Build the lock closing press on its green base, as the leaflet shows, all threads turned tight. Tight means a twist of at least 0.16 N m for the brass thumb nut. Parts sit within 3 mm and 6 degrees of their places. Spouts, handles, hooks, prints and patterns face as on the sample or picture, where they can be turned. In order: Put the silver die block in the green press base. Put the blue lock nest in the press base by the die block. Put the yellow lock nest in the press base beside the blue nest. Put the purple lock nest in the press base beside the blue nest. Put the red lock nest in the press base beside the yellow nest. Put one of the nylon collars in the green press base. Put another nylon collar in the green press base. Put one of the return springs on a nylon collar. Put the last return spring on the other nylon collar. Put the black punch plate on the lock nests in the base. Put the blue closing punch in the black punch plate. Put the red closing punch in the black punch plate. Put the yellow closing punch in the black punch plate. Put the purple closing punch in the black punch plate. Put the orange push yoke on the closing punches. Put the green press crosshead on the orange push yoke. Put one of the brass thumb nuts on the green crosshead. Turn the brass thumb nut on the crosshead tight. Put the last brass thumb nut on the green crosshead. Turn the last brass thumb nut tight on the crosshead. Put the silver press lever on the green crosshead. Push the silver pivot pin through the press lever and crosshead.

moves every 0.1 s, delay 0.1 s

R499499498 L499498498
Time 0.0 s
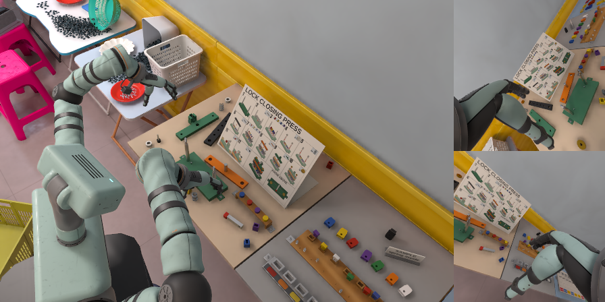C552 R487715381500600500593500536080t513490603i518589604m503590605e488673301 L448718473500600500407500464080t513510603i518411604m503410605e369719478

R499496498 L499496498
R498490498e495490499 L498490498e498491499
R497483498501500499500e492481498 L497482498501500499500e494481497
R496477498e491476498 L496476497e492473496
R497474497e490475499 L496473497e494470496
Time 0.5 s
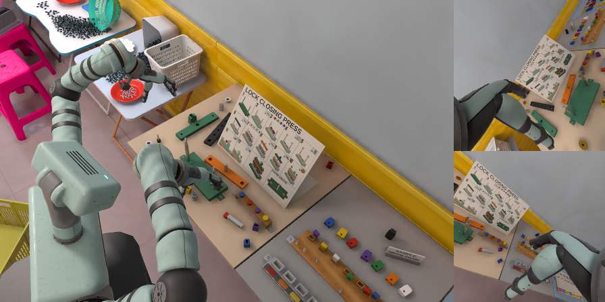C552 R486708381501600500593499536080t513490603i518589604m503590605e484665299 L447711473501600500407501464080t513510603i518411604m503410605e367711477

R499473498e491476499 L499473498e495469496
R501477499e493478500 L501477499e494471496
R502480499e494479500 L501480500e494473496
R501481499e494479500 L500480499e494474496
R499480498e494479500 L499479498e494474496
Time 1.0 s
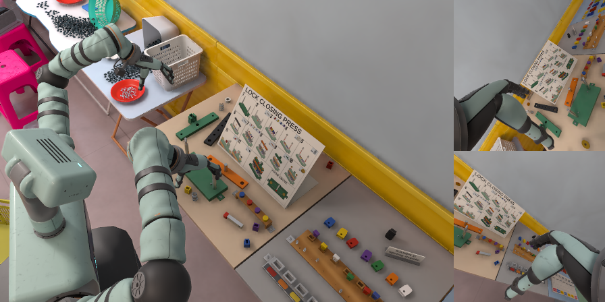C552 R486697381500600500593500536080t513490603i518589604m503590605e480655298 L447700473500600500407500464080t513510603i518411604m503410605e365698475

R499479498e495480500 L499479498e494473496
R500479499e495480501 L499479498e495473496
R500480499500500500500e495480501 L500479499e496473496
R500481499e495480501 L500480499e496473496
R501481499e496480500 L500481499e496473496
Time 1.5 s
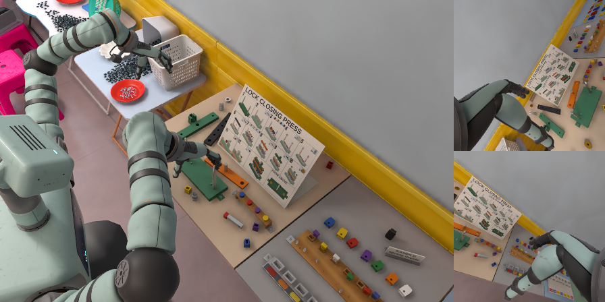C552 R486685381500600500593500536080t513490603i518589604m503590605e476641298 L447688473500600500407501464080t513510603i518411604m503410605e361680472

R501483498e497480500 L500482499500500500500e496474497
R500487498e498482501 L500486499e496477498
R500493499500500501500e499490501 L501493498500500500500
hold
R501499499500500500500
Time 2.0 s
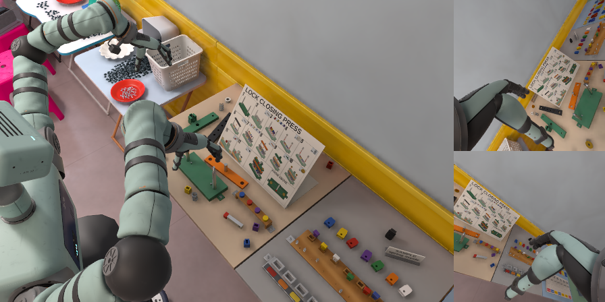C552 R487680381499600500593501536080t513490603i518589604m503590605e475634298 L448683473500600500407500464080t513510603i518411604m503410605e360670471

L500497499
hold
hold
L498497498500500500500 B500502497
B499508489
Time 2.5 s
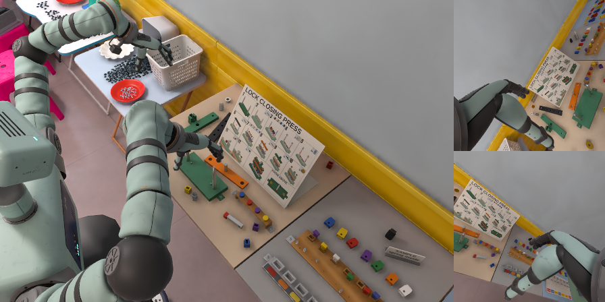C552 R487680381500600500593500536080t513490603i518589604m503590605e475634298 L448683473500600500406500465080t513510603i518411604m503410605e360671471

B497516478
B496525467
B495532457
B495539448
B495545440
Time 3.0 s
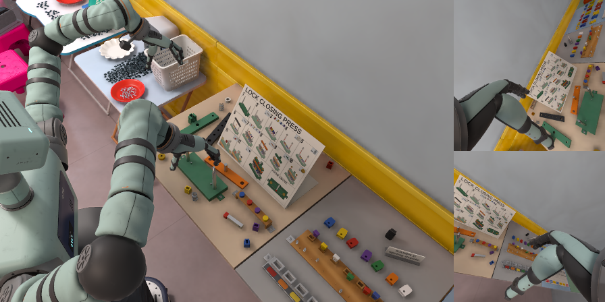C552 R485680380500600500597500525080t513490603i518589604m503590605e465634299 L457682476500600500403500476080t513510603i518411604m503410605e367671483

B494549433
B494553428
B494555426
B494557424
B494557423
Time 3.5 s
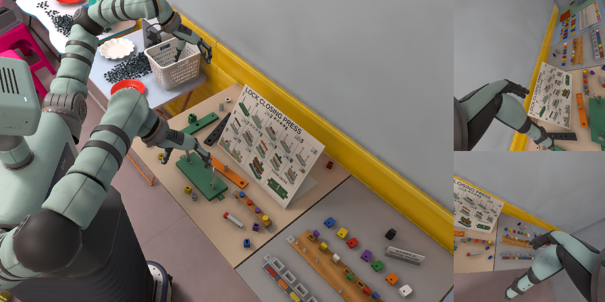C552 R480680381500600500600500498080t513490603i518589604m503590605e440634308 L478683481500600500400500502080t513510603i518411604m503410605e393670510

B494556424
B494553428
B495550433
B495545439
B495540447
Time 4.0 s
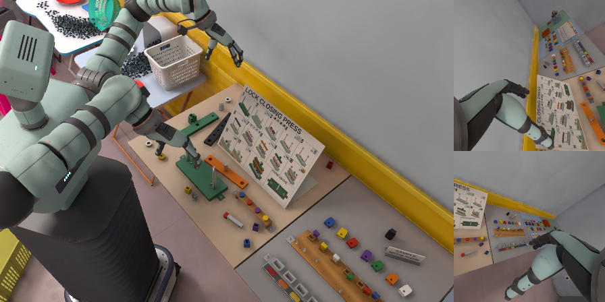C552 R475680384500600500596500470080t513490603i518589604m503590605e416634323 L501683480500600500405500530080t513510603i518411604m503410605e428670531

R498499497 B496533455
B497525465
B497518475
B498510487
hold
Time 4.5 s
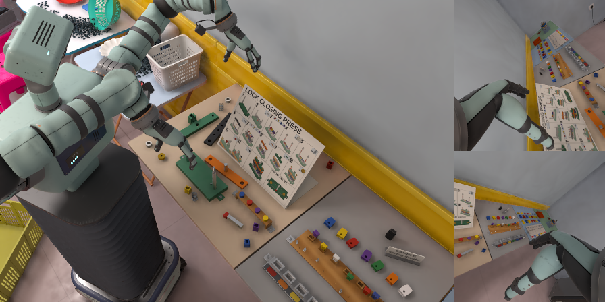C552 R474680385500600500590500457080t513490603i518589604m503590605e405634335 L513683477500600500410500543080t513510603i518411604m503410605e450670538

hold
hold
hold
hold
L499499502
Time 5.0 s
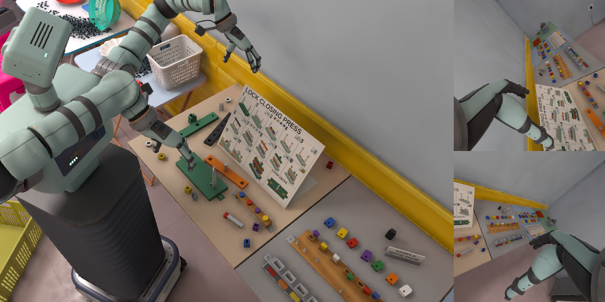C552 R473680384500600500590500457080t513490603i518589604m503590605e405634336 L513683476500600500410500543080t513510603i518411604m503410605e451671539

Li499500500m500504500
Li498500500m500524497
Li496500500m501545480
Li496500500m501545466
Lm501528462
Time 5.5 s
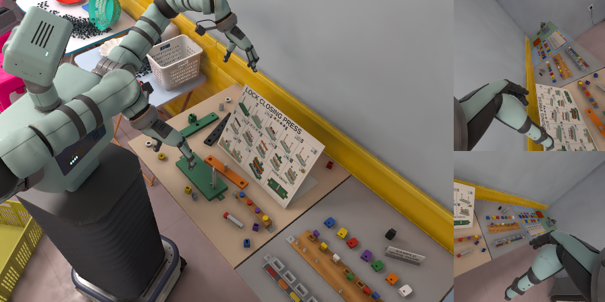C552 R473680384500600500590500457080t513490603i518589604m503590605e405634336 L513683476500600500410500543065t513510603i514411604m504453588e450670539

Lm500510476
Lm501503492
Lm500501496
L498499500t500498501i500502501
L501506506501501499500t500497501i500504501
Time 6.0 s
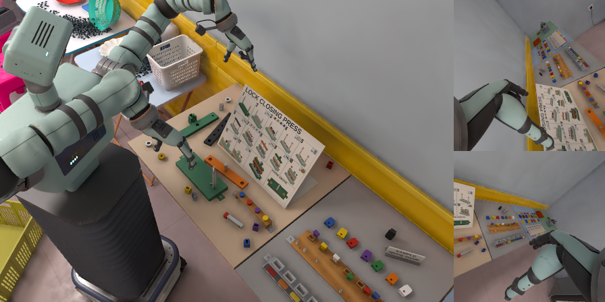C552 R473680385500600500590500457080t513490603i518589604m503590605e405634336 L513683477500600500410500543059t513510603i513413604m505464563e451671539

L504515514502502499500t500486503i500515503m500500498
L508525522503504499500t500498501i500502501m501500500
L511532529504505498500i500497499
L512536532505505497500m500500501
L511537533505505497500
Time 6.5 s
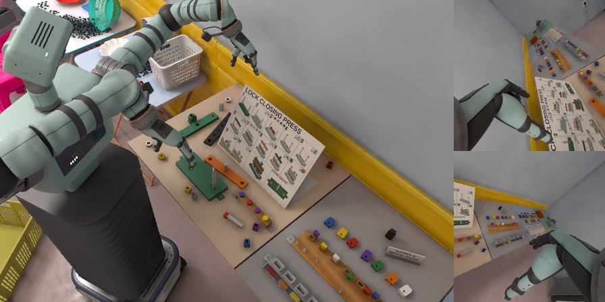C552 R473680385500600500590500457080t513490603i518589604m503590605e405634336 L518696488503600505413500549052t513506605i513418606m506464562e452685543

L511537532505505497500
L511536532505505497500
L512536532505505497500
L512537532505506496500
L512537532505506496500
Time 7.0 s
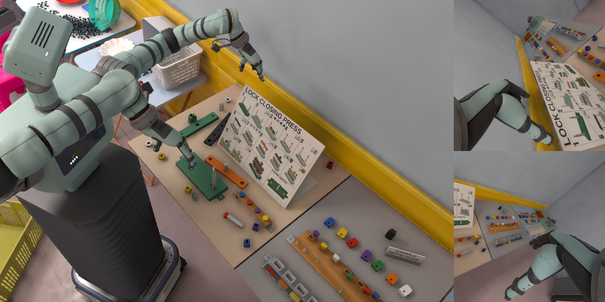C552 R473680385500600500590500457080t513490603i518589604m503590605e405634336 L525717507509599512418500558053t513507604i513419606m505464563e448710544

L512537533505505497500e494536491
L512537533505505497500e496533489
L512536532505505496500e497529488
L512536532505505496500e498526487
L512537531504505496500
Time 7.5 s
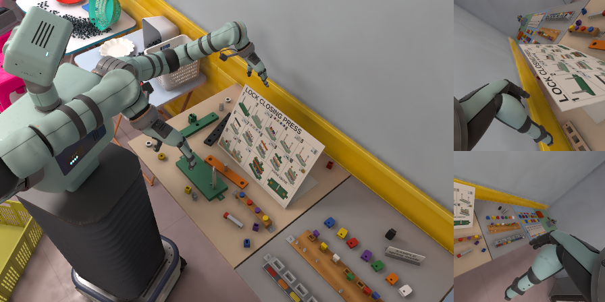C552 R473680385500600500590500457080t513490603i518589604m503590605e405634336 L532739526517597519425500566053t513507604i513419606m505464563e445729539

L511539529504505496500
L510541528504504496500
L509542525504503496500
L508544521503503497500
L507546518502503498500
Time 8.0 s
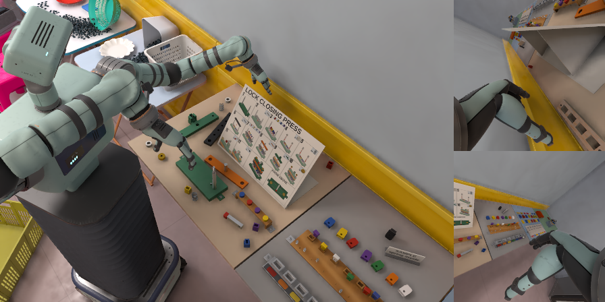C552 R473680385500600500590500457080t513490603i518589604m503590605e405634336 L538764541524594523431500572053t513507604i513418606m505464563e446739532

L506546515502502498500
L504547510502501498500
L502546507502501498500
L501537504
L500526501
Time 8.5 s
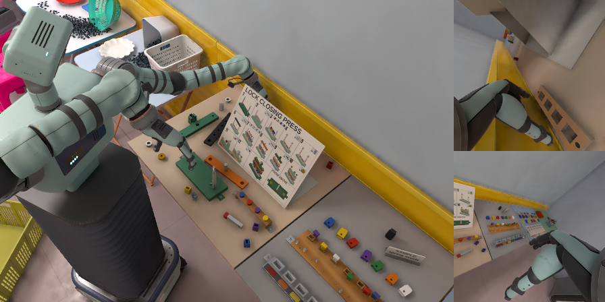C552 R473680385500600500590500457080t513490603i518589604m503590605e405634336 L541792548528593524434500575053t513507604i513418606m505464563e451744524

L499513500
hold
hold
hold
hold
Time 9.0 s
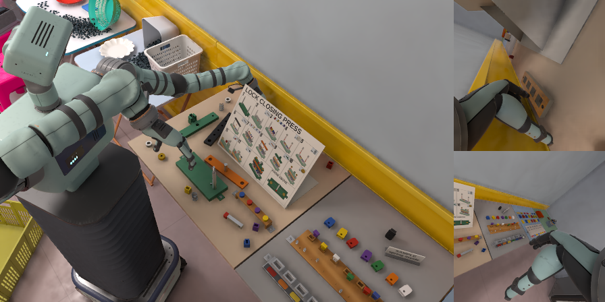C552 R473680385500600500590500457080t513490603i518589604m503590605e405634336 L541796548528593525434500575053t513507604i513418606m505464563e452745523

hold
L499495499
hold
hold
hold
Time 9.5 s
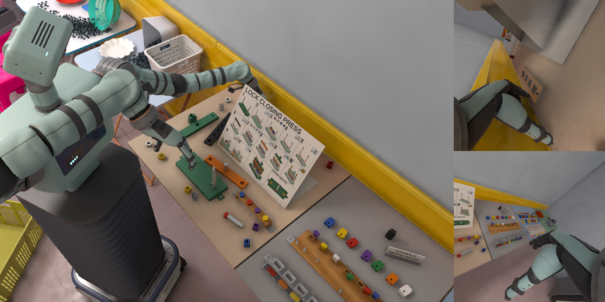C552 R473680385500600500590500457080t513490603i518589604m503590605e405634336 L541796548528593525434500575053t513507604i513417606m505464563e451745523

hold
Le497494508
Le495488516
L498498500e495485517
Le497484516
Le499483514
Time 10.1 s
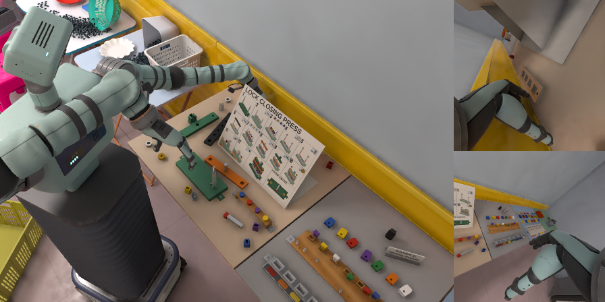C552 R473680385500600500590500457080t513490603i518589604m503590605e405634336 L541796548528593525433500575054t513507604i513417606m505464563e449741529

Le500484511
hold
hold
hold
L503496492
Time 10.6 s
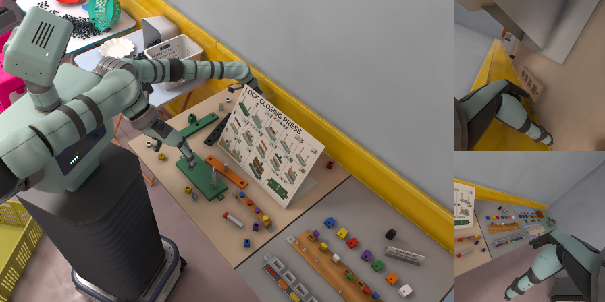C552 R473680385500600500590500457080t513490603i518589604m503590605e405634336 L541796548528593525433500575054t513507604i513417606m505464563e449735534

L509495484
L515494476500499500500
L520493470
L522494467500499499500
L520496468
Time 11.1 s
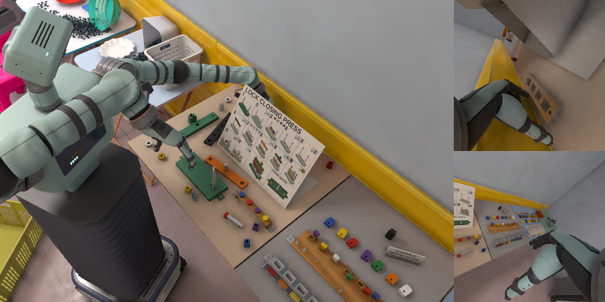C552 R473680385500600500590500457080t513490603i518589604m503590605e405634336 L549794536527593525433500574054t513507604i513417606m505464563e453735531

L514501476500499500500
L508505485
L503503493
hold
hold
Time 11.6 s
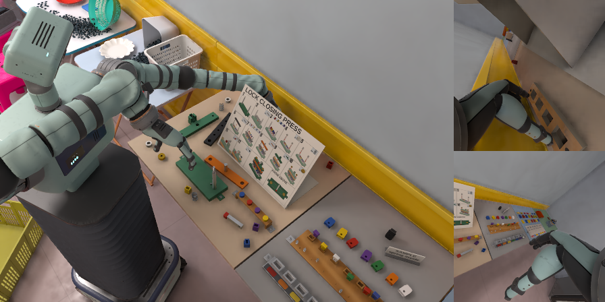C552 R473680385500600500590500457080t513490603i518589604m503590605e405634336 L556796527527593525432500573054t513507604i513417606m505464563e460736524

hold
hold
L499498499
L498501499
L497505500
L497508500
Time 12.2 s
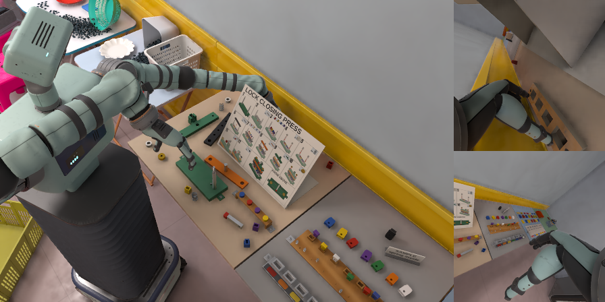C552 R473680385500600500590500457080t513490603i518589604m503590605e405634336 L555797527527593525432500573054t513507604i513417606m505464563e460737524

L497508500
L498506500
hold
hold
hold
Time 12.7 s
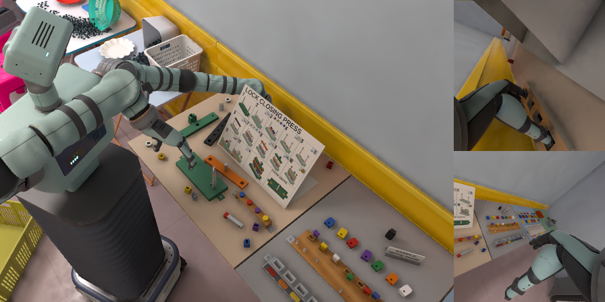C552 R473680385500600500590500457080t513490603i518589604m503590605e405634336 L555801528527593525432500573054t513507604i513417606m505464563e461738522

Lt500494500i500502499
Li500502499
hold
Lt500497501
Lt500488502i500508501m500500498
Lt500479502i500516502m500500497
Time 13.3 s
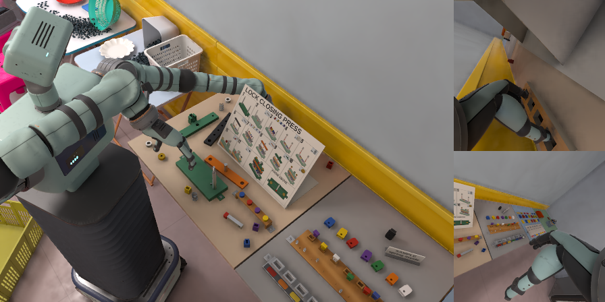C552 R473680385500600500590500457080t513490603i518589604m503590605e405634336 L555801528527593525432500573049t513503604i513420606m505464563e461738522

Lt500476501i500519501
Li501518501m500500497
Lm500500497
hold
Lt502478500i501519501m500500497
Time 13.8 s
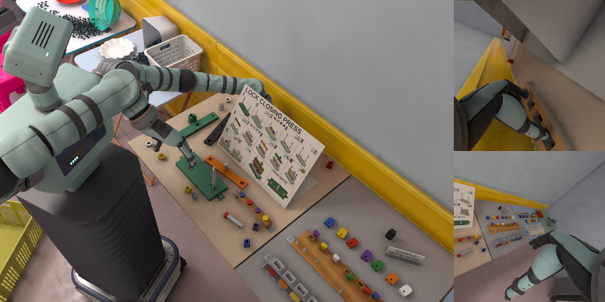C552 R473680385500600500590500457080t513490603i518589604m503590605e405634336 L555801528527593525432500573045t512501605i513422607m505464558e461738522

Lt502479500m500502496
hold
hold
Li500519501
hold
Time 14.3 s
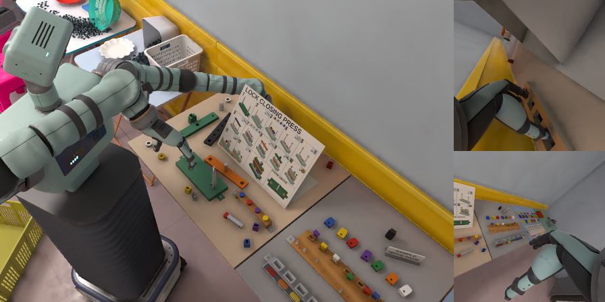C552 R473680385500600500590500457080t513490603i518589604m503590605e405634336 L555801528527593525432500573044t512500605i513421607m505466554e461738522

hold
hold
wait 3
L494488501500501499500
L487478504499503499500
L474474510497507498500
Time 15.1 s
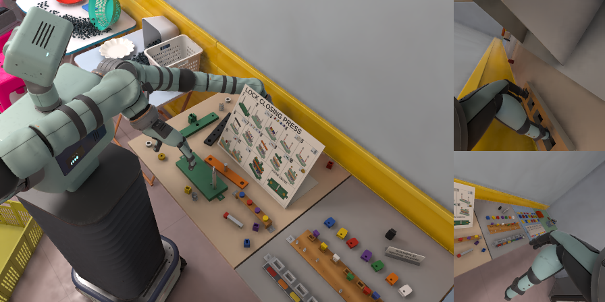C552 R473680385500600500590500457080t513490603i518589604m503590605e405634336 L554799528528593525432500574044t512501605i513421607m505466554e459738524

L461472515496511498500
L455472517496513498500
L453474517496514498500
L452475516496514498500e463487524
L452475515496514499500
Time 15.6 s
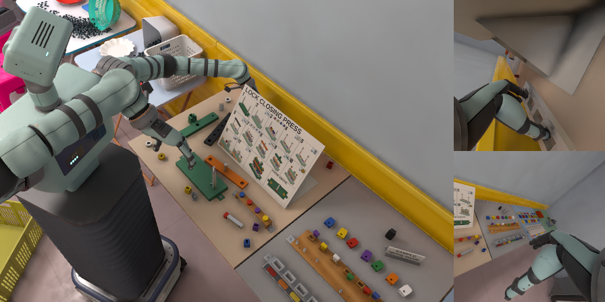C552 R473680385500600500590500457080t513490603i518589604m503590605e405634336 L535785535535593514448507585044t513501605i513421607m505466554e439733540

L452474512497513499500
L451473508498512499500
L451472504498512499500
L452471500498513499500
L457470489499513499500
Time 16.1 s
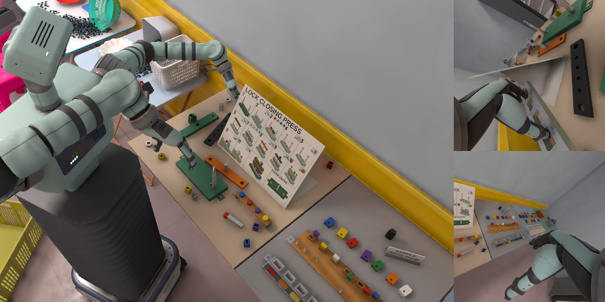C552 R473680385500600500590500457080t513490603i518589604m503590605e405634336 L506770539539592499472513595044t513501605i513421607m505466554e412724550

L464470477500513499500
L478473465501512499500
L492477454501511499500
L501480449502509500500
L506483448503507500500e521487504
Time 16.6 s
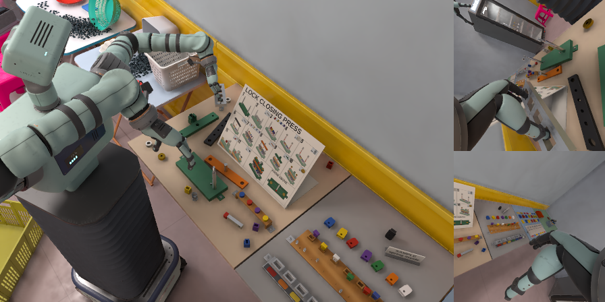C552 R473680385500600500590500457080t513490603i518589604m503590605e405634336 L494757525541591493492511599044t513501605i513421607m505466554e405718551

L511485448504506500500e529484504
L514487448504506500500
L517490449504506501500
L519492452504505501500
L517494462503504500500
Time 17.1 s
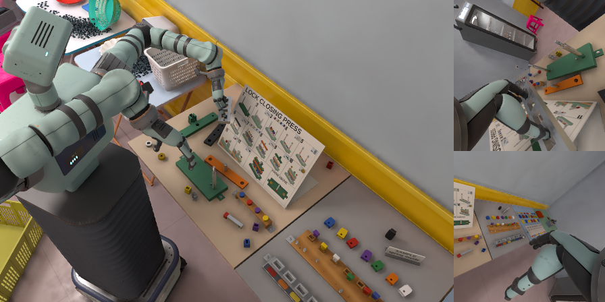C552 R473680385500600500590500457080t513490603i518589604m503590605e405634336 L503751494538592496504502600044t513501605i513421607m505466554e428707552

L513496473502504500500
L506497486
L501497496
hold
hold
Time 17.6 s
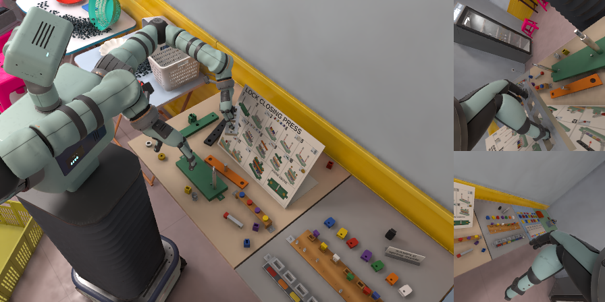C552 R473680385500600500590500457080t513490603i518589604m503590605e405634336 L508750485537593497508500600044t513501605i513421607m505466554e436704550

hold
hold
hold
L498499499
hold
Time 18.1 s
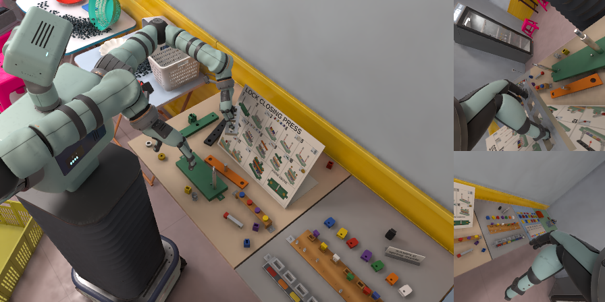C552 R473680385500600500590500457080t513490603i518589604m503590605e405634336 L508750485537593497508500600044t513501605i513421607m505466554e437704550

hold
hold
hold
L499498499 B501499502
B503494508
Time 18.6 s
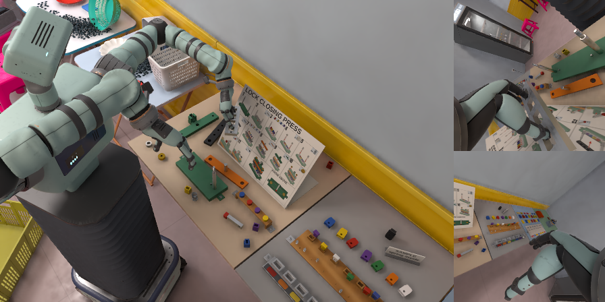C552 R473680385500600500590500457080t513490603i518589604m503590605e405634336 L508750485537593497508500600044t513501605i513421607m505466554e436704550

B505487516
B508481525
B511475534
B514469542
B517464549
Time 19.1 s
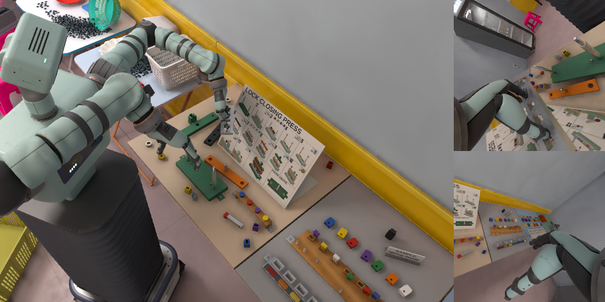C552 R477680382500600500595500467080t513490603i518589604m503590605e414634325 L500750485538593501497500600044t513501605i513421607m505466554e423704543

B520459556
B522455562
B524452567
B526448571
B527446575
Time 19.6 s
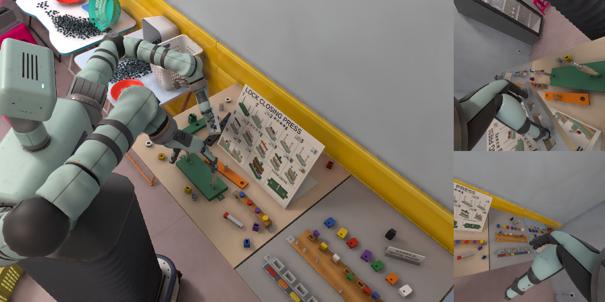C552 R487680379500600500600500491080t513490603i518589604m503590605e441634309 L485750484536593510473500596044t513501605i513421607m505466554e396704521

B528444578
B530442580
B530442580
B529443579
B529443578
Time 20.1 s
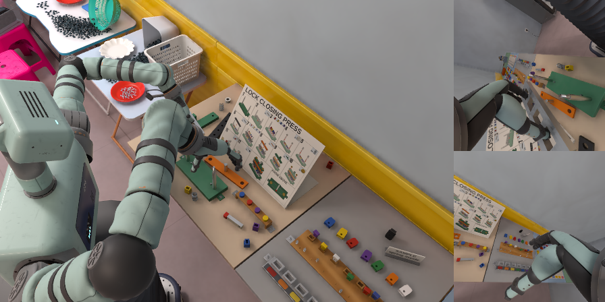C552 R500680377500600500598500519080t513490603i518589604m503590605e470634298 L468750478532593520448500585044t513500605i513421607m505466554e375704493

B528444577
B527447574
B525451569
B523454564
B521457558
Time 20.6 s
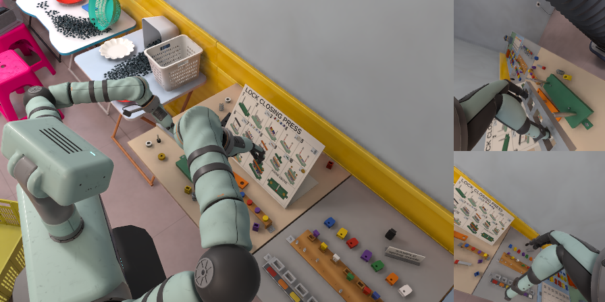C552 R514680380500600500588500548080t513490603i518589604m503590605e512634297 L453750467524593529424500565044t513500605i513421607m505466554e358704448

B518462552
B515467545
B513473537
B510478529
B507484521
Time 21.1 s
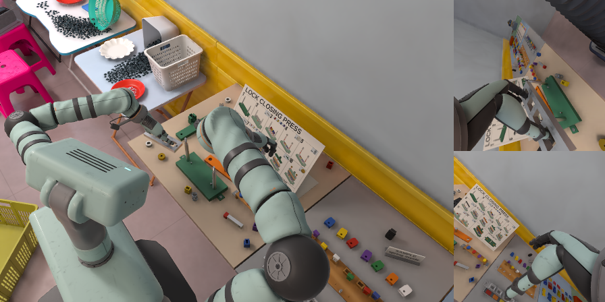C552 R520680383500600500579500561080t513490603i518589604m503590605e530634300 L447750459520593532415500553044t513500605i513421607m505466554e356704428

B504491513
hold
hold
hold
hold
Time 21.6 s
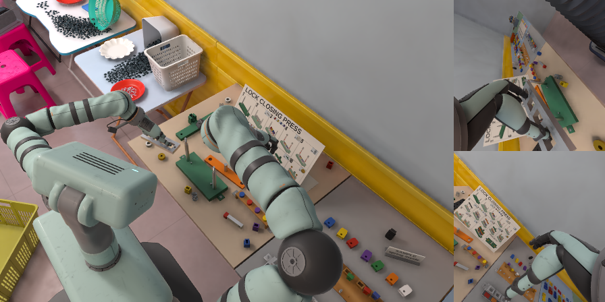C552 R520680384500600500577500563080t513490603i518589604m503590605e535634301 L445750458519593532414500550044t513500605i513421607m505466554e355704422

hold
hold
hold
hold
hold
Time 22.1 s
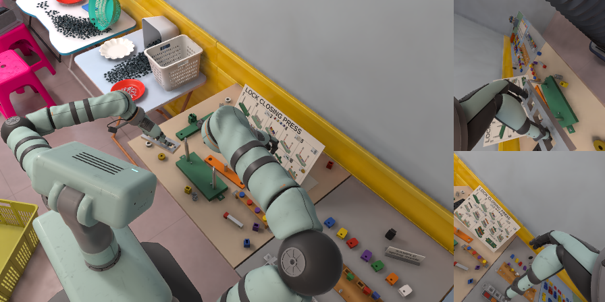C552 R521680384500600500577500563080t513490603i518589604m503590605e535634301 L445750458519593533414500550044t513500605i513421607m505466554e355704422

L510498498500503500500
L523498497500507500500
L535498497500510500500
L544498497500513500500
R501499498 L547503497500514499500
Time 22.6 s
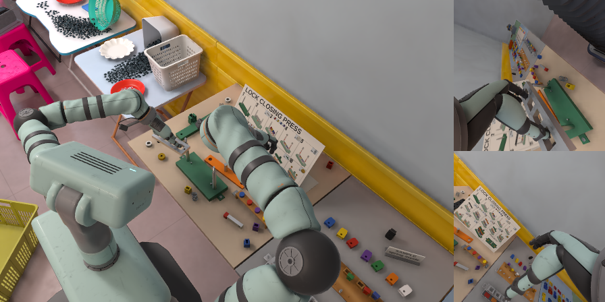C552 R521680384500600500577500563080t513490603i518589604m503590605e535634301 L457751458522593530420500560044t513500605i513421607m505466554e363703429

L545510497500513499500
L535525497501511499500
L523539497501507500500
L513546497500504500500
L508549497
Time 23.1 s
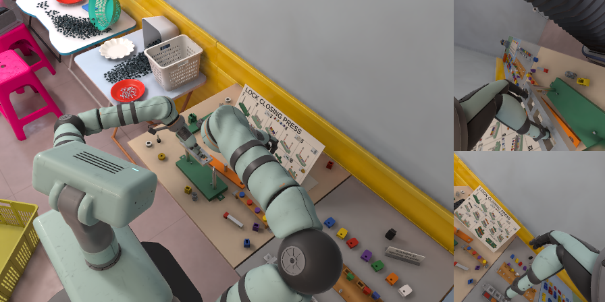C552 R521680384500600500577500563080t513490603i518589604m503590605e535634301 L477768457528593524434500575044t513500605i513421607m505466554e385721438

L504549497501501499500
L502546498
L501538498
L500526498500500500500
L499513498
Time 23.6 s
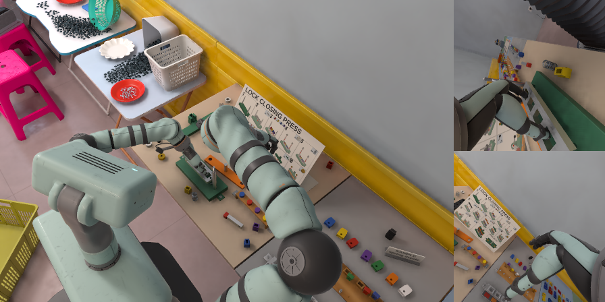C552 R521680384500600500577500563080t513490603i518589604m503590605e535634301 L478790457529593524435500576044t513500605i513421607m505466554e389734433

hold
hold
hold
hold
L500499499501500501500
L501501499
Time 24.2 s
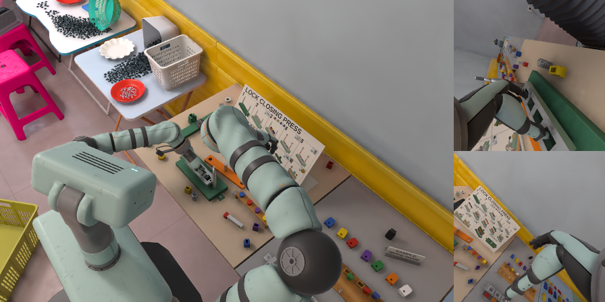C552 R521680384500600500577500563080t513490603i518589604m503590605e535634301 L478792457529593524435500576044t513500605i513421607m505466554e390736432

L501503499
L500504499
L500504498
L500505498
hold
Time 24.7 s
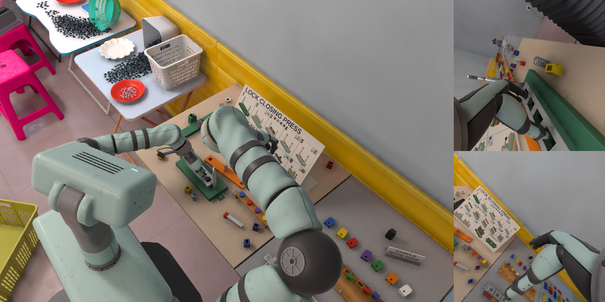C552 R521680384500600500577500563080t513490603i518589604m503590605e535634301 L479795457528593525435499576044t513500605i513421607m505466554e391737432

L499499499
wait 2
L500499499t501484501i501514502
Lt500495501i500505501
Lt500501500i500501500
Lt500501500i500499500
hold
L500497500
L500488499
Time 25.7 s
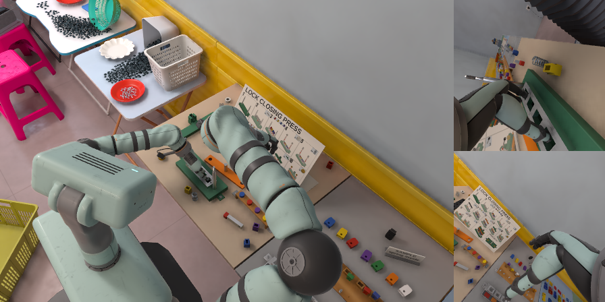C552 R521680384500600500577500563080t513490603i518589604m503590605e535634301 L478796457528593525435499576048t512503605i512419606m505466554e391738432

L500475499i500501500
L500462498t500502500m500500502
L501453497500499501500t500503500i500498500m500499505
L502449495t500503500i500495499m500500505
L503447493499499500500t500502500i500494499m500499505
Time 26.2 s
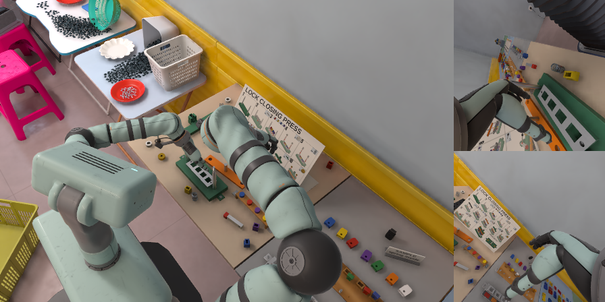C552 R521680384500600500577500563080t513490603i518589604m503590605e535634301 L479775456527593526434498575050t512505605i512419606m505465558e387726437

L506448489498497501500m500498504
L510454483498494502500m500498503
L517475472497490503500m500499502
L523498462496487503500i500498499
L525512458495486503500
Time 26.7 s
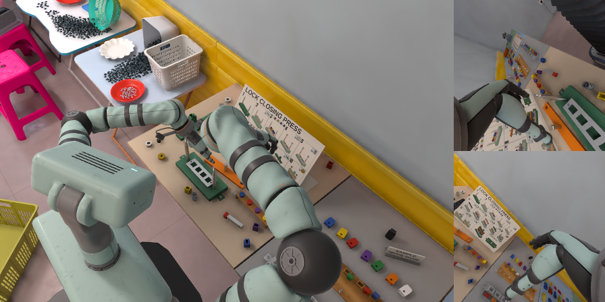C552 R521680384500600500577500563080t513490603i518589604m503590605e535634301 L485758447520595525425498566053t512506605i512417606m505464562e388716441

L525518458494486503500e525523499
L525520458494485503500e528527496
L525520458494485503500i500496499e530528494
L525519458494485502500e531530490
L525519458494485502500
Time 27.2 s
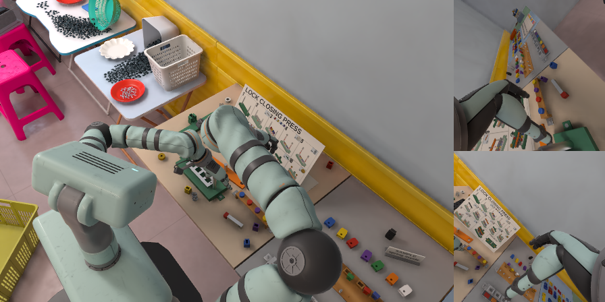C552 R521680384500600500577500563080t513490603i518589604m503590605e535634301 L499769424508598519410499543053t512506605i512417606m505464562e402728440

L525519458494485502500
L524520458494485501500
L524520458494485501500
L524520459493485501500
L523520460494486500500
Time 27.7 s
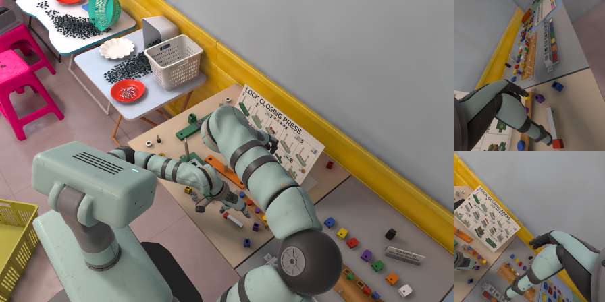C552 R521680384500600500577500563080t513490603i518589604m503590605e535634301 L513781401500600508401499516054t512506605i512415605m505464562e420744430

L521521463495487500500
L515521473496491500500
L507518485497495499500
L502510494
L500502499500499500500
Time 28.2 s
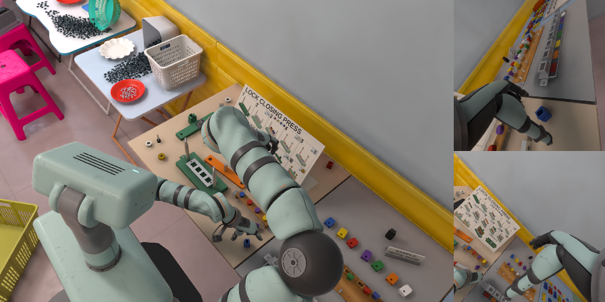C552 R521680384500600500577500563080t513490603i518589604m503590605e535634301 L522792387500600500400500499054t512506605i512415605m505464562e431756415

hold
L499499500
hold
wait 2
L498499500
hold
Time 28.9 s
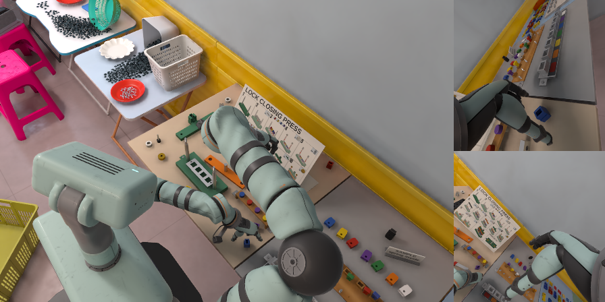C552 R521680384500600500577500563080t513490603i518589604m503590605e535634301 L522793387500600500400500498054t512506605i512415605m505464562e431756415

hold
hold
L500504499t500495500i500505500
L500509499500500499500t500489500i500511500
L500509499t500489500i500511500
L499508499t500490500i500511500
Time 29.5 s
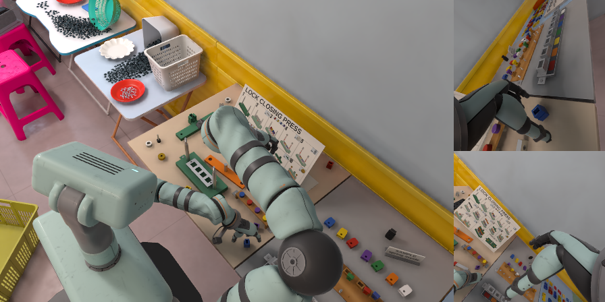C552 R521680384500600500577500563080t513490603i518589604m503590605e535634301 L522796387500600500400500498042t513499605i513423606m505464562e430757414

L499504499t500490500i500512500
Lt500489500i500511500
Lt500491500i500510500
Lt500492500
Lt500500499i500505499
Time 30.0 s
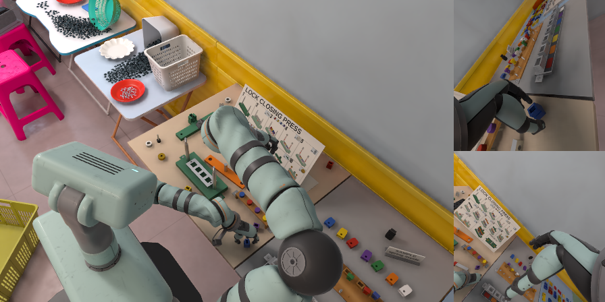C552 R521680384500600500577500563080t513490603i518589604m503590605e535634301 L522798387500600500400500498022t513485605i513438606m505464562e429757414

Lt500500499i500502500
Lt500496500i500505500
Lt500496500
Lt500496500i500506500
Lt500495500i500506500
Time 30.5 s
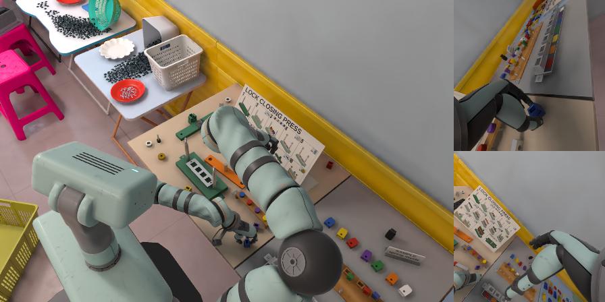C552 R521680384500600500577500563080t513490603i518589604m503590605e535634301 L522798387500600500400500498012t513480604i513445606m505464562e429757414

Li500506500
Lt500496500i501506500
Lt500496500i501506500
Lt500498500i500503499
Lt500494498i501507497m500500499
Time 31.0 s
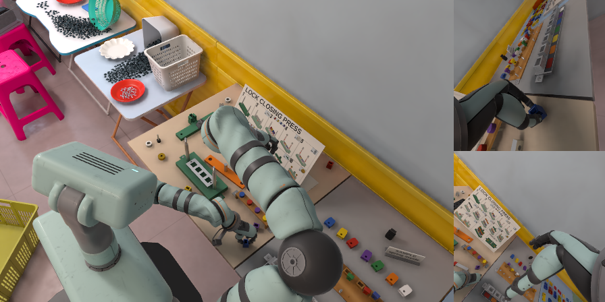C552 R521680384500600500577500563080t513490603i518589604m503590605e535634301 L522797387500600500400500498006t513476605i513451606m505464562e429757414

Lt501490497i502510496m500500497
Lt501489497i502511496
L497493502500499500500t501488497m500500497
L493484506500498500500m500500497
L484482515500495500500
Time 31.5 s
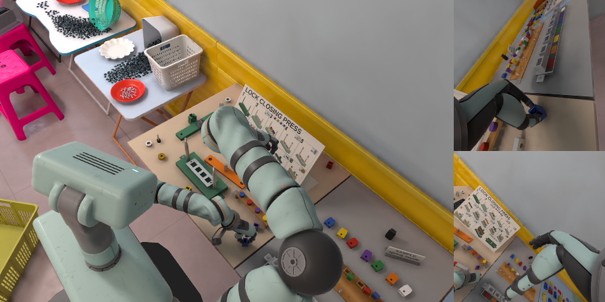C552 R521680384500600500577500563080t513490603i518589604m503590605e535634301 L520795389500600500400500497005t513476604i514452605m505463558e428757415

L473485526500491499500m500500497
L465487534500489499500
L463489536501488500500
L463490536501488500500m500500498
L463490536501488499500
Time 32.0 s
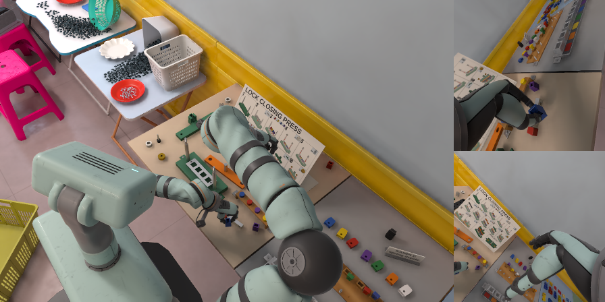C552 R521680384500600500577500563080t513490603i518589604m503590605e535634301 L504789404501600501402502479005t513475604i514452605m505463555e413755420

L464489536500487499500
L464490536500488500500t502489497m500499498
L464491537501488500500
L465492538501488499500
L472494541500488500500
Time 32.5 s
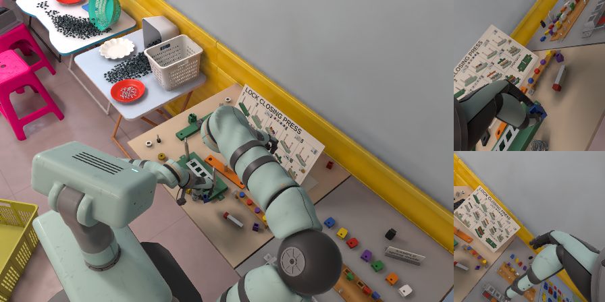C552 R521680384500600500577500563080t513490603i518589604m503590605e535634301 L484784425503600501410503457005t513475604i514452605m505462553e390746424

L484496546500487501500
L497500548500487502500
L508504547499488502500
L510508536500491502500
L507513521500495501500
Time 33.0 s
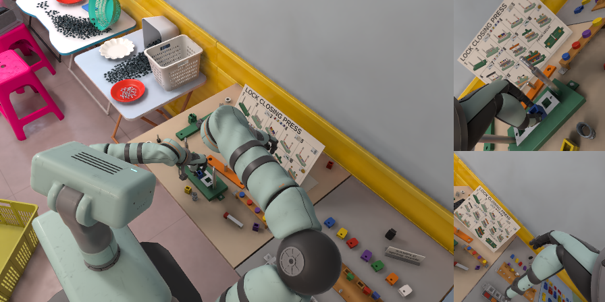C552 R521680384500600500577500563080t513490603i518589604m503590605e535634301 L479785450501600500422500437005t513475604i514452605m505462553e386740428

L503510509
L501503502501499500500
hold
L500498498
hold
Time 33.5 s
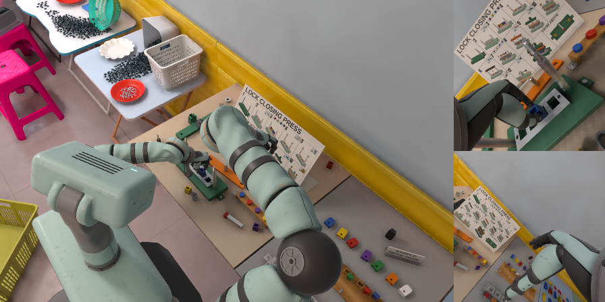C552 R520680384500600500577500563080t513490603i518589604m503590605e535634301 L481789454500600500424500435005t513475604i514452605m505462553e389741428

hold
hold
L501498498
hold
hold
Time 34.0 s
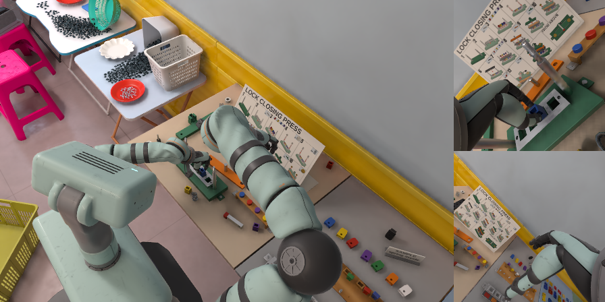C552 R521680384500600500577500563080t513490603i518589604m503590605e535634301 L481788454500600500424500435005t513475604i514452605m505462553e389742428

L501499500500499501500
L501500501
L500502500500499500500
L500505499
L500507499500500500500
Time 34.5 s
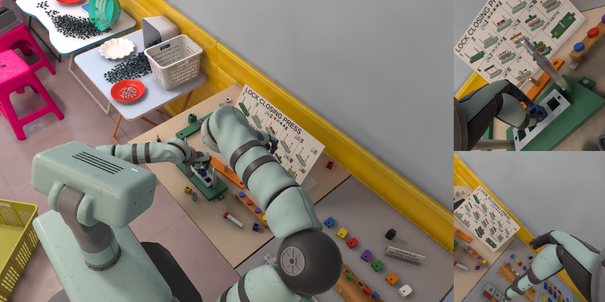C552 R521680384500600500577500563080t513490603i518589604m503590605e535634301 L481790455500600500425499434005t513475604i514452605m505462553e390742428

L500508498
L500505498
hold
hold
Lt501494499i501505499
Lt500501500i500501500
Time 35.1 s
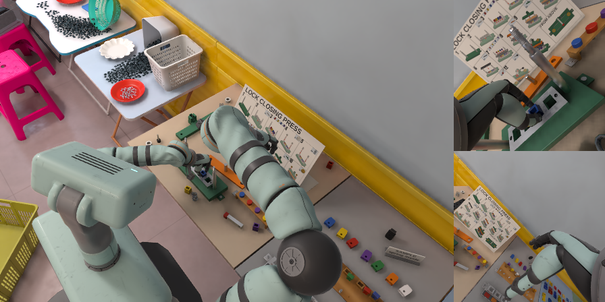C552 R521680384500600500577500563080t513490603i518589604m503590605e535634301 L481793455500600499425499434006t513476605i514452606m505462553e391743427

Li500499500
Lt500501500i500498500
Lt500502500i500498500
L499497499t500503500i499497500
L499490498t500507499i499489499m500501504
L498483496500498500500t500504500
L492484489500493500500t500501500i500494500m500501507
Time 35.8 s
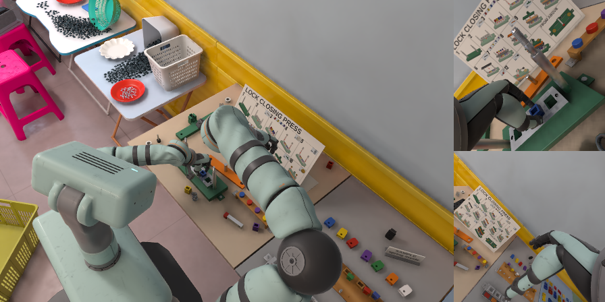C552 R521680384500600500577500563080t513490603i518589604m503590605e535634301 L481790455500600499425499433015t513482604i513445605m505463554e390742428

L484490483500488500500t500498500m500500505
L481495479500486500500m500500505
L480499478501485500500m500500502
L481503479501485500500m500500502
L483506480500486500500
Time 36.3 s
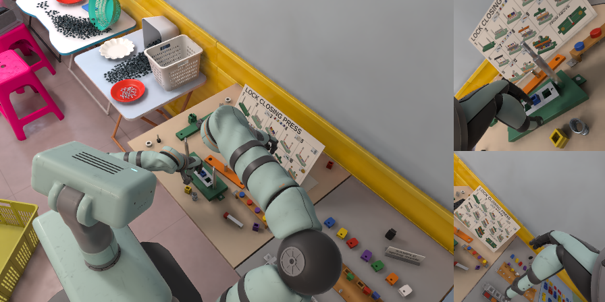C552 R521680384500600500577500563080t513490603i518589604m503590605e535634301 L473787446500600500441500419016t513481604i513441606m505464561e385746422

L487509485500490501500
L492511491500494501500
L497507495
hold
hold
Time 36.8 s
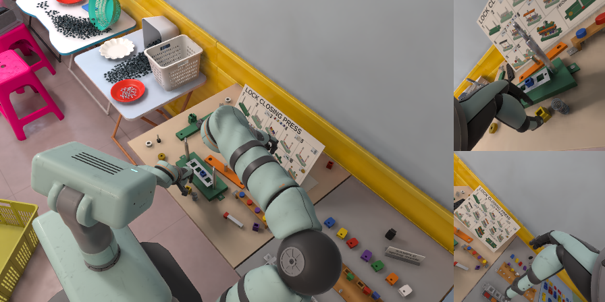C552 R521680384500600500577500563080t513490603i518589604m503590605e535634301 L467792440500600500455499411016t513481604i513441606m505464562e382752414

hold
L500503498
L500509498501500500500
L499510498
L499508498
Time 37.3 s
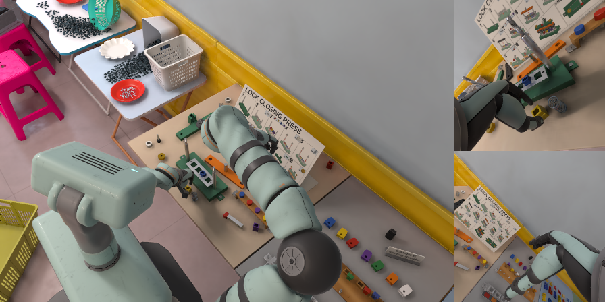C552 R521680384500600500577500563080t513490603i518589604m503590605e535634301 L467796439500600500455500411016t513481604i513441606m505464562e382753413

L500504499
hold
hold
Lt500498500i500503500
Lt500496500i500506500
hold
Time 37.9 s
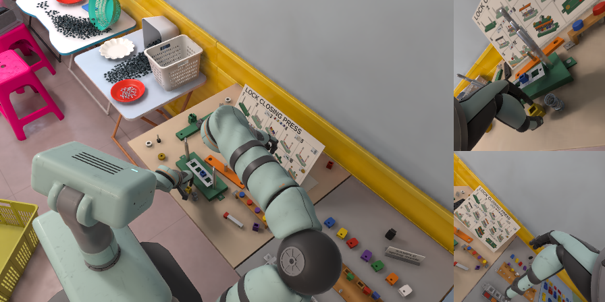C552 R521680384500600500577500563080t513490603i518589604m503590605e535634301 L467797439500600500455500411014t513480604i513442606m505464562e382753413

Lt500496500i500506500
Lt499496500i500506500
Li500506500
Lt500497500i501507499
Li501505498
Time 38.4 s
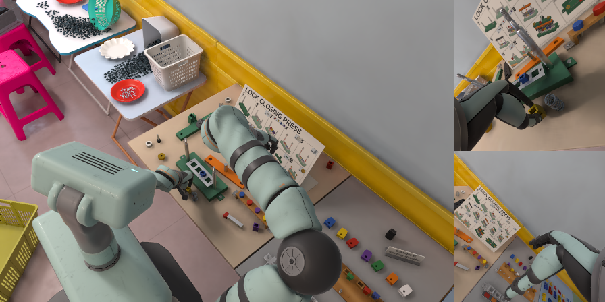C552 R521680384500600500577500563080t513490603i518589604m503590605e535634301 L467797439500600500455500411006t513475604i513450606m505464562e382753413

Lt501493498i501507497m500500498
Lt501488496i501510496m500500497
L500497499
L500489499i502511497m500500497
L501480502500502500500t501489497e500493509
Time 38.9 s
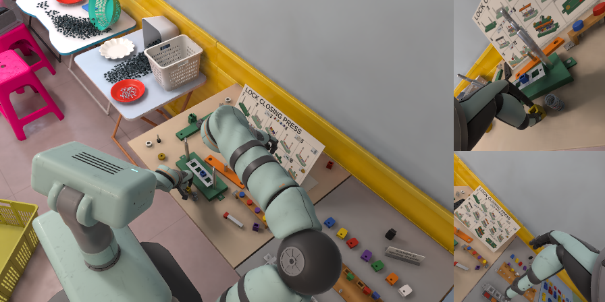C552 R521680384500600500577500563080t513490603i518589604m503590605e535634301 L467797439500600500455500411004t513474604i513451605m505463559e382753413

L505475510500507499500i502511496m500500497e501485519
L509475519500511500500e502479524
L512481525500514500500
L512488528500516500500m500500498
L512494528500516500500
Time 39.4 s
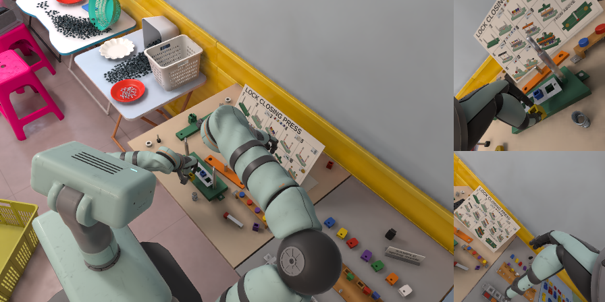C552 R521680384500600500577500563080t513490603i518589604m503590605e535634301 L472786449500600500439500421004t513475604i514451605m505463556e383744423

L511498525500515499500
L508503518500511499500m500500498
L504507511500506500500
L502504504500503500500
hold
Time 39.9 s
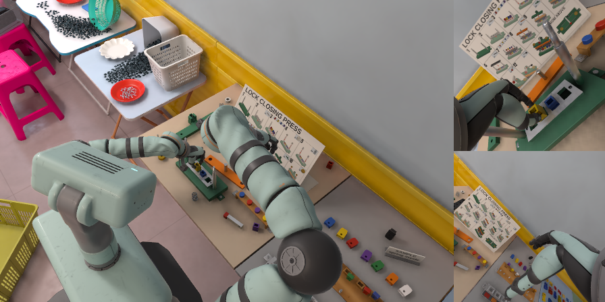C552 R521680384500600500577500563080t513490603i518589604m503590605e535634301 L476788460500600499424500435004t513474604i514451605m506463553e386738430

hold
hold
L500499499
L500499499501498499500
L500499499501496499500
L501500499500496500500
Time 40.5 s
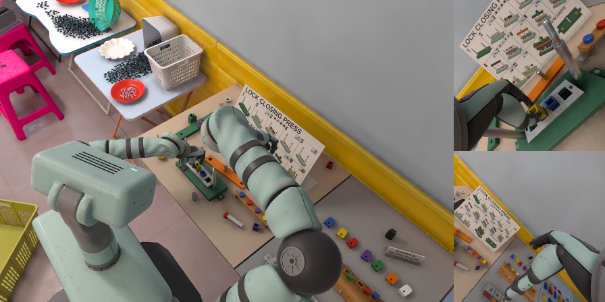C552 R521680384500600500577500563080t513490603i518589604m503590605e535634301 L476788460501600500426501433004t513474604i514451605m506463553e386739429

L501503500
L500507499
L499510498
L499508499
hold
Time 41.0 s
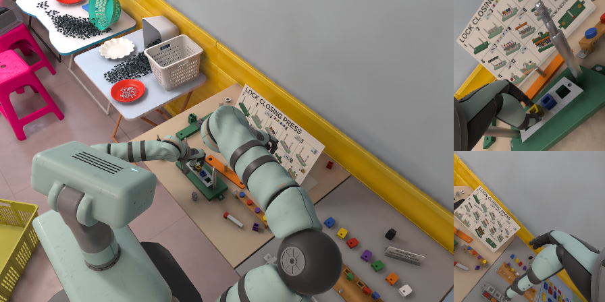C552 R521680384500600500577500563080t513490603i518589604m503590605e535634301 L476792460501600500427500432004t513474604i514451605m506463553e387741428

Lt502489497m500499499
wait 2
Lt501494499i501505499
Lt499500500i500499500m500501501
Lt500501500
Lt500502500i500499500
Lt500502500i500498500
L500497499t500503500i499497500
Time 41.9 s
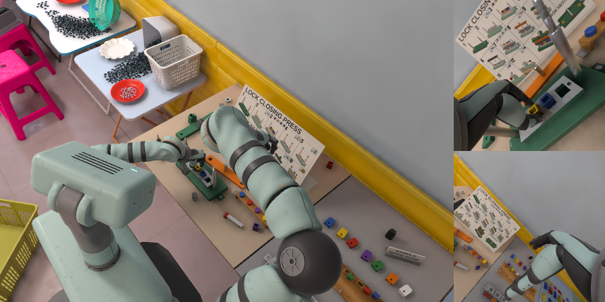C552 R521680384500600500577500563080t513490603i518589604m503590605e535634301 L476793461501600500427500432008t513477604i514449606m506463553e387741428

L500487498t500504500i499492500m500500502
L501475498t500502500i499494500m500500506
L502462497t500499500
L503453495500499500500t500499500m500500503
L506450491499498499500m500500502
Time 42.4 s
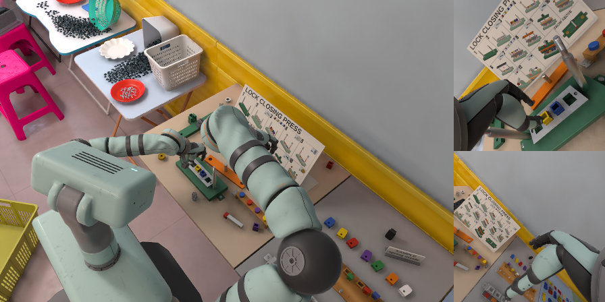C552 R521680384500600500577500563080t513490603i518589604m503590605e535634301 L477778460501600500427501431013t513479604i513442606m506463559e386735432

L511450486498497499500m500500502
L519458478498495499500
L526469471498493498500m500500502
L531485465498492497500
L533500462498491497500m500500502
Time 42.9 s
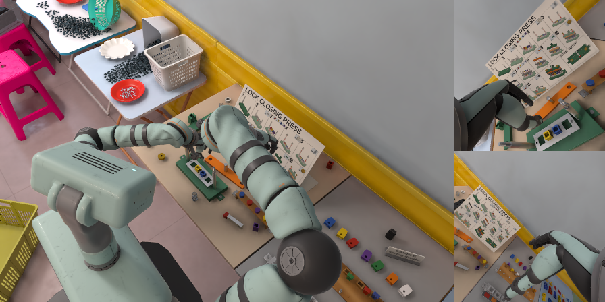C552 R521680384500600500577500563080t513490603i518589604m503590605e535634301 L487760449504600498434501425013t513479604i513442606m506464561e395731437

L533510461497491497500
L532516462497492497500
L532519463498492497500
L532520463498491497500
L531521463498491497500
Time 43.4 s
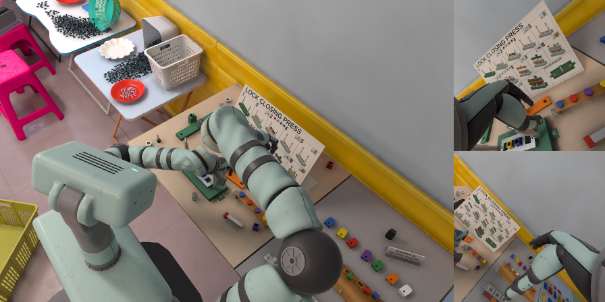C552 R521680384500600500577500563080t513490603i518589604m503590605e535633301 L508769427510599494449500414013t513479604i513442606m506464563e421746429

L531521463499492496500
L530522464499492496500
L529523465498492496500e530512474
L528526467498493497500e528508476
L524528472499494497500e523506477
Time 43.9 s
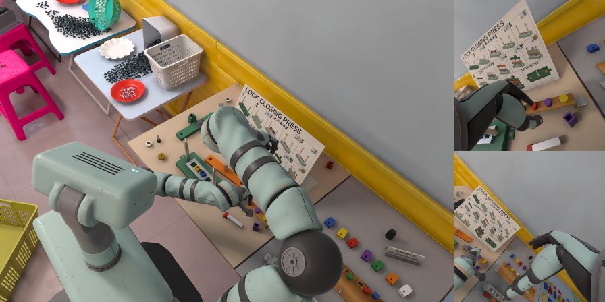C552 R521680384500600500577500563080t513490603i518589604m503590605e535634301 L524781410517598493462500407013t513479604i513442606m506464563e436753416

L516526481500495497500e514503485
L507522490
L501512496
hold
hold
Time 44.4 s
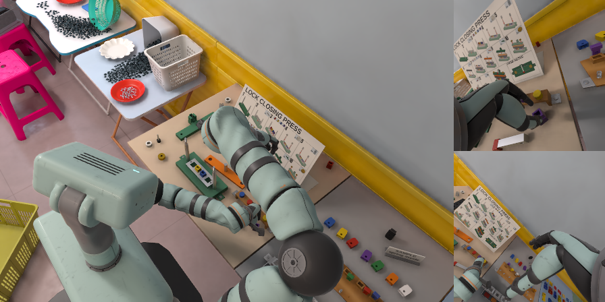C552 R521680384500600500577500563080t513490603i518589604m503590605e535634301 L530792403520598494468501405013t513479604i513442606m506464563e443755409

hold
hold
L500499500
L500501499
L499506498499499500500
L498509498
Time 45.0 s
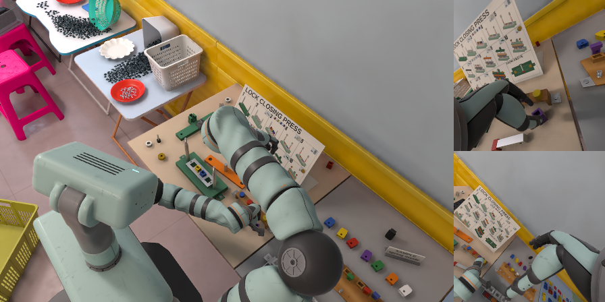C552 R521680384500600500577500563080t513490603i518589604m503590605e535634301 L530794402520598493468500405013t513479604i513442606m506464563e443756408

L499508499500500500500
L499505500
L499502499
hold
hold
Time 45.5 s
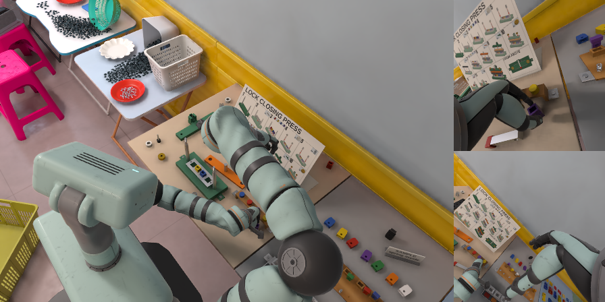C552 R521680384500600500577500563080t513490603i518589604m503590605e535634301 L530797402520598493468500405013t513479604i513442606m506464563e443756408

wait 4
L499498500
hold
hold
hold
Lt500495500i500506500
hold
Li501507500
Lt500496500i501507500
Lt500496500i501507500
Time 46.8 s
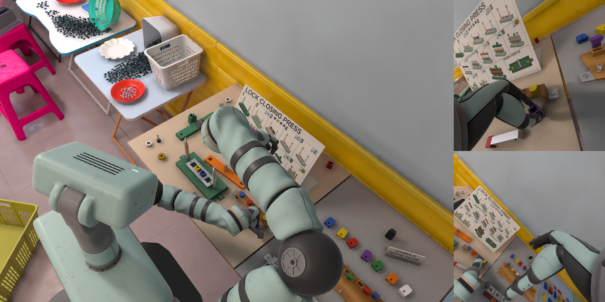C552 R521680384500600500577500563080t513490603i518589604m503590605e535634301 L530797402520598493468500405006t513475604i513447606m506464563e443756408

Lt500497499i500504498
Lt501493498i501507497m500500498
Lt501489496i502511495m500500497
L499493501i502510496
L498483503t501488496i502511496m500500497
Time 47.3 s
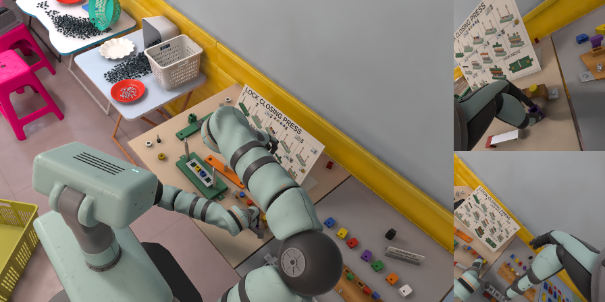C552 R521680384500600500577500563080t513490603i518589604m503590605e535634301 L530797402520598493468500405004t513474604i513450605m506463560e443756408

L494475513500502499500m500500497e494494513
L488472528500504498500t501489497e484489526
L484474540500505498500m500500497e477485533
L482480546500506499500e473482536
L482484549500507500500e473479535
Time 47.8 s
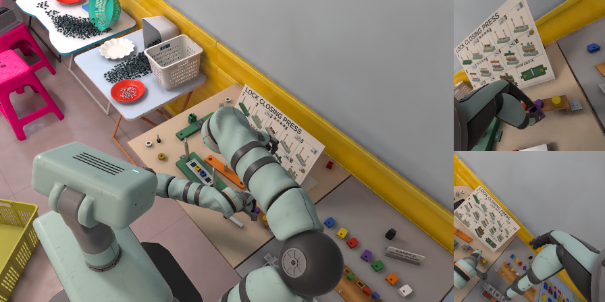C552 R521680384500600500577500563080t513490603i518589604m503590605e535634301 L525785414521597492463501407004t513474604i514450605m506463557e436752418

L484485550501508501500m500500498e474476532
L487488550502510502500
L489492551502510503500
L487496550502511503500m500499498
L482501546502512502500
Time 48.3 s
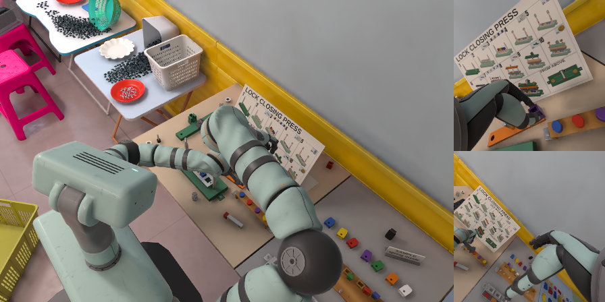C552 R521680384500600500577500563080t513490603i518589604m503590605e535634301 L517779442517598491448501414004t513474604i514450605m506463554e422739434

L471504531501513500500
L457504508499513499500
L450504491498511499500
L450505483498510499500e452483500
L460510483498508500500
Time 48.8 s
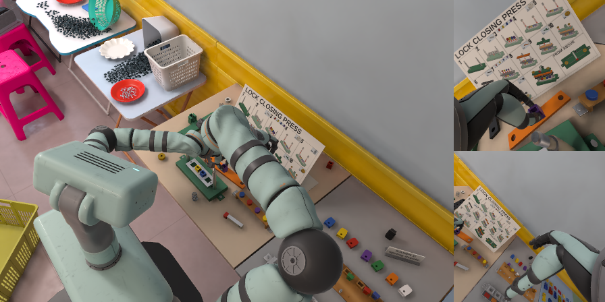C552 R521680384500600500577500563080t513490603i518589604m503590605e535634301 L498782454514598487430501429004t513474604i514450605m506462553e401730439

L476516489499505500500
L489515494
L496507497
hold
hold
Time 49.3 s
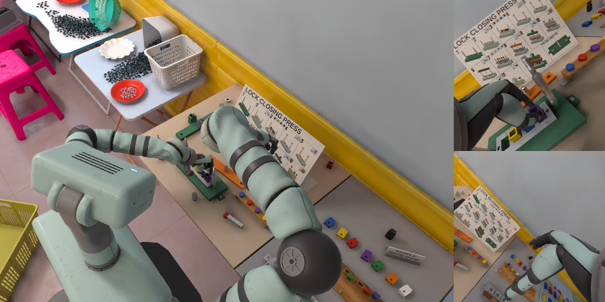C552 R521680384500600500577500563080t513490603i518589604m503590605e535634301 L486788449514598485424500435004t513474604i514450605m506462553e390728437

hold
hold
hold
L501498498
hold
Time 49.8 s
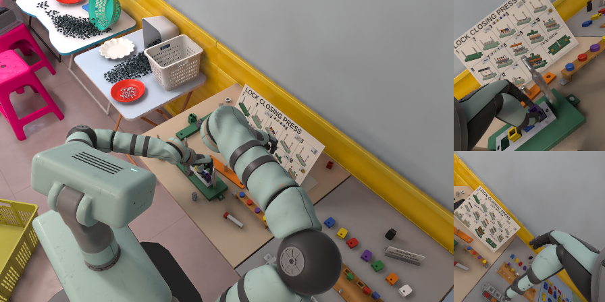C552 R521680384500600500577500563080t513490603i518589604m503590605e535634301 L486788449514598484424500435004t513474604i514450605m506462553e389728437

hold
hold
L500499499499498501500
L500500500498497502500
L500502499499498502500
L500505499
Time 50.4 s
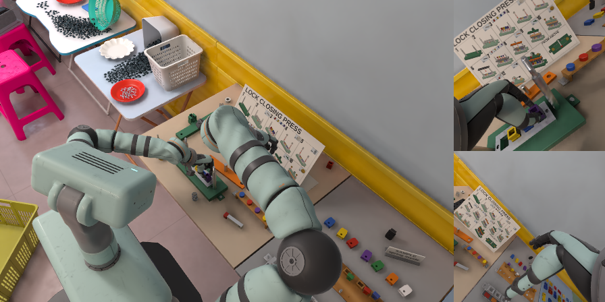C552 R521680384500600500577500563080t513490603i518589604m503590605e535634301 L486789449513598483426498433004t513474604i514450605m506462553e390728437

L500507499t502488497i501510497
L499508499
L499505498
L500500498
hold
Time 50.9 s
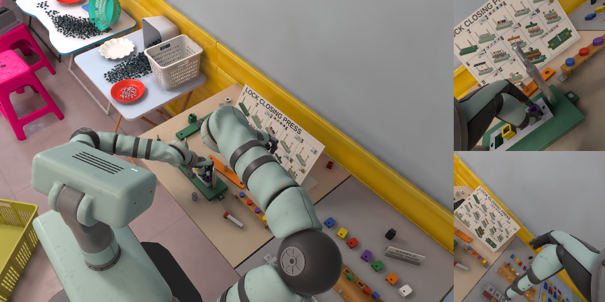C552 R521680384500600500577500563080t513490603i518589604m503590605e535634301 L486793449512598483426497432004t514473604i513450606m506462553e391730436

hold
Lt501492498i502509498
L500499499t500497499i500503499
Lt500501500i500499500
Lt500501500i499498500
Lt500502500i500498500
L500497499t500502500i500498500
L499488499t500506500i500493500m500500501
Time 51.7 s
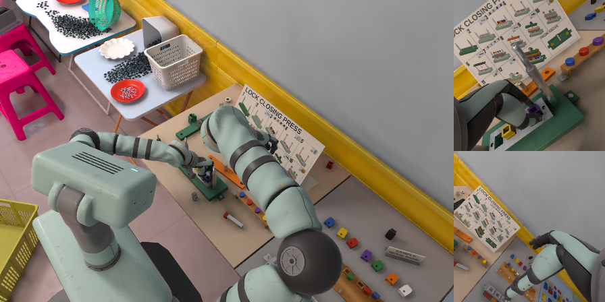C552 R521680384500600500577500563080t513490603i518589604m503590605e535634301 L486793449512598483426497432008t513476605i513447606m506462553e391731436

L497476500501502501500m500500502
L492465501503506502500t500503500m500501506
L487456502505510503500m499501507
L484451504506512503500m499501506
L482450505506513504500m500500504
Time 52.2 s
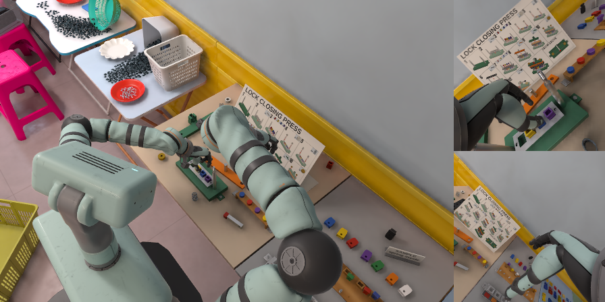C552 R521680384500600500577500563080t513490603i518589604m503590605e535634301 L482776450507599488420499441015t513480605i513441606m505464559e387719440

L481451504507514504500m500500502
L482454504507513503500i500501499m500500502
L485463503505511502500
L490472502504508501500
L495484501502504501500
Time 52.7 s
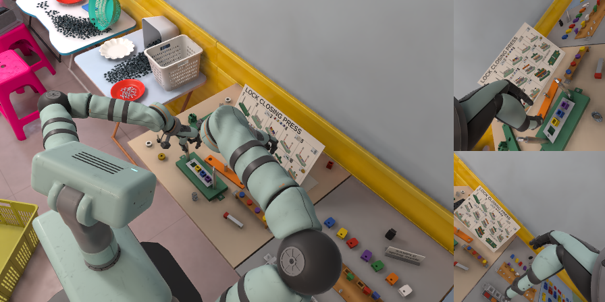C552 R521680384500600500577500563080t513490603i518589604m503590605e535634301 L472752453501600500408500461015t513480605i513441605m505464562e378692439

hold
hold
hold
hold
L499498498 B500499504
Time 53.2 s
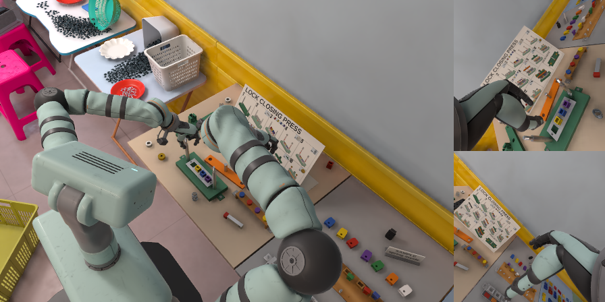C552 R521680384500600500577500563080t513490603i518589604m503590605e535634301 L472751454500600500407500462015t513480605i513441605m505464562e378691439

B500497512
B500494521
B500492529
B500490537
B500488544
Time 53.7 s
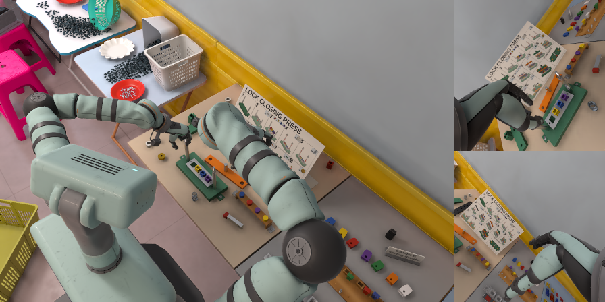C552 R517680388500600500571500570080t513490603i518589604m503590605e539634307 L461751453500600499411500454015t513480605i513441605m505464562e370691430

B500485551
B500484558
B501483564
B501481569
B500480573
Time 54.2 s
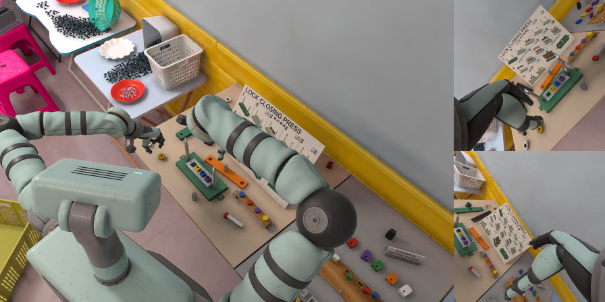C552 R505680397500600500553500585080t513490603i518589604m503590605e546634323 L436751447500600499424500435015t513480605i513441605m505464562e353691404

B500479576
B501478578
B501478580
B501478580
B501478580
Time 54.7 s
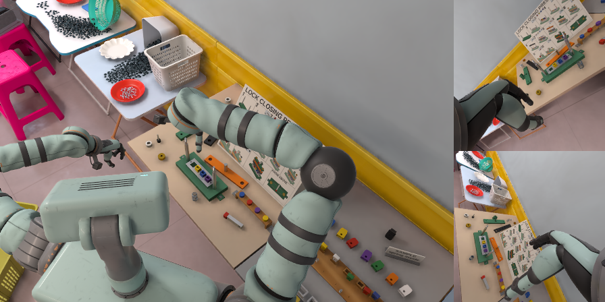C552 R488680403500600500526500597080t513490603i518589604m503590605e548634345 L407751431500600500447500415015t513480605i513441605m505464562e340691365

B501478579
B501479577
B501480574
B501481569
B500482565
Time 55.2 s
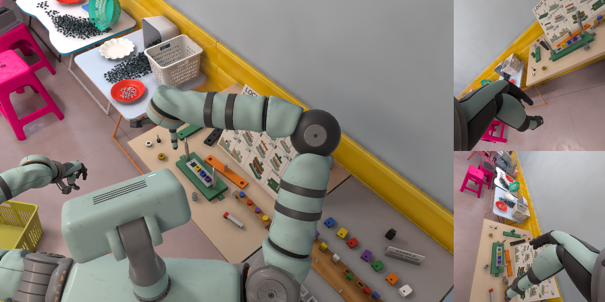C552 R472680405500600500499500600080t513490603i518589604m503590605e546634363 L387751410500600500472500404015t513480605i513441605m505464562e339691332

B500484560
B500485553
B500487546
B500489539
B500491531
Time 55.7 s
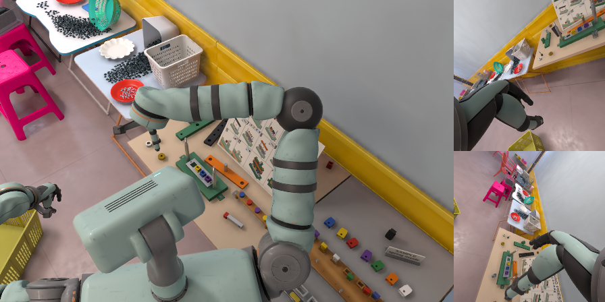C552 R459680403500600500479500598080t513490603i518589604m503590605e540634378 L375751390500600500492500400015t513480605i513441605m505464562e345691303

B500494523
B500496514
B500498506
hold
hold
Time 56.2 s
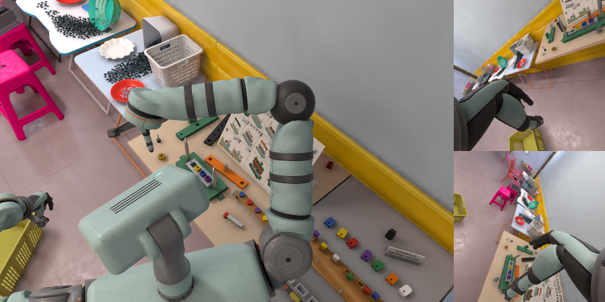C552 R455680402500600500472500596080t513490603i518589604m503590605e537634383 L372751384500600500498500400015t513480605i513441605m505464562e349691293

hold
Ri499500500m500496500
Ri498500500m500476497
Ri496500500m501455480
Ri496500500m501455466
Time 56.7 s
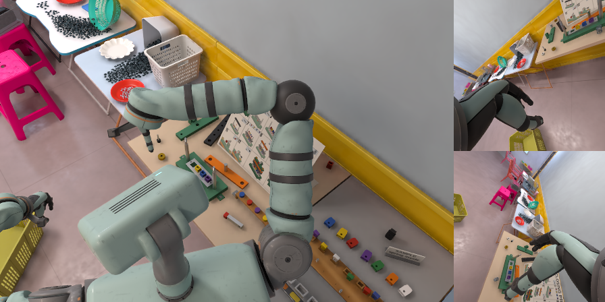C552 R455680402500600500473500596074t513490603i516589604m504565601e537634383 L372751384500600500498500400015t513480605i513441605m505464562e348691293

Rm501472462
Rm501490476
hold
Rm500499496
R502499500t500502501i500498501
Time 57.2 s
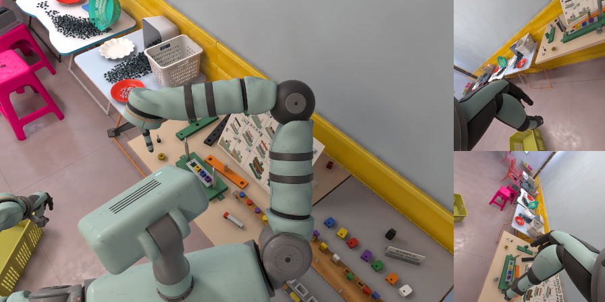C552 R455680402500600500473500596060t513490603i513588604m505537564e537634383 L372751384500600500498500400015t513480605i513441605m505464562e348691293

R501498507498498498500t500507501i500492501m500500499
R501498515496495495500t500512501i500488501
R507501525495492492500t500512501i500488500
R515506532495491490500i500489500
R529511528497493492500t500506499i500489500
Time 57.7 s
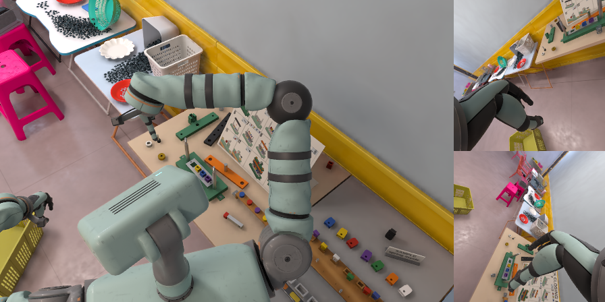C552 R458681413512599493463511592039t513503606i513573605m505537563e537637386 L372751384500600500498500400015t513480605i513441605m505464562e348691293

R542516520500496494500t500503498i500488500
R549517512503498497500t500507499i500490500
R551518507504500499500t500510500i500495500
R551518505505502501500t500511500i500497500
R551519505505503502500t500502500i500496499
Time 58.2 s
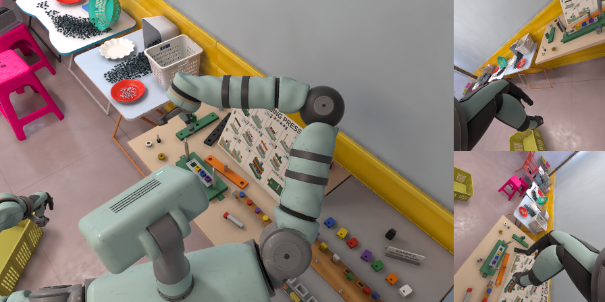C552 R481690420517598497461509591024t513512605i513561606m505537563e554641387 L372751384500600500498500400015t513480605i513441605m505464562e348691293

R551519504505503502500t501513498i502484496m500500498
R551518504505503502500t500503500i499500500m500500499
R551518503505503503500i499502501m500500501
R551518502505503503500t499499501i498508502m500500501
R551518502504502503500
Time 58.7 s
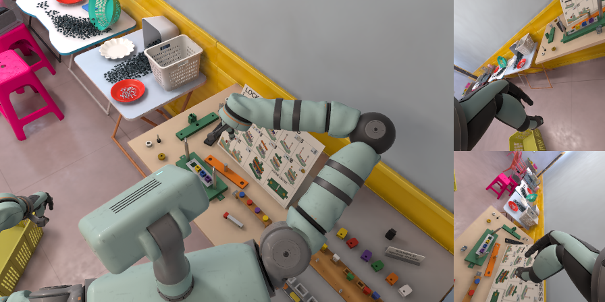C552 R508701424511599507465498594015t513519604i513557605m505537562e581651379 L372751384500600500498500400015t513480605i513441605m505464562e348691293

R551517502504502503500i500502500
R552517501504502502500
R552517500504501502500
R551517500503500502500
R551517500503501502500
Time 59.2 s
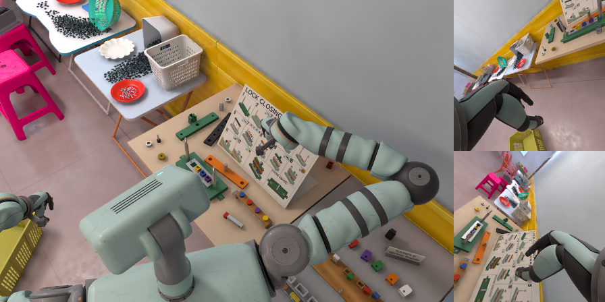C552 R536712425506599514468488594016t513519605i513559605m505537562e603667360 L372751384500600500498500400015t513480605i513441605m505464562e348691293

R552516500e515524459
R552515500502502500500e510521463
R551514500501503500500e506515467
R551513501499503498500e503509475
R546510501497504497500e501506485
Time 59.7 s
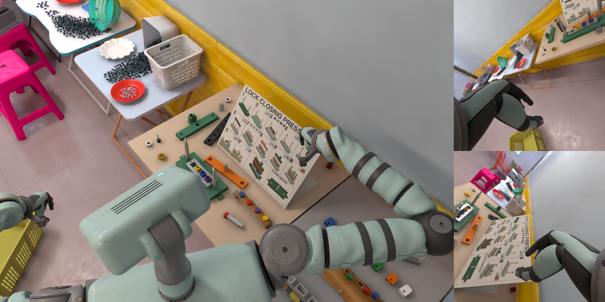C552 R565721426504598517471485595016t513519605i513559605m505537562e611678337 L372751384500600500498500400015t513480605i513441605m505464562e348691293

R540507500496505496500e499493490
R538507501496505496500e495474495
R540509502495506495500e491463502
R542512504494508494500e489464511
R542521507495510495500e493480518
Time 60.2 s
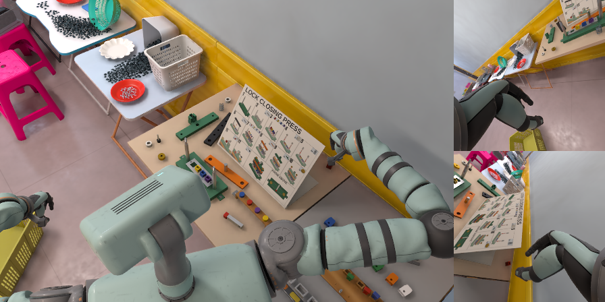C552 R589727428513599508480495598016t513519605i513559605m505537562e609670333 L372751384500600500498500400015t513480605i513441605m505464562e348691293

R541529510497512496500
R537536512499513497500
R532541514500514498500
R526543516502514498500
R521545517503514499500
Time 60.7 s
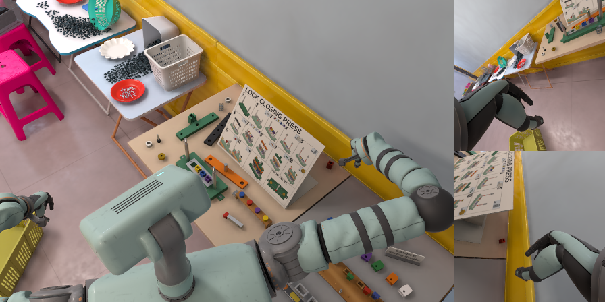C552 R609746435519598500503499600016t513519605i513559605m505537562e607668345 L372751384500600500498500400015t513480605i513441605m505464562e348691293

R517545519504514500500
R513545521505514501500
R507545525505514504500
R501543529506514507500
R495540532506513509500
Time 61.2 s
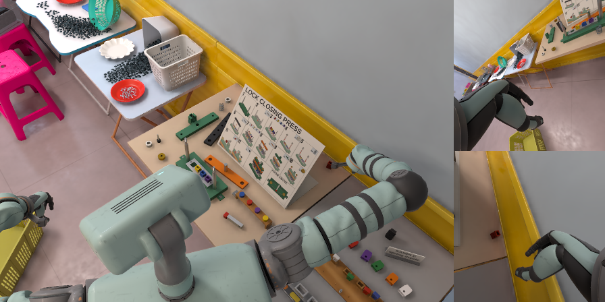C552 R615773450512599504532492594016t513519605i513559605m505537562e604686368 L372751384500600500498500400015t513480605i513441605m505464562e348691293

R490537534506512511500
R486532534507511512500
R482527534507510512500
R483520528506508510500
R486513521506505508500
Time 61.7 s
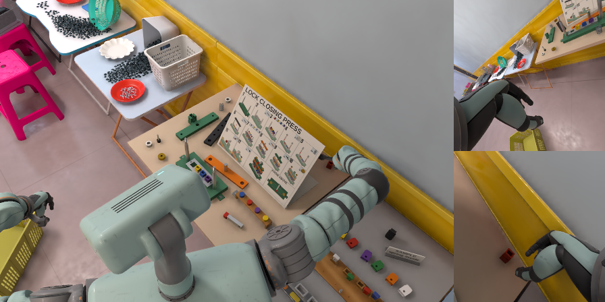C552 R608790467493599513550493586016t513519605i513559605m505537562e595702381 L372751385500600499498499400015t513480605i513441605m505464562e348691293

R492506512504503505500
R497500504
hold
hold
hold
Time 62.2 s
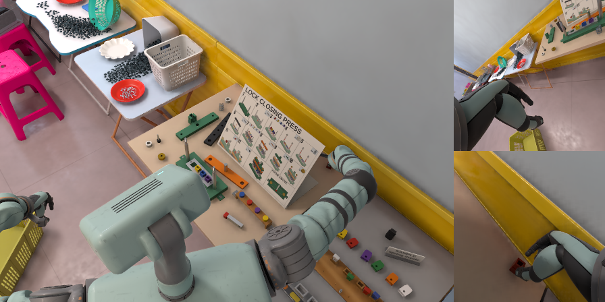C552 R605792472488598517554492584016t513519605i513559605m505537562e591709385 L372751384500600499498499400015t513480605i513441605m505464562e348691293

hold
R499498499
R499497498
hold
hold
hold
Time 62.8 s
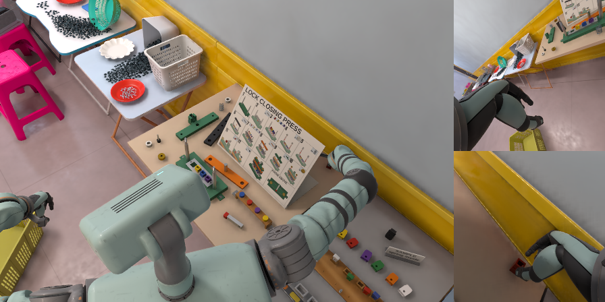C552 R605792472488598517554492584016t513519605i513559605m505537562e591708385 L372751384500600499498500400015t513480605i513441605m505464562e348691293

R501504500
R501509501
R501510501
R500509499
R500504498
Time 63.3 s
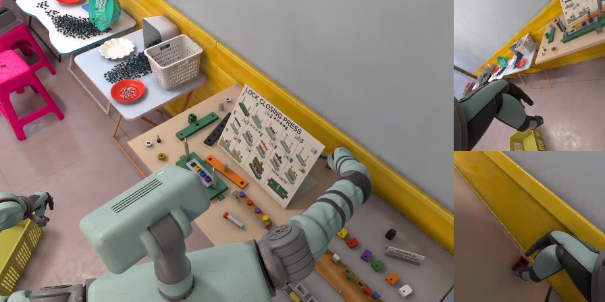C552 R605797472488598517554492584016t513519605i513559605m505537562e588713386 L372751385500600499498499400015t513480605i513441605m505464562e348691293

R500500499
hold
hold
Rt500505500i500497500
Rt500507500i500495500
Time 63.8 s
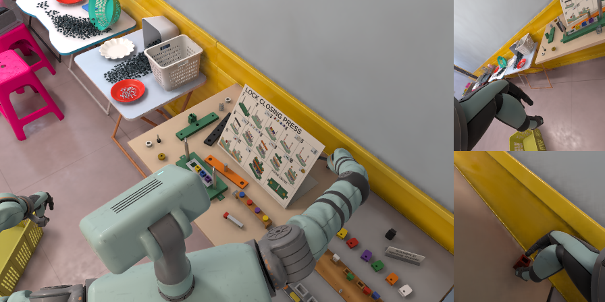C552 R605797472488598517554492584015t513520605i513559605m505537562e588713386 L372751384500600499498499400015t513480605i513441605m505464562e348691293

Ri500495500
Rt500506500i500494500
Rt500506500i500494500
Rt500506500i500494500
Rt500504499i500496499
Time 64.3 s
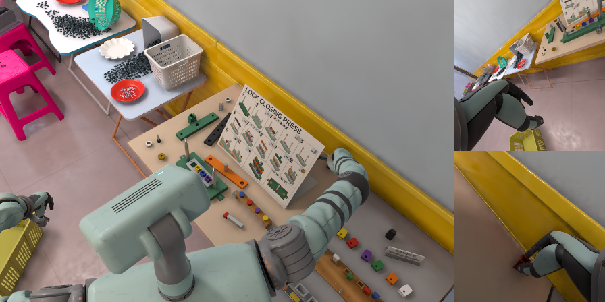C552 R605797472488598517554492584005t513527606i513553606m505537562e588713386 L372751384500600499498500400015t513480605i513441605m505464562e348691293

Rt500508497i501492497m500500498
Rt501512495i502489495m500500497
Ri502489496
R500497498500499500500m500500497
R502488494499498499500
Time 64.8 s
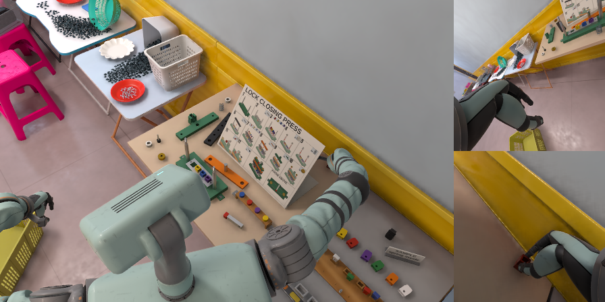C552 R605797472488598517554492584003t513528604i513551605m505537560e588713386 L372751385500600499498499400015t513480605i513441605m505464562e348691293

R505479488498496498500m500500497e514475493
R509472476496492496500e521464486
R513467466495489495500
R515465460494487495500m500500498
R514467457494486494500
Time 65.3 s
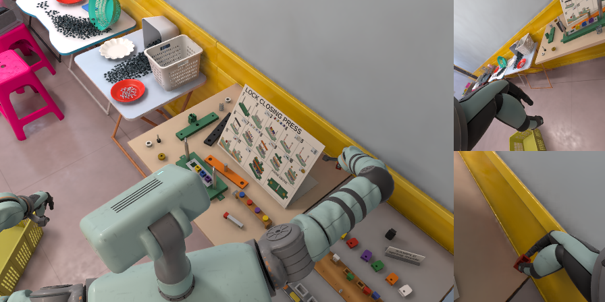C552 R611784461493599510541494591003t513528604i513552605m505537557e597699380 L372751385500600499498499400015t513480605i513441605m505464562e348691293

R508468455494487495500
R500469453494490498500m500500498
R489472453495494501500
R478475454496497504500
R469480458497500506500m500501499
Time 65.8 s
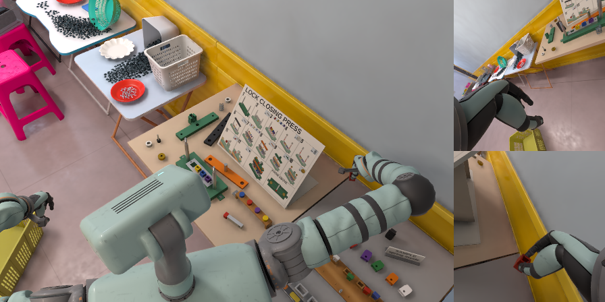C552 R612768437497600500525501597003t513528604i513552605m505537554e606678360 L372751384500600499498499400015t513480605i513441605m505464562e348691293

R462484463498504508500
R455487472498506508500
R449488482499506508500
R446490492500507506500
R445491500501507504500
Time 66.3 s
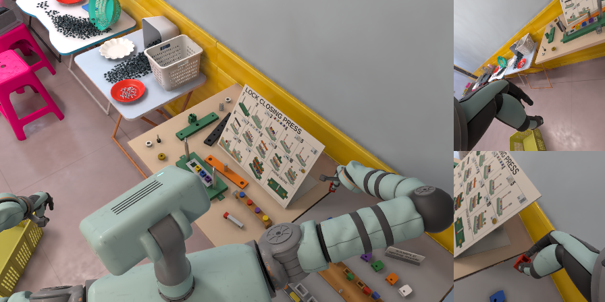C552 R589761421484599498533507594004t513528604i513552605m505538553e608670346 L372751384500600499498499400015t513480605i513441605m505464562e348691293

R446492506502507503500
R447492511502507502500
R447492514502506502500
R448493516502506501500e487514543
R449494518502506500500
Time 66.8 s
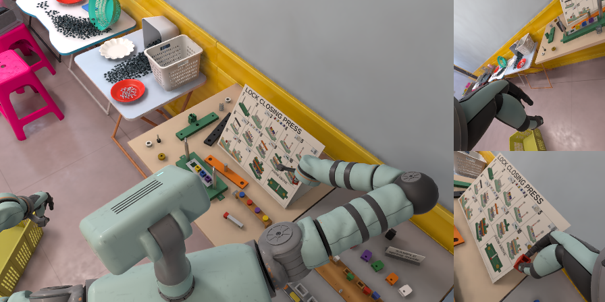C552 R559757427481598504545505589004t513528604i513552605m505538553e606675359 L372751384500600499498499400015t513480605i513441605m505464562e348691293

R450494520502506499500
R450494520502506499500
R450494520502506499500
R450495521502506499500
R450495521503506499500
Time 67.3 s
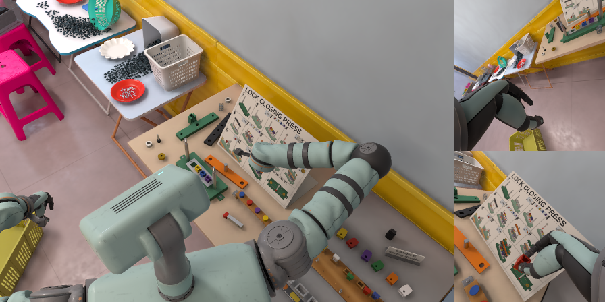C552 R531755438483598509555502584004t513528604i513552605m505538553e591682385 L372751385500600499498499400015t513480605i513441605m505464562e348691293

R451494521503506499500
R451494520502505499500e446497531
R450495520502505499500e439490527
R451495521502506498500e435486521
R451498521502506498500e436494515
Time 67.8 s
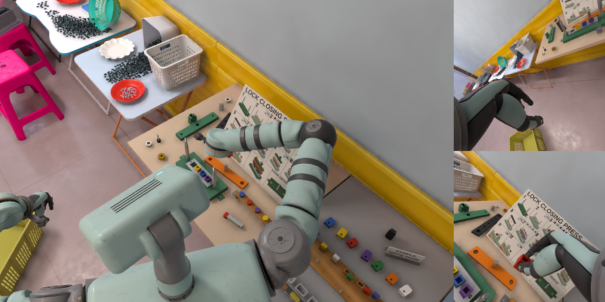C552 R503753450488598514564497577004t513528604i513552605m505538553e562682404 L372751384500600499498499400015t513480605i513441605m505464562e348691293

R452502521503506499500e438505510
R455514520502506499500e439515505
R461525518502505499500e442525501
R470537515502504500500
R479546511501503500500
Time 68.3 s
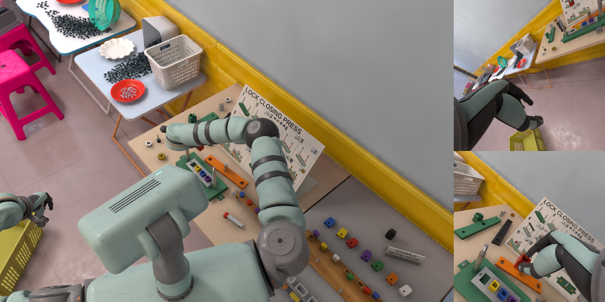C552 R476763462493598519573492568004t513528604i513552605m505538553e522690407 L372751384500600499498499400015t513480605i513441605m505464562e348691293

R488550507500503500500
R494550505e471543486
R497541503501501501500
R499530501501501501500t502511497
R502517500
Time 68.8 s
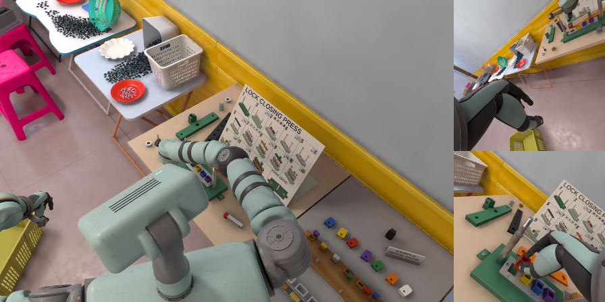C552 R471785465494598519575492565004t513528604i513552605m505538553e509708402 L372751384500600500498500400015t513480605i513441605m505464562e348691293

hold
hold
hold
hold
hold
R503498498
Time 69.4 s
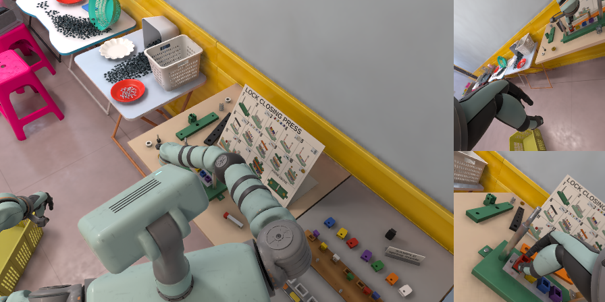C552 R471788466493598519575492565004t513528605i513552605m505538553e508712400 L372751384500600500498500400015t513480605i513441605m505464562e348691293

R504498498
hold
hold
hold
R500499499499501501500
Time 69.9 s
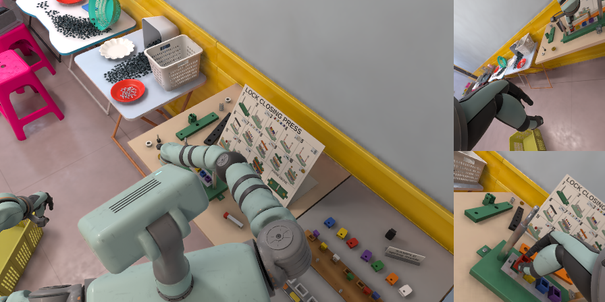C552 R471788465493598519575492565004t513528605i513552605m505538553e509712400 L372751384500600500498500400015t513480605i513441605m505464562e348691293

R500500499497501502500
R501502499498501502500
R502505499
R502507499
R502508499
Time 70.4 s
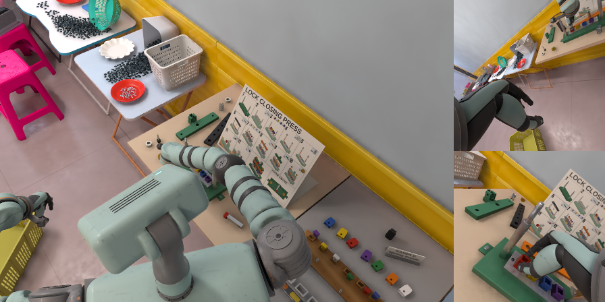C552 R471791465492598517577496564004t513528605i513552605m505538553e508714399 L372751384500600500498500400015t513480605i513441605m505464562e348691293

R501505498
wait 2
Rt501505498i501494498
Rt499500500i500499500
Rt500499500i500501500
R501499499t500499500i500502500
Rt500498500i500502500
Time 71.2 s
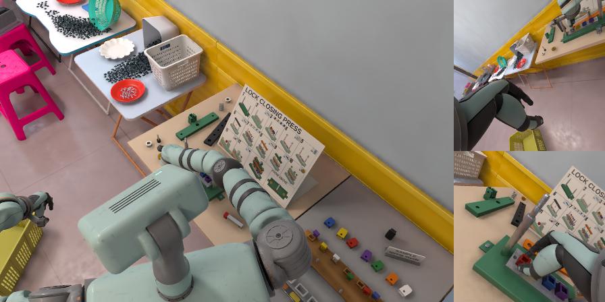C552 R471793465492598517576495564006t513527605i513553605m505538553e506716398 L372751384500600500498500400015t513480605i513441605m505464562e348691293

R502497499t500497500i500503500
R502489499t500492500i500506500m500499503
R501478499t500494500i500504500m500500505
R501467499m500500505
R502458499m500500505
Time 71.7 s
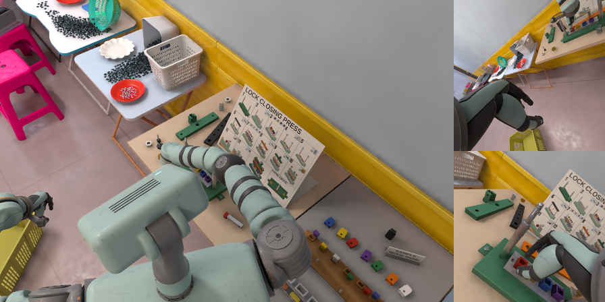C552 R471788465492598517576495564014t513521605i513558605m505537556e508712400 L372751384500600500498500400015t513480605i513441605m505464562e348691293

R502453498m500499504
R501451498499500500500m500499503
R501451499m500500502
R501454499
R501464499
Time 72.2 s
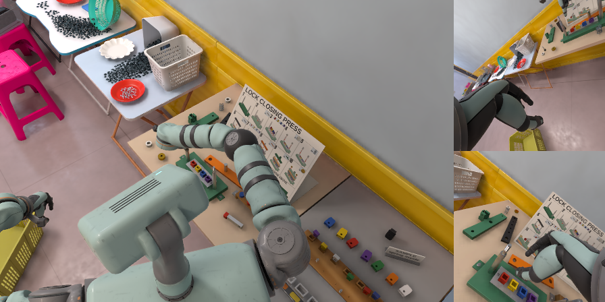C552 R471764465492598517576495564015t513519605i513559605m506536561e515692405 L372751384500600500498500400015t513480605i513441605m505464562e348691293

R501474499
R501485500
hold
hold
hold
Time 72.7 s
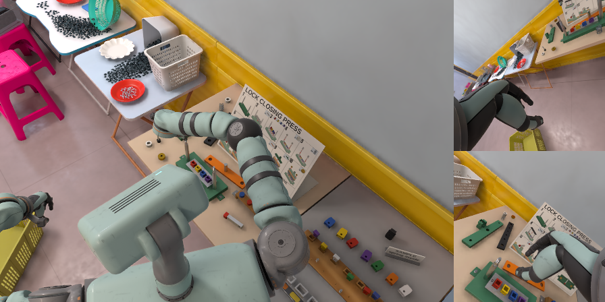C552 R471752465492598517576496564016t513519605i513559605m506537562e516684405 L372751384500600500498500400015t513480605i513441605m505464562e348691293

hold
hold
B502502499
B506506495
B511511491
B515516487
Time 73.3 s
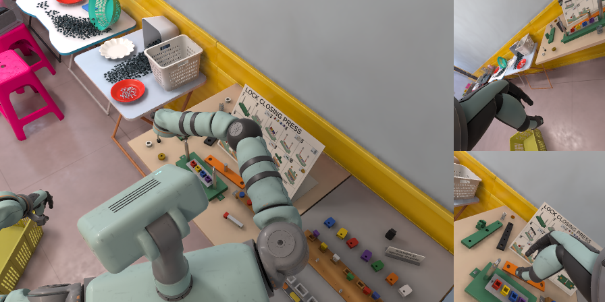C552 R471752466492598517577496564016t513519605i513559605m506537562e515684406 L371751386500600500497500400015t513480605i513441605m505464562e347691294

B519520483
B523524480
B527528477
R501498499 B531531473
B535535470
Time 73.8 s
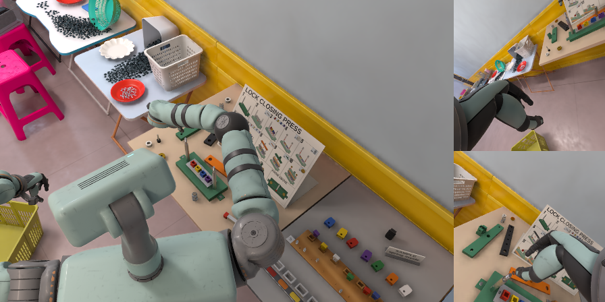C552 R467752477493598517582496557016t513519605i513559605m506537562e505684413 L360751406500600500489500401015t513480605i513441605m505464562e328691318

B538538468
B540541466
B543543463
B546545461
B547546460
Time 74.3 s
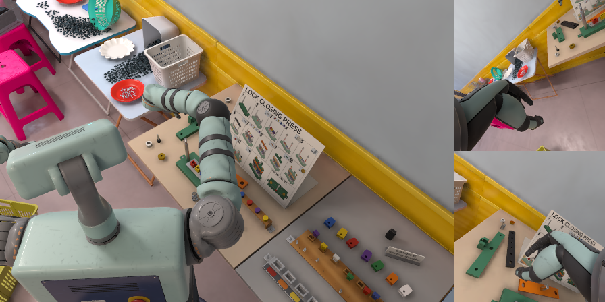C552 R463752493496598518589496546016t513519605i513559605m506537562e495684423 L349751435500600500477500403015t513480605i513441605m505464562e308691347

B549548459
B550550457
B551550457
B551550457
B551550457
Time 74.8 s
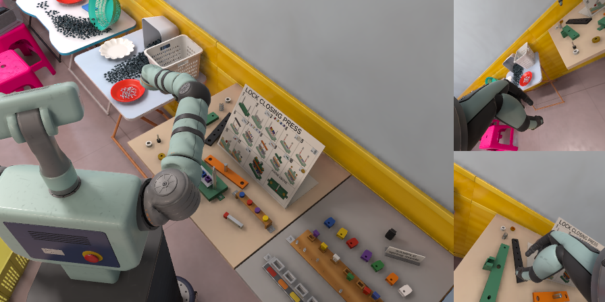C552 R460752514499598518595496531016t513519605i513559605m506537562e481684440 L339751476500600499461500408015t513480605i513441605m505464562e285691395

B550550457
B550549457
B549548459
B546546461
B544544462
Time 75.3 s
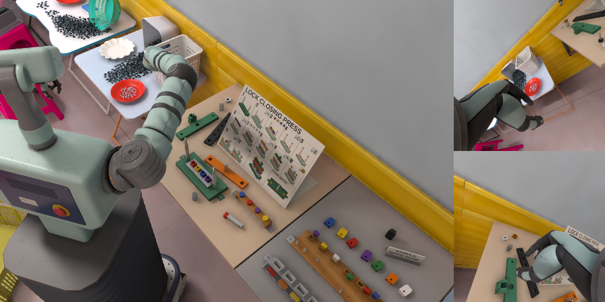C552 R462753538502598518599496514016t513519605i513559605m506537562e469684463 L336752522500600499445499416015t513480605i513441605m505464562e267691457

B542542464
B539539467
B536536469
B533533471
B530530475
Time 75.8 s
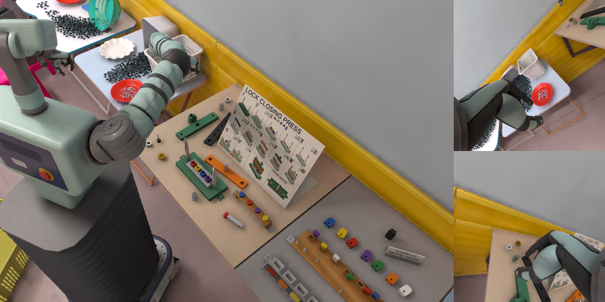C552 R466753553504598518600496502016t513519605i513559605m506537562e464684476 L338751552500600499436499423015t513480605i513441605m505464562e263691491

B526526478
B521522481
B517518485
B513513489
B509509493
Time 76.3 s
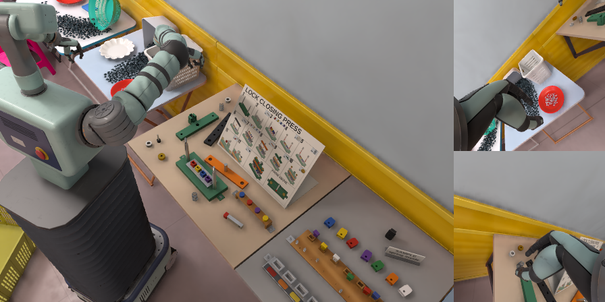C552 R469753562505598518600496495016t513519605i513559605m506537562e462684486 L342751571500600499430499428015t513480605i513441605m505464562e262690518

B504504496
hold
hold
hold
hold
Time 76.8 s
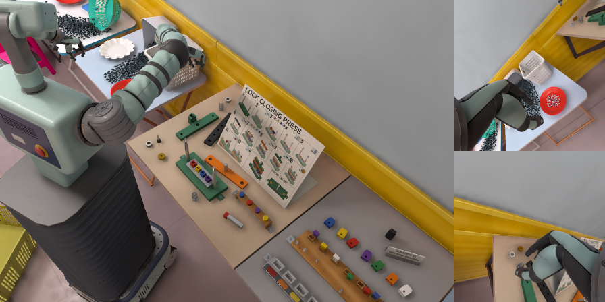C552 R470752563505598518600496494016t513519605i513559605m506537562e461684488 L343751573500600500430500429015t513480605i513441605m505464562e262690523

hold
hold
hold
hold
R502499497
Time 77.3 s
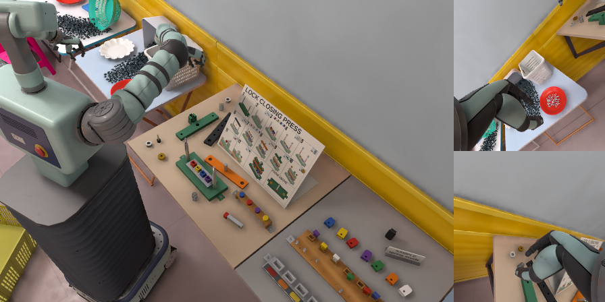C552 R470753563505598518600496494016t513519605i513559605m506537562e461684489 L342751573500600499430499429015t513480605i513441605m505464562e262691523

R507506498502499500500t500495500i500505500
R514515498504498500500
R522525498507496501500
R529533497509495501500
R532537497510495501500
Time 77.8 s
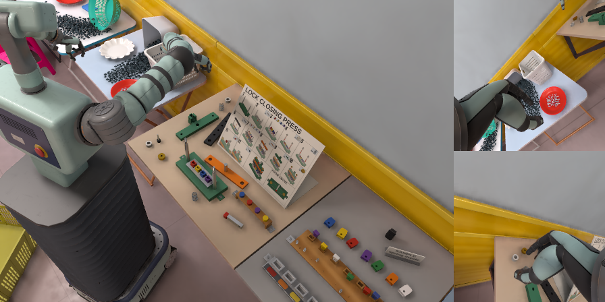C552 R479763563503596527600497499023t513515605i513564605m506537562e468691485 L342751573500600499430500429015t513480605i513441605m505464562e262691523

R533538497510495501500
R532538497511495501500
R532538497511495501500
R531538497510496502500
R528537497509496502500
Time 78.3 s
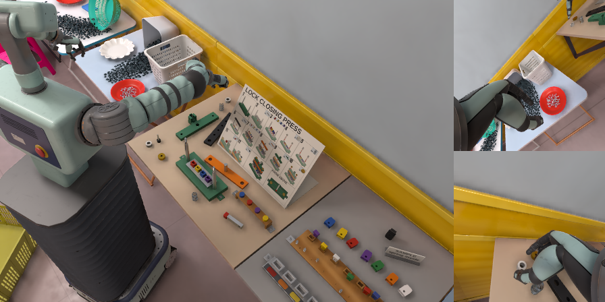C552 R495783564498591542600499507023t513515605i513564605m506537562e474706479 L342751573500600499430500429015t513480605i513441605m505464562e262691523

R520531497507497501500
R512522498504498500500
R505511498
hold
R500498499
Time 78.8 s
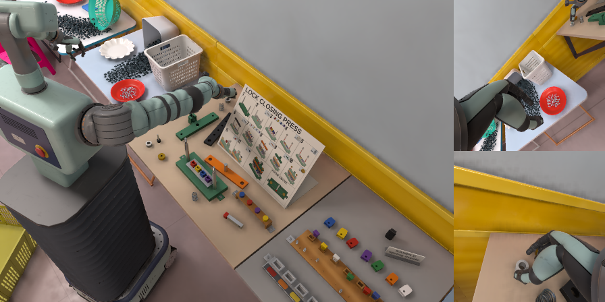C552 R502796563495587549599500511023t513515605i513564605m506537562e472720476 L343751573500600499430500429015t513480605i513441605m505464562e262691523

hold
hold
R500504498
R500510498501500500500
R500511498
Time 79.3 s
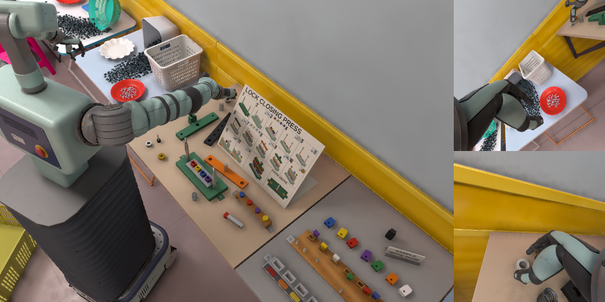C552 R502797564495587549599500511023t513515605i513564605m506537562e471721476 L342751573500600499430500429015t513480605i513441605m505464562e262691523

R499509498
R499504499
R500500498
hold
hold
Rt500504500i500497500
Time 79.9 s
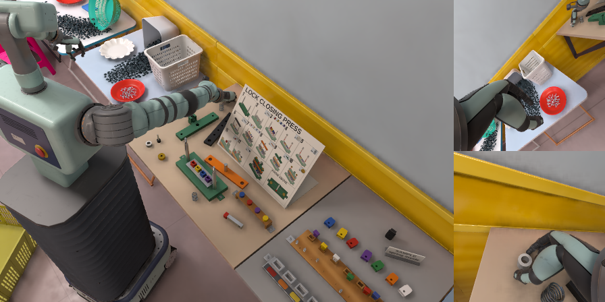C552 R502801564495586550599500511023t513514605i513564605m506537562e467725477 L342751573500600499430500429015t513480605i513441605m505464562e262691523

Rt500507500i500495500
Ri500495500
Rt499506500i499495500
Rt499505500i499495500
Rt499505500i500494500
Rt499501499i500498499
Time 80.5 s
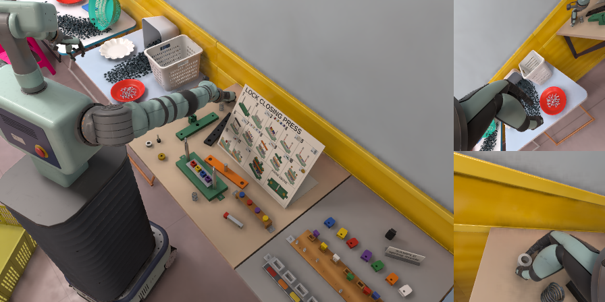C552 R502801564495586550599500511013t513522605i512558606m506537562e467725477 L342751573500600499430500429015t513480605i513441605m505464562e262691523

R500499498t500506498i501494498
Rt501511497i502489497m500500497
Rt500509498i501491498
R500497498t500505499i501495499
R499488498m500500497
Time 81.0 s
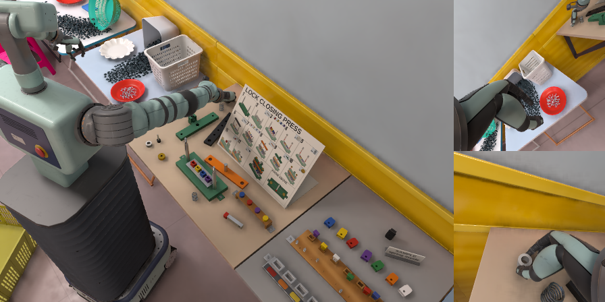C552 R502801564495586550599500511011t513522604i513556605m506537560e467725477 L342751573500600499430500429015t513480605i513441605m505464562e262691523

R498476499500499501500
R490466499499494502500m500500497
R482460499497489503500t500507498i500494498
R476463499496485504500t501508498i501493498m500500498
R471468498496483504500t501509498i501491498m500500498
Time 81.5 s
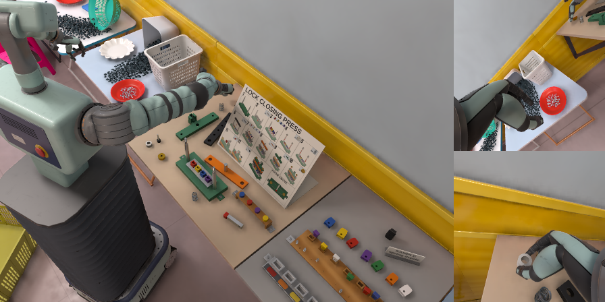C552 R498788564489587547598502519012t513522604i513556605m506537556e478712474 L343751573500600499430499429015t513480605i513441605m505464562e262691523

R466470496497482502500t501510498i501490498m500500498
R463470493499482501500t501511497i501489497
R461469491501482500500t501512497i502488497m500501498
R459470489502482500500
R459472489502481500500
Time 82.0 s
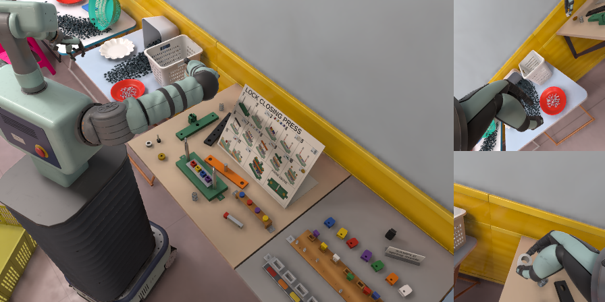C552 R478772561473589538587505549011t513523604i513556605m506537553e486697469 L342751573500600499430499429015t513480605i513441605m505464562e262691523

R459473490501481500500
R458473491502482500500
R457474492502482500500
R458476492502481500500
R460478493502482501500
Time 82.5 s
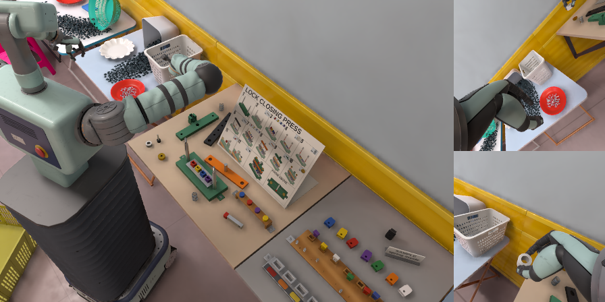C552 R455758555463588530566502575011t513523604i513556605m506538552e488687465 L342751573500600499430499429015t513480605i513441605m505464562e262691523

R468481494502486501500
R477486496502490501500
R488492498t502510497i501490497
Rt501506498i500494498
R500499498500499500500t501505499i500495499m500499501
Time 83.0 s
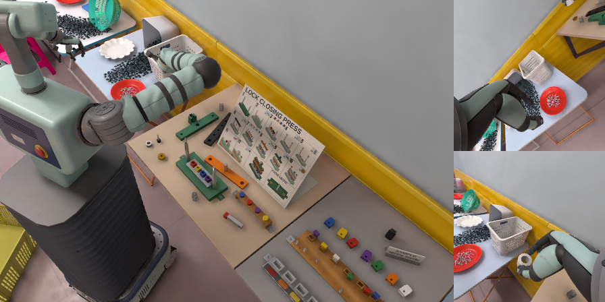C552 R440750553456587524547500588011t514523604i513556605m506538552e487683465 L342751573500600499430500429015t513480605i513441605m505464562e262691523

R501499498m500499502
hold
Rm500500502 B500500499
B498497490
B494492473
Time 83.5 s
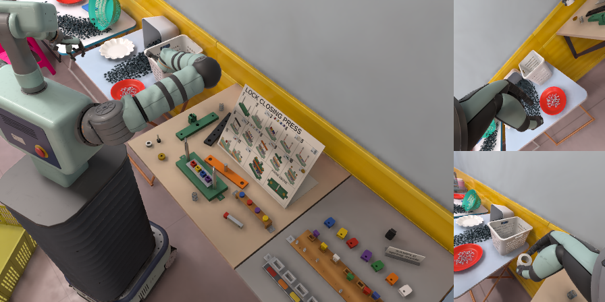C552 R440750552456587524547500588011t514522604i513556606m506537555e488682464 L343751573500600499429500429015t513480605i513441605m505464562e263691524

B489488456
B486486445
B486484441
B487485445
B489488455
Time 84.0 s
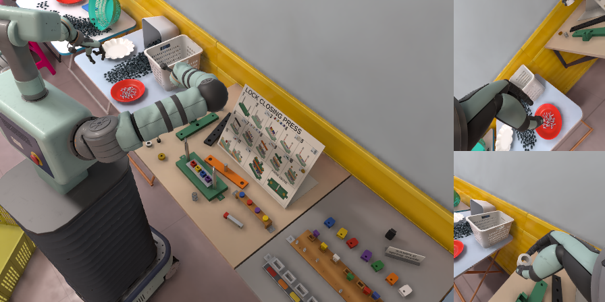C552 R464750527461586532562500578012t514523604i513556606m506537555e494682430 L372751565500600500418500443015t513480605i513441605m505464562e285691533

B493492470
B497496486
B498496487
B495490472
B492485455
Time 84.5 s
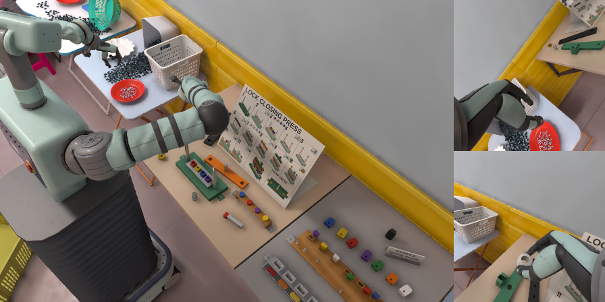C552 R473750514465587535570500572012t514523604i513556606m506537555e494682413 L386752561500600499412499452015t513480605i513441605m505464562e297691536

B491481445
B490480442
B491481447
B493486459
B496492475
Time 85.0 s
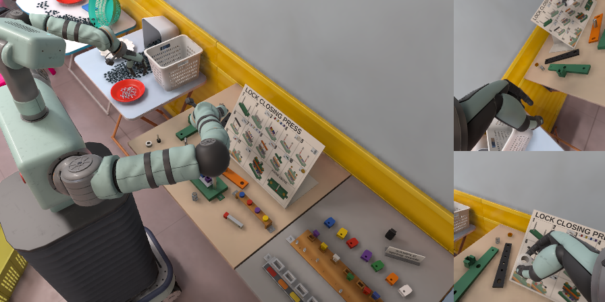C552 R492750482471586542582500557012t514523604i513556606m506537555e494682384 L415751545499600500405499469015t513480605i513441605m505464562e320691538

B498496488
B499494484
B498489467
Rt500505499 B497483451
B496479443
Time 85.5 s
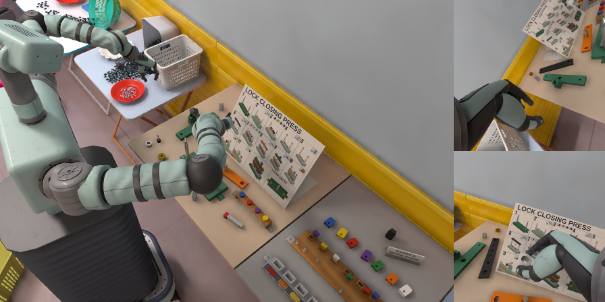C552 R500750466477587543588500548012t514523604i513556606m506537555e490682361 L430752537500600499402500480015t513480605i513441605m505464562e339691538

B496478442
B496480448
B497486460
B498492478
hold
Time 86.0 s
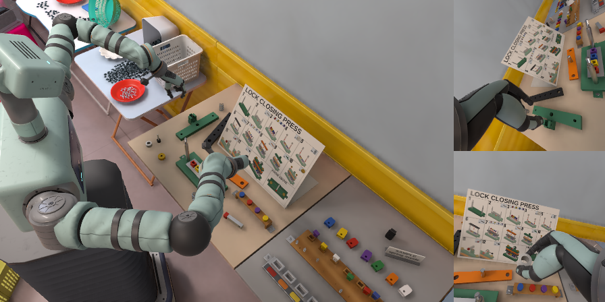C552 R511750430484586548595500531012t514522604i513556606m506537555e484682336 L455751513499600500400499498015t513480605i513441605m505464562e362691534

Rt499505499
hold
hold
hold
hold
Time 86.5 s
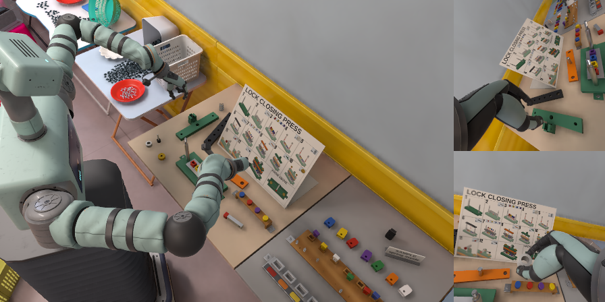C552 R511750430485587548595500530012t513522604i513556606m506537555e483682334 L456752513500600499400500499015t513480605i513441605m505464562e364691534

hold
hold
hold
hold
R493501502500496500500
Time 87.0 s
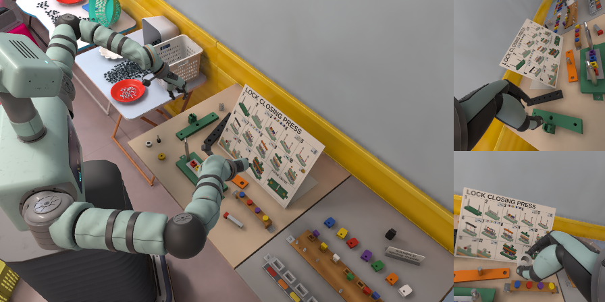C552 R511750430485587548595500530012t513522604i513556606m506537555e483682334 L456751513500600500400500499015t513480605i513441605m505464562e364691534

R486504507500491500500
R479507512500487500500
R474509515500484500500
R472512516500482500500
R472513516500483500500
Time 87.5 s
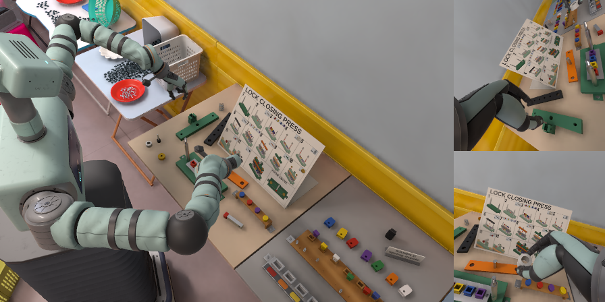C552 R503753435477587544588500547012t513522604i513556606m506537555e484684338 L456751513500600500400500499015t513480605i513441605m505464562e364691534

R478514512501487500500t502505499i501493498
R486514507501491500500i501494498
R493508503t501505499
R497502499500499501500
hold
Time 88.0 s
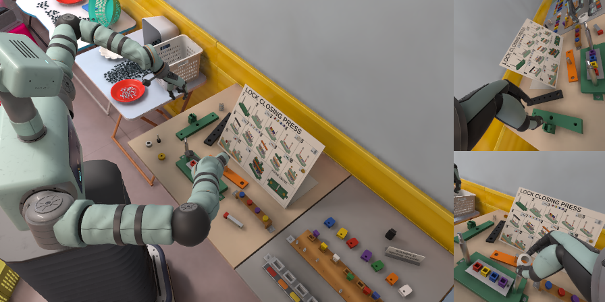C552 R493761441468587538576500565012t514522604i513556605m506537555e485688344 L456751513500600500400500499015t513480605i513441605m505464562e364691534

R499498499
R499498499500500499500
R500499499499500499500
R500500499498500498500
R499505499
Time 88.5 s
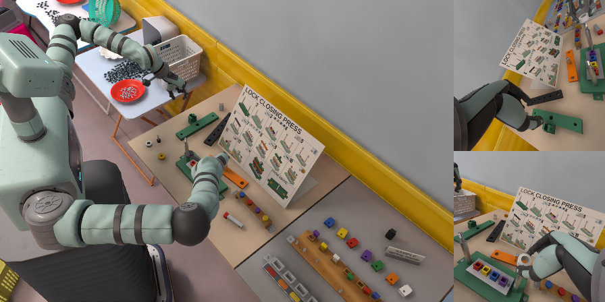C552 R493761441468587537576500565012t514522604i513556605m506537555e485687345 L456751513500600500400500499015t513480605i513441605m505464562e364691534

R499511498
R499516498
R500518499500500500500
R499516499
R499512498
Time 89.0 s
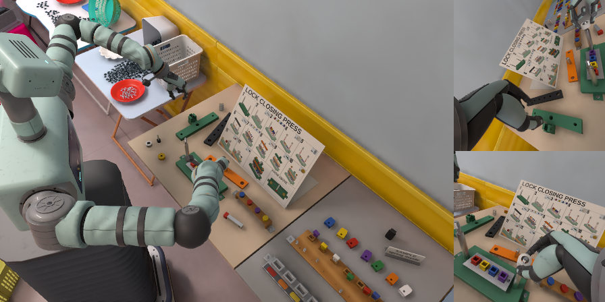C552 R493768441469588536576500565012t514522604i513556605m506537555e485694345 L456751513500600500400500499015t513480605i513441605m505464562e364691534

R499514498
R499520499
R500529499
R500536499
R499536499t500506499
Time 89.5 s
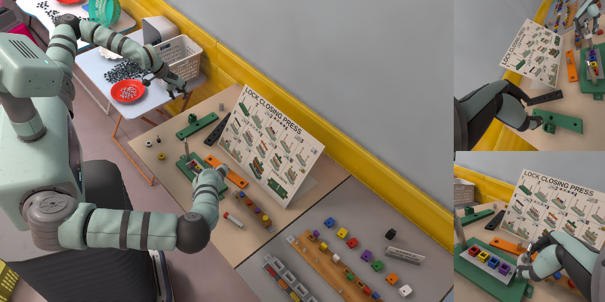C552 R493780441469588536576500565012t514522604i513556605m506537555e484704346 L456751513500600500400500499015t513480605i513441605m505464562e364691534

R499532498t500507499i501493499
R499524498t500508498i501492498m500500499e493525502
R499515499t500505499i501495499e494519501
R500506499e497510500
hold
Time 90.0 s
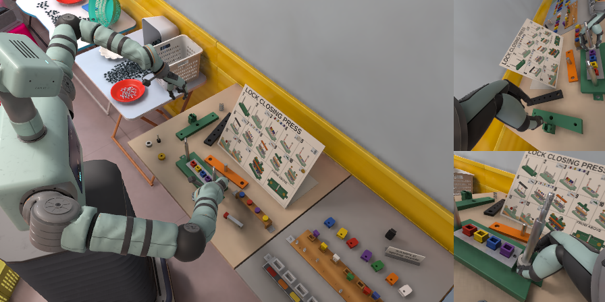C552 R493796440469588536576500565012t514522605i513556605m506537555e481718347 L456751513500600500400500499015t513480605i513441605m505464562e364691534

Rt500507498i501494498
Rt499508498i500492498
Rt499507499i500494499 Lt500503500i500497500
Rt500502500i500498500 Lt500505500i500495500
Rt500499500i501501500
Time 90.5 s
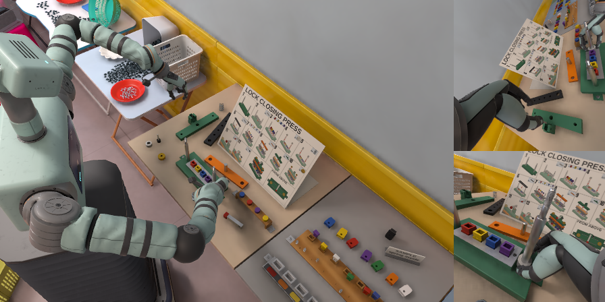C552 R493796441469588536576500565012t514522604i513555605m506537554e481719347 L456751513500600500400500499015t513481605i513441605m505464562e364691534

Rt500498500i501502500
Rt500498500i500502500
Rt500497500i500503500
R499498498t500493500i500506500m500500501 L498499499
R499489496t499492500i500508500m500499504 L495502497499497500500
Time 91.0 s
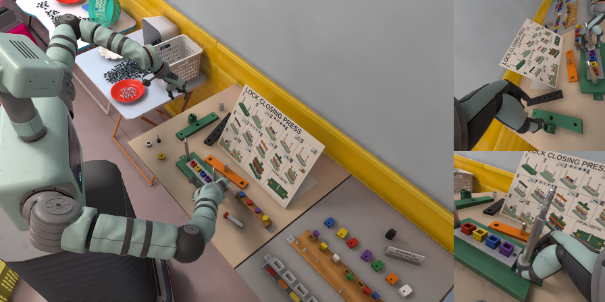C552 R493796441469588536576500565014t514520605i513558605m506537554e481719347 L456751513500600500400500499022t513485605i513436605m505464563e364691534

R500479491499500499500t498494500i499505500m500500505 L492506495497492500500
R503474477497501498500t499498500m500500505 L488510494495489499500
R504473463496501497500i499500500m499500504 L484513493494486499500
R505474456495501496500t500501500i500499500 L482514492493485499500
R506476453494502495500m500500502 L482515492493485498500
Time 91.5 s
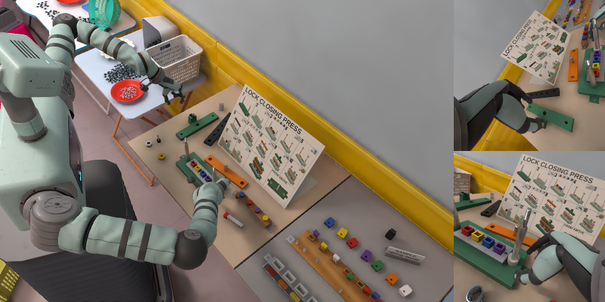C552 R494787431472590533577500564025t513514605i512565605m506537560e483710338 L451757511501600493402500483022t513485605i513436605m505464563e361690533

R506477452494502495500 L482515492493484498500
R506478451494501496500 L482516492493484498500
R507478451494501496500 L482516492494484497500
R506478452493501496500 L482516492494484497500
R506478451493501496500e485464473 L482515492494485496500
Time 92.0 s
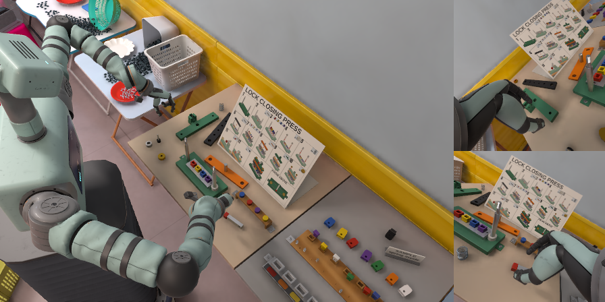C552 R499773402483596523579499562023t513514605i513564605m506537562e478690314 L441767506511597480413500451022t513485605i513436605m505464563e354693532

R506478451494502496500 L481515492494485496500
R507478451493502495500 L481516492494484496500
R507478451493501496500 L482516492495484495500
R506478452493501496500 L482516492495484495500
R506478452493502496500 L481516492495484495500
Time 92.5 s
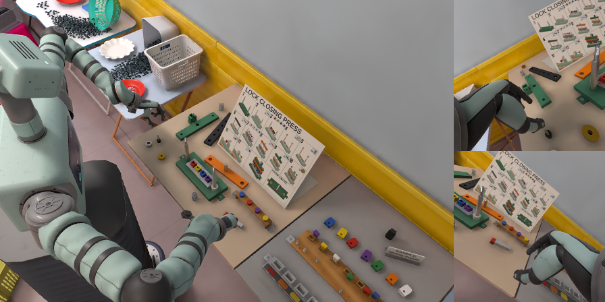C552 R503763378491599513580499559023t513514605i513564605m506537562e468677301 L433775502524594475429500430022t513485605i513436605m505464563e347703530

R507479452493502496500 L481516492496484495500
R506480455494502496500 L481517492496485494500
R505483463495501497500 L482523492497486494500e476535477
R503487472496501498500 L485528493497487495500e480535475
R502493485497501499500e489501492 L491528496498492497500e487529479
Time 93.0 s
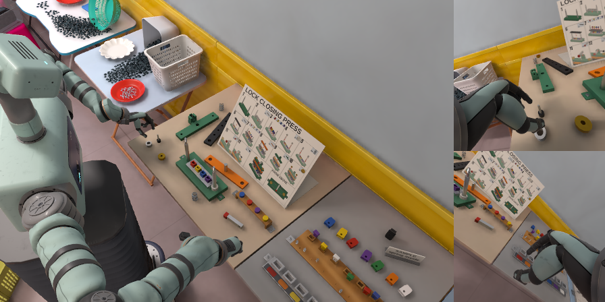C552 R507753354499600503582499557023t513514605i513564605m506537562e453669289 L423786497541588478452500412022t513485605i513436605m505464563e333721520

R501497495 L495523498500496499500e495519487
L499512499500499500500e499509494
L500503500e500502499
hold
hold
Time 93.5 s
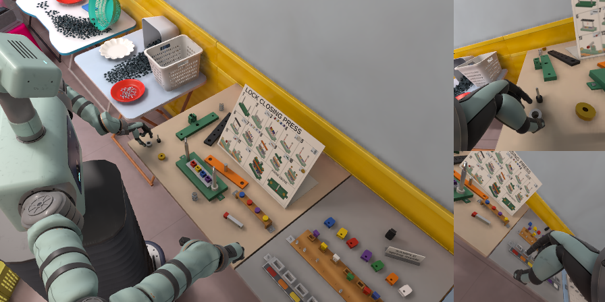C552 R508751350500600500583500556023t513514605i513564605m506537562e450669287 L421796496546587479459500409022t513485605i513436605m505464563e330730514

hold
hold
L500499501
R500498501 L500499502
hold
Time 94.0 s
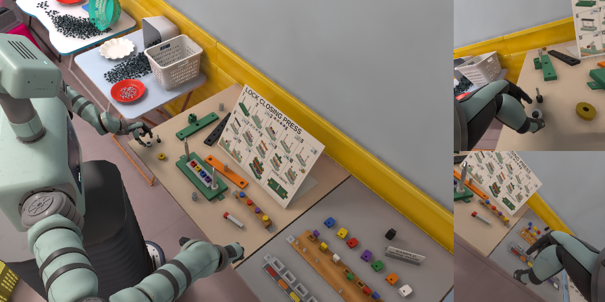C552 R508751350500600500583500556023t513514605i513564605m506537562e450669287 L421796496546587480459500409022t513485605i513436605m505464563e330730514

hold
hold
L499504499
L499510499
L500511499
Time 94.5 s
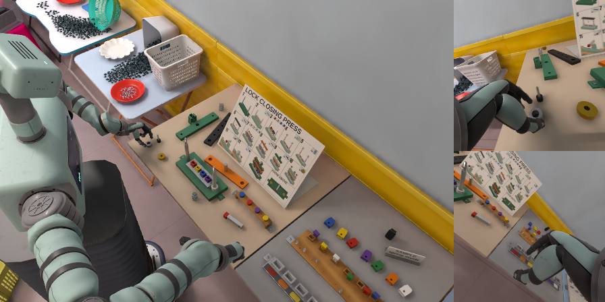C552 R508751350500600500583500556023t513514605i513564605m506537562e450669287 L421798496545587480459500409022t513485605i513436605m505464563e330730514

L500509499
L499504500
hold
L499499500
hold
Lt500496500i500502500
Lt500494500i500504500
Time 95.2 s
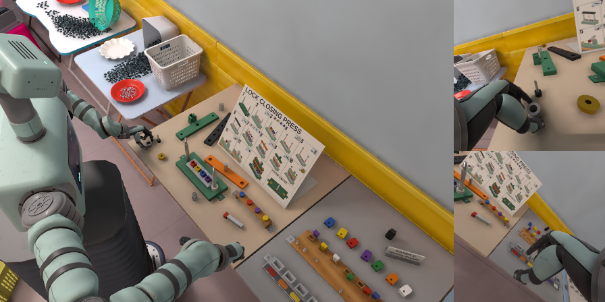C552 R508751350500600500583500556023t513514605i513564605m506537562e450669287 L421801496545587480459500409022t513485605i513436605m505464563e330733512

hold
Lt500495500i500504500
Lt500496500i500504500
Lt500496500
Lt499496500i499504500
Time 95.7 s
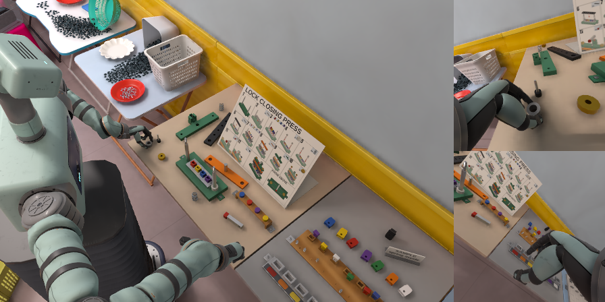C552 R508751350500600500583500556023t513514605i513564605m506537562e450669287 L421801496545587480459500409013t513478605i513441605m505464563e330733512

Lt499498499i500502499
Lt500494498i501507498m500500498
Lt501489496i502511497m500500497
L499497500
L500487500t501489497m500500497
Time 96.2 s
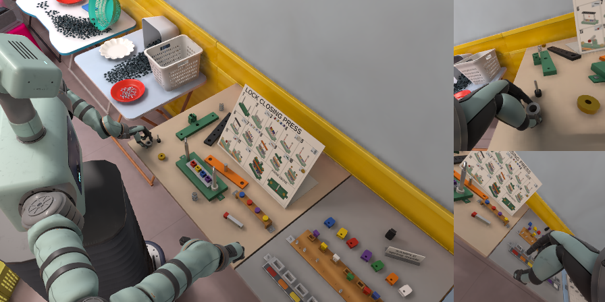C552 R508751350500600500583500556023t513514605i513564605m506537562e450669287 L421801496545587480459500409010t513476604i513443605m505464561e330733512

L501476503501502500500m500500497e502483511
L504468515503507501500e509464524
L511465524504512501500m500500497e517450531
L523465518504513501500e525457528
L535467507503513500500e529473521
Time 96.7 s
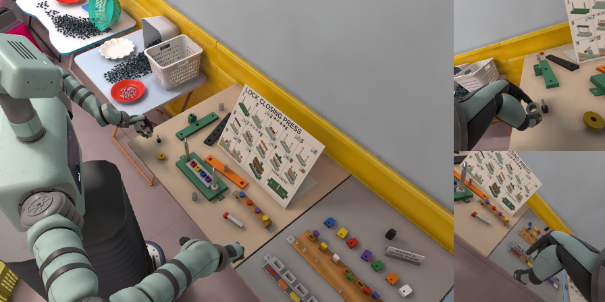C552 R508751350500600500583500556023t513514605i513564605m506537562e450669287 L423789502542588478450503413009t513476604i513443605m505464557e334719521

L542473493502510499500m500500498e532499512
L545478482502507499500e534520506
L544481475501507499500e537528502
L542481471500507500500m500499499e540527500
L538478468498507500500e542521499
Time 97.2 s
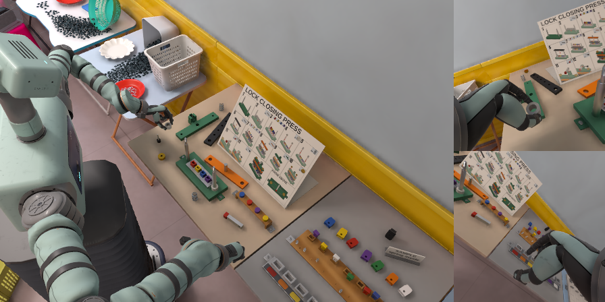C552 R508751350500600500583500556023t513514605i513564605m506537562e450669287 L448774496538589474434506425010t513476604i513443605m505464554e357723528

L532475467497507500500
L524471465496507500500
L516470465495506500500
L509481472496505500500
L505494481
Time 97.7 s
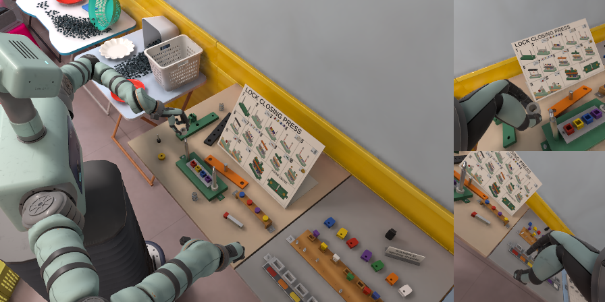C552 R508751350500600500583500556023t513514605i513564605m506537562e450669287 L463761477533587464426501433010t513476604i513443605m505463553e375729526

L502500491499502499500
hold
L499499500499500500500
hold
R499499500
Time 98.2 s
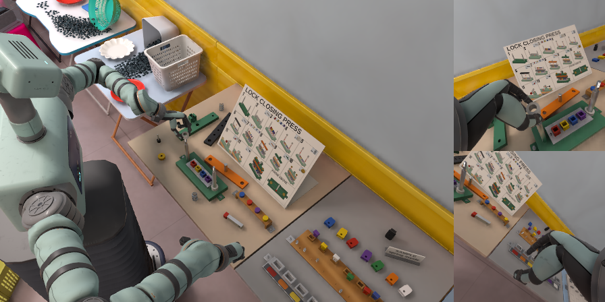C552 R508751350500600500583500556023t513514605i513564605m506537562e450669287 L464761474533587462424500435010t513476604i513443605m505463553e377731525

hold
hold
L498500499501500501500
L498505499
L499511499
L499517500
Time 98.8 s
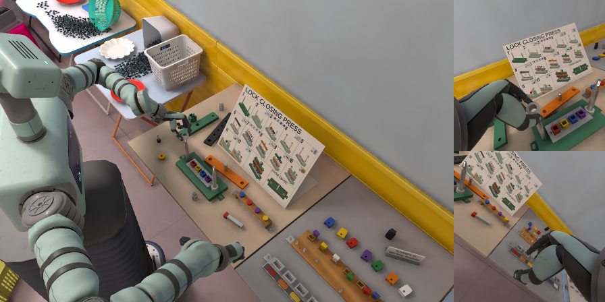C552 R508751350500600500583500556023t513514605i513564605m506537562e450669287 L464763473532587463424500435010t513476604i513443605m505463553e377733525

L499520501
L499516500e497506497
L499512500e498504498
L499514500e497506497
L499520500e496509495
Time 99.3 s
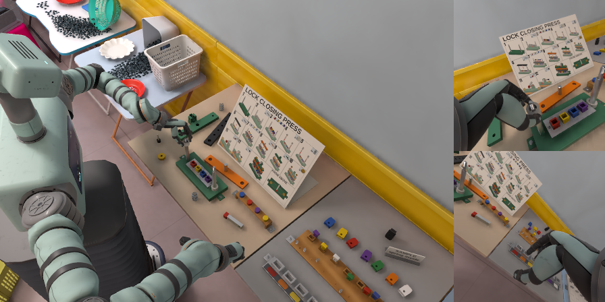C552 R508751350500600500583500556023t513514605i513564605m506537562e450669287 L464771473532587463424500435010t513476604i513443605m505463553e375736523

L499529500e494512492
L499536500e493515490
L499536500e495515490
L498533500e496513491
L498524500
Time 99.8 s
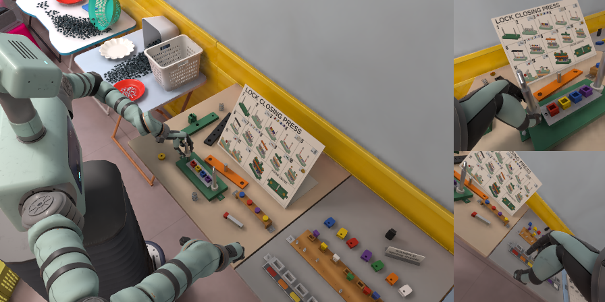C552 R508751350500600500583500556023t513514605i513564605m506537562e450669287 L464789473532587463424500435010t513476604i513443605m505463553e372743518

L499514501
L499506500
L499501500
hold
hold
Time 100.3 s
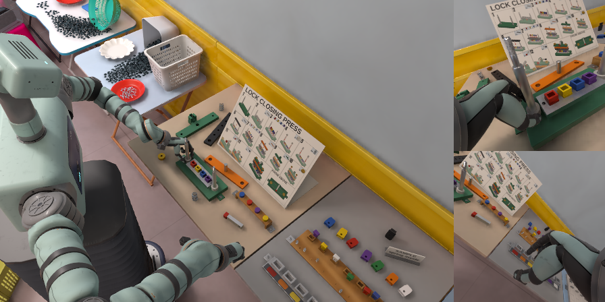C552 R508751350500600500583500556023t513514605i513564605m506537562e450669287 L464796473532587463424500435010t513476604i513443605m505463553e371745516

Lt501495499i501506499
Lt499500500i500500501
Lt500501500i500499500
Lt500502500i500498500
Lt500502500i500498500
L499498500t500503500i500497500
L499489500t499508500i499494500m500501503
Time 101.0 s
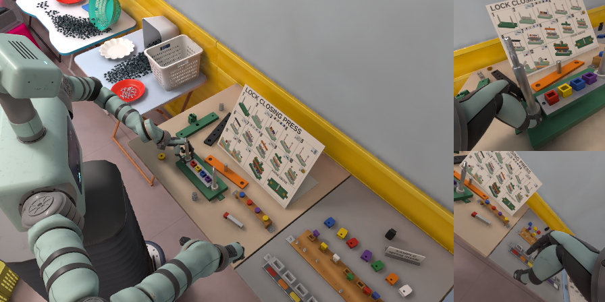C552 R508751350500600500583500556023t513514605i513564605m506537562e450669287 L464796473532587463424500435013t514478604i513441605m505463553e371745516

L499477500m500501506
L500465500i500498500m500501506
L500456499m500500505e508483512
L500451498500501500500m500500504e511479514
L500450496500502500500e513479513
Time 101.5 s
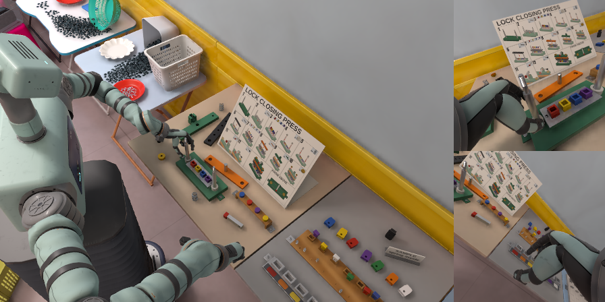C552 R508751350500600500583500556023t513514605i513564605m506537562e450669287 L464782473532587463424500435022t513485604i513436605m505464560e373740520

L501450493500504500500
L502455489500506500500
L504475480500511500500
L507498472500515500500
L508514468499517500500
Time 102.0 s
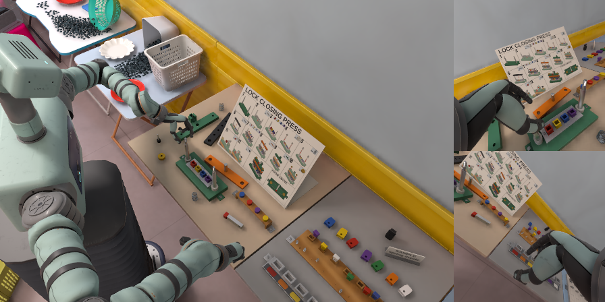C552 R508751350500600500583500556023t513514605i513564605m506537562e450669287 L466760467528587460418500443022t513485604i513436605m505464562e382731525

L508523468499517499500
L507526468499517499500
L507526468499518500500
L508526468500518500500e519508488
L508527468500517500500e521507487
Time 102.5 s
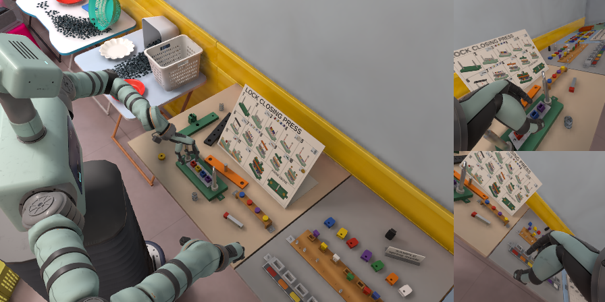C552 R508751350500600500583500556023t513514605i513564605m506537562e450669287 L470772449513587452404500473022t513485604i513436605m505464562e390739518

L507528469499516500500e521507485
L506527471499515500500
L504524480500511499500
L502520490500506499500
L500511496
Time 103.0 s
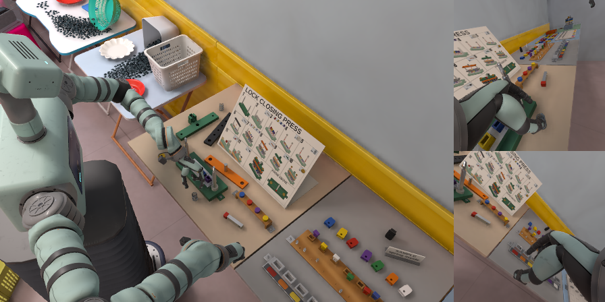C552 R509751350500600500583500556023t513514605i513564605m506537562e450669287 L474788433499587450400500502022t513485604i513436605m505464562e401743510

hold
L499499501500500500500
hold
hold
L499505500t500498500i500502500
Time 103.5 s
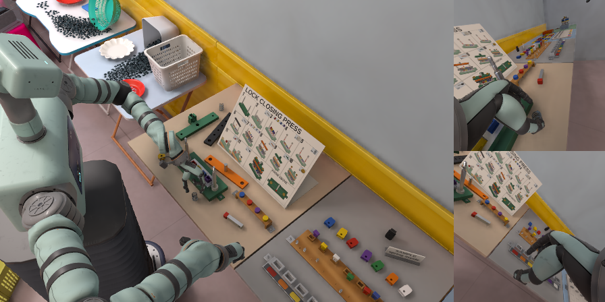C552 R508751350500600500583500556023t513514605i513564605m506537562e450669287 L474790433498587450400500503022t513485604i513436605m505464562e401744509

L499512499
L499513500t500493499i500507499m500499498
L498511500t500500501i499500500m500499500
L498507500t500496500i500504500
Lt500501501i500499501m500500501
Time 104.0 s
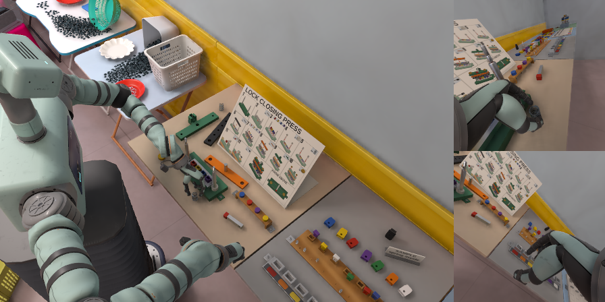C552 R508751350500600500583500556023t513514605i513564605m506537562e450669287 L475796432498587450400500503017t513481604i513441605m505463561e400746507

Lt500497500i500504500
Lt500501500i500499500
Lt500498500i500503500
Lt500495500i500505500
Lt500495500
Lt500495500i500506500
Lt500496500i500505500
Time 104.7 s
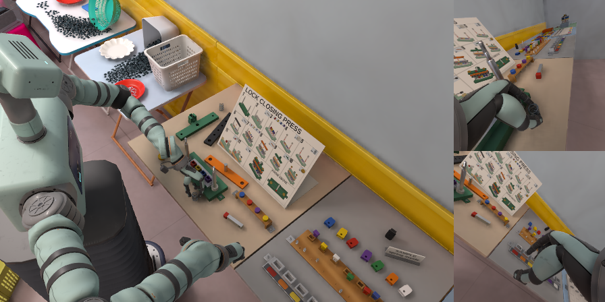C552 R508751350500600500583500556023t513514605i513564605m506537562e450669287 L474797432499587450400500503010t513477604i513445606m505463562e400747507

Lt500499499i500502499
Lt500495499i501505498m500500499
Lt501491497i502509497m500500497
L499497501i501509497
L499489501t501490497i501509497m500500497
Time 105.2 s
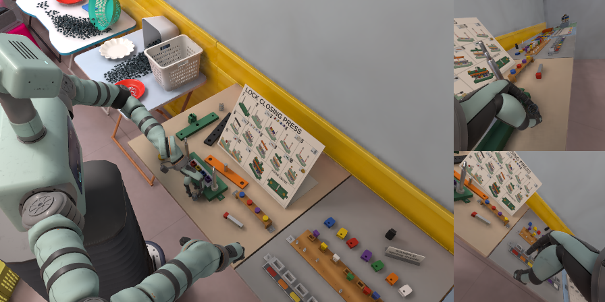C552 R508751350500600500583500556023t513514605i513564605m506537562e450669287 L474797432498587450400500503007t513476604i514448605m505463560e400746507

L500479500m500500497
L501467501500501500500
L503458502m500500497
L507454504
L510453506499501500500m500500498
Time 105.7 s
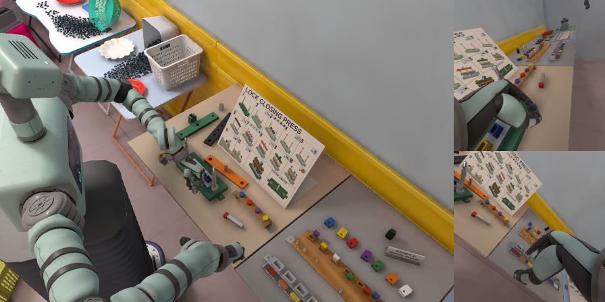C552 R508751350500600500583500556023t513514605i513564605m506537562e450669287 L475783433498587450400500504007t513475604i513448605m505463557e403741511

L516455509i501510497m500500498
L521458511500502500500m500500498
L525463513500502500500
L526469514500502500500
L521482511
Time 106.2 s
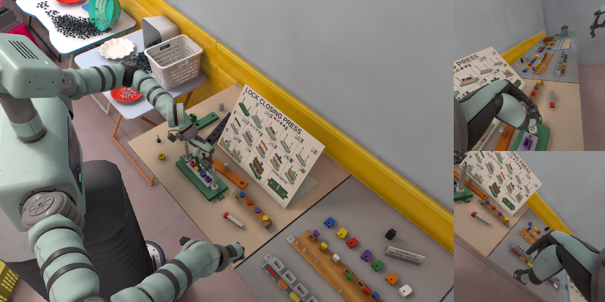C552 R508751350500600500583500556023t513514605i513564605m506537562e450669287 L487759439497587450400500507007t513475604i513448605m506463554e414722516

L513494507
L506499504
hold
hold
hold
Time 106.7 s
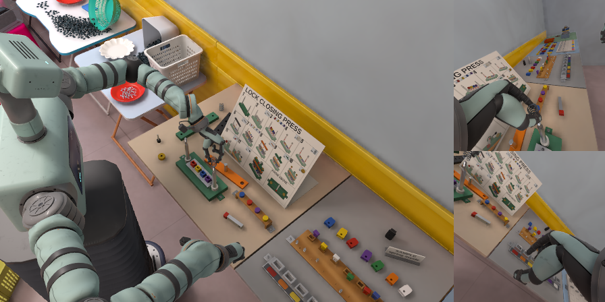C552 R508751350500600500583500556023t513514605i513564605m506537562e450669287 L493756442496587450400500507007t513475604i513448605m506463553e415721515

hold
hold
L498499501500501500500
hold
L498499500
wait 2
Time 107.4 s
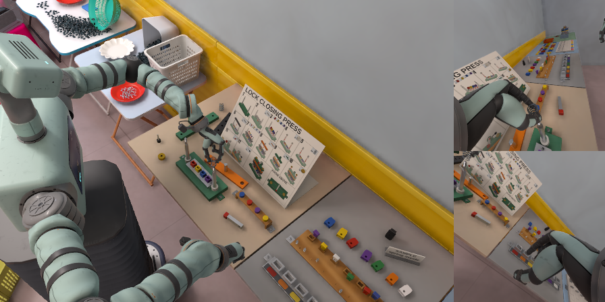C552 R508751350500600500583500556023t513514605i513564605m506537562e450669287 L492757442496587450400500508007t513475604i513448605m506463553e415721516

L499499499499500499500
L499501499
L499505499
L499510500
L499516500
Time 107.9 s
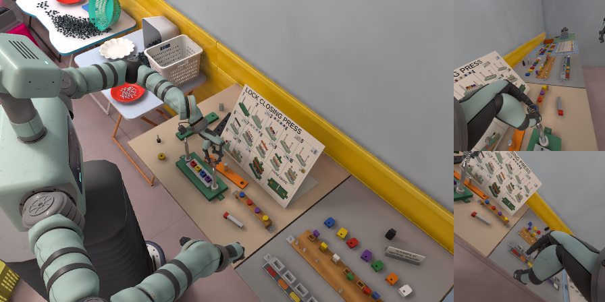C552 R508751350500600500583500556023t513514605i513564605m506537562e450669287 L492758441496586450400501508007t513475604i513448605m506463553e415722515

L499520500
L498516500
L498511500
L499512500
L499517501
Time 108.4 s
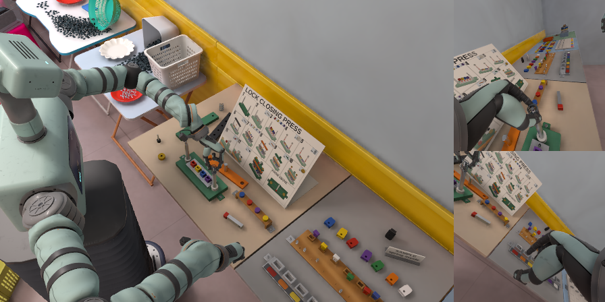C552 R508751350500600500583500556023t513514605i513564605m506537562e450669287 L492767441496586449400501508007t513475604i513448605m506463553e414727513

L499525501
L499531500
L499531500
L499527501
L498520501
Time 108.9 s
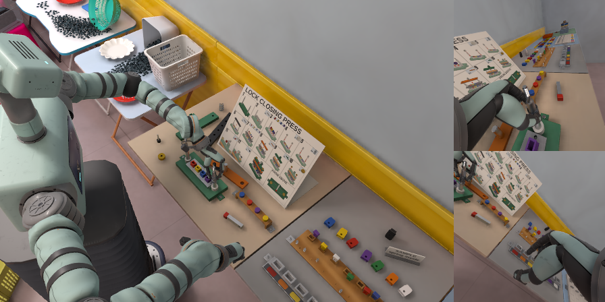C552 R508751350500600500583500556023t513514605i513564605m506537562e450669287 L493783441496586449400501508007t513475604i513448605m506463553e412736509

L498513500
hold
L499500501
L499499501
hold
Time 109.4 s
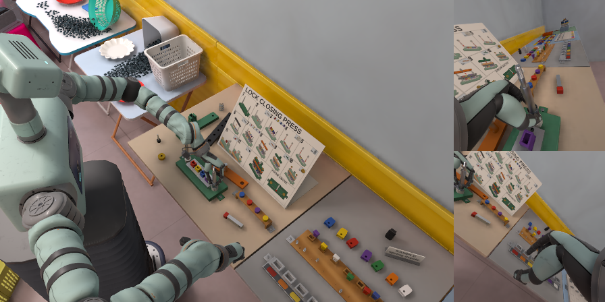C552 R508751350500600500583500556023t513514605i513564605m506537562e450669287 L492789441496586449400501508007t513475604i513448605m506463553e411738508

Lt500493498i501507498m500499499
Lt500498499i500503499m500500499
Lt500501500i500499500m500501500
Lt500501500m500501501
Lt500501500i500498500m500500501
Lt500502500i500498500
L499497501t500505500i500494500m500500501
L499489503i500494500m500502503
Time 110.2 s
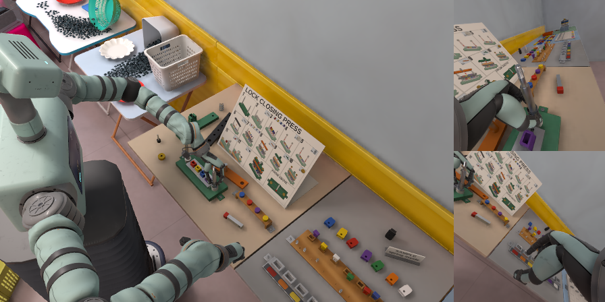C552 R508751350500600500583500556023t513514605i513564605m506537562e450669287 L492789441496586449400501508010t513478604i513446605m506463554e411738508

L499481508500498500500m500501506e500488509
L499479522500495500500
L499481538500492500500i500499500m500499505
L500484546499490500500
L500486549499489500500m500499502
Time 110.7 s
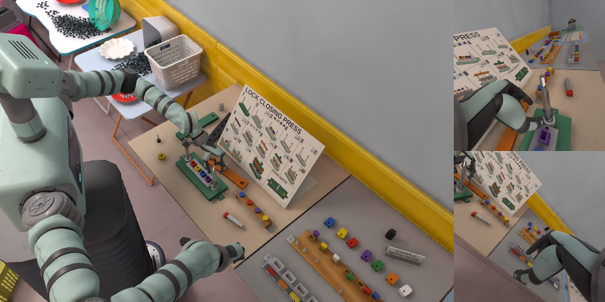C552 R508751350500600500583500556023t513514605i513564605m506537562e450669287 L493781451500586450400501501017t513482604i513440605m506464560e408732514

L500487550500489500500
L500488549500489500500
L500488549500489500500m500500501
L500488549501489500500
L500488549501489500500
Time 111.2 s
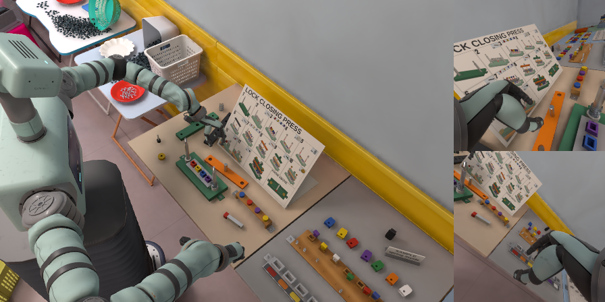C552 R508751350500600500583500556023t513514605i513564605m506537562e450669287 L493774478511586450402500480018t513482604i513439605m506463562e398724524

L500489549500489500500
L500489549500489500500
L500489550500489500500
L500488550501489500500
L500488549501489500500
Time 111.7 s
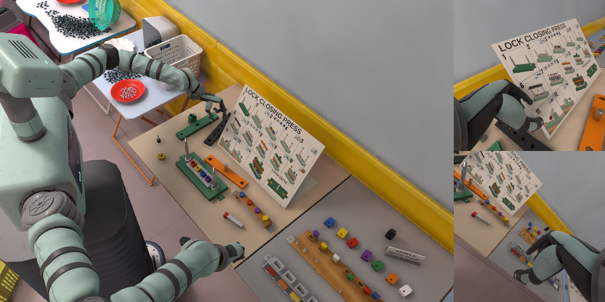C552 R508751350500600500583500556023t513514605i513564605m506537562e450669287 L494768506521586453408500460018t513482604i513439605m506464562e391717529

L501490548500489500500
L501493549500489500500
L501500549501489500500
L500508548501489500500
L500520541500490500500
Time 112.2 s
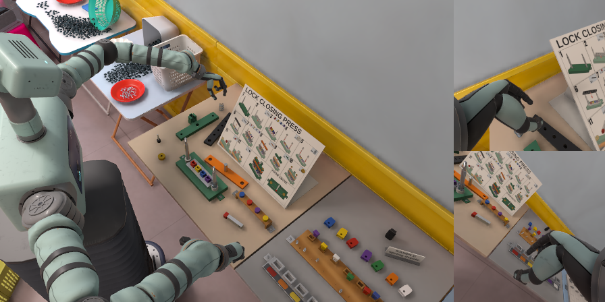C552 R508751350500600500583500556023t513514605i513564605m506537562e450669287 L494765534529586459419500442018t513482604i513439605m506464562e390713530

L500531534501492500500
L500539524501494500500
L500543513
L499537505501498500500
L499527501
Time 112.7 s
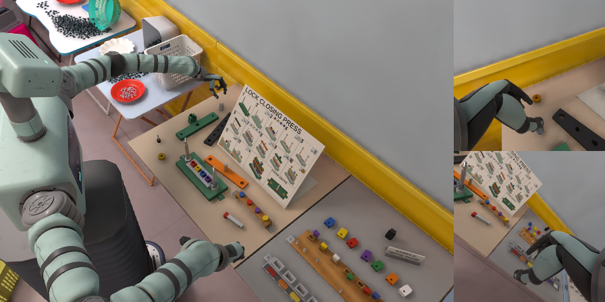C552 R508751350500600500583500556023t513514605i513564605m506537562e450669287 L495783551534586462427500432018t513482604i513439605m506464563e397724524

L499514499
hold
L499499499
hold
L500499499
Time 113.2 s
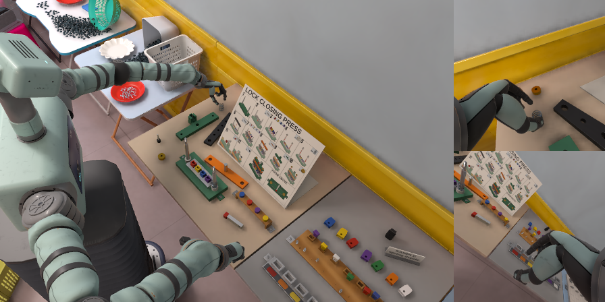C552 R508751350500600500583500556023t513514605i513564605m506537562e450669287 L495791551535586464427500431018t513482604i513439605m506464563e400729520

L500505498
L500511498
L499512499
L499511499
L499506499
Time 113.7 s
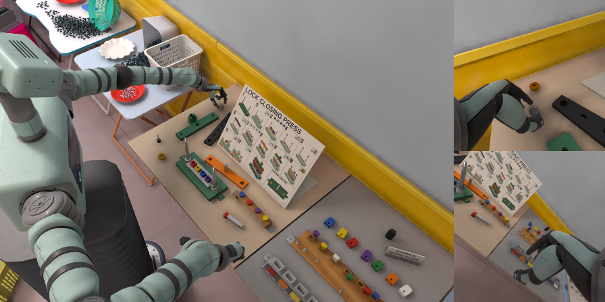C552 R508751350500600500583500556023t513514605i513564605m506537562e450669287 L495796551535586464427500431018t513482604i513439605m506464563e402731518

hold
hold
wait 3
L499497499
hold
hold
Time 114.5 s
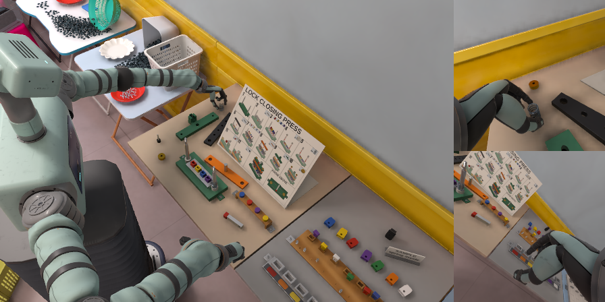C552 R508751350500600500583500556023t513514605i513564605m506537562e450669287 L495797551535587464427500431018t513482604i513439605m506464563e403732517

hold
Lt500496500i500504500
hold
L499498499i500504500
Lt500497500i500504500
Li500504500
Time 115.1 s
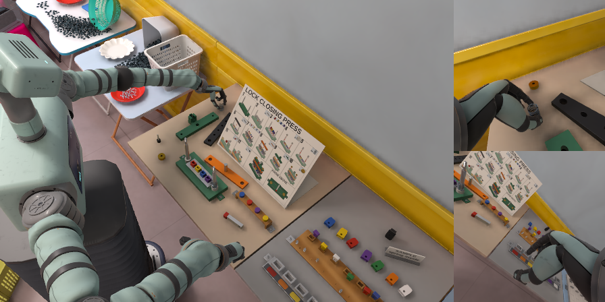C552 R508751350500600500583500556023t513514605i513564605m506537562e450669287 L495797551535586464427500431012t513479604i513443605m506464563e403732517

Lt500497500i500504500
Li500504500
Lt500497500i500504500
Lt500499500i500503499
Lt500494499i501506498m500500498
Lt501490497i502509496m500500497
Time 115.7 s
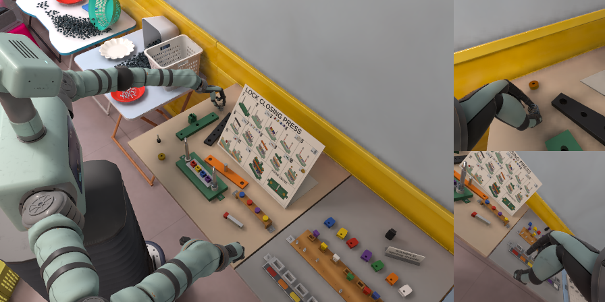C552 R508751350500600500583500556023t513514605i513564605m506537562e450669287 L495797551535586464427500431009t513477604i513447606m506463563e403732517

Li502509497
L498493497t500489497i501509497m500500497
L496484492500502500500m500500497
L492476482500504500500t501490498e477482521
L486473469500507500500m500500497e471476525
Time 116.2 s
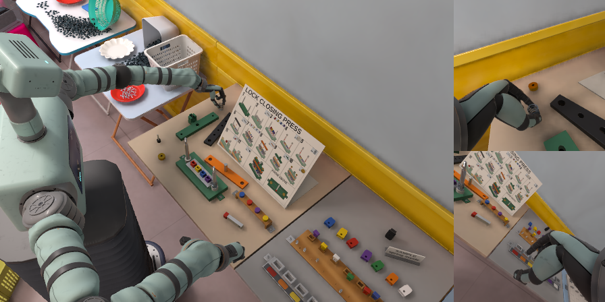C552 R508751350500600500583500556023t513514605i513564605m506537562e450669287 L494793548534587463426500433007t512476604i513448605m506463558e397728522

L482472460499509500500
L481472455499510500500
L480473453499510500500t501490497m500500498
L481474453499510500500
L481475453499511500500
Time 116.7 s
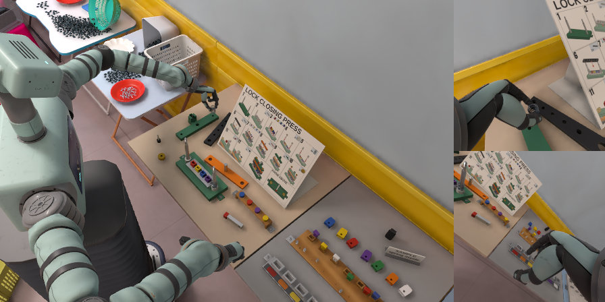C552 R508751350500600500583500556023t513514605i513564605m506537562e450669287 L485779526528587459416500445007t513475604i513448605m506463555e382716531

L481475453499511500500m500499498
L481475453499511501500
L481474453500511501500
L481475453500511500500
L481475453499510500500
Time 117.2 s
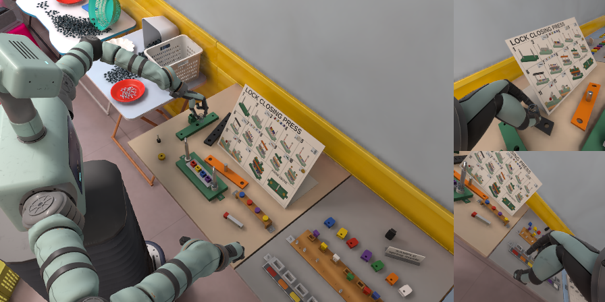C552 R508751350500600500583500556023t513514605i513564605m506537562e450669287 L476767503519587455408500461007t513475604i513448605m506462553e377710533

L481476454499510500500
L481478455499511500500
L484484460499510500500
L488494471500507500500
L493499483500504500500
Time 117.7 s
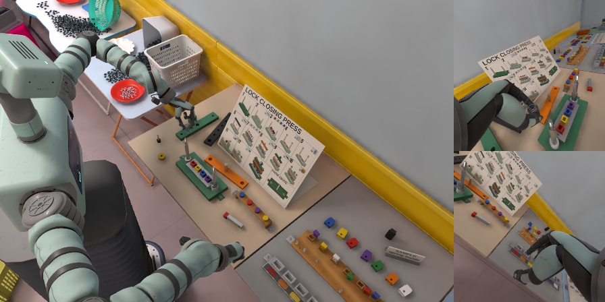C552 R508751350500600500583500556023t513514605i513564605m506537562e450669287 L466756478511587451402500478007t513475604i513448605m506462553e376707533

L497499493
hold
hold
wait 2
L499499500
L499500501
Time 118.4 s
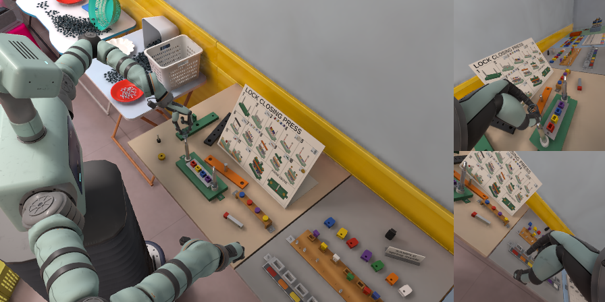C552 R508751350500600500583500556023t513514605i513564605m506537562e450669287 L465756474509587451402500482007t513475604i513448605m506462553e377708533

hold
hold
hold
L499499499499500500500
L499500499
L499505499
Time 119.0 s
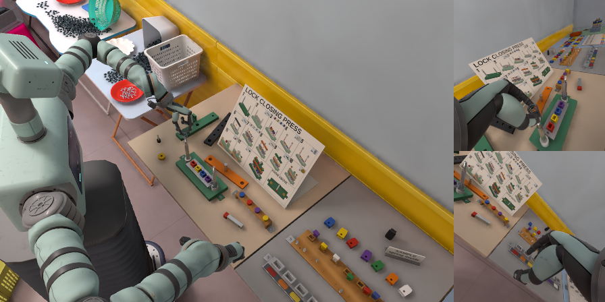C552 R508751350500600500583500556023t513514605i513564605m506537562e450669287 L465757474509586450402500482007t513475604i513448605m506462553e377709533

L499511499
L499516500
L499519500
L499516500
L499511500
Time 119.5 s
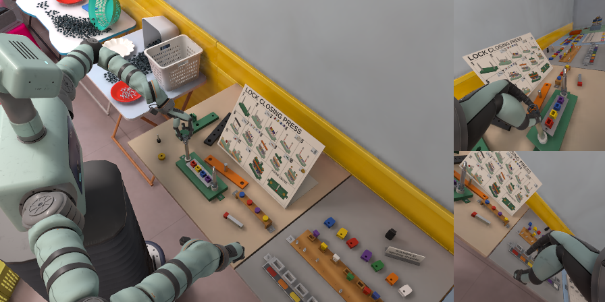C552 R508751350500600500583500556023t513514605i513564605m506537562e450669287 L465765473509586450402500482007t513475604i513448605m506462553e377714532

L499512500
L499517500
L499525500
L499531500
L499531500
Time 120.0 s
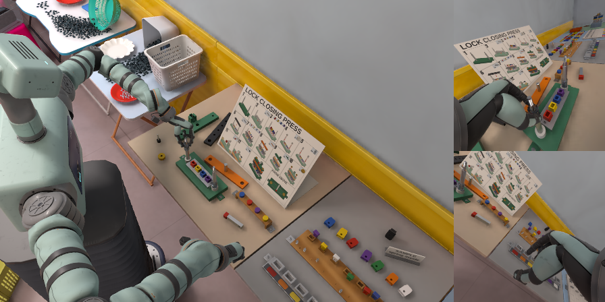C552 R508751350500600500583500556023t513514605i513564605m506537562e450669287 L465776474509586450402500482007t513475604i513448605m506462553e376721530

L499527500
L499520500
L499513500
L499506500
hold
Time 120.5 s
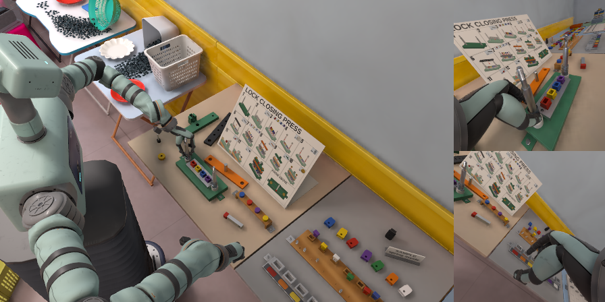C552 R508751350500600500583500556023t513514605i513564605m506537562e450669287 L465788474509586450402500482007t513475604i513448605m506462553e376729527

L499498500
hold
Lt501492498i501507498
Lt500497499i500502499
Lt500501500i500499500
Lt500502500i500499500
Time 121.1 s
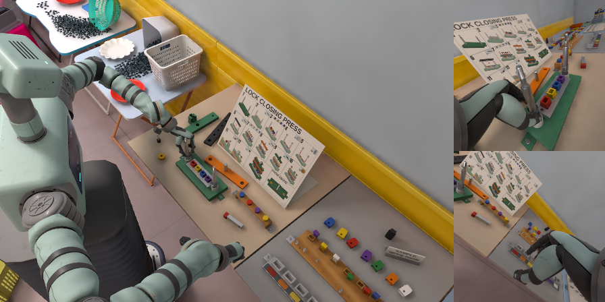C552 R508751350500600500583500556023t513514605i513564605m506537562e450669287 L465788474509586450402500482009t513476604i513446605m506462553e376730526

Lt500502500i500499500
Lt500502500i500498500
L499497500t500505500i500494500m500500501
L501489502501501500500t500511500i500488500m500501505
L504480506502503500500t500511500i500488500m500502506
L511478516505508501500i500491500m500501506
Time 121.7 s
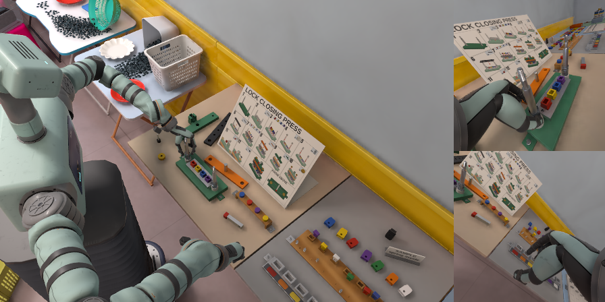C552 R508751350500600500583500556023t513514605i513564605m506537562e450669287 L465786474509587451402500482018t513482604i513440605m506463554e376728527

L518479526509512501500t500504500m499500505
L521481531511514500500
L522483532511515500500m500500502
L522484532511515500500t500501500m500500501
L521485531511515499500m500500501
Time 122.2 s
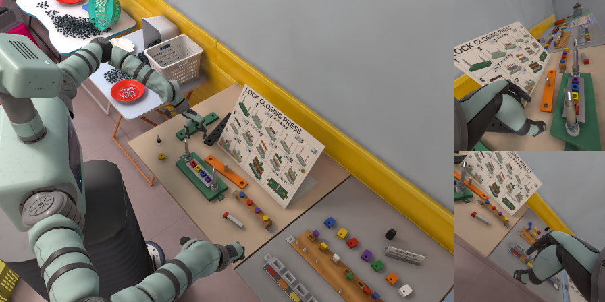C552 R508751350500600500583500556023t513514605i513564605m506537562e450669287 L476776490497594466400500507030t513490604i513431605m505464561e389709531

L521486530511515498500
L521488531511515497500
L520493531510515496500
L520501531510515496500
L520515529511514495500
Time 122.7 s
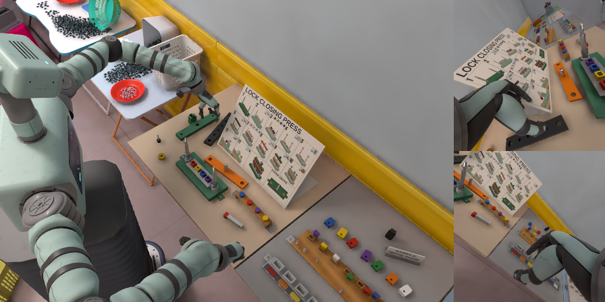C552 R508751350500600500583500556023t513514605i513564605m506537562e450669287 L486771507495599485405500532030t513490604i513431605m505464562e397710529

L517529526510512495500
L512540519507509497500
L506545511504505498500
L502540505503502498500
L499529502
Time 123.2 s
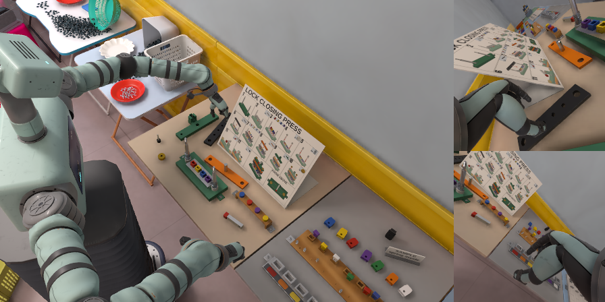C552 R508751350500600500583500556023t513514605i513564605m506537562e450669287 L495788519499600498414500551030t513490604i513431605m505464562e408723520

L498515500
hold
hold
hold
L500504500
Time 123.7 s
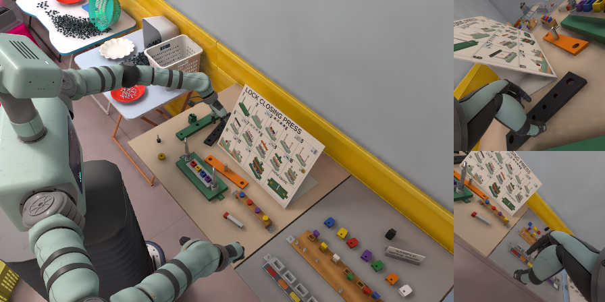C552 R508751350500600500583500556023t513514605i513564605m506537562e450669287 L495796520500600500414500551030t513490604i513431605m505464562e410727516

L500509500
L500510500
L499508500
L498504499
hold
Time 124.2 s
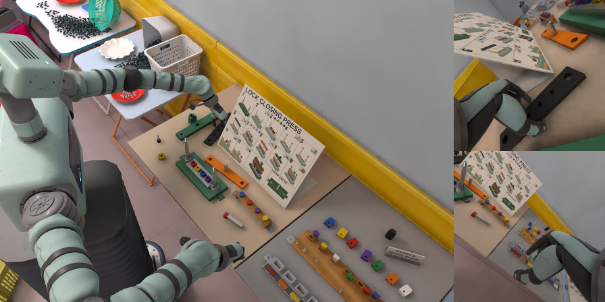C552 R508751350500600500583500556023t513514605i513564605m506537562e450669287 L495801520500600500414500551030t513490604i513431605m505464562e412730513

hold
Lt500497500i500503500
Lt500494500i500505500
Li500505500
Li500505500
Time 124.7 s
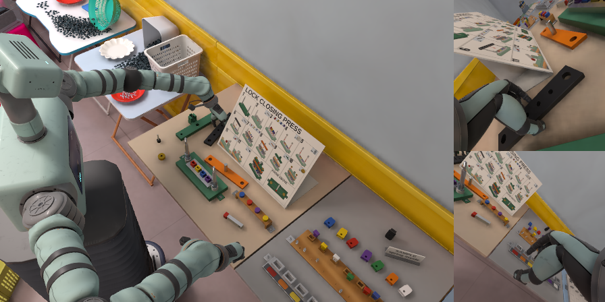C552 R508751350500600500583500556023t513514605i513564605m506537562e450669287 L495801520500600500414500551025t513487604i513434605m505464562e412730513

Lt500496500i500504500
L499499500i500504500
Lt500496500i500499500
Li500503500
Lt500489498i501512498m500500498
Lt501481495i502520495m500500497
L499497500t502480494i503521494
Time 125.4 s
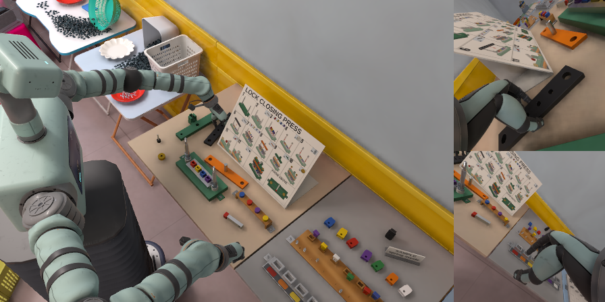C552 R508751350500600500583500556023t513514605i513564605m506537562e450669287 L495801520500600500414500551019t513483604i513439605m505464561e412730513

L499487500t502478494i503522494m500500497
L500474500e495484512
L499460498m500500497
L497449496500499500500
L497445494500497500500
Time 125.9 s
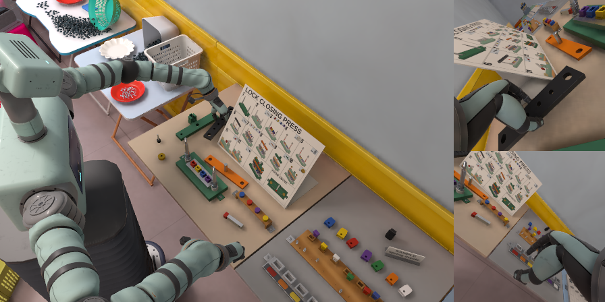C552 R508751350500600500583500556023t513514605i513564605m506537562e450669287 L495786520500600501414500550018t513482604i513440605m505464557e407721521

L496446490499494500500m500500498
L494457481499489500500
L492469473500485501500
L491480468500483500500m500499498
L490488466499481500500
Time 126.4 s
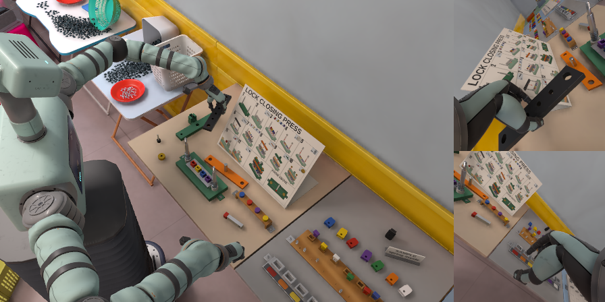C552 R508751350500600500583500556023t513514605i513564605m506537562e450669287 L493766510500600501406499533018t513482604i513440605m505464555e401708528

L490491466499481500500
L490492467499481500500
L490491467499481500500
L490491467499481500500
L490491467499481500500
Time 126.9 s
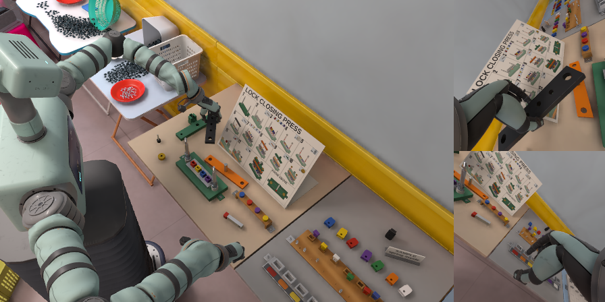C552 R508751350500600500583500556023t513514605i513564605m506537562e450669287 L487763492500600501400500498018t513482604i513440605m505463553e401703528

L490492467499481500500
L491492467499481500500
L491491467500481500500e528500484
L490491467500481500500
L490492467500481501500
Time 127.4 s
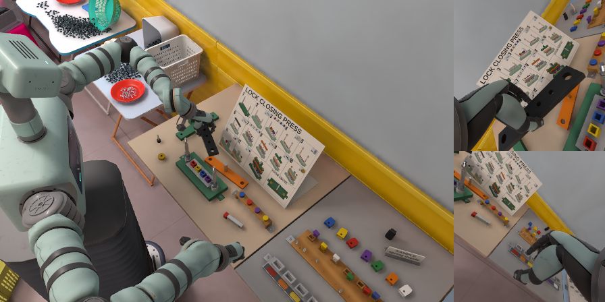C552 R508751350500600500583500556023t513514605i513564605m506537562e450669287 L483759473500600500407500462018t513482604i513440605m505463553e412705523

L490492468500482501500
L490494470500483500500
L492502478500487500500
L495508486500491500500
L497505494
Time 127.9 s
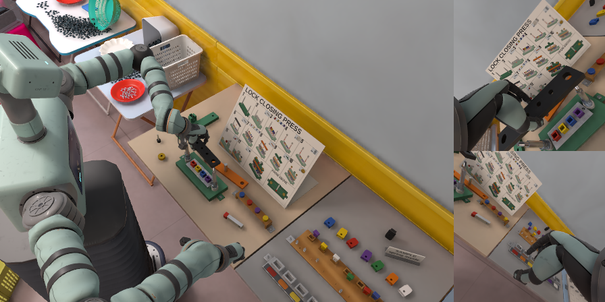C552 R508751350500600500583500556023t513514605i513564605m506537562e450669287 L479759457500600500423500436018t513482604i513440605m505463553e428704509

hold
hold
hold
L499499500500499500500
L499500501
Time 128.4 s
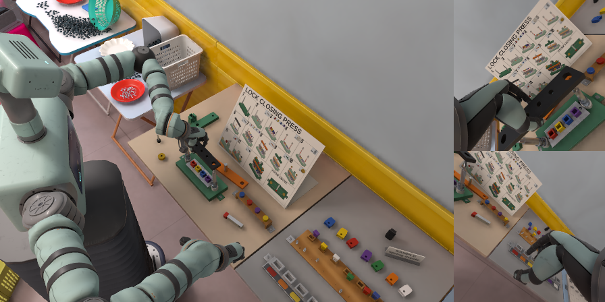C552 R508751350500600500583500556023t513514605i513564605m506537562e450669287 L479759457500600500424500435018t513482604i513440605m505463553e429705509

L498502501500499500500
L498506501
L498508501
L498511501
L498516501
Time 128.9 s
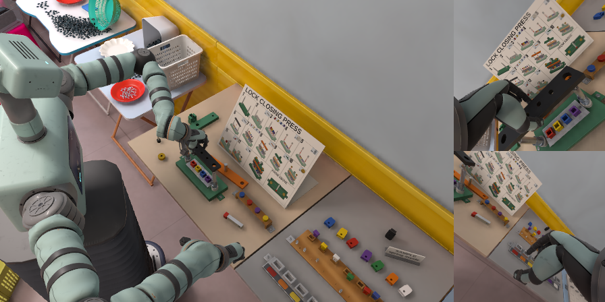C552 R508751350500600500583500556023t513514605i513564605m506537562e450669287 L479763457500600500425500434018t513482604i513440605m505463553e429706508

L499517500500500499500
L499512500
L499508501
L499506501
L498504500
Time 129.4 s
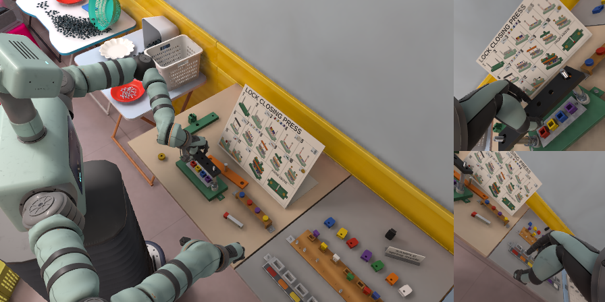C552 R508751350500600500583500556023t513514605i513564605m506537562e450669287 L479771457500600500425500434018t513482604i513440605m505463553e428713508

L498501500
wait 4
L499498501
hold
hold
L498506501
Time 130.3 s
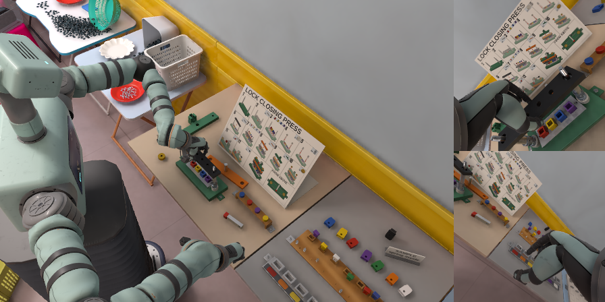C552 R508751350500600500583500556023t513514605i513564605m506537562e450669287 L478772457500600500425500434018t513482604i513440605m505463553e428713508

L498514501
L499519500
L499520500
L499516501
L498511501
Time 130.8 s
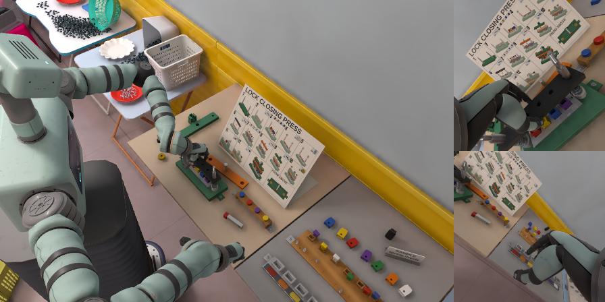C552 R508751350500600500583500556023t513514605i513564605m506537562e450669287 L478782457500600500425500434018t513482604i513440605m505463553e426719506

L498504500
hold
L499499501500499499500
hold
hold
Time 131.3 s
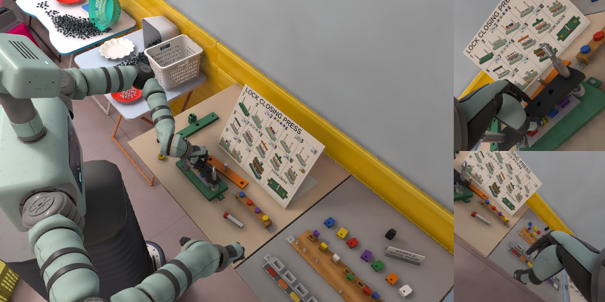C552 R508751350500600500583500556023t513514605i513564605m506537562e450669287 L478784457501600500425501434019t513483604i513439605m505463553e426721506

Lt503483496i502516496
Lt501494499i501506499
Lt500501500i500499500
Lt500501500i500499500
Lt500502500i500498500
L499497500t500502500i500498500
L499489500t500506500i500495500m500500501
L499478500t500506500i500494500m500501505
L502467498500502500500m500501506
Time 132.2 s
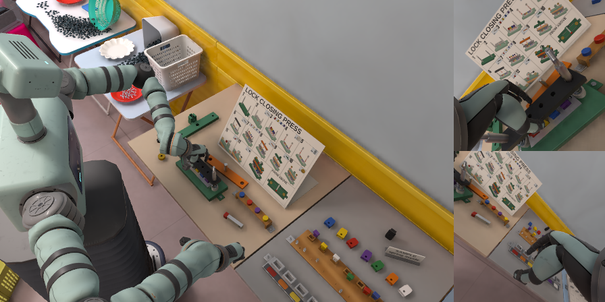C552 R508751350500600500583500556023t513514605i513564605m506537562e450669287 L478781457501600500425501434026t513488605i513434605m505463554e426720506

L507459495500504500500t500502500m500501506
L516459490500506501500m500500505
L524463484500510501500
L531473479500513500500
L536483476500515500500
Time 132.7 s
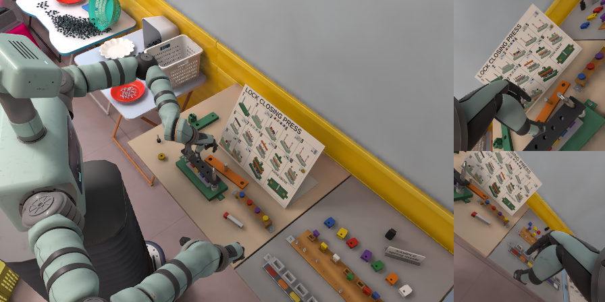C552 R508751350500600500583500556023t513514605i513564605m506537562e450669287 L487761452500600500417500444031t513491604i513431605m505464562e431709505

L539492475500516500500
L539500474499516499500
L537512476499515499500e512508473
L534522479500514499500
L526531483500512498500
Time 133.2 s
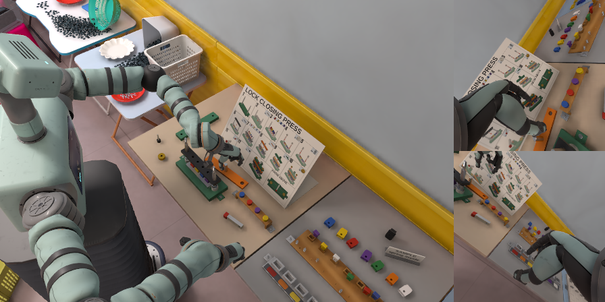C552 R508751350500600500583500556023t513514605i513564605m506537562e450669287 L509762438499600500405499469031t513491604i513431605m505464562e440710491

L519540487499508498500
L512544492499505499500
L506543496500503499500
L501536499500502499500
L498526501
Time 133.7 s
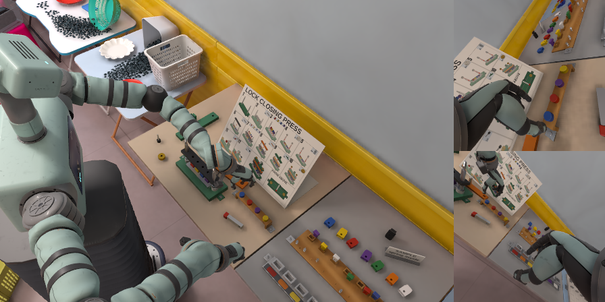C552 R508751350500600500583500556023t513514605i513564605m506537562e450669287 L518785432499600500402499481031t513491604i513431605m505464562e441722477

L498513501
hold
hold
L499499501
hold
L498500501t500497500i500503500
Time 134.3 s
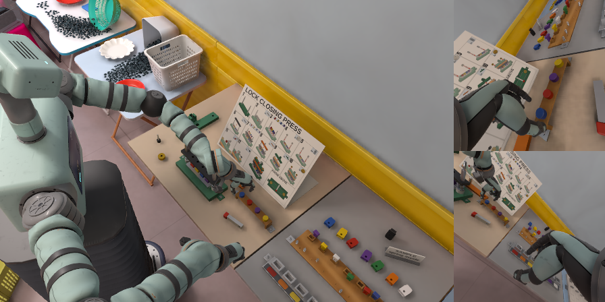C552 R508751350500600500583500556023t513514605i513564605m506537562e450669287 L518789433500600500402500481031t513491604i513431605m505464562e440724476

L498504501t500495500i500505500
L498508501t500495500
L499509501t500495500i500505500
L499508501t500496500i500505500
L498504501t500496500
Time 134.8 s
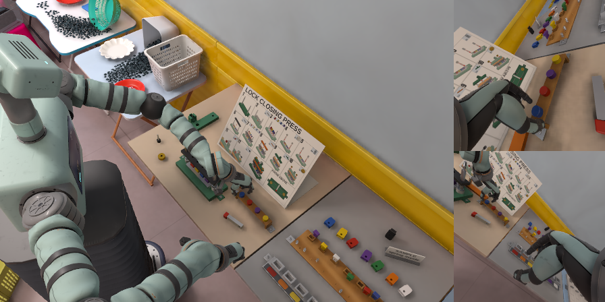C552 R508751350500600500583500556023t513514605i513564605m506537562e450669287 L518794433500600500402500481021t513485605i513437605m505464562e440727474

L498500500t500495499i500506499
Lt500499500i500501500
hold
Lt500499500i500502500
Lt500496500i500505500
hold
Lt500496500i500505500
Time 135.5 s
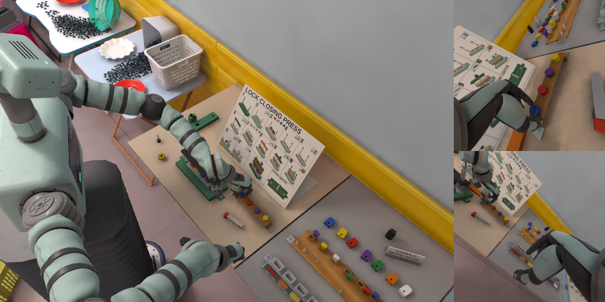C552 R508751350500600500583500556023t513514605i513564605m506537562e450669287 L518794433500600500402500481015t513481604i513442605m505464562e440727474

Lt500496500i500505500
Lt500496500i500501500
Lt500496500
Lt500499500i500504499
Lt500496499i501509498m500500499
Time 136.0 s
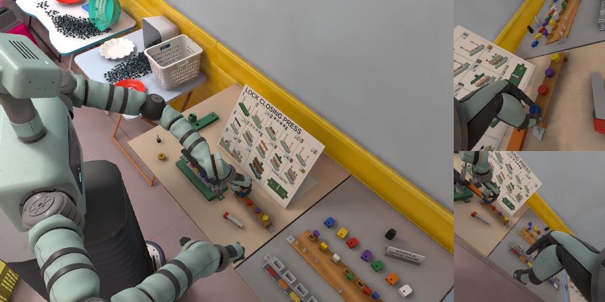C552 R508751350500600500583500556023t513514605i513564605m506537562e450669287 L518794433500600500402500481008t513476604i513445606m505464562e440727474

Lm500500497
L499497501t500495499i501510498
L498491500t500494498i501510497m500500497e503494503
L498484500t500493498m500500497e503490506
L498479501
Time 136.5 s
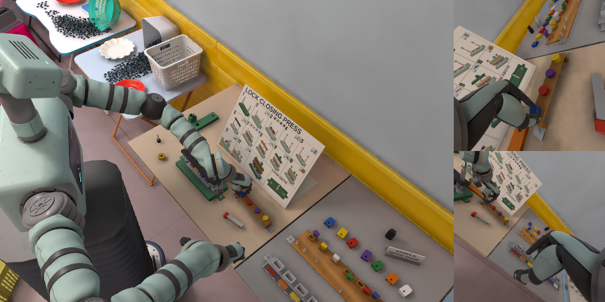C552 R509751350500600500583500556023t513514605i513564605m506537562e450669287 L518793433500600500402500481007t513476605i513448606m505463559e440726475

L499474502m500500497
L497466501i501507498
L495458503500501500500
L491453506500502500500t501491498i501508498m500500498
L485452509500503500500t501490497i502509497e499475525
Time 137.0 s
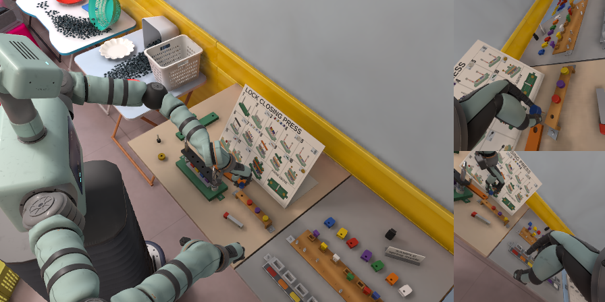C552 R508751350500600500583500556023t513514605i513564605m506537562e450669287 L517777433500600500402500482007t513476604i513448605m505463555e441719481

L476458514500505500500t501489497i502510497m500499498e494476531
L468466519500506500500i502511497
L462479524500507501500m500499499
L457492526500509501500
L456503527500509501500
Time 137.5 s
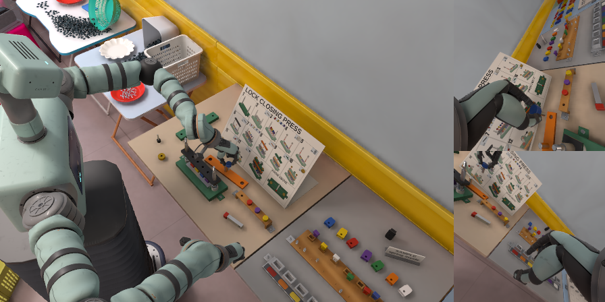C552 R508751350500600500583500556023t513514605i513564605m506537562e450669287 L503757441501600500400501492007t513475604i514448606m505462553e435708500

L457512526500508501500
L463523522500508501500
L471531517500506501500
L483530510500503501500
L493524504
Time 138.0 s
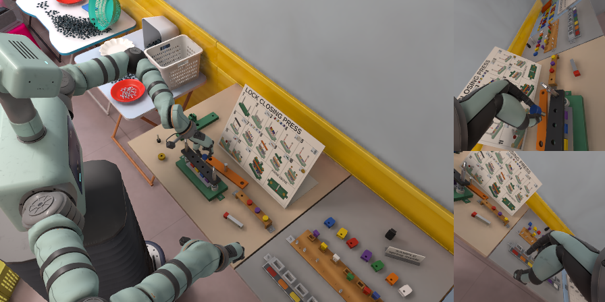C552 R508751350500600500583500556023t513514605i513564605m506537562e450669287 L482768454501600500400501507007t513475604i514448606m505462553e416714517

L497514501
hold
hold
hold
L499499501500500499500
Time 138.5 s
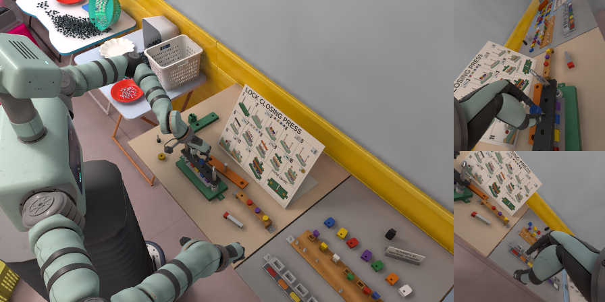C552 R508751350500600500583500556023t513514605i513564605m506537562e450669287 L481773454500600500400500507007t513475604i514448606m505462553e416717517

L500500502500500498500
L500502501
L499503501
L499503500
L499503500
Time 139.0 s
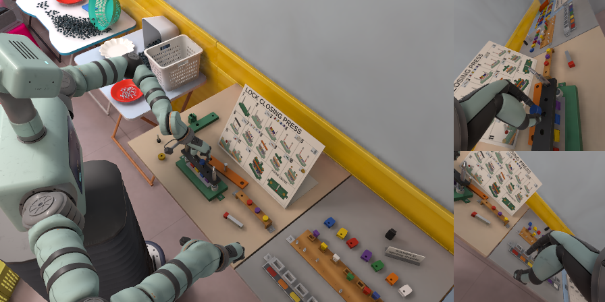C552 R508751350500600500583500556023t513514605i513564605m506537562e450669287 L481775455502600500400502507007t513475604i514448606m505462553e415718517

hold
hold
hold
L499504501
L499508501
L499508500
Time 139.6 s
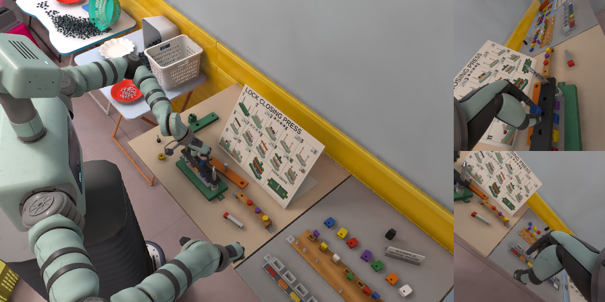C552 R508751350500600500583500556023t513514605i513564605m506537562e450669287 L481777455502600500400502507007t513475604i514448606m505462553e415719517

L499506500
L499503500
Lt502489497
hold
hold
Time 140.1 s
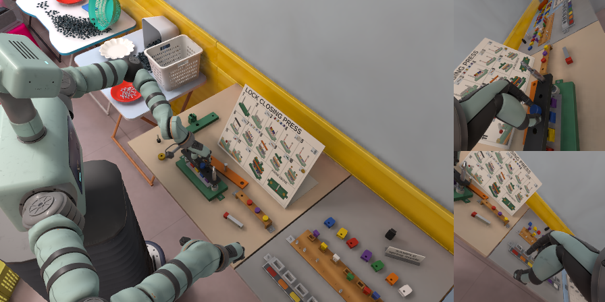C552 R508751350500600500583500556023t513514605i513564605m506537562e450669287 L481780455502600500400502507007t513475604i514448606m505462553e414721516

Lt500495499i500505499
Lt499500500i500500501
Lt499501500i500499500
Lt499502500i500499499
Lt500502500i500499499
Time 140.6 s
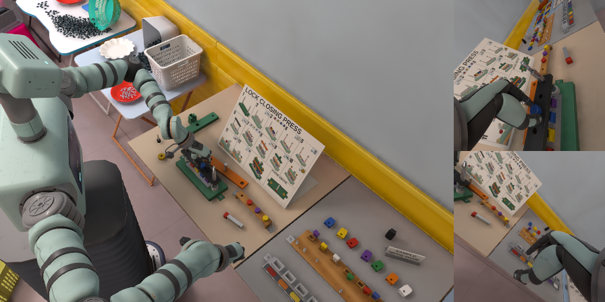C552 R508751350500600500583500556023t513514605i513564605m506537562e450669287 L481780455502600500400502507009t513476604i513446607m505462553e414721516

L499497501t500503500i500497500
L499487500t500506500i500492500m500501503e503490502
L500475499t500505500i500493500m500500505
L505463496500501500500t500503500m500500505
L513457490500503500500i500499500m500500505
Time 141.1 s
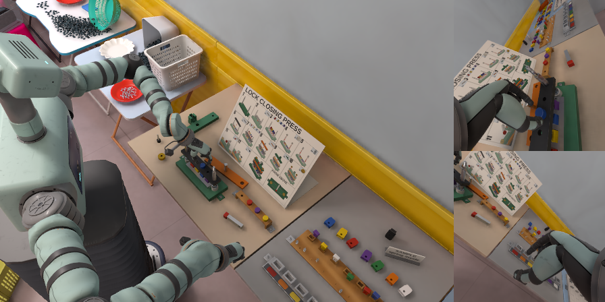C552 R508751350500600500583500556023t513514605i513564605m506537562e450669287 L482773454502600500400502507018t513482604i513439606m505463556e417715517

L524464481500505500500m500501504
L535476474500507500500m500501504
L541490471500507501500
L542500469500508500500
L541509469500508500500
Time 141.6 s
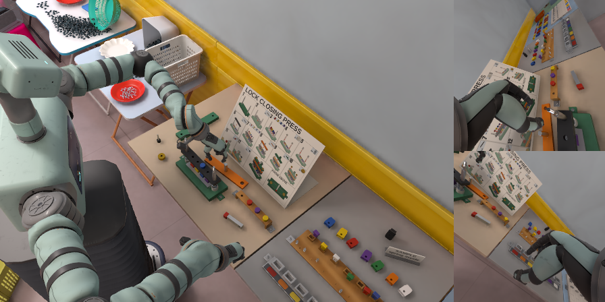C552 R508751350500600500583500556023t513514605i513564605m506537562e450669287 L497760444501600500401501517019t513483604i513439606m505464562e429709507

L540516471499507500500
L537524473499507499500
L533532476500506499500
L525540482500505499500
L516544488500503498500
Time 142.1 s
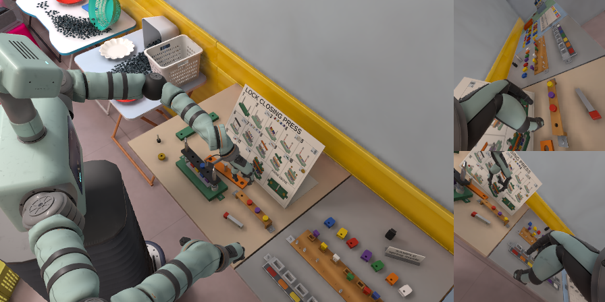C552 R508751350500600500583500556023t513514605i513564605m506537562e450669287 L519771428499600500405499530019t513483604i513439606m505464562e442715483

L508539494
L502529499500501499500
L499516501
hold
hold
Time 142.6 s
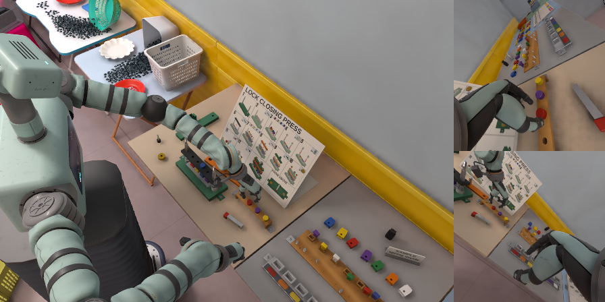C552 R508751350500600500583500556023t513514605i513564605m506537562e450669287 L525789424500600500406500534019t513483604i513439606m505464562e442724469

hold
L498504501
L498509502
L499510502
L499508501500499499500
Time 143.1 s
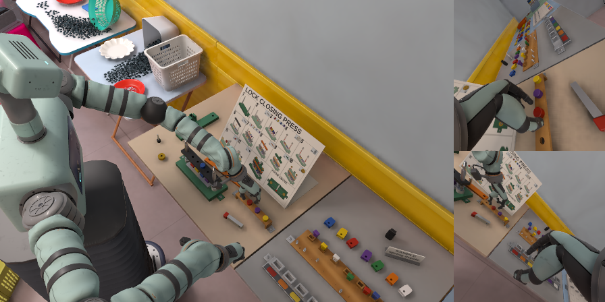C552 R508751350500600500583500556023t513514605i513564605m506537562e450669287 L524791424500600500406500534019t513483604i513439606m505464562e442725468

hold
L498500501
hold
L498498501
Lt500497500i499504499
Lt500495500i499506499
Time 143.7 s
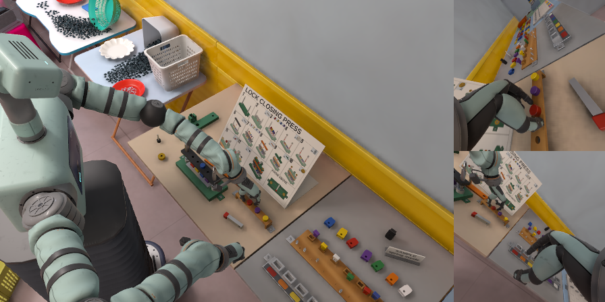C552 R508751350500600500583500556023t513514605i513564605m506537562e450669287 L525794425501600500406501533019t513483604i513439606m505464562e441726467

Lt500495500i500506500
Lt500496500i500504500
Lt500496500i500504500
Lt500496500i500505500
Lt500496500i501505500
Lt500499499i500502499
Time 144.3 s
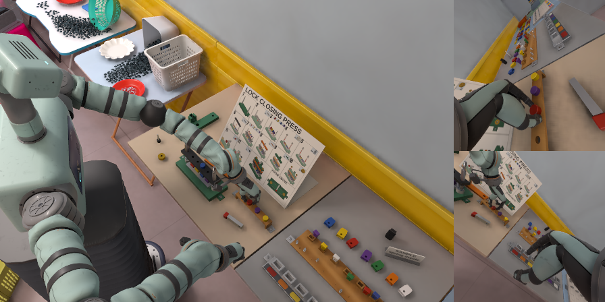C552 R508751350500600500583500556023t513514605i513564605m506537562e450669287 L525794425501600500406501533009t513477605i513446605m505464562e441726467

Lt500495498i501505498m500500499
Lt501490497i502509497m500500497
L498497500t501489497i502510497
L498490500m500500497
L498483501m500500497e505490508
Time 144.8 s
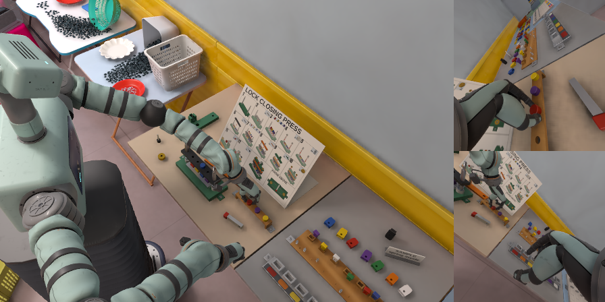C552 R508751350500600500583500556023t513514605i513564605m506537562e450669287 L525794425501600500406501533007t513475604i514448605m505464560e441726468

L498478501e505487510
L497473502m500500497e504488512
L494464504
L489458508
L480457515m500500498
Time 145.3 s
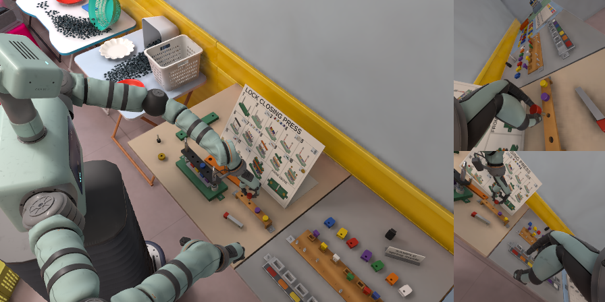C552 R509751350500600500583500556023t513514605i513564605m506537562e450669287 L523779426501600500406501533007t513475604i514448605m506463556e442718479

L471462522
L464470528
L460478531t502490498m500499498
L458485533
L458490533
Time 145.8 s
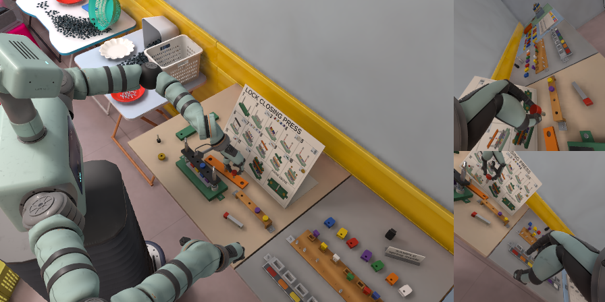C552 R508751350500600500583500556023t513514605i513564605m506537562e450669287 L506762439502600500406502533007t513475604i514448605m506463553e431711504

L458494533
L457497534
L457501534e463490533
L458505533500500502500e462491529
L461514531
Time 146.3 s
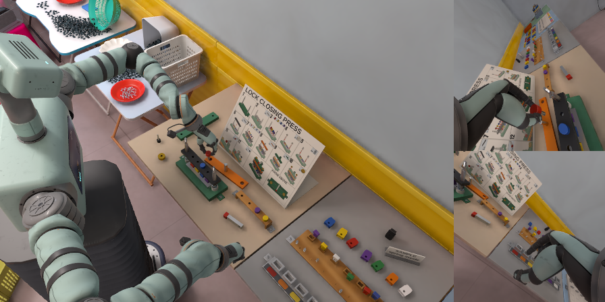C552 R508751350500600500583500556023t513514605i513564605m506537562e450669287 L485761455502600500406502533007t514475604i514448605m506462553e415707520

L467523526
L479526516
L491523507
L497514502
hold
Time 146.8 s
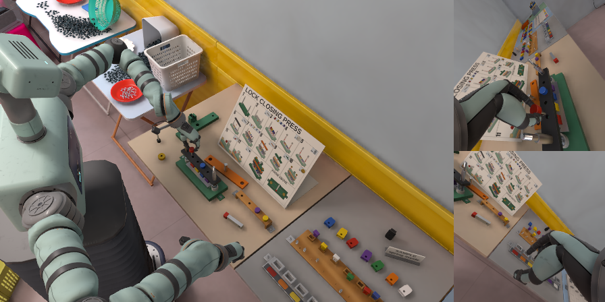C552 R508751350500600500583500556023t513514605i513564605m506537562e450669287 L471772466500600500406500533007t514475604i514448605m506462553e400711527

hold
hold
L499499501
L500500502501500500500
L500501501
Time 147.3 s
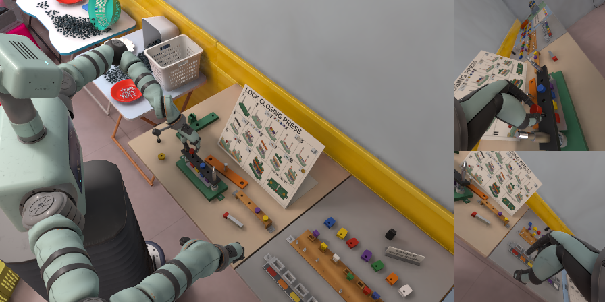C552 R508751350500600500583500556023t513514605i513564605m506537562e450669287 L471774466500600500406500533007t514475604i514448605m506462553e400711527

L500503500
L499504500
L499503501
hold
hold
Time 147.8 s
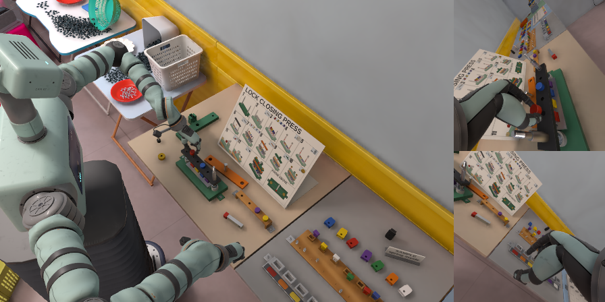C552 R508751350500600500583500556023t513514605i513564605m506537562e450669287 L471776467500600501406499533007t514475604i514448605m506462553e400713527

hold
L499504500
L499509500
L498509500
L498506500
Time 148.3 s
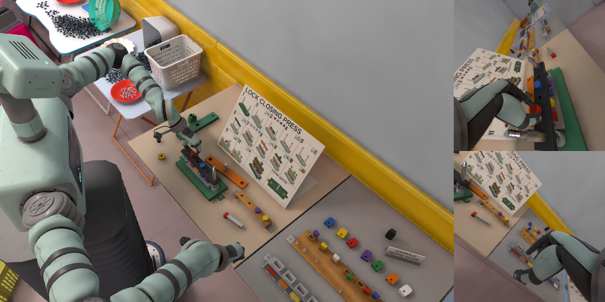C552 R508751350500600500583500556023t513514605i513564605m506537562e450669287 L471779467500600501406499533007t514475604i514448605m506462553e400714526

L499503500
hold
hold
hold
Rt499501500i500499500 Lt500495499i500505499
Rt500506499i501495499m500500499 Lt500499500i500501500
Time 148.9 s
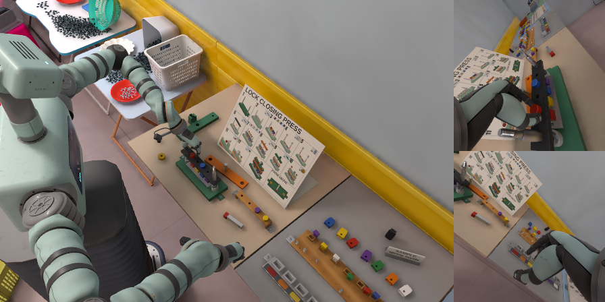C552 R508751350500600500583500556023t513514605i513564605m506537562e450669287 L471780467500600501406499533007t514475604i514448605m506462553e400716526

Rt500502500i500498500m499500500 Lt500501500i500499500
Rt500503500i500498500 Lt500502500i500499500
Rt500506499i500494499m500500499 Lt500502500i500498500
R499499501t500501500i500499500m500500501 L499497500t500503500i500497500
R503503508t500499500i500501500 L499488500t500505500i500494500m500501504
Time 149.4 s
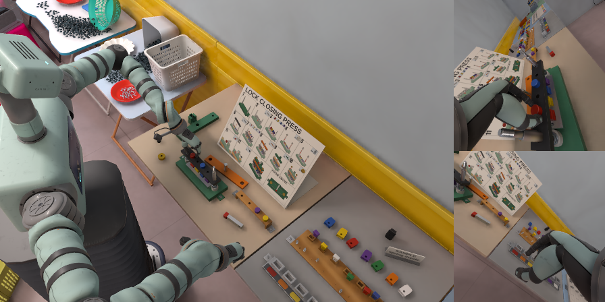C552 R508751350500600500583500556014t513521604i513558605m505537561e450669287 L471780467500600501406499533012t513478605i513445605m506462553e400715526

R508508517500501499500m500500501 L499476501m500500505
R514514527500502499500 L499464503m500500506
R517519535500503500500 L497455507500499500500t499501500m500500505
R519520539500503500500 L494454516500497500500m500500504
R520520540500503499500 L492459526500495500500m500500503
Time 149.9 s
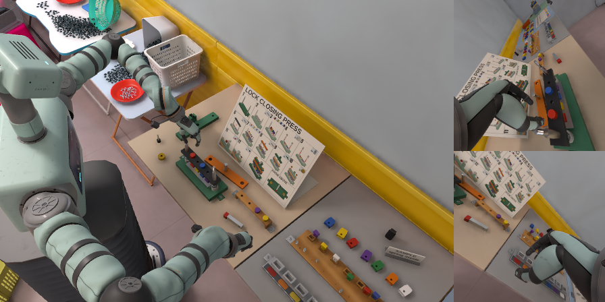C552 R515759363500600500584501554018t513518604i513561605m505537562e463672297 L470763469500600501405500532018t513482605i513440606m506463560e399706529

R519521541501503499500 L488472537499492500500
R519521540501503499500 L485486546499490500500
R520521540500503499500 L485493550500490500500i499499500
R520521540500503499500 L486495550500490500500
R520522539500503499500 L486495549500490500500
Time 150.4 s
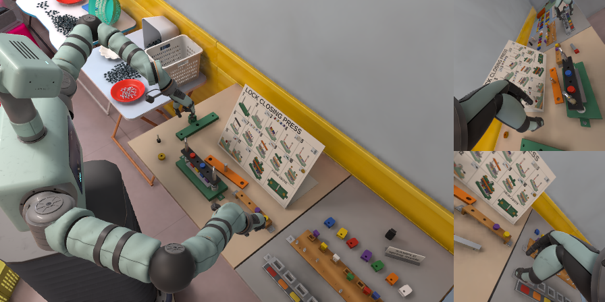C552 R526772386500600500587500549018t513518604i513561605m505537562e479683318 L464753492500600500401500516018t512482605i513439606m506463562e381691534

R520523538500504499500 L487495546500490500500
R520523537501503499500 L489496537501492500500
R518523533501503499500 L491497526501494500500
R513520524 L495497514
R508516514500501499500
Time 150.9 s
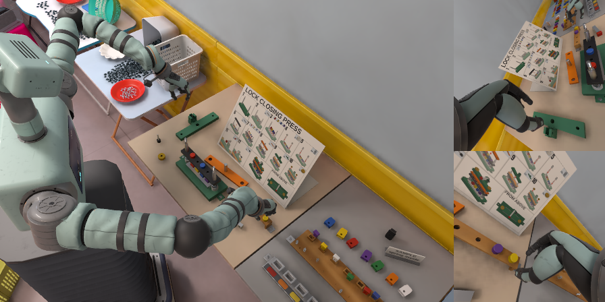C552 R537785406500600500590500544018t513518604i513561605m505537562e485697341 L458751513501600500400501501018t512482605i512439606m506463562e368683533

R504509505
R501501500
hold
hold
hold
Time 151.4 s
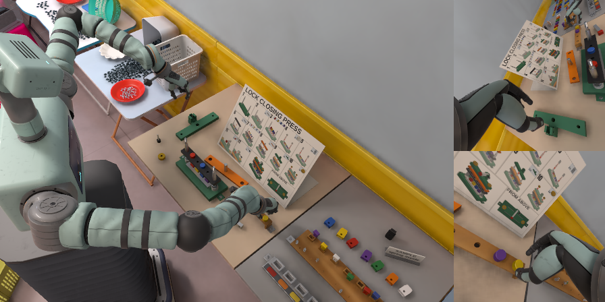C552 R538789409500600500590500544018t513518604i513561605m505537562e484702347 L458751513500600500400500501018t512482605i512439606m506463562e367682533

hold
L500499498
R499499498 L500499497
hold
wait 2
R499503499
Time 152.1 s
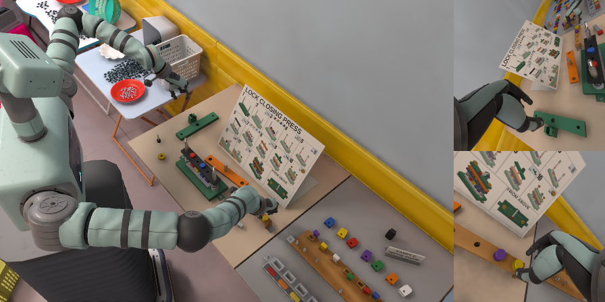C552 R538789409500600500590500544018t513518604i513561605m505537562e484702347 L458751513500600500400500501018t512482605i512439606m506463562e368683533

R499509499
R499510498
R499508498
R498504499
hold
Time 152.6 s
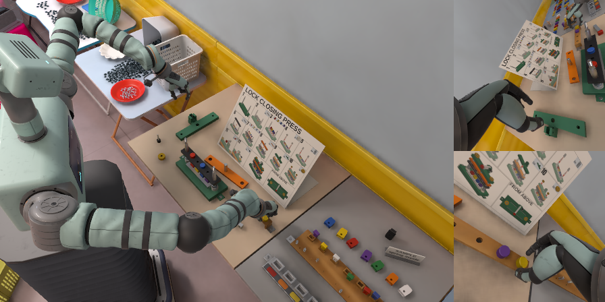C552 R538793409500600500590500544018t513518604i513561605m505537562e484706348 L458751513500600500400500501018t512482605i512439606m506463562e368683533

hold
Rt500505500i500497500
hold
Ri500497500
Rt500504500i500497500
Rt500503500i500497500
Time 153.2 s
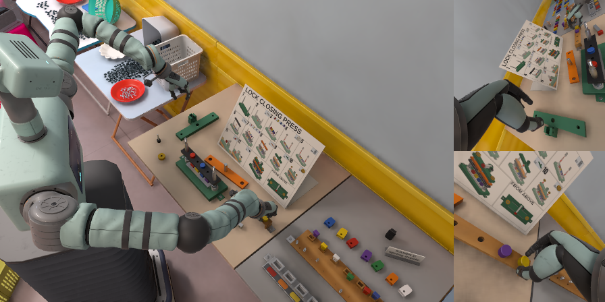C552 R538794409500600500590500544013t513522604i513558605m505537562e484706348 L458751513500600500400500501018t512482605i512439606m506463562e368683533

Rt500503500i500497500
Rt500503500i500497500
Rt500499500i500497500
Ri500498500
Rt500504499i500498499
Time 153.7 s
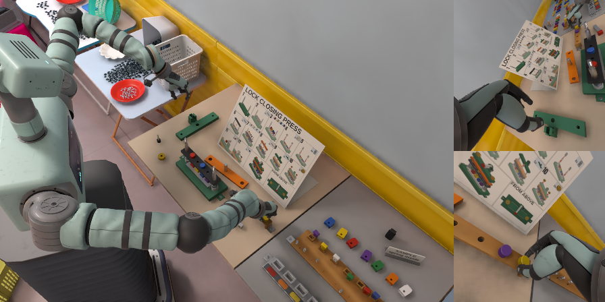C552 R538794409500600500590500544008t513525604i513555605m505537562e484706348 L458751513500600500400500501018t512482605i512439606m506463562e368683533

R499499499t500509498i500495499m500500498
Rt501512497i501491497m500500497
R499494499t501510497
R499487499i501490497m500500497
R499482499
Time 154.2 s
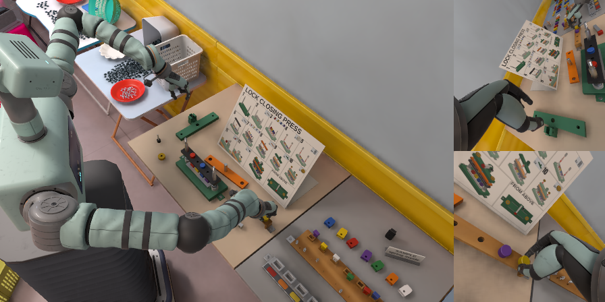C552 R538793409500600500590500544006t513526604i513554605m505537560e484706348 L458751513500600500400500501018t512482605i512439606m506463562e368683533

R498479499m500500497
R492476505500499500500
R482473514500496500500
R473472521500493500500m500500498
R468473526500492500500
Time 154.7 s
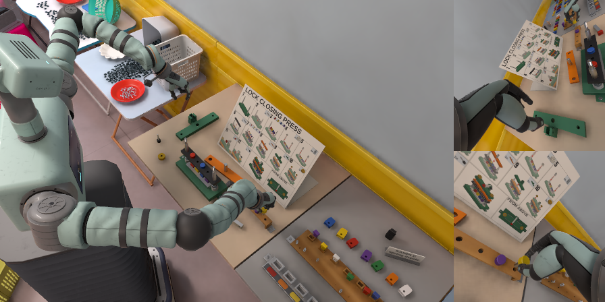C552 R533780413501600500588499547006t513526604i513554605m505537556e485694346 L458751513500600500400500501018t512482605i512439606m506463562e368683533

R466474527500492501500
R465475528500492501500m500500498
R465476528500492501500
R465476528500492500500
R465476528501491500500t500509498m500501499
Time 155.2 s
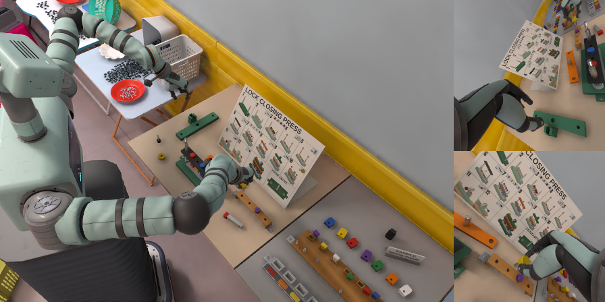C552 R514767429500600500580500560006t513526604i513554605m505537554e484683352 L458751513500600500400500501018t512482605i512439606m506463562e368683533

R464476528501491501500
R465476528500492501500
R465476528500492500500
R464480529500491500500
R463485531500490500500
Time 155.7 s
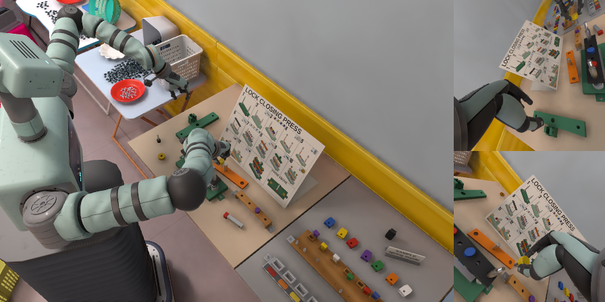C552 R497756443500600500570500571007t512526604i513554605m505538553e482676360 L458751513500600500400500501018t512482605i512439606m506463562e368683533

R464498529500491501500
R466513527501492501500
R474527521501494500500
R483538512500496500500
R491538505
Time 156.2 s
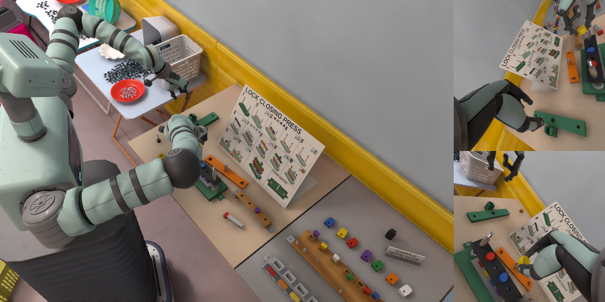C552 R478761459500600500558500582007t512526604i513554605m505538553e478683377 L458751513500600500400500501018t512482605i512439606m506463562e368683533

R496530501501499500500
R499519499
hold
hold
R499498499
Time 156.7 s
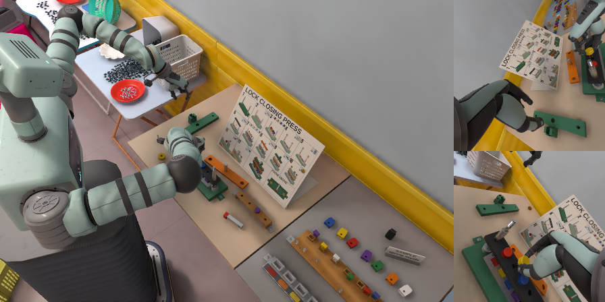C552 R476773460500600500557500582007t512526604i513554605m505538553e478690379 L458751513500600500400500501018t512482605i512439606m506463562e368683533

hold
hold
R499499498501500501500
R499500498
R499502499500500501500
R499503499
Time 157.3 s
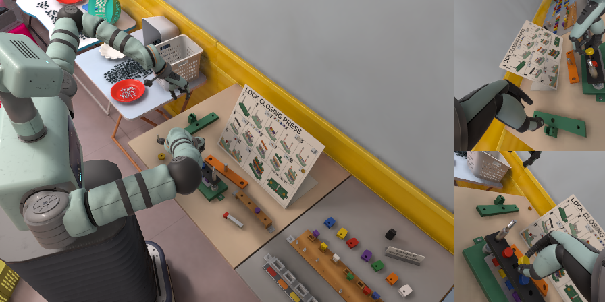C552 R476774460499600501557500582007t512526604i513554605m505538553e478691378 L458751513500600500400500501018t512482605i512439606m506463562e368683533

R499503499
R499502498
hold
hold
hold
R499504499
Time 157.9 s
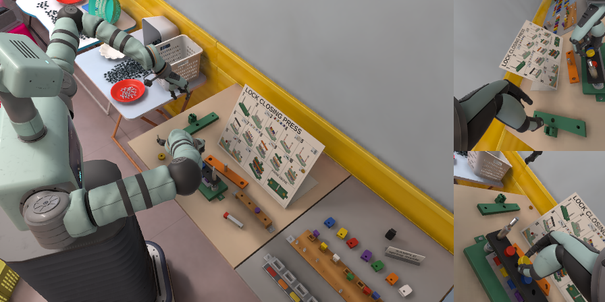C552 R476776460498600500557501582007t512526604i513553605m505538553e478692379 L458751513500600500400500501018t512482605i512439606m506463562e368683533

R499509499
R500509499
R500506499
R499503498
hold
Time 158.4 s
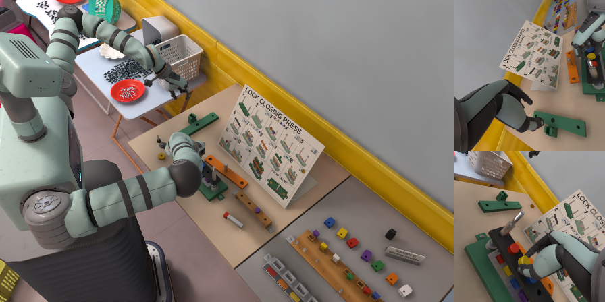C552 R476780460498600500557501582007t512526604i513553605m505538553e477696379 L458751513500600500400500501018t512482605i512439606m506463562e368683533

hold
R500498499
Rt500508498i501493498
Rt500503499i500498499
Rt500499500i500501500
Rt500499500i500501500
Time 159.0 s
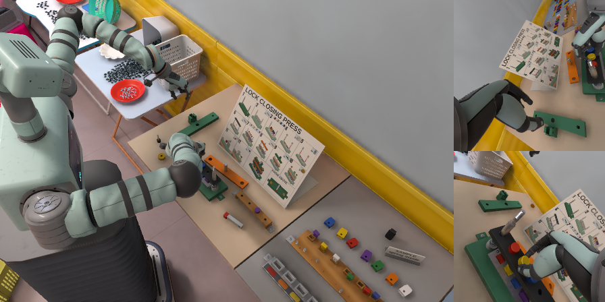C552 R476780460498600500557501582008t512525604i513554605m505538553e477696379 L458751513500600500400500501018t512482605i512439606m506463562e368683533

Rt500498500i500502500
Rt500498500i500502500
R499497499t500493500i500505500m500500501
R499488499m500499505
R500477498m500500505
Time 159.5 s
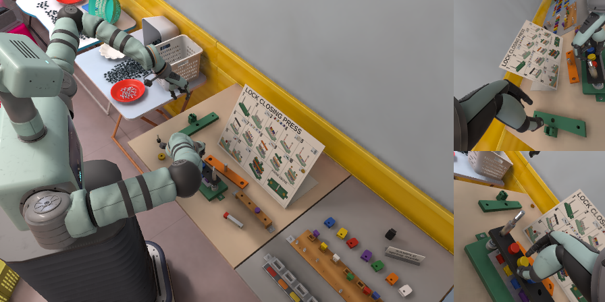C552 R476778460498600501557501582016t512519604i513559605m505537554e478694379 L458751513500600500400500501018t512482605i512439606m506463562e368683533

R505467494500502500500m500500505
R511460489500503500500m500500505
R520463481500506500500
R529472474500508500500t501500500
R536483469500510500500
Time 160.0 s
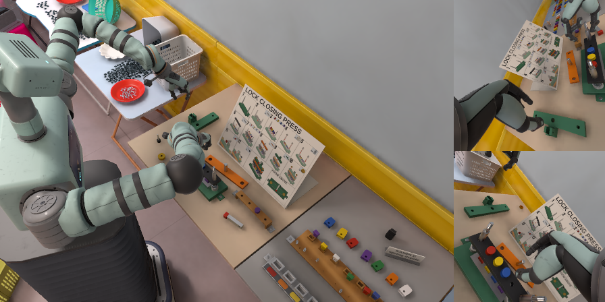C552 R483762455499600501562500578019t512517604i513561605m505537561e480682373 L458751513501600500400501501018t512482605i512439606m506463562e368683533

R538493467500511500500m500500501
R538500467500511499500
R538504467499511499500
R538507467499511499500
R538509468500510500500
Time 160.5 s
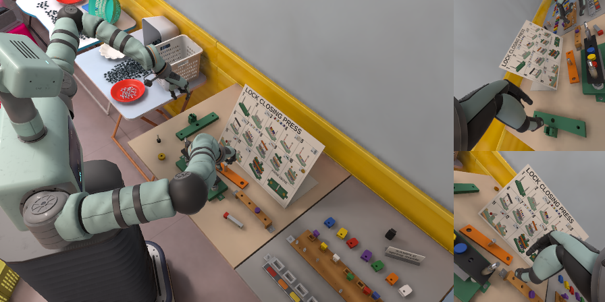C552 R505761437499600501577500564019t513517604i513561605m505537562e483679358 L458751513500600500400500501018t512482605i512439606m506463562e368683533

R537512469500510500500
R536516469499510499500
R533523471499509499500
R530529474500509499500
R522535480500507499500
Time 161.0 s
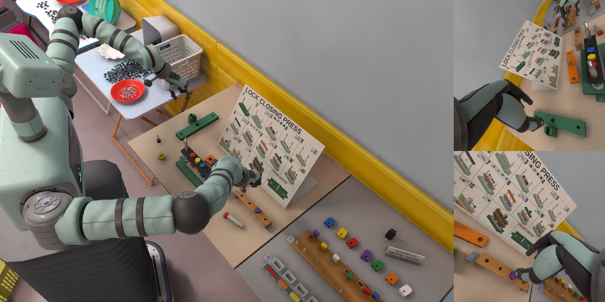C552 R527773420499600500588500547019t513517604i513561605m505537562e485689350 L458751513500600500400500501018t512482605i512439606m506463562e368683533

R515539486500504499500
R508534492500502499500
R502524497
R499512499
R499503499
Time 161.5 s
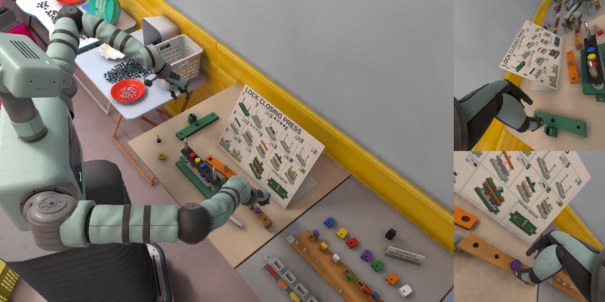C552 R532789417500600500590500543019t513517604i513561605m505537562e484701351 L458751513500600500400500501018t512482605i512439606m506463562e368683533

hold
hold
R498504499
R498509499
R499510499
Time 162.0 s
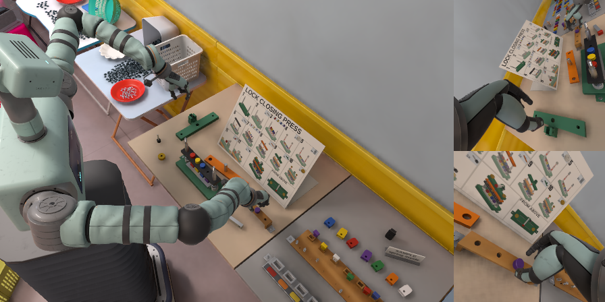C552 R531791416500600500590500543019t513517604i513561605m505537562e484702352 L458751513500600500400500501018t512482605i512439606m506463562e368683533

R499508499500501500500
hold
R499500499
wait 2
Rt500503500i500499500
Rt500505500i500496500
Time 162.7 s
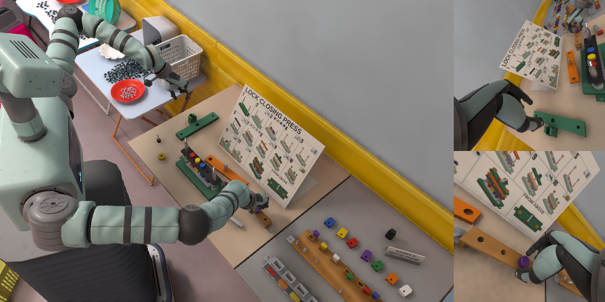C552 R531794417500600500590500543018t513518604i513561605m505537562e484706353 L458751513500600500400500501018t512482605i512439606m506463562e368683533

hold
Rt500504500
Rt500504500i500497500
Rt500504500i500497500
Rt500504500i500497500
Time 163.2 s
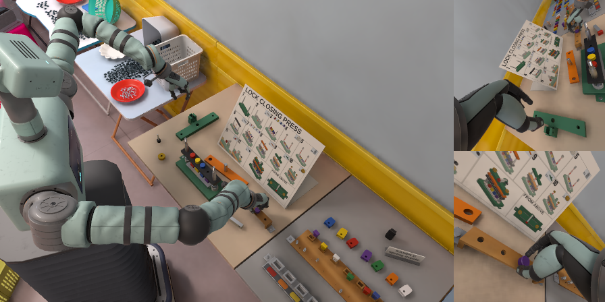C552 R531794417500600500590500543009t513524604i513556605m505537562e484706353 L458751513500600500400500501018t512482605i512439606m506463562e368683533

Rt500502500i500497500
Rt500501500i500501500
Rt500504499i501497499
Rt500509497i501493498m500500497
Rt500511497i501490498
R499497499t501510497i501491498
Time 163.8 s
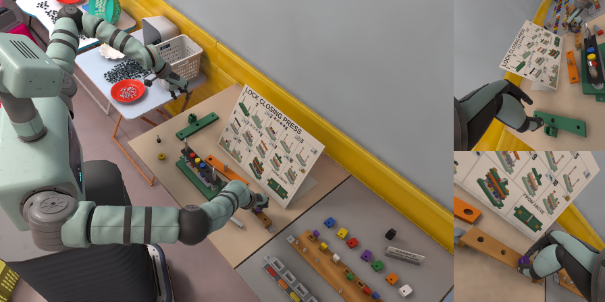C552 R531794417500600500590500543007t513526604i513554605m505537561e484706353 L458751513500600500400500501018t512482605i512439606m506463562e368683533

R499490499i501491497m500500497
R499483499
R498478499i501491497m500500497
R496473501500499500500m500500497
R485469508500495500500
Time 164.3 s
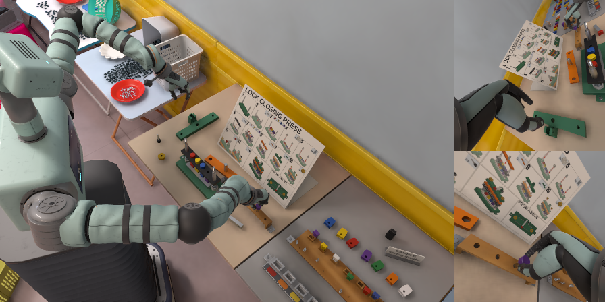C552 R531785417500600500590500543006t513527604i513554605m506537556e485698351 L458751513500600500400500501018t512482605i512439606m506463562e368683533

R475465516500491500500
R468465522500489501500m500500498
R464466524500489501500
R463466525500488500500
R463466525500487500500
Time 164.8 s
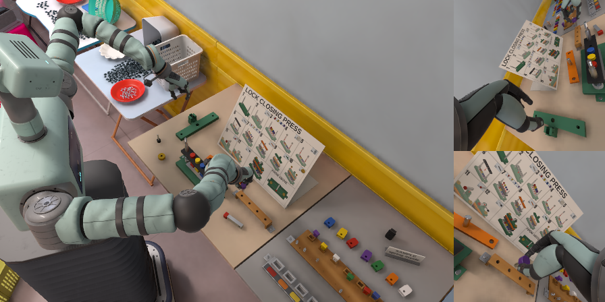C552 R514767429501600500580499560006t513527604i513554605m506537553e484683352 L458751513500600500400500501018t512482605i512439606m506463562e368683533

R463466525501487501500
R463466525500488501500
R463466525500488501500
R464471524500488501500
R469496521500489500500
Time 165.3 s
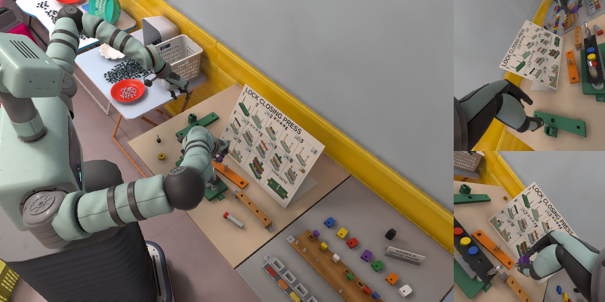C552 R494749443500600500564500577006t513527604i513554605m506537553e481671359 L458751513500600500400500501018t512482605i512439606m506463562e368683533

R474523517501491500500
R484540510501495501500
R493546503
R497540500500499500500
R498529499
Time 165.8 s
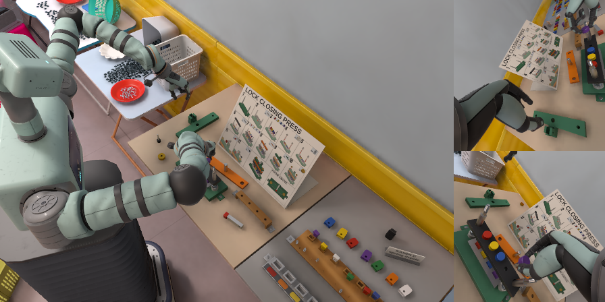C552 R486767448499600500557501582006t513527604i513554605m506537553e482682365 L458751513500600500400500501018t512482605i512439606m506463562e368683533

R498515499
R499503499
hold
hold
R500498498502500500500
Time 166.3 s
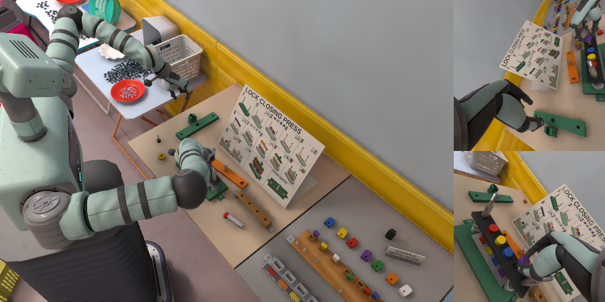C552 R486773448500600500556500583006t513527604i513554605m506537553e482689367 L458751513501600500400501501018t512482605i512439606m506463562e368683533

R499499498503500500500
R499501498
R499503498
R499504499
R499504499
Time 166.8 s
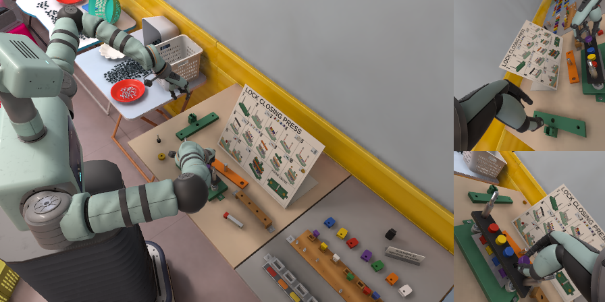C552 R486775448500600502556498583006t513527604i513554605m506537553e482690366 L458751513500600500400500501018t512482605i512439606m506463562e368683533

hold
hold
hold
R499503499
R499508499
R500509499
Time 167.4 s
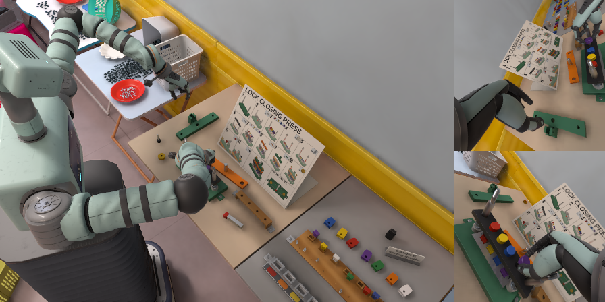C552 R486777448500600502556498583006t513527604i513554605m506537553e482693366 L458751513500600500400500501018t512482605i512439606m506463562e368683533

R500506499
R499502499
hold
hold
R499500499
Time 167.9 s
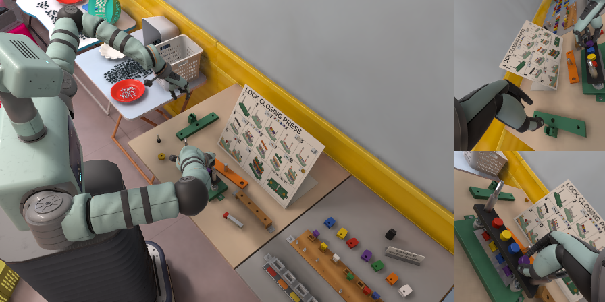C552 R486780448500600502556498583006t513527604i513554605m506537553e482695366 L458751513500600500400500501018t512482605i512439606m506463562e368683533

hold
hold
hold
Rt500505499i501495499
Rt500499500i500499500
Ri500501500
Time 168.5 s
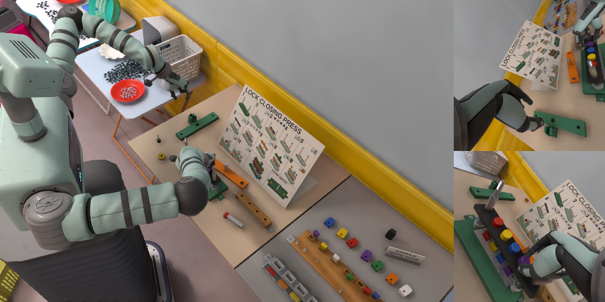C552 R486780448500600502556498583006t513526604i513554605m506537553e482695366 L458751513500600500400500501018t512482605i512439606m506463562e368683533

Rt500499500i500502500
Rt500498500i500502500
R499497498t500497500i500503500
R499488498t500494500i500504500m500500503
R499476497m500500505
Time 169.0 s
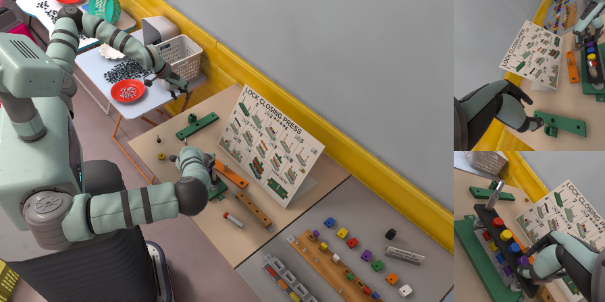C552 R486780448500600502556498583011t513523604i513557605m506537553e482695366 L458751513500600500400500501018t512482605i512439606m506463562e368683533

R501464491500501499500t500496500m500499506
R503457483500502500500m500500505
R505459472500503500500i500501500m500500504
R507466461500504500500
R509475454499505500500m500500502
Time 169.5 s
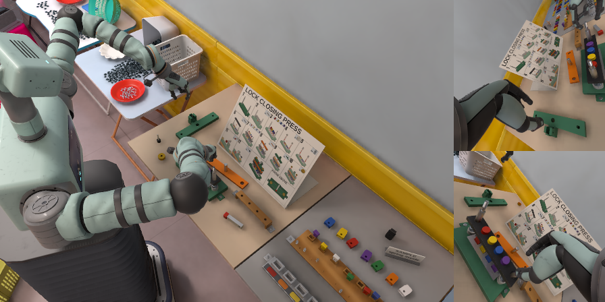C552 R487762441500600503559498581017t513518604i513561605m506536560e483680358 L458751513501600500400500501018t512482605i512439606m506463562e368683533

R510483449499505501500
R510490447499505501500
R510494447499506500500
R510496447499506500500
R510497446499506500500
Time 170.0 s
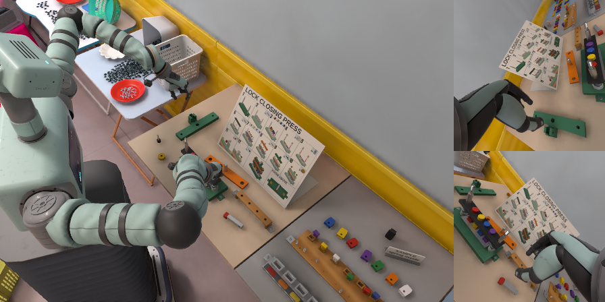C552 R493753415501600502566498575018t513518604i513561605m506536562e481671332 L458751512500600500400500501018t512482605i512439606m506463562e368683533

R511498446499506500500
R511498446499506500500
R510498447499506501500e477495463
R510498447499506501500e474492464
R510497448499505500500
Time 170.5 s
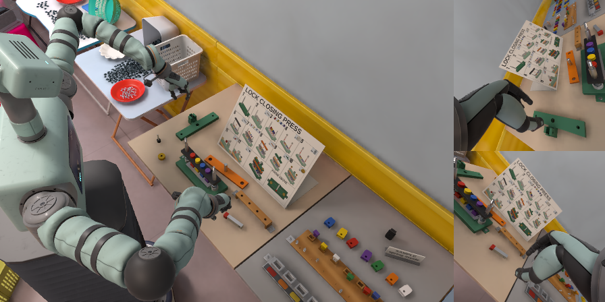C552 R500753386500600501574499567018t513518604i513561605m506536562e470669308 L458751512500600500400500501018t512482605i512439606m506463562e368683533

R510497448499505500500
R510497449499506500500
R509497452499506500500e472504474
R507498460499504500500
R506498470500503500500
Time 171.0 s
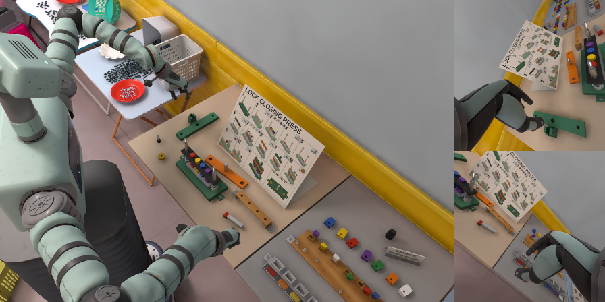C552 R506752355500600501581499558018t513518604i513561605m506536562e452670288 L458751512500600500400500501018t512482605i512439606m506463562e368683533

R503498484500502500500
hold
hold
hold
R499498500
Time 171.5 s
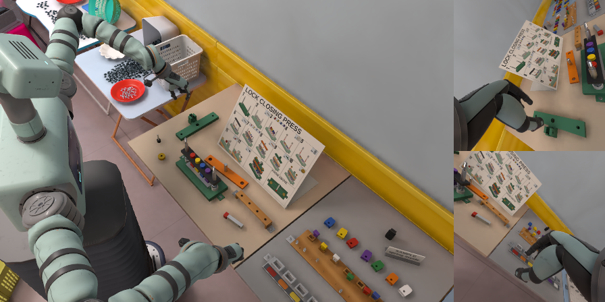C552 R508752350500600501583500556018t513518604i513561605m506536562e449670286 L458751512500600501400500501018t512482605i512439606m506463562e368683533

hold
B499501497
B497506489
B494513478
B491519466
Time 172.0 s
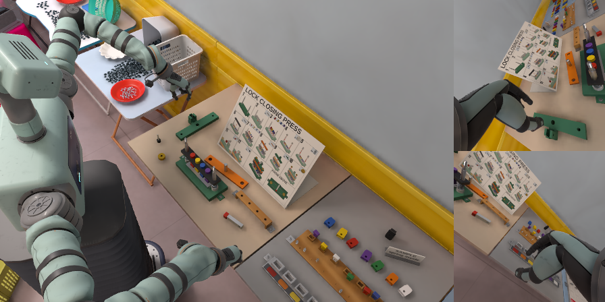C552 R506752347500600501584500554018t513518604i513561605m506536562e447670286 L460751511500600501400500503018t512482605i512439606m506463562e369683534

B489525456
B487531446
B485536438
B483539432
B482541427
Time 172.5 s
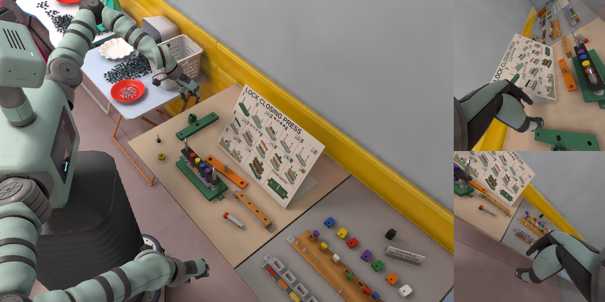C552 R482751338500600501593499537018t513518604i513561605m506536562e415670289 L469751508501600501403500523018t512482605i512439606m506463562e383683546

B482543424
B482543424
B482543425
B483541429
B484538434
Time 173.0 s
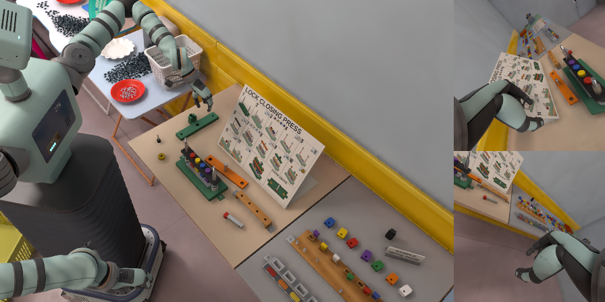C552 R442751332501600501600499506018t513518604i513561605m506536562e359670308 L482751498501600500415500552018t512482605i512439606m506463562e416683562

B486534440
B487529448
B489524457
B492518468
B495511480
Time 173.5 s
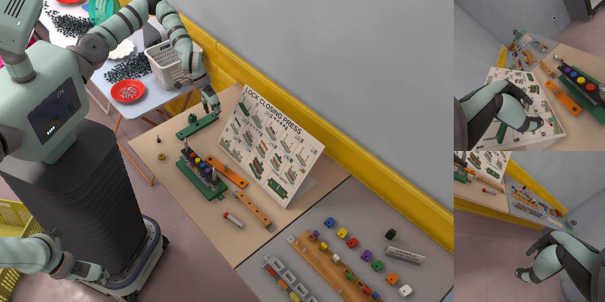C552 R420751335501600500599499488018t513518604i513561605m506536562e336670324 L489751491501600500425500566018t512482605i512439606m506463562e433683565

B498505492
hold
hold
hold
hold
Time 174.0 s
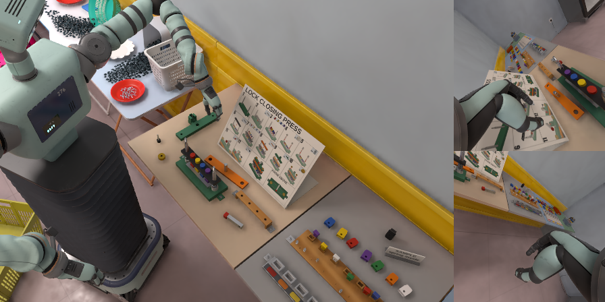C552 R417752335500600501599500486018t513518604i513561605m506536562e331670328 L490751489501600500427500568018t512482605i512439606m506463562e437683565

hold
hold
hold
hold
hold
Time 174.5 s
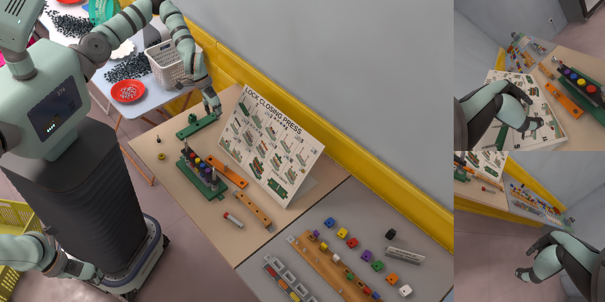C552 R417751335500600500599500486018t513518604i513561605m506536562e331670328 L490751489501600500427500568018t512482605i512439606m506463562e437683565

Lt500503500i501497500m499501503
Lt500511501i501488501m499500515
Lt500520501i503482501m498479537
Lt500524499i506478499m499457539
Lt500518498i505483498m501449526
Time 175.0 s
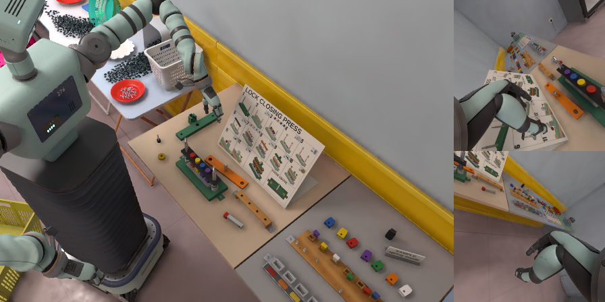C552 R417751335501600500599500486018t513518604i513561605m506536562e331670328 L489751489501600500427500568054t512500606i515421607m504447597e437683565

Li505490498m502467508
Lm502483500
hold
Lt500498501i500502501m500502500
L500502498500504500500t500493501i500508501m500510500
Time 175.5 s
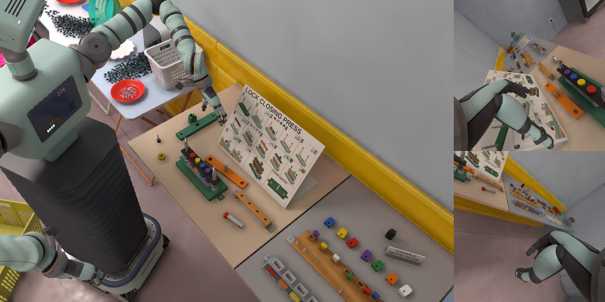C552 R417751335500600500599500486018t513518604i513561605m506536562e331670328 L490751489501600500427500568080t512510603i520411604m506412605e437683565

L501506496500509500500t500487501i500513501m500512500
L503511493500513500500m500511500
L504514491500516500500t501491500m500511499
L504515490500517500500t501495499i500506499m500505500
L504515490500518500500t500497498i500503500m500504500
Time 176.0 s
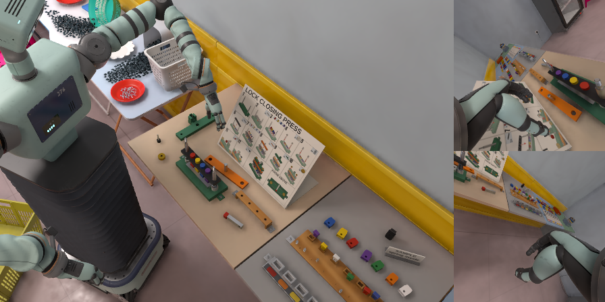C552 R417751335500600500599500486018t513518604i513561605m506536562e331670328 L491757485500600500443500582056t513495606i520425606m506428605e440687563

L504516489500519500500t500499499i500504500
L504516489500519499500t500497500i500503500
L504515490500519499500i500501500m500502500
L504515490500518500500t500493500i500503500m500504500
L505515490500518500500t499500500i500500499m500501500
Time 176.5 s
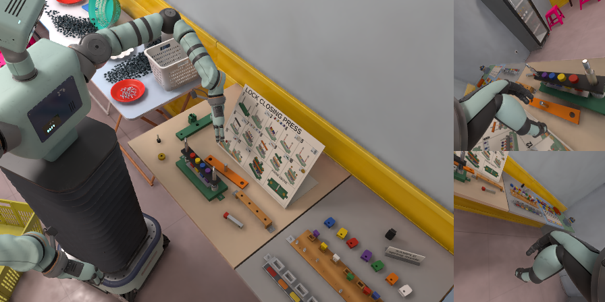C552 R417751335501600500599500486018t513518604i513561605m506536562e331670328 L494767479500600500476500597049t513492605i520430606m505431605e447697557

L505515490500519499500t500496500i500503500m500502500
L504516490500519499500t500501500i500501500m500498500
L504516490500518500500i500500501
L504515490500518500500i500499500
L504515490500518499500
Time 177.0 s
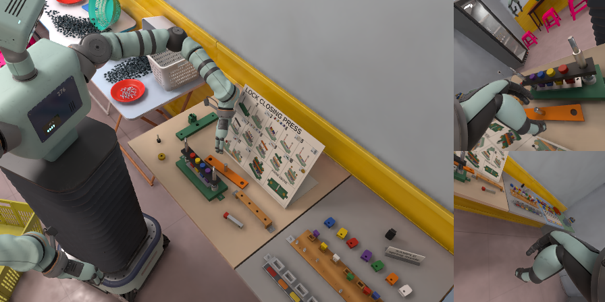C552 R417751335500600500599500486018t513518604i513561605m506536562e331670328 L498777473500600500515501599046t513490605i520431606m506431605e454712544

L504515490500518499500
L504515490500518500500
L504516490501518500500
L504517489501518499500
L505517489500518499500
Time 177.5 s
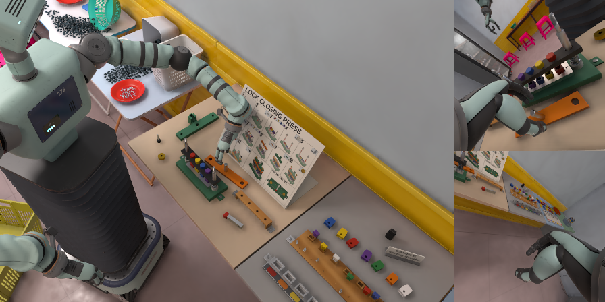C552 R417751335500600500599500486018t513518604i513561605m506536562e331670328 L500787467500600500548501588046t513490605i520431605m506431605e459721527

L505518491500517499500
L503518493501513499500
L501516495501508499500
L500509498501504500500
hold
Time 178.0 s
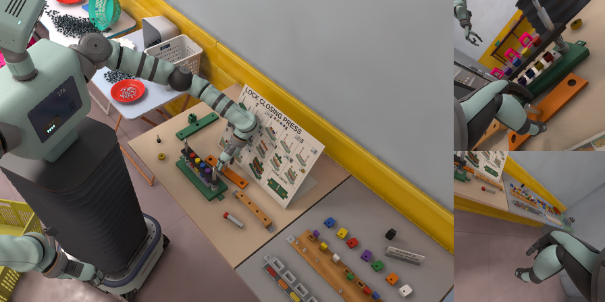C552 R417751335500600500599500486018t513518604i513561605m506536562e331670328 L502796463500600500566500575046t513490605i520431605m506431605e460725510

L499499501500500499500
hold
L499498501500500500500
hold
hold
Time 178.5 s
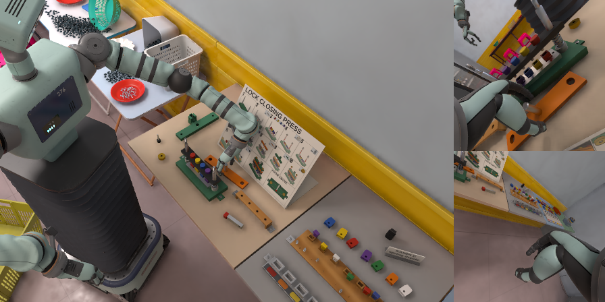C552 R417751335501600500599500486018t513518604i513561605m506536562e331670328 L502796463500600500566500575046t513490605i520431605m506431605e460726508

hold
hold
L498498502
L498498503
hold
hold
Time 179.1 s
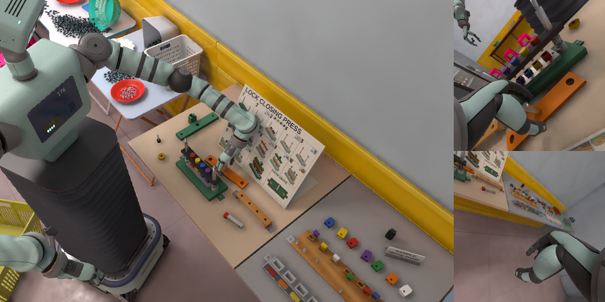C552 R417751335501600500599500486018t513518604i513561605m506536562e331670328 L502796464500600500566500575046t513490605i520431605m506431605e460726509

L500504500
L500509499
L499509499
L499508500
L498504501
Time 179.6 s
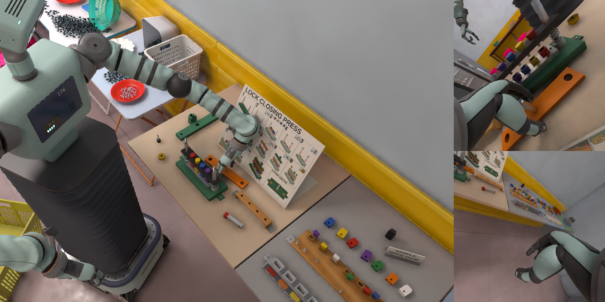C552 R417751335500600500599500486018t513518604i513561605m506536562e331670328 L503800463500600500566500575046t513490605i520431605m506431605e459727503

L498500501
hold
hold
Lt500497500i500503500m500503500
Lt500495500i500505500m500505500
Li500505500
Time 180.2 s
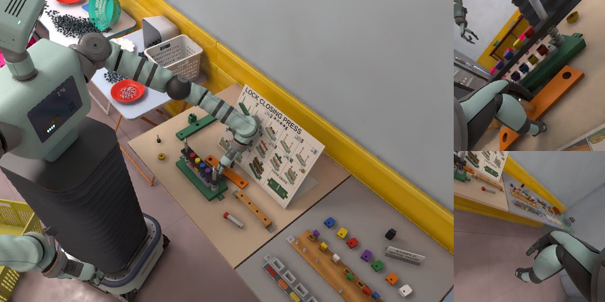C552 R417751335501600500599500486018t513518604i513561605m506536562e331670328 L503801463500600500566500575044t513489605i520432605m505433605e458728501

Lt500495500i500505500m500505500
Lt500496500i500505500m500505500
Lt500495500i500505500m500505500
Li500505500m500505500
L498499501t500499500i500501500m500501500
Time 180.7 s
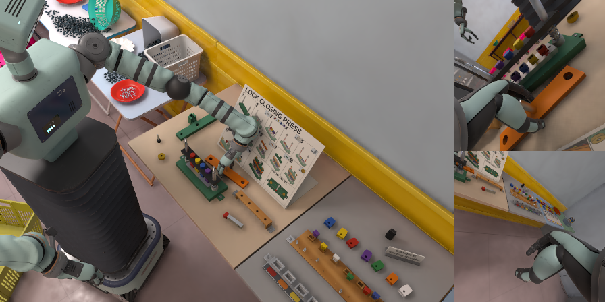C552 R417751335501600500599500486018t513518604i513561605m506536562e331670328 L503801463500600500566500575034t513485605i520439605m505439605e458728501

Lt501489498i499504499m500504499
Lt501480495i499508498m500508497
L498497501t502474493i499512497m499511496
L498487501
L499475501t502475493i498514497m499513496
L497462501
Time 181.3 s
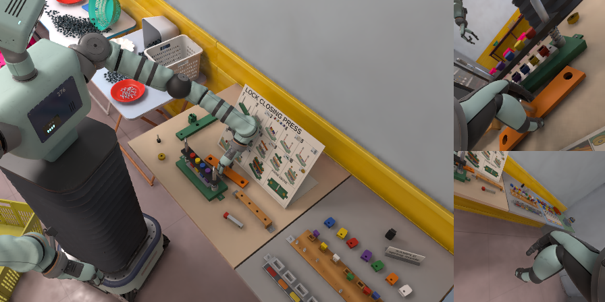C552 R417752335500600501599500486018t513518604i513561605m506536562e331670328 L503799463500600500566500575030t513483604i520440605m505440605e459727505

L494452501499501500500
L490447500
L486447498500502500500
L479450495500504501500
L472454493500505501500
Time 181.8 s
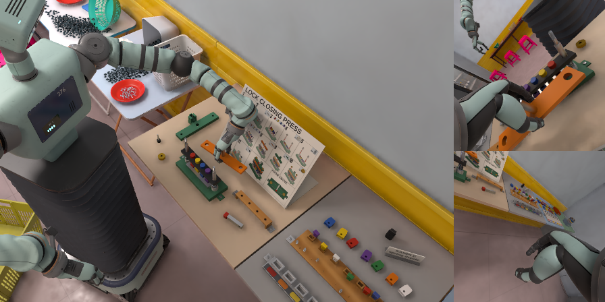C552 R417751335501600500599500486018t513518604i513561605m506536562e331670328 L499775463501600500568499574030t513484605i519441606m505441605e461717523

L464463492500506501500
L459474492499507501500
L466488493499506501500e499493508
L477498496500504501500
L489501498
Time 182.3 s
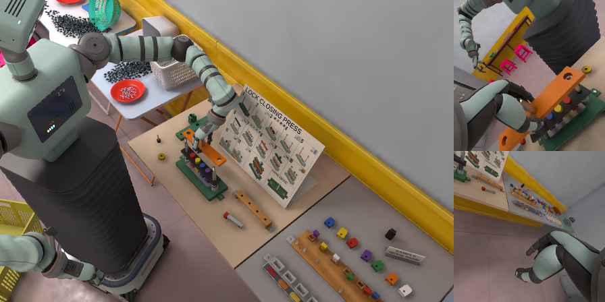C552 R417751335501600500599500486018t513518604i513561605m506536562e331670328 L481759458501600500575499566030t513484605i519441606m505441605e461709532

hold
L499499500499500501500
hold
hold
L499500500500501501500
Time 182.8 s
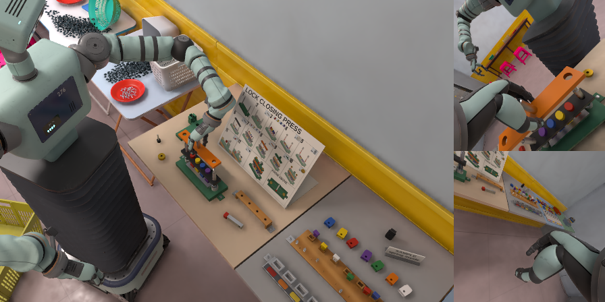C552 R417751335500600500599500486018t513518604i513561605m506536562e331670328 L478759457500600500576500565030t513484605i519441606m505441605e460709532

L499501499
L500502498501501501500
L500503498501502502500
L499505499
L499509501t501474492i499513496
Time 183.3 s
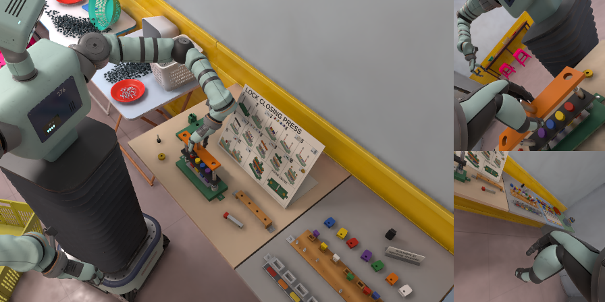C552 R417751335501600500599500486018t513518604i513561605m506536562e331670328 L478761457497600501578502563030t513484605i519441606m505441605e461710530

L499514501
L499517501
L499514501
L499510501
L499507501
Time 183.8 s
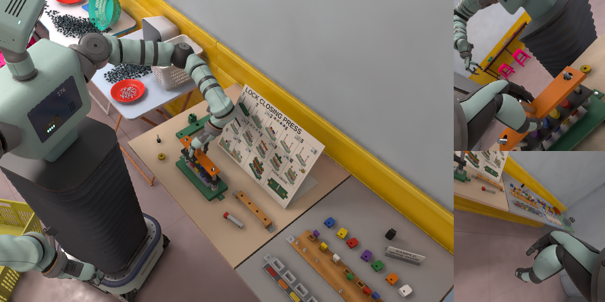C552 R417751335501600500599500486018t513518604i513561605m506536562e331670328 L478769457497600501578502563030t512484605i520441605m505441605e460715528

L499505501
hold
hold
L500503501
hold
L500502501
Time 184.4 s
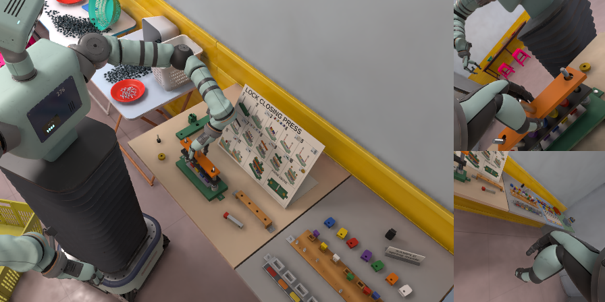C552 R417751335501600500599499486018t513518604i513561605m506536562e331670328 L478771456497600501578502563030t512484604i520441605m505441605e460716528

L500498501
L499494501
hold
L499496501
hold
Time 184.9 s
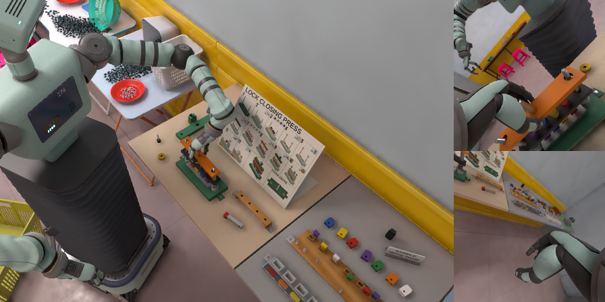C552 R417751335500600500599500486018t513518604i513561605m506536562e331670328 L478770457497600501578502563030t512484604i520441605m505441605e460715528

hold
L499498501499498499500
L499499501498496499500
L499501501498497499500
L499503501
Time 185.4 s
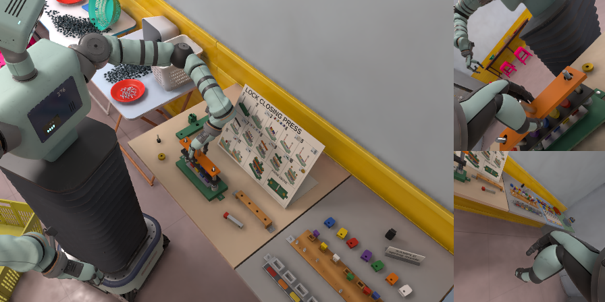C552 R417751335501600500599500486018t513518604i513561605m506536562e331670328 L478770457498600499575502566030t512484604i520441605m505441605e460715530

L499504501
L499503501
L499501501t504474493i499512497m500512495
hold
hold
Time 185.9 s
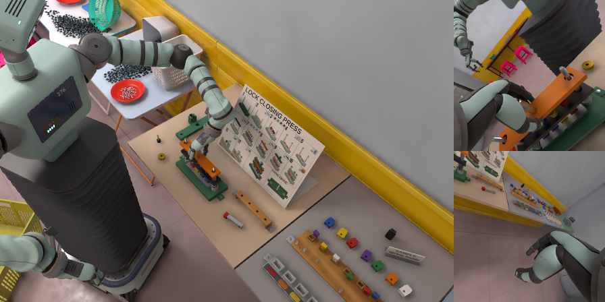C552 R417751335500600500599500486018t513518604i513561605m506536562e331670328 L478772457498600498575502566030t512484604i520441605m505441605e459717530

L499505501
L499512501
L499512501
L499509501
L499504501501500500500
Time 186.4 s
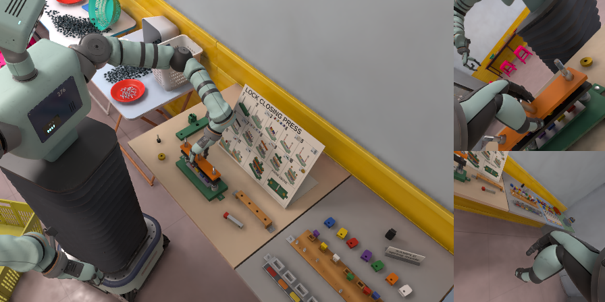C552 R417751335500600500599500486018t513518604i513561605m506536562e331670328 L478777457498600498575502566030t512484605i520441605m505441605e459719529

L499500501
L499499501500500500500
hold
Lt502480495i499509498m500509497
Lt501493499i500503499m500503499
Lt500501500i500499500m500499500
Lt500501500i500499500m500499500
Lt500502500i500498500m500498500
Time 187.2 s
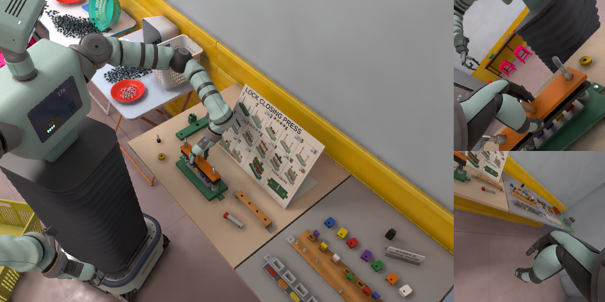C552 R417751335501600500599500486018t513518604i513561605m506536562e331670328 L478778457498600499575502566032t512485605i520440605m505440605e458720529

Lt500502500i500498500m500498500
Lt500505500i500494500m500495500
Lt501505500i500493500m500493500
L499497500t501503500i500494500
L499488500
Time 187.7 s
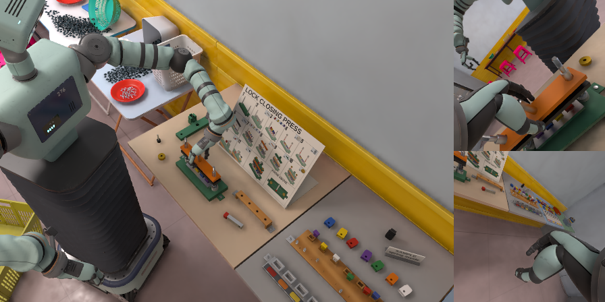C552 R417751335501600500599500486018t513518604i513561605m506536562e331670328 L478778457498600499575502566043t512490605i520434605m505435605e458720529

L499478501
L499474501
L499475501
L499484501
Lt500499500
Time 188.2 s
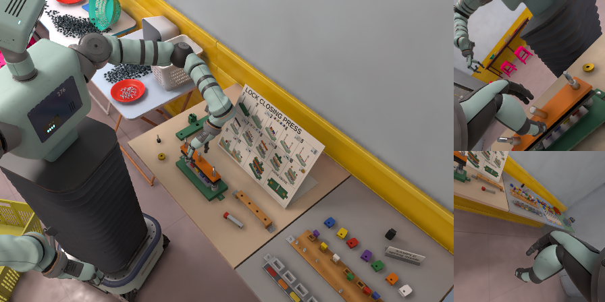C552 R417751335501600500599500486018t513518604i513561605m506536562e331670328 L478767457498600499575502566047t513491605i520431605m505431605e460714531

hold
hold
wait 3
L500499501
hold
hold
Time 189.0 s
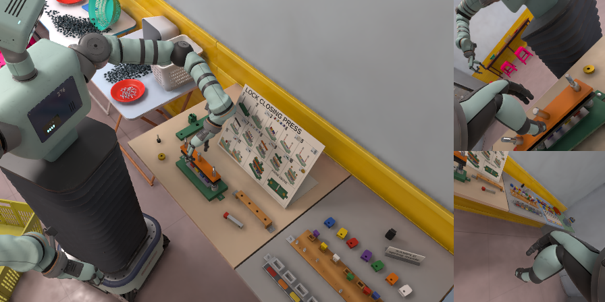C552 R417751335501600500599500486018t513518604i513561605m506536562e331670328 L478766457498600499575502566046t513490605i520431605m505431605e460714531

hold
Lt500501500i500499500
Lt500505501i498494501m499510496
Lt500512500i496487500m499525483
Lt500517499i495483499m500530467
Lt500515498i494486498m500521464
Lt500510498m501509478
Li498498499m501502491
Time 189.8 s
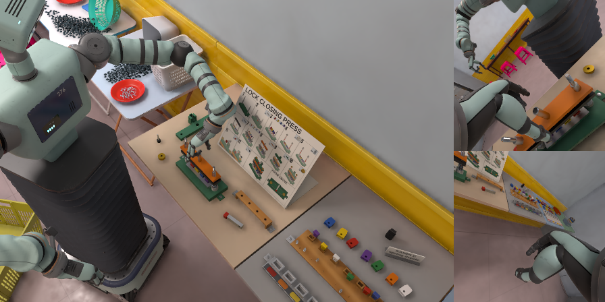C552 R417751335501600500599500486018t513518604i513561605m506536562e331670328 L478766457498600499575502566057t512508604i514412604m505463570e460714531

Lm500500495
hold
L499495501500499500500
L498486504499498500500m500500499
L498480509498495499500
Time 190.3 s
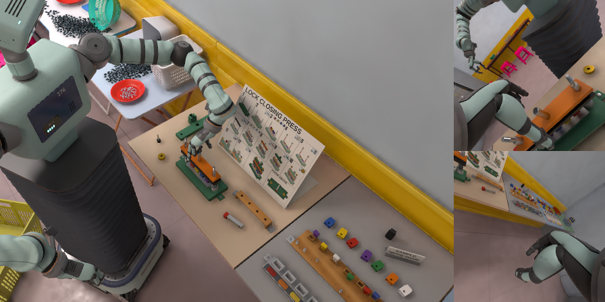C552 R417751335500600500599500486018t513518604i513561605m506536562e331670328 L478765457498600499575502567059t513511603i513413605m505463563e460713532

L497484518497489497500
L495491525497484496500
L494498528496483496500
L495504528496483496500e479490536
L495508528497483496500
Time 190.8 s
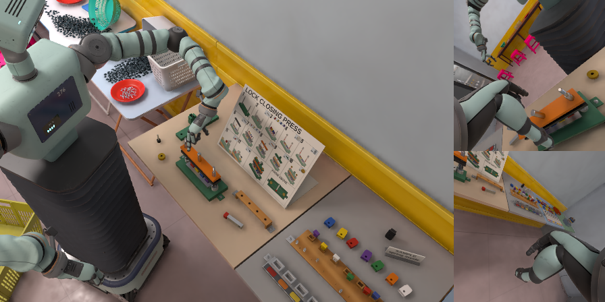C552 R417751335501600500599499486018t513518604i513561605m506536562e331670328 L477760466505600494559502581059t513511603i513413605m505463562e453708548

L495510527497482495500
L495511527497482495500
L495511527498483495500
L495510527498483494500
L495510527498482494500
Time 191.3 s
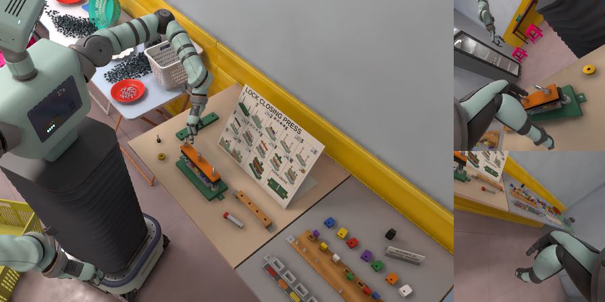C552 R417751335501600500599500486018t513518604i513561605m506536562e331670328 L475766481517598493528502596059t513511603i513413604m505463562e439701565

L495511526499482494500
L495511526500482494500
L495510526500482494500
L494510526500483494500
L493510525501483494500
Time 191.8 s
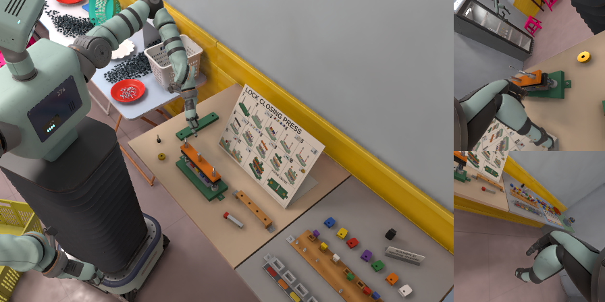C552 R417751335501600500599500486018t513518604i513561605m506536562e331670328 L472773496529596500494502600060t513511603i513413604m505463562e429690572

L494511524501483494500
L496511526501482494500
L496511527502482494500
L496511527503482493500
L496512527503482494500
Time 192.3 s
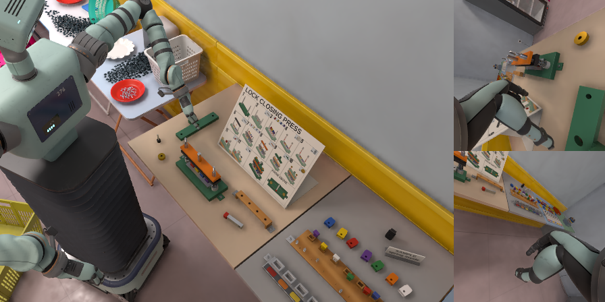C552 R417751335501600500599500486018t513518604i513561605m506536562e331670328 L470780512538592514459503591060t513511603i513413604m505463562e412700581

L495513527503482494500
L495515524504483495500
L496516517503487497500
L498514510502492498500
L499507504
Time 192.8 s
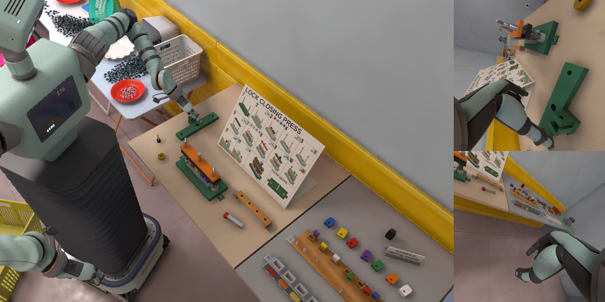C552 R417751335501600500599500486018t513518604i513561605m506536562e331670328 L468787524539587529436503577060t513511603i513413604m505463562e398714582

hold
L499499500
hold
hold
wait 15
L499506501
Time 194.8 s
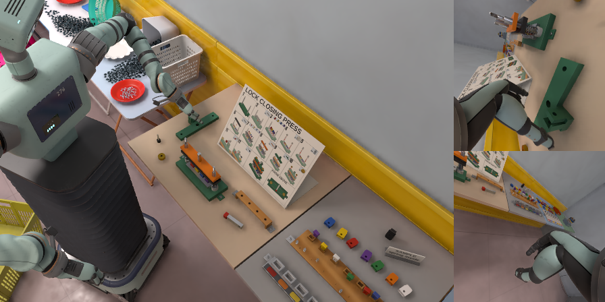C552 R417751335501600500599500486018t513518604i513561605m506536562e331670328 L468789525539587531434503575060t513511603i513413604m505463562e397717582

L499513502
L500519501
L500521500
L499518500
L499513500
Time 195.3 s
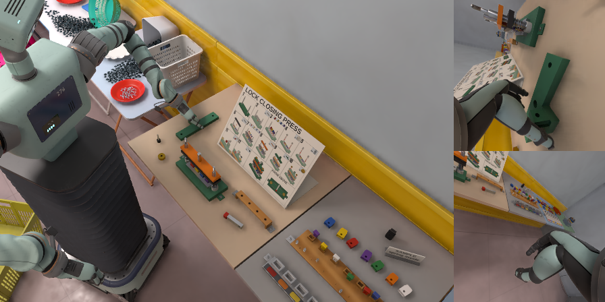C552 R417751335500600500599500486018t513518604i513561605m506536562e331670328 L468798525539587531434503575060t513511603i513413604m505463562e395724580

L499506500
hold
L499499500
hold
Lt500496501i500501500
Lt500490501i500505501
Lt500491501i500505501
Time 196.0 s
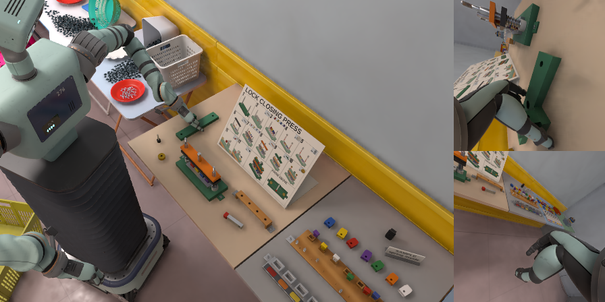C552 R417751335501600500599500486018t513518604i513561605m506536562e331670328 L468801525539587531434503575057t513509604i513415605m505463562e394727578

Lt500493501i499500500
Lt500493502i500503501
Lt500482502i500514502m500500498
Lt501472500i501526501m500500497
Lt502472499i502527501
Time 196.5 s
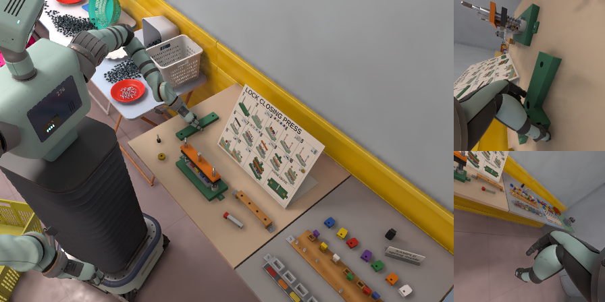C552 R417751335501600500599500486018t513518604i513561605m506536562e331670328 L468801525539587531434503575046t512500605i512420606m505463561e394727578

Lm500500497
Lt501473498i502524500
Lm500500497
Lt501474498m500504498
Lm500503496
hold
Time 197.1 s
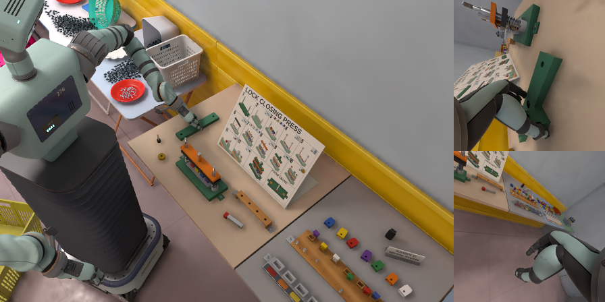C552 R417751335501600500599500486018t513518604i513561605m506536562e331670328 L468801525539587531434503575041t512498605i512423607m505465557e394727578

hold
Lt502473498i501514501m499500497
hold
Lm499501497
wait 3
L499488499
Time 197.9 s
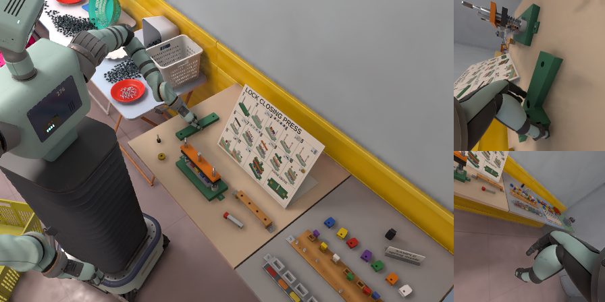C552 R417751335501600500599500486018t513518604i513561605m506536562e331670328 L468801525539587531434503575042t513499605i512422607m504466552e394727578

L499476496501503500500
L498466486502508500500
L496460476502513501500m501500505
L496462471502517501500i500513501m502500507
L498466469503518501500t500475498m502500507
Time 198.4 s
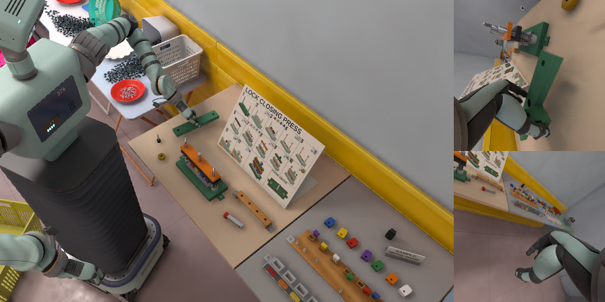C552 R417751336500600500599500486018t513518604i513561605m506536562e331670328 L467788519541587529443500582041t514497605i513420606m504466551e401716581

L502468468504518501500t500476498i500515502m502499507
L504469468503518501500t500478498i500516502m500500504
L508470468503518501500m499500500
L511471467503519500500m498501493
L512472467503519500500i500514502m497500493
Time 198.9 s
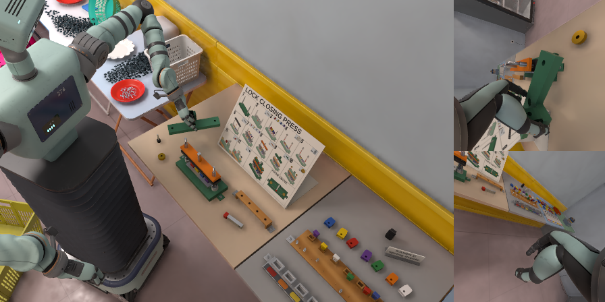C552 R417751335500600500599500486018t513518604i513561605m506536562e331670328 L469772502547586519474493596041t514495605i514417606m506466559e420699577

L512475468502518500500m497500493
L510478470500518500500m498500495
L508480471499519501500t500480498i500516502m501500500
L506483473499519501500m502501503
L505486474498518501500
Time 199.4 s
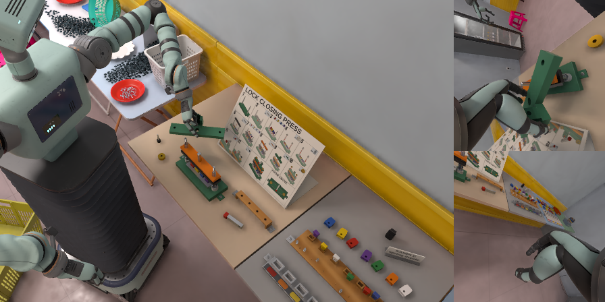C552 R417751335500600500599500486018t513518604i513561605m506536562e331670328 L476760484551586504509489599040t514494605i514416606m503466550e433696570

L504489477497518501500
L504491479497518501500
L503492481497518501500i500513502m501499502
L502494483497519501500
L502496484497519502500m501499503
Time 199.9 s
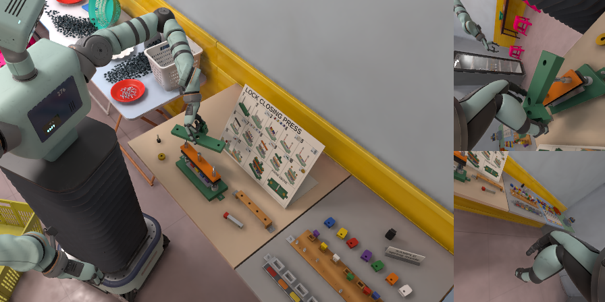C552 R417751335500600500599500486018t513518604i513561605m506536562e331670328 L479756471547587483543494590040t514494605i514416605m504466553e441701563

L502497485497518502500
L502499486497517502500m499500502
L502504487497516502500m499501499
L501508489498513502500
L500511493499508501500
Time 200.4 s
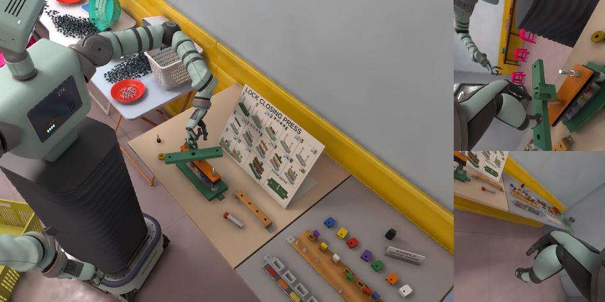C552 R417751335501600500599500486018t513518604i513561605m506536562e331670328 L481757461534587463573501569015t514475603i514429607m505466555e448712553

L499507497m500500499
L499502500500501500500
hold
L499498501
hold
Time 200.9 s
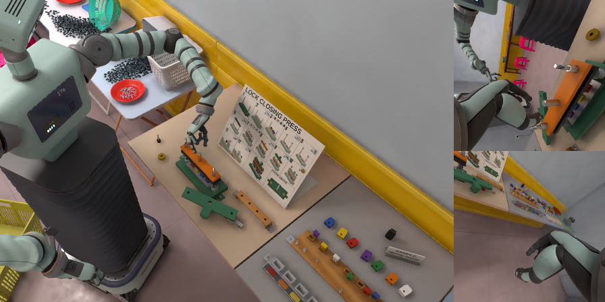C552 R417751335501600500599500486018t513518604i513561605m506536562e331670328 L481760459531587461576502565014t514474603i514429607m504466554e449714551

hold
hold
hold
hold
L499488501t499514501i499493498m501497509
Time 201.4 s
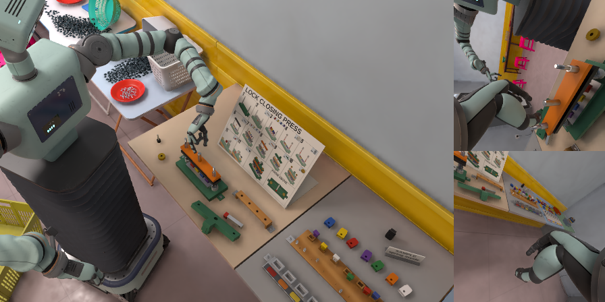C552 R417751335500600500599500486018t513518604i513561605m506536562e331670328 L481759459531587461576502565014t514474603i514429607m504466554e449714551

L499477501i499499498
L499473500t499512501i499502498
L499475501i499503499m500499502
L499484500t500495499i500502500
Lt500501500i500502500
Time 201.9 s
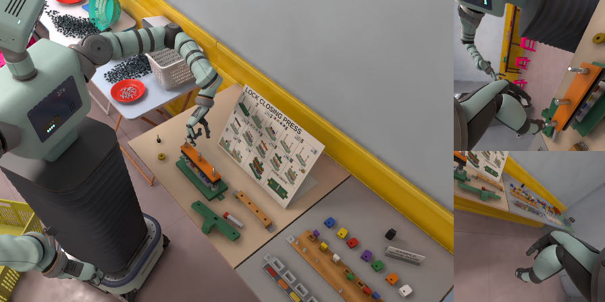C552 R417751335501600500599500486018t513518604i513561605m506536562e331670328 L481749460531587461576502565028t513488605i513429605m505463562e449709552

Lt500497500i500504500
L499499501t500503500
B501499501
B506495509
B516488525
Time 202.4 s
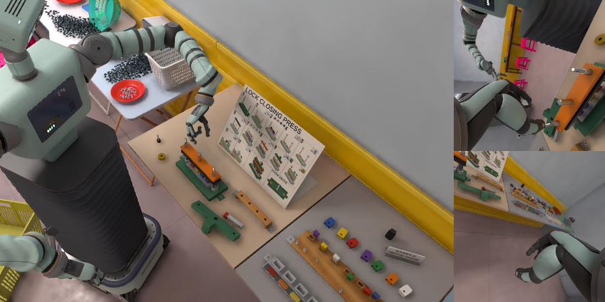C552 R417751335501600500599499486018t513518604i513561605m506536562e333670327 L481748460531587461576502565026t513487604i513433605m505463562e449709552

B527479541
B536473554
B541469562
B543468564
B541470561
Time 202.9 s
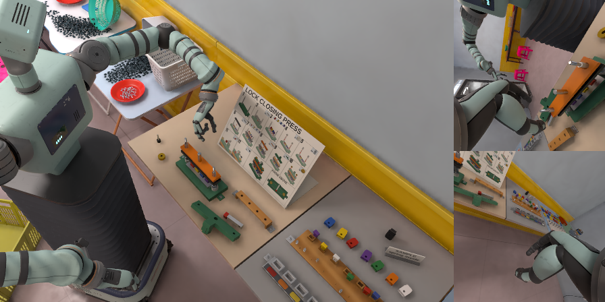C552 R450752329500600501600500505018t513518604i513561605m506536562e373670304 L490748463538587468562502578027t513488604i513433605m505463562e441709548

B535474553
B526480540
B515488524
hold
hold
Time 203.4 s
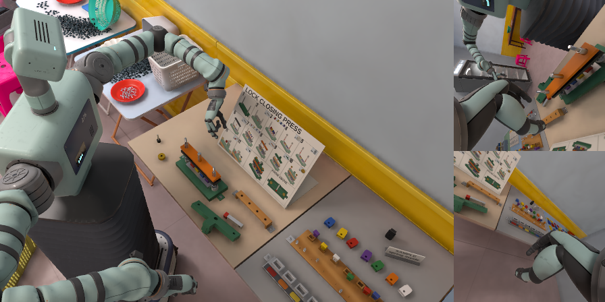C552 R479752329500600501598500520018t513518604i513561605m506536562e398670294 L497749468542587474550502587027t513488604i513433605m505463562e435708546

hold
hold
hold
hold
hold
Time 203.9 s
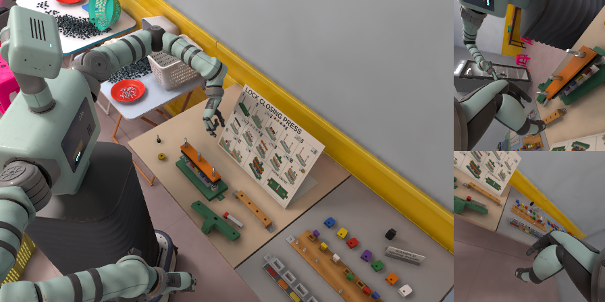C552 R478751330500600501598500520018t513518604i513561605m506536562e399670294 L496748469542587473550502587027t513488604i513433605m505463562e436709545

hold
hold
hold
L501497491500496500500
L503496480501492500500
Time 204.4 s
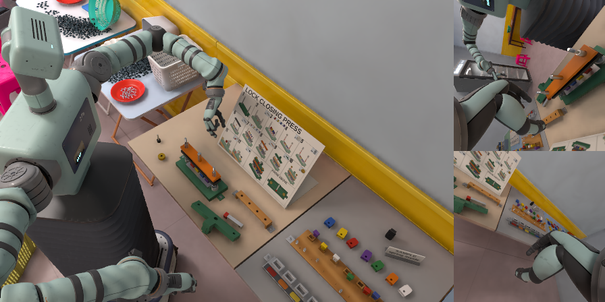C552 R477751330500600501598499520018t513518604i513561605m506536562e399670294 L496748469542587473550502587027t513488604i513433605m505463562e435708545

L504495470502488500500
L504494463502485500500
L502494460502483499500
L501495459502483498500
L500496460502483499500
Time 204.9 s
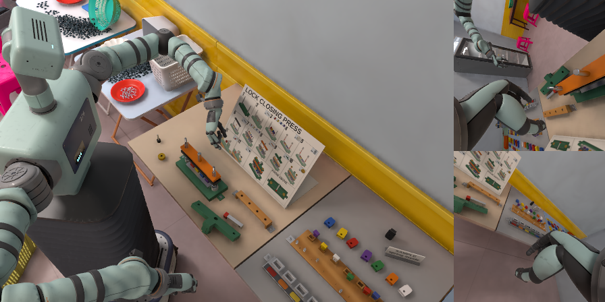C552 R478751330500600501598500520018t513518604i513561605m506536562e399670294 L499747452547587488528499596027t513488604i513433605m505463562e445708539

L500497461502482499500
L498500462502483498500
L497503462502483498500
L495506462502482498500
L494509463502482497500
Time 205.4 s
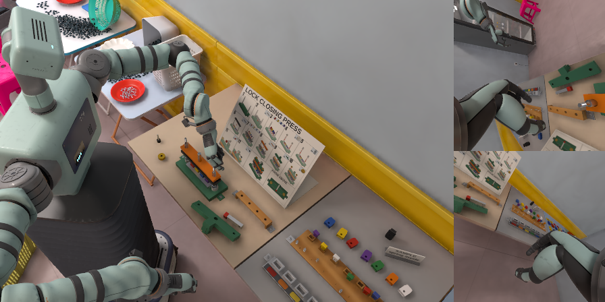C552 R478751330500600501598500520018t513518604i513561605m506536562e399670294 L499747431550586508495494600027t513488604i513433605m505463562e459710521

L492514464503482496500
L490518466503483496500
L489521470502483496500
L488525473502483495500
L486530476502484493500
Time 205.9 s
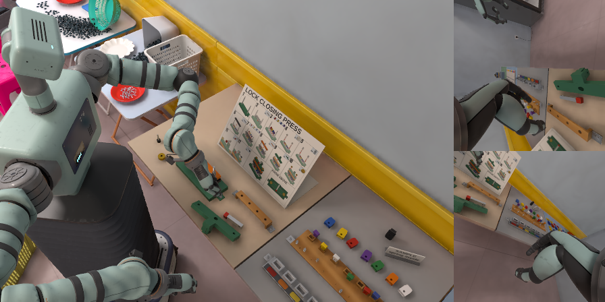C552 R478751330500600501598500520018t513518604i513561605m506536562e399670294 L496756412549582529462491592027t513488604i513433605m505463562e466719495

L484535479503484493500
L483540481503484492500
L484544483503486491500
L485546486503487490500
L486544489503488490500
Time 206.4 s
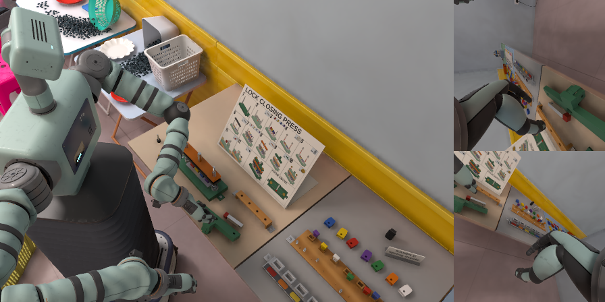C552 R478751330500600501598500520018t513518604i513561605m506536562e399670294 L488776400549573547436494576027t513488604i513433605m505463562e458735471

L488537493503491492500e477516472
L491527496502495495500
L495514499501497497500
hold
hold
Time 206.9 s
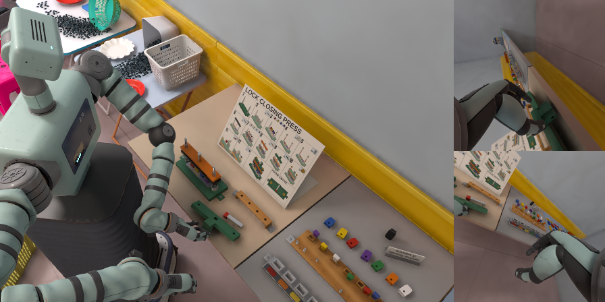C552 R478751330500600501598500520018t513518604i513561605m506536562e399670294 L484793396550564558424500565027t513488604i513433605m505463562e447744458

hold
hold
hold
L504503506
L508507511
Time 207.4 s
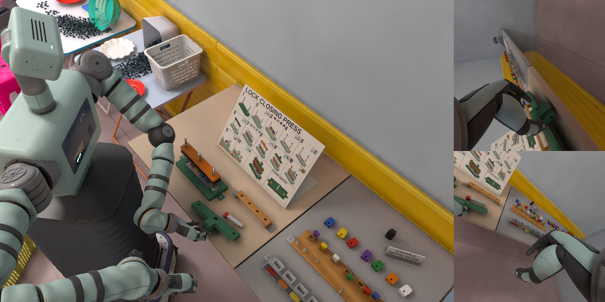C552 R478751330500600501598500520018t513518604i513561605m506536562e399670294 L484793396550564558424500565027t513488604i513433605m505463562e447744458

L508508511
L506507509
L503504506
hold
hold
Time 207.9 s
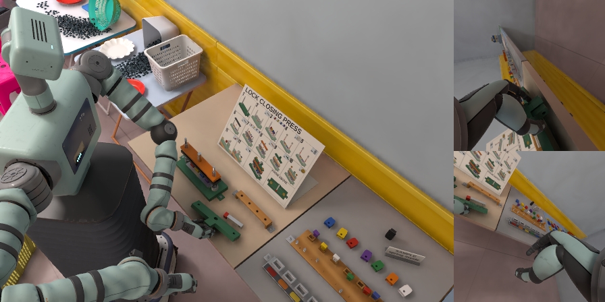C552 R478751330500600501598500520018t513518604i513561605m506536562e399670294 L487797400550564558424500565027t513488604i513433605m505463562e449744461

hold
Lt500497500i500503500
Lt500495500i500505500
Li500505500
Lt500496500i500505500
Lt500496500i500505500
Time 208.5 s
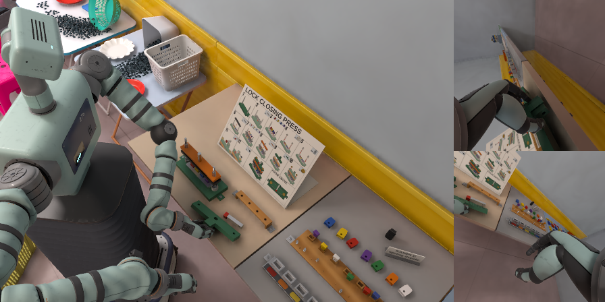C552 R478751330500600501598500520018t513518604i513561605m506536562e399670294 L487797400550564558424500565020t513484604i513438605m505463562e449744461

Li500505500
Lt500497500i500505500
Lt500496500i500500499
Li501505499
Lt501488497i502514496m500500498
Lt502480494i503523493m500500497
Lt502477492i503524491
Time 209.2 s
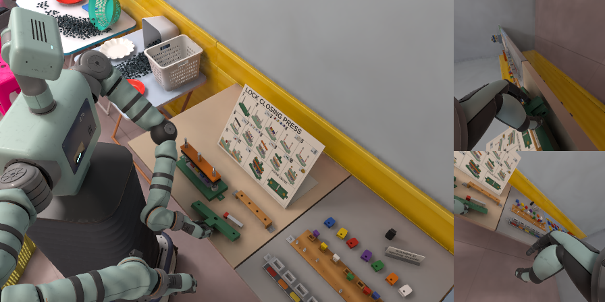C552 R478751330500600501598500520018t513518604i513561605m506536562e399670294 L487797400550564558424500565014t513480604i513443605m505463560e449744461

L499497501499500501500t502477492m500500497
L500491501497500503500
L500485502495500505500m500500497
L500482503493500506500
L500480502492500506500e510493512
L502480503492500506500i504523492m500500498e510492512
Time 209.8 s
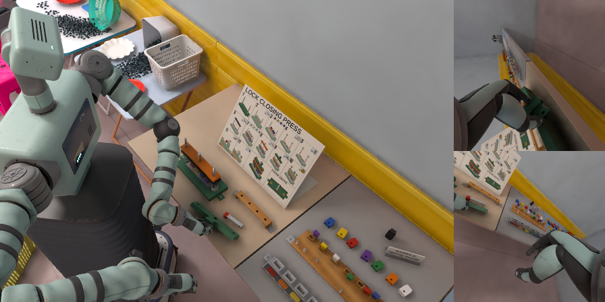C552 R478751330500600501598500520018t513518604i513561605m506536562e399670294 L487793401545572553424499565013t513479604i512443605m505463557e451743466

L503481504492499507500e510492514
L505483506492499507500
L507484507493500506500t500477492m500499498
L508484508493500506500
L508484509492500506500
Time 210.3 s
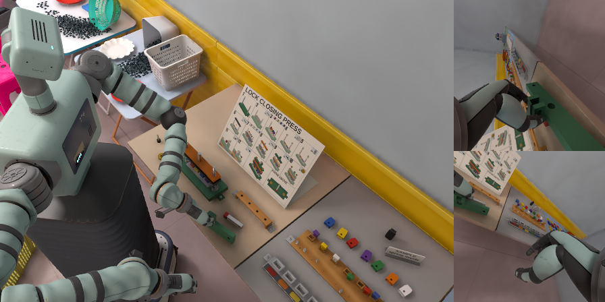C552 R478751330500600501598500520018t513518604i513561605m506536562e399670294 L490784403534585540424500565013t514479604i512443605m505463554e457738476

L507485508493500506500
L506487507494500505500
L504491505496500503500
hold
L499497501
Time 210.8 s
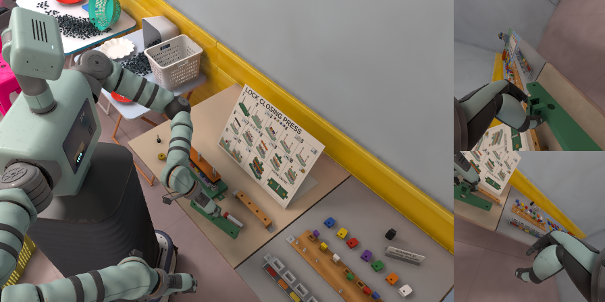C552 R478751330500600501598500520018t513518604i513561605m506536562e399670294 L494779406526591531424500565014t514479604i512443605m505462553e459736482

hold
L500497501
L507496503
L515495506499501501500
L522494508498502502500
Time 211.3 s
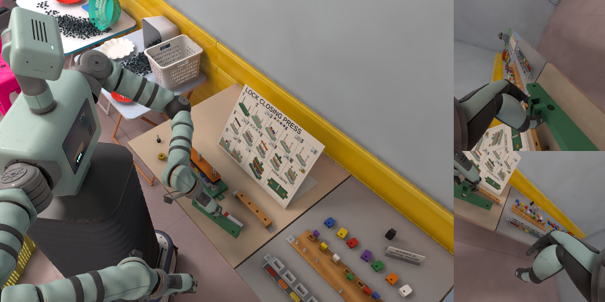C552 R478751330500600501598500520018t513518604i513561605m506536562e399670294 L496778406526592531424500565014t514479604i512443605m505462553e460734483

L529493510498502502500
L536492512497502502500t499477493i504524491m500500499e509483508
L541491514497503502500e509481508
L542490516497503502500e508483506
L541490519497503502500e506485506
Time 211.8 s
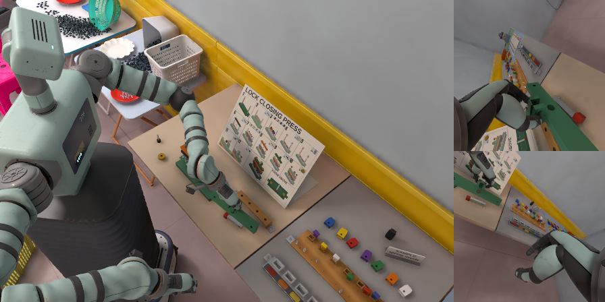C552 R478751330500600501598500520018t513518604i513561605m506536562e399670294 L515776412523594526428499569014t512480604i512443605m506462552e464726488

L536491526497503502500e505487512
L529491533496503503500
L514493540496503503500
L499495544497503502500t503476492
L486497544498502502500
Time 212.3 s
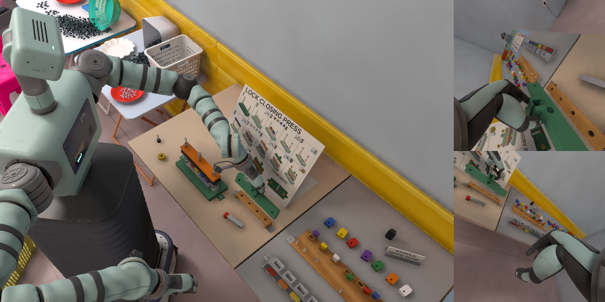C552 R478752330500600501598500520018t513518604i513561605m506536562e399670294 L530773427520596519431500573014t511480604i512443605m506462552e465721497

L477498541499501502500
L472500539499501501500
L470501538499501501500
L470500537499501502500
L471500537500502502500
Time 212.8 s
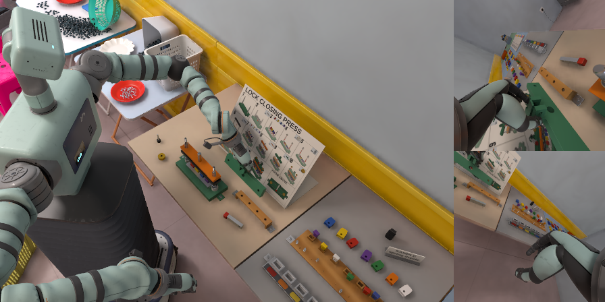C552 R478751330500600501598500520018t513518604i513561605m506536562e399670294 L518773449518597515433501575014t512480604i512443605m506462552e455720521

L470500537500503502500
L470500537499504502500
L470500537499505502500
L470500537500506501500
L469500538500508501500
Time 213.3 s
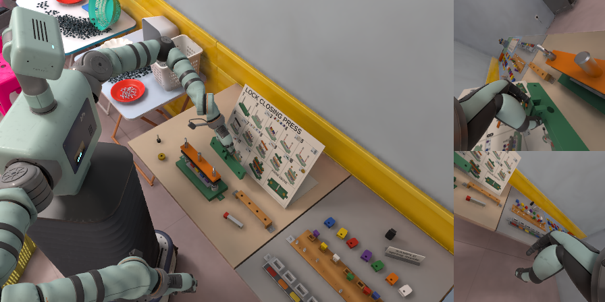C552 R478751330500600501598500520018t513518604i513561605m506536562e399670294 L503774469517598513438500579014t512480604i513443605m506462552e440714541

L469500537499509502500
L470500537499510502500
L470500537500512502500
L469500537500513502500
L469500537500513502500
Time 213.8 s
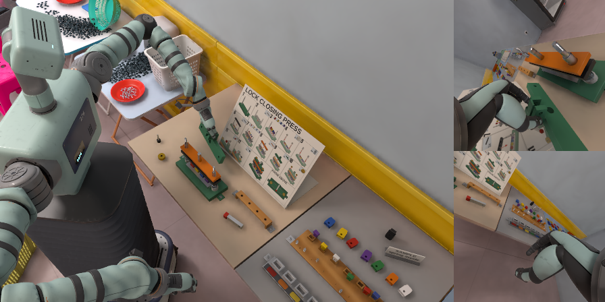C552 R478751330500600501598500520018t513518604i513561605m506536562e399670294 L486775490517598509454500589014t512480604i513443605m506462552e423699553

L470502537500513502500
L471504537500513502500
L472507537500514502500t504476492i504523492
L473509535500515502500
L476510530499514502500
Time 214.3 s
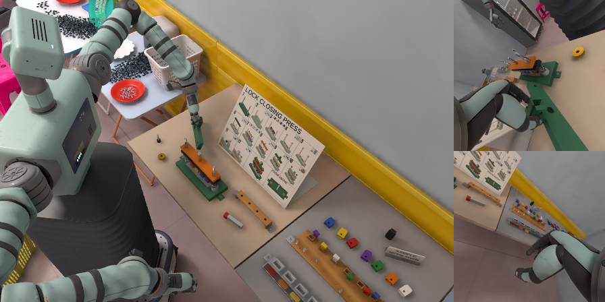C552 R478751330500600501598500520018t513518604i513561605m506536562e399670294 L470778510516599504477499597014t512480604i514443605m506462552e410688557

L479511525499512502500
L484510519500510501500
L488507514501508501500
L493502507t506476492i499523491
L497498502
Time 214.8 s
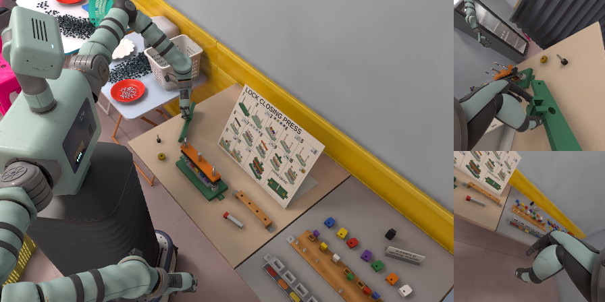C552 R478751330500600500598500520018t513518604i513561605m506536562e399670294 L460785523514599500499500600014t512479604i518444606m506462552e407689557

hold
hold
hold
hold
hold
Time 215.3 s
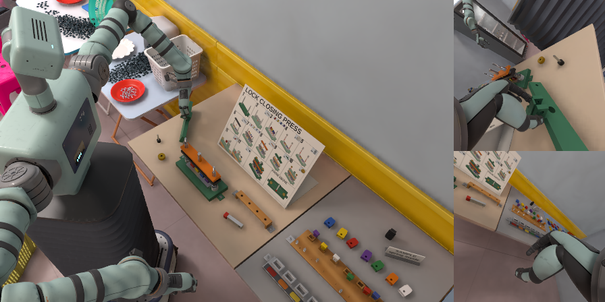C552 R478751330500600500598500520018t513518604i513561605m506536562e399670294 L460785523514599500499500600014t514480605i517444606m506462552e407689557

L499497499
hold
Lt505476491
hold
hold
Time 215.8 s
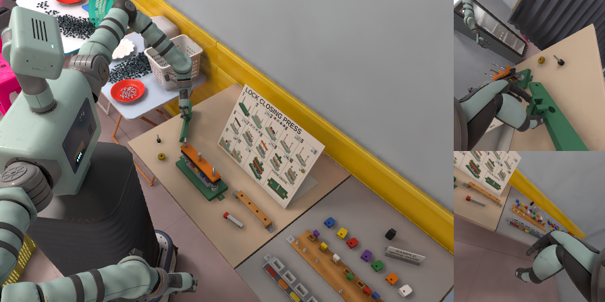C552 R478751330500600500598500520018t513518604i513561605m506536562e399670294 L460785523514599500499500600014t516480604i517443606m506462552e407689557

L504501499500500503500
L509505499500500505500
L512505499500500507500t500476492
L514503499500500509500
L515501499500500510500
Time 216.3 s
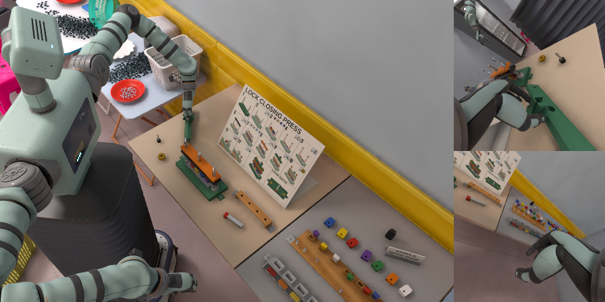C552 R478751330500600500598500520018t513518604i513561605m506536562e399670294 L463787523507600500499500600014t518480604i516443606m506462552e410695557

L515501499501500511500
L515502499501500513500
L515503499501500513500e527519488
L515505499500500513500e528519485
L515506500500500513500e526523483
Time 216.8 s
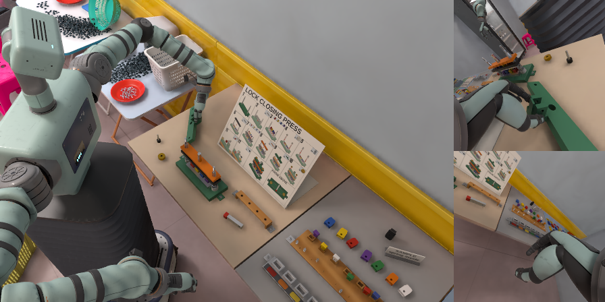C552 R478751330500600500598500520018t513518604i513561605m506536562e399670294 L471790523484599500500500600014t516480604i516443606m506462552e422706553

L513507499501500513500e525526481
L512509499501500513500e525527477
L510509500501500513500e525526473
L509509499501500511500e524524471
L506508499501500509500e521520473
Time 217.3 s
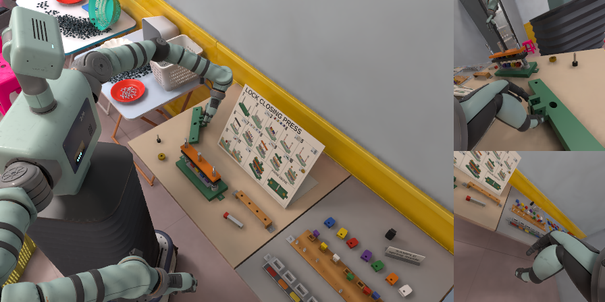C552 R478751330500600500598500520018t513518604i513561605m506536562e399670294 L478795523459591499500501600014t516480604i516443606m506462552e436720541

L503506499501500507500e516515478
L501503500e509508487
L499500500
hold
hold
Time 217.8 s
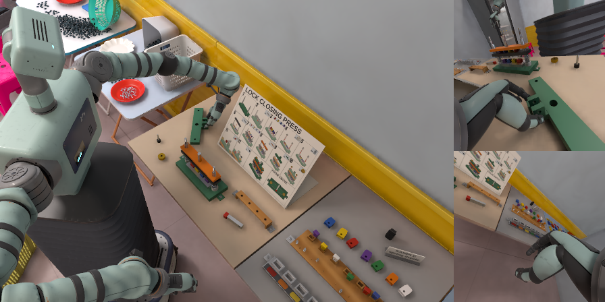C552 R478751330500600501598500520018t513518604i513561605m506536562e399670294 L480798523450586500499500600014t516480604i516443606m506462552e443726532

Lt502482495i499519493
Lt501494499i499506499
Lt500501500i501500500
L499498500500500500500t501501500i502498500
Lt501501500i501498500
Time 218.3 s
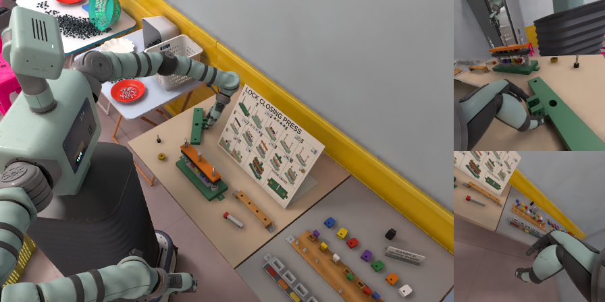C552 R478751330500600501598500520018t513518604i513561605m506536562e399670294 L480798523450587500500500600017t515482605i515442606m506462552e443726532

Lt501502500i501498500
Lt500505499i501495500m500500502
L499497499t498508500i499491500m500501505
L499487499500499500500t498506500i498493500m500501507e494497507
L499475500500497500500t498503500i497496499m500501506e488492516
L498462501500491500500m500500505e480487525
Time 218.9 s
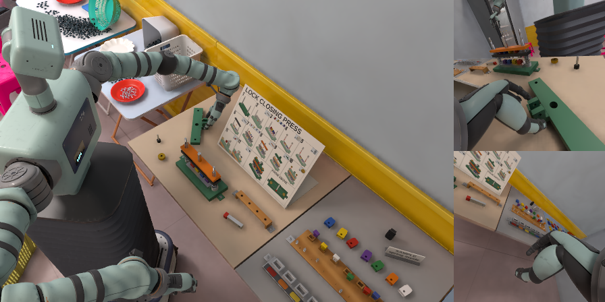C552 R478751330500600501598500520018t513518604i513561605m506536562e399670294 L480794523450586499498500600028t514489605i515433606m506464558e440724536

L498452501500486500500e473484528
L498446502499483500500t499500500i499500500e472480527
L499445501499481500500m500500501
L499447501499481500500
L499451500499482501500e478474516
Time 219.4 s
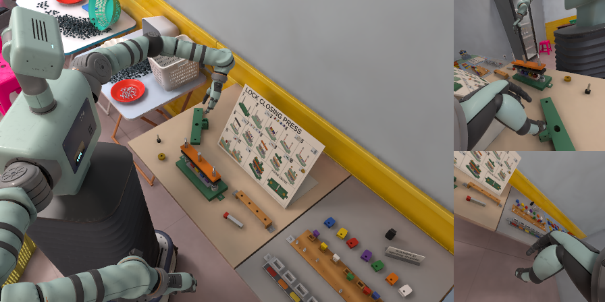C552 R477751330500600501598500520018t513518604i513561605m506536562e399670294 L480768523453587486470499595028t513489604i513432605m506464562e425711551

L499460500499485501500e482482511
L499471500499490500500e485489507
L499484500499495500500e492496503
hold
L499499500
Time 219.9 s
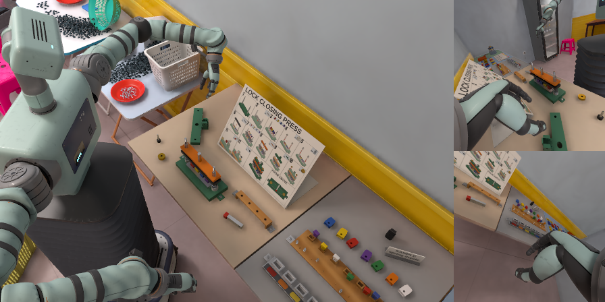C552 R477751330500600501598500520018t513518604i513561605m506536562e399670294 L480752523456587476452500588028t513489604i513433605m506464562e419705554

hold
hold
hold
B499500504
B494501515
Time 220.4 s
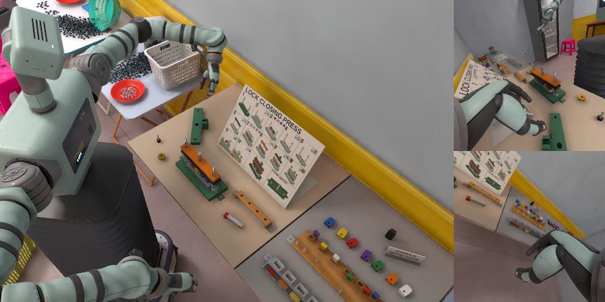C552 R478751330500600501598500520018t513518604i513561605m506536562e399670294 L480752523456587476452500588028t513489604i513433605m506464562e419705554

B488501531
B482502546
B478502557
B476502564
B475502566
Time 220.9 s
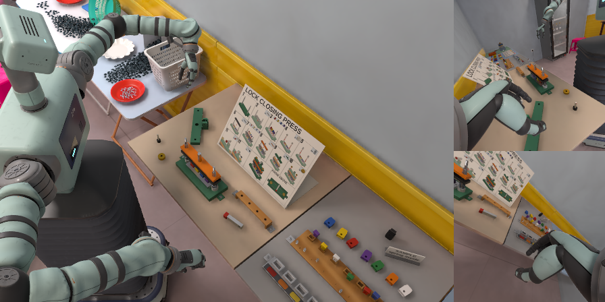C552 R483751352500600501593499538018t513518604i513561605m506536562e412670302 L449752542461587468437500577028t513489604i513433605m506464562e383705561

B475502564
B478502558
B483502546
B488501532
B494500516
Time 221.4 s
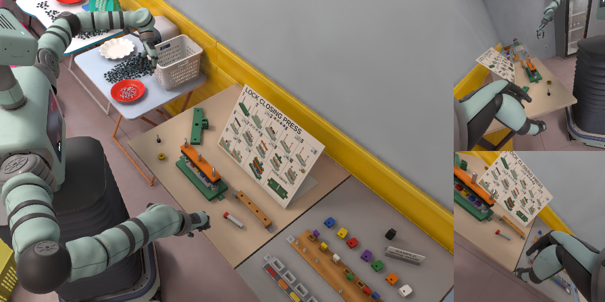C552 R484751375500600500583499555018t513518604i513561605m506536562e426670313 L414752555469587461423500563028t513489604i513433605m506464562e347705561

hold
hold
hold
hold
hold
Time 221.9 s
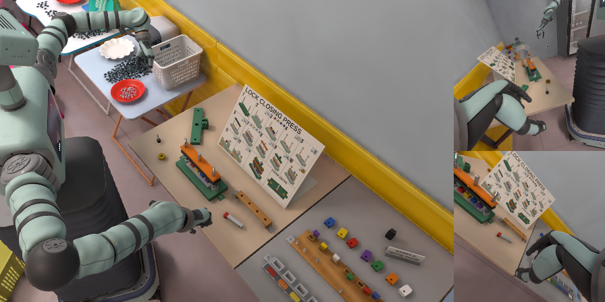C552 R485752376500600501583500556018t513518604i513561605m506536562e426670313 L414753555468586461422500563028t513489604i513433605m506464562e345705560

hold
hold
hold
L508503495500497500500t500501500i500499500
L517508490500494500500t500507500i500493500
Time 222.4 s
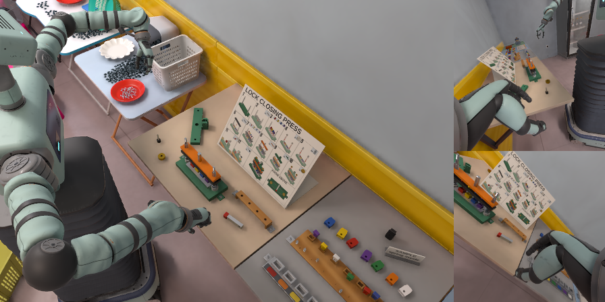C552 R485751376500600501583500556018t513518604i513561605m506536562e426670313 L415753554469586460421500561028t513489604i513432605m506464562e346706560

L526514485501491499500t500512500i500488500
L533518480501489499500t500516500i500484500
L537520478500488499500t500516499i500485499
L539520478501487498500
L539520478501486498500
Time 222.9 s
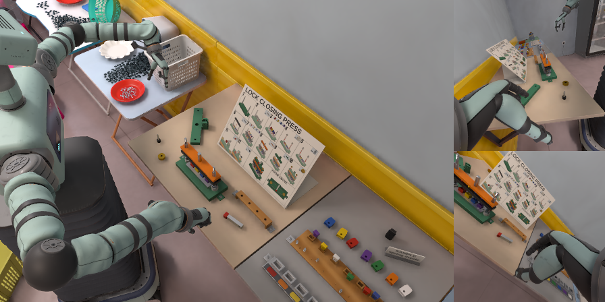C552 R485751376500600501583500556018t513518604i513561605m506536562e426670313 L432762546477587456411500547056t513508604i513413605m506464562e352714559

L539520477501486498500
L539521477501487499500
L539521478501487499500
L539521478501486498500
L538522478501486498500
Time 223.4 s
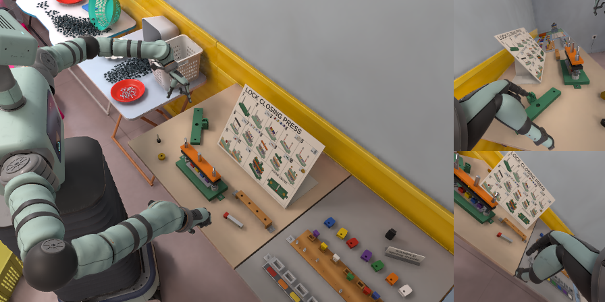C552 R485751376500600501583500556018t513518604i513561605m506536562e426670313 L455775534489587453403501523059t513511603i513413605m506464562e364725554

L536523479501487499500
L534522480501488499500
L525520486501491499500
L514517491501495499500
L505509496501497499500
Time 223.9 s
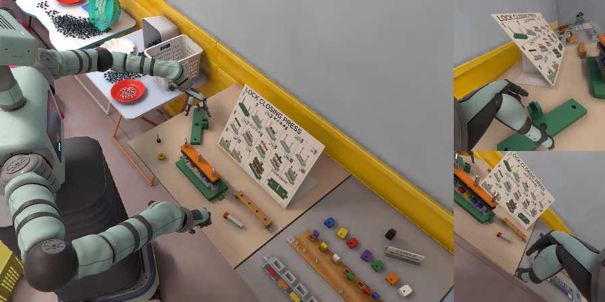C552 R485751376500600501583500556018t513518604i513561605m506536562e426670313 L473788524500588452400502503059t513511603i513413605m506464562e378734544

L501502499
hold
hold
hold
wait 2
L498499501
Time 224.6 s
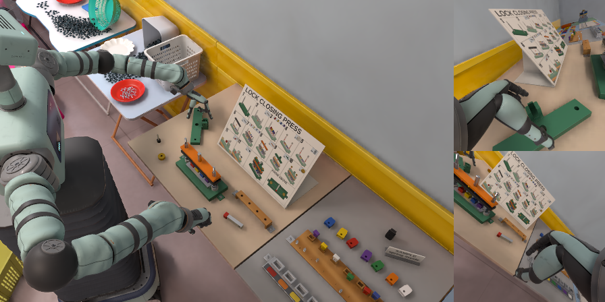C552 R485751376500600501583500556018t513518604i513561605m506536562e426670313 L474789524501588453400502502059t513511603i513413605m506464562e379735544

hold
hold
hold
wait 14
L499505500
L499513499500499500500
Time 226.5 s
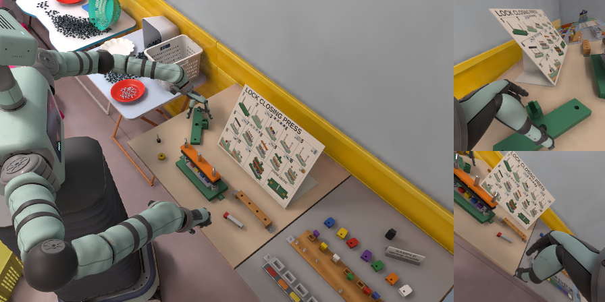C552 R485751376500600501583500556018t513518604i513561605m506536562e426670313 L473789524501588453400502502059t513511603i513413605m506464562e379735544

L499519499
L499521499
L499518500
L499513500i500498499
L498506500
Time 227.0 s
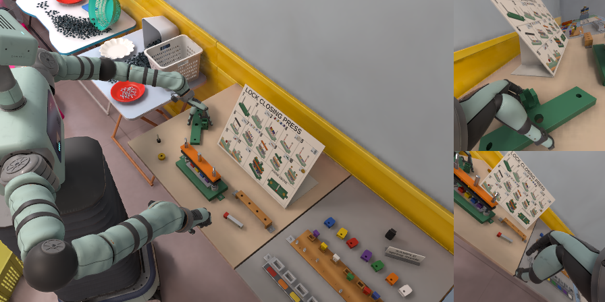C552 R485751376500600501583500556018t513518604i513561605m506536562e426670313 L474801524502588453400502501059t513511603i513413604m506464562e381740538

L498501500i500497499
hold
hold
L499498500500499500500i500499500
L499498500497498500500
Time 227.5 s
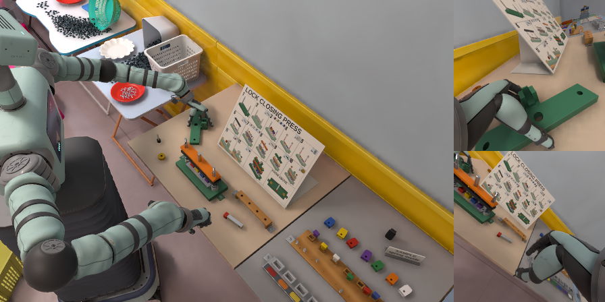C552 R485751376500600501583500556018t513518604i513561605m506536562e426670313 L473801524502588453400502500061t513511603i513410604m506464562e380741538

L499498500493498500500
L498499500492498500500
L498499500493498500500
L498499501496499500500
hold
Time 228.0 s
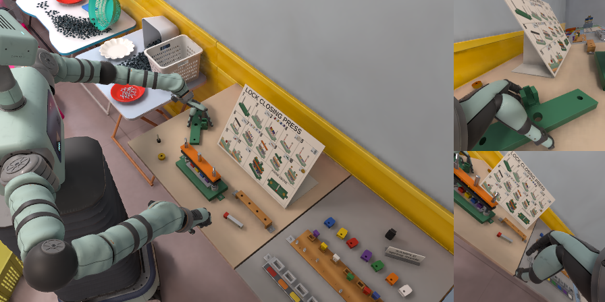C552 R485751376500600501583500556018t513518604i513561605m506536562e426670313 L473801524503582443400502497060t513511603i513411604m506464562e380742537

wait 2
Lt500492501i500509501
Lt500491501
Lt500492501i500508501
Lt500494500i500507500
Lt499500500i500507500
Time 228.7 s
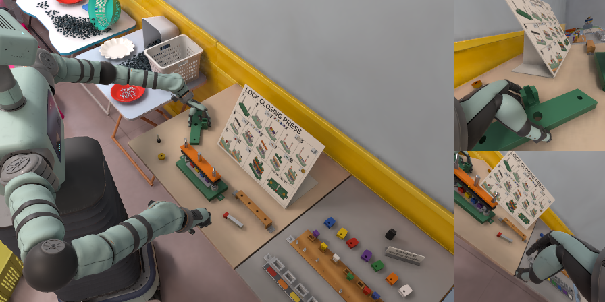C552 R485751376500600501583500556018t513518604i513561605m506536562e426670313 L473801524503582443400502497046t513502604i513422605m506464562e381743537

Lt500501500i500502500
Lt500491501i500508501
Lt501479501i501516501m500500498
Lt501470499i502525499m500500497
Li502525498
Lm500500497
Li501526498m500500497
hold
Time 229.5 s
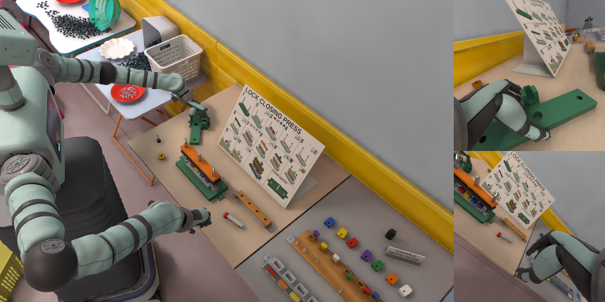C552 R485751376500600501583500556018t513518604i513561605m506536562e426670313 L473801524503582443400502497044t513501605i513424606m506463558e381742537

Lm500500497
hold
Lm499503497
hold
hold
hold
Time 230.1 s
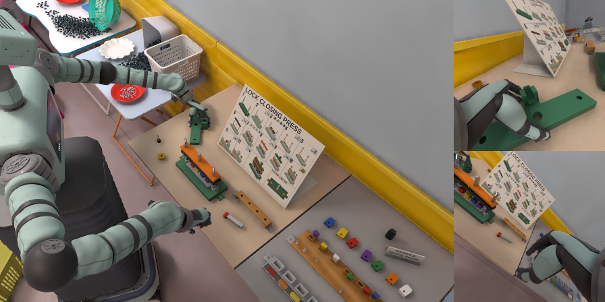C552 R485751376500600501583500556018t513518604i513561605m506536562e426670313 L473801524503582443400502497042t513501605i512424605m505466554e381742537

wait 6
L499495500
L499490500
L500485500
L499483500
L498487500
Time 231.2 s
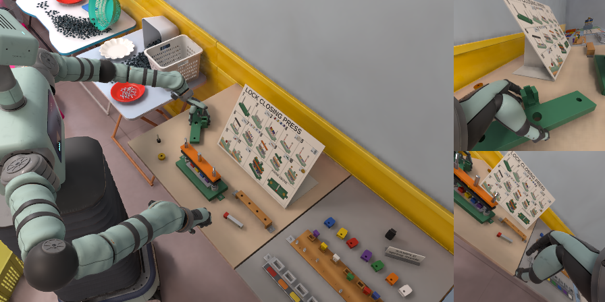C552 R485751376500600501583500556018t513518604i513561605m506536562e426670313 L473797524503582443400502497042t511500604i512424605m505466553e379741539

L499493500
Le503497501
hold
hold
L498489500
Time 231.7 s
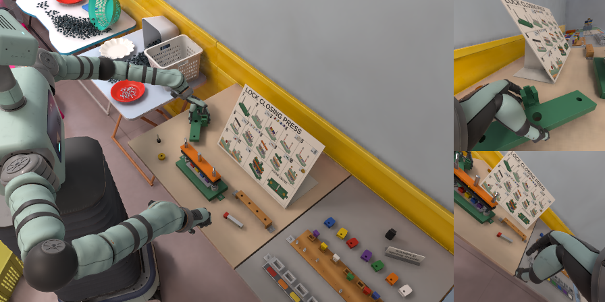C552 R485751376500600501583500556018t513518604i513561605m506536562e426670313 L473796524503582443400502497042t511500604i512424605m505466553e379740540

L498480500
L499471500
L499465500
L499459499
L499455498499499500500
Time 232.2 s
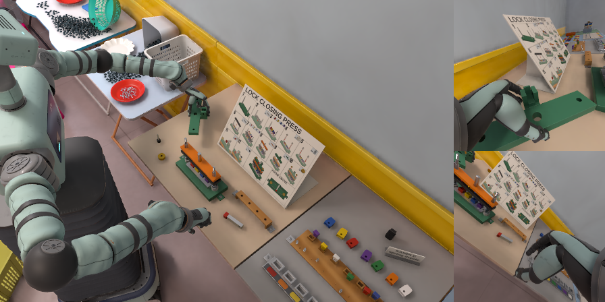C552 R485751376500600501583500556018t513518604i513561605m506536562e426670312 L473783524503582443400502497042t511500604i512424605m505466553e377734545

L499454494499498500500
L500455489500497501500
L501458482500494501500
L501463474499492500500
L502470467499490500500
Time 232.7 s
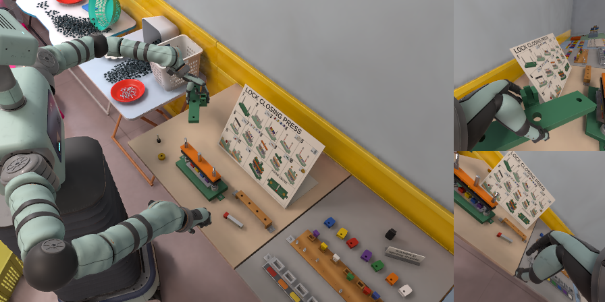C552 R485751376500600501583500556018t513518604i513561605m506536562e426670313 L474758516508582444401501487042t511500604i512424605m505466553e375719553

L503477462499488500500
L503483458499487500500
L503489456499486500500
L503493456499485500500
L503495456499485500500
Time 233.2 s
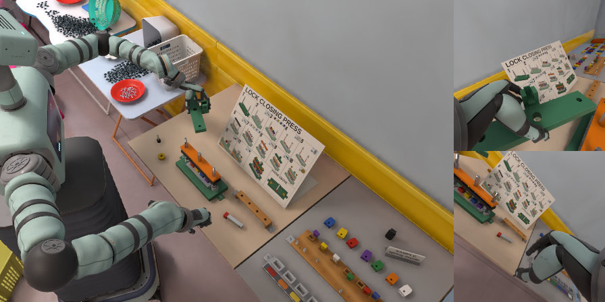C552 R485751376500600501583500556018t513518604i513561605m506536562e426670313 L477751495521582447406501466042t511500604i512424605m505466553e381718551

L503496456499485500500
L503497455499485500500
L503498455499486500500
L502500457499486500500
L502505463499488500500
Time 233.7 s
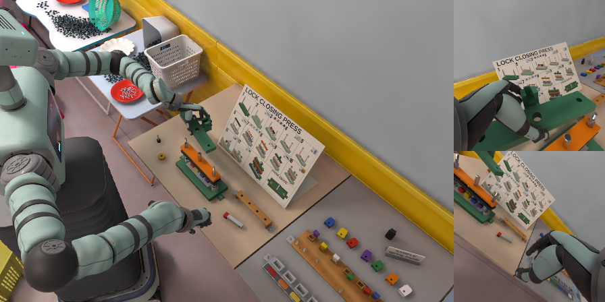C552 R485751375500600501583500556018t513518604i513561605m506536562e426670313 L480751471535581453419501441042t511500604i512424605m505466553e396729536

L501511471499491500500
L500515484500494500500e506510480
L498515495e501506492
L498508500e499503498
Le500501500
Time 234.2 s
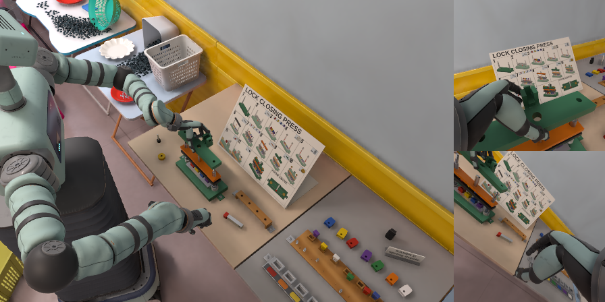C552 R485752375500600501583500556018t513518604i513561605m506536562e426670313 L481759460540581458427500431042t511500604i512424605m505466553e402737522

hold
hold
hold
L498498501
L498499501499500500500
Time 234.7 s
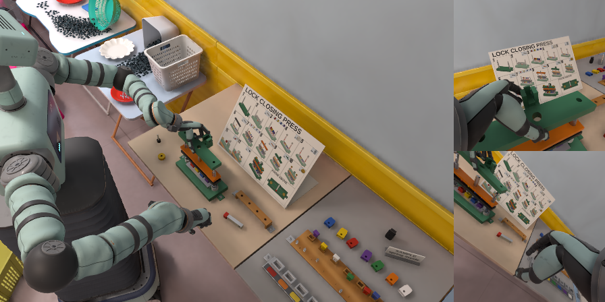C552 R485752375500600501583500556018t513518604i513561605m506536562e426670313 L481759460540581458427501432042t511500604i512424605m505466553e402736522

L498501501498499499500
L498504501
L498506500
L499505500
L499504500
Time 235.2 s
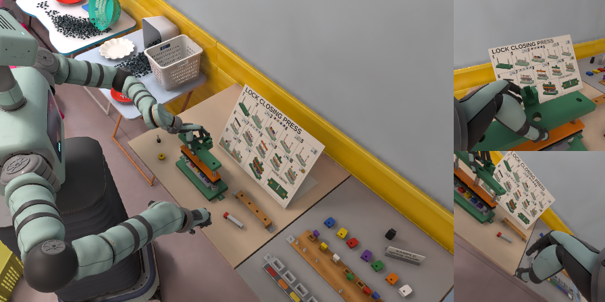C552 R485751375500600501583500556018t513518604i513561605m506536562e426670313 L482762460541580457428500431042t511500604i512424605m505466553e401738521

L498502501
hold
L499499500
hold
hold
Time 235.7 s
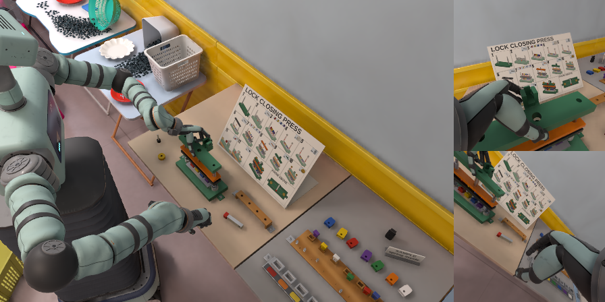C552 R485752375500600501583500556018t513518604i513561605m506536562e426670313 L481764460541580457428500431042t510500604i512424605m505466553e401739521

L498505501
L498513501
L499514500e498503499
L499510500e499501499
L499504501e500501499
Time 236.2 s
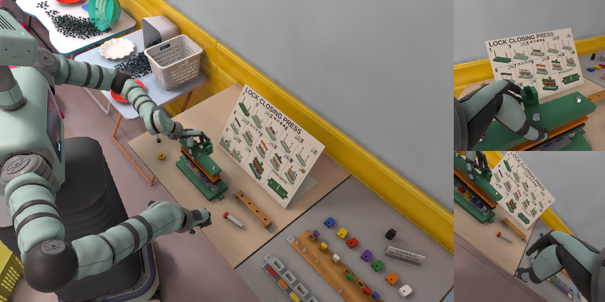C552 R485751375500600501583500556018t513518604i513561605m506536562e426670313 L481769460541580457428500431042t510500604i512424605m505466553e400740521

L499500501
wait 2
L499499500t502486501i501513501
Lt501500500i500500501
Lt500501500i500499500
Lt500502500i500499500
Lt500502500i500499500
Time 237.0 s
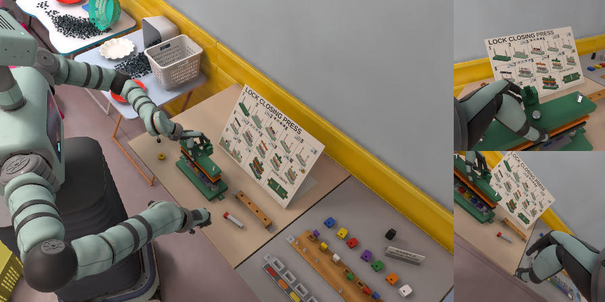C552 R485751375500600501583500556018t513518604i513561605m506536562e426670313 L481770460541580457428500431045t510502604i512422606m505466553e399741521

Lt500502500i500498500
Lt501507499i501491498m500499504
Lt502506499i501490498m501499505
Li501493498
L499497501m500499504
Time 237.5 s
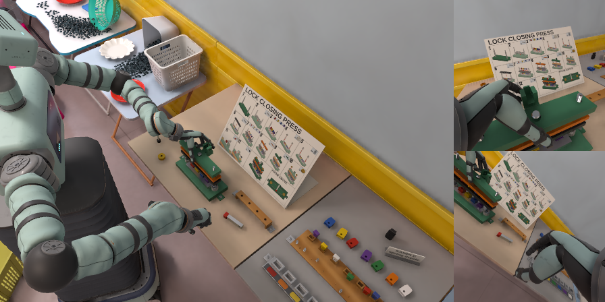C552 R485751375500600501583500556018t513518604i513561605m506536562e426670313 L481770460541580457428500431058t512509603i513411604m505466558e400741521

L499489501t501501500m500498504
L498480501
L498471501e507490502
L499464500m500499501e510487502
L499467500e509488500
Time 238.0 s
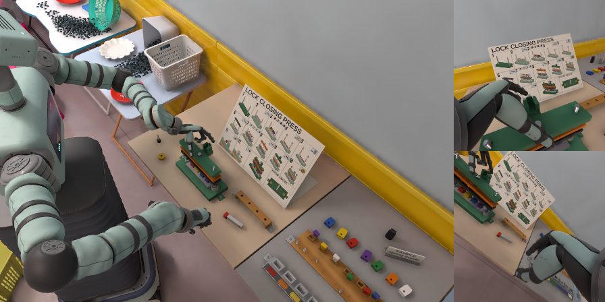C552 R485751375500600501583500556018t513518604i513561605m506536562e426670313 L481761460541580457428500431060t513511603i513411603m505464562e401739522

L499476501e506492500
L499486501e504495500
hold
hold
hold
B500501498
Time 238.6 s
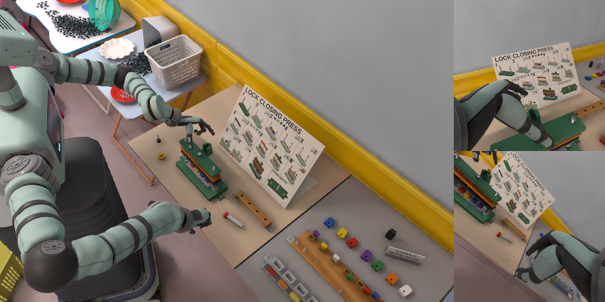C552 R485751375500600501583500556018t513518604i513561605m506536562e426670313 L481752460541580457428500431060t513510603i513411603m505463562e404735522

B500503491
B499506480
B499509469
B499513458
L498498501 B498516448
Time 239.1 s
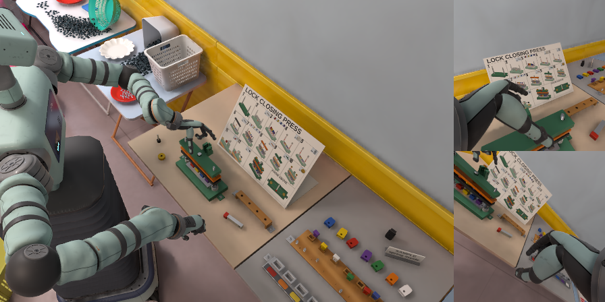C552 R480752369500600501587500550018t513518604i513561605m506536562e418670311 L483752454538580454423500436060t513510603i513411603m505463562e408735522

B498518440
B499520434
B499522429
B498523425
B498523424
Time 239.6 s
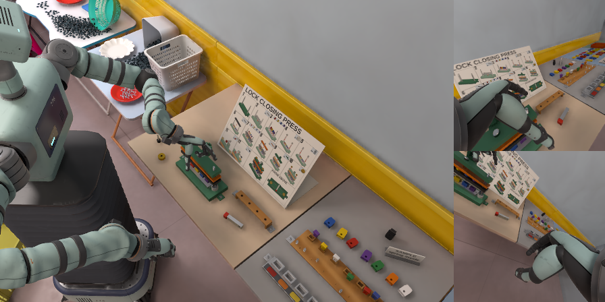C552 R459751351500600501596499527018t513518604i513561605m506536562e387670310 L482752432525580446409500457060t513510603i513411603m505463562e426735517

B499523425
B499522427
B498521431
B498519438
B499517446
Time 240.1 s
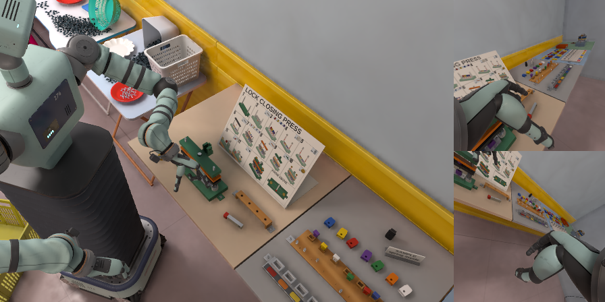C552 R431751338501600501600499499018t513518604i513561605m506536562e349670318 L476752409509580441401500484060t513510603i513411603m505463562e446735505

B499514454
B499511464
B499507475
B499504487
hold
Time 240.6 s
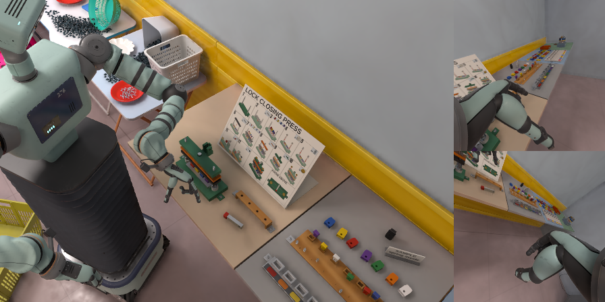C552 R415751334501600500599500485018t513518604i513561605m506536562e330670328 L470752399501580440400500498060t513510603i513411603m505463562e455735497

hold
hold
hold
hold
hold
hold
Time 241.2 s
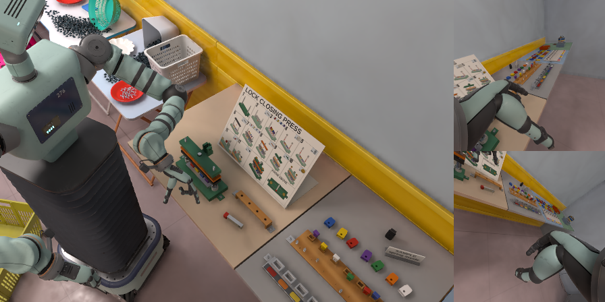C552 R415751334501600500599500484018t513518604i513561605m506536562e329670328 L470752398501580440400500499060t513510603i513411603m505463562e455735496

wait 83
Lm500500501
Li502500501m499500510
Li505500501m499489529
Li506500501m499463540
Li505500501m501451532
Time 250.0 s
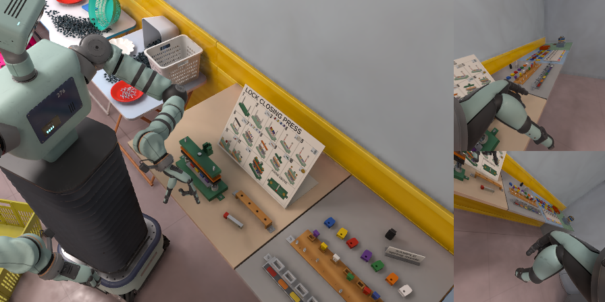C552 R415751334501600500599500484018t513518604i513561605m506536562e329670328 L470752398501580440400500499062t513510603i516411604m504460582e455735496

Lm501463515
Lm501477502
hold
Lm500494499
L498498506501501500500t500495501i500506500m500506499
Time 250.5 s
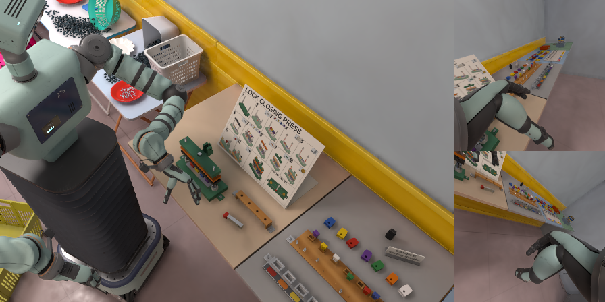C552 R415751334501600500599500484018t513518604i513561605m506536562e329670328 L470752398501580440400500499080t513510603i520412605m505413606e455735497

L495498514503504501500t500489501i500511500m500511499
L492499524505508503500t500487501i500512500m500511500
L490500533507511503500t500488500i500511500m500512500
L490502539508513503500t500489500i500511500m500512500
L490505541508515502500t500490500i500505500m500510500
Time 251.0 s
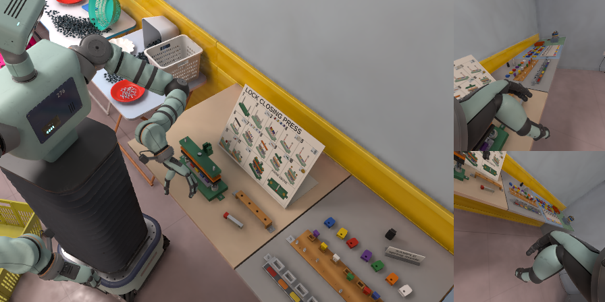C552 R415751334501600501599500484018t513518604i513561605m506536562e329670328 L466753410491585448401496512056t513496605i520427605m505426605e457732510

L490508542508516501500t500495500i500505500m500505500
L490511542508516501500t499500500i501500500m501500500
L489515541508516500500t500495500i500504500m500503500
L489518540507516499500t500499500i500501500m500501500
L490520537506516498500t500494500i500503500m500503500
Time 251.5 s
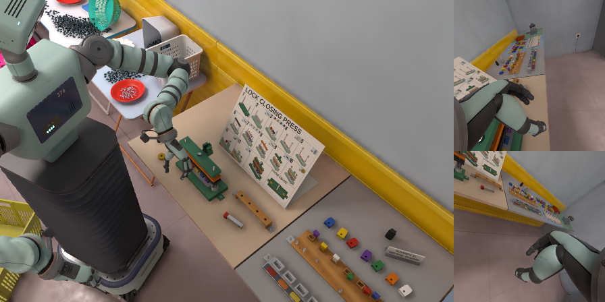C552 R415751334501600501599500484018t513518604i513561605m506536562e329670328 L460759431478591464407492537044t513489605i520433605m505433605e455728529

L492522533505517497500t500500499i501500500m500499500
L491524531505516497500t500501500i500499500
L488525532506514495500t500502500i500499500m500499500
L484525534506512493500
L480524537506509492500
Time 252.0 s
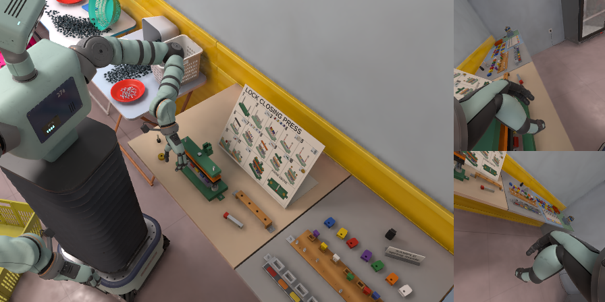C552 R415751334501600500599500484018t513518604i513561605m506536562e329670328 L455772450476595481422492562041t513487604i520434605m505434605e447725547

L477523539507505491500e479497526
L475522538507503490500e478499524
L475522537506502490500
L477523535505501491500
L481522528504501493500
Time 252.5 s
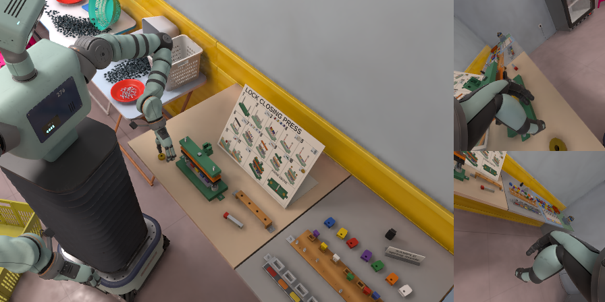C552 R415751334501600500599500484018t513518604i513561605m506536562e329670328 L443786470492600495427498569041t513488604i520434605m505434605e434725562

L488520518503501495500
L494514510502500497500
hold
L499500501
hold
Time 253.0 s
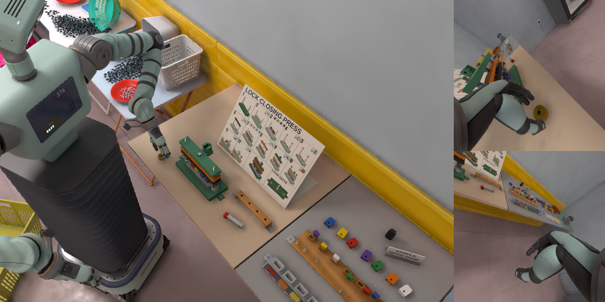C552 R415751334501600500599500484018t513518604i513561605m506536562e329670328 L437795479500600500428500569041t513488604i520434605m505434605e426727567

hold
L500504500
L500510501
L500511501
L500509501
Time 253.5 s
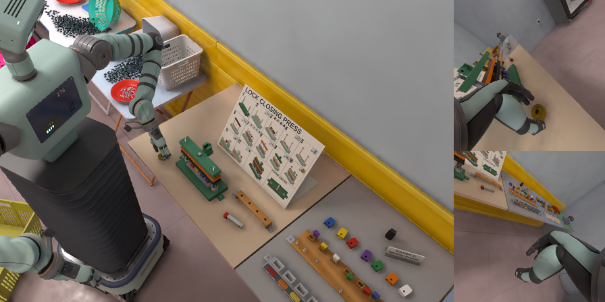C552 R415751334501600500599500484018t513518604i513561605m506536562e329670328 L437798479500600500428500569041t513488604i520434605m505434605e425729566

L499505500
hold
hold
hold
Lt500495500i500505500m500505500
hold
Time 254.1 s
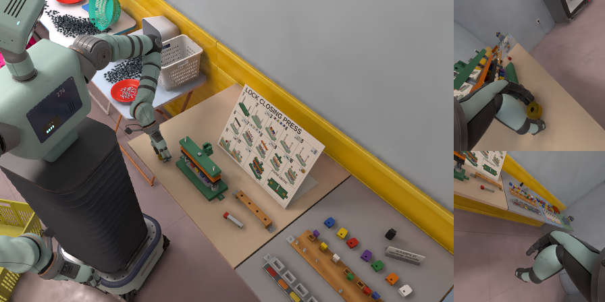C552 R415751334501600500599500484018t513518604i513561605m506536562e329670328 L437800479500600500428500569041t513488604i520434605m505434605e424731566

Lt500495500i500505500m500505500
Lt500496500i500505500m500505500
Lt500496500i500505500m500505500
Lt500496500i500505500m500505500
Lt500496500i500505500m500505500
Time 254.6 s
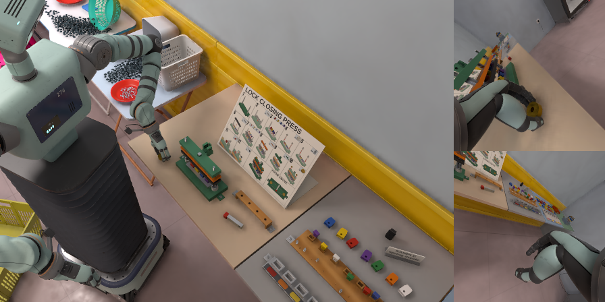C552 R415751334501600500599500484018t513518604i513561605m506536562e329670328 L437800479500600500428500569026t513481605i520442605m505442605e424731566

Lt500495499i499503499m500502499
Lt501483495i499507498m500506497
Lt503473490i498512496m499511495
L502495503500499500500t503471489i498514496m499513495
L507487506500496500500t503472489i498516495m499514494
L514482511500491500500
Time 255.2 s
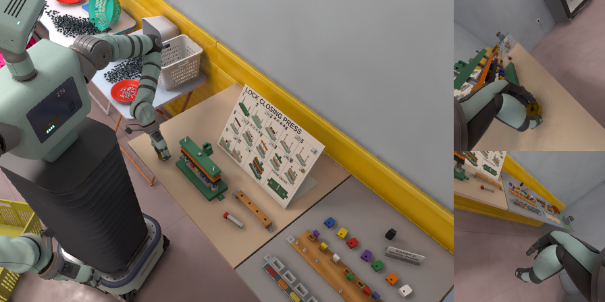C552 R415751334501600500599500484018t513518604i513561605m506536562e329670328 L438800480500600500427500569022t513478604i520443605m505444605e424730566

L523480517500487500500t502479493i498513496m500511496e505478507
L529480521500484500500t502478493i498513496e507474506
L531480522500482500500t502475491i498515495m501512495
L531479519500482500500t503472489i498516495m500514495
L528476514500482499500
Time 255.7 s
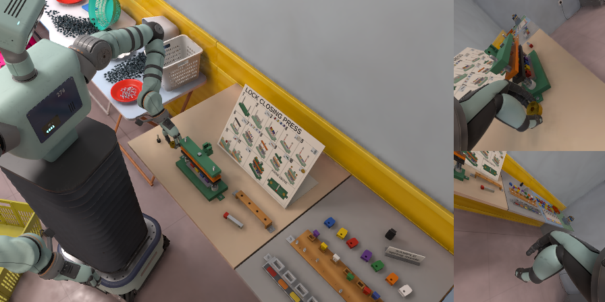C552 R415751334500600500599500484018t513518604i513561605m506536562e329670328 L452789490499600500411499545022t513478604i520443605m505444605e427715570

L525473507501482499500
L522470499501482500500
L519466491500481500500
L516463484500481499500
L514461479500482499500e528512472
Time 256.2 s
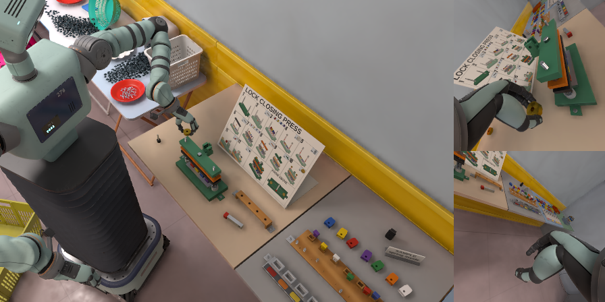C552 R415751334501600500599500484018t513518604i513561605m506536562e329670328 L465773490499600500401499511021t513478604i520444605m504444605e435715565

L512460476501482500500e535507465
L504466474501484500500
L490476470500488500500
L484490474500493500500
L488507486
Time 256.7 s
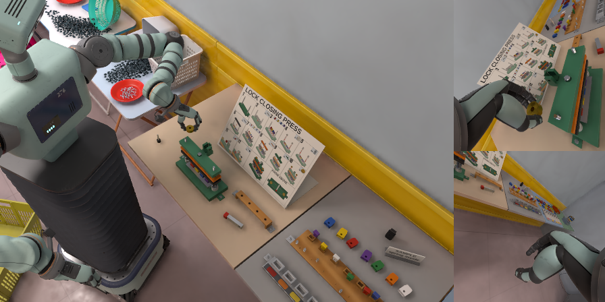C552 R415751334500600500599500484018t513518604i513561605m506536562e329670328 L467756476500600500401500483021t513478604i520444605m504444605e453717545

L493513496
L497507501
L499501502t502475491i498514495m500512495
Lt501480494i498512496m501509496
hold
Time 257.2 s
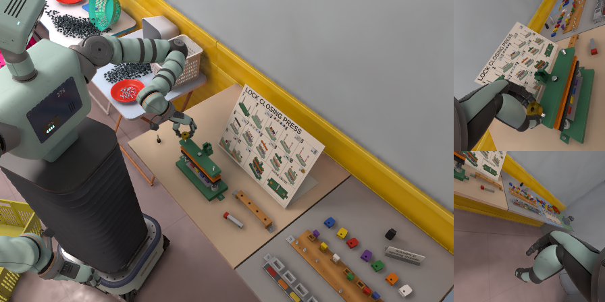C552 R415751334501600500599500484018t513518604i513561605m506536562e329670328 L465760473500600500402500482021t513478604i520444605m504444605e453720543

hold
L499499501500500499500i498511497
L499500502500500498500
L499502501
L499503501
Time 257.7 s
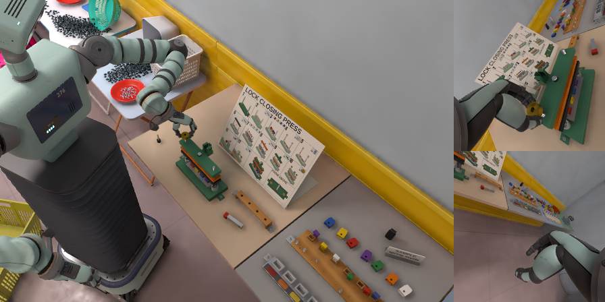C552 R415751334501600500599500484018t513518604i513561605m506536562e329670328 L465761473501600500402501482022t512479605i520444605m506444605e452721543

L500503501
L500503501
hold
hold
L499499500
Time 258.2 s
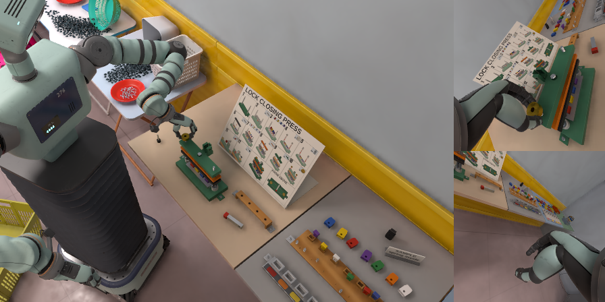C552 R415751334501600500599500484018t513518604i513561605m506536562e329670328 L465763473501600500402501482022t512479605i519444605m506445605e451722543

hold
hold
L499502501
L500506501
hold
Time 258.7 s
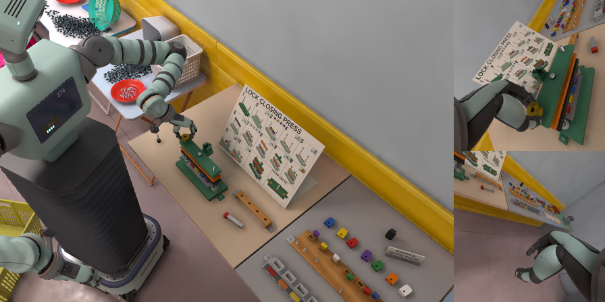C552 R415751334501600500599500484018t513518604i513561605m506536562e329670328 L465765473501600500402501482022t511480605i519445605m506445605e451724543

L499500501t504478493i499510497
Lt504475491i499511496m499510496
Lt504478493i499510497m499508497
L500500500500503500500t504474491i499512496m499511496
L500500500500517500500t504472489i498514495m499512495
L500500501500532500500t505470488
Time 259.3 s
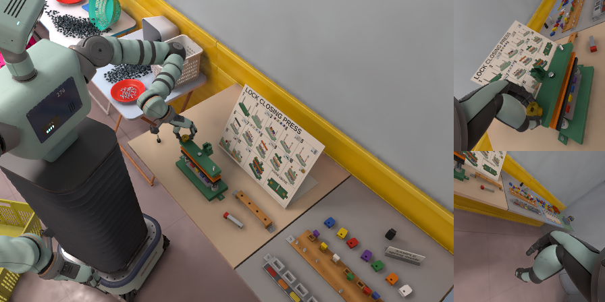C552 R415751334501600500599500484018t513518604i513561605m506536562e329670328 L465765473501600500401501484022t512479604i520445605m505445605e450724544

L500500500499544500500
L499500500499552500500
L499500499500555500500
L499500499500555500500
L498500499499552501500
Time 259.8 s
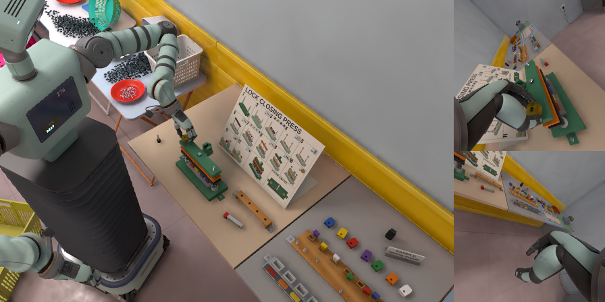C552 R415751334501600500599499484018t513518604i513561605m506536562e329670328 L465765473500600500421500561021t513479604i520444605m504445605e441710561

L498500499499549501500t503472489i498516495m501512495
L499500500499547500500
L499500500499548500500
L498499499499550500500
L498499499499552501500
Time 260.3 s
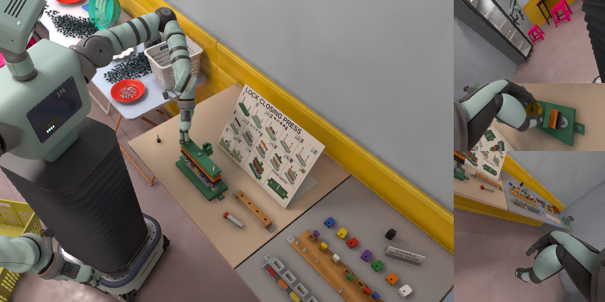C552 R415751334501600500599500484018t513518604i513561605m506536562e329670328 L465765473500600501503499600021t514478604i520444605m505445604e443700561

L498499500499554501500t501472489i498515495
L497499500499555501500
L497499500500554500500
L497499500501554500500
L497499501501555500500
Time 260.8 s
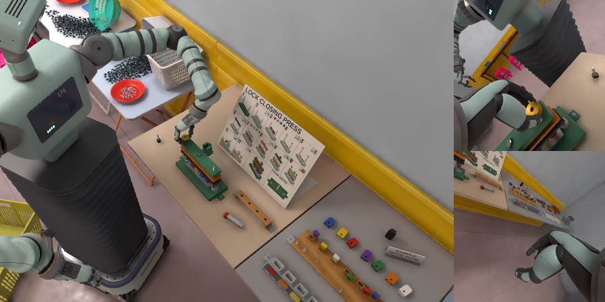C552 R415751334500600500599500484018t513518604i513561605m506536562e329670328 L465765473499600500591501542021t513479604i521444605m505445605e456710542

L497500501500554500500
L498500501500554500500
L498499502501555500500
L498499501501554500500e512481469
L499500501500554500500e511472471
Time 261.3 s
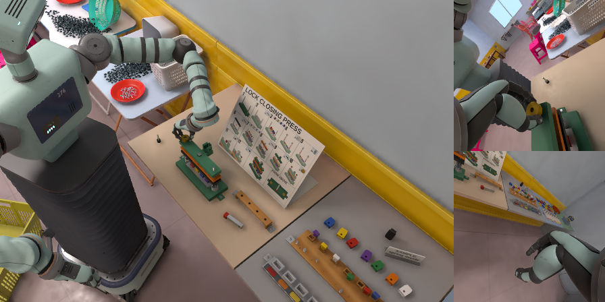C552 R415751334500600500599500484018t513518604i513561605m506536562e329670328 L464765473500600501588501453021t513479604i521445605m505445604e463709527

L499499502500555500500e508472475
L499499502501555500500e505478481
L500500502501554500500e502489490
L500500502500553500500e500498500
L500499502500553500500
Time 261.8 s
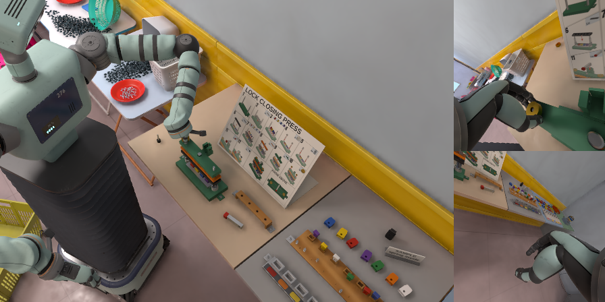C552 R415751334501600501599500484018t513518604i513561605m506536562e329670328 L465765473501600501495501400021t513479604i521445605m505445604e466696517

L500500501500554500500e496511518
L500500501500551500500
L500499501500545500500
L500499501500532500500
L500499501500514499500
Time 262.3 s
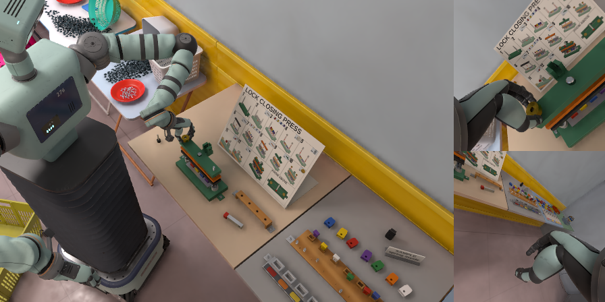C552 R415751334501600500599500484018t513518604i513561605m506536562e329670328 L465765473501600500421501439021t513479604i521445605m505445605e463704528

L500499501500503499500
hold
hold
Lt500485496i498507498m500506498
L500500501t501500500i500501500m500501500
L500500501500499500500t500501500i500499500m500499500
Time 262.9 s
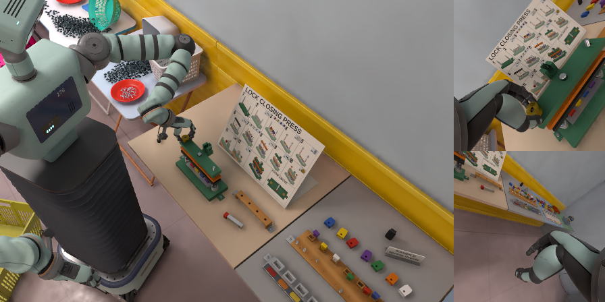C552 R415751334501600500599500484018t513518604i513561605m506536562e329670328 L465765473501600500414501450023t513480604i521444605m505445605e461707532

Lt500501500i500498500m500498500
L500499500500499500500t500501500i500498500m500498500
L499499501500496500500t500502500i500497500m500497500
L499499501500483500500t500507500i500492500m500492500
L499498501500468500500t500507500i500492500m500492500
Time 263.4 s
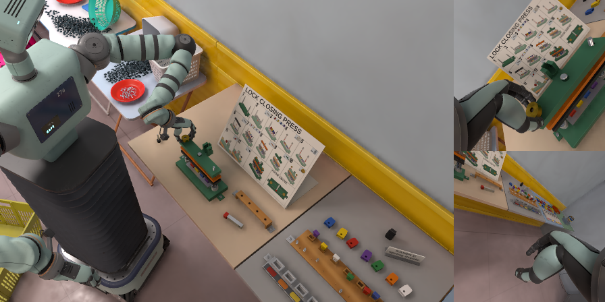C552 R415751334501600500599500484018t513518604i513561605m506536562e329670328 L465765474501600500417501444029t513483605i521441605m505441605e462706531

L499498500500457501500t500505500i499494500
L499498500500450501500t500501500m500497500
L499497500500448500500
L498497501500448500500e502489488
L498498502499448500500
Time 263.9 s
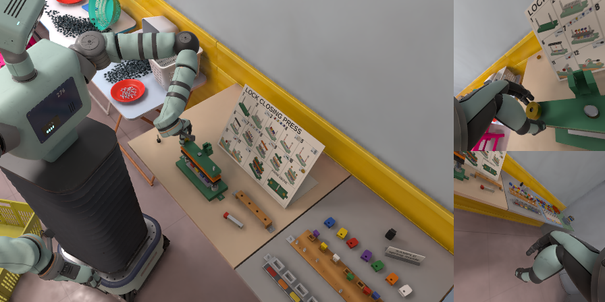C552 R415752334501600501599500484018t513518604i513561605m506536562e329670328 L464765473500600501501501400041t513488605i520434605m505434605e467693515

L499498501499449500500
L500498501499449500500
L500499501500449500500
L500499501500449500500
L499499501499449500500
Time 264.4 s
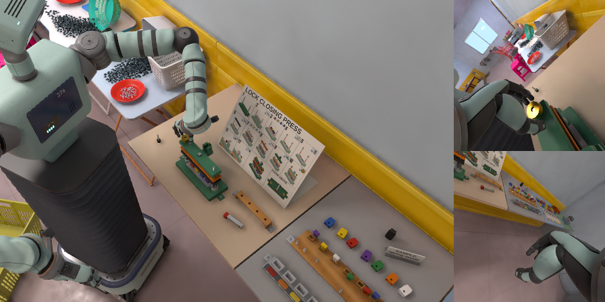C552 R415751334501600500599500484018t513518604i513561605m506536562e329670328 L464765473500600501584500446041t513488605i520434605m505434605e466691521

L499499501499449500500
L499499502499449500500
L499499502499449500500e488495533
L499498501499449500500
L499499500499449500500
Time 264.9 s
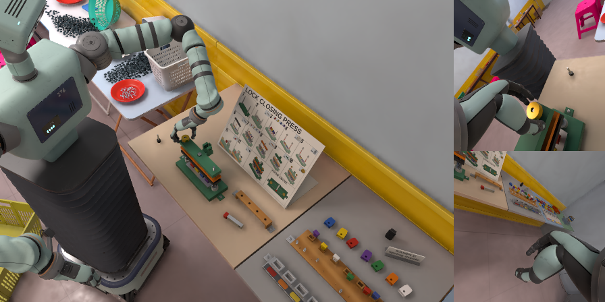C552 R415751334501600500599500484018t513518604i513561605m506536562e329670328 L465765473500600501595500532041t513488605i520434605m505434605e461690535

L499499501499449500500
L499499501500449499500
L499499501500451499500e482485522
L499498501499457499500
L498498501499464499500
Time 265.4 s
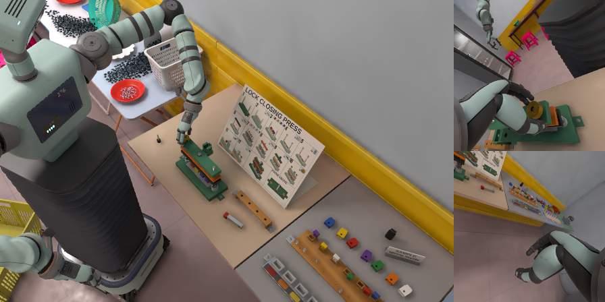C552 R415751334501600500599500484018t513518604i513561605m506536562e329670328 L465765473500600501527499596041t513488605i520434605m505434605e451685552

L498499500500468500500e495484503
L498499500499470500500
L498498499499471500500e495505507
L498499500500471500500e494518512
L500499501500468500500
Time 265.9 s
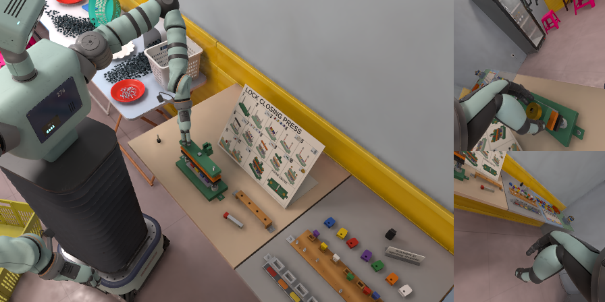C552 R415752334500600500599500484018t513518604i513561605m506536562e329670328 L464765473499600501463499593041t513488605i520434605m505434605e446683557

L501498501500459499500
L500498500500451499500
L500498500499448499500
L500498500499449499500
L500499500500454499500
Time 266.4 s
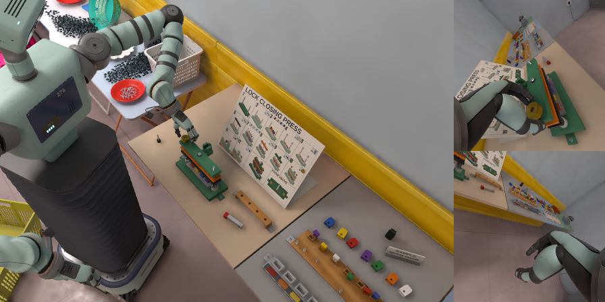C552 R415751334501600500599500484018t513518604i513561605m506536562e329670328 L465765473499600500408499539041t513488605i520434605m505434605e450692554

L499499500501464499500
L499499501501481500500
L499499501501494500500
hold
hold
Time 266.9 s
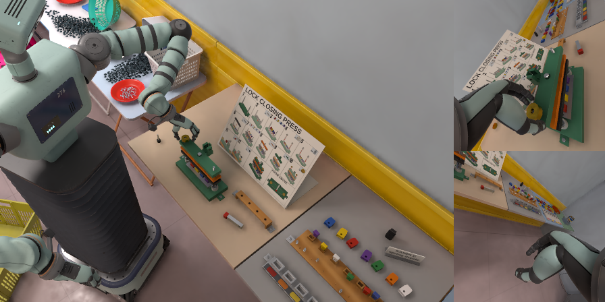C552 R415751334501600500599500484018t513518604i513561605m506536562e329670328 L465765473501600500400500497041t513488605i520434605m505434605e458699542

hold
hold
hold
L499500501
hold
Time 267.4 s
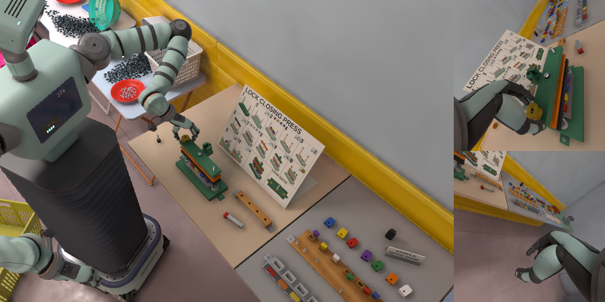C552 R415751334500600500599500484018t513518604i513561605m506536562e329670328 L465765473500600500400500497041t513488605i520434605m505434605e458699542

hold
Lt500498500i500501500m500501500
Lt500494500i500505500m500505500
L499498500500501500500
Lt500495500i500505500m500505500
L499499501t500495500i500505500m500504500
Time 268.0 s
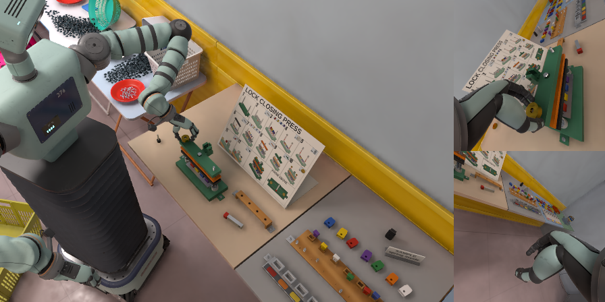C552 R415751334501600500599500484018t513518604i513561605m506536562e329670328 L465765473500600500400500498032t513483605i520438605m505438605e458699542

L499499501500501500500i500505500m500504500
Lt500501500i500505500m500504500
Lt500501500i500505500m500504500
L500499501500501500500i500500499m500505500
L499499501500504500500t500488498i499505499m500504499
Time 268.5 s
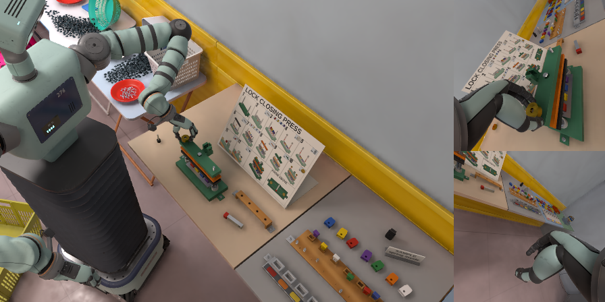C552 R415751334501600500599500484018t513518604i513561605m506536562e329670328 L465765473500600500400500499026t513482605i520444606m505443605e458699542

L498499501500517500500t502477493i499510497m500508496
L498499501500532500500t502476493i499511497m500508496
L499499501499543500500m500509496
L499499500499549500500t501477492i498512496m500510496
L499499500500551500500t502474490i498513495m500512495
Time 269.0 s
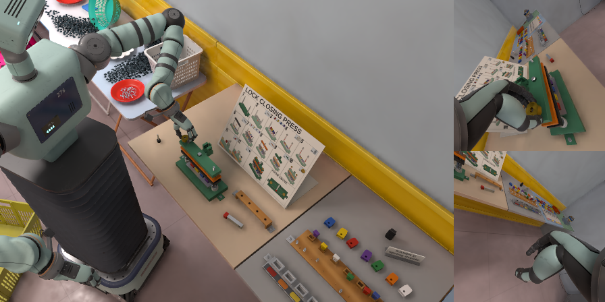C552 R415751334501600500599499484018t513518604i513561605m506536562e329670328 L465765473500600500418500558021t513479604i521445605m505444605e448692555

L499499501500550501500t502473489i497514495e489474508
L499499500499543501500m500513495
L499498500499536500500t502474490
L499498501499532500500
L500499501500532500500
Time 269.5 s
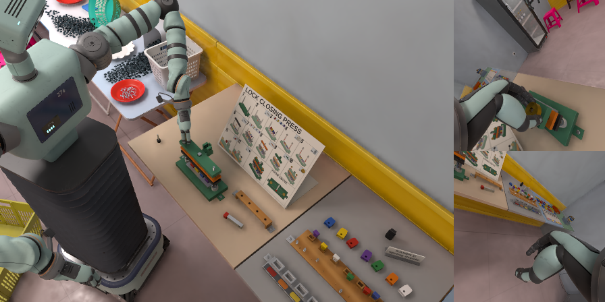C552 R415751334500600500599500484018t513518604i513561605m506536562e329670328 L464765473499600500482500598021t513478604i520445605m505444605e447682556

L500499501500532499500
L499499500500533499500e509507491
L499499500500537500500
L499499500500545501500
L499499500500550500500
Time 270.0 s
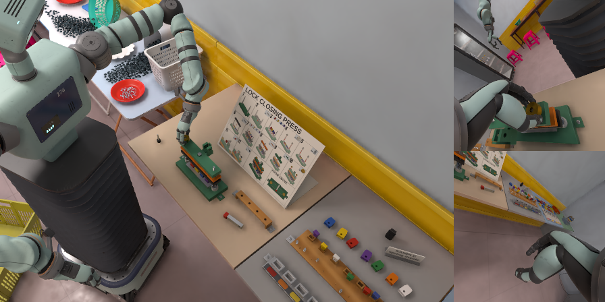C552 R415751334501600500599499484018t513518604i513561605m506536562e329670328 L464765473500600500541500591021t514478604i520444605m505444605e450684552

L499498500500552500500e521511468
L498498501500553500500
L498499501500553500500
L499499501501553499500e516506463
L499498501501553499500
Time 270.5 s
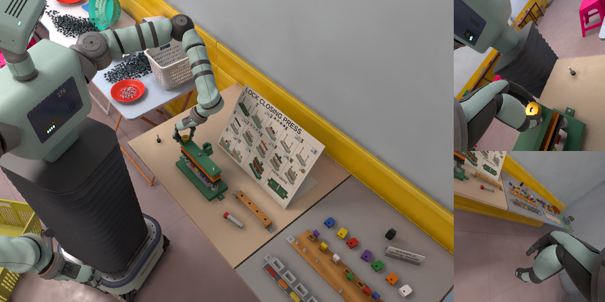C552 R415751334500600500599500484018t513518604i513561605m506536562e329670328 L465765474499600499599501516021t514479604i519445605m505444605e461691536

L499498501501552499500
L499499501501553499500e508500468
L499499501500553499500
L499499501500552499500
L499499501501553499500
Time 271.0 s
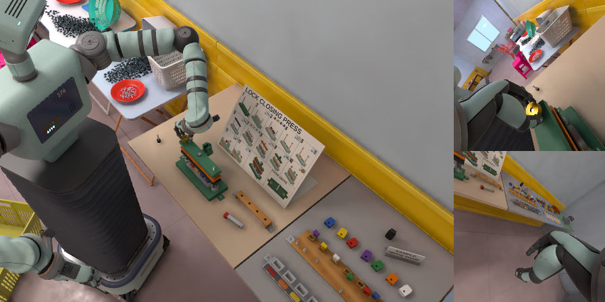C552 R415751334501600500599500484018t513518604i513561605m506536562e329670328 L465765474499600499568500426021t514479604i519445605m505444605e466691520

L499499501501553499500
L500499501500553499500t499473490i499514496
L500499501500553499500
L500499501500552499500
L500499501499552499500
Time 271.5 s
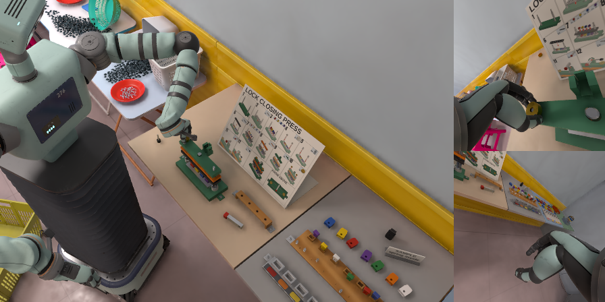C552 R415751334501600501599500484018t513518604i513561605m506536562e329670328 L465765473499600501475500403021t513479604i521445605m505444605e467694516

L500499500499550499500
L499499500499545499500
L499498501500533499500
L500498501500516499500
hold
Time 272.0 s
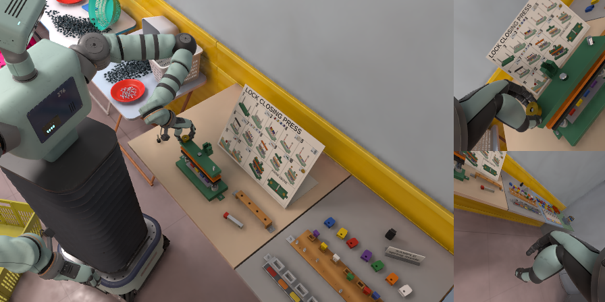C552 R415751334501600500599500484018t513518604i513561605m506536562e329670328 L465765473499600501415500448021t512478604i521445605m506444605e463705530

hold
L500498501499500499500t503475491i497511496m499512495
Lt502481494i497508497m499509496
Lt501489497i499505498m500505498
L499499501t500499500i501501500m501501500
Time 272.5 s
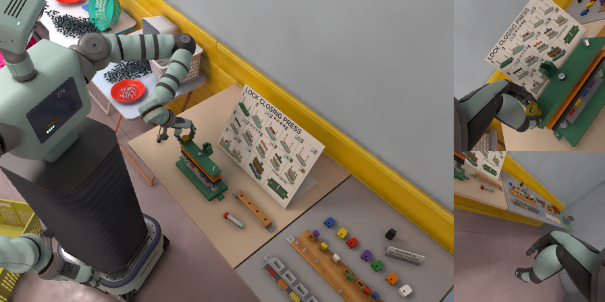C552 R415751334501600500599500484018t513518604i513561605m506536562e329670328 L465765473500600501414500449022t512479604i520445605m505444605e462706531

Lt500501500i501500500m501499500
L499498501500499500500i500499500m500499500
Lt499501500i500498500m500498500
Lt499502500i500497500m500497500
L499499501499492500500t500507500i500491500m500492500
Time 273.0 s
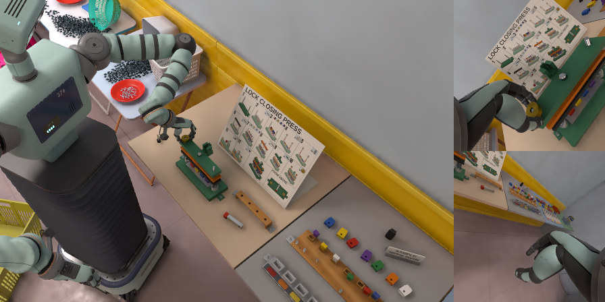C552 R415751334501600500599500484018t513518604i513561605m506536562e329670328 L465765473500600501414500449027t512481604i522443605m506441605e462705531

L499499501499476500500t500507500i499491500m500492500
L500499501500463500500t501505500m500495500
L500498500500454500500
L499498500500449500500i499499500
L498498501500448500500
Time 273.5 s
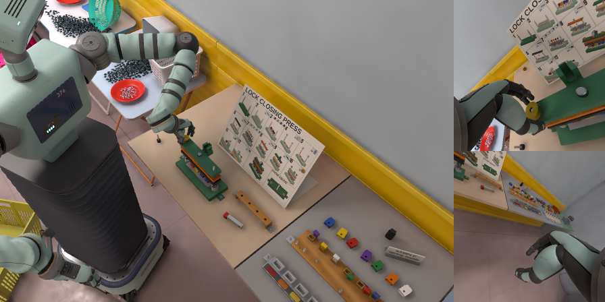C552 R415751334500600500599500484018t513518604i513561605m506536562e329670328 L465766473500600500460500409041t512488604i521433605m506434605e466697520

L499498502500448501500
L499498501500449501500e500496499
L499498501500449500500
L499499501500449500500
L500499501500449500500
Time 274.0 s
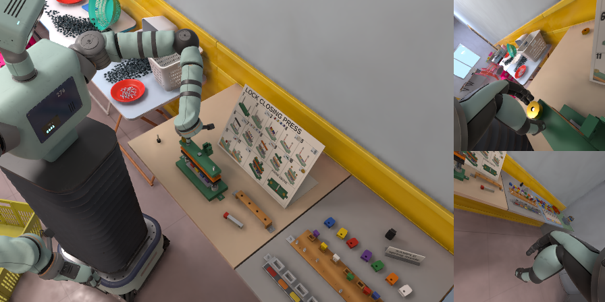C552 R415751334501600500599499484018t513518604i513561605m506536562e329670328 L464765473500600500555500417042t513488604i520433605m506434605e467692516

L500499501500449500500
L499499502499449500500
L499498502499449500500
L499498501499449500500e490496531
L499499501500449500500
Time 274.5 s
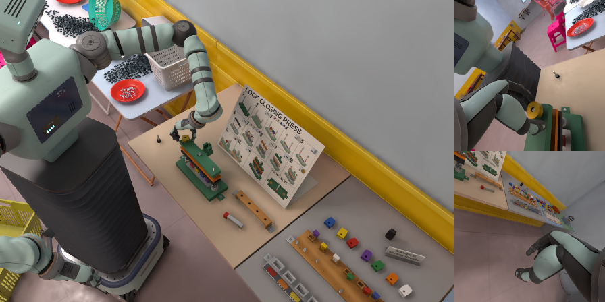C552 R415751334501600500599500484018t513518604i513561605m506536562e329670328 L464765473500600500600500501042t513488604i520433605m506434605e463692529

L499499501500449500500
L499499501499449500500
L499499501499449499500
L499499501499449499500e480487527
L499499501499453499500
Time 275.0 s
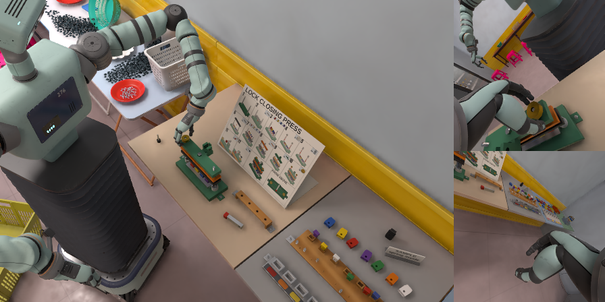C552 R415751334501600500599500484018t513518604i513561605m506536562e329670328 L465765473500600501553499585042t513488604i520433605m506434605e454688548

L498498501500462499500
L498499500500468500500e494484503
L499499500499470500500
L498498500499472500500
L497497500500473500500e494508510
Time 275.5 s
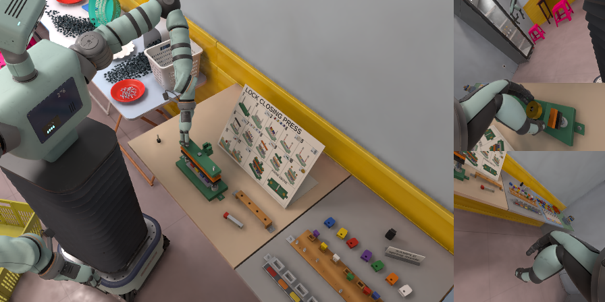C552 R415752334500600500599500484018t513518604i513561605m506536562e329670328 L465766473500600501487499599042t513488604i520433605m506434605e448679553

L498499500500473500500
L500499501500469500500e497520509
L501499501500459500500
L501499501500451499500
L500498499499448499500
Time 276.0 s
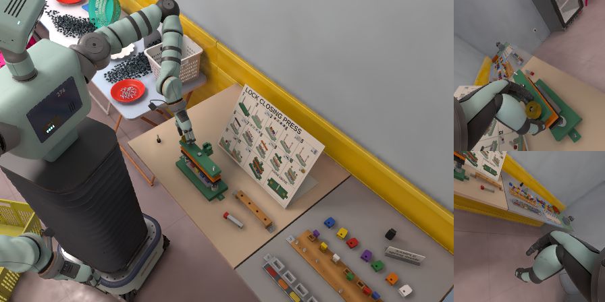C552 R415751334501600500599500484018t513518604i513561605m506536562e329670328 L465766474499600501423499564042t513488604i520433605m506434605e448690556

L500498499499449499500
L499498500500454499500e524519466
L499499501501464499500
L499499501502481500500
L498499501501494500500
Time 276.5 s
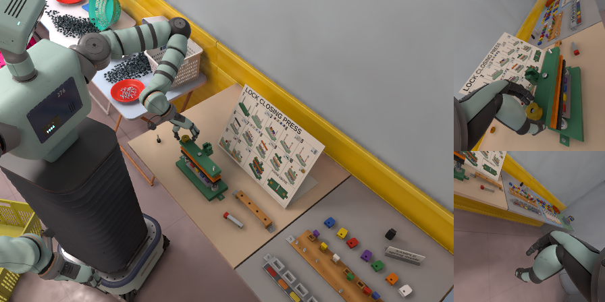C552 R415752334500600500599500484018t513518604i513561605m506536562e329670328 L465765473500600499400500497042t513488604i520433605m506434605e458698542

hold
hold
hold
Lt500499500i500501500m500501500
Lt500495500i500505500m500505500
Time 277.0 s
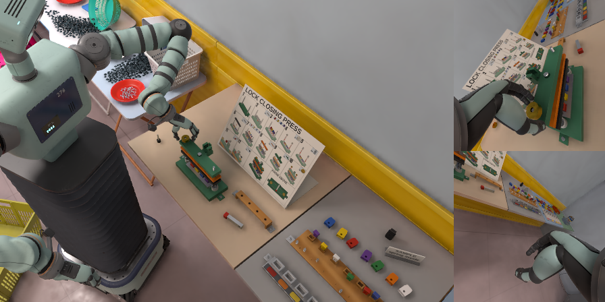C552 R415751334501600500599500484018t513518604i513561605m506536562e329670328 L465765473500600500400500497042t513488604i520433605m506434605e458698542

L500499501500501500500
Lt500495500i500505500m500505500
L499499501500501500500t500496500i500505500m500505500
Lt500496500i500505500m500505500
Lt500496500i500505500m500505500
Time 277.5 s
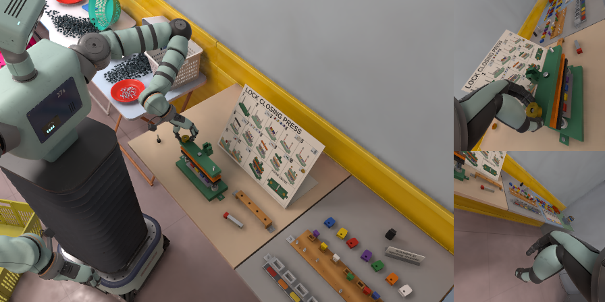C552 R415751334501600500599500484018t513518604i513561605m506536562e329670328 L465765473500600500400500498028t513482605i520441605m506442605e458698542

L499499501500501500500t500496500i500505500m500505500
Lt500501500i500503500m499500500
L499499500500504500500t501489498i499505499m499505498
L499499500500517500500t502478493i499509497m499510496
L499499501500532500500t502477493i499510497m500511496
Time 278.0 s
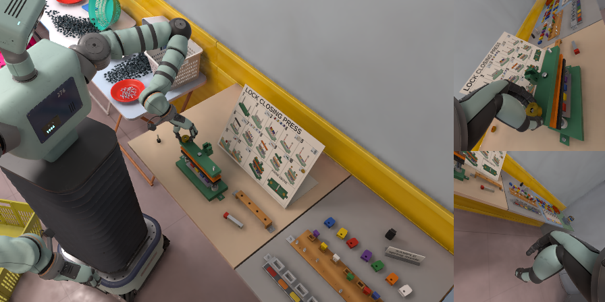C552 R415751334500600500599500484018t513518604i513561605m506536562e329670328 L465765473500600500400500505023t513480605i520444605m505444605e457698543

L499498501500543500500
L499498501500549500500t501476491i498511496m500511495
L499499501500551501500t502474490i498512496m500513494
L498499501499550501500t502473489i498513495m500514494e488476509
L499498501498543501500t501474490
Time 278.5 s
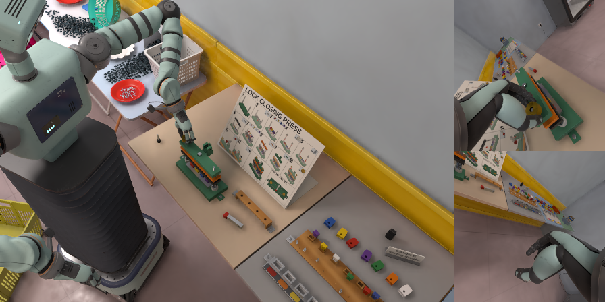C552 R415751334501600500599500484018t513518604i513561605m506536562e329670328 L464766473499600502438498579021t514478604i521444605m505444605e447689557

L499498501499535500500
L499498500500531500500
L500499501500532500500
L500499501500534499500e506508496
L499498501500536499500
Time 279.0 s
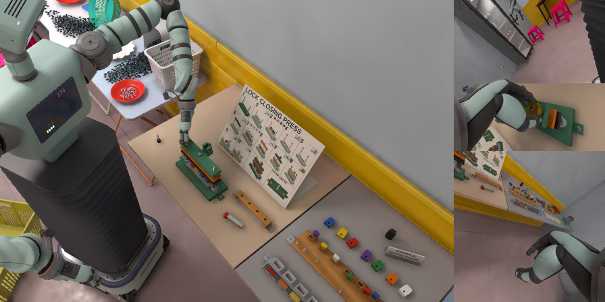C552 R415751334501600500599500484018t513518604i513561605m506536562e329670328 L465766473499600501500499600021t513478604i521445605m506444605e448681555

L499498501500541501500
L499499501500547501500
L499499501499551500500
L498498501499552500500e521512467
L498498501500552500500
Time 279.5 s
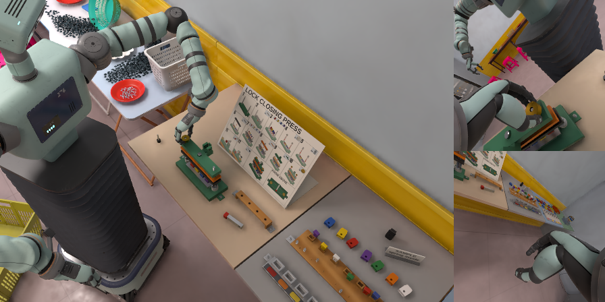C552 R415751334500600500599500484018t513518604i513561605m506536562e329670328 L465766474500600500575500566021t513478604i521445605m506444605e454690547

L499498501501553500500
L499498501501553500500
L498498501501552499500t504474490i497513496e513502464
L498498501500552499500
L499498501500552499500e508498469
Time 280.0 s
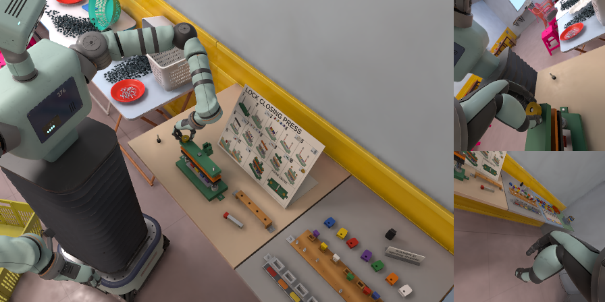C552 R415752334500600500599500484018t513518604i513561605m506536562e329670328 L465766473499600500596501473021t513478604i521445605m506444605e464693529

L499499501501553499500
L499499501501553499500
L500499502500552499500
L500499502500552499500
L500499501500551500500
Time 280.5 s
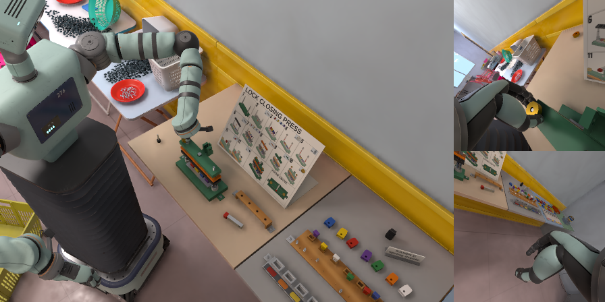C552 R415751334501600501599500484018t513518604i513561605m506536562e329670328 L465766473500600500519500402021t515479604i521445605m506444605e467694516

L500499501500551500500t500473489m499513494
L500499501500551500500
L500499501500551500500
L500499501499548500500
L499499501499542499500
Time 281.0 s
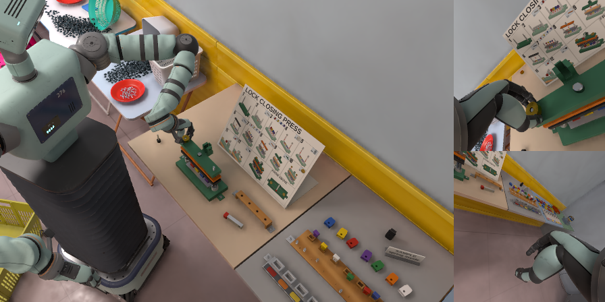C552 R415751334501600501599500484018t513518604i513561605m506536562e329670328 L465766473499600500430500429021t513478604i520445605m505444605e464703526

L500498501500529499500
L500498501500512500500
hold
hold
Lt501474491m500513495
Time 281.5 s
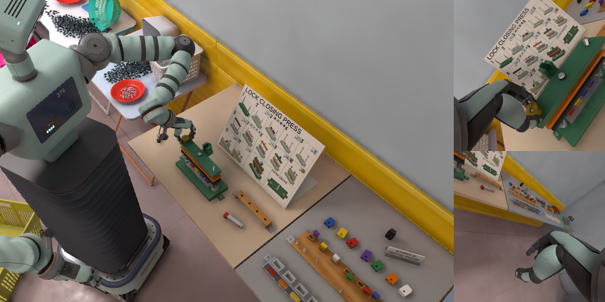C552 R415751334501600500599500484018t513518604i513561605m506536562e329670328 L465766473500600500414500450021t513478604i520445605m505444605e461709532

Lt500487497i499506499m500506498
Lt501500500i500499500m500500501
L499499501500499500500t500501500m500499500
L499499501t500501500i500498500m500498500
Lt500501499i500498499m500498499
L499499501500496500500t500502500i500497500m500497500
L499499501500483500500t500508500i500491500m500491500
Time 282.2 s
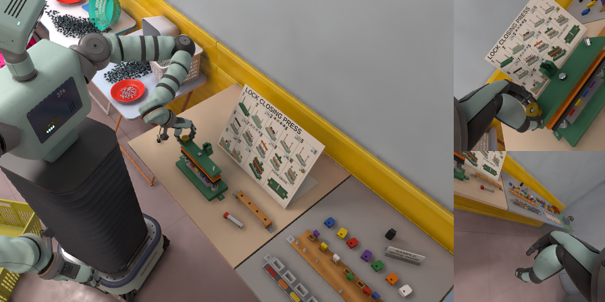C552 R415751334501600500599500484018t513518604i513561605m506536562e329670328 L465766473500600500414500449026t513482604i521443605m505442605e461708532

L499498501500468500500m500492500
L499498500500457500500t499505500
L499498500500450500500m501498500
L499498501500448500500
L499498501500448500500
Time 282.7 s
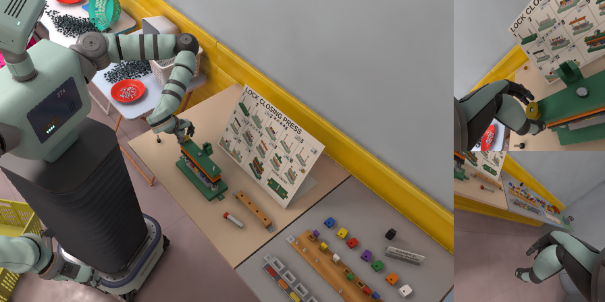C552 R415752334500600500599500484018t513518604i513561605m506536562e329670328 L465766473500600500471500404042t513488604i521434605m505433605e466695517

L499498501500448501500t500499500
L499499501500449501500
L500499501500449500500
L500499501500449500500i499500500
L499499502500449500500
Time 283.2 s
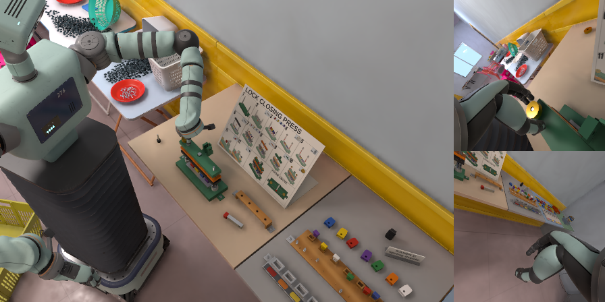C552 R415751334501600500599500484018t513518604i513561605m506536562e329670328 L464766473500600501557501418041t513488604i521434605m506433605e467692517

L499499501499449500500
L499498501499449500500
L499499502500449500500
L499499501500449500500
L499499501499449500500
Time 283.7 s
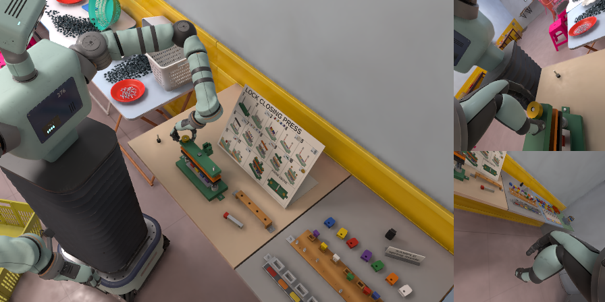C552 R415751334501600500599500484018t513518604i513561605m506536562e329670328 L464766473500600501600500503041t513488604i520434605m506433605e463692531

L500499501499449499500
L500499501500449499500e481489533
L499499501500449500500
L498499501499451499500
L498499501499457499500
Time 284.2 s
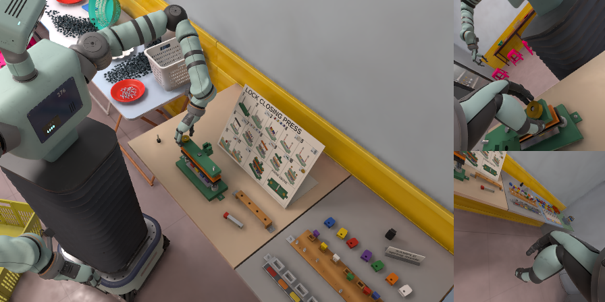C552 R415751334501600500599500484018t513518604i513561605m506536562e329670328 L465766473499600501543499590041t513488604i520434605m506433605e451686552

L498498501500464499500e491483507
L498498500500468499500
L498498499499470500500
L497498500499471500500
L498499501500472500500e495516509
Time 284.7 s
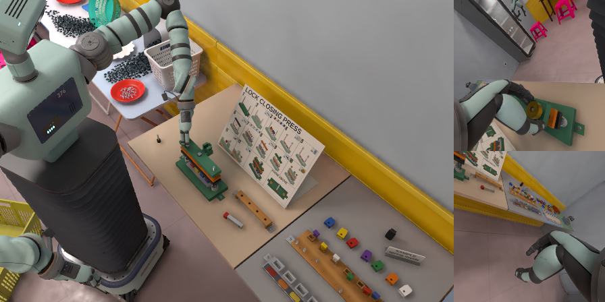C552 R415751334500600500599500484018t513518604i513561605m506536562e329670328 L465766473500600501484499599041t513488604i520434605m506433605e447681555

L500499501500468500500
L500499501500459500500
L501498500500451499500
L501498499500447499500
L500498499500449499500
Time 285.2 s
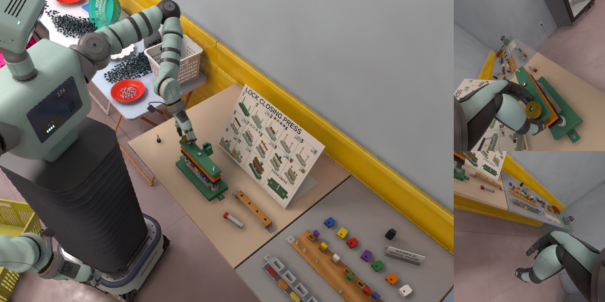C552 R415751334501600500599500484018t513518604i513561605m506536562e329670328 L465766474499600501423498564041t513488604i520434605m506433605e448690556

L499498500500454499500
L499499501501464499500
L499499501501481499500
hold
hold
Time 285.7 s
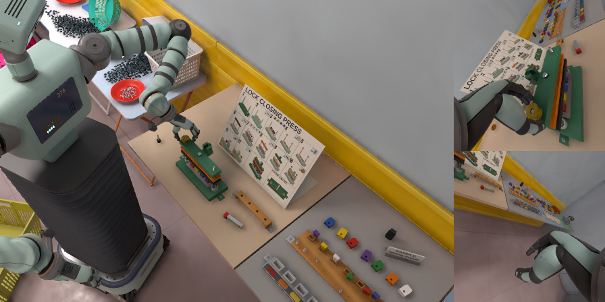C552 R415752334500600500599500484018t513518604i513561605m506536562e329670328 L465765473500600500400500497041t513488604i520434605m506433605e457700542

hold
Lt500496500i500503500m500504500
Lt500495500i500505500m500505500
Lt500495500m500505500
L499499501500501500500t500496500i500504500m500505500
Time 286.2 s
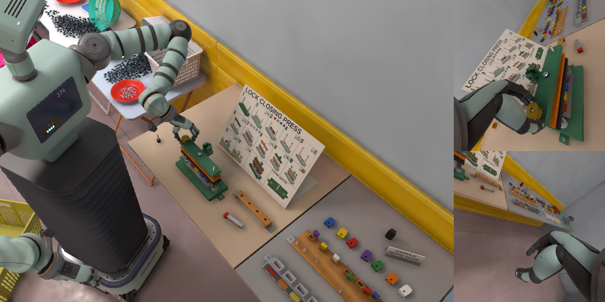C552 R415751334501600500599500484018t513518604i513561605m506536562e329670328 L465766473500600500400500497034t513484604i520437605m506437605e458700542

Lt500496500i500504500m500505500
Lt500496500i500504500m500505500
L499499501500501500500t500499500i500504500m500505500
Lt500501500i500504500m500505500
Li500504500m500500499
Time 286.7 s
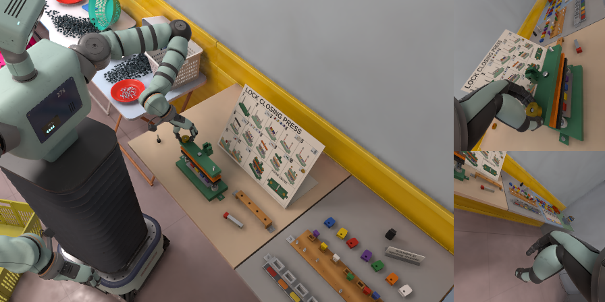C552 R415751334501600500599500484018t513518604i513561605m506536562e329670328 L465766473500600500400500498026t513481605i520442605m506443605e457700543

L499499500500503500500t500495499i500501500m500503499
L499499500500517500500t501483496i499505498m499508497
L498499501500533500500t502477493i499508497m499511496
L498498501500544500500
L499498501499549500500t501478493i499510497m500512495
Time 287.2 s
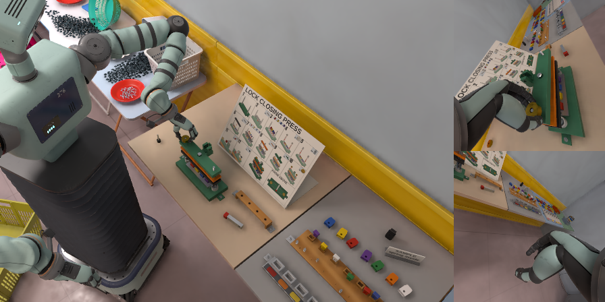C552 R415751334501600501599500484018t513518604i513561605m506536562e329670328 L465766473500600501403499524022t513479604i520444605m505444605e454697549

L499499501499551501500t501476492i499512497m500513495
L498499501500550501500t501473490i498513496m500514494
L498498500499544500500m500515494e497478499
L499499500499537500500
L499498501499532500500
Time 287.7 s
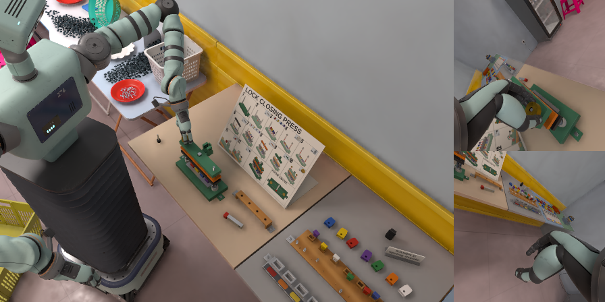C552 R415751334500600500599500484018t513518604i513561605m506536562e329670328 L464766473500600501466499594021t513478604i520445605m505444605e446683557

L499498501500532500500
L500499501500533500500
L499499501500535500500
L499499501500540500500
L499499501500546500500e517512480
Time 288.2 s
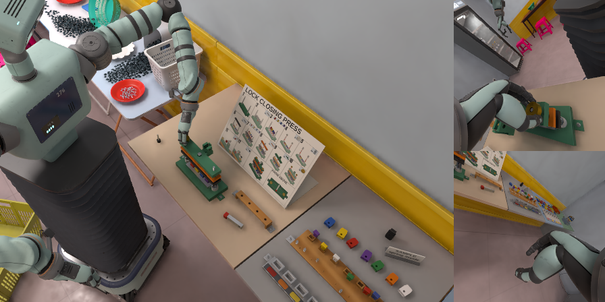C552 R415751334501600500599499484018t513518604i513561605m506536562e329670328 L464766473500600501521499598021t513478604i520444605m505444605e449684553

L498498501500551501500
L498498501500552501500
L498499501500552500500
L498499501500552499500e518505462
L498498501500552500500
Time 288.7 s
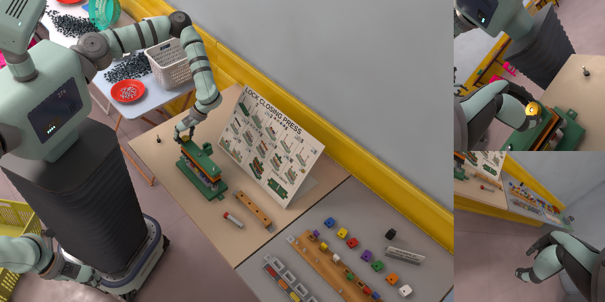C552 R415751334500600500599500484018t513518604i513561605m506536562e329670328 L464766474499600500591501541021t513479604i520445605m505444605e459691540

L499498501501552500500
L499499501501552499500
L499499501500551499500
L499499502500552499500
L499499502500552499500
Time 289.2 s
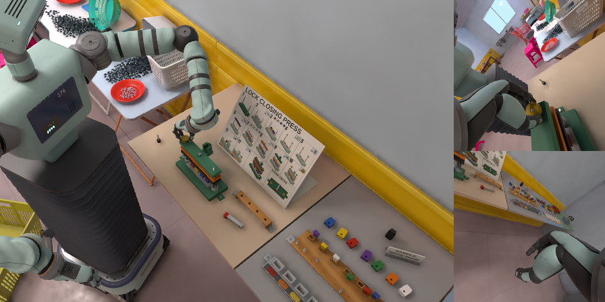C552 R415751334501600500599500484018t513518604i513561605m506536562e329670328 L465766474499600500578500438021t513479604i520445605m505444605e466693520

L499499501501552499500
L499499501500552499500
L500499502500552500500
L500499502500552500500
L499499501500552499500
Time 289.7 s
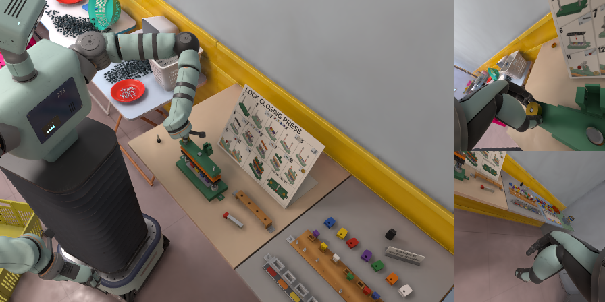C552 R415751334501600501599500484018t513518604i513561605m506536562e329670328 L465766474499600501490500401021t513479604i520445605m505445605e466696517

L499499501499551499500
L500499501499547500500
L500499501499542500500
L500498501499529499500
L500498501500513499500
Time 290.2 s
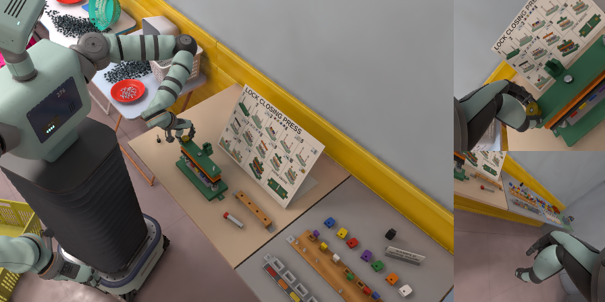C552 R415751334501600500599499484018t513518604i513561605m506536562e329670328 L465766473499600501420500440021t513479604i520445605m505444605e463706529

hold
hold
Lt502474490i499511496m499513494
Lt500487497i499506499m500507498
L500499501499499500500t500501500i499500500m501500500
L499499501499498500500i500499500m501499500
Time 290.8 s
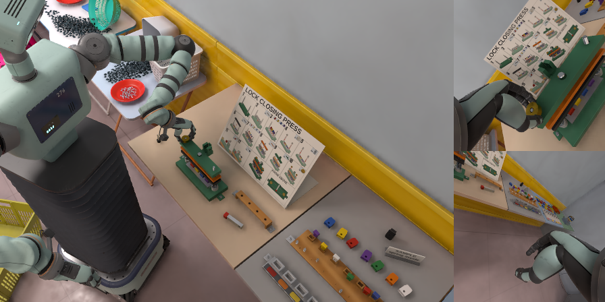C552 R415751334501600500599500484018t513518604i513561605m506536562e329670328 L465766473500600501413500450022t513480604i520445605m505444605e461708532

L499499501t500501500i500498500m500498500
Lt500501500i500498500m500498500
L499498501500496500500t500502500i500497500m500497500
L499499501500482500500t500508499i500491500m500491499
L499499501500467500500t500507500i500492500m500492500
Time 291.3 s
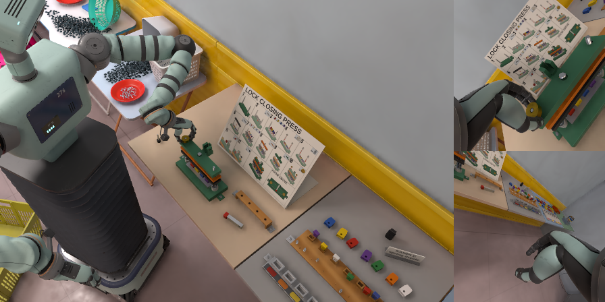C552 R415751334501600500599500484018t513518604i513561605m506536562e329670328 L465766473500600501415500447028t513482605i520442605m505441606e462707531

L499498500500456500500t500504500m500494500
L499498500500450500500
L499498501500447500500
L499498501500447500500
L499498501500448500500
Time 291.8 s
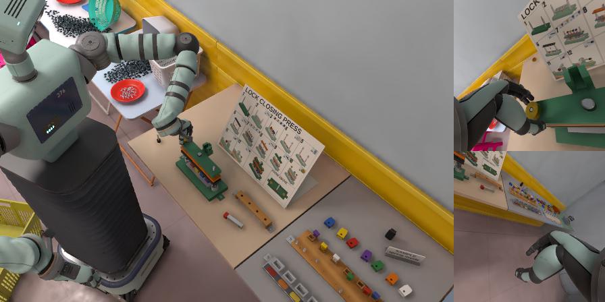C552 R415752334500600501599500484018t513518604i513561605m506536562e329670328 L465766473500600500493500400042t513488604i520434605m505433605e467693516

L499498501500448500500
L499499502500447500500
L499499501500448500500
L499499501500448500500
L500499501499448500500
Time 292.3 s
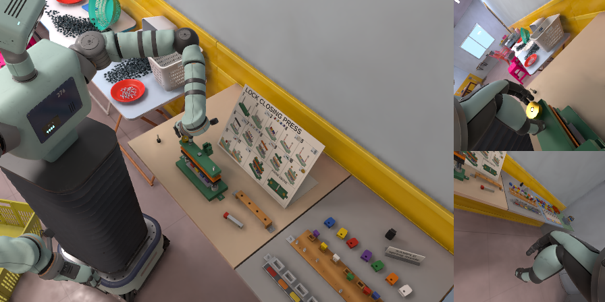C552 R415751334501600500599500484018t513518604i513561605m506536562e329670328 L464766473500600501581500441042t513488604i520434605m505433605e466692521

L500498501499448500500
L499499502500448500500
L499499501499448500500
L499499501499448500500
L499499501500448500500e482491535
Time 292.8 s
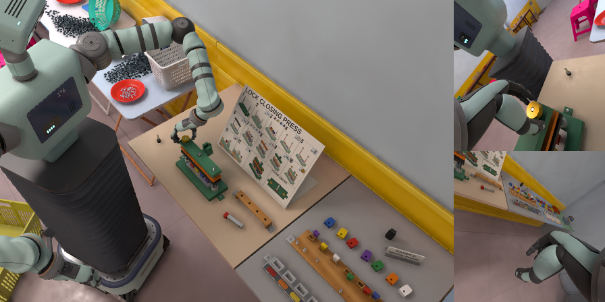C552 R415751334501600500599500484018t513518604i513561605m506536562e329670328 L465766473500600501596500528042t513488604i520434605m505433605e461692536

L499499501500449499500
L499499501499454499500
L498498501499461499500
L498498501499477500500
hold
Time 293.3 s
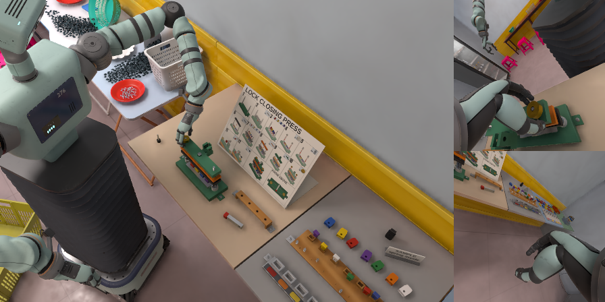C552 R415751334501600500599500484018t513518604i513561605m506536562e329670328 L465766473500600501533499595042t513488604i520434605m505433605e450686553

hold
hold
Lt500497500i500503500m500503500
L498499500500501499500t500494500i500505500m500505500
Lm500505500
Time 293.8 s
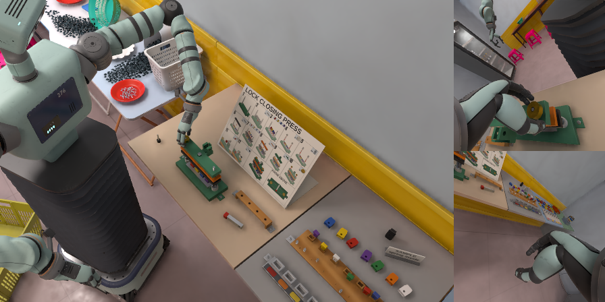C552 R415751334500600500599500484018t513518604i513561605m506536562e329670328 L465766473499600500531500595039t513487604i520435605m505435605e450686553

L499499501500501500500t500495500i500505500m500505500
Lt500496500i500504500m500505500
L499499500500501500500t500496500i500504500m500505500
Lt500496500i500504500m500505500
L499498500500501500500t500501500i500504500m500505500
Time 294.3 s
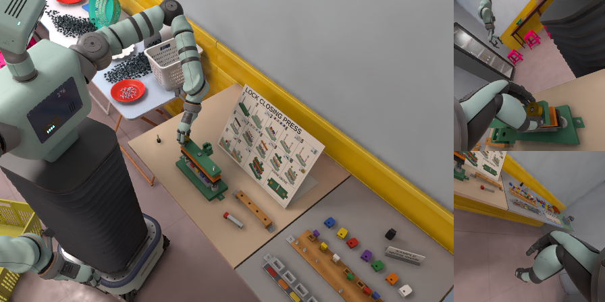C552 R415751334501600500599500484018t513518604i513561605m506536562e329670328 L465766473500600500532500595027t513481605i520442605m505442605e450686552

Lt500499500i501500500m500501500
L499499501500503500500t500487497i499505499m500505498
L499499501500516500500t502476492i499509497m499510495
L499499501500530500500t503470488i498514495m499514493e513507483
L499499501500540500500t503471489
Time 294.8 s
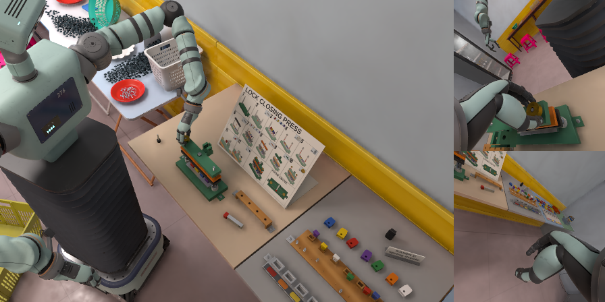C552 R415751334501600500599500484018t513518604i513561605m506536562e329670328 L465766473500600500543500590023t513479604i520443605m505445605e451687551

L499498501500546500500i498515495m500514494
L498498501500548500500
L498498501501548499500t502472489e517506466
L498498501501549499500
L499499502501549500500
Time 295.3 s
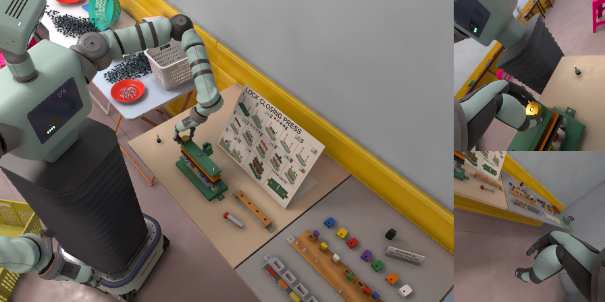C552 R415751334500600500599500484018t513518604i513561605m506536562e329670328 L465766473500600500596500527021t514478604i520444605m504445605e461692537

L499499502501548500500e510500467
L499498502500547500500t501475491i498512496m500512495
L499499502500543500500t500478493i498510497m501510496
L500499502501535499500t500480493
L500498502501520499500t500478493
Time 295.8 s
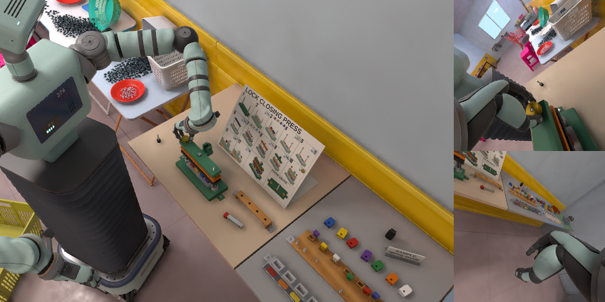C552 R415751334501600500599500484018t513518604i513561605m506536562e329670328 L464766473500600500581500441021t514479604i520444605m504445605e466693521

L500499502500507500500t499475491i498512496m500511495
Lt498473490i498514496m500513495
Lt498471489
L501498503500501499500
L501499503500508499500t497472489i499515495
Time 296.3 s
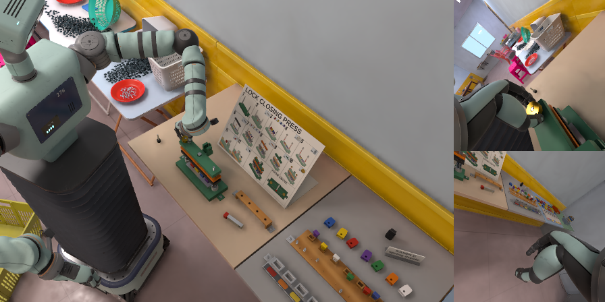C552 R415751334501600500599499484018t513518604i513561605m506536562e329670328 L464766473500600500568500427021t516478604i519444605m505445605e466693519

L501499503500515500500
L501499503500519500500
L501499503500519499500
L501499502500511499500
hold
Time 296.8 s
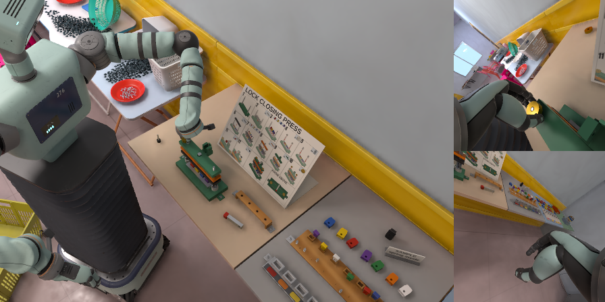C552 R415751334501600501599499484018t513518604i513561605m506536562e329670328 L464766473501600501545500410021t516478604i521444605m505445605e467693516

L501499502500501500500
hold
L501499502500501500500
L501499502499508500500t496472489m499513494
L501499502499515499500
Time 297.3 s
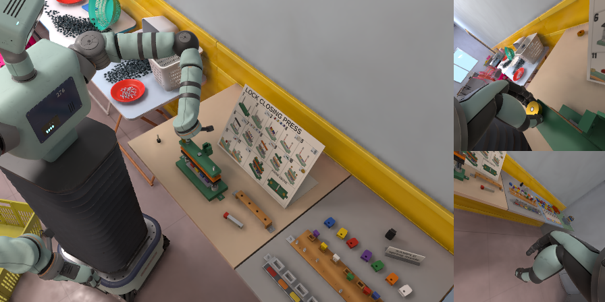C552 R415751334501600501599500484018t513518604i513561605m506536562e329670328 L465766473500600501542501409021t514478604i521444605m506445606e467693516

L500499502500518499500
L500498502500518500500t501472489m500515493
L500498502500512500500
hold
hold
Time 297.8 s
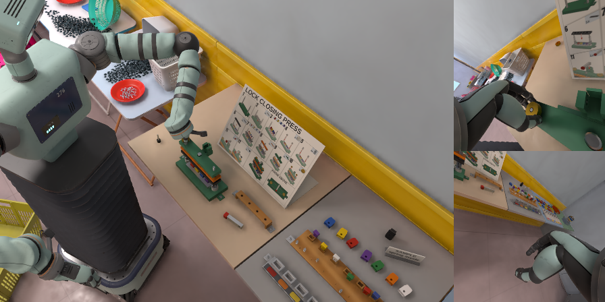C552 R415752334501600501599500484018t513518604i513561605m506536562e329670328 L465766473500600501515500401020t512478604i521445605m504445605e467694516

L500499502500507500500
L500499502500515500500
L501498502499518500500
L501498502499517500500
L501499501500511499500
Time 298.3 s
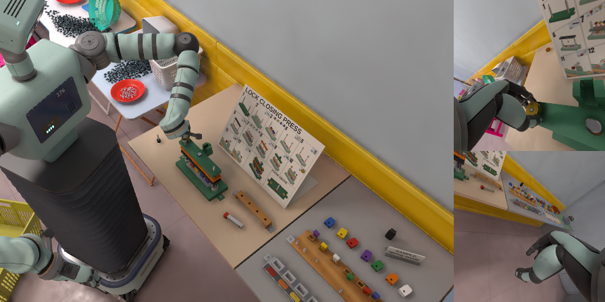C552 R415751334501600501599499484018t513518604i513561605m506536562e329670328 L465766473500600500493500400020t514478604i521445605m504445605e466695516

hold
hold
L501498501500507500500
L501498501500514500500
L501499501500517500500
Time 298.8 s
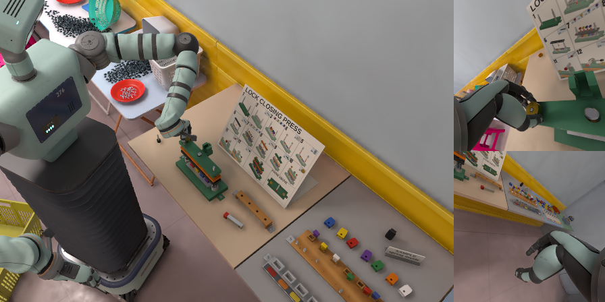C552 R415751334501600500599499484018t513518604i513561605m506536562e329670328 L465766473501600501482501402020t515478604i521445605m503445605e466695516

L501499501499516500500t496472489
L501498501499510500500
hold
Lt493472488m502513494
hold
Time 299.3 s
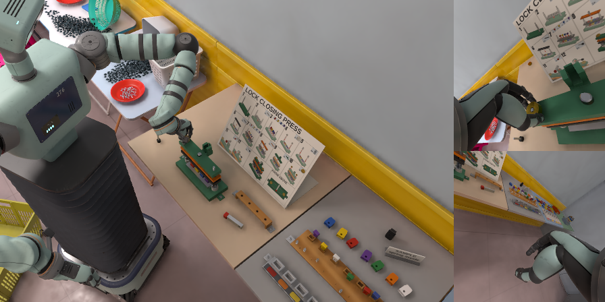C552 R415751334501600500599499484018t513518604i513561605m506536562e329670328 L465766474500600500462500407020t517478604i520445605m503446605e466697519

L501499500500502500500
L499499501500506500500
L498498502500510500500t495472489i498510497
L498498502500511500500
L498499501500511500500
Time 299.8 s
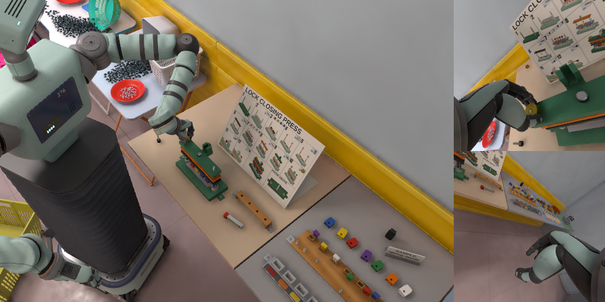C552 R415752334501600500599500484018t513518604i513561605m506536562e329670328 L466766473500600500453501412020t515478604i520447605m506444605e466698520

L498499502499508500500
hold
hold
L497499503500500500500t497480493i499507498m499511496
Lt498493498i499502499m499504499
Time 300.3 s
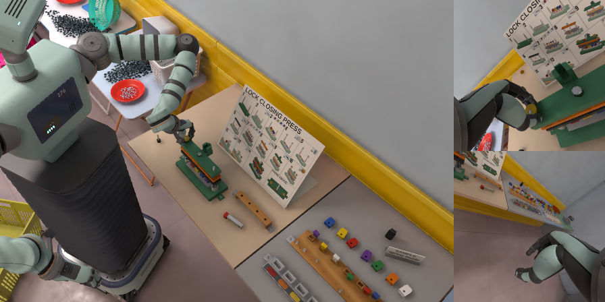C552 R415752334500600501599500484018t513518604i513561605m506536562e329670328 L466766473501600500445500416019t515477604i520448604m507444605e465699521

Lt500501500i500499500m500499500
Lt499501500i500499500m500499500
Lt498501500i500499500m500498500
Lt498501500i500498500m500498500
Lt498505500i500494500m500495500
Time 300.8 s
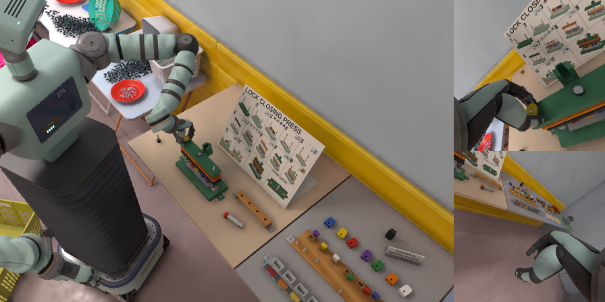C552 R415751334501600500599500484018t513518604i513561605m506536562e329670328 L465766473501600500445500416025t516481605i520445605m507441606e465699521

Lt497509499i500488500m500492499
Lt496509499m499494499
L499497501t498504500i500494500m499496500
L499492500t499500500
L500486500
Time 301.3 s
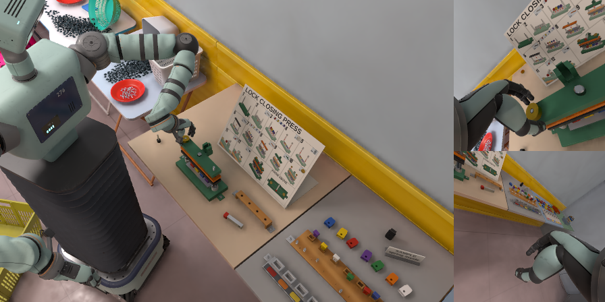C552 R415751334501600500599500484018t513518604i513561605m506536562e329670328 L465765473501600500445500416043t513489604i520434605m506434605e465699522

L500483501
L499482501500497500500
L499488501500483500500
L499494501500467500500
L500496500500456500500
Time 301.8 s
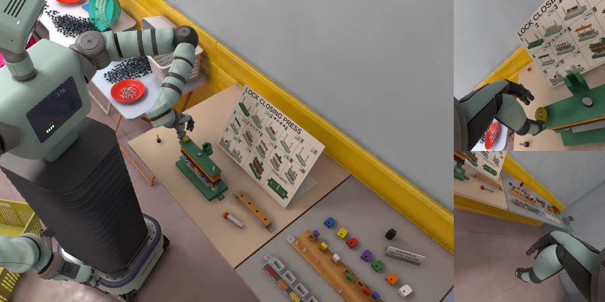C552 R415751334501600500599499484018t513518604i513561605m506536562e329670328 L465758473501600500469500405041t513488604i520434605m506433605e466689518

L500497501500449500500
L500497501499447500500e500496497
L499497501499447500500
L499497502499447501500
L500497502499447501500
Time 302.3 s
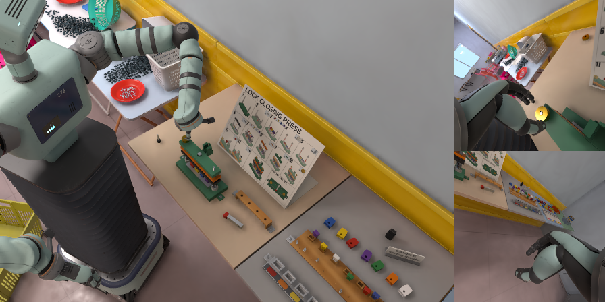C552 R415752334500600501599500484018t513518604i513561605m506536562e329670328 L465757473501600500556499417041t513488604i520434605m506433605e466686517

L500498502500448500500
L499497502500448500500
L499497501499447500500
L499497501499447500500e488495533
L499497502499448500500
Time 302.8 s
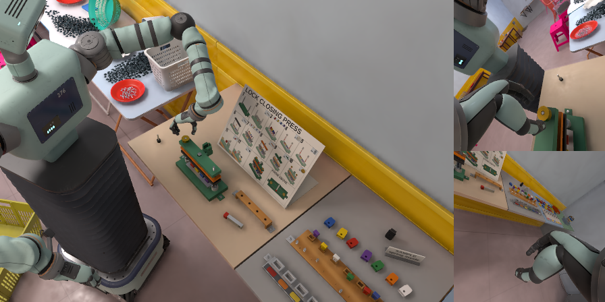C552 R415751334501600501599500484018t513518604i513561605m506536562e329670328 L465756473501600501600499505041t513488604i520434605m506433605e463685530

L499497502499448500500
L499497501499448500500
L499497501499448499500e477488532
L499497501499447499500
L499498501499448499500
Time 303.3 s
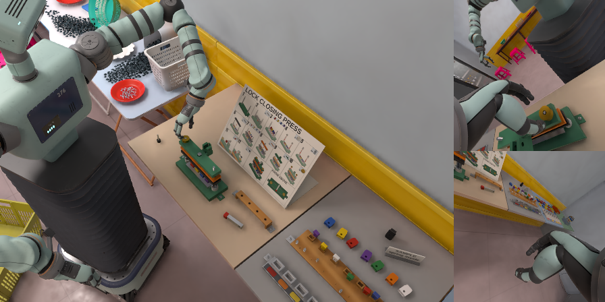C552 R415751334500600500599500484018t513518604i513561605m506536562e329670328 L466756474500600501548499588041t513488604i520434605m506433605e452680549

L498497500499456499500
L497497500499464500500
L497497500499467500500
L498497500500467500500
L499497500500466500500
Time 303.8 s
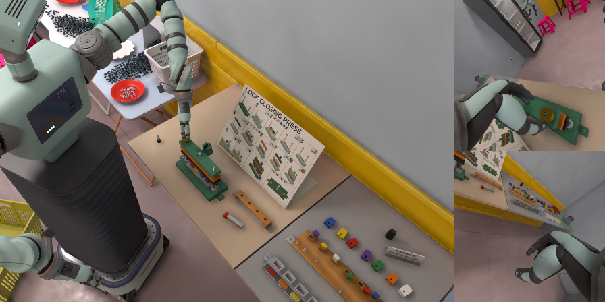C552 R415751334501600500599500484018t513518604i513561605m506536562e329670328 L465755474500600501473499596041t513488604i520434605m506433605e443675557

L500497500499473499500
L500497500498487499500
L500498500499496500500
hold
L499499500
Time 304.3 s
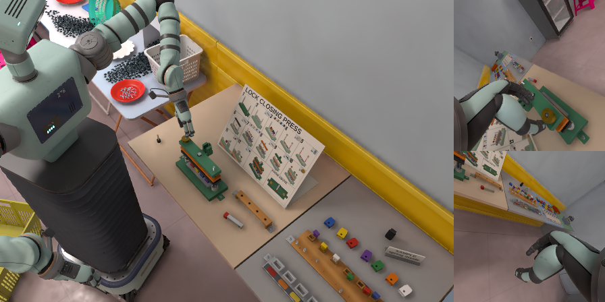C552 R415751334501600500599500484018t513518604i513561605m506536562e329670328 L465754473500600500445500583041t513488604i520434605m506433605e443676558

hold
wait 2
L504503511500496500500
L510507522500491500500
L514510531500487500500
L518513538500484500500
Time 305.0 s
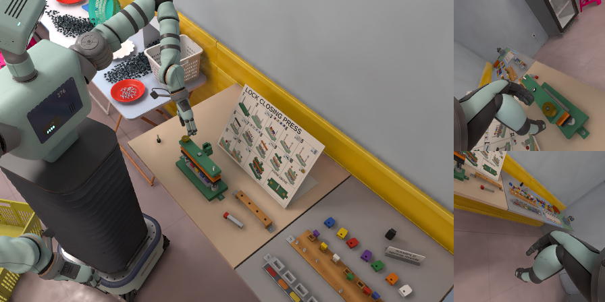C552 R415751334501600500599500484018t513518604i513561605m506536562e329670328 L468757479500600500437500578041t513488604i520434605m506433605e439677562

L520515542500483500500
L521516543500483499500
L521516542501482499500
L521515541501482500500
L522515541500482500500
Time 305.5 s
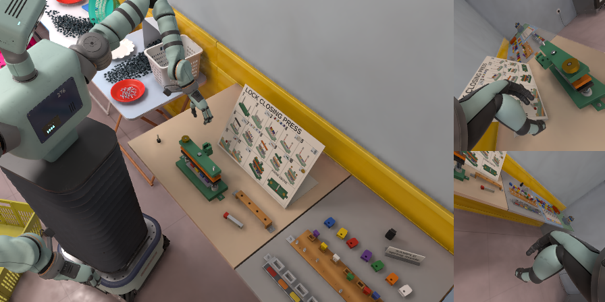C552 R415751334501600500599500484018t513518604i513561605m506536562e329670328 L480766503500600500415500553041t513488604i520434605m506433605e432677567

L522515540500482500500
L523515540501482500500
L524515539501482499500
L524516538500482499500e509504495
L524516537500482500500e511506494
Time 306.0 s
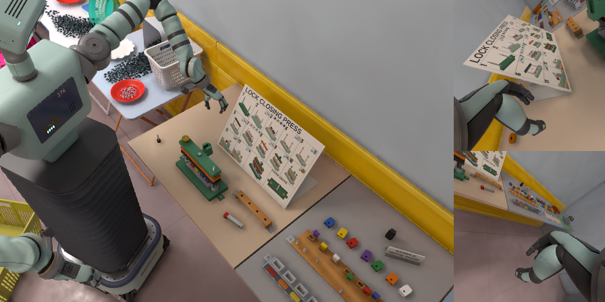C552 R415751334501600500599500484018t513518604i513561605m506536562e329670328 L491774523500600500403500525041t513488604i520434605m506433605e432679568

L525514536501482500500
L525515536501481500500
L525516536500481499500
L526517535500482499500
L526517534501483499500
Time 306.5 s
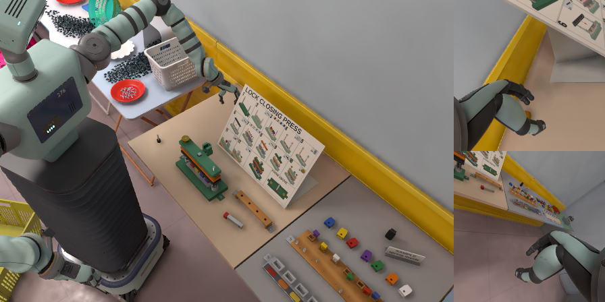C552 R415751334501600500599500484018t513518604i513561605m506536562e329670328 L505784544500600499401500490041t513488604i520434605m506433605e438685564

L524518531501484500500
L518517523501487500500
L511515514501492499500
L505508506
L501502501500499500500
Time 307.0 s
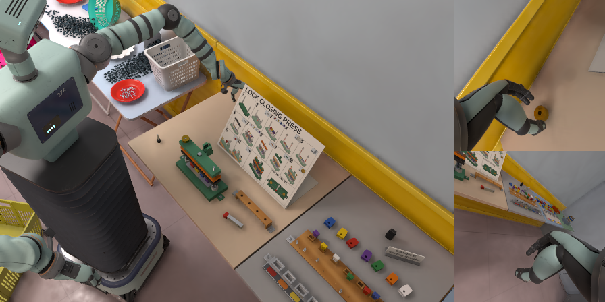C552 R415751334500600500599500484018t513518604i513561605m506536562e329670328 L516794559500600500406500465041t513488604i520434605m506433605e446695558

hold
hold
hold
hold
L499498499
L499497499
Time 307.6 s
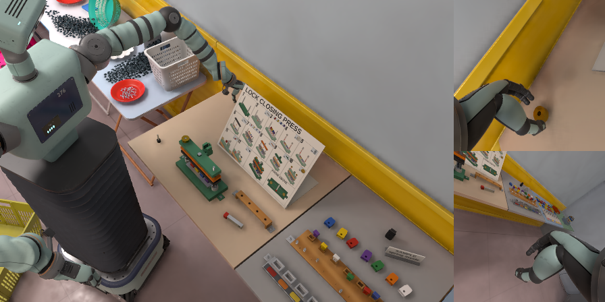C552 R415751334500600500599500484018t513518604i513561605m506536562e329670328 L517795559500600500407500464041t513488604i520434605m506433605e447696557

hold
hold
hold
L498504500e503502496
L498510500
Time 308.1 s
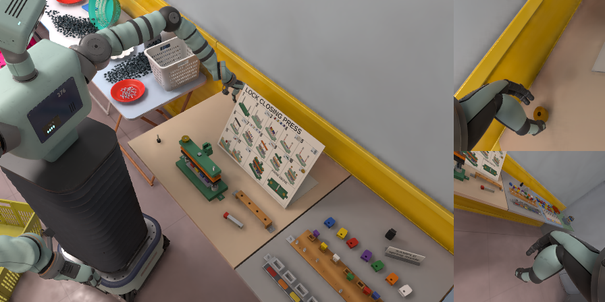C552 R415751334501600500599500484018t513518604i513561605m506536562e329670328 L517795559500600500407500464041t513488604i520434605m506433605e447695557

L498511500
L498509500
L499504501
hold
hold
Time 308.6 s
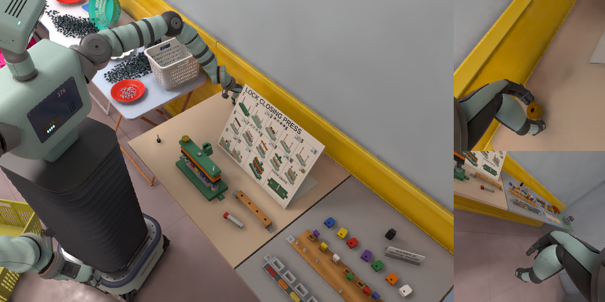C552 R415751334500600500599500484018t513518604i513561605m506536562e329670328 L516800559500600500407500464041t513488604i520434605m506433605e448699556

Lt500497500i500502500m500503500
Lt500495500i500505500m500505500
Lt500495500m500505500
Lt500496500i500504500m500505500
Lt500496500i500504500m500505500
Li500504500m500505500
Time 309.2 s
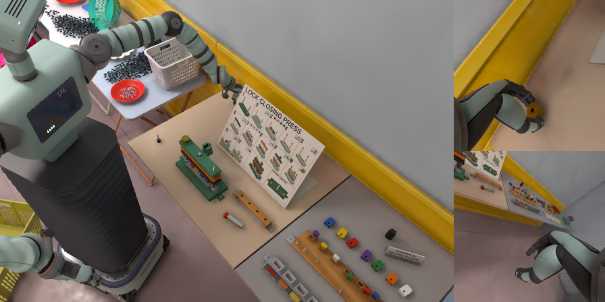C552 R415751334500600500599500484018t513518604i513561605m506536562e329670328 L516800559500600500407500464031t513483604i520439605m506440605e448699556

Lt500497500i500504500m500505500
Lt500496500i500504500m500505500
Lt500501500i500504500m500500499
Lt499500500i500499500m499502499
Lt500489498i499503499m499506498
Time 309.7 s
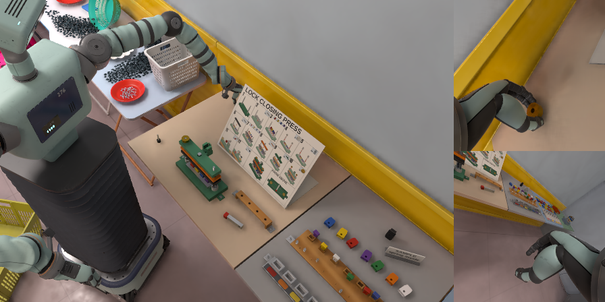C552 R415751334500600500599500484018t513518604i513561605m506536562e329670328 L516800559500600500407500464026t513483604i520444605m506443605e448699556

Lt502477494i498508498m499511497
L499497499i499509498
L498487498t502479494i499510498m500512496
L497476496i499511497m500512495
L490467488501498501500i498510497
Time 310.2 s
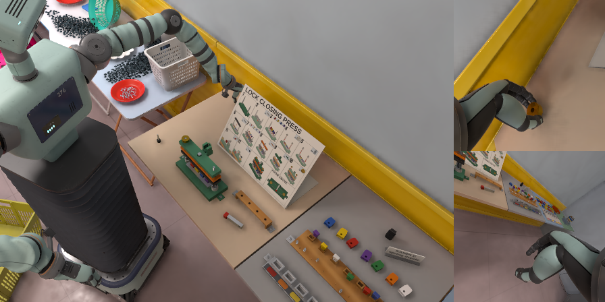C552 R415751334500600500599500484018t513518604i513561605m506536562e329670328 L516795558500600500407500464022t513479604i520445605m505445606e447695557

L482462477502497502500t501478493i498510497m500512495
L476465468502497503500t502475491i498512496m500513494
L473470462502497504500t502472489i498513495m499514493
L472474459501497504500t502471489m499515493
L472476458500498504500t502472489e498488499
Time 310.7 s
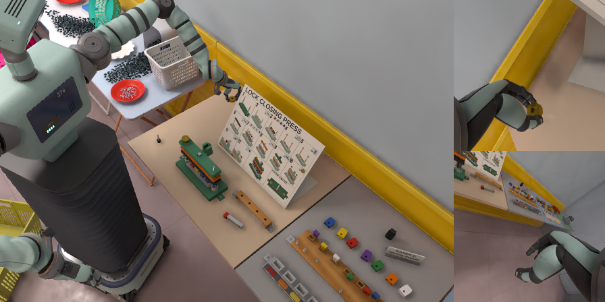C552 R415751334501600500599500484018t513518604i513561605m506536562e329670328 L506780542496600503409497459021t513479604i520445605m505445605e442684561

L473476458499499504500e500489497
L474476458499500504500e501491497
L476476456498501503500e503493496
L481475454497501503500e508494491
L490477451497502503500e515495484
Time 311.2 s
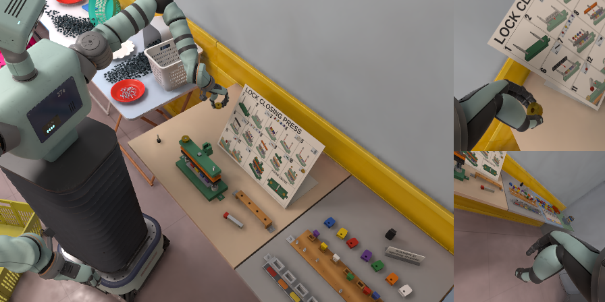C552 R415751334501600500599500484018t513518604i513561605m506536562e329670328 L492767518490600501409491459021t513479604i520445605m505445605e441678560

L499481449498503504500
L506484449499503504500
L510486448499503504500
L510488448
L507489447499501500500
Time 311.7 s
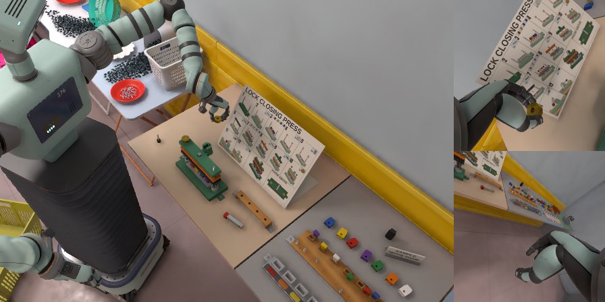C552 R415751334500600500599500484018t513518604i513561605m506536562e329670328 L495758487483599499408484464021t513479604i520445605m505445605e456677542

L501491446500500498500
L497493447500499495500
L495494447500498493500e514498448
L492497447500496493500
L491500448500496492500
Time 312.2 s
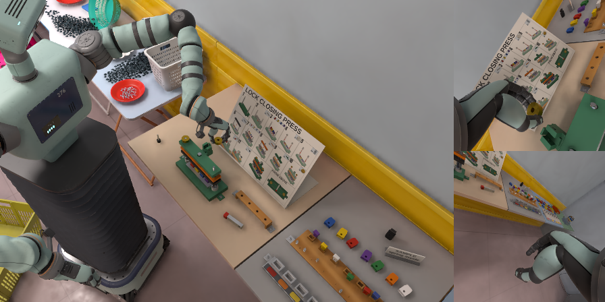C552 R415751334500600500599500484018t513518604i513561605m506536562e329670328 L495755457492600500408492460021t513479604i520445605m505445605e465677515

L491504452500497492500
L493510466500498495500
L495514481500498497500
L498509493
hold
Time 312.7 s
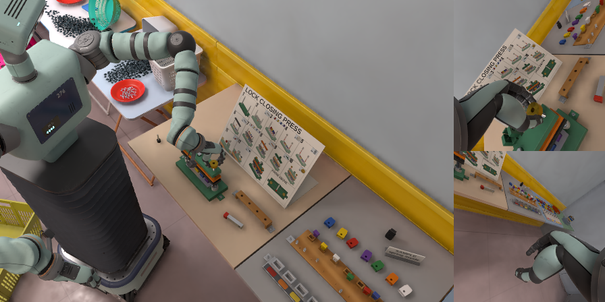C552 R415752334501600501599500484018t513518604i513561605m506536562e329670328 L493760440500600501410500456021t513479604i520445605m505445605e466681496

hold
hold
hold
Lt501472489m499514495
L499499502
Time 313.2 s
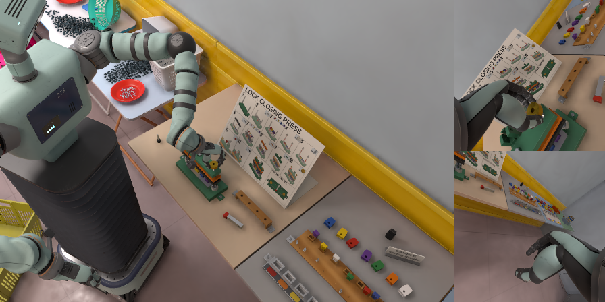C552 R415751334501600500599500484018t513518604i513561605m506536562e329670328 L493760440500600500410500457021t513479604i520445605m505445605e466681496

L499499503
Lt501479493i498510497m500512495
Lt501481494i498509497
Lm500512495
Lm500511495
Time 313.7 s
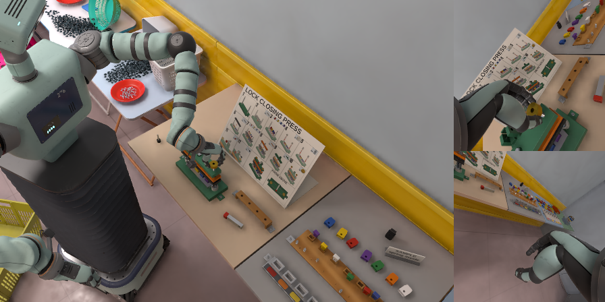C552 R415751334501600500599500484018t513518604i513561605m506536562e329670328 L492761441500600500410500457022t512479604i520445605m505444606e466681496

Le501506502
Le503518508
Le504529513
Le503533513
Lt502478493i499510497m500512495e502533511
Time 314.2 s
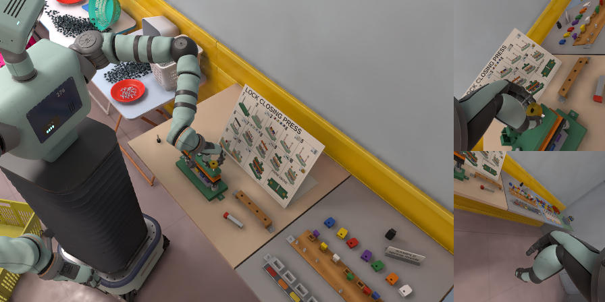C552 R415751334501600500599500484018t513518604i513561605m506536562e329670328 L492761441500600500410500457022t512479604i520445605m505445606e467691501

Le500529508
Lt502477492
hold
hold
hold
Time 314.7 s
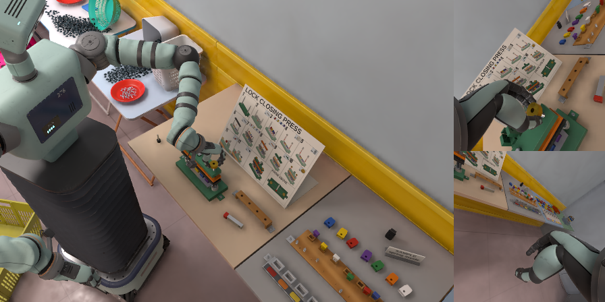C552 R415751334501600500599500484018t513518604i513561605m506536562e329670328 L492761441500600500410500457021t512479604i520445605m506445606e467698503

hold
L500499501502500500500
L500499501504500500500
L499500501
L499502501
L499503502
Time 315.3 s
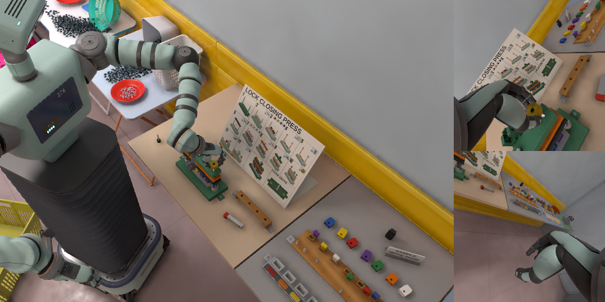C552 R415751334501600500599500484018t513518604i513561605m506536562e329670328 L493761441500600504410502457021t512479604i520445605m506444606e467698501

L499502502
L500501501
hold
hold
Lt503477492i498511497
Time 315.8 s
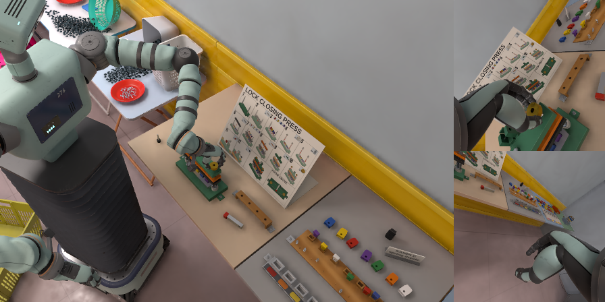C552 R415751334501600500599500484018t513518604i513561605m506536562e329670328 L493763441500600504410502457021t512479604i520445605m506444606e467699501

L499499501
L499502501
L499506501
hold
L500500501
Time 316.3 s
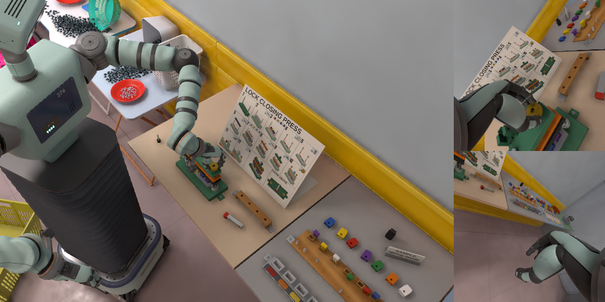C552 R415751334501600500599500484018t513518604i513561605m506536562e329670328 L492764441500600504410502457021t512479604i520445605m506444606e467700501

Lt504474491i498512496m499514494
Lt504472489i498513495m499515493
L500500501500503500500
L499500501500517500500m499515494
L499500500500532500500
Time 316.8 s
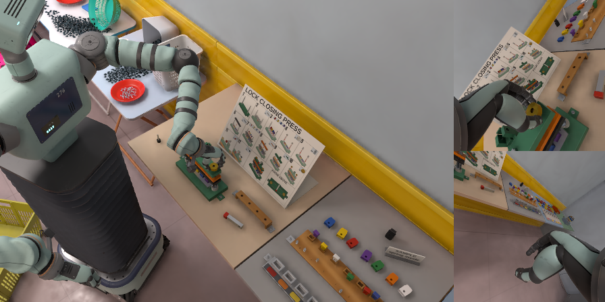C552 R415751334501600501599500484018t513518604i513561605m506536562e329670328 L492764441500600504408502462021t513479604i520445605m505445605e467701502

L499500500500543500500
L499500501500550500500
L499500501500553500500
L499500500500553500500
L498500500500553501500
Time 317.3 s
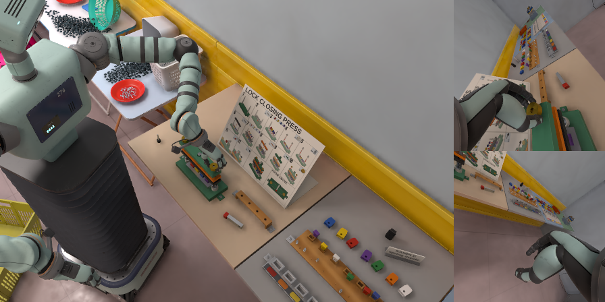C552 R415751334501600500599499484018t513518604i513561605m506536562e329670328 L492765441503600503416501554021t514479604i520445605m504445605e464703525

L498500501500553501500
L498500501499550500500
L498500501499545500500
L499500501500546500500e500516495
L499500501500550500500
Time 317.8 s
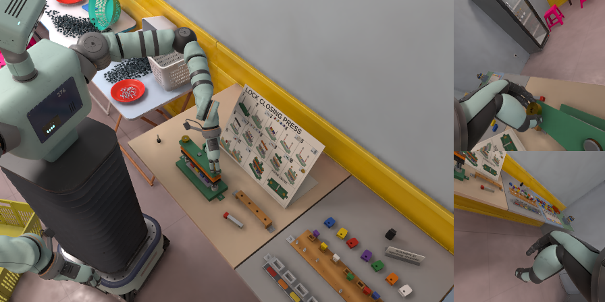C552 R415751334501600500599499484018t513518604i513561605m506536562e329670328 L492765441505600501493499600021t515478604i520445605m504445605e463701529

L498500501499552501500t500473490i498514496
L498500501499553501500
L498500501499553501500
L498500501500553501500
L499500501500553500500e500506440
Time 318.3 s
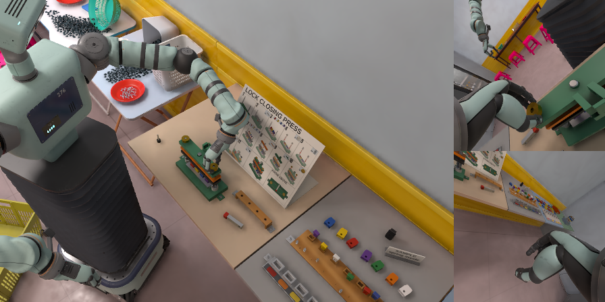C552 R415751334500600500599500484018t513518604i513561605m506536562e329670328 L492765441502600496573501568021t513479604i520445605m504445605e465710515

L499500501500553500500e494506437
L498500501501553499500
L498501501501553499500
L499500502501553500500t501472489m501514494
L499500502501553500500
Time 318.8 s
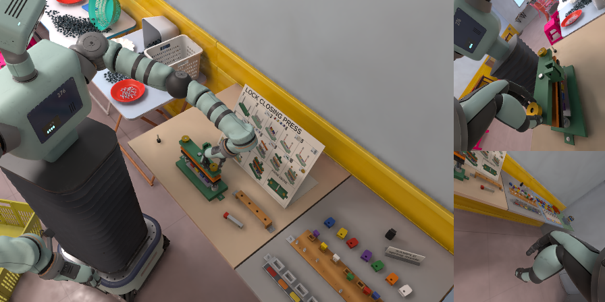C552 R415751334501600500599500484018t513518604i513561605m506536562e329670328 L492765441498600496597501475021t513479604i520446605m504446605e463710484

L499500501500553499500e493494481
L500500501500554499500e500491497
L500500501500553500500e504490506
L500500501501553500500e507490513
L500500501501553500500e508494518
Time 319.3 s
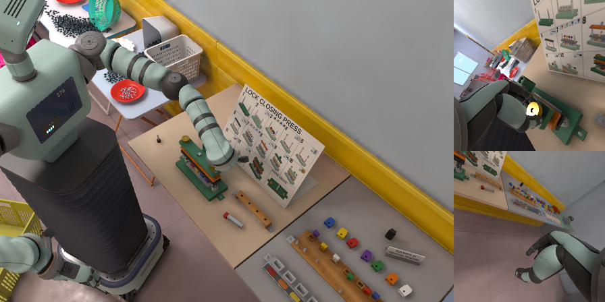C552 R415751334501600500599499484018t513518604i513561605m506536562e329670328 L492765441496600500531501405021t513479604i520445605m506445606e461705477

L500501501500553500500
L500501501500549500500
L500500501500543500500
L500500501500530500500
L500500501500513500500
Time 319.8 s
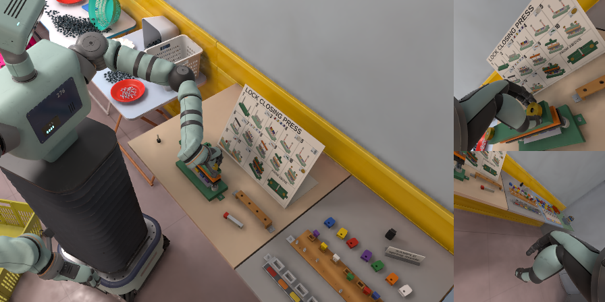C552 R415751334501600501599499484018t513518604i513561605m506536562e329670328 L492765441498600503446502416021t512479604i520445605m506445606e464709490

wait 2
Lt502473490m499514494
Lt501487496i499506498m500507497
Lt501500500i500499500m501500500
Lt500501500m500499500
Lt500501500i500498500m500499500
L499500501500499500500t500501500i500498500m500498500
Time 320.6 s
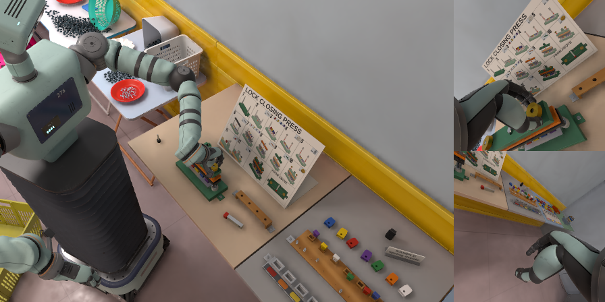C552 R415751334501600500599500484018t513518604i513561605m506536562e329670328 L493765441498600504441502419025t512481604i521444605m506443606e464712493

L499499501499496500500t500502500i500497500m500497500
L499499502499483500500t501508500i500491500m500490499
L499499502499468500500t501507500m500490499
L499497501499457499500t501505500i499494500m500494499
L499497501500451499500t500501500
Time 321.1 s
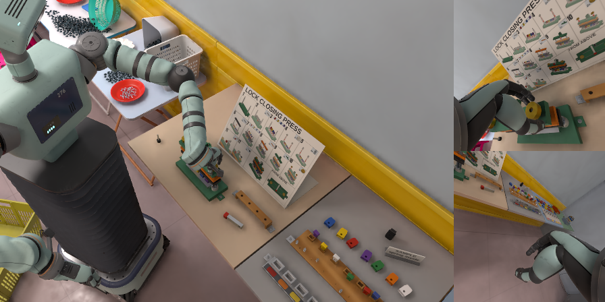C552 R415751334501600500599500484018t513518604i513561605m506536562e329670328 L492765441497600502472501404041t513488604i521435605m506433605e464707488

L499497501500448499500
L498498502499448499500i500499500
L498497502499448499500
L499497501500449499500
L499498501500449499500
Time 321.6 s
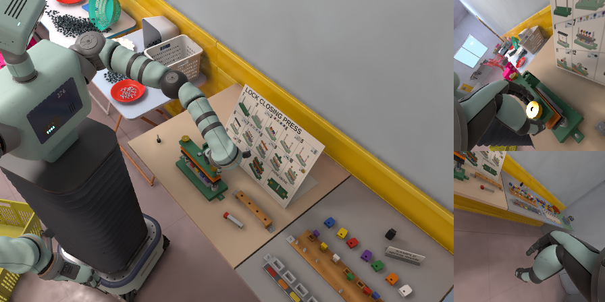C552 R415751334501600500599500484018t513518604i513561605m506536562e329670328 L492764441500600500565500424042t513488604i520434605m506433605e461702475

L498500503500448499500
L499500503501448500500
L499499502500449500500e510512540
L498499502499448500500e510519552
L499498503499448500500
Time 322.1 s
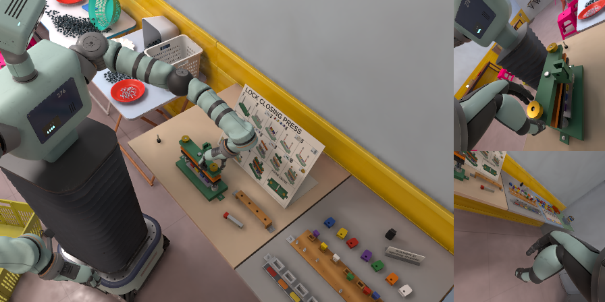C552 R415751334501600501599500484018t513518604i513561605m506536562e329670328 L492765440500600501597500523042t513488604i520434605m506433605e464711493

L500498502499448500500
L500498501499448499500
L499498501499448499500
L499499501499448499500
L499499501499449499500
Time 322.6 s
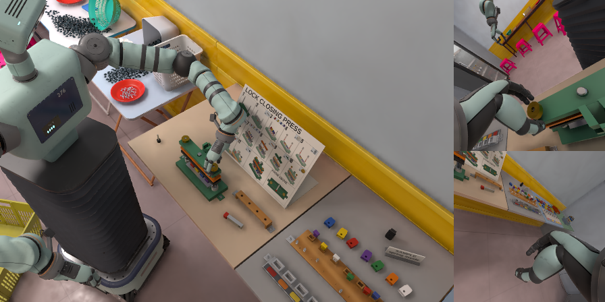C552 R415751334501600500599500484018t513518604i513561605m506536562e329670328 L492765441500600502542498591042t513488604i520434605m506433605e464714517

L499499501499449499500
L498499501499449499500
L497499500499449500500
L497499500498448500500
L499498500498448499500
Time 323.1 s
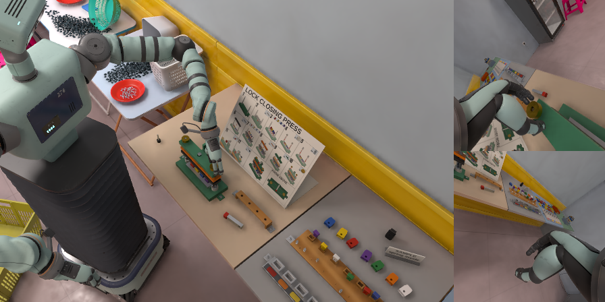C552 R415751334501600500599500484018t513518604i513561605m506536562e329670328 L492765441500600501439499580042t513488604i520434605m506433605e461709531

L500498500499448499500
L500498500500447500500
L499498501500447500500
L499499501501448499500
L499499500501453499500
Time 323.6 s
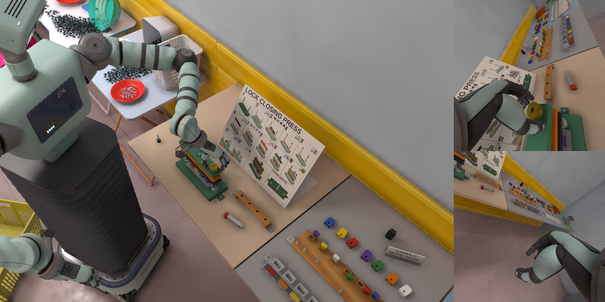C552 R415751334500600500599500484018t513518604i513561605m506536562e329670328 L493765441500600499400500493042t513488604i520434605m506433605e464714515

L499498501501461500500
L498498502501477500500
hold
hold
hold
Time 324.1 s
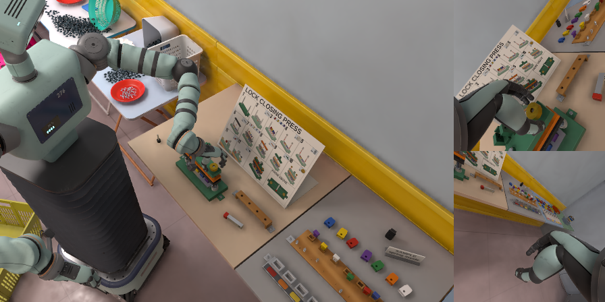C552 R415752334501600501599500484018t513518604i513561605m506536562e329670328 L492765441501600500410500457042t513488604i520434605m506433605e465713505

L500499501
hold
Lt500495500i500505500m500505500
hold
Lt500495500i500505500
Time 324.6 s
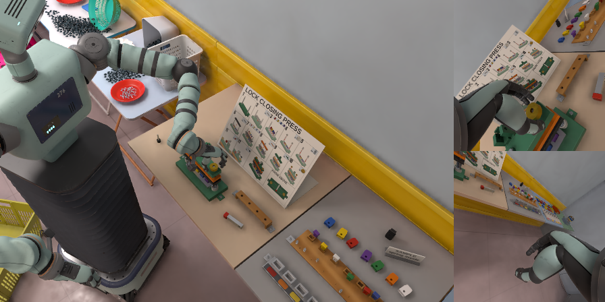C552 R415751334501600501599500484018t513518604i513561605m506536562e329670328 L493765441500600500410500457038t513486604i520436605m506435605e465713505

L499498502500501500500t500496500i500505500m500504500
Lt500496500i500505500m500504500
L499499501500501500500i500505500m500504500
Lt500496500i500505500m500504500
Lt500501500i500501500m500504500
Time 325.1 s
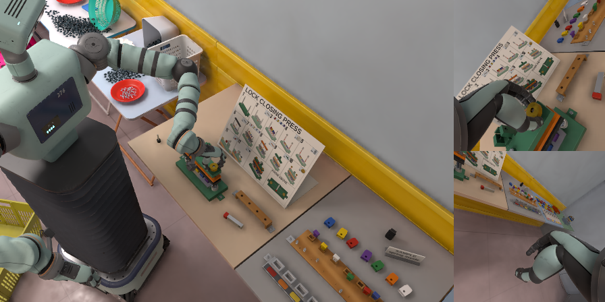C552 R415751334501600500599500484018t513518604i513561605m506536562e329670328 L492765441500600500409500458026t513481604i520443605m506442605e465713506

L500498501500501500500i500499500m500504500
Lt501490498i499505499m499504499
L499499501500510500500t502478494i499511497m499507497
L499499501499525500500t502481495i499509497m499506497
L499499501499539500500t501481494i499509497m500507497e497503533
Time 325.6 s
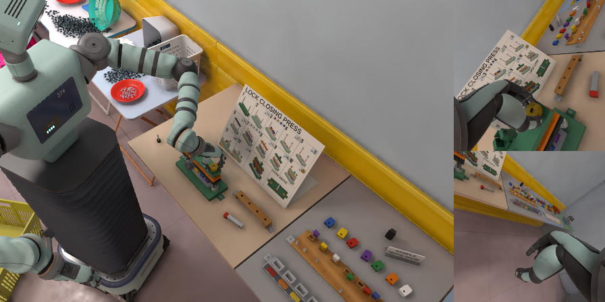C552 R415752334501600501599500484018t513518604i513561605m506536562e329670328 L492765441500600500403500476022t513479604i520445605m505444605e464715510

L499499502500547500500t502479493i498510497m500509496
L499498501500552500500t502477492i498511497m500510496
L500499501499553500500t502475491i498513496m500512496
L499499501499553500500t502473490i498514495m500512495
L499499501500553501500
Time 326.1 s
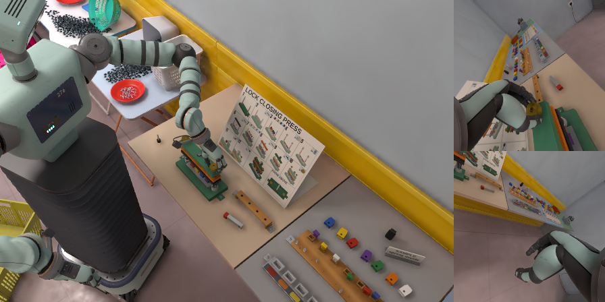C552 R415751334501600500599499484018t513518604i513561605m506536562e329670328 L492765441500600500418500558021t513478604i520445605m505444605e462713527

L499499501500553501500
L500499501499552500500
L500499501499552501500
L500498501499552501500
L499499500499553501500
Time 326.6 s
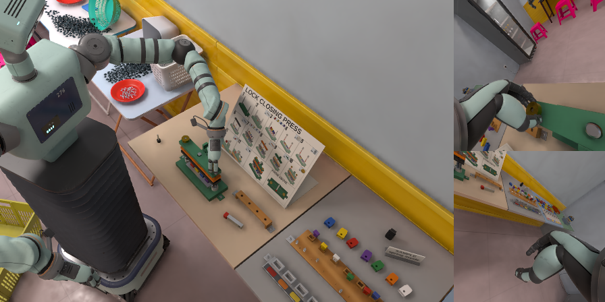C552 R415751334501600500599499484018t513518604i513561605m506536562e329670328 L492765441500600501505499600021t513478604i521445605m505444604e462710529

L499499500500553501500
L499498501500553501500
L498498501500553501500
L498499500500553500500
L498499501500553500500
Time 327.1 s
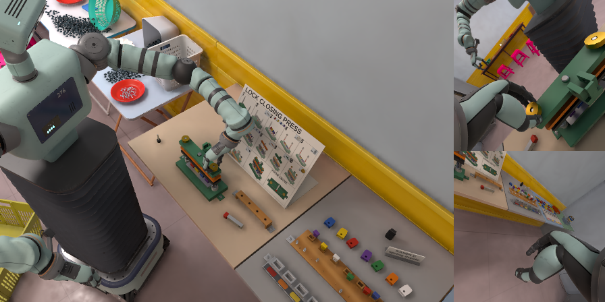C552 R415751334500600500599500484018t513518604i513561605m506536562e329670328 L492765441499600500587501550021t513478604i521445605m505444604e465713506

L498498501501553500500
L498498501501553499500
L498499501501553499500
L498498501501554499500e490492470
L499498501501554499500t501474490e497489488
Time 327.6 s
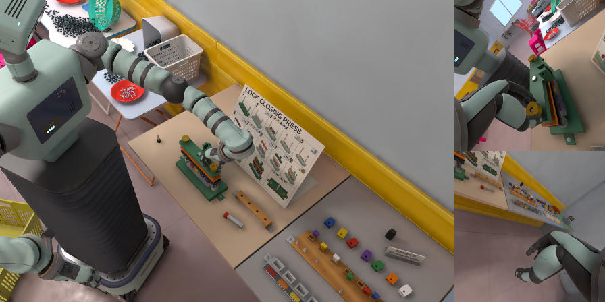C552 R415751334501600500599500484018t513518604i513561605m506536562e329670328 L492765441500600500583500444021t513478604i521445605m505444604e460708476

L499498502501553500500e503489501
L499498502501552500500e506488509
L499499501500553500500e507490515
L499499502500553501500
L499499502500552501500
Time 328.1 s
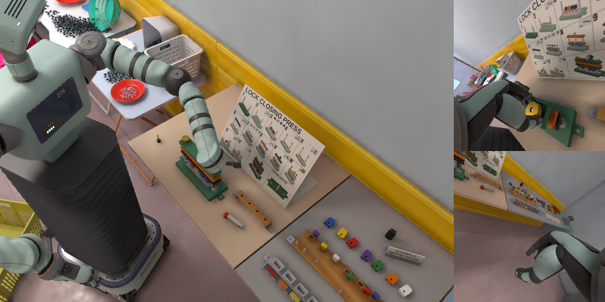C552 R415751334501600501599500484018t513518604i513561605m506536562e329670328 L492765441500600500507500400021t512478604i521445605m505444604e463703480

L499499502500549500500
L499499502500544500500
L499498502500531500500
L500498502500514499500
hold
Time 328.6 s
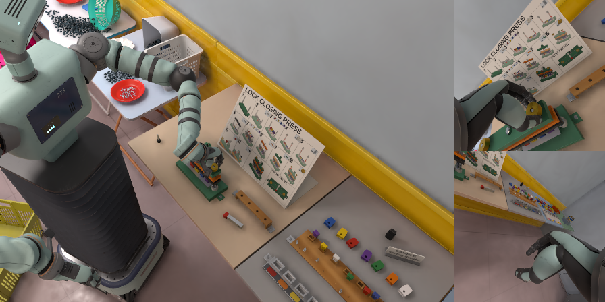C552 R415751334501600501599500484018t513518604i513561605m506536562e329670328 L492765441501600500436500424021t512478604i521445605m505444604e464714496

L499498502500500500500
hold
Lt501477491i497513496m500510496
Lt500488496i499506498m500505498
L500499502500499500500t500499500i501500500m500501500
Lt500501500i501499500m500499500
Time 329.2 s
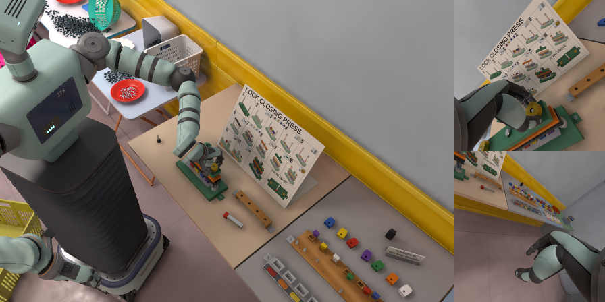C552 R415751334501600501599500484018t513518604i513561605m506536562e329670328 L492765441500600500436501423022t512479604i520445605m505443604e464715496

L499498502t500501500i500498500m500498500
L499499502500499500500t500501500i499498500m500498500
Lt500501500i500497500m500497500
L499499501500490500500t500508500i500491500m500491500
L499498501500474500500t500509500i500492500m500493500
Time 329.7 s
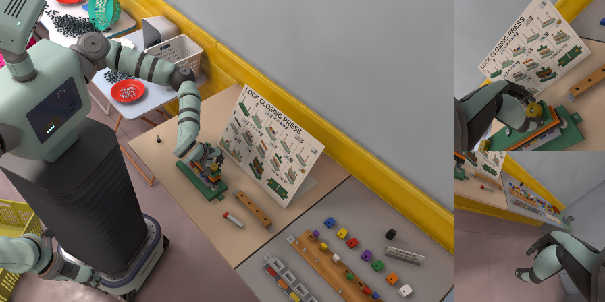C552 R415751334501600500599500484018t513518604i513561605m506536562e329670328 L492765441500600500438501421029t512482604i521441605m505440605e464714496

L499498501500461500500t500506500i499494500
L499498501500452500500t500501500
L499498501499448500500
L499497501499448500500
L499498502500448500500
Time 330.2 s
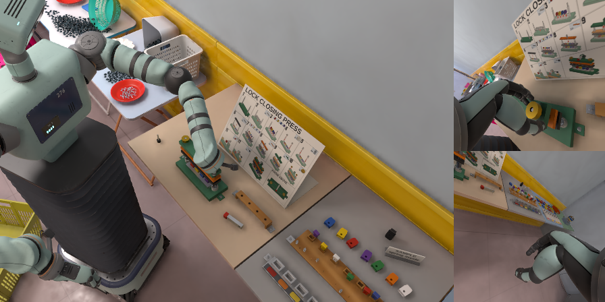C552 R415752334501600501599500484018t513518604i513561605m506536562e329670328 L492765441500600500517500401041t512488604i520434605m505434605e463703481

L499498501500447500500e490507480
L499497500499447500500
L498499502499447500500
L498500504500447500500
L499499503500448500500e511510534
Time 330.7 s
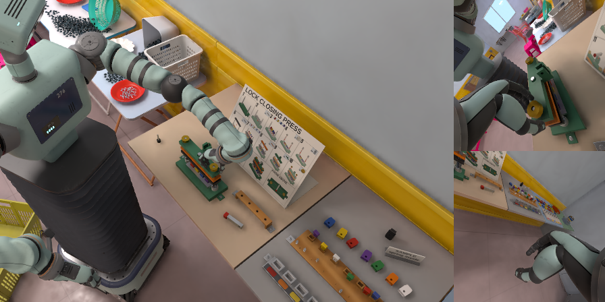C552 R415752334501600501599500484018t513518604i513561605m506536562e329670328 L492765441500600500593500463041t512488604i520434605m505434605e460707476

L499499502500447500500e510515546
L499498502500447500500
L500498502499447500500
L500499502499447499500
L499499501499447499500
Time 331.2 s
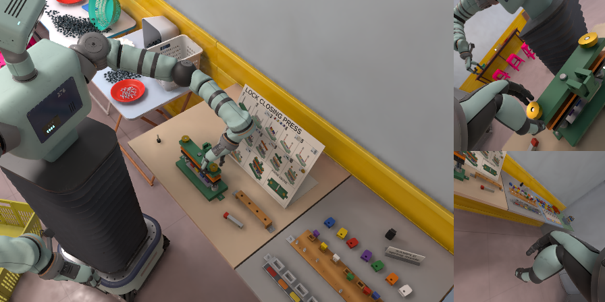C552 R415751334501600500599500484018t513518604i513561605m506536562e329670328 L492765441500600501574499568041t512488604i520434605m505434605e465714509

L499499501499447500500
L499498501499447500500
L499499501499447499500
L498499501499448499500
L497499500499449499500e498491513
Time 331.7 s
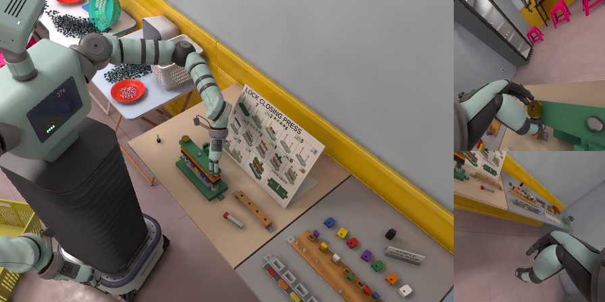C552 R415751334501600500599500484018t513518604i513561605m506536562e329670328 L493765441500600501481499598041t512488604i520434605m505434605e461710530

L497499500500449500500
L498498500499448500500
L499498500499447499500
L500499500500446499500
L499499500500446499500
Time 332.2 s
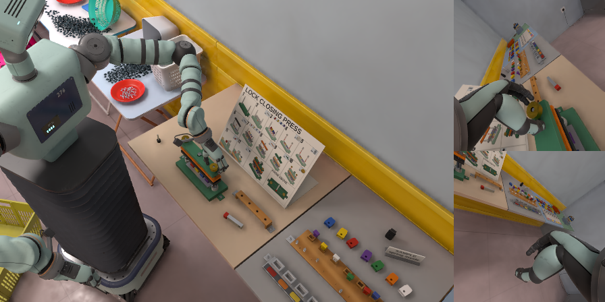C552 R415751334501600500599500484018t513518604i513561605m506536562e329670328 L492765441499600500411499546041t512488604i520434605m505434605e462711528

L498498501501447499500
L498498501501450500500e505500456
L498499500501455500500e505490458
L499499501501466500500
L499498502501483500500
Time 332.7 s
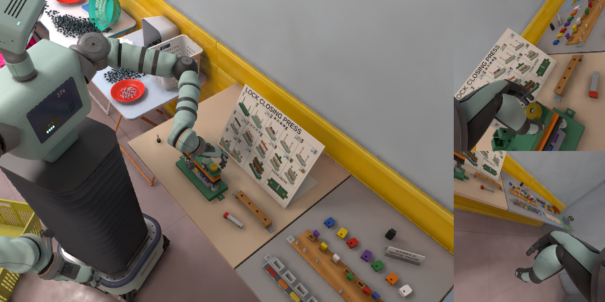C552 R415752334500600500599500484018t513518604i513561605m506536562e329670328 L493765441500600499410500457041t512488604i520434605m505434605e465712507

hold
hold
hold
hold
Lt500497500i500502500m500501500
Lt500494500i500505500m500504500
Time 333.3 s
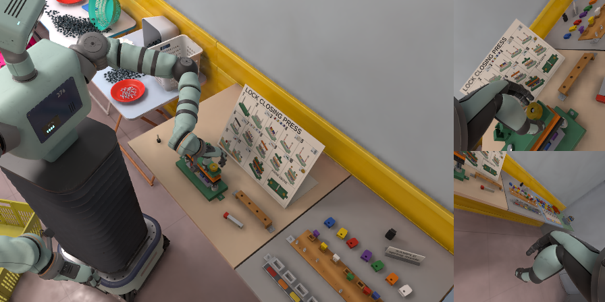C552 R415751334501600500599500484018t513518604i513561605m506536562e329670328 L492765441500600500414500450041t512488604i520434605m505434605e465711503

L499499501500501500500
Lt500495500i500504500m500504500
L499498501500501500500t500496500i500504500m500504500
Lt500496500i500504500
Lt500496500i500504500m500504500
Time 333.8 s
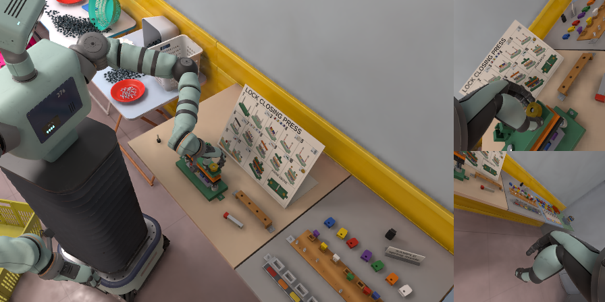C552 R415751334501600500599500484018t513518604i513561605m506536562e329670328 L492765441500600500413500451029t513481605i520440605m505440605e465711503

L500499502500501500500t500501500i500504501m500504501
Li500499500
L499499501500503500500m501504500
L499499501500516500500t501493499i500504499m500502499
L499499501500531500500t501483496i499510498m500507497
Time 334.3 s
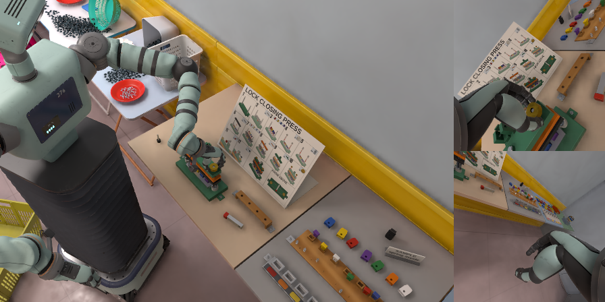C552 R415752334501600501599500484018t513518604i513561605m506536562e329670328 L492765441500600501408500461026t513481605i520442605m505443606e465712506

L499499501499542500500t502475492i498514496m499511495e497505535
L499498501499548500500t501479494i498511497m500510496
L499498501500550500500t502477493i498512497m500511496
L499498501500551500500t502475491i498513496m500512495
L499498501499551500500t502472489i498515495m500513494
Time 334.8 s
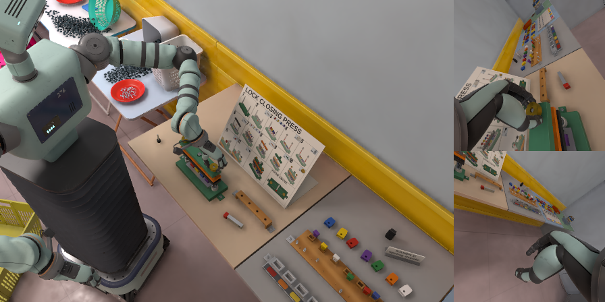C552 R415751334501600500599500484018t513518604i513561605m506536562e329670328 L492765441500600501412499547021t513479604i520444605m505444605e462712526

L499499501499551501500
L499499501500551501500
L499498501500550500500
L500498501499550501500
L500499501499550501500
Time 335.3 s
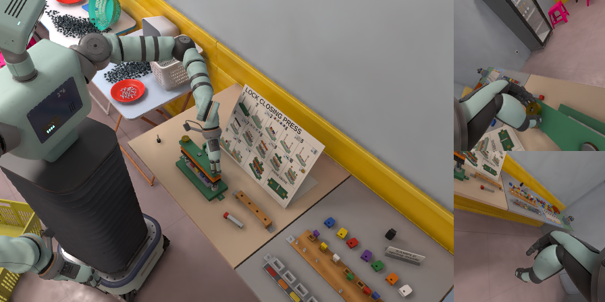C552 R415751334501600500599500484018t513518604i513561605m506536562e329670328 L492765441500600501489499599021t513478604i520444605m505444605e462709530

L499499501499550501500
L499498501500550501500
L499498500500551501500
L498499500500551501500
L498498501500551500500
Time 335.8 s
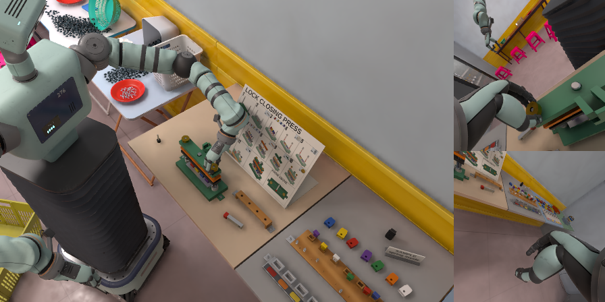C552 R415751334500600500599500484018t513518604i513561605m506536562e329670328 L492765441500600500568500573021t513478604i520444605m505444605e464713515

L498498501501550499500
L498499501501550499500
L498499501501551500500
L498498501501551500500
L498498501501550499500
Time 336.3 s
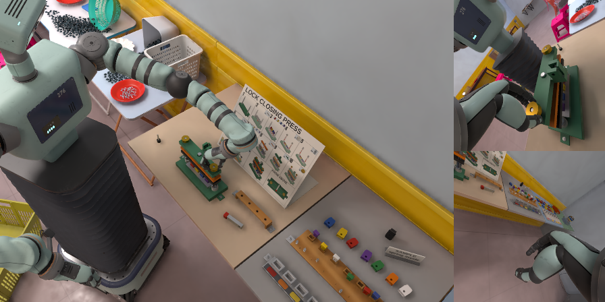C552 R415751334500600500599500484018t513518604i513561605m506536562e329670328 L492766441500600500599500486021t513478604i520445605m505444605e463711485

L499498501500550499500e493492478
L499498502500551499500e500488492
L499498502501551499500e503487502
L499498502501550500500e505488508
L499498502500550500500e508490514
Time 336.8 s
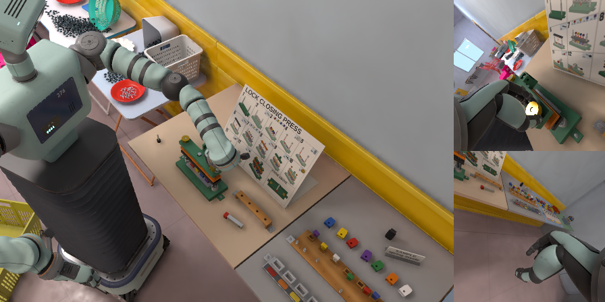C552 R415751334501600501599500484018t513518604i513561605m506536562e329670328 L492766441500600500545500410021t513478604i520444605m505444604e461705477

L499499502500551500500t501473490m500512496
L499499502500550500500
L500499502500548501500
L500499502500544501500
L500499501500537500500
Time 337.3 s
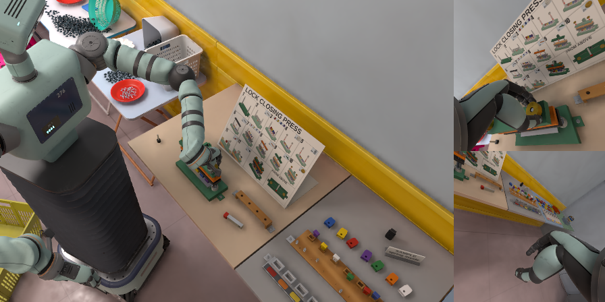C552 R415751334501600501599500484018t513518604i513561605m506536562e329670328 L492766441500600500446500416021t513478604i520445605m505444605e465710493

L500498502500522500500
hold
hold
hold
L499499502t501479493i498511496m499510496
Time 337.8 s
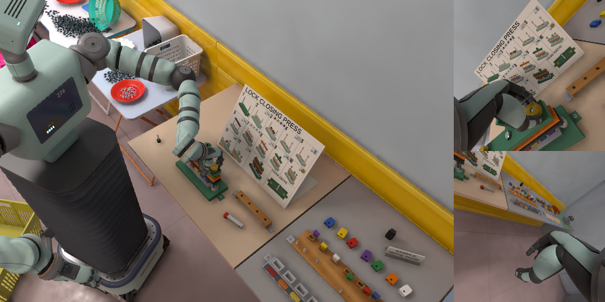C552 R415752334501600501599500484018t513518604i513561605m506536562e329670328 L492766441500600501431500428021t512479604i520445605m505444605e464714497

L499499502499499500500t500493498i499504499m500503499
Lt500501500i500499500m500499500
L499499502500499500500t500501500i500499500
Lt500501500i500498500m500498500
L499498501500496500500t500501500i500498500m500497500
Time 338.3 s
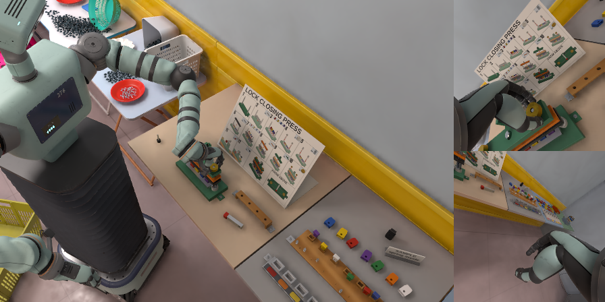C552 R415751334501600500599500484018t513518604i513561605m506536562e329670328 L492766441500600500432500427026t512481604i520443605m505443605e464714497

L499499501500482500500t500505500i500494500m500494500
L499499501500467500500t500508500i500490500m500492500
L499498501500456500500t500506500i500492500
L499497501500450500500i500496500
L499497501500447500500
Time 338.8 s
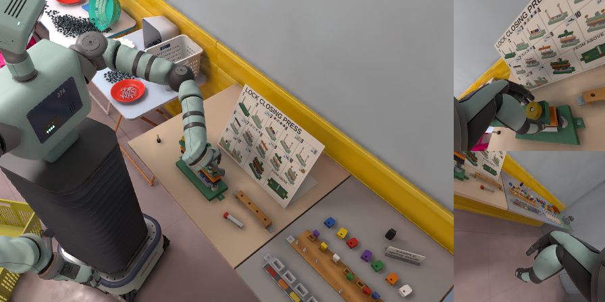C552 R415752334501600500599500484018t513518604i513561605m506536562e329670328 L492766441500600501490501400041t512488604i520433605m505434605e464704484

L499498501500447500500
L499498501500447499500t501500500
L499497501499447499500e492511485
L499497501499447500500
L499500503500447500500
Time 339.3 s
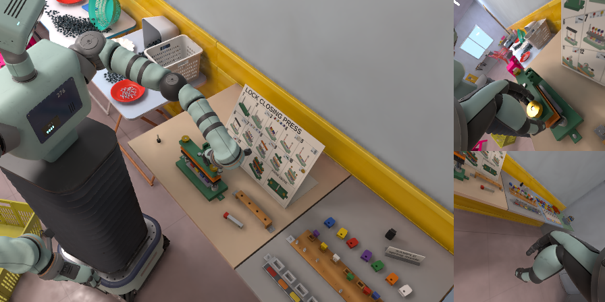C552 R415751334501600500599499484018t513518604i513561605m506536562e329669328 L492765440500600500580500440042t513488604i520433605m505434605e460705474

L498500503500447500500
L498499503500448500500e513512541
L499498503500447500500
L500498502499447500500e508516557
L500498502499447499500
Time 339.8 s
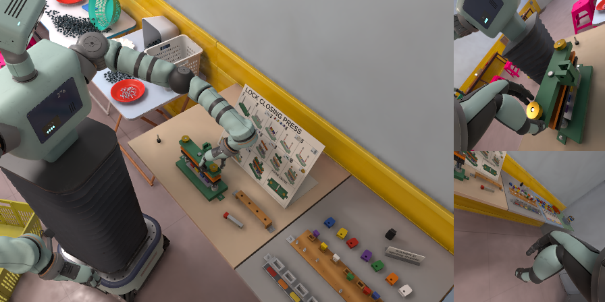C552 R415751334501600501599500484018t513518604i513561605m506536562e329670328 L492766441500600501596500527042t513488604i520433605m505434605e464710491

L499498502499447499500
L499498501499447499500
L499499501499447500500
L499499501499447499500
L499499501499447499500
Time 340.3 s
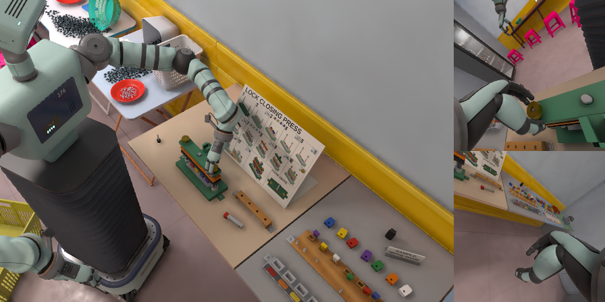C552 R415751334501600500599500484018t513518604i513561605m506536562e329670328 L492766441500600502527498596042t513488604i520433605m505434605e463715521

L498499501499449499500
L497499500499450500500
L497499500499449500500
L499498500499447499500
L500498500499446499500
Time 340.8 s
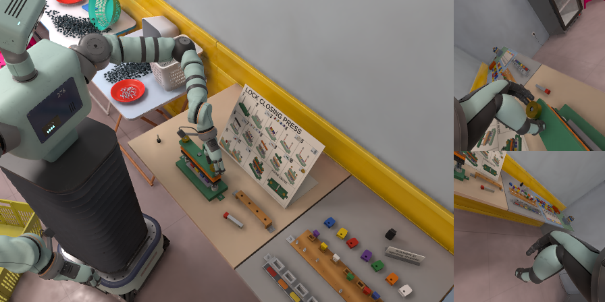C552 R415751334501600500599500484018t513518604i513561605m506536562e329670328 L492766441499600501427499568042t513488604i520433605m505434605e462710529

L500498500500446499500
L499498500500446499500
L499498501501447499500e506502457
L499498501501452500500
L498498501501459500500
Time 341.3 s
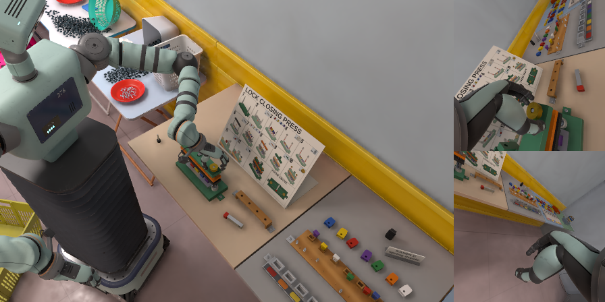C552 R415751334501600500599500484018t513518604i513561605m506536562e329670328 L493765441500600499401500484042t513488604i520433605m505434605e464714515

L498499501501475500500
L499498501501491500500
hold
hold
hold
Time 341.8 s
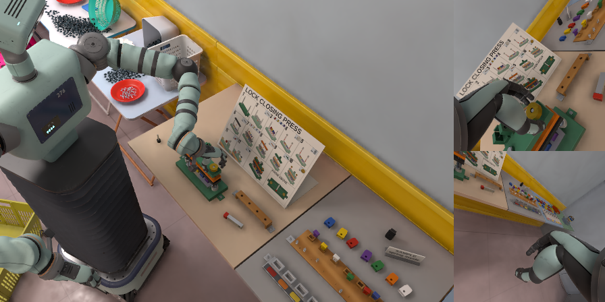C552 R415751334501600500599500484018t513518604i513561605m506536562e329670328 L492765441500600500411500455042t513488604i520433605m505434605e465712505

hold
Lt500495500i500505500m500505500
L499499501500501500500
Lt500495500i500505500m500505500
Lt500496500i500506500m500505500
L500498502500501500500t500496500i500506500m500505500
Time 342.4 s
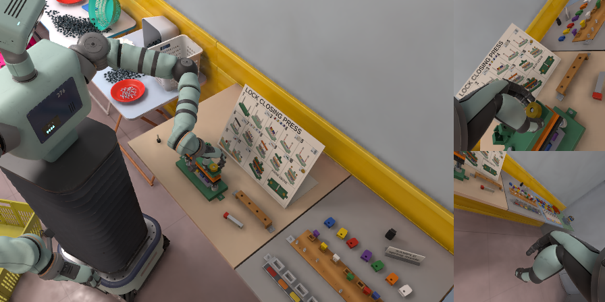C552 R415751334501600500599500484018t513518604i513561605m506536562e329670328 L492765441500600500410500456031t513483605i520439605m505440605e465712505

Lt500496500i500506500m500505500
L499499501t500496500i500506500m500505500
L499499501500501500500t499500500i499501500m500501500
Lt500489497i499506498m500505498
L499499501500503500500t502478493i498511496m500510495
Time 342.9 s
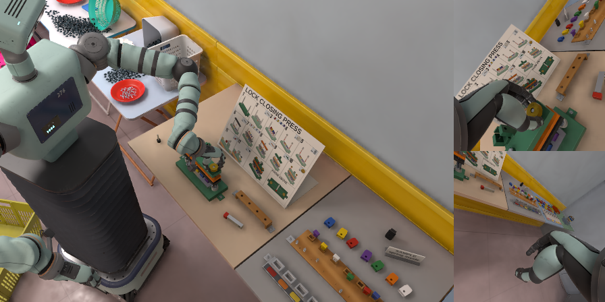C552 R415751334501600500599500484018t513518604i513561605m506536562e329670328 L492765441500600500410500457024t513481605i520444606m505443606e465712505

L499499501500517500500t503470489i498515495m499514494
L499499501500533500500t503472489
L499499501499545500500t503472489i497516495m500514494
L499499501499551500500e495497541
L499499501500553500500
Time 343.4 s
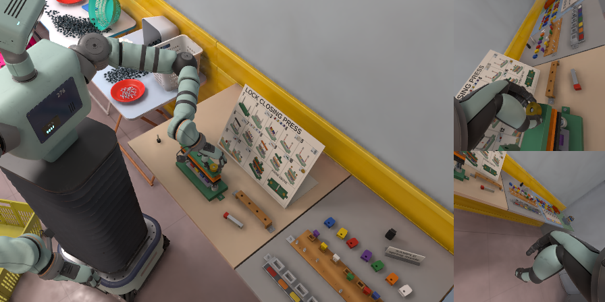C552 R415751334501600500599499484018t513518604i513561605m506536562e329670328 L492766441500600501402500520021t514478604i520444605m505444605e463714520

L499499501500553500500
L498499501500554501500
L498499501500554501500
L499499501499552501500
L499499501499551501500
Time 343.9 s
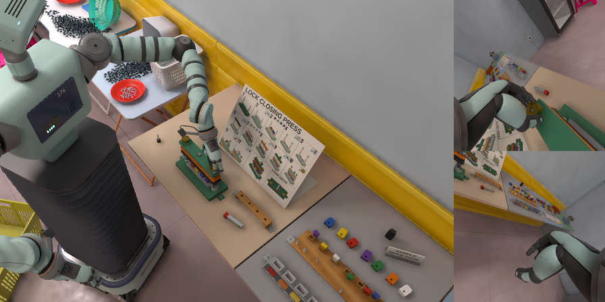C552 R415751334500600500599500484018t513518604i513561605m506536562e329670328 L492766441500600502456498590021t514478604i520444606m505444605e461709531

L499499501500552501500
L499499501500553501500t500473489
L499499501499553501500
L498499501499553500500
L498499501500554500500
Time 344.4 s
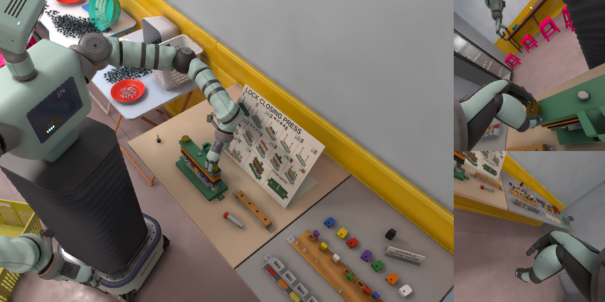C552 R415751334500600500599500484018t513518604i513561605m506536562e329670328 L492766441499600500552500586021t514478604i520444606m505444605e463713520

L499499501501554500500
L499499501501553499500
L499499501501553499500
L499499501501554499500
L499499501501554499500
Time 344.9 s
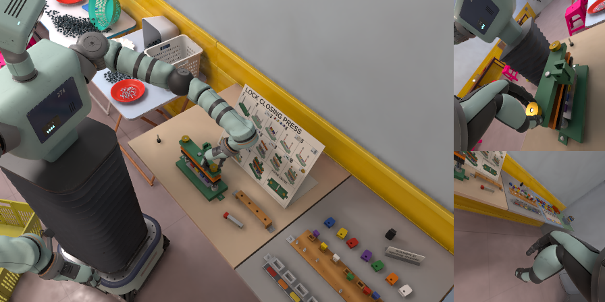C552 R415751334501600500599500484018t513518604i513561605m506536562e329670328 L492766441499600499600501490021t513479604i520445606m506444605e462710483

L499499501501553499500
L499498501501553498500e496492485
L499498501500554498500e504489502
L500498502500554499500e507488509
L500498502501553499500e508487513
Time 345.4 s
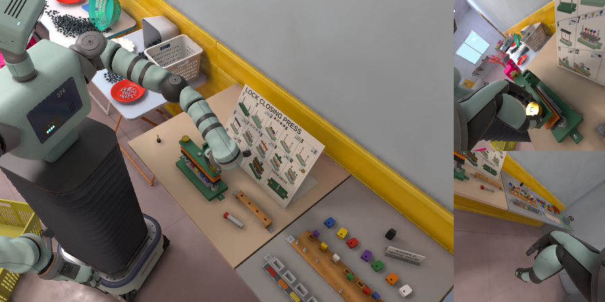C552 R415751334501600501599500484018t513518604i513561605m506536562e329670328 L492766441500600499553500415021t513479604i520444606m506444605e460707476

L500499501501553500500e507493518
L499499501500554501500
L499499501499553500500
L500499501499548500500
L500499501500540500500
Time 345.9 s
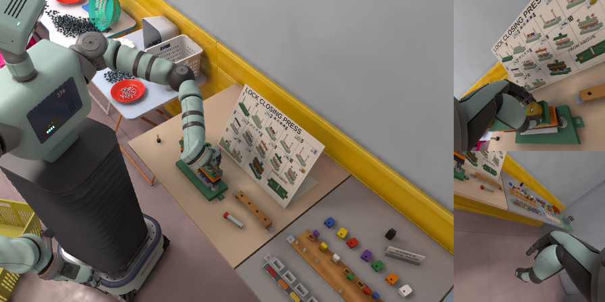C552 R415751334501600501599500484018t513518604i513561605m506536562e329670328 L492766441500600500456500410021t513479604i520445606m506444605e464707489

L500498501500524499500
hold
L500499501500501500500
hold
hold
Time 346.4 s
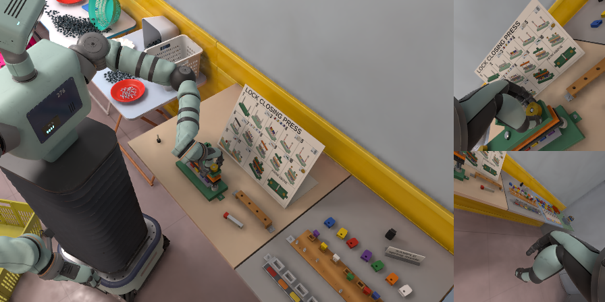C552 R415751334501600501599500484018t513518604i513561605m506536562e329670328 L492766441500600501431501427021t512479604i520445606m506444605e464715497

Lt502477493i499513496m499511496
Lt501491498i500505499m500504499
L499499502499499500500t500501500i500499500m500499500
Li499498500
L499499501t500501500i499498500m500498500
L499499501500497500500t500501500i499498500m500498500
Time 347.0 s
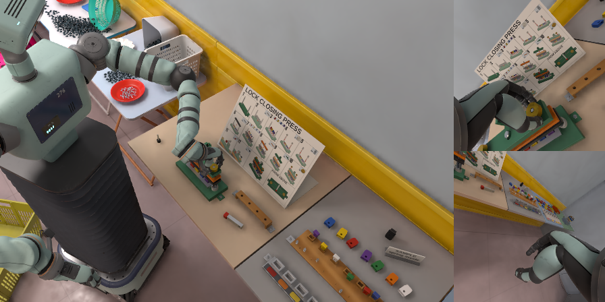C552 R415751334501600500599500484018t513518604i513561605m506536562e329670328 L492766441500600500432500427025t512481604i521443606m505443605e464714497

L499499501500482500500t500504500i499494500m500495500
L499498501500467500500t500509500i499489499m500491500
L499498501500456500500t500506500i500492499m500493500
L499498501500450500500
L499497501500447500500
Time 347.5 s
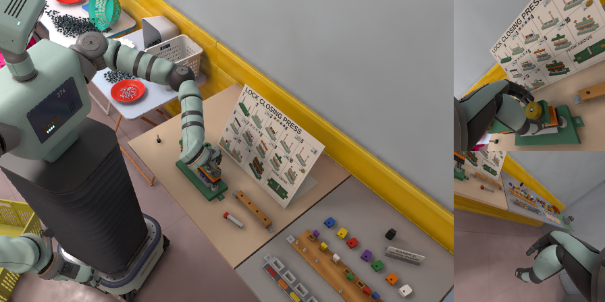C552 R415751334501600500599500484018t513518604i513561605m506536562e329670328 L492766441500600501471501404041t512488604i519434605m505435605e464706487

L499497502500447500500
L499498502499448500500
L499498501499448499500i500501500e492510485
L499498501499448500500
L499499503500447500500
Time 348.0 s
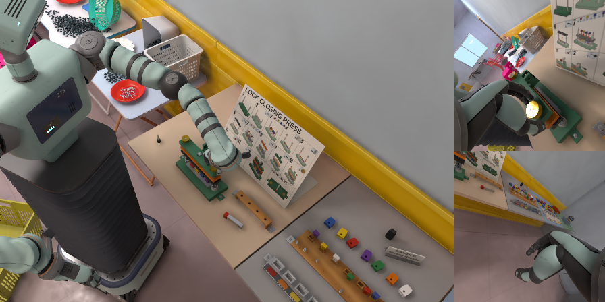C552 R415751334501600500599500484018t513518604i513561605m506536562e329670328 L492766440501600500573500431042t512489604i520433605m505434605e460705474

L499499503500447500500
L498500503500447500500e513511538
L498499502500447500500e511516550
L499498502499447500500
L500498502499447499500
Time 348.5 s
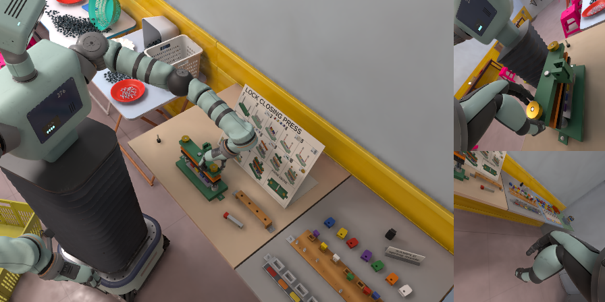C552 R415751334501600501599500484018t513518604i513561605m506536562e329670328 L492766441500600501599500516042t512489604i520434605m505434605e464711490

L500498502499449499500
L499498501499453500500
L499499501499461500500
L498499501499477500500
hold
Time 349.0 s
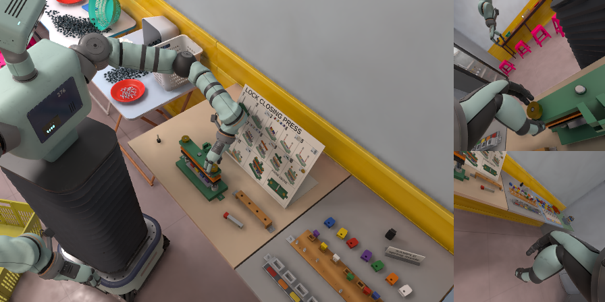C552 R415751334501600500599499484018t513518604i513561605m506536562e329670328 L492766441500600501544499590042t512489604i520434605m505434605e463714520

L499499500
hold
Lt501497500i500502500m500503500
Lt501495500i500504500m500505500
Li500504500m500505500
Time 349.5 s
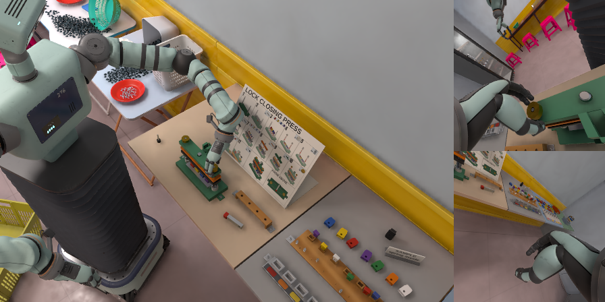C552 R415752334500600500599500484018t513518604i513561605m506536562e329670328 L492766441499600500541500591041t512488604i520434605m505434605e463715520

L499499501500501499500t500496500i500504500m500505500
Lt500496500i500504500m500505500
L499499501500501500500t500496500i500504500m500505500
L499498501i500504500m500505500
Lt500496500i500504500m500503500
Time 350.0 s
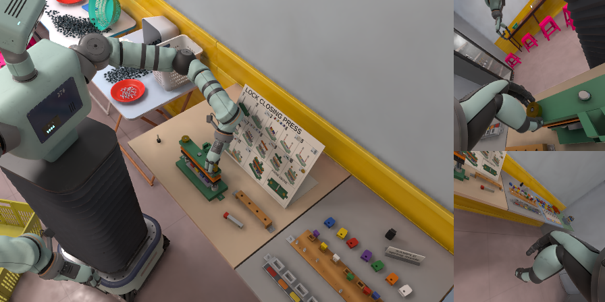C552 R415751334501600500599500484018t513518604i513561605m506536562e329670328 L492766441500600501542500591028t513482604i520440605m505442605e463715520

L499498501500501500500t500501500i500504500m500500499
Li500504500m500499499
L499499501500503500500t500490498i500503499m500507498
L499499501500516500500t501479494i499508497m500512496
L499499502500530500500t501481495i499507498m500510497
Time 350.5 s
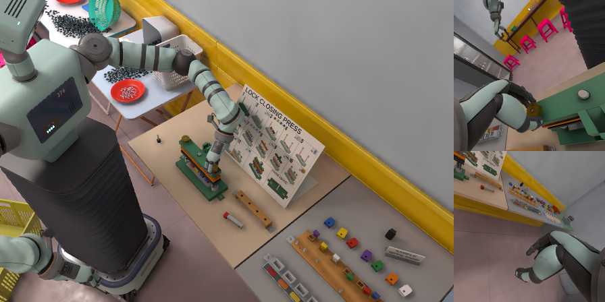C552 R415751334501600500599500484018t513518604i513561605m506536562e329670328 L492766441500600501548499588024t513480604i520444605m505444605e463715519

L499499501500540500500t501481495i499508498
L499499501500545500500t502479494i499509498m499512496
L499499502500547500500
L499499502501548499500t502477492i498511496m499513494
L499499502501547499500t502474491i498512496m500514494
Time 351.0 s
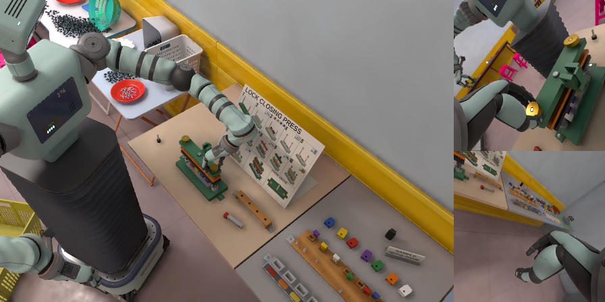C552 R415751334500600500599500484018t513518604i513561605m506536562e329670328 L492766441500600500599500517021t514479604i520444605m504444605e464712491

L499499502501546499500t502473490i498513496m500515494
L499499502501543499500m500514494
L499499503501536499500
L499499503501521500500
L499499502500507500500t500476491i498511496m500513494
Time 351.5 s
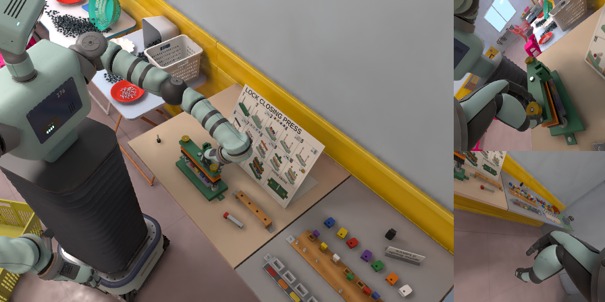C552 R415752334501600501599500484018t513518604i513561605m506536562e329670328 L492766441500600500588500452021t514479604i520444605m504445605e460710476

Lt500480493i499509497m501511495
Lm501511496
L499499502501501499500
L500499502500510499500t500477492i498511497m500513495e499496496
L500499502500519500500t501474491i498512496m499514494
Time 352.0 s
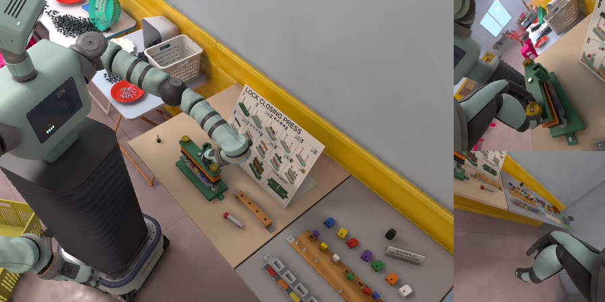C552 R415751334501600501599500484018t513518604i513561605m506536562e329670328 L492766441501600500585500447022t513479604i520444605m505444605e459710475

L500498503500523500500t501474490i498513496m499515493e501495498
L500499503500522500500
L500499502500514500500e501496500
hold
hold
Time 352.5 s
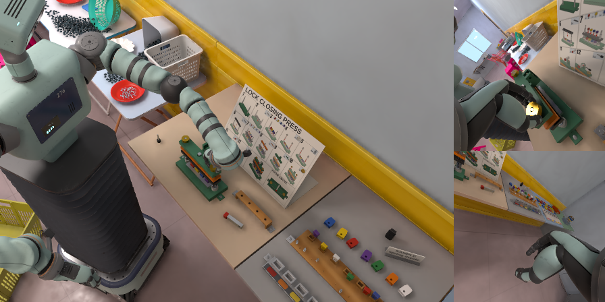C552 R415751334501600501599500484018t513518604i513561605m506536562e329670328 L492766441500600500563500422021t513479604i520445605m505445605e460707475

hold
L500498502500511500500
L500498502500522500500e502495503
L501499502500525499500e503492505
L501498502499524499500
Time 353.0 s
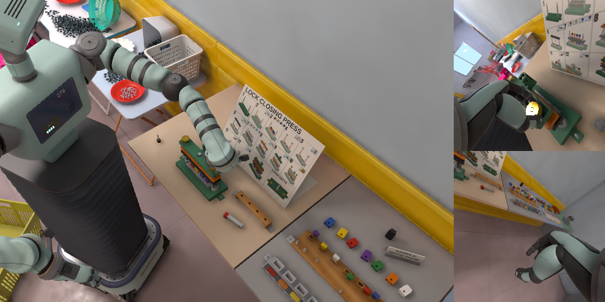C552 R415751334501600501599499484018t513518604i513561605m506536562e329670328 L492766441501600501541500409021t514478604i520444605m504444605e461705477

L501498502499515500500e502497504
hold
L501499502500501500500
hold
L500498502500501500500
L500498502500506500500t498474490
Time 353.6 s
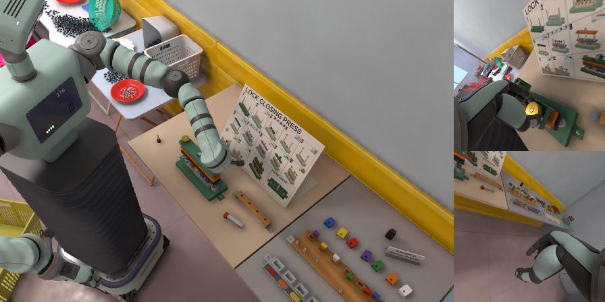C552 R415751334501600500599500484018t513518604i513561605m506536562e329670328 L492766441500600500528500404021t515478604i520445605m504445605e462704479

L500499502500511499500e502497503
L500499502500514500500
L500498501500514500500
L499498501499509500500t496474490i498510497
hold
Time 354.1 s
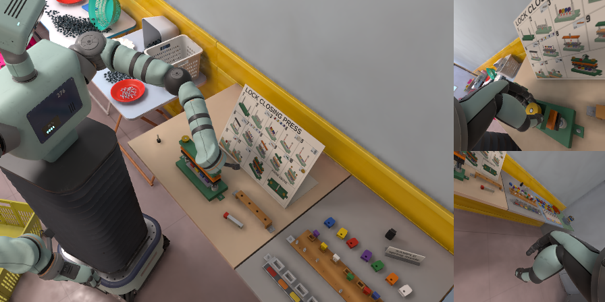C552 R415751334501600501599500484018t513518604i513561605m506536562e329670328 L493766441501600500509500400020t516478604i520446605m504445605e463703481

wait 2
Lt494474490
hold
Lt496486496i499506498m501508497
Lt501500500i500501500m500501500
Lt500501500i500499500m500499500
Lt500501500i500498500m500498500
L500499501t499501500i500498500m500498500
Lt499502500i500497500m500498500
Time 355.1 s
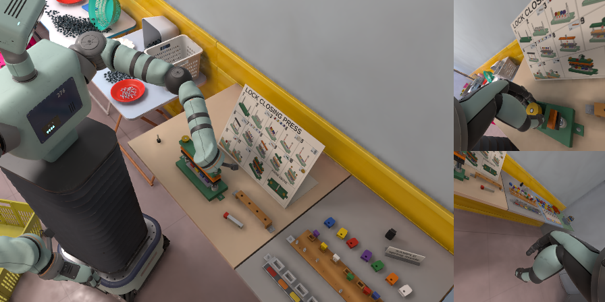C552 R415751334501600500599500484018t513518604i513561605m506536562e329670328 L493766441500600500507500400025t518480604i520443605m504442605e463703482

Lt497509500i500492500m500491500
Lt497507500m501490500
Lt497505500i500494500m501494500
Lt498501500
L499493502
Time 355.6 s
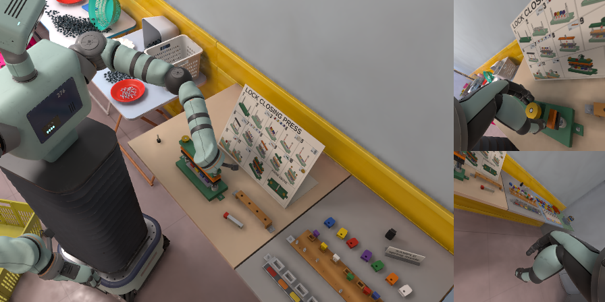C552 R415751334501600500599500484018t513518604i513561605m506536562e329670328 L493766441500600500506500400041t514488604i520435605m505433605e463703482

L499482502t499500500
L499475501
L499473501e501475497
L499479501e500478497
L500489502
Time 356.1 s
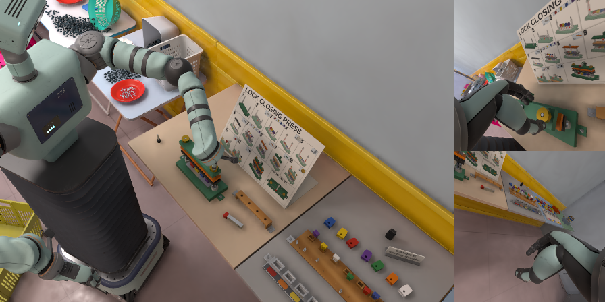C552 R415751334501600500599500484018t513518604i513561605m506536562e329670328 L493756441501600500506500400041t513488604i520434605m505433605e464695482

hold
hold
hold
B503498503
B510493515
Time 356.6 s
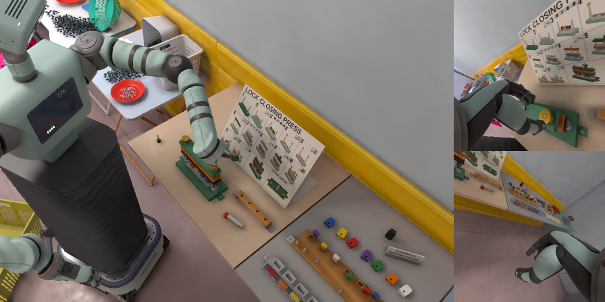C552 R415751334501600500599500484018t513518604i513561605m506536562e329670328 L493755441500600500507500400041t513488604i520434605m505433605e464692482

B521485532
B531478548
B539473558
B543471564
B543472564
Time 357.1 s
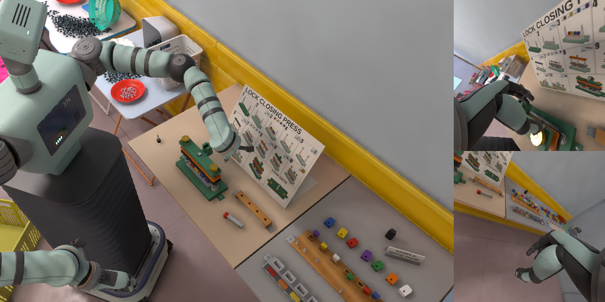C552 R444751329501600501600499501018t513518604i513561605m506536562e355670312 L503755448501600500522500403041t513488604i520434605m505433605e468693483

B539474560
B532478550
B523483536
B513491520
hold
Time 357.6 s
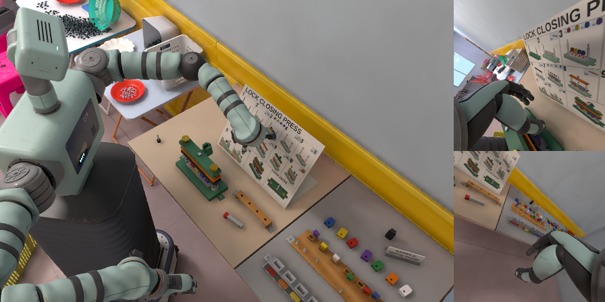C552 R479752330500600501598500520018t513518604i513561605m506536562e399670295 L515755458500600500541500409041t513488604i520434605m505433605e473692487

hold
hold
hold
hold
hold
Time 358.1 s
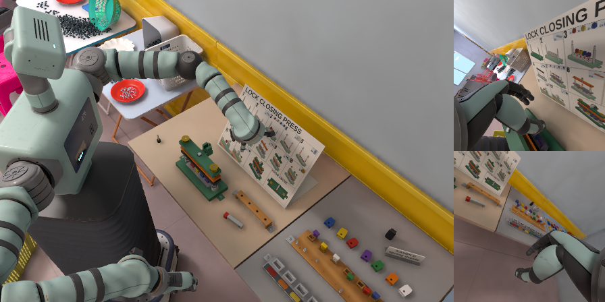C552 R478751330500600501598499520018t513518604i513561605m506536562e400670295 L514755458500600500541500409041t513488604i520434605m505433605e473693486

hold
hold
hold
L498503500498496500500t500495500i500505500m500505500
L499509498497492499500
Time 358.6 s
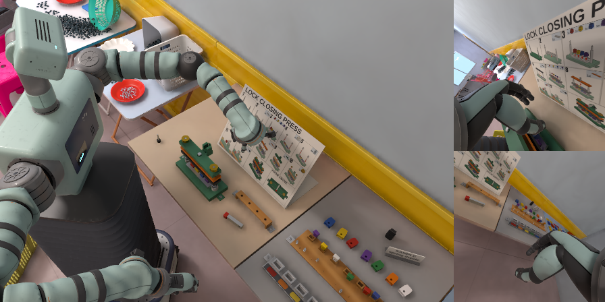C552 R478751330500600501598499520018t513518604i513561605m506536562e399670295 L514755458501600500541499409041t513488604i520434605m505433605e473692486

L500513497495488499500t500495500m500505500
L500515495494485499500t500496500i500504500m500505500
L498515494494484498500t499496500i500504500m500505500
L496514494494483498500t499496500
L496512493494483498500t500497500
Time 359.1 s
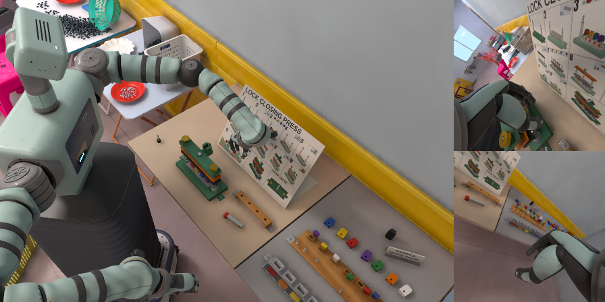C552 R479752330500600501598500520018t513518604i513561605m506536562e400670295 L514763454504599491563490423026t513481604i520442605m505442605e473698485

L496510491494483498500t501488497i499506499m500506498
L497508490494482498500t500498500i500501500m500502500
L497506489494482498500t500501500i500499500m500499500
L498504488495483498500
L498502487495483498500
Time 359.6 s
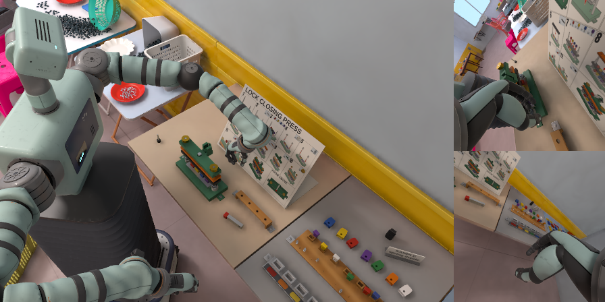C552 R479751330500600501598500520018t513518604i513561605m506536562e399670295 L513769448513598483585480450019t513476604i520444605m505444605e473703486

L499500485495482498500
L500498485496482499500
L499499484496482500500
L498500484496482500500
L497502484496482500500
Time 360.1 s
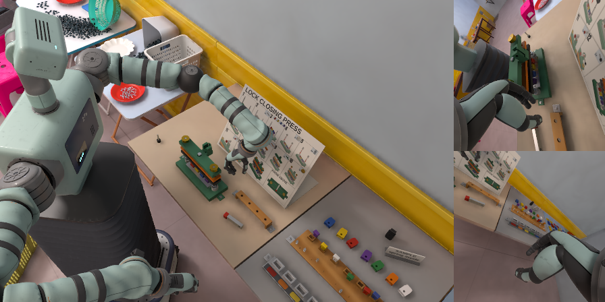C552 R479751330500600501598500520018t513518604i513561605m506536562e399670295 L514769438521596482596476487022t513478604i520443605m505443605e472705485

L496504484496482501500
L494507484496483502500
L493509483495483503500
L493510483495482503500
L493511485495482503500
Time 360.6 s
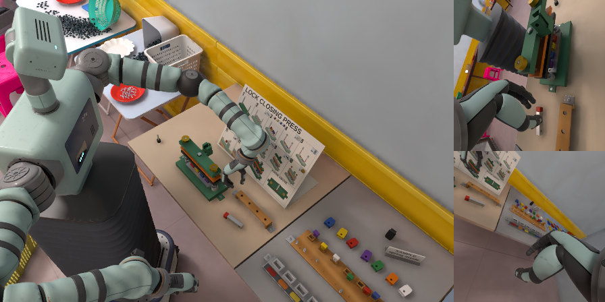C552 R479751330500600501598500520018t513518604i513561605m506536562e399670295 L512774428524596483595480522022t513478604i520443605m505443605e471709484

L494512485495483504500
L495512485495483504500
L496513484495483503500
L497513484494483502500
L497513485494483502500
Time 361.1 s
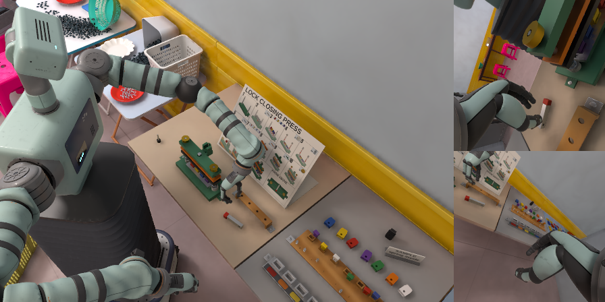C552 R479751330500600501598500520018t513518604i513561605m506536562e400670295 L510781419523596482585489551022t513478604i520443605m505443605e470715484

L497513486494483502500
L498514486494483502500
L498517487494484501500
L498518490495488500500
L498517494497492500500
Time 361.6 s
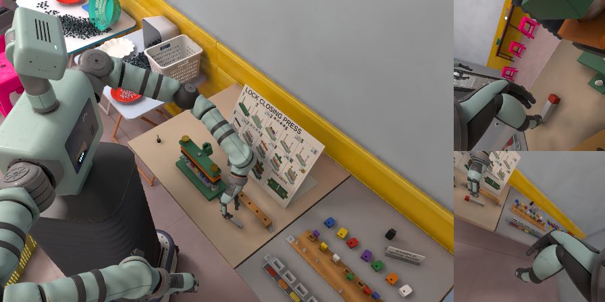C552 R479751330500600501598500520018t513518604i513561605m506536562e400670295 L509791411526594479566498576022t513478604i520443605m505443605e467723485

L499510498
hold
hold
hold
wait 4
L499503500499499500500
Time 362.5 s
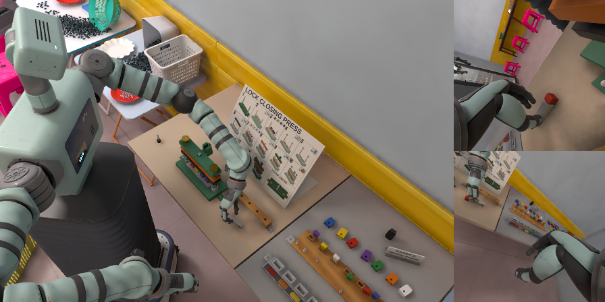C552 R479751330500600501598500520018t513518604i513561605m506536562e400670295 L509795410527594479562500579022t513478604i520443605m505443605e466727483

L500509500
L500511500
L499509500
L499505501
hold
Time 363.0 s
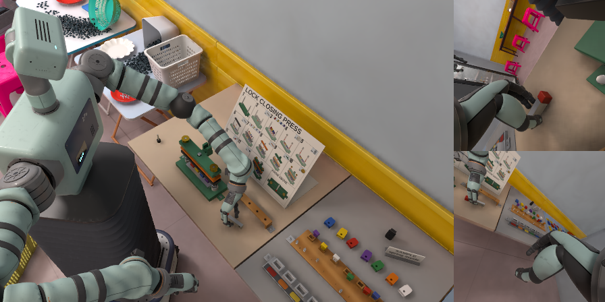C552 R479751330500600501598500520018t513518604i513561605m506536562e400670295 L510800409527594479561501579022t513478604i520443605m505443605e464730480

hold
hold
Lt500496500i500504500m500504500
hold
Li500504500m500504500
Lt500497500i500504500m500504500
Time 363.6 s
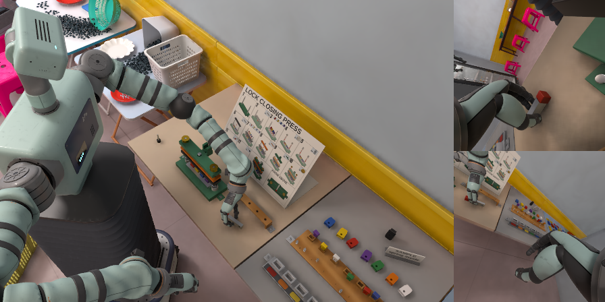C552 R479751330500600501598500520018t513518604i513561605m506536562e400670295 L510800409527594479561500579016t513475604i520446605m505446605e464730480

Lt500497500i500504500m500504500
Li500504500m500504500
Lt500497500i500504500m500505500
Lt500502500i500505500m501500500
Lt500497499i500501499m500501499
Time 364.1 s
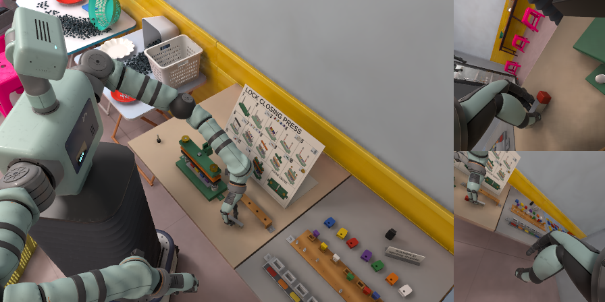C552 R478751330500600501598500520018t513518604i513561605m506536562e400670295 L510800409527594479561500579009t513473605i520451606m505451606e464730480

Lt501490497i499503499m500503498
Lt502483495i499504498m499507497
Lt502484495i499506498
L499492502500499500500t501485495i499508497m499508497
L499481503501498500500
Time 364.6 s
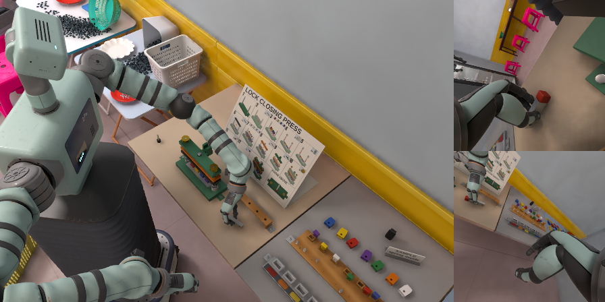C552 R479751330500600501598500520018t513518604i513561605m506536562e400670295 L510800409527594479561500579007t513471604i520451605m505451605e464730480

L499470509502496499500i498508497e511478523
L499462518504491499500e513466534
L499460525506486500500
L499463528507484500500
L499466528508483500500
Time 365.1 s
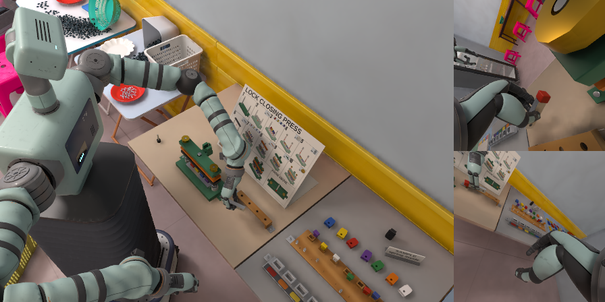C552 R479751330500600501598500520018t513518604i513561605m506536562e399670295 L510782418531595491547493588007t513471604i520451605m504452605e469716495

L499466526507483500500
L498465523506483500500
L497466520506482501500
L496468518506482501500e497459507
L495471516505482500500e496462504
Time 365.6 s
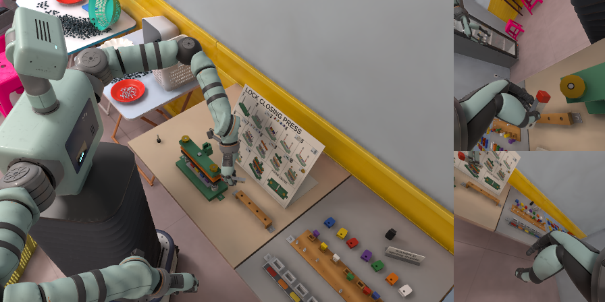C552 R479751330500600501598500520018t513518604i513561605m506536562e399670295 L509765431530594513515482597007t513471604i520451605m504452605e469693506

L493475515504482500500e495467503
L491480513503481500500
L488485513501481500500
L485488515499482499500
L480491518498482498500
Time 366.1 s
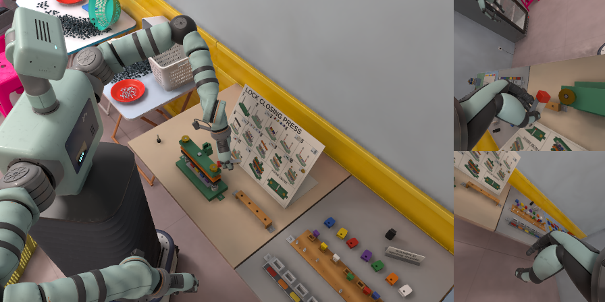C552 R479752330500600501598500520018t513518604i513561605m506536562e400670295 L503754440523593528478477595007t513471604i520451605m504452605e465673511

L475494520496482497500
L470497523494483496500
L468498524493484495500t500486495
L468500524493484494500
L468503524493484494500
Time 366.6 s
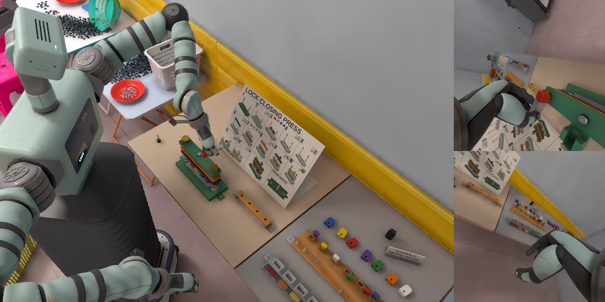C552 R478751330500600501598499520018t513518604i513561605m506536562e400670295 L487753452523594525447491585007t513471604i520451605m504452605e456674526

L473506520494487494500
L481510513496491496500
L489510507498495498500
L495505503
hold
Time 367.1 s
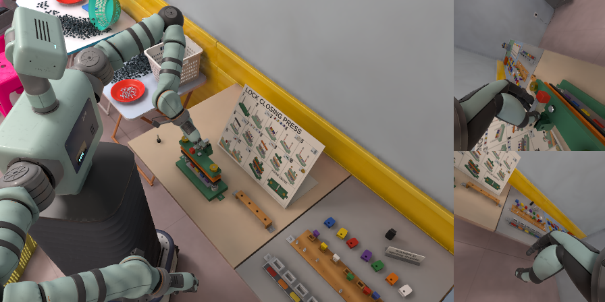C552 R478751330500600501598500520018t513518604i513561605m506536562e400670295 L479757458526594522435501576007t513471604i520451605m504452605e453681533

hold
hold
hold
L499499500500502499500
L499500499499504498500
L499502499499503499500
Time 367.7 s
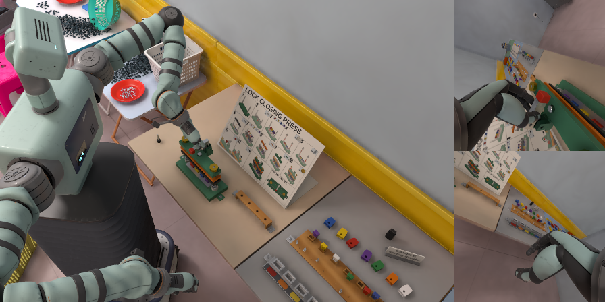C552 R478751330500600501598500520018t513518604i513561605m506536562e400670295 L479757458527594522436501577007t513471604i520451605m504452605e453681533

L500504499
L500504499
L499502500
L498500502
L497499503
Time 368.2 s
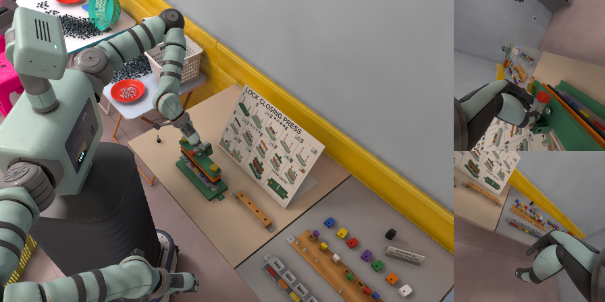C552 R479751330500600501598500520018t513518604i513561605m506536562e400670295 L479759457529594520438502579007t513471604i520451605m504452605e453684533

L497499503
L498500503
L499500501
L500501500
hold
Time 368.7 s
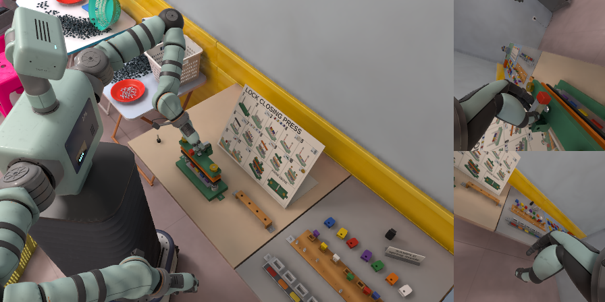C552 R479751330500600501598500520018t513518604i513561605m506536562e400670295 L478760458529594520438502579007t512471604i519451605m504451605e453684534

L499499500
hold
hold
hold
hold
hold
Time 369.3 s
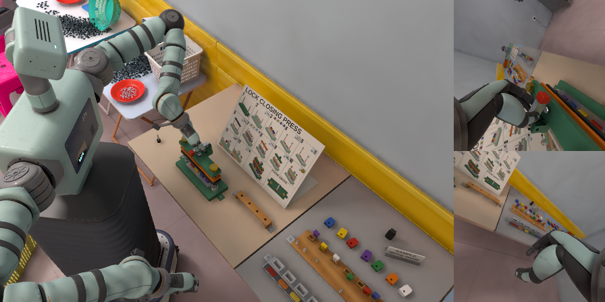C552 R479751330500600501598500520018t513518604i513561605m506536562e400670295 L479760457528594520438502579007t512471604i519451605m504451605e453684533

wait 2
L500503501
L500507501
L500506501
L500505501
hold
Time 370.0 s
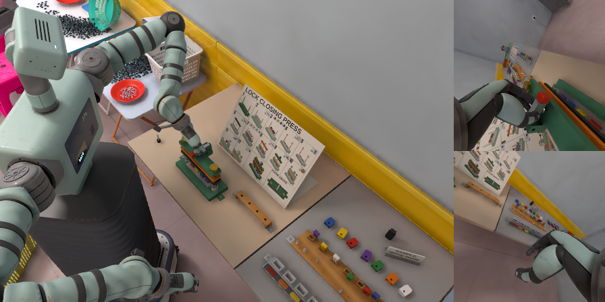C552 R479751330500600501598500520018t513518604i513561605m506536562e400670295 L479763458528594520438502579007t512471604i519451605m504451605e453686533

hold
hold
L499499501500501500500t500493498i499504499m500504498
Lt501500500i500501500m500501500
Lt500501500i500499500m500499500
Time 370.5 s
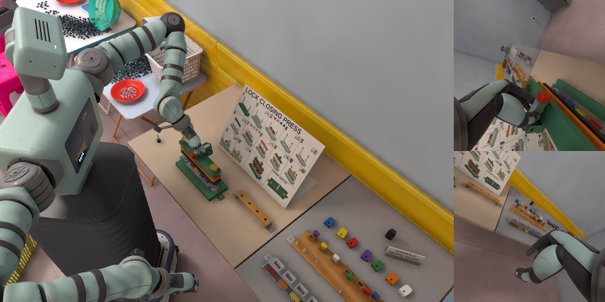C552 R478751330500600501598500520018t513518604i513561605m506536562e400670295 L479764458529594520439502579007t512472604i519451605m504451605e453687533

Lt500501500i500498500m500498500
Lt500501500i500497500m500497500
L499497501t500502500i500497500m500497500
L499488500t500506500i500494500m500494500e499490500
L499478500t500505500e497481501
L499474500m501496500
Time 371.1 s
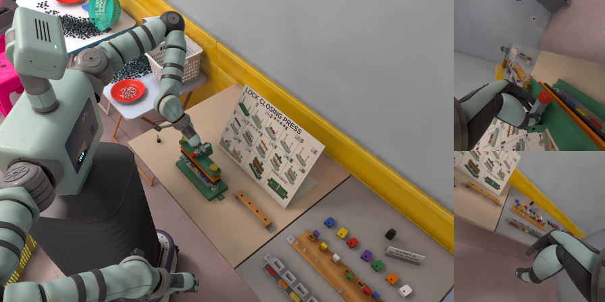C552 R479751330500600501598500520018t513518604i513561605m506536562e400670295 L479762458529594520439502579016t512475604i519447605m504447605e453685533

L499475500
L498484501
L499494501
hold
Li501500500
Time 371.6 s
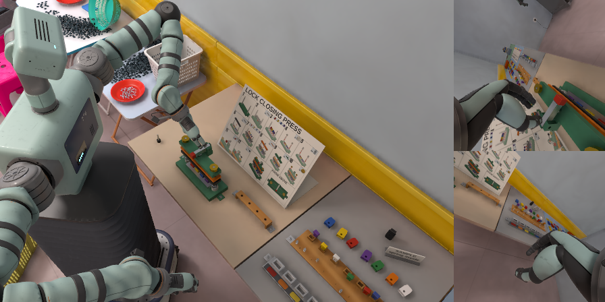C552 R478751330500600501598500520018t513518604i513561605m506536562e400670295 L479752458529594520439502579023t512478604i519443605m505443605e450678534

hold
Lt500503501i500495501m500503498
Lt500513502i498484502m499514488
Lt500524501i497475501m499518475
Lt501527498i495474497m500516465
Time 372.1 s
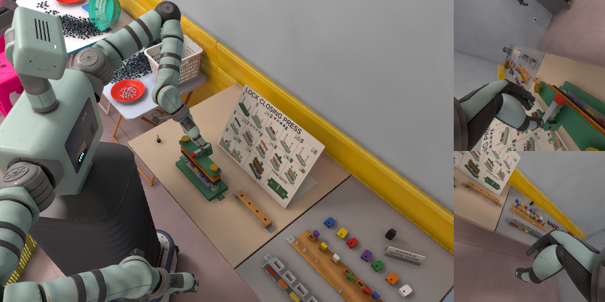C552 R478751330500600501598500520018t513518604i513561605m506536562e400670295 L479752458529594520439502579030t512486606i519433607m505452598e450678534

Lt501520497i495483496m501507470
Li496492497
Lm500500493
hold
Lt500496501i499501500
L502498498501500502500t500490501i499507501
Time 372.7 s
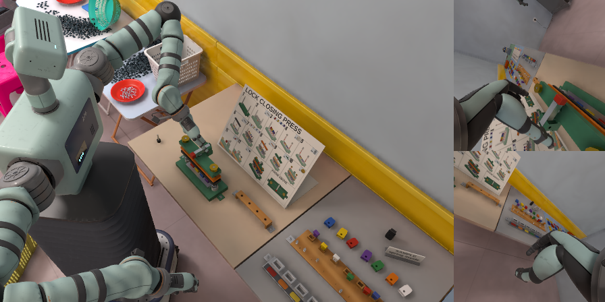C552 R479751330500600501598500520018t513518604i513561605m506536562e400670295 L479752458529594520439502579059t513510604i513413605m505463563e450678534

L507497495501501506500t500485501i500512501
L509496493501502510500t500488500i500509499
L509496492500502514500t500490500
L500496496499503516500t500489500i500505499
L489497503499505516500t500488500i500510500
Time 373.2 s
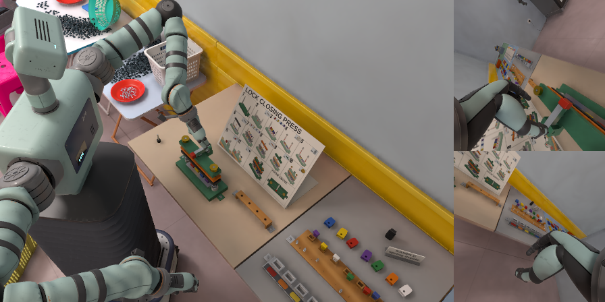C552 R479751330500600501598500520018t513518604i513561605m506536562e400670295 L482752455515597521441492580036t513494605i513427605m505463563e453673530

L478501511498506516500t500490500i500513500
L471505517497506516500t500501500i500501500
L469510522496506516500t500495499i500506499m500500499
L469514524496507516500t500499500i500504500
L467517523496508515500t500497499i500504499
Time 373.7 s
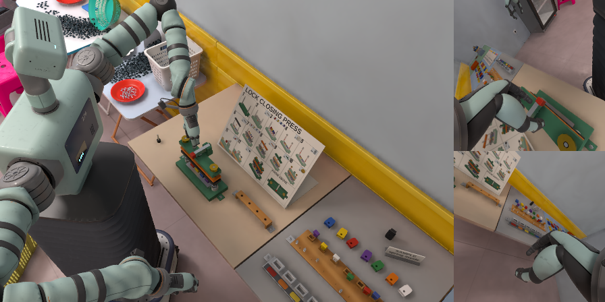C552 R478751330500600501598499520018t513518604i513561605m506536562e400670295 L470754461487598516455480587022t513484605i513436605m505463563e446671536

L463520521498508515500t500501500i500499500e490510512
L459522518499509514500t500498500i500501500e494511508
R499499500 L458522515500509512500t500492499i500508499m500500499
L462524519498507511500t500486497i501514497m500500497
L469526526495505512500t499500500i500500501m500500501
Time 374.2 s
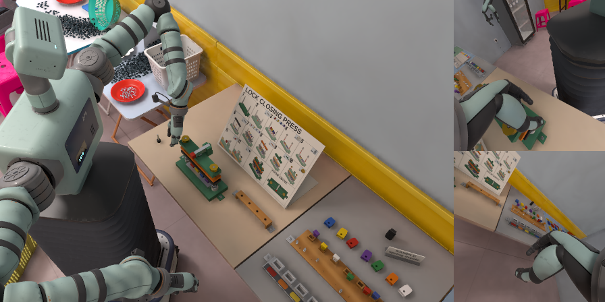C552 R479752330500600501598500520018t513518604i513561605m506536562e400670295 L449765471464592515475475593015t513480604i513441605m505463562e441677543

L478526533492504513500i499495501
L487524537490502513500m500500502
L494523538488502513500t500504501m500500501
L498524537488502513500
L499527534489501512500
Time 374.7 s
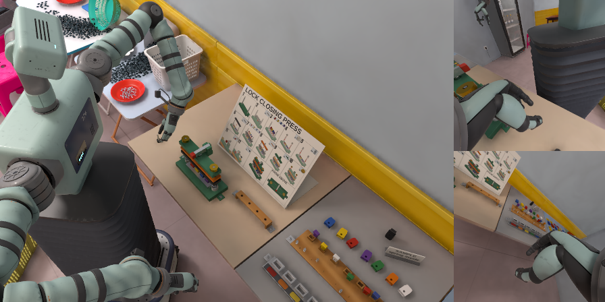C552 R478751331500600501598499520018t513518604i513561605m506536562e400670295 L438779488443582503486486598014t512479604i513442605m505463562e432688550

L499530530491502511500e496541502
L499529522493502508500e490545503
L498526512497500504500e492535500
L498517504499500501500e497520498
hold
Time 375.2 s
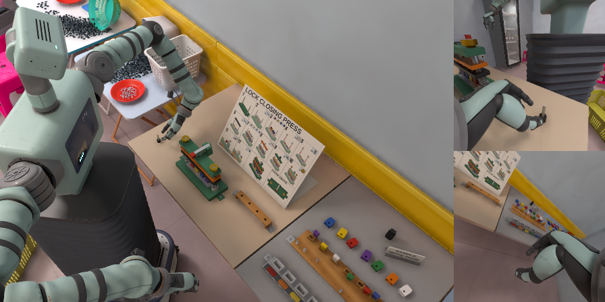C552 R479751331500600501598500520018t513518604i513561605m506536562e400670295 L437795502430571492489500599015t512481605i513442605m505464562e429708551

L499500499
hold
hold
hold
L494504500e496505501
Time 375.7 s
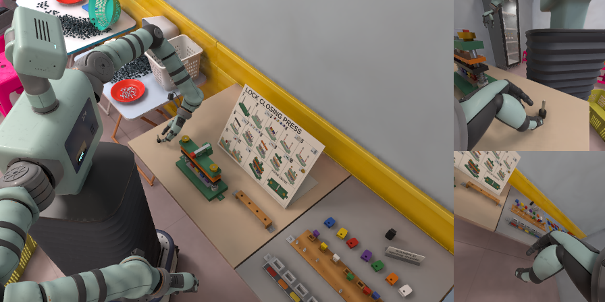C552 R479752330500600501598500520018t513518604i513561605m506536562e400670295 L437797502430571492489500599015t512481605i513442605m505464562e429710550

L488509498e492511502
L487510498e491512502
L489508499e492511501
L494504499e496507500
L497501500e499503500
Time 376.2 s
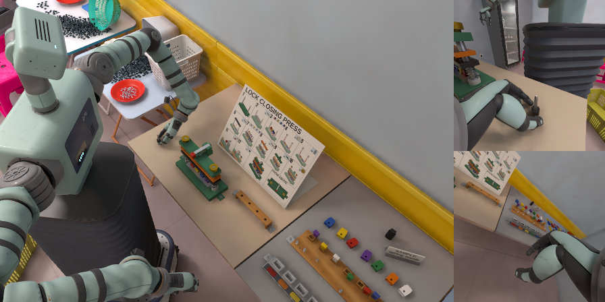C552 R478751330500600501598500520018t513518604i513561605m506536562e400670295 L432801502430571492489500599015t513481605i513442605m505464562e426714551

Le500502500
hold
Lt499495500i500501501
Lt499493500i500504501
Li500504500
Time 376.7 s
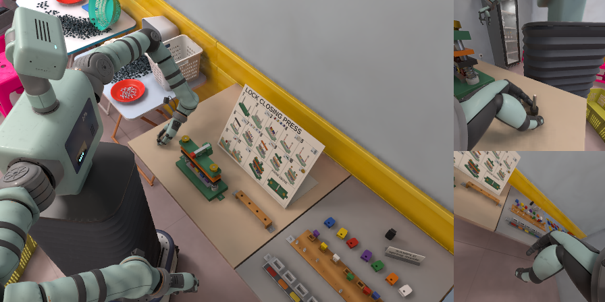C552 R479752330500600501598500520018t513518604i513561605m506536562e400670295 L432801501430571492489500599015t514480605i513442605m505464562e425714551

Lt499494500i500506500
Lt499494500i500507500
hold
Lt499494499i501508499
Lt500491497i501511497m500500499
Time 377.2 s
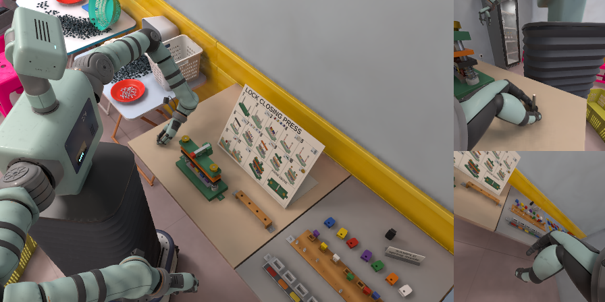C552 R479752330500600501598500520018t513518604i513561605m506536562e400670295 L432801501430571492489500599004t514472605i513446607m505464562e425714551

Lt501483493i503519492m500500497
Lt502476489i504525488
L499499500501501500500m500500497
L500490498501502498500m500500497
L501481494501502496500t501480492i503520491
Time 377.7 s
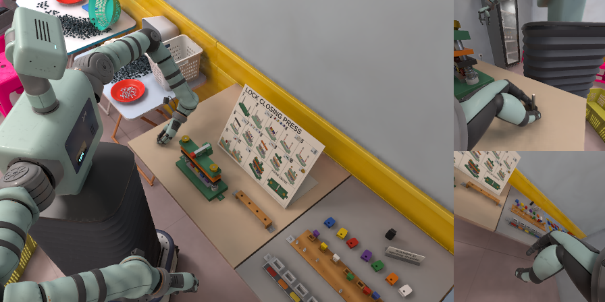C552 R479751330500600501598500520018t513518604i513561605m506536562e400670295 L432801501430571493490500599001t514471604i514449606m505463560e425714551

L503475489502505491500t500486495i501514495m500500497
L505474484503508487500t501484494i502516494
L506475481503509486500t501482493i503519493m500500497
L505476481502509486500t501484494i503517494
L506477482501509485500t501489496i502512496m500500498
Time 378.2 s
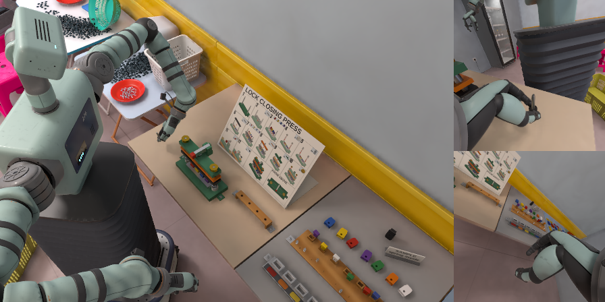C552 R478751330500600501598500520018t513518604i513561605m506536562e400670295 L435789494446584505502495600002t513471604i513449606m505463555e425702553

L507477483501510485500m500499498
L508477484500510485500
L510476486498510485500
L512474489497510486500
L514473491496510486500
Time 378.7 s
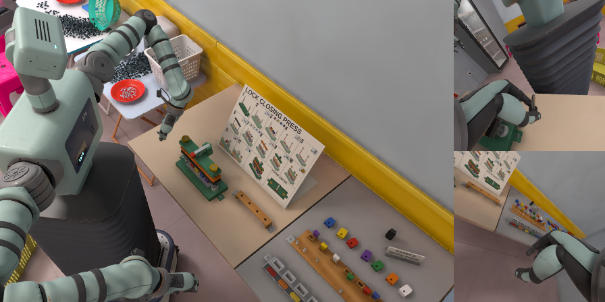C552 R479751330500600501598500520018t513518604i513561605m506536562e400670295 L440778486472595513518492598003t513471604i513449606m505462553e425696554

L518472494495510487500
L522471497493510487500
L524472497492511487500
L525474495492510488500t501485495i502514495
L525478492492510488500t501488496i502512496
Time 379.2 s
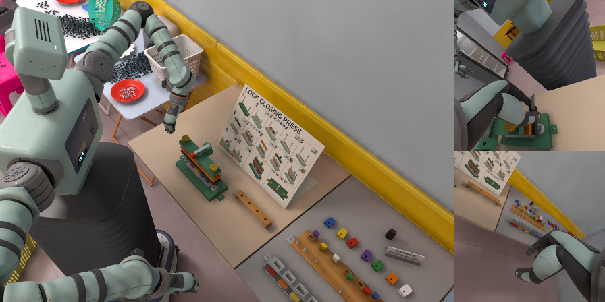C552 R479751330500600501598500520018t513518604i513561605m506536562e400670295 L453763483500600505535495593003t513471604i513449606m505462553e423688554

L526482489492510487500t501486495i502514495
L526486485492510487500t501483494i503516494
L526489483491509487500t502481493i504519493e513507495
L526493482491509487500t502479492i504521491
L525496481491509487500t503478491i502523490
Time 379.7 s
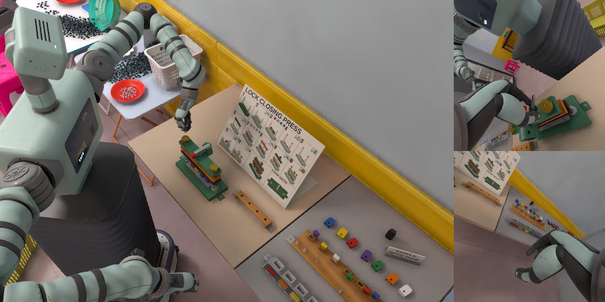C552 R479751330500600501598500520018t513518604i513561605m506536562e400670295 L470754475525596486553499585002t513470604i518449606m505462553e430691551

L524500479490509488500t504477490i499524488
L524503478490510488500t506477490i503524489
L524506477490510488500
L524509477489509488500
L523513477489508489500
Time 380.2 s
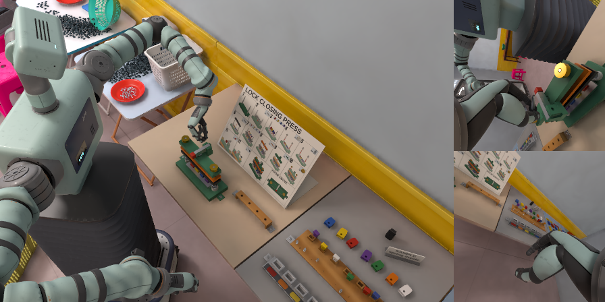C552 R479751330500600501598500520018t513518604i513561605m506536562e400670295 L484755463539585465567500574002t513470604i514449606m505462553e437701547

L521516478490508490500
L515518484492506493500e510526485
L508518491495503495500
L503511497
Lt501483494i502517493
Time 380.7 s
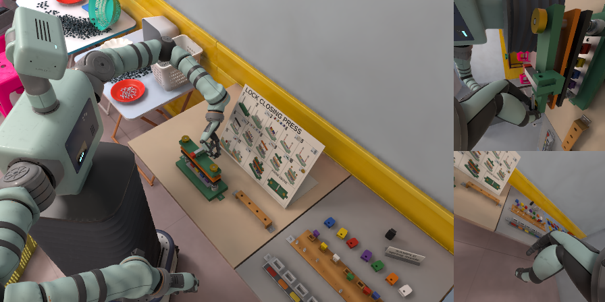C552 R479752330500600501598500520018t513518604i513561605m506536562e400670295 L494765452546571446576500565002t515471604i513449606m505462553e443717539

L498499500500500500500t500489497i501511496
hold
hold
L499499501500502500500t501488496
L499499501500505499500
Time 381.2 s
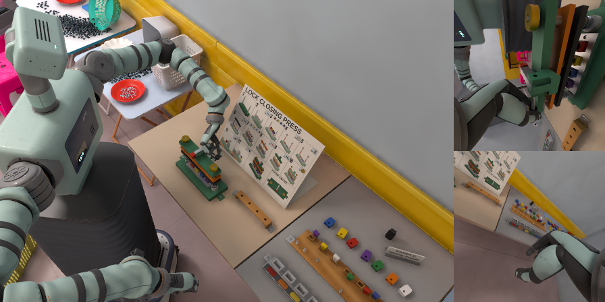C552 R479751330500600501598500520018t513518604i513561605m506536562e400670295 L494765452546571446576500565003t514471605i513449606m505462553e443717539

L499499501500506499500
L498499501500505500500
L496499503500503500500
L494499505
L494499506
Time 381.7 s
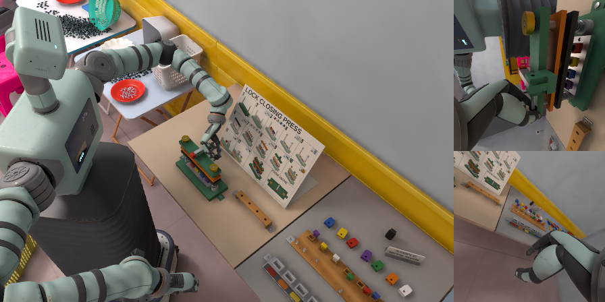C552 R479752330500600501598500520018t513518604i513561605m506536562e400670295 L493765453542570443581499558003t515471605i513449606m505462553e443718539

L495499505
Lt500487496i502513496
Lt502485495i503516495
Lt502482493i503518493
L498498502t502480492i503520492
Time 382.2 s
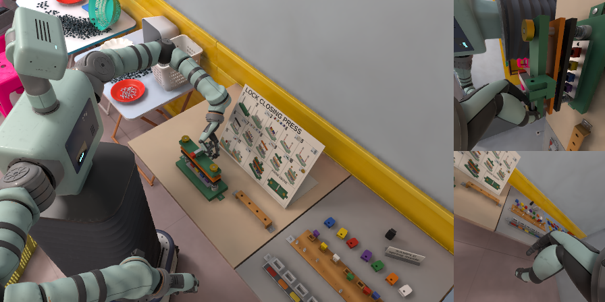C552 R479752330500600501598500520018t513518604i513561605m506536562e400670295 L492765454542571443581499558003t514471605i513449606m505462553e442718540

L498498503t503475489i505524489
L496498505t504471486i506528485
L495498508t504470486i506529485
L494498509
L493498509
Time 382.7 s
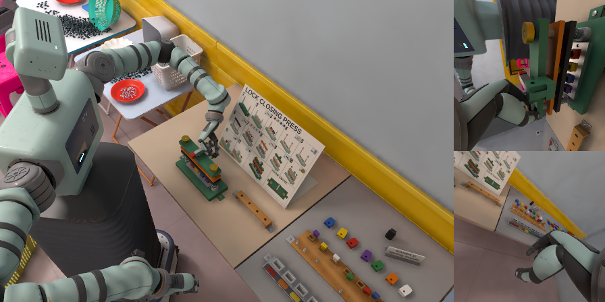C552 R479752330500600501598500520018t513518604i513561605m506536562e400670295 L492765455542571443581499558001t513470605i513449606m505462553e441717541

L494498508
hold
hold
hold
L498499501t504477490i505523490
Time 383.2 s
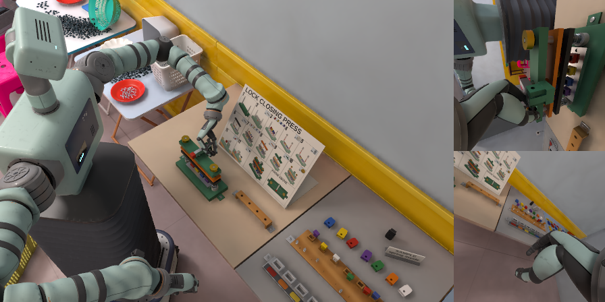C552 R479752330500600501598500520018t513518604i513561605m506536562e400670295 L490765457542570443581499558001t513470605i513449606m505462553e440717542

L498499500t501492498i501508498
Lt500501500i500499500
Lt500501500i500499500
L499499500t500501500i500498500
Lt500502499
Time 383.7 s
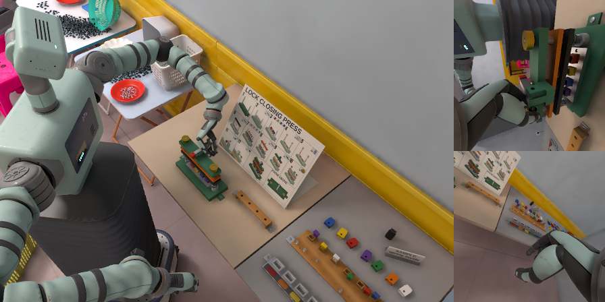C552 R479751330500600501598500520018t513518604i513561605m506536562e400670295 L490765457542571443581499558005t513473605i513447606m505462553e440717542

L500498498503500502500t500506499i500495499m500500501
L502497496507499503500t500509499i500493499m500500503
L504497494511498505500t500507500i500495499m500501504
L504496492514497507500t500503500m500501506
L505495492516496507500m500501506
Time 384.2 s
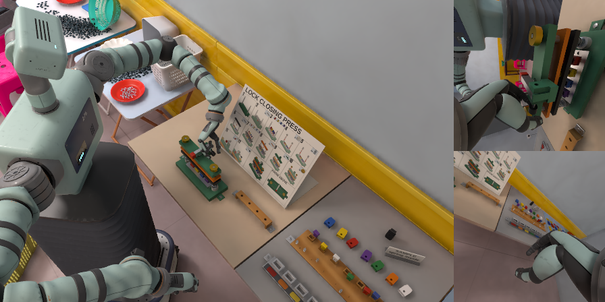C552 R479751330500600501598500520018t513518604i513561605m506536562e400670295 L492765455538580453580497560016t512480604i513441605m505463556e444714539

L505496492517497507500m500500505
L505496495516497508500m500500502e523482479
L505496497516496508500m500500502
L504496500516497507500m500500501
L504496502516497507500
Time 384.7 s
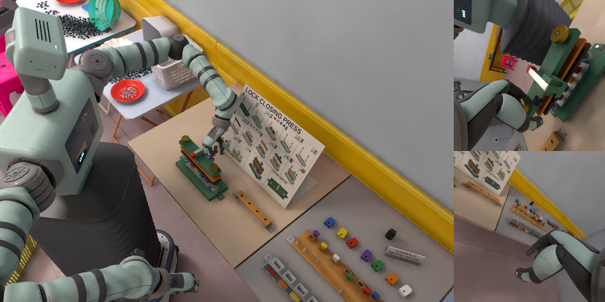C552 R479752330500600501598500520018t513518604i513561605m506536562e400670295 L495764453527595482577490563015t512480604i513440605m505464562e456705529

L505497503516497508500
L505497503515497507500
L502497504512497505500
L499497505508498504500
L496498507504499502500
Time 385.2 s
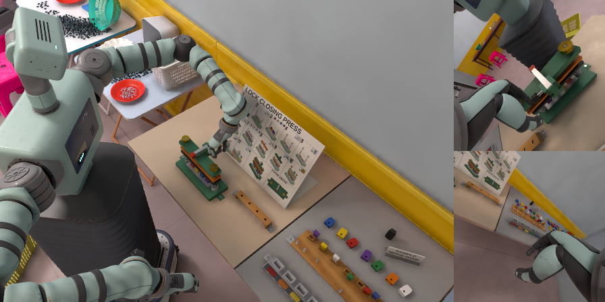C552 R479752330500600501598500520018t513518604i513561605m506536562e400670295 L497763456513599510575483564015t512480604i513440605m505464562e464698518

L493499508
L492499509i500501500
L492499510
L493500509i501503500
L494500508i501503500
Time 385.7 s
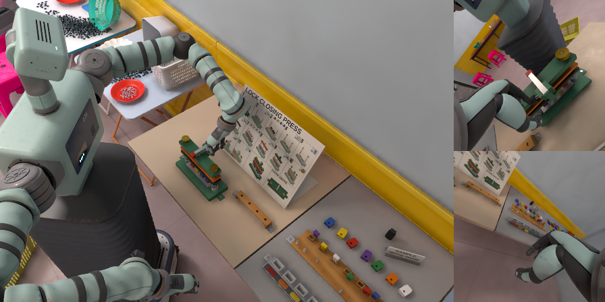C552 R479752330500600501598500520018t513518604i513561605m506536562e399670295 L494763458513598511575483564016t512480604i512439605m505464562e463698521

Li501503500
L496499504
hold
Li502502500
hold
L497499504
hold
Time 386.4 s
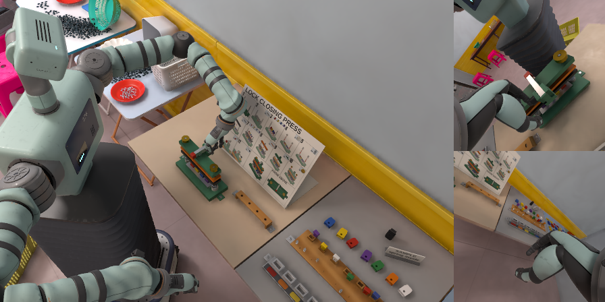C552 R479752330500600501598500520018t513518604i513561605m506536562e399670295 L493763459513598511575483564015t512480604i512441605m505464562e462698522

L497500504
L496500504
hold
hold
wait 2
L500497498t500506500i503495501
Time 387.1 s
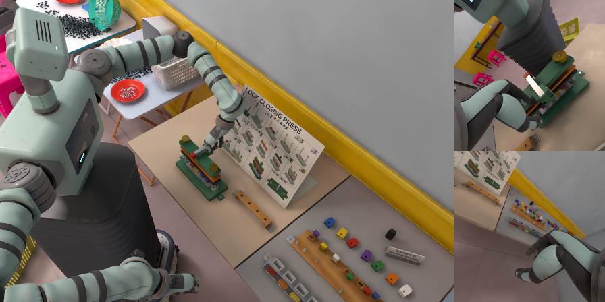C552 R479752330500600501598500520018t513518604i513561605m506536562e399670295 L493763460513599511574483564015t512480604i512441605m505464562e462698522

L502492491t500511500i503487500
L495480488t500516500i503479500
L487469487t500517500i500481499
L483462486i498489499e500476499
L481460487i497497500
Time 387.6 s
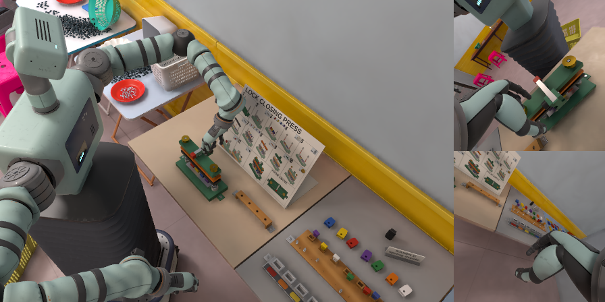C552 R478751331500600501598500520018t513518604i513561605m506536562e400670295 L491755455513598511575482564039t512495605i515422606m505464562e463694520

L480461489i498500500
L481464490
L485471492
L489479495
L494488498
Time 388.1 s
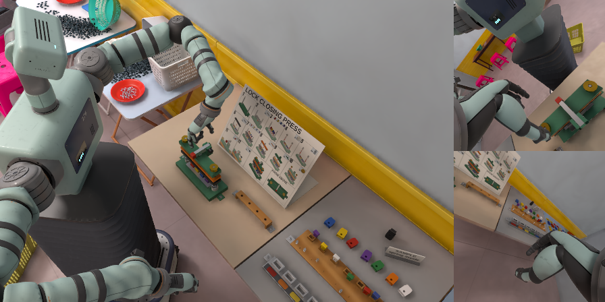C552 R478752330500600501598500520018t513518604i513561605m506536562e400670295 L482736448514598511575482564048t512502604i513419605m505464562e462682520

hold
hold
hold
hold
hold
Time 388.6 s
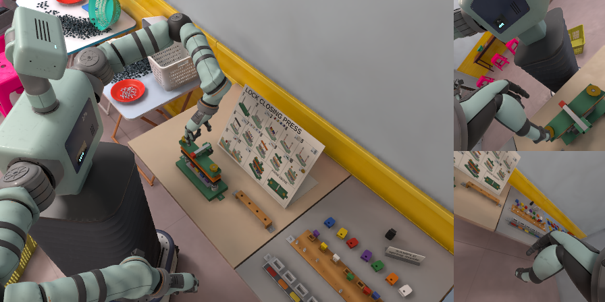C552 R479752330500600501598500520018t513518604i513561605m506536562e400670295 L481733448513599511575483564048t512502604i513419605m505464562e462680520

hold
hold
hold
hold
hold
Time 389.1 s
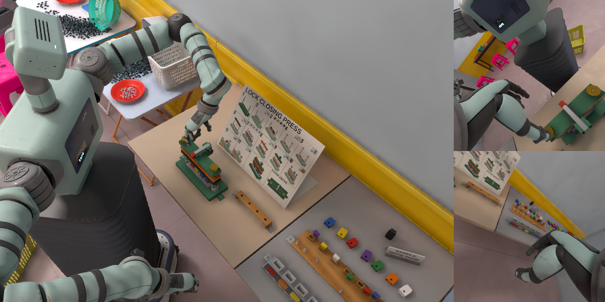C552 R479752330500600501598500520018t513518604i513561605m506536562e400670295 L481733448513599511575483564048t512502604i513419605m505464562e462680520

done
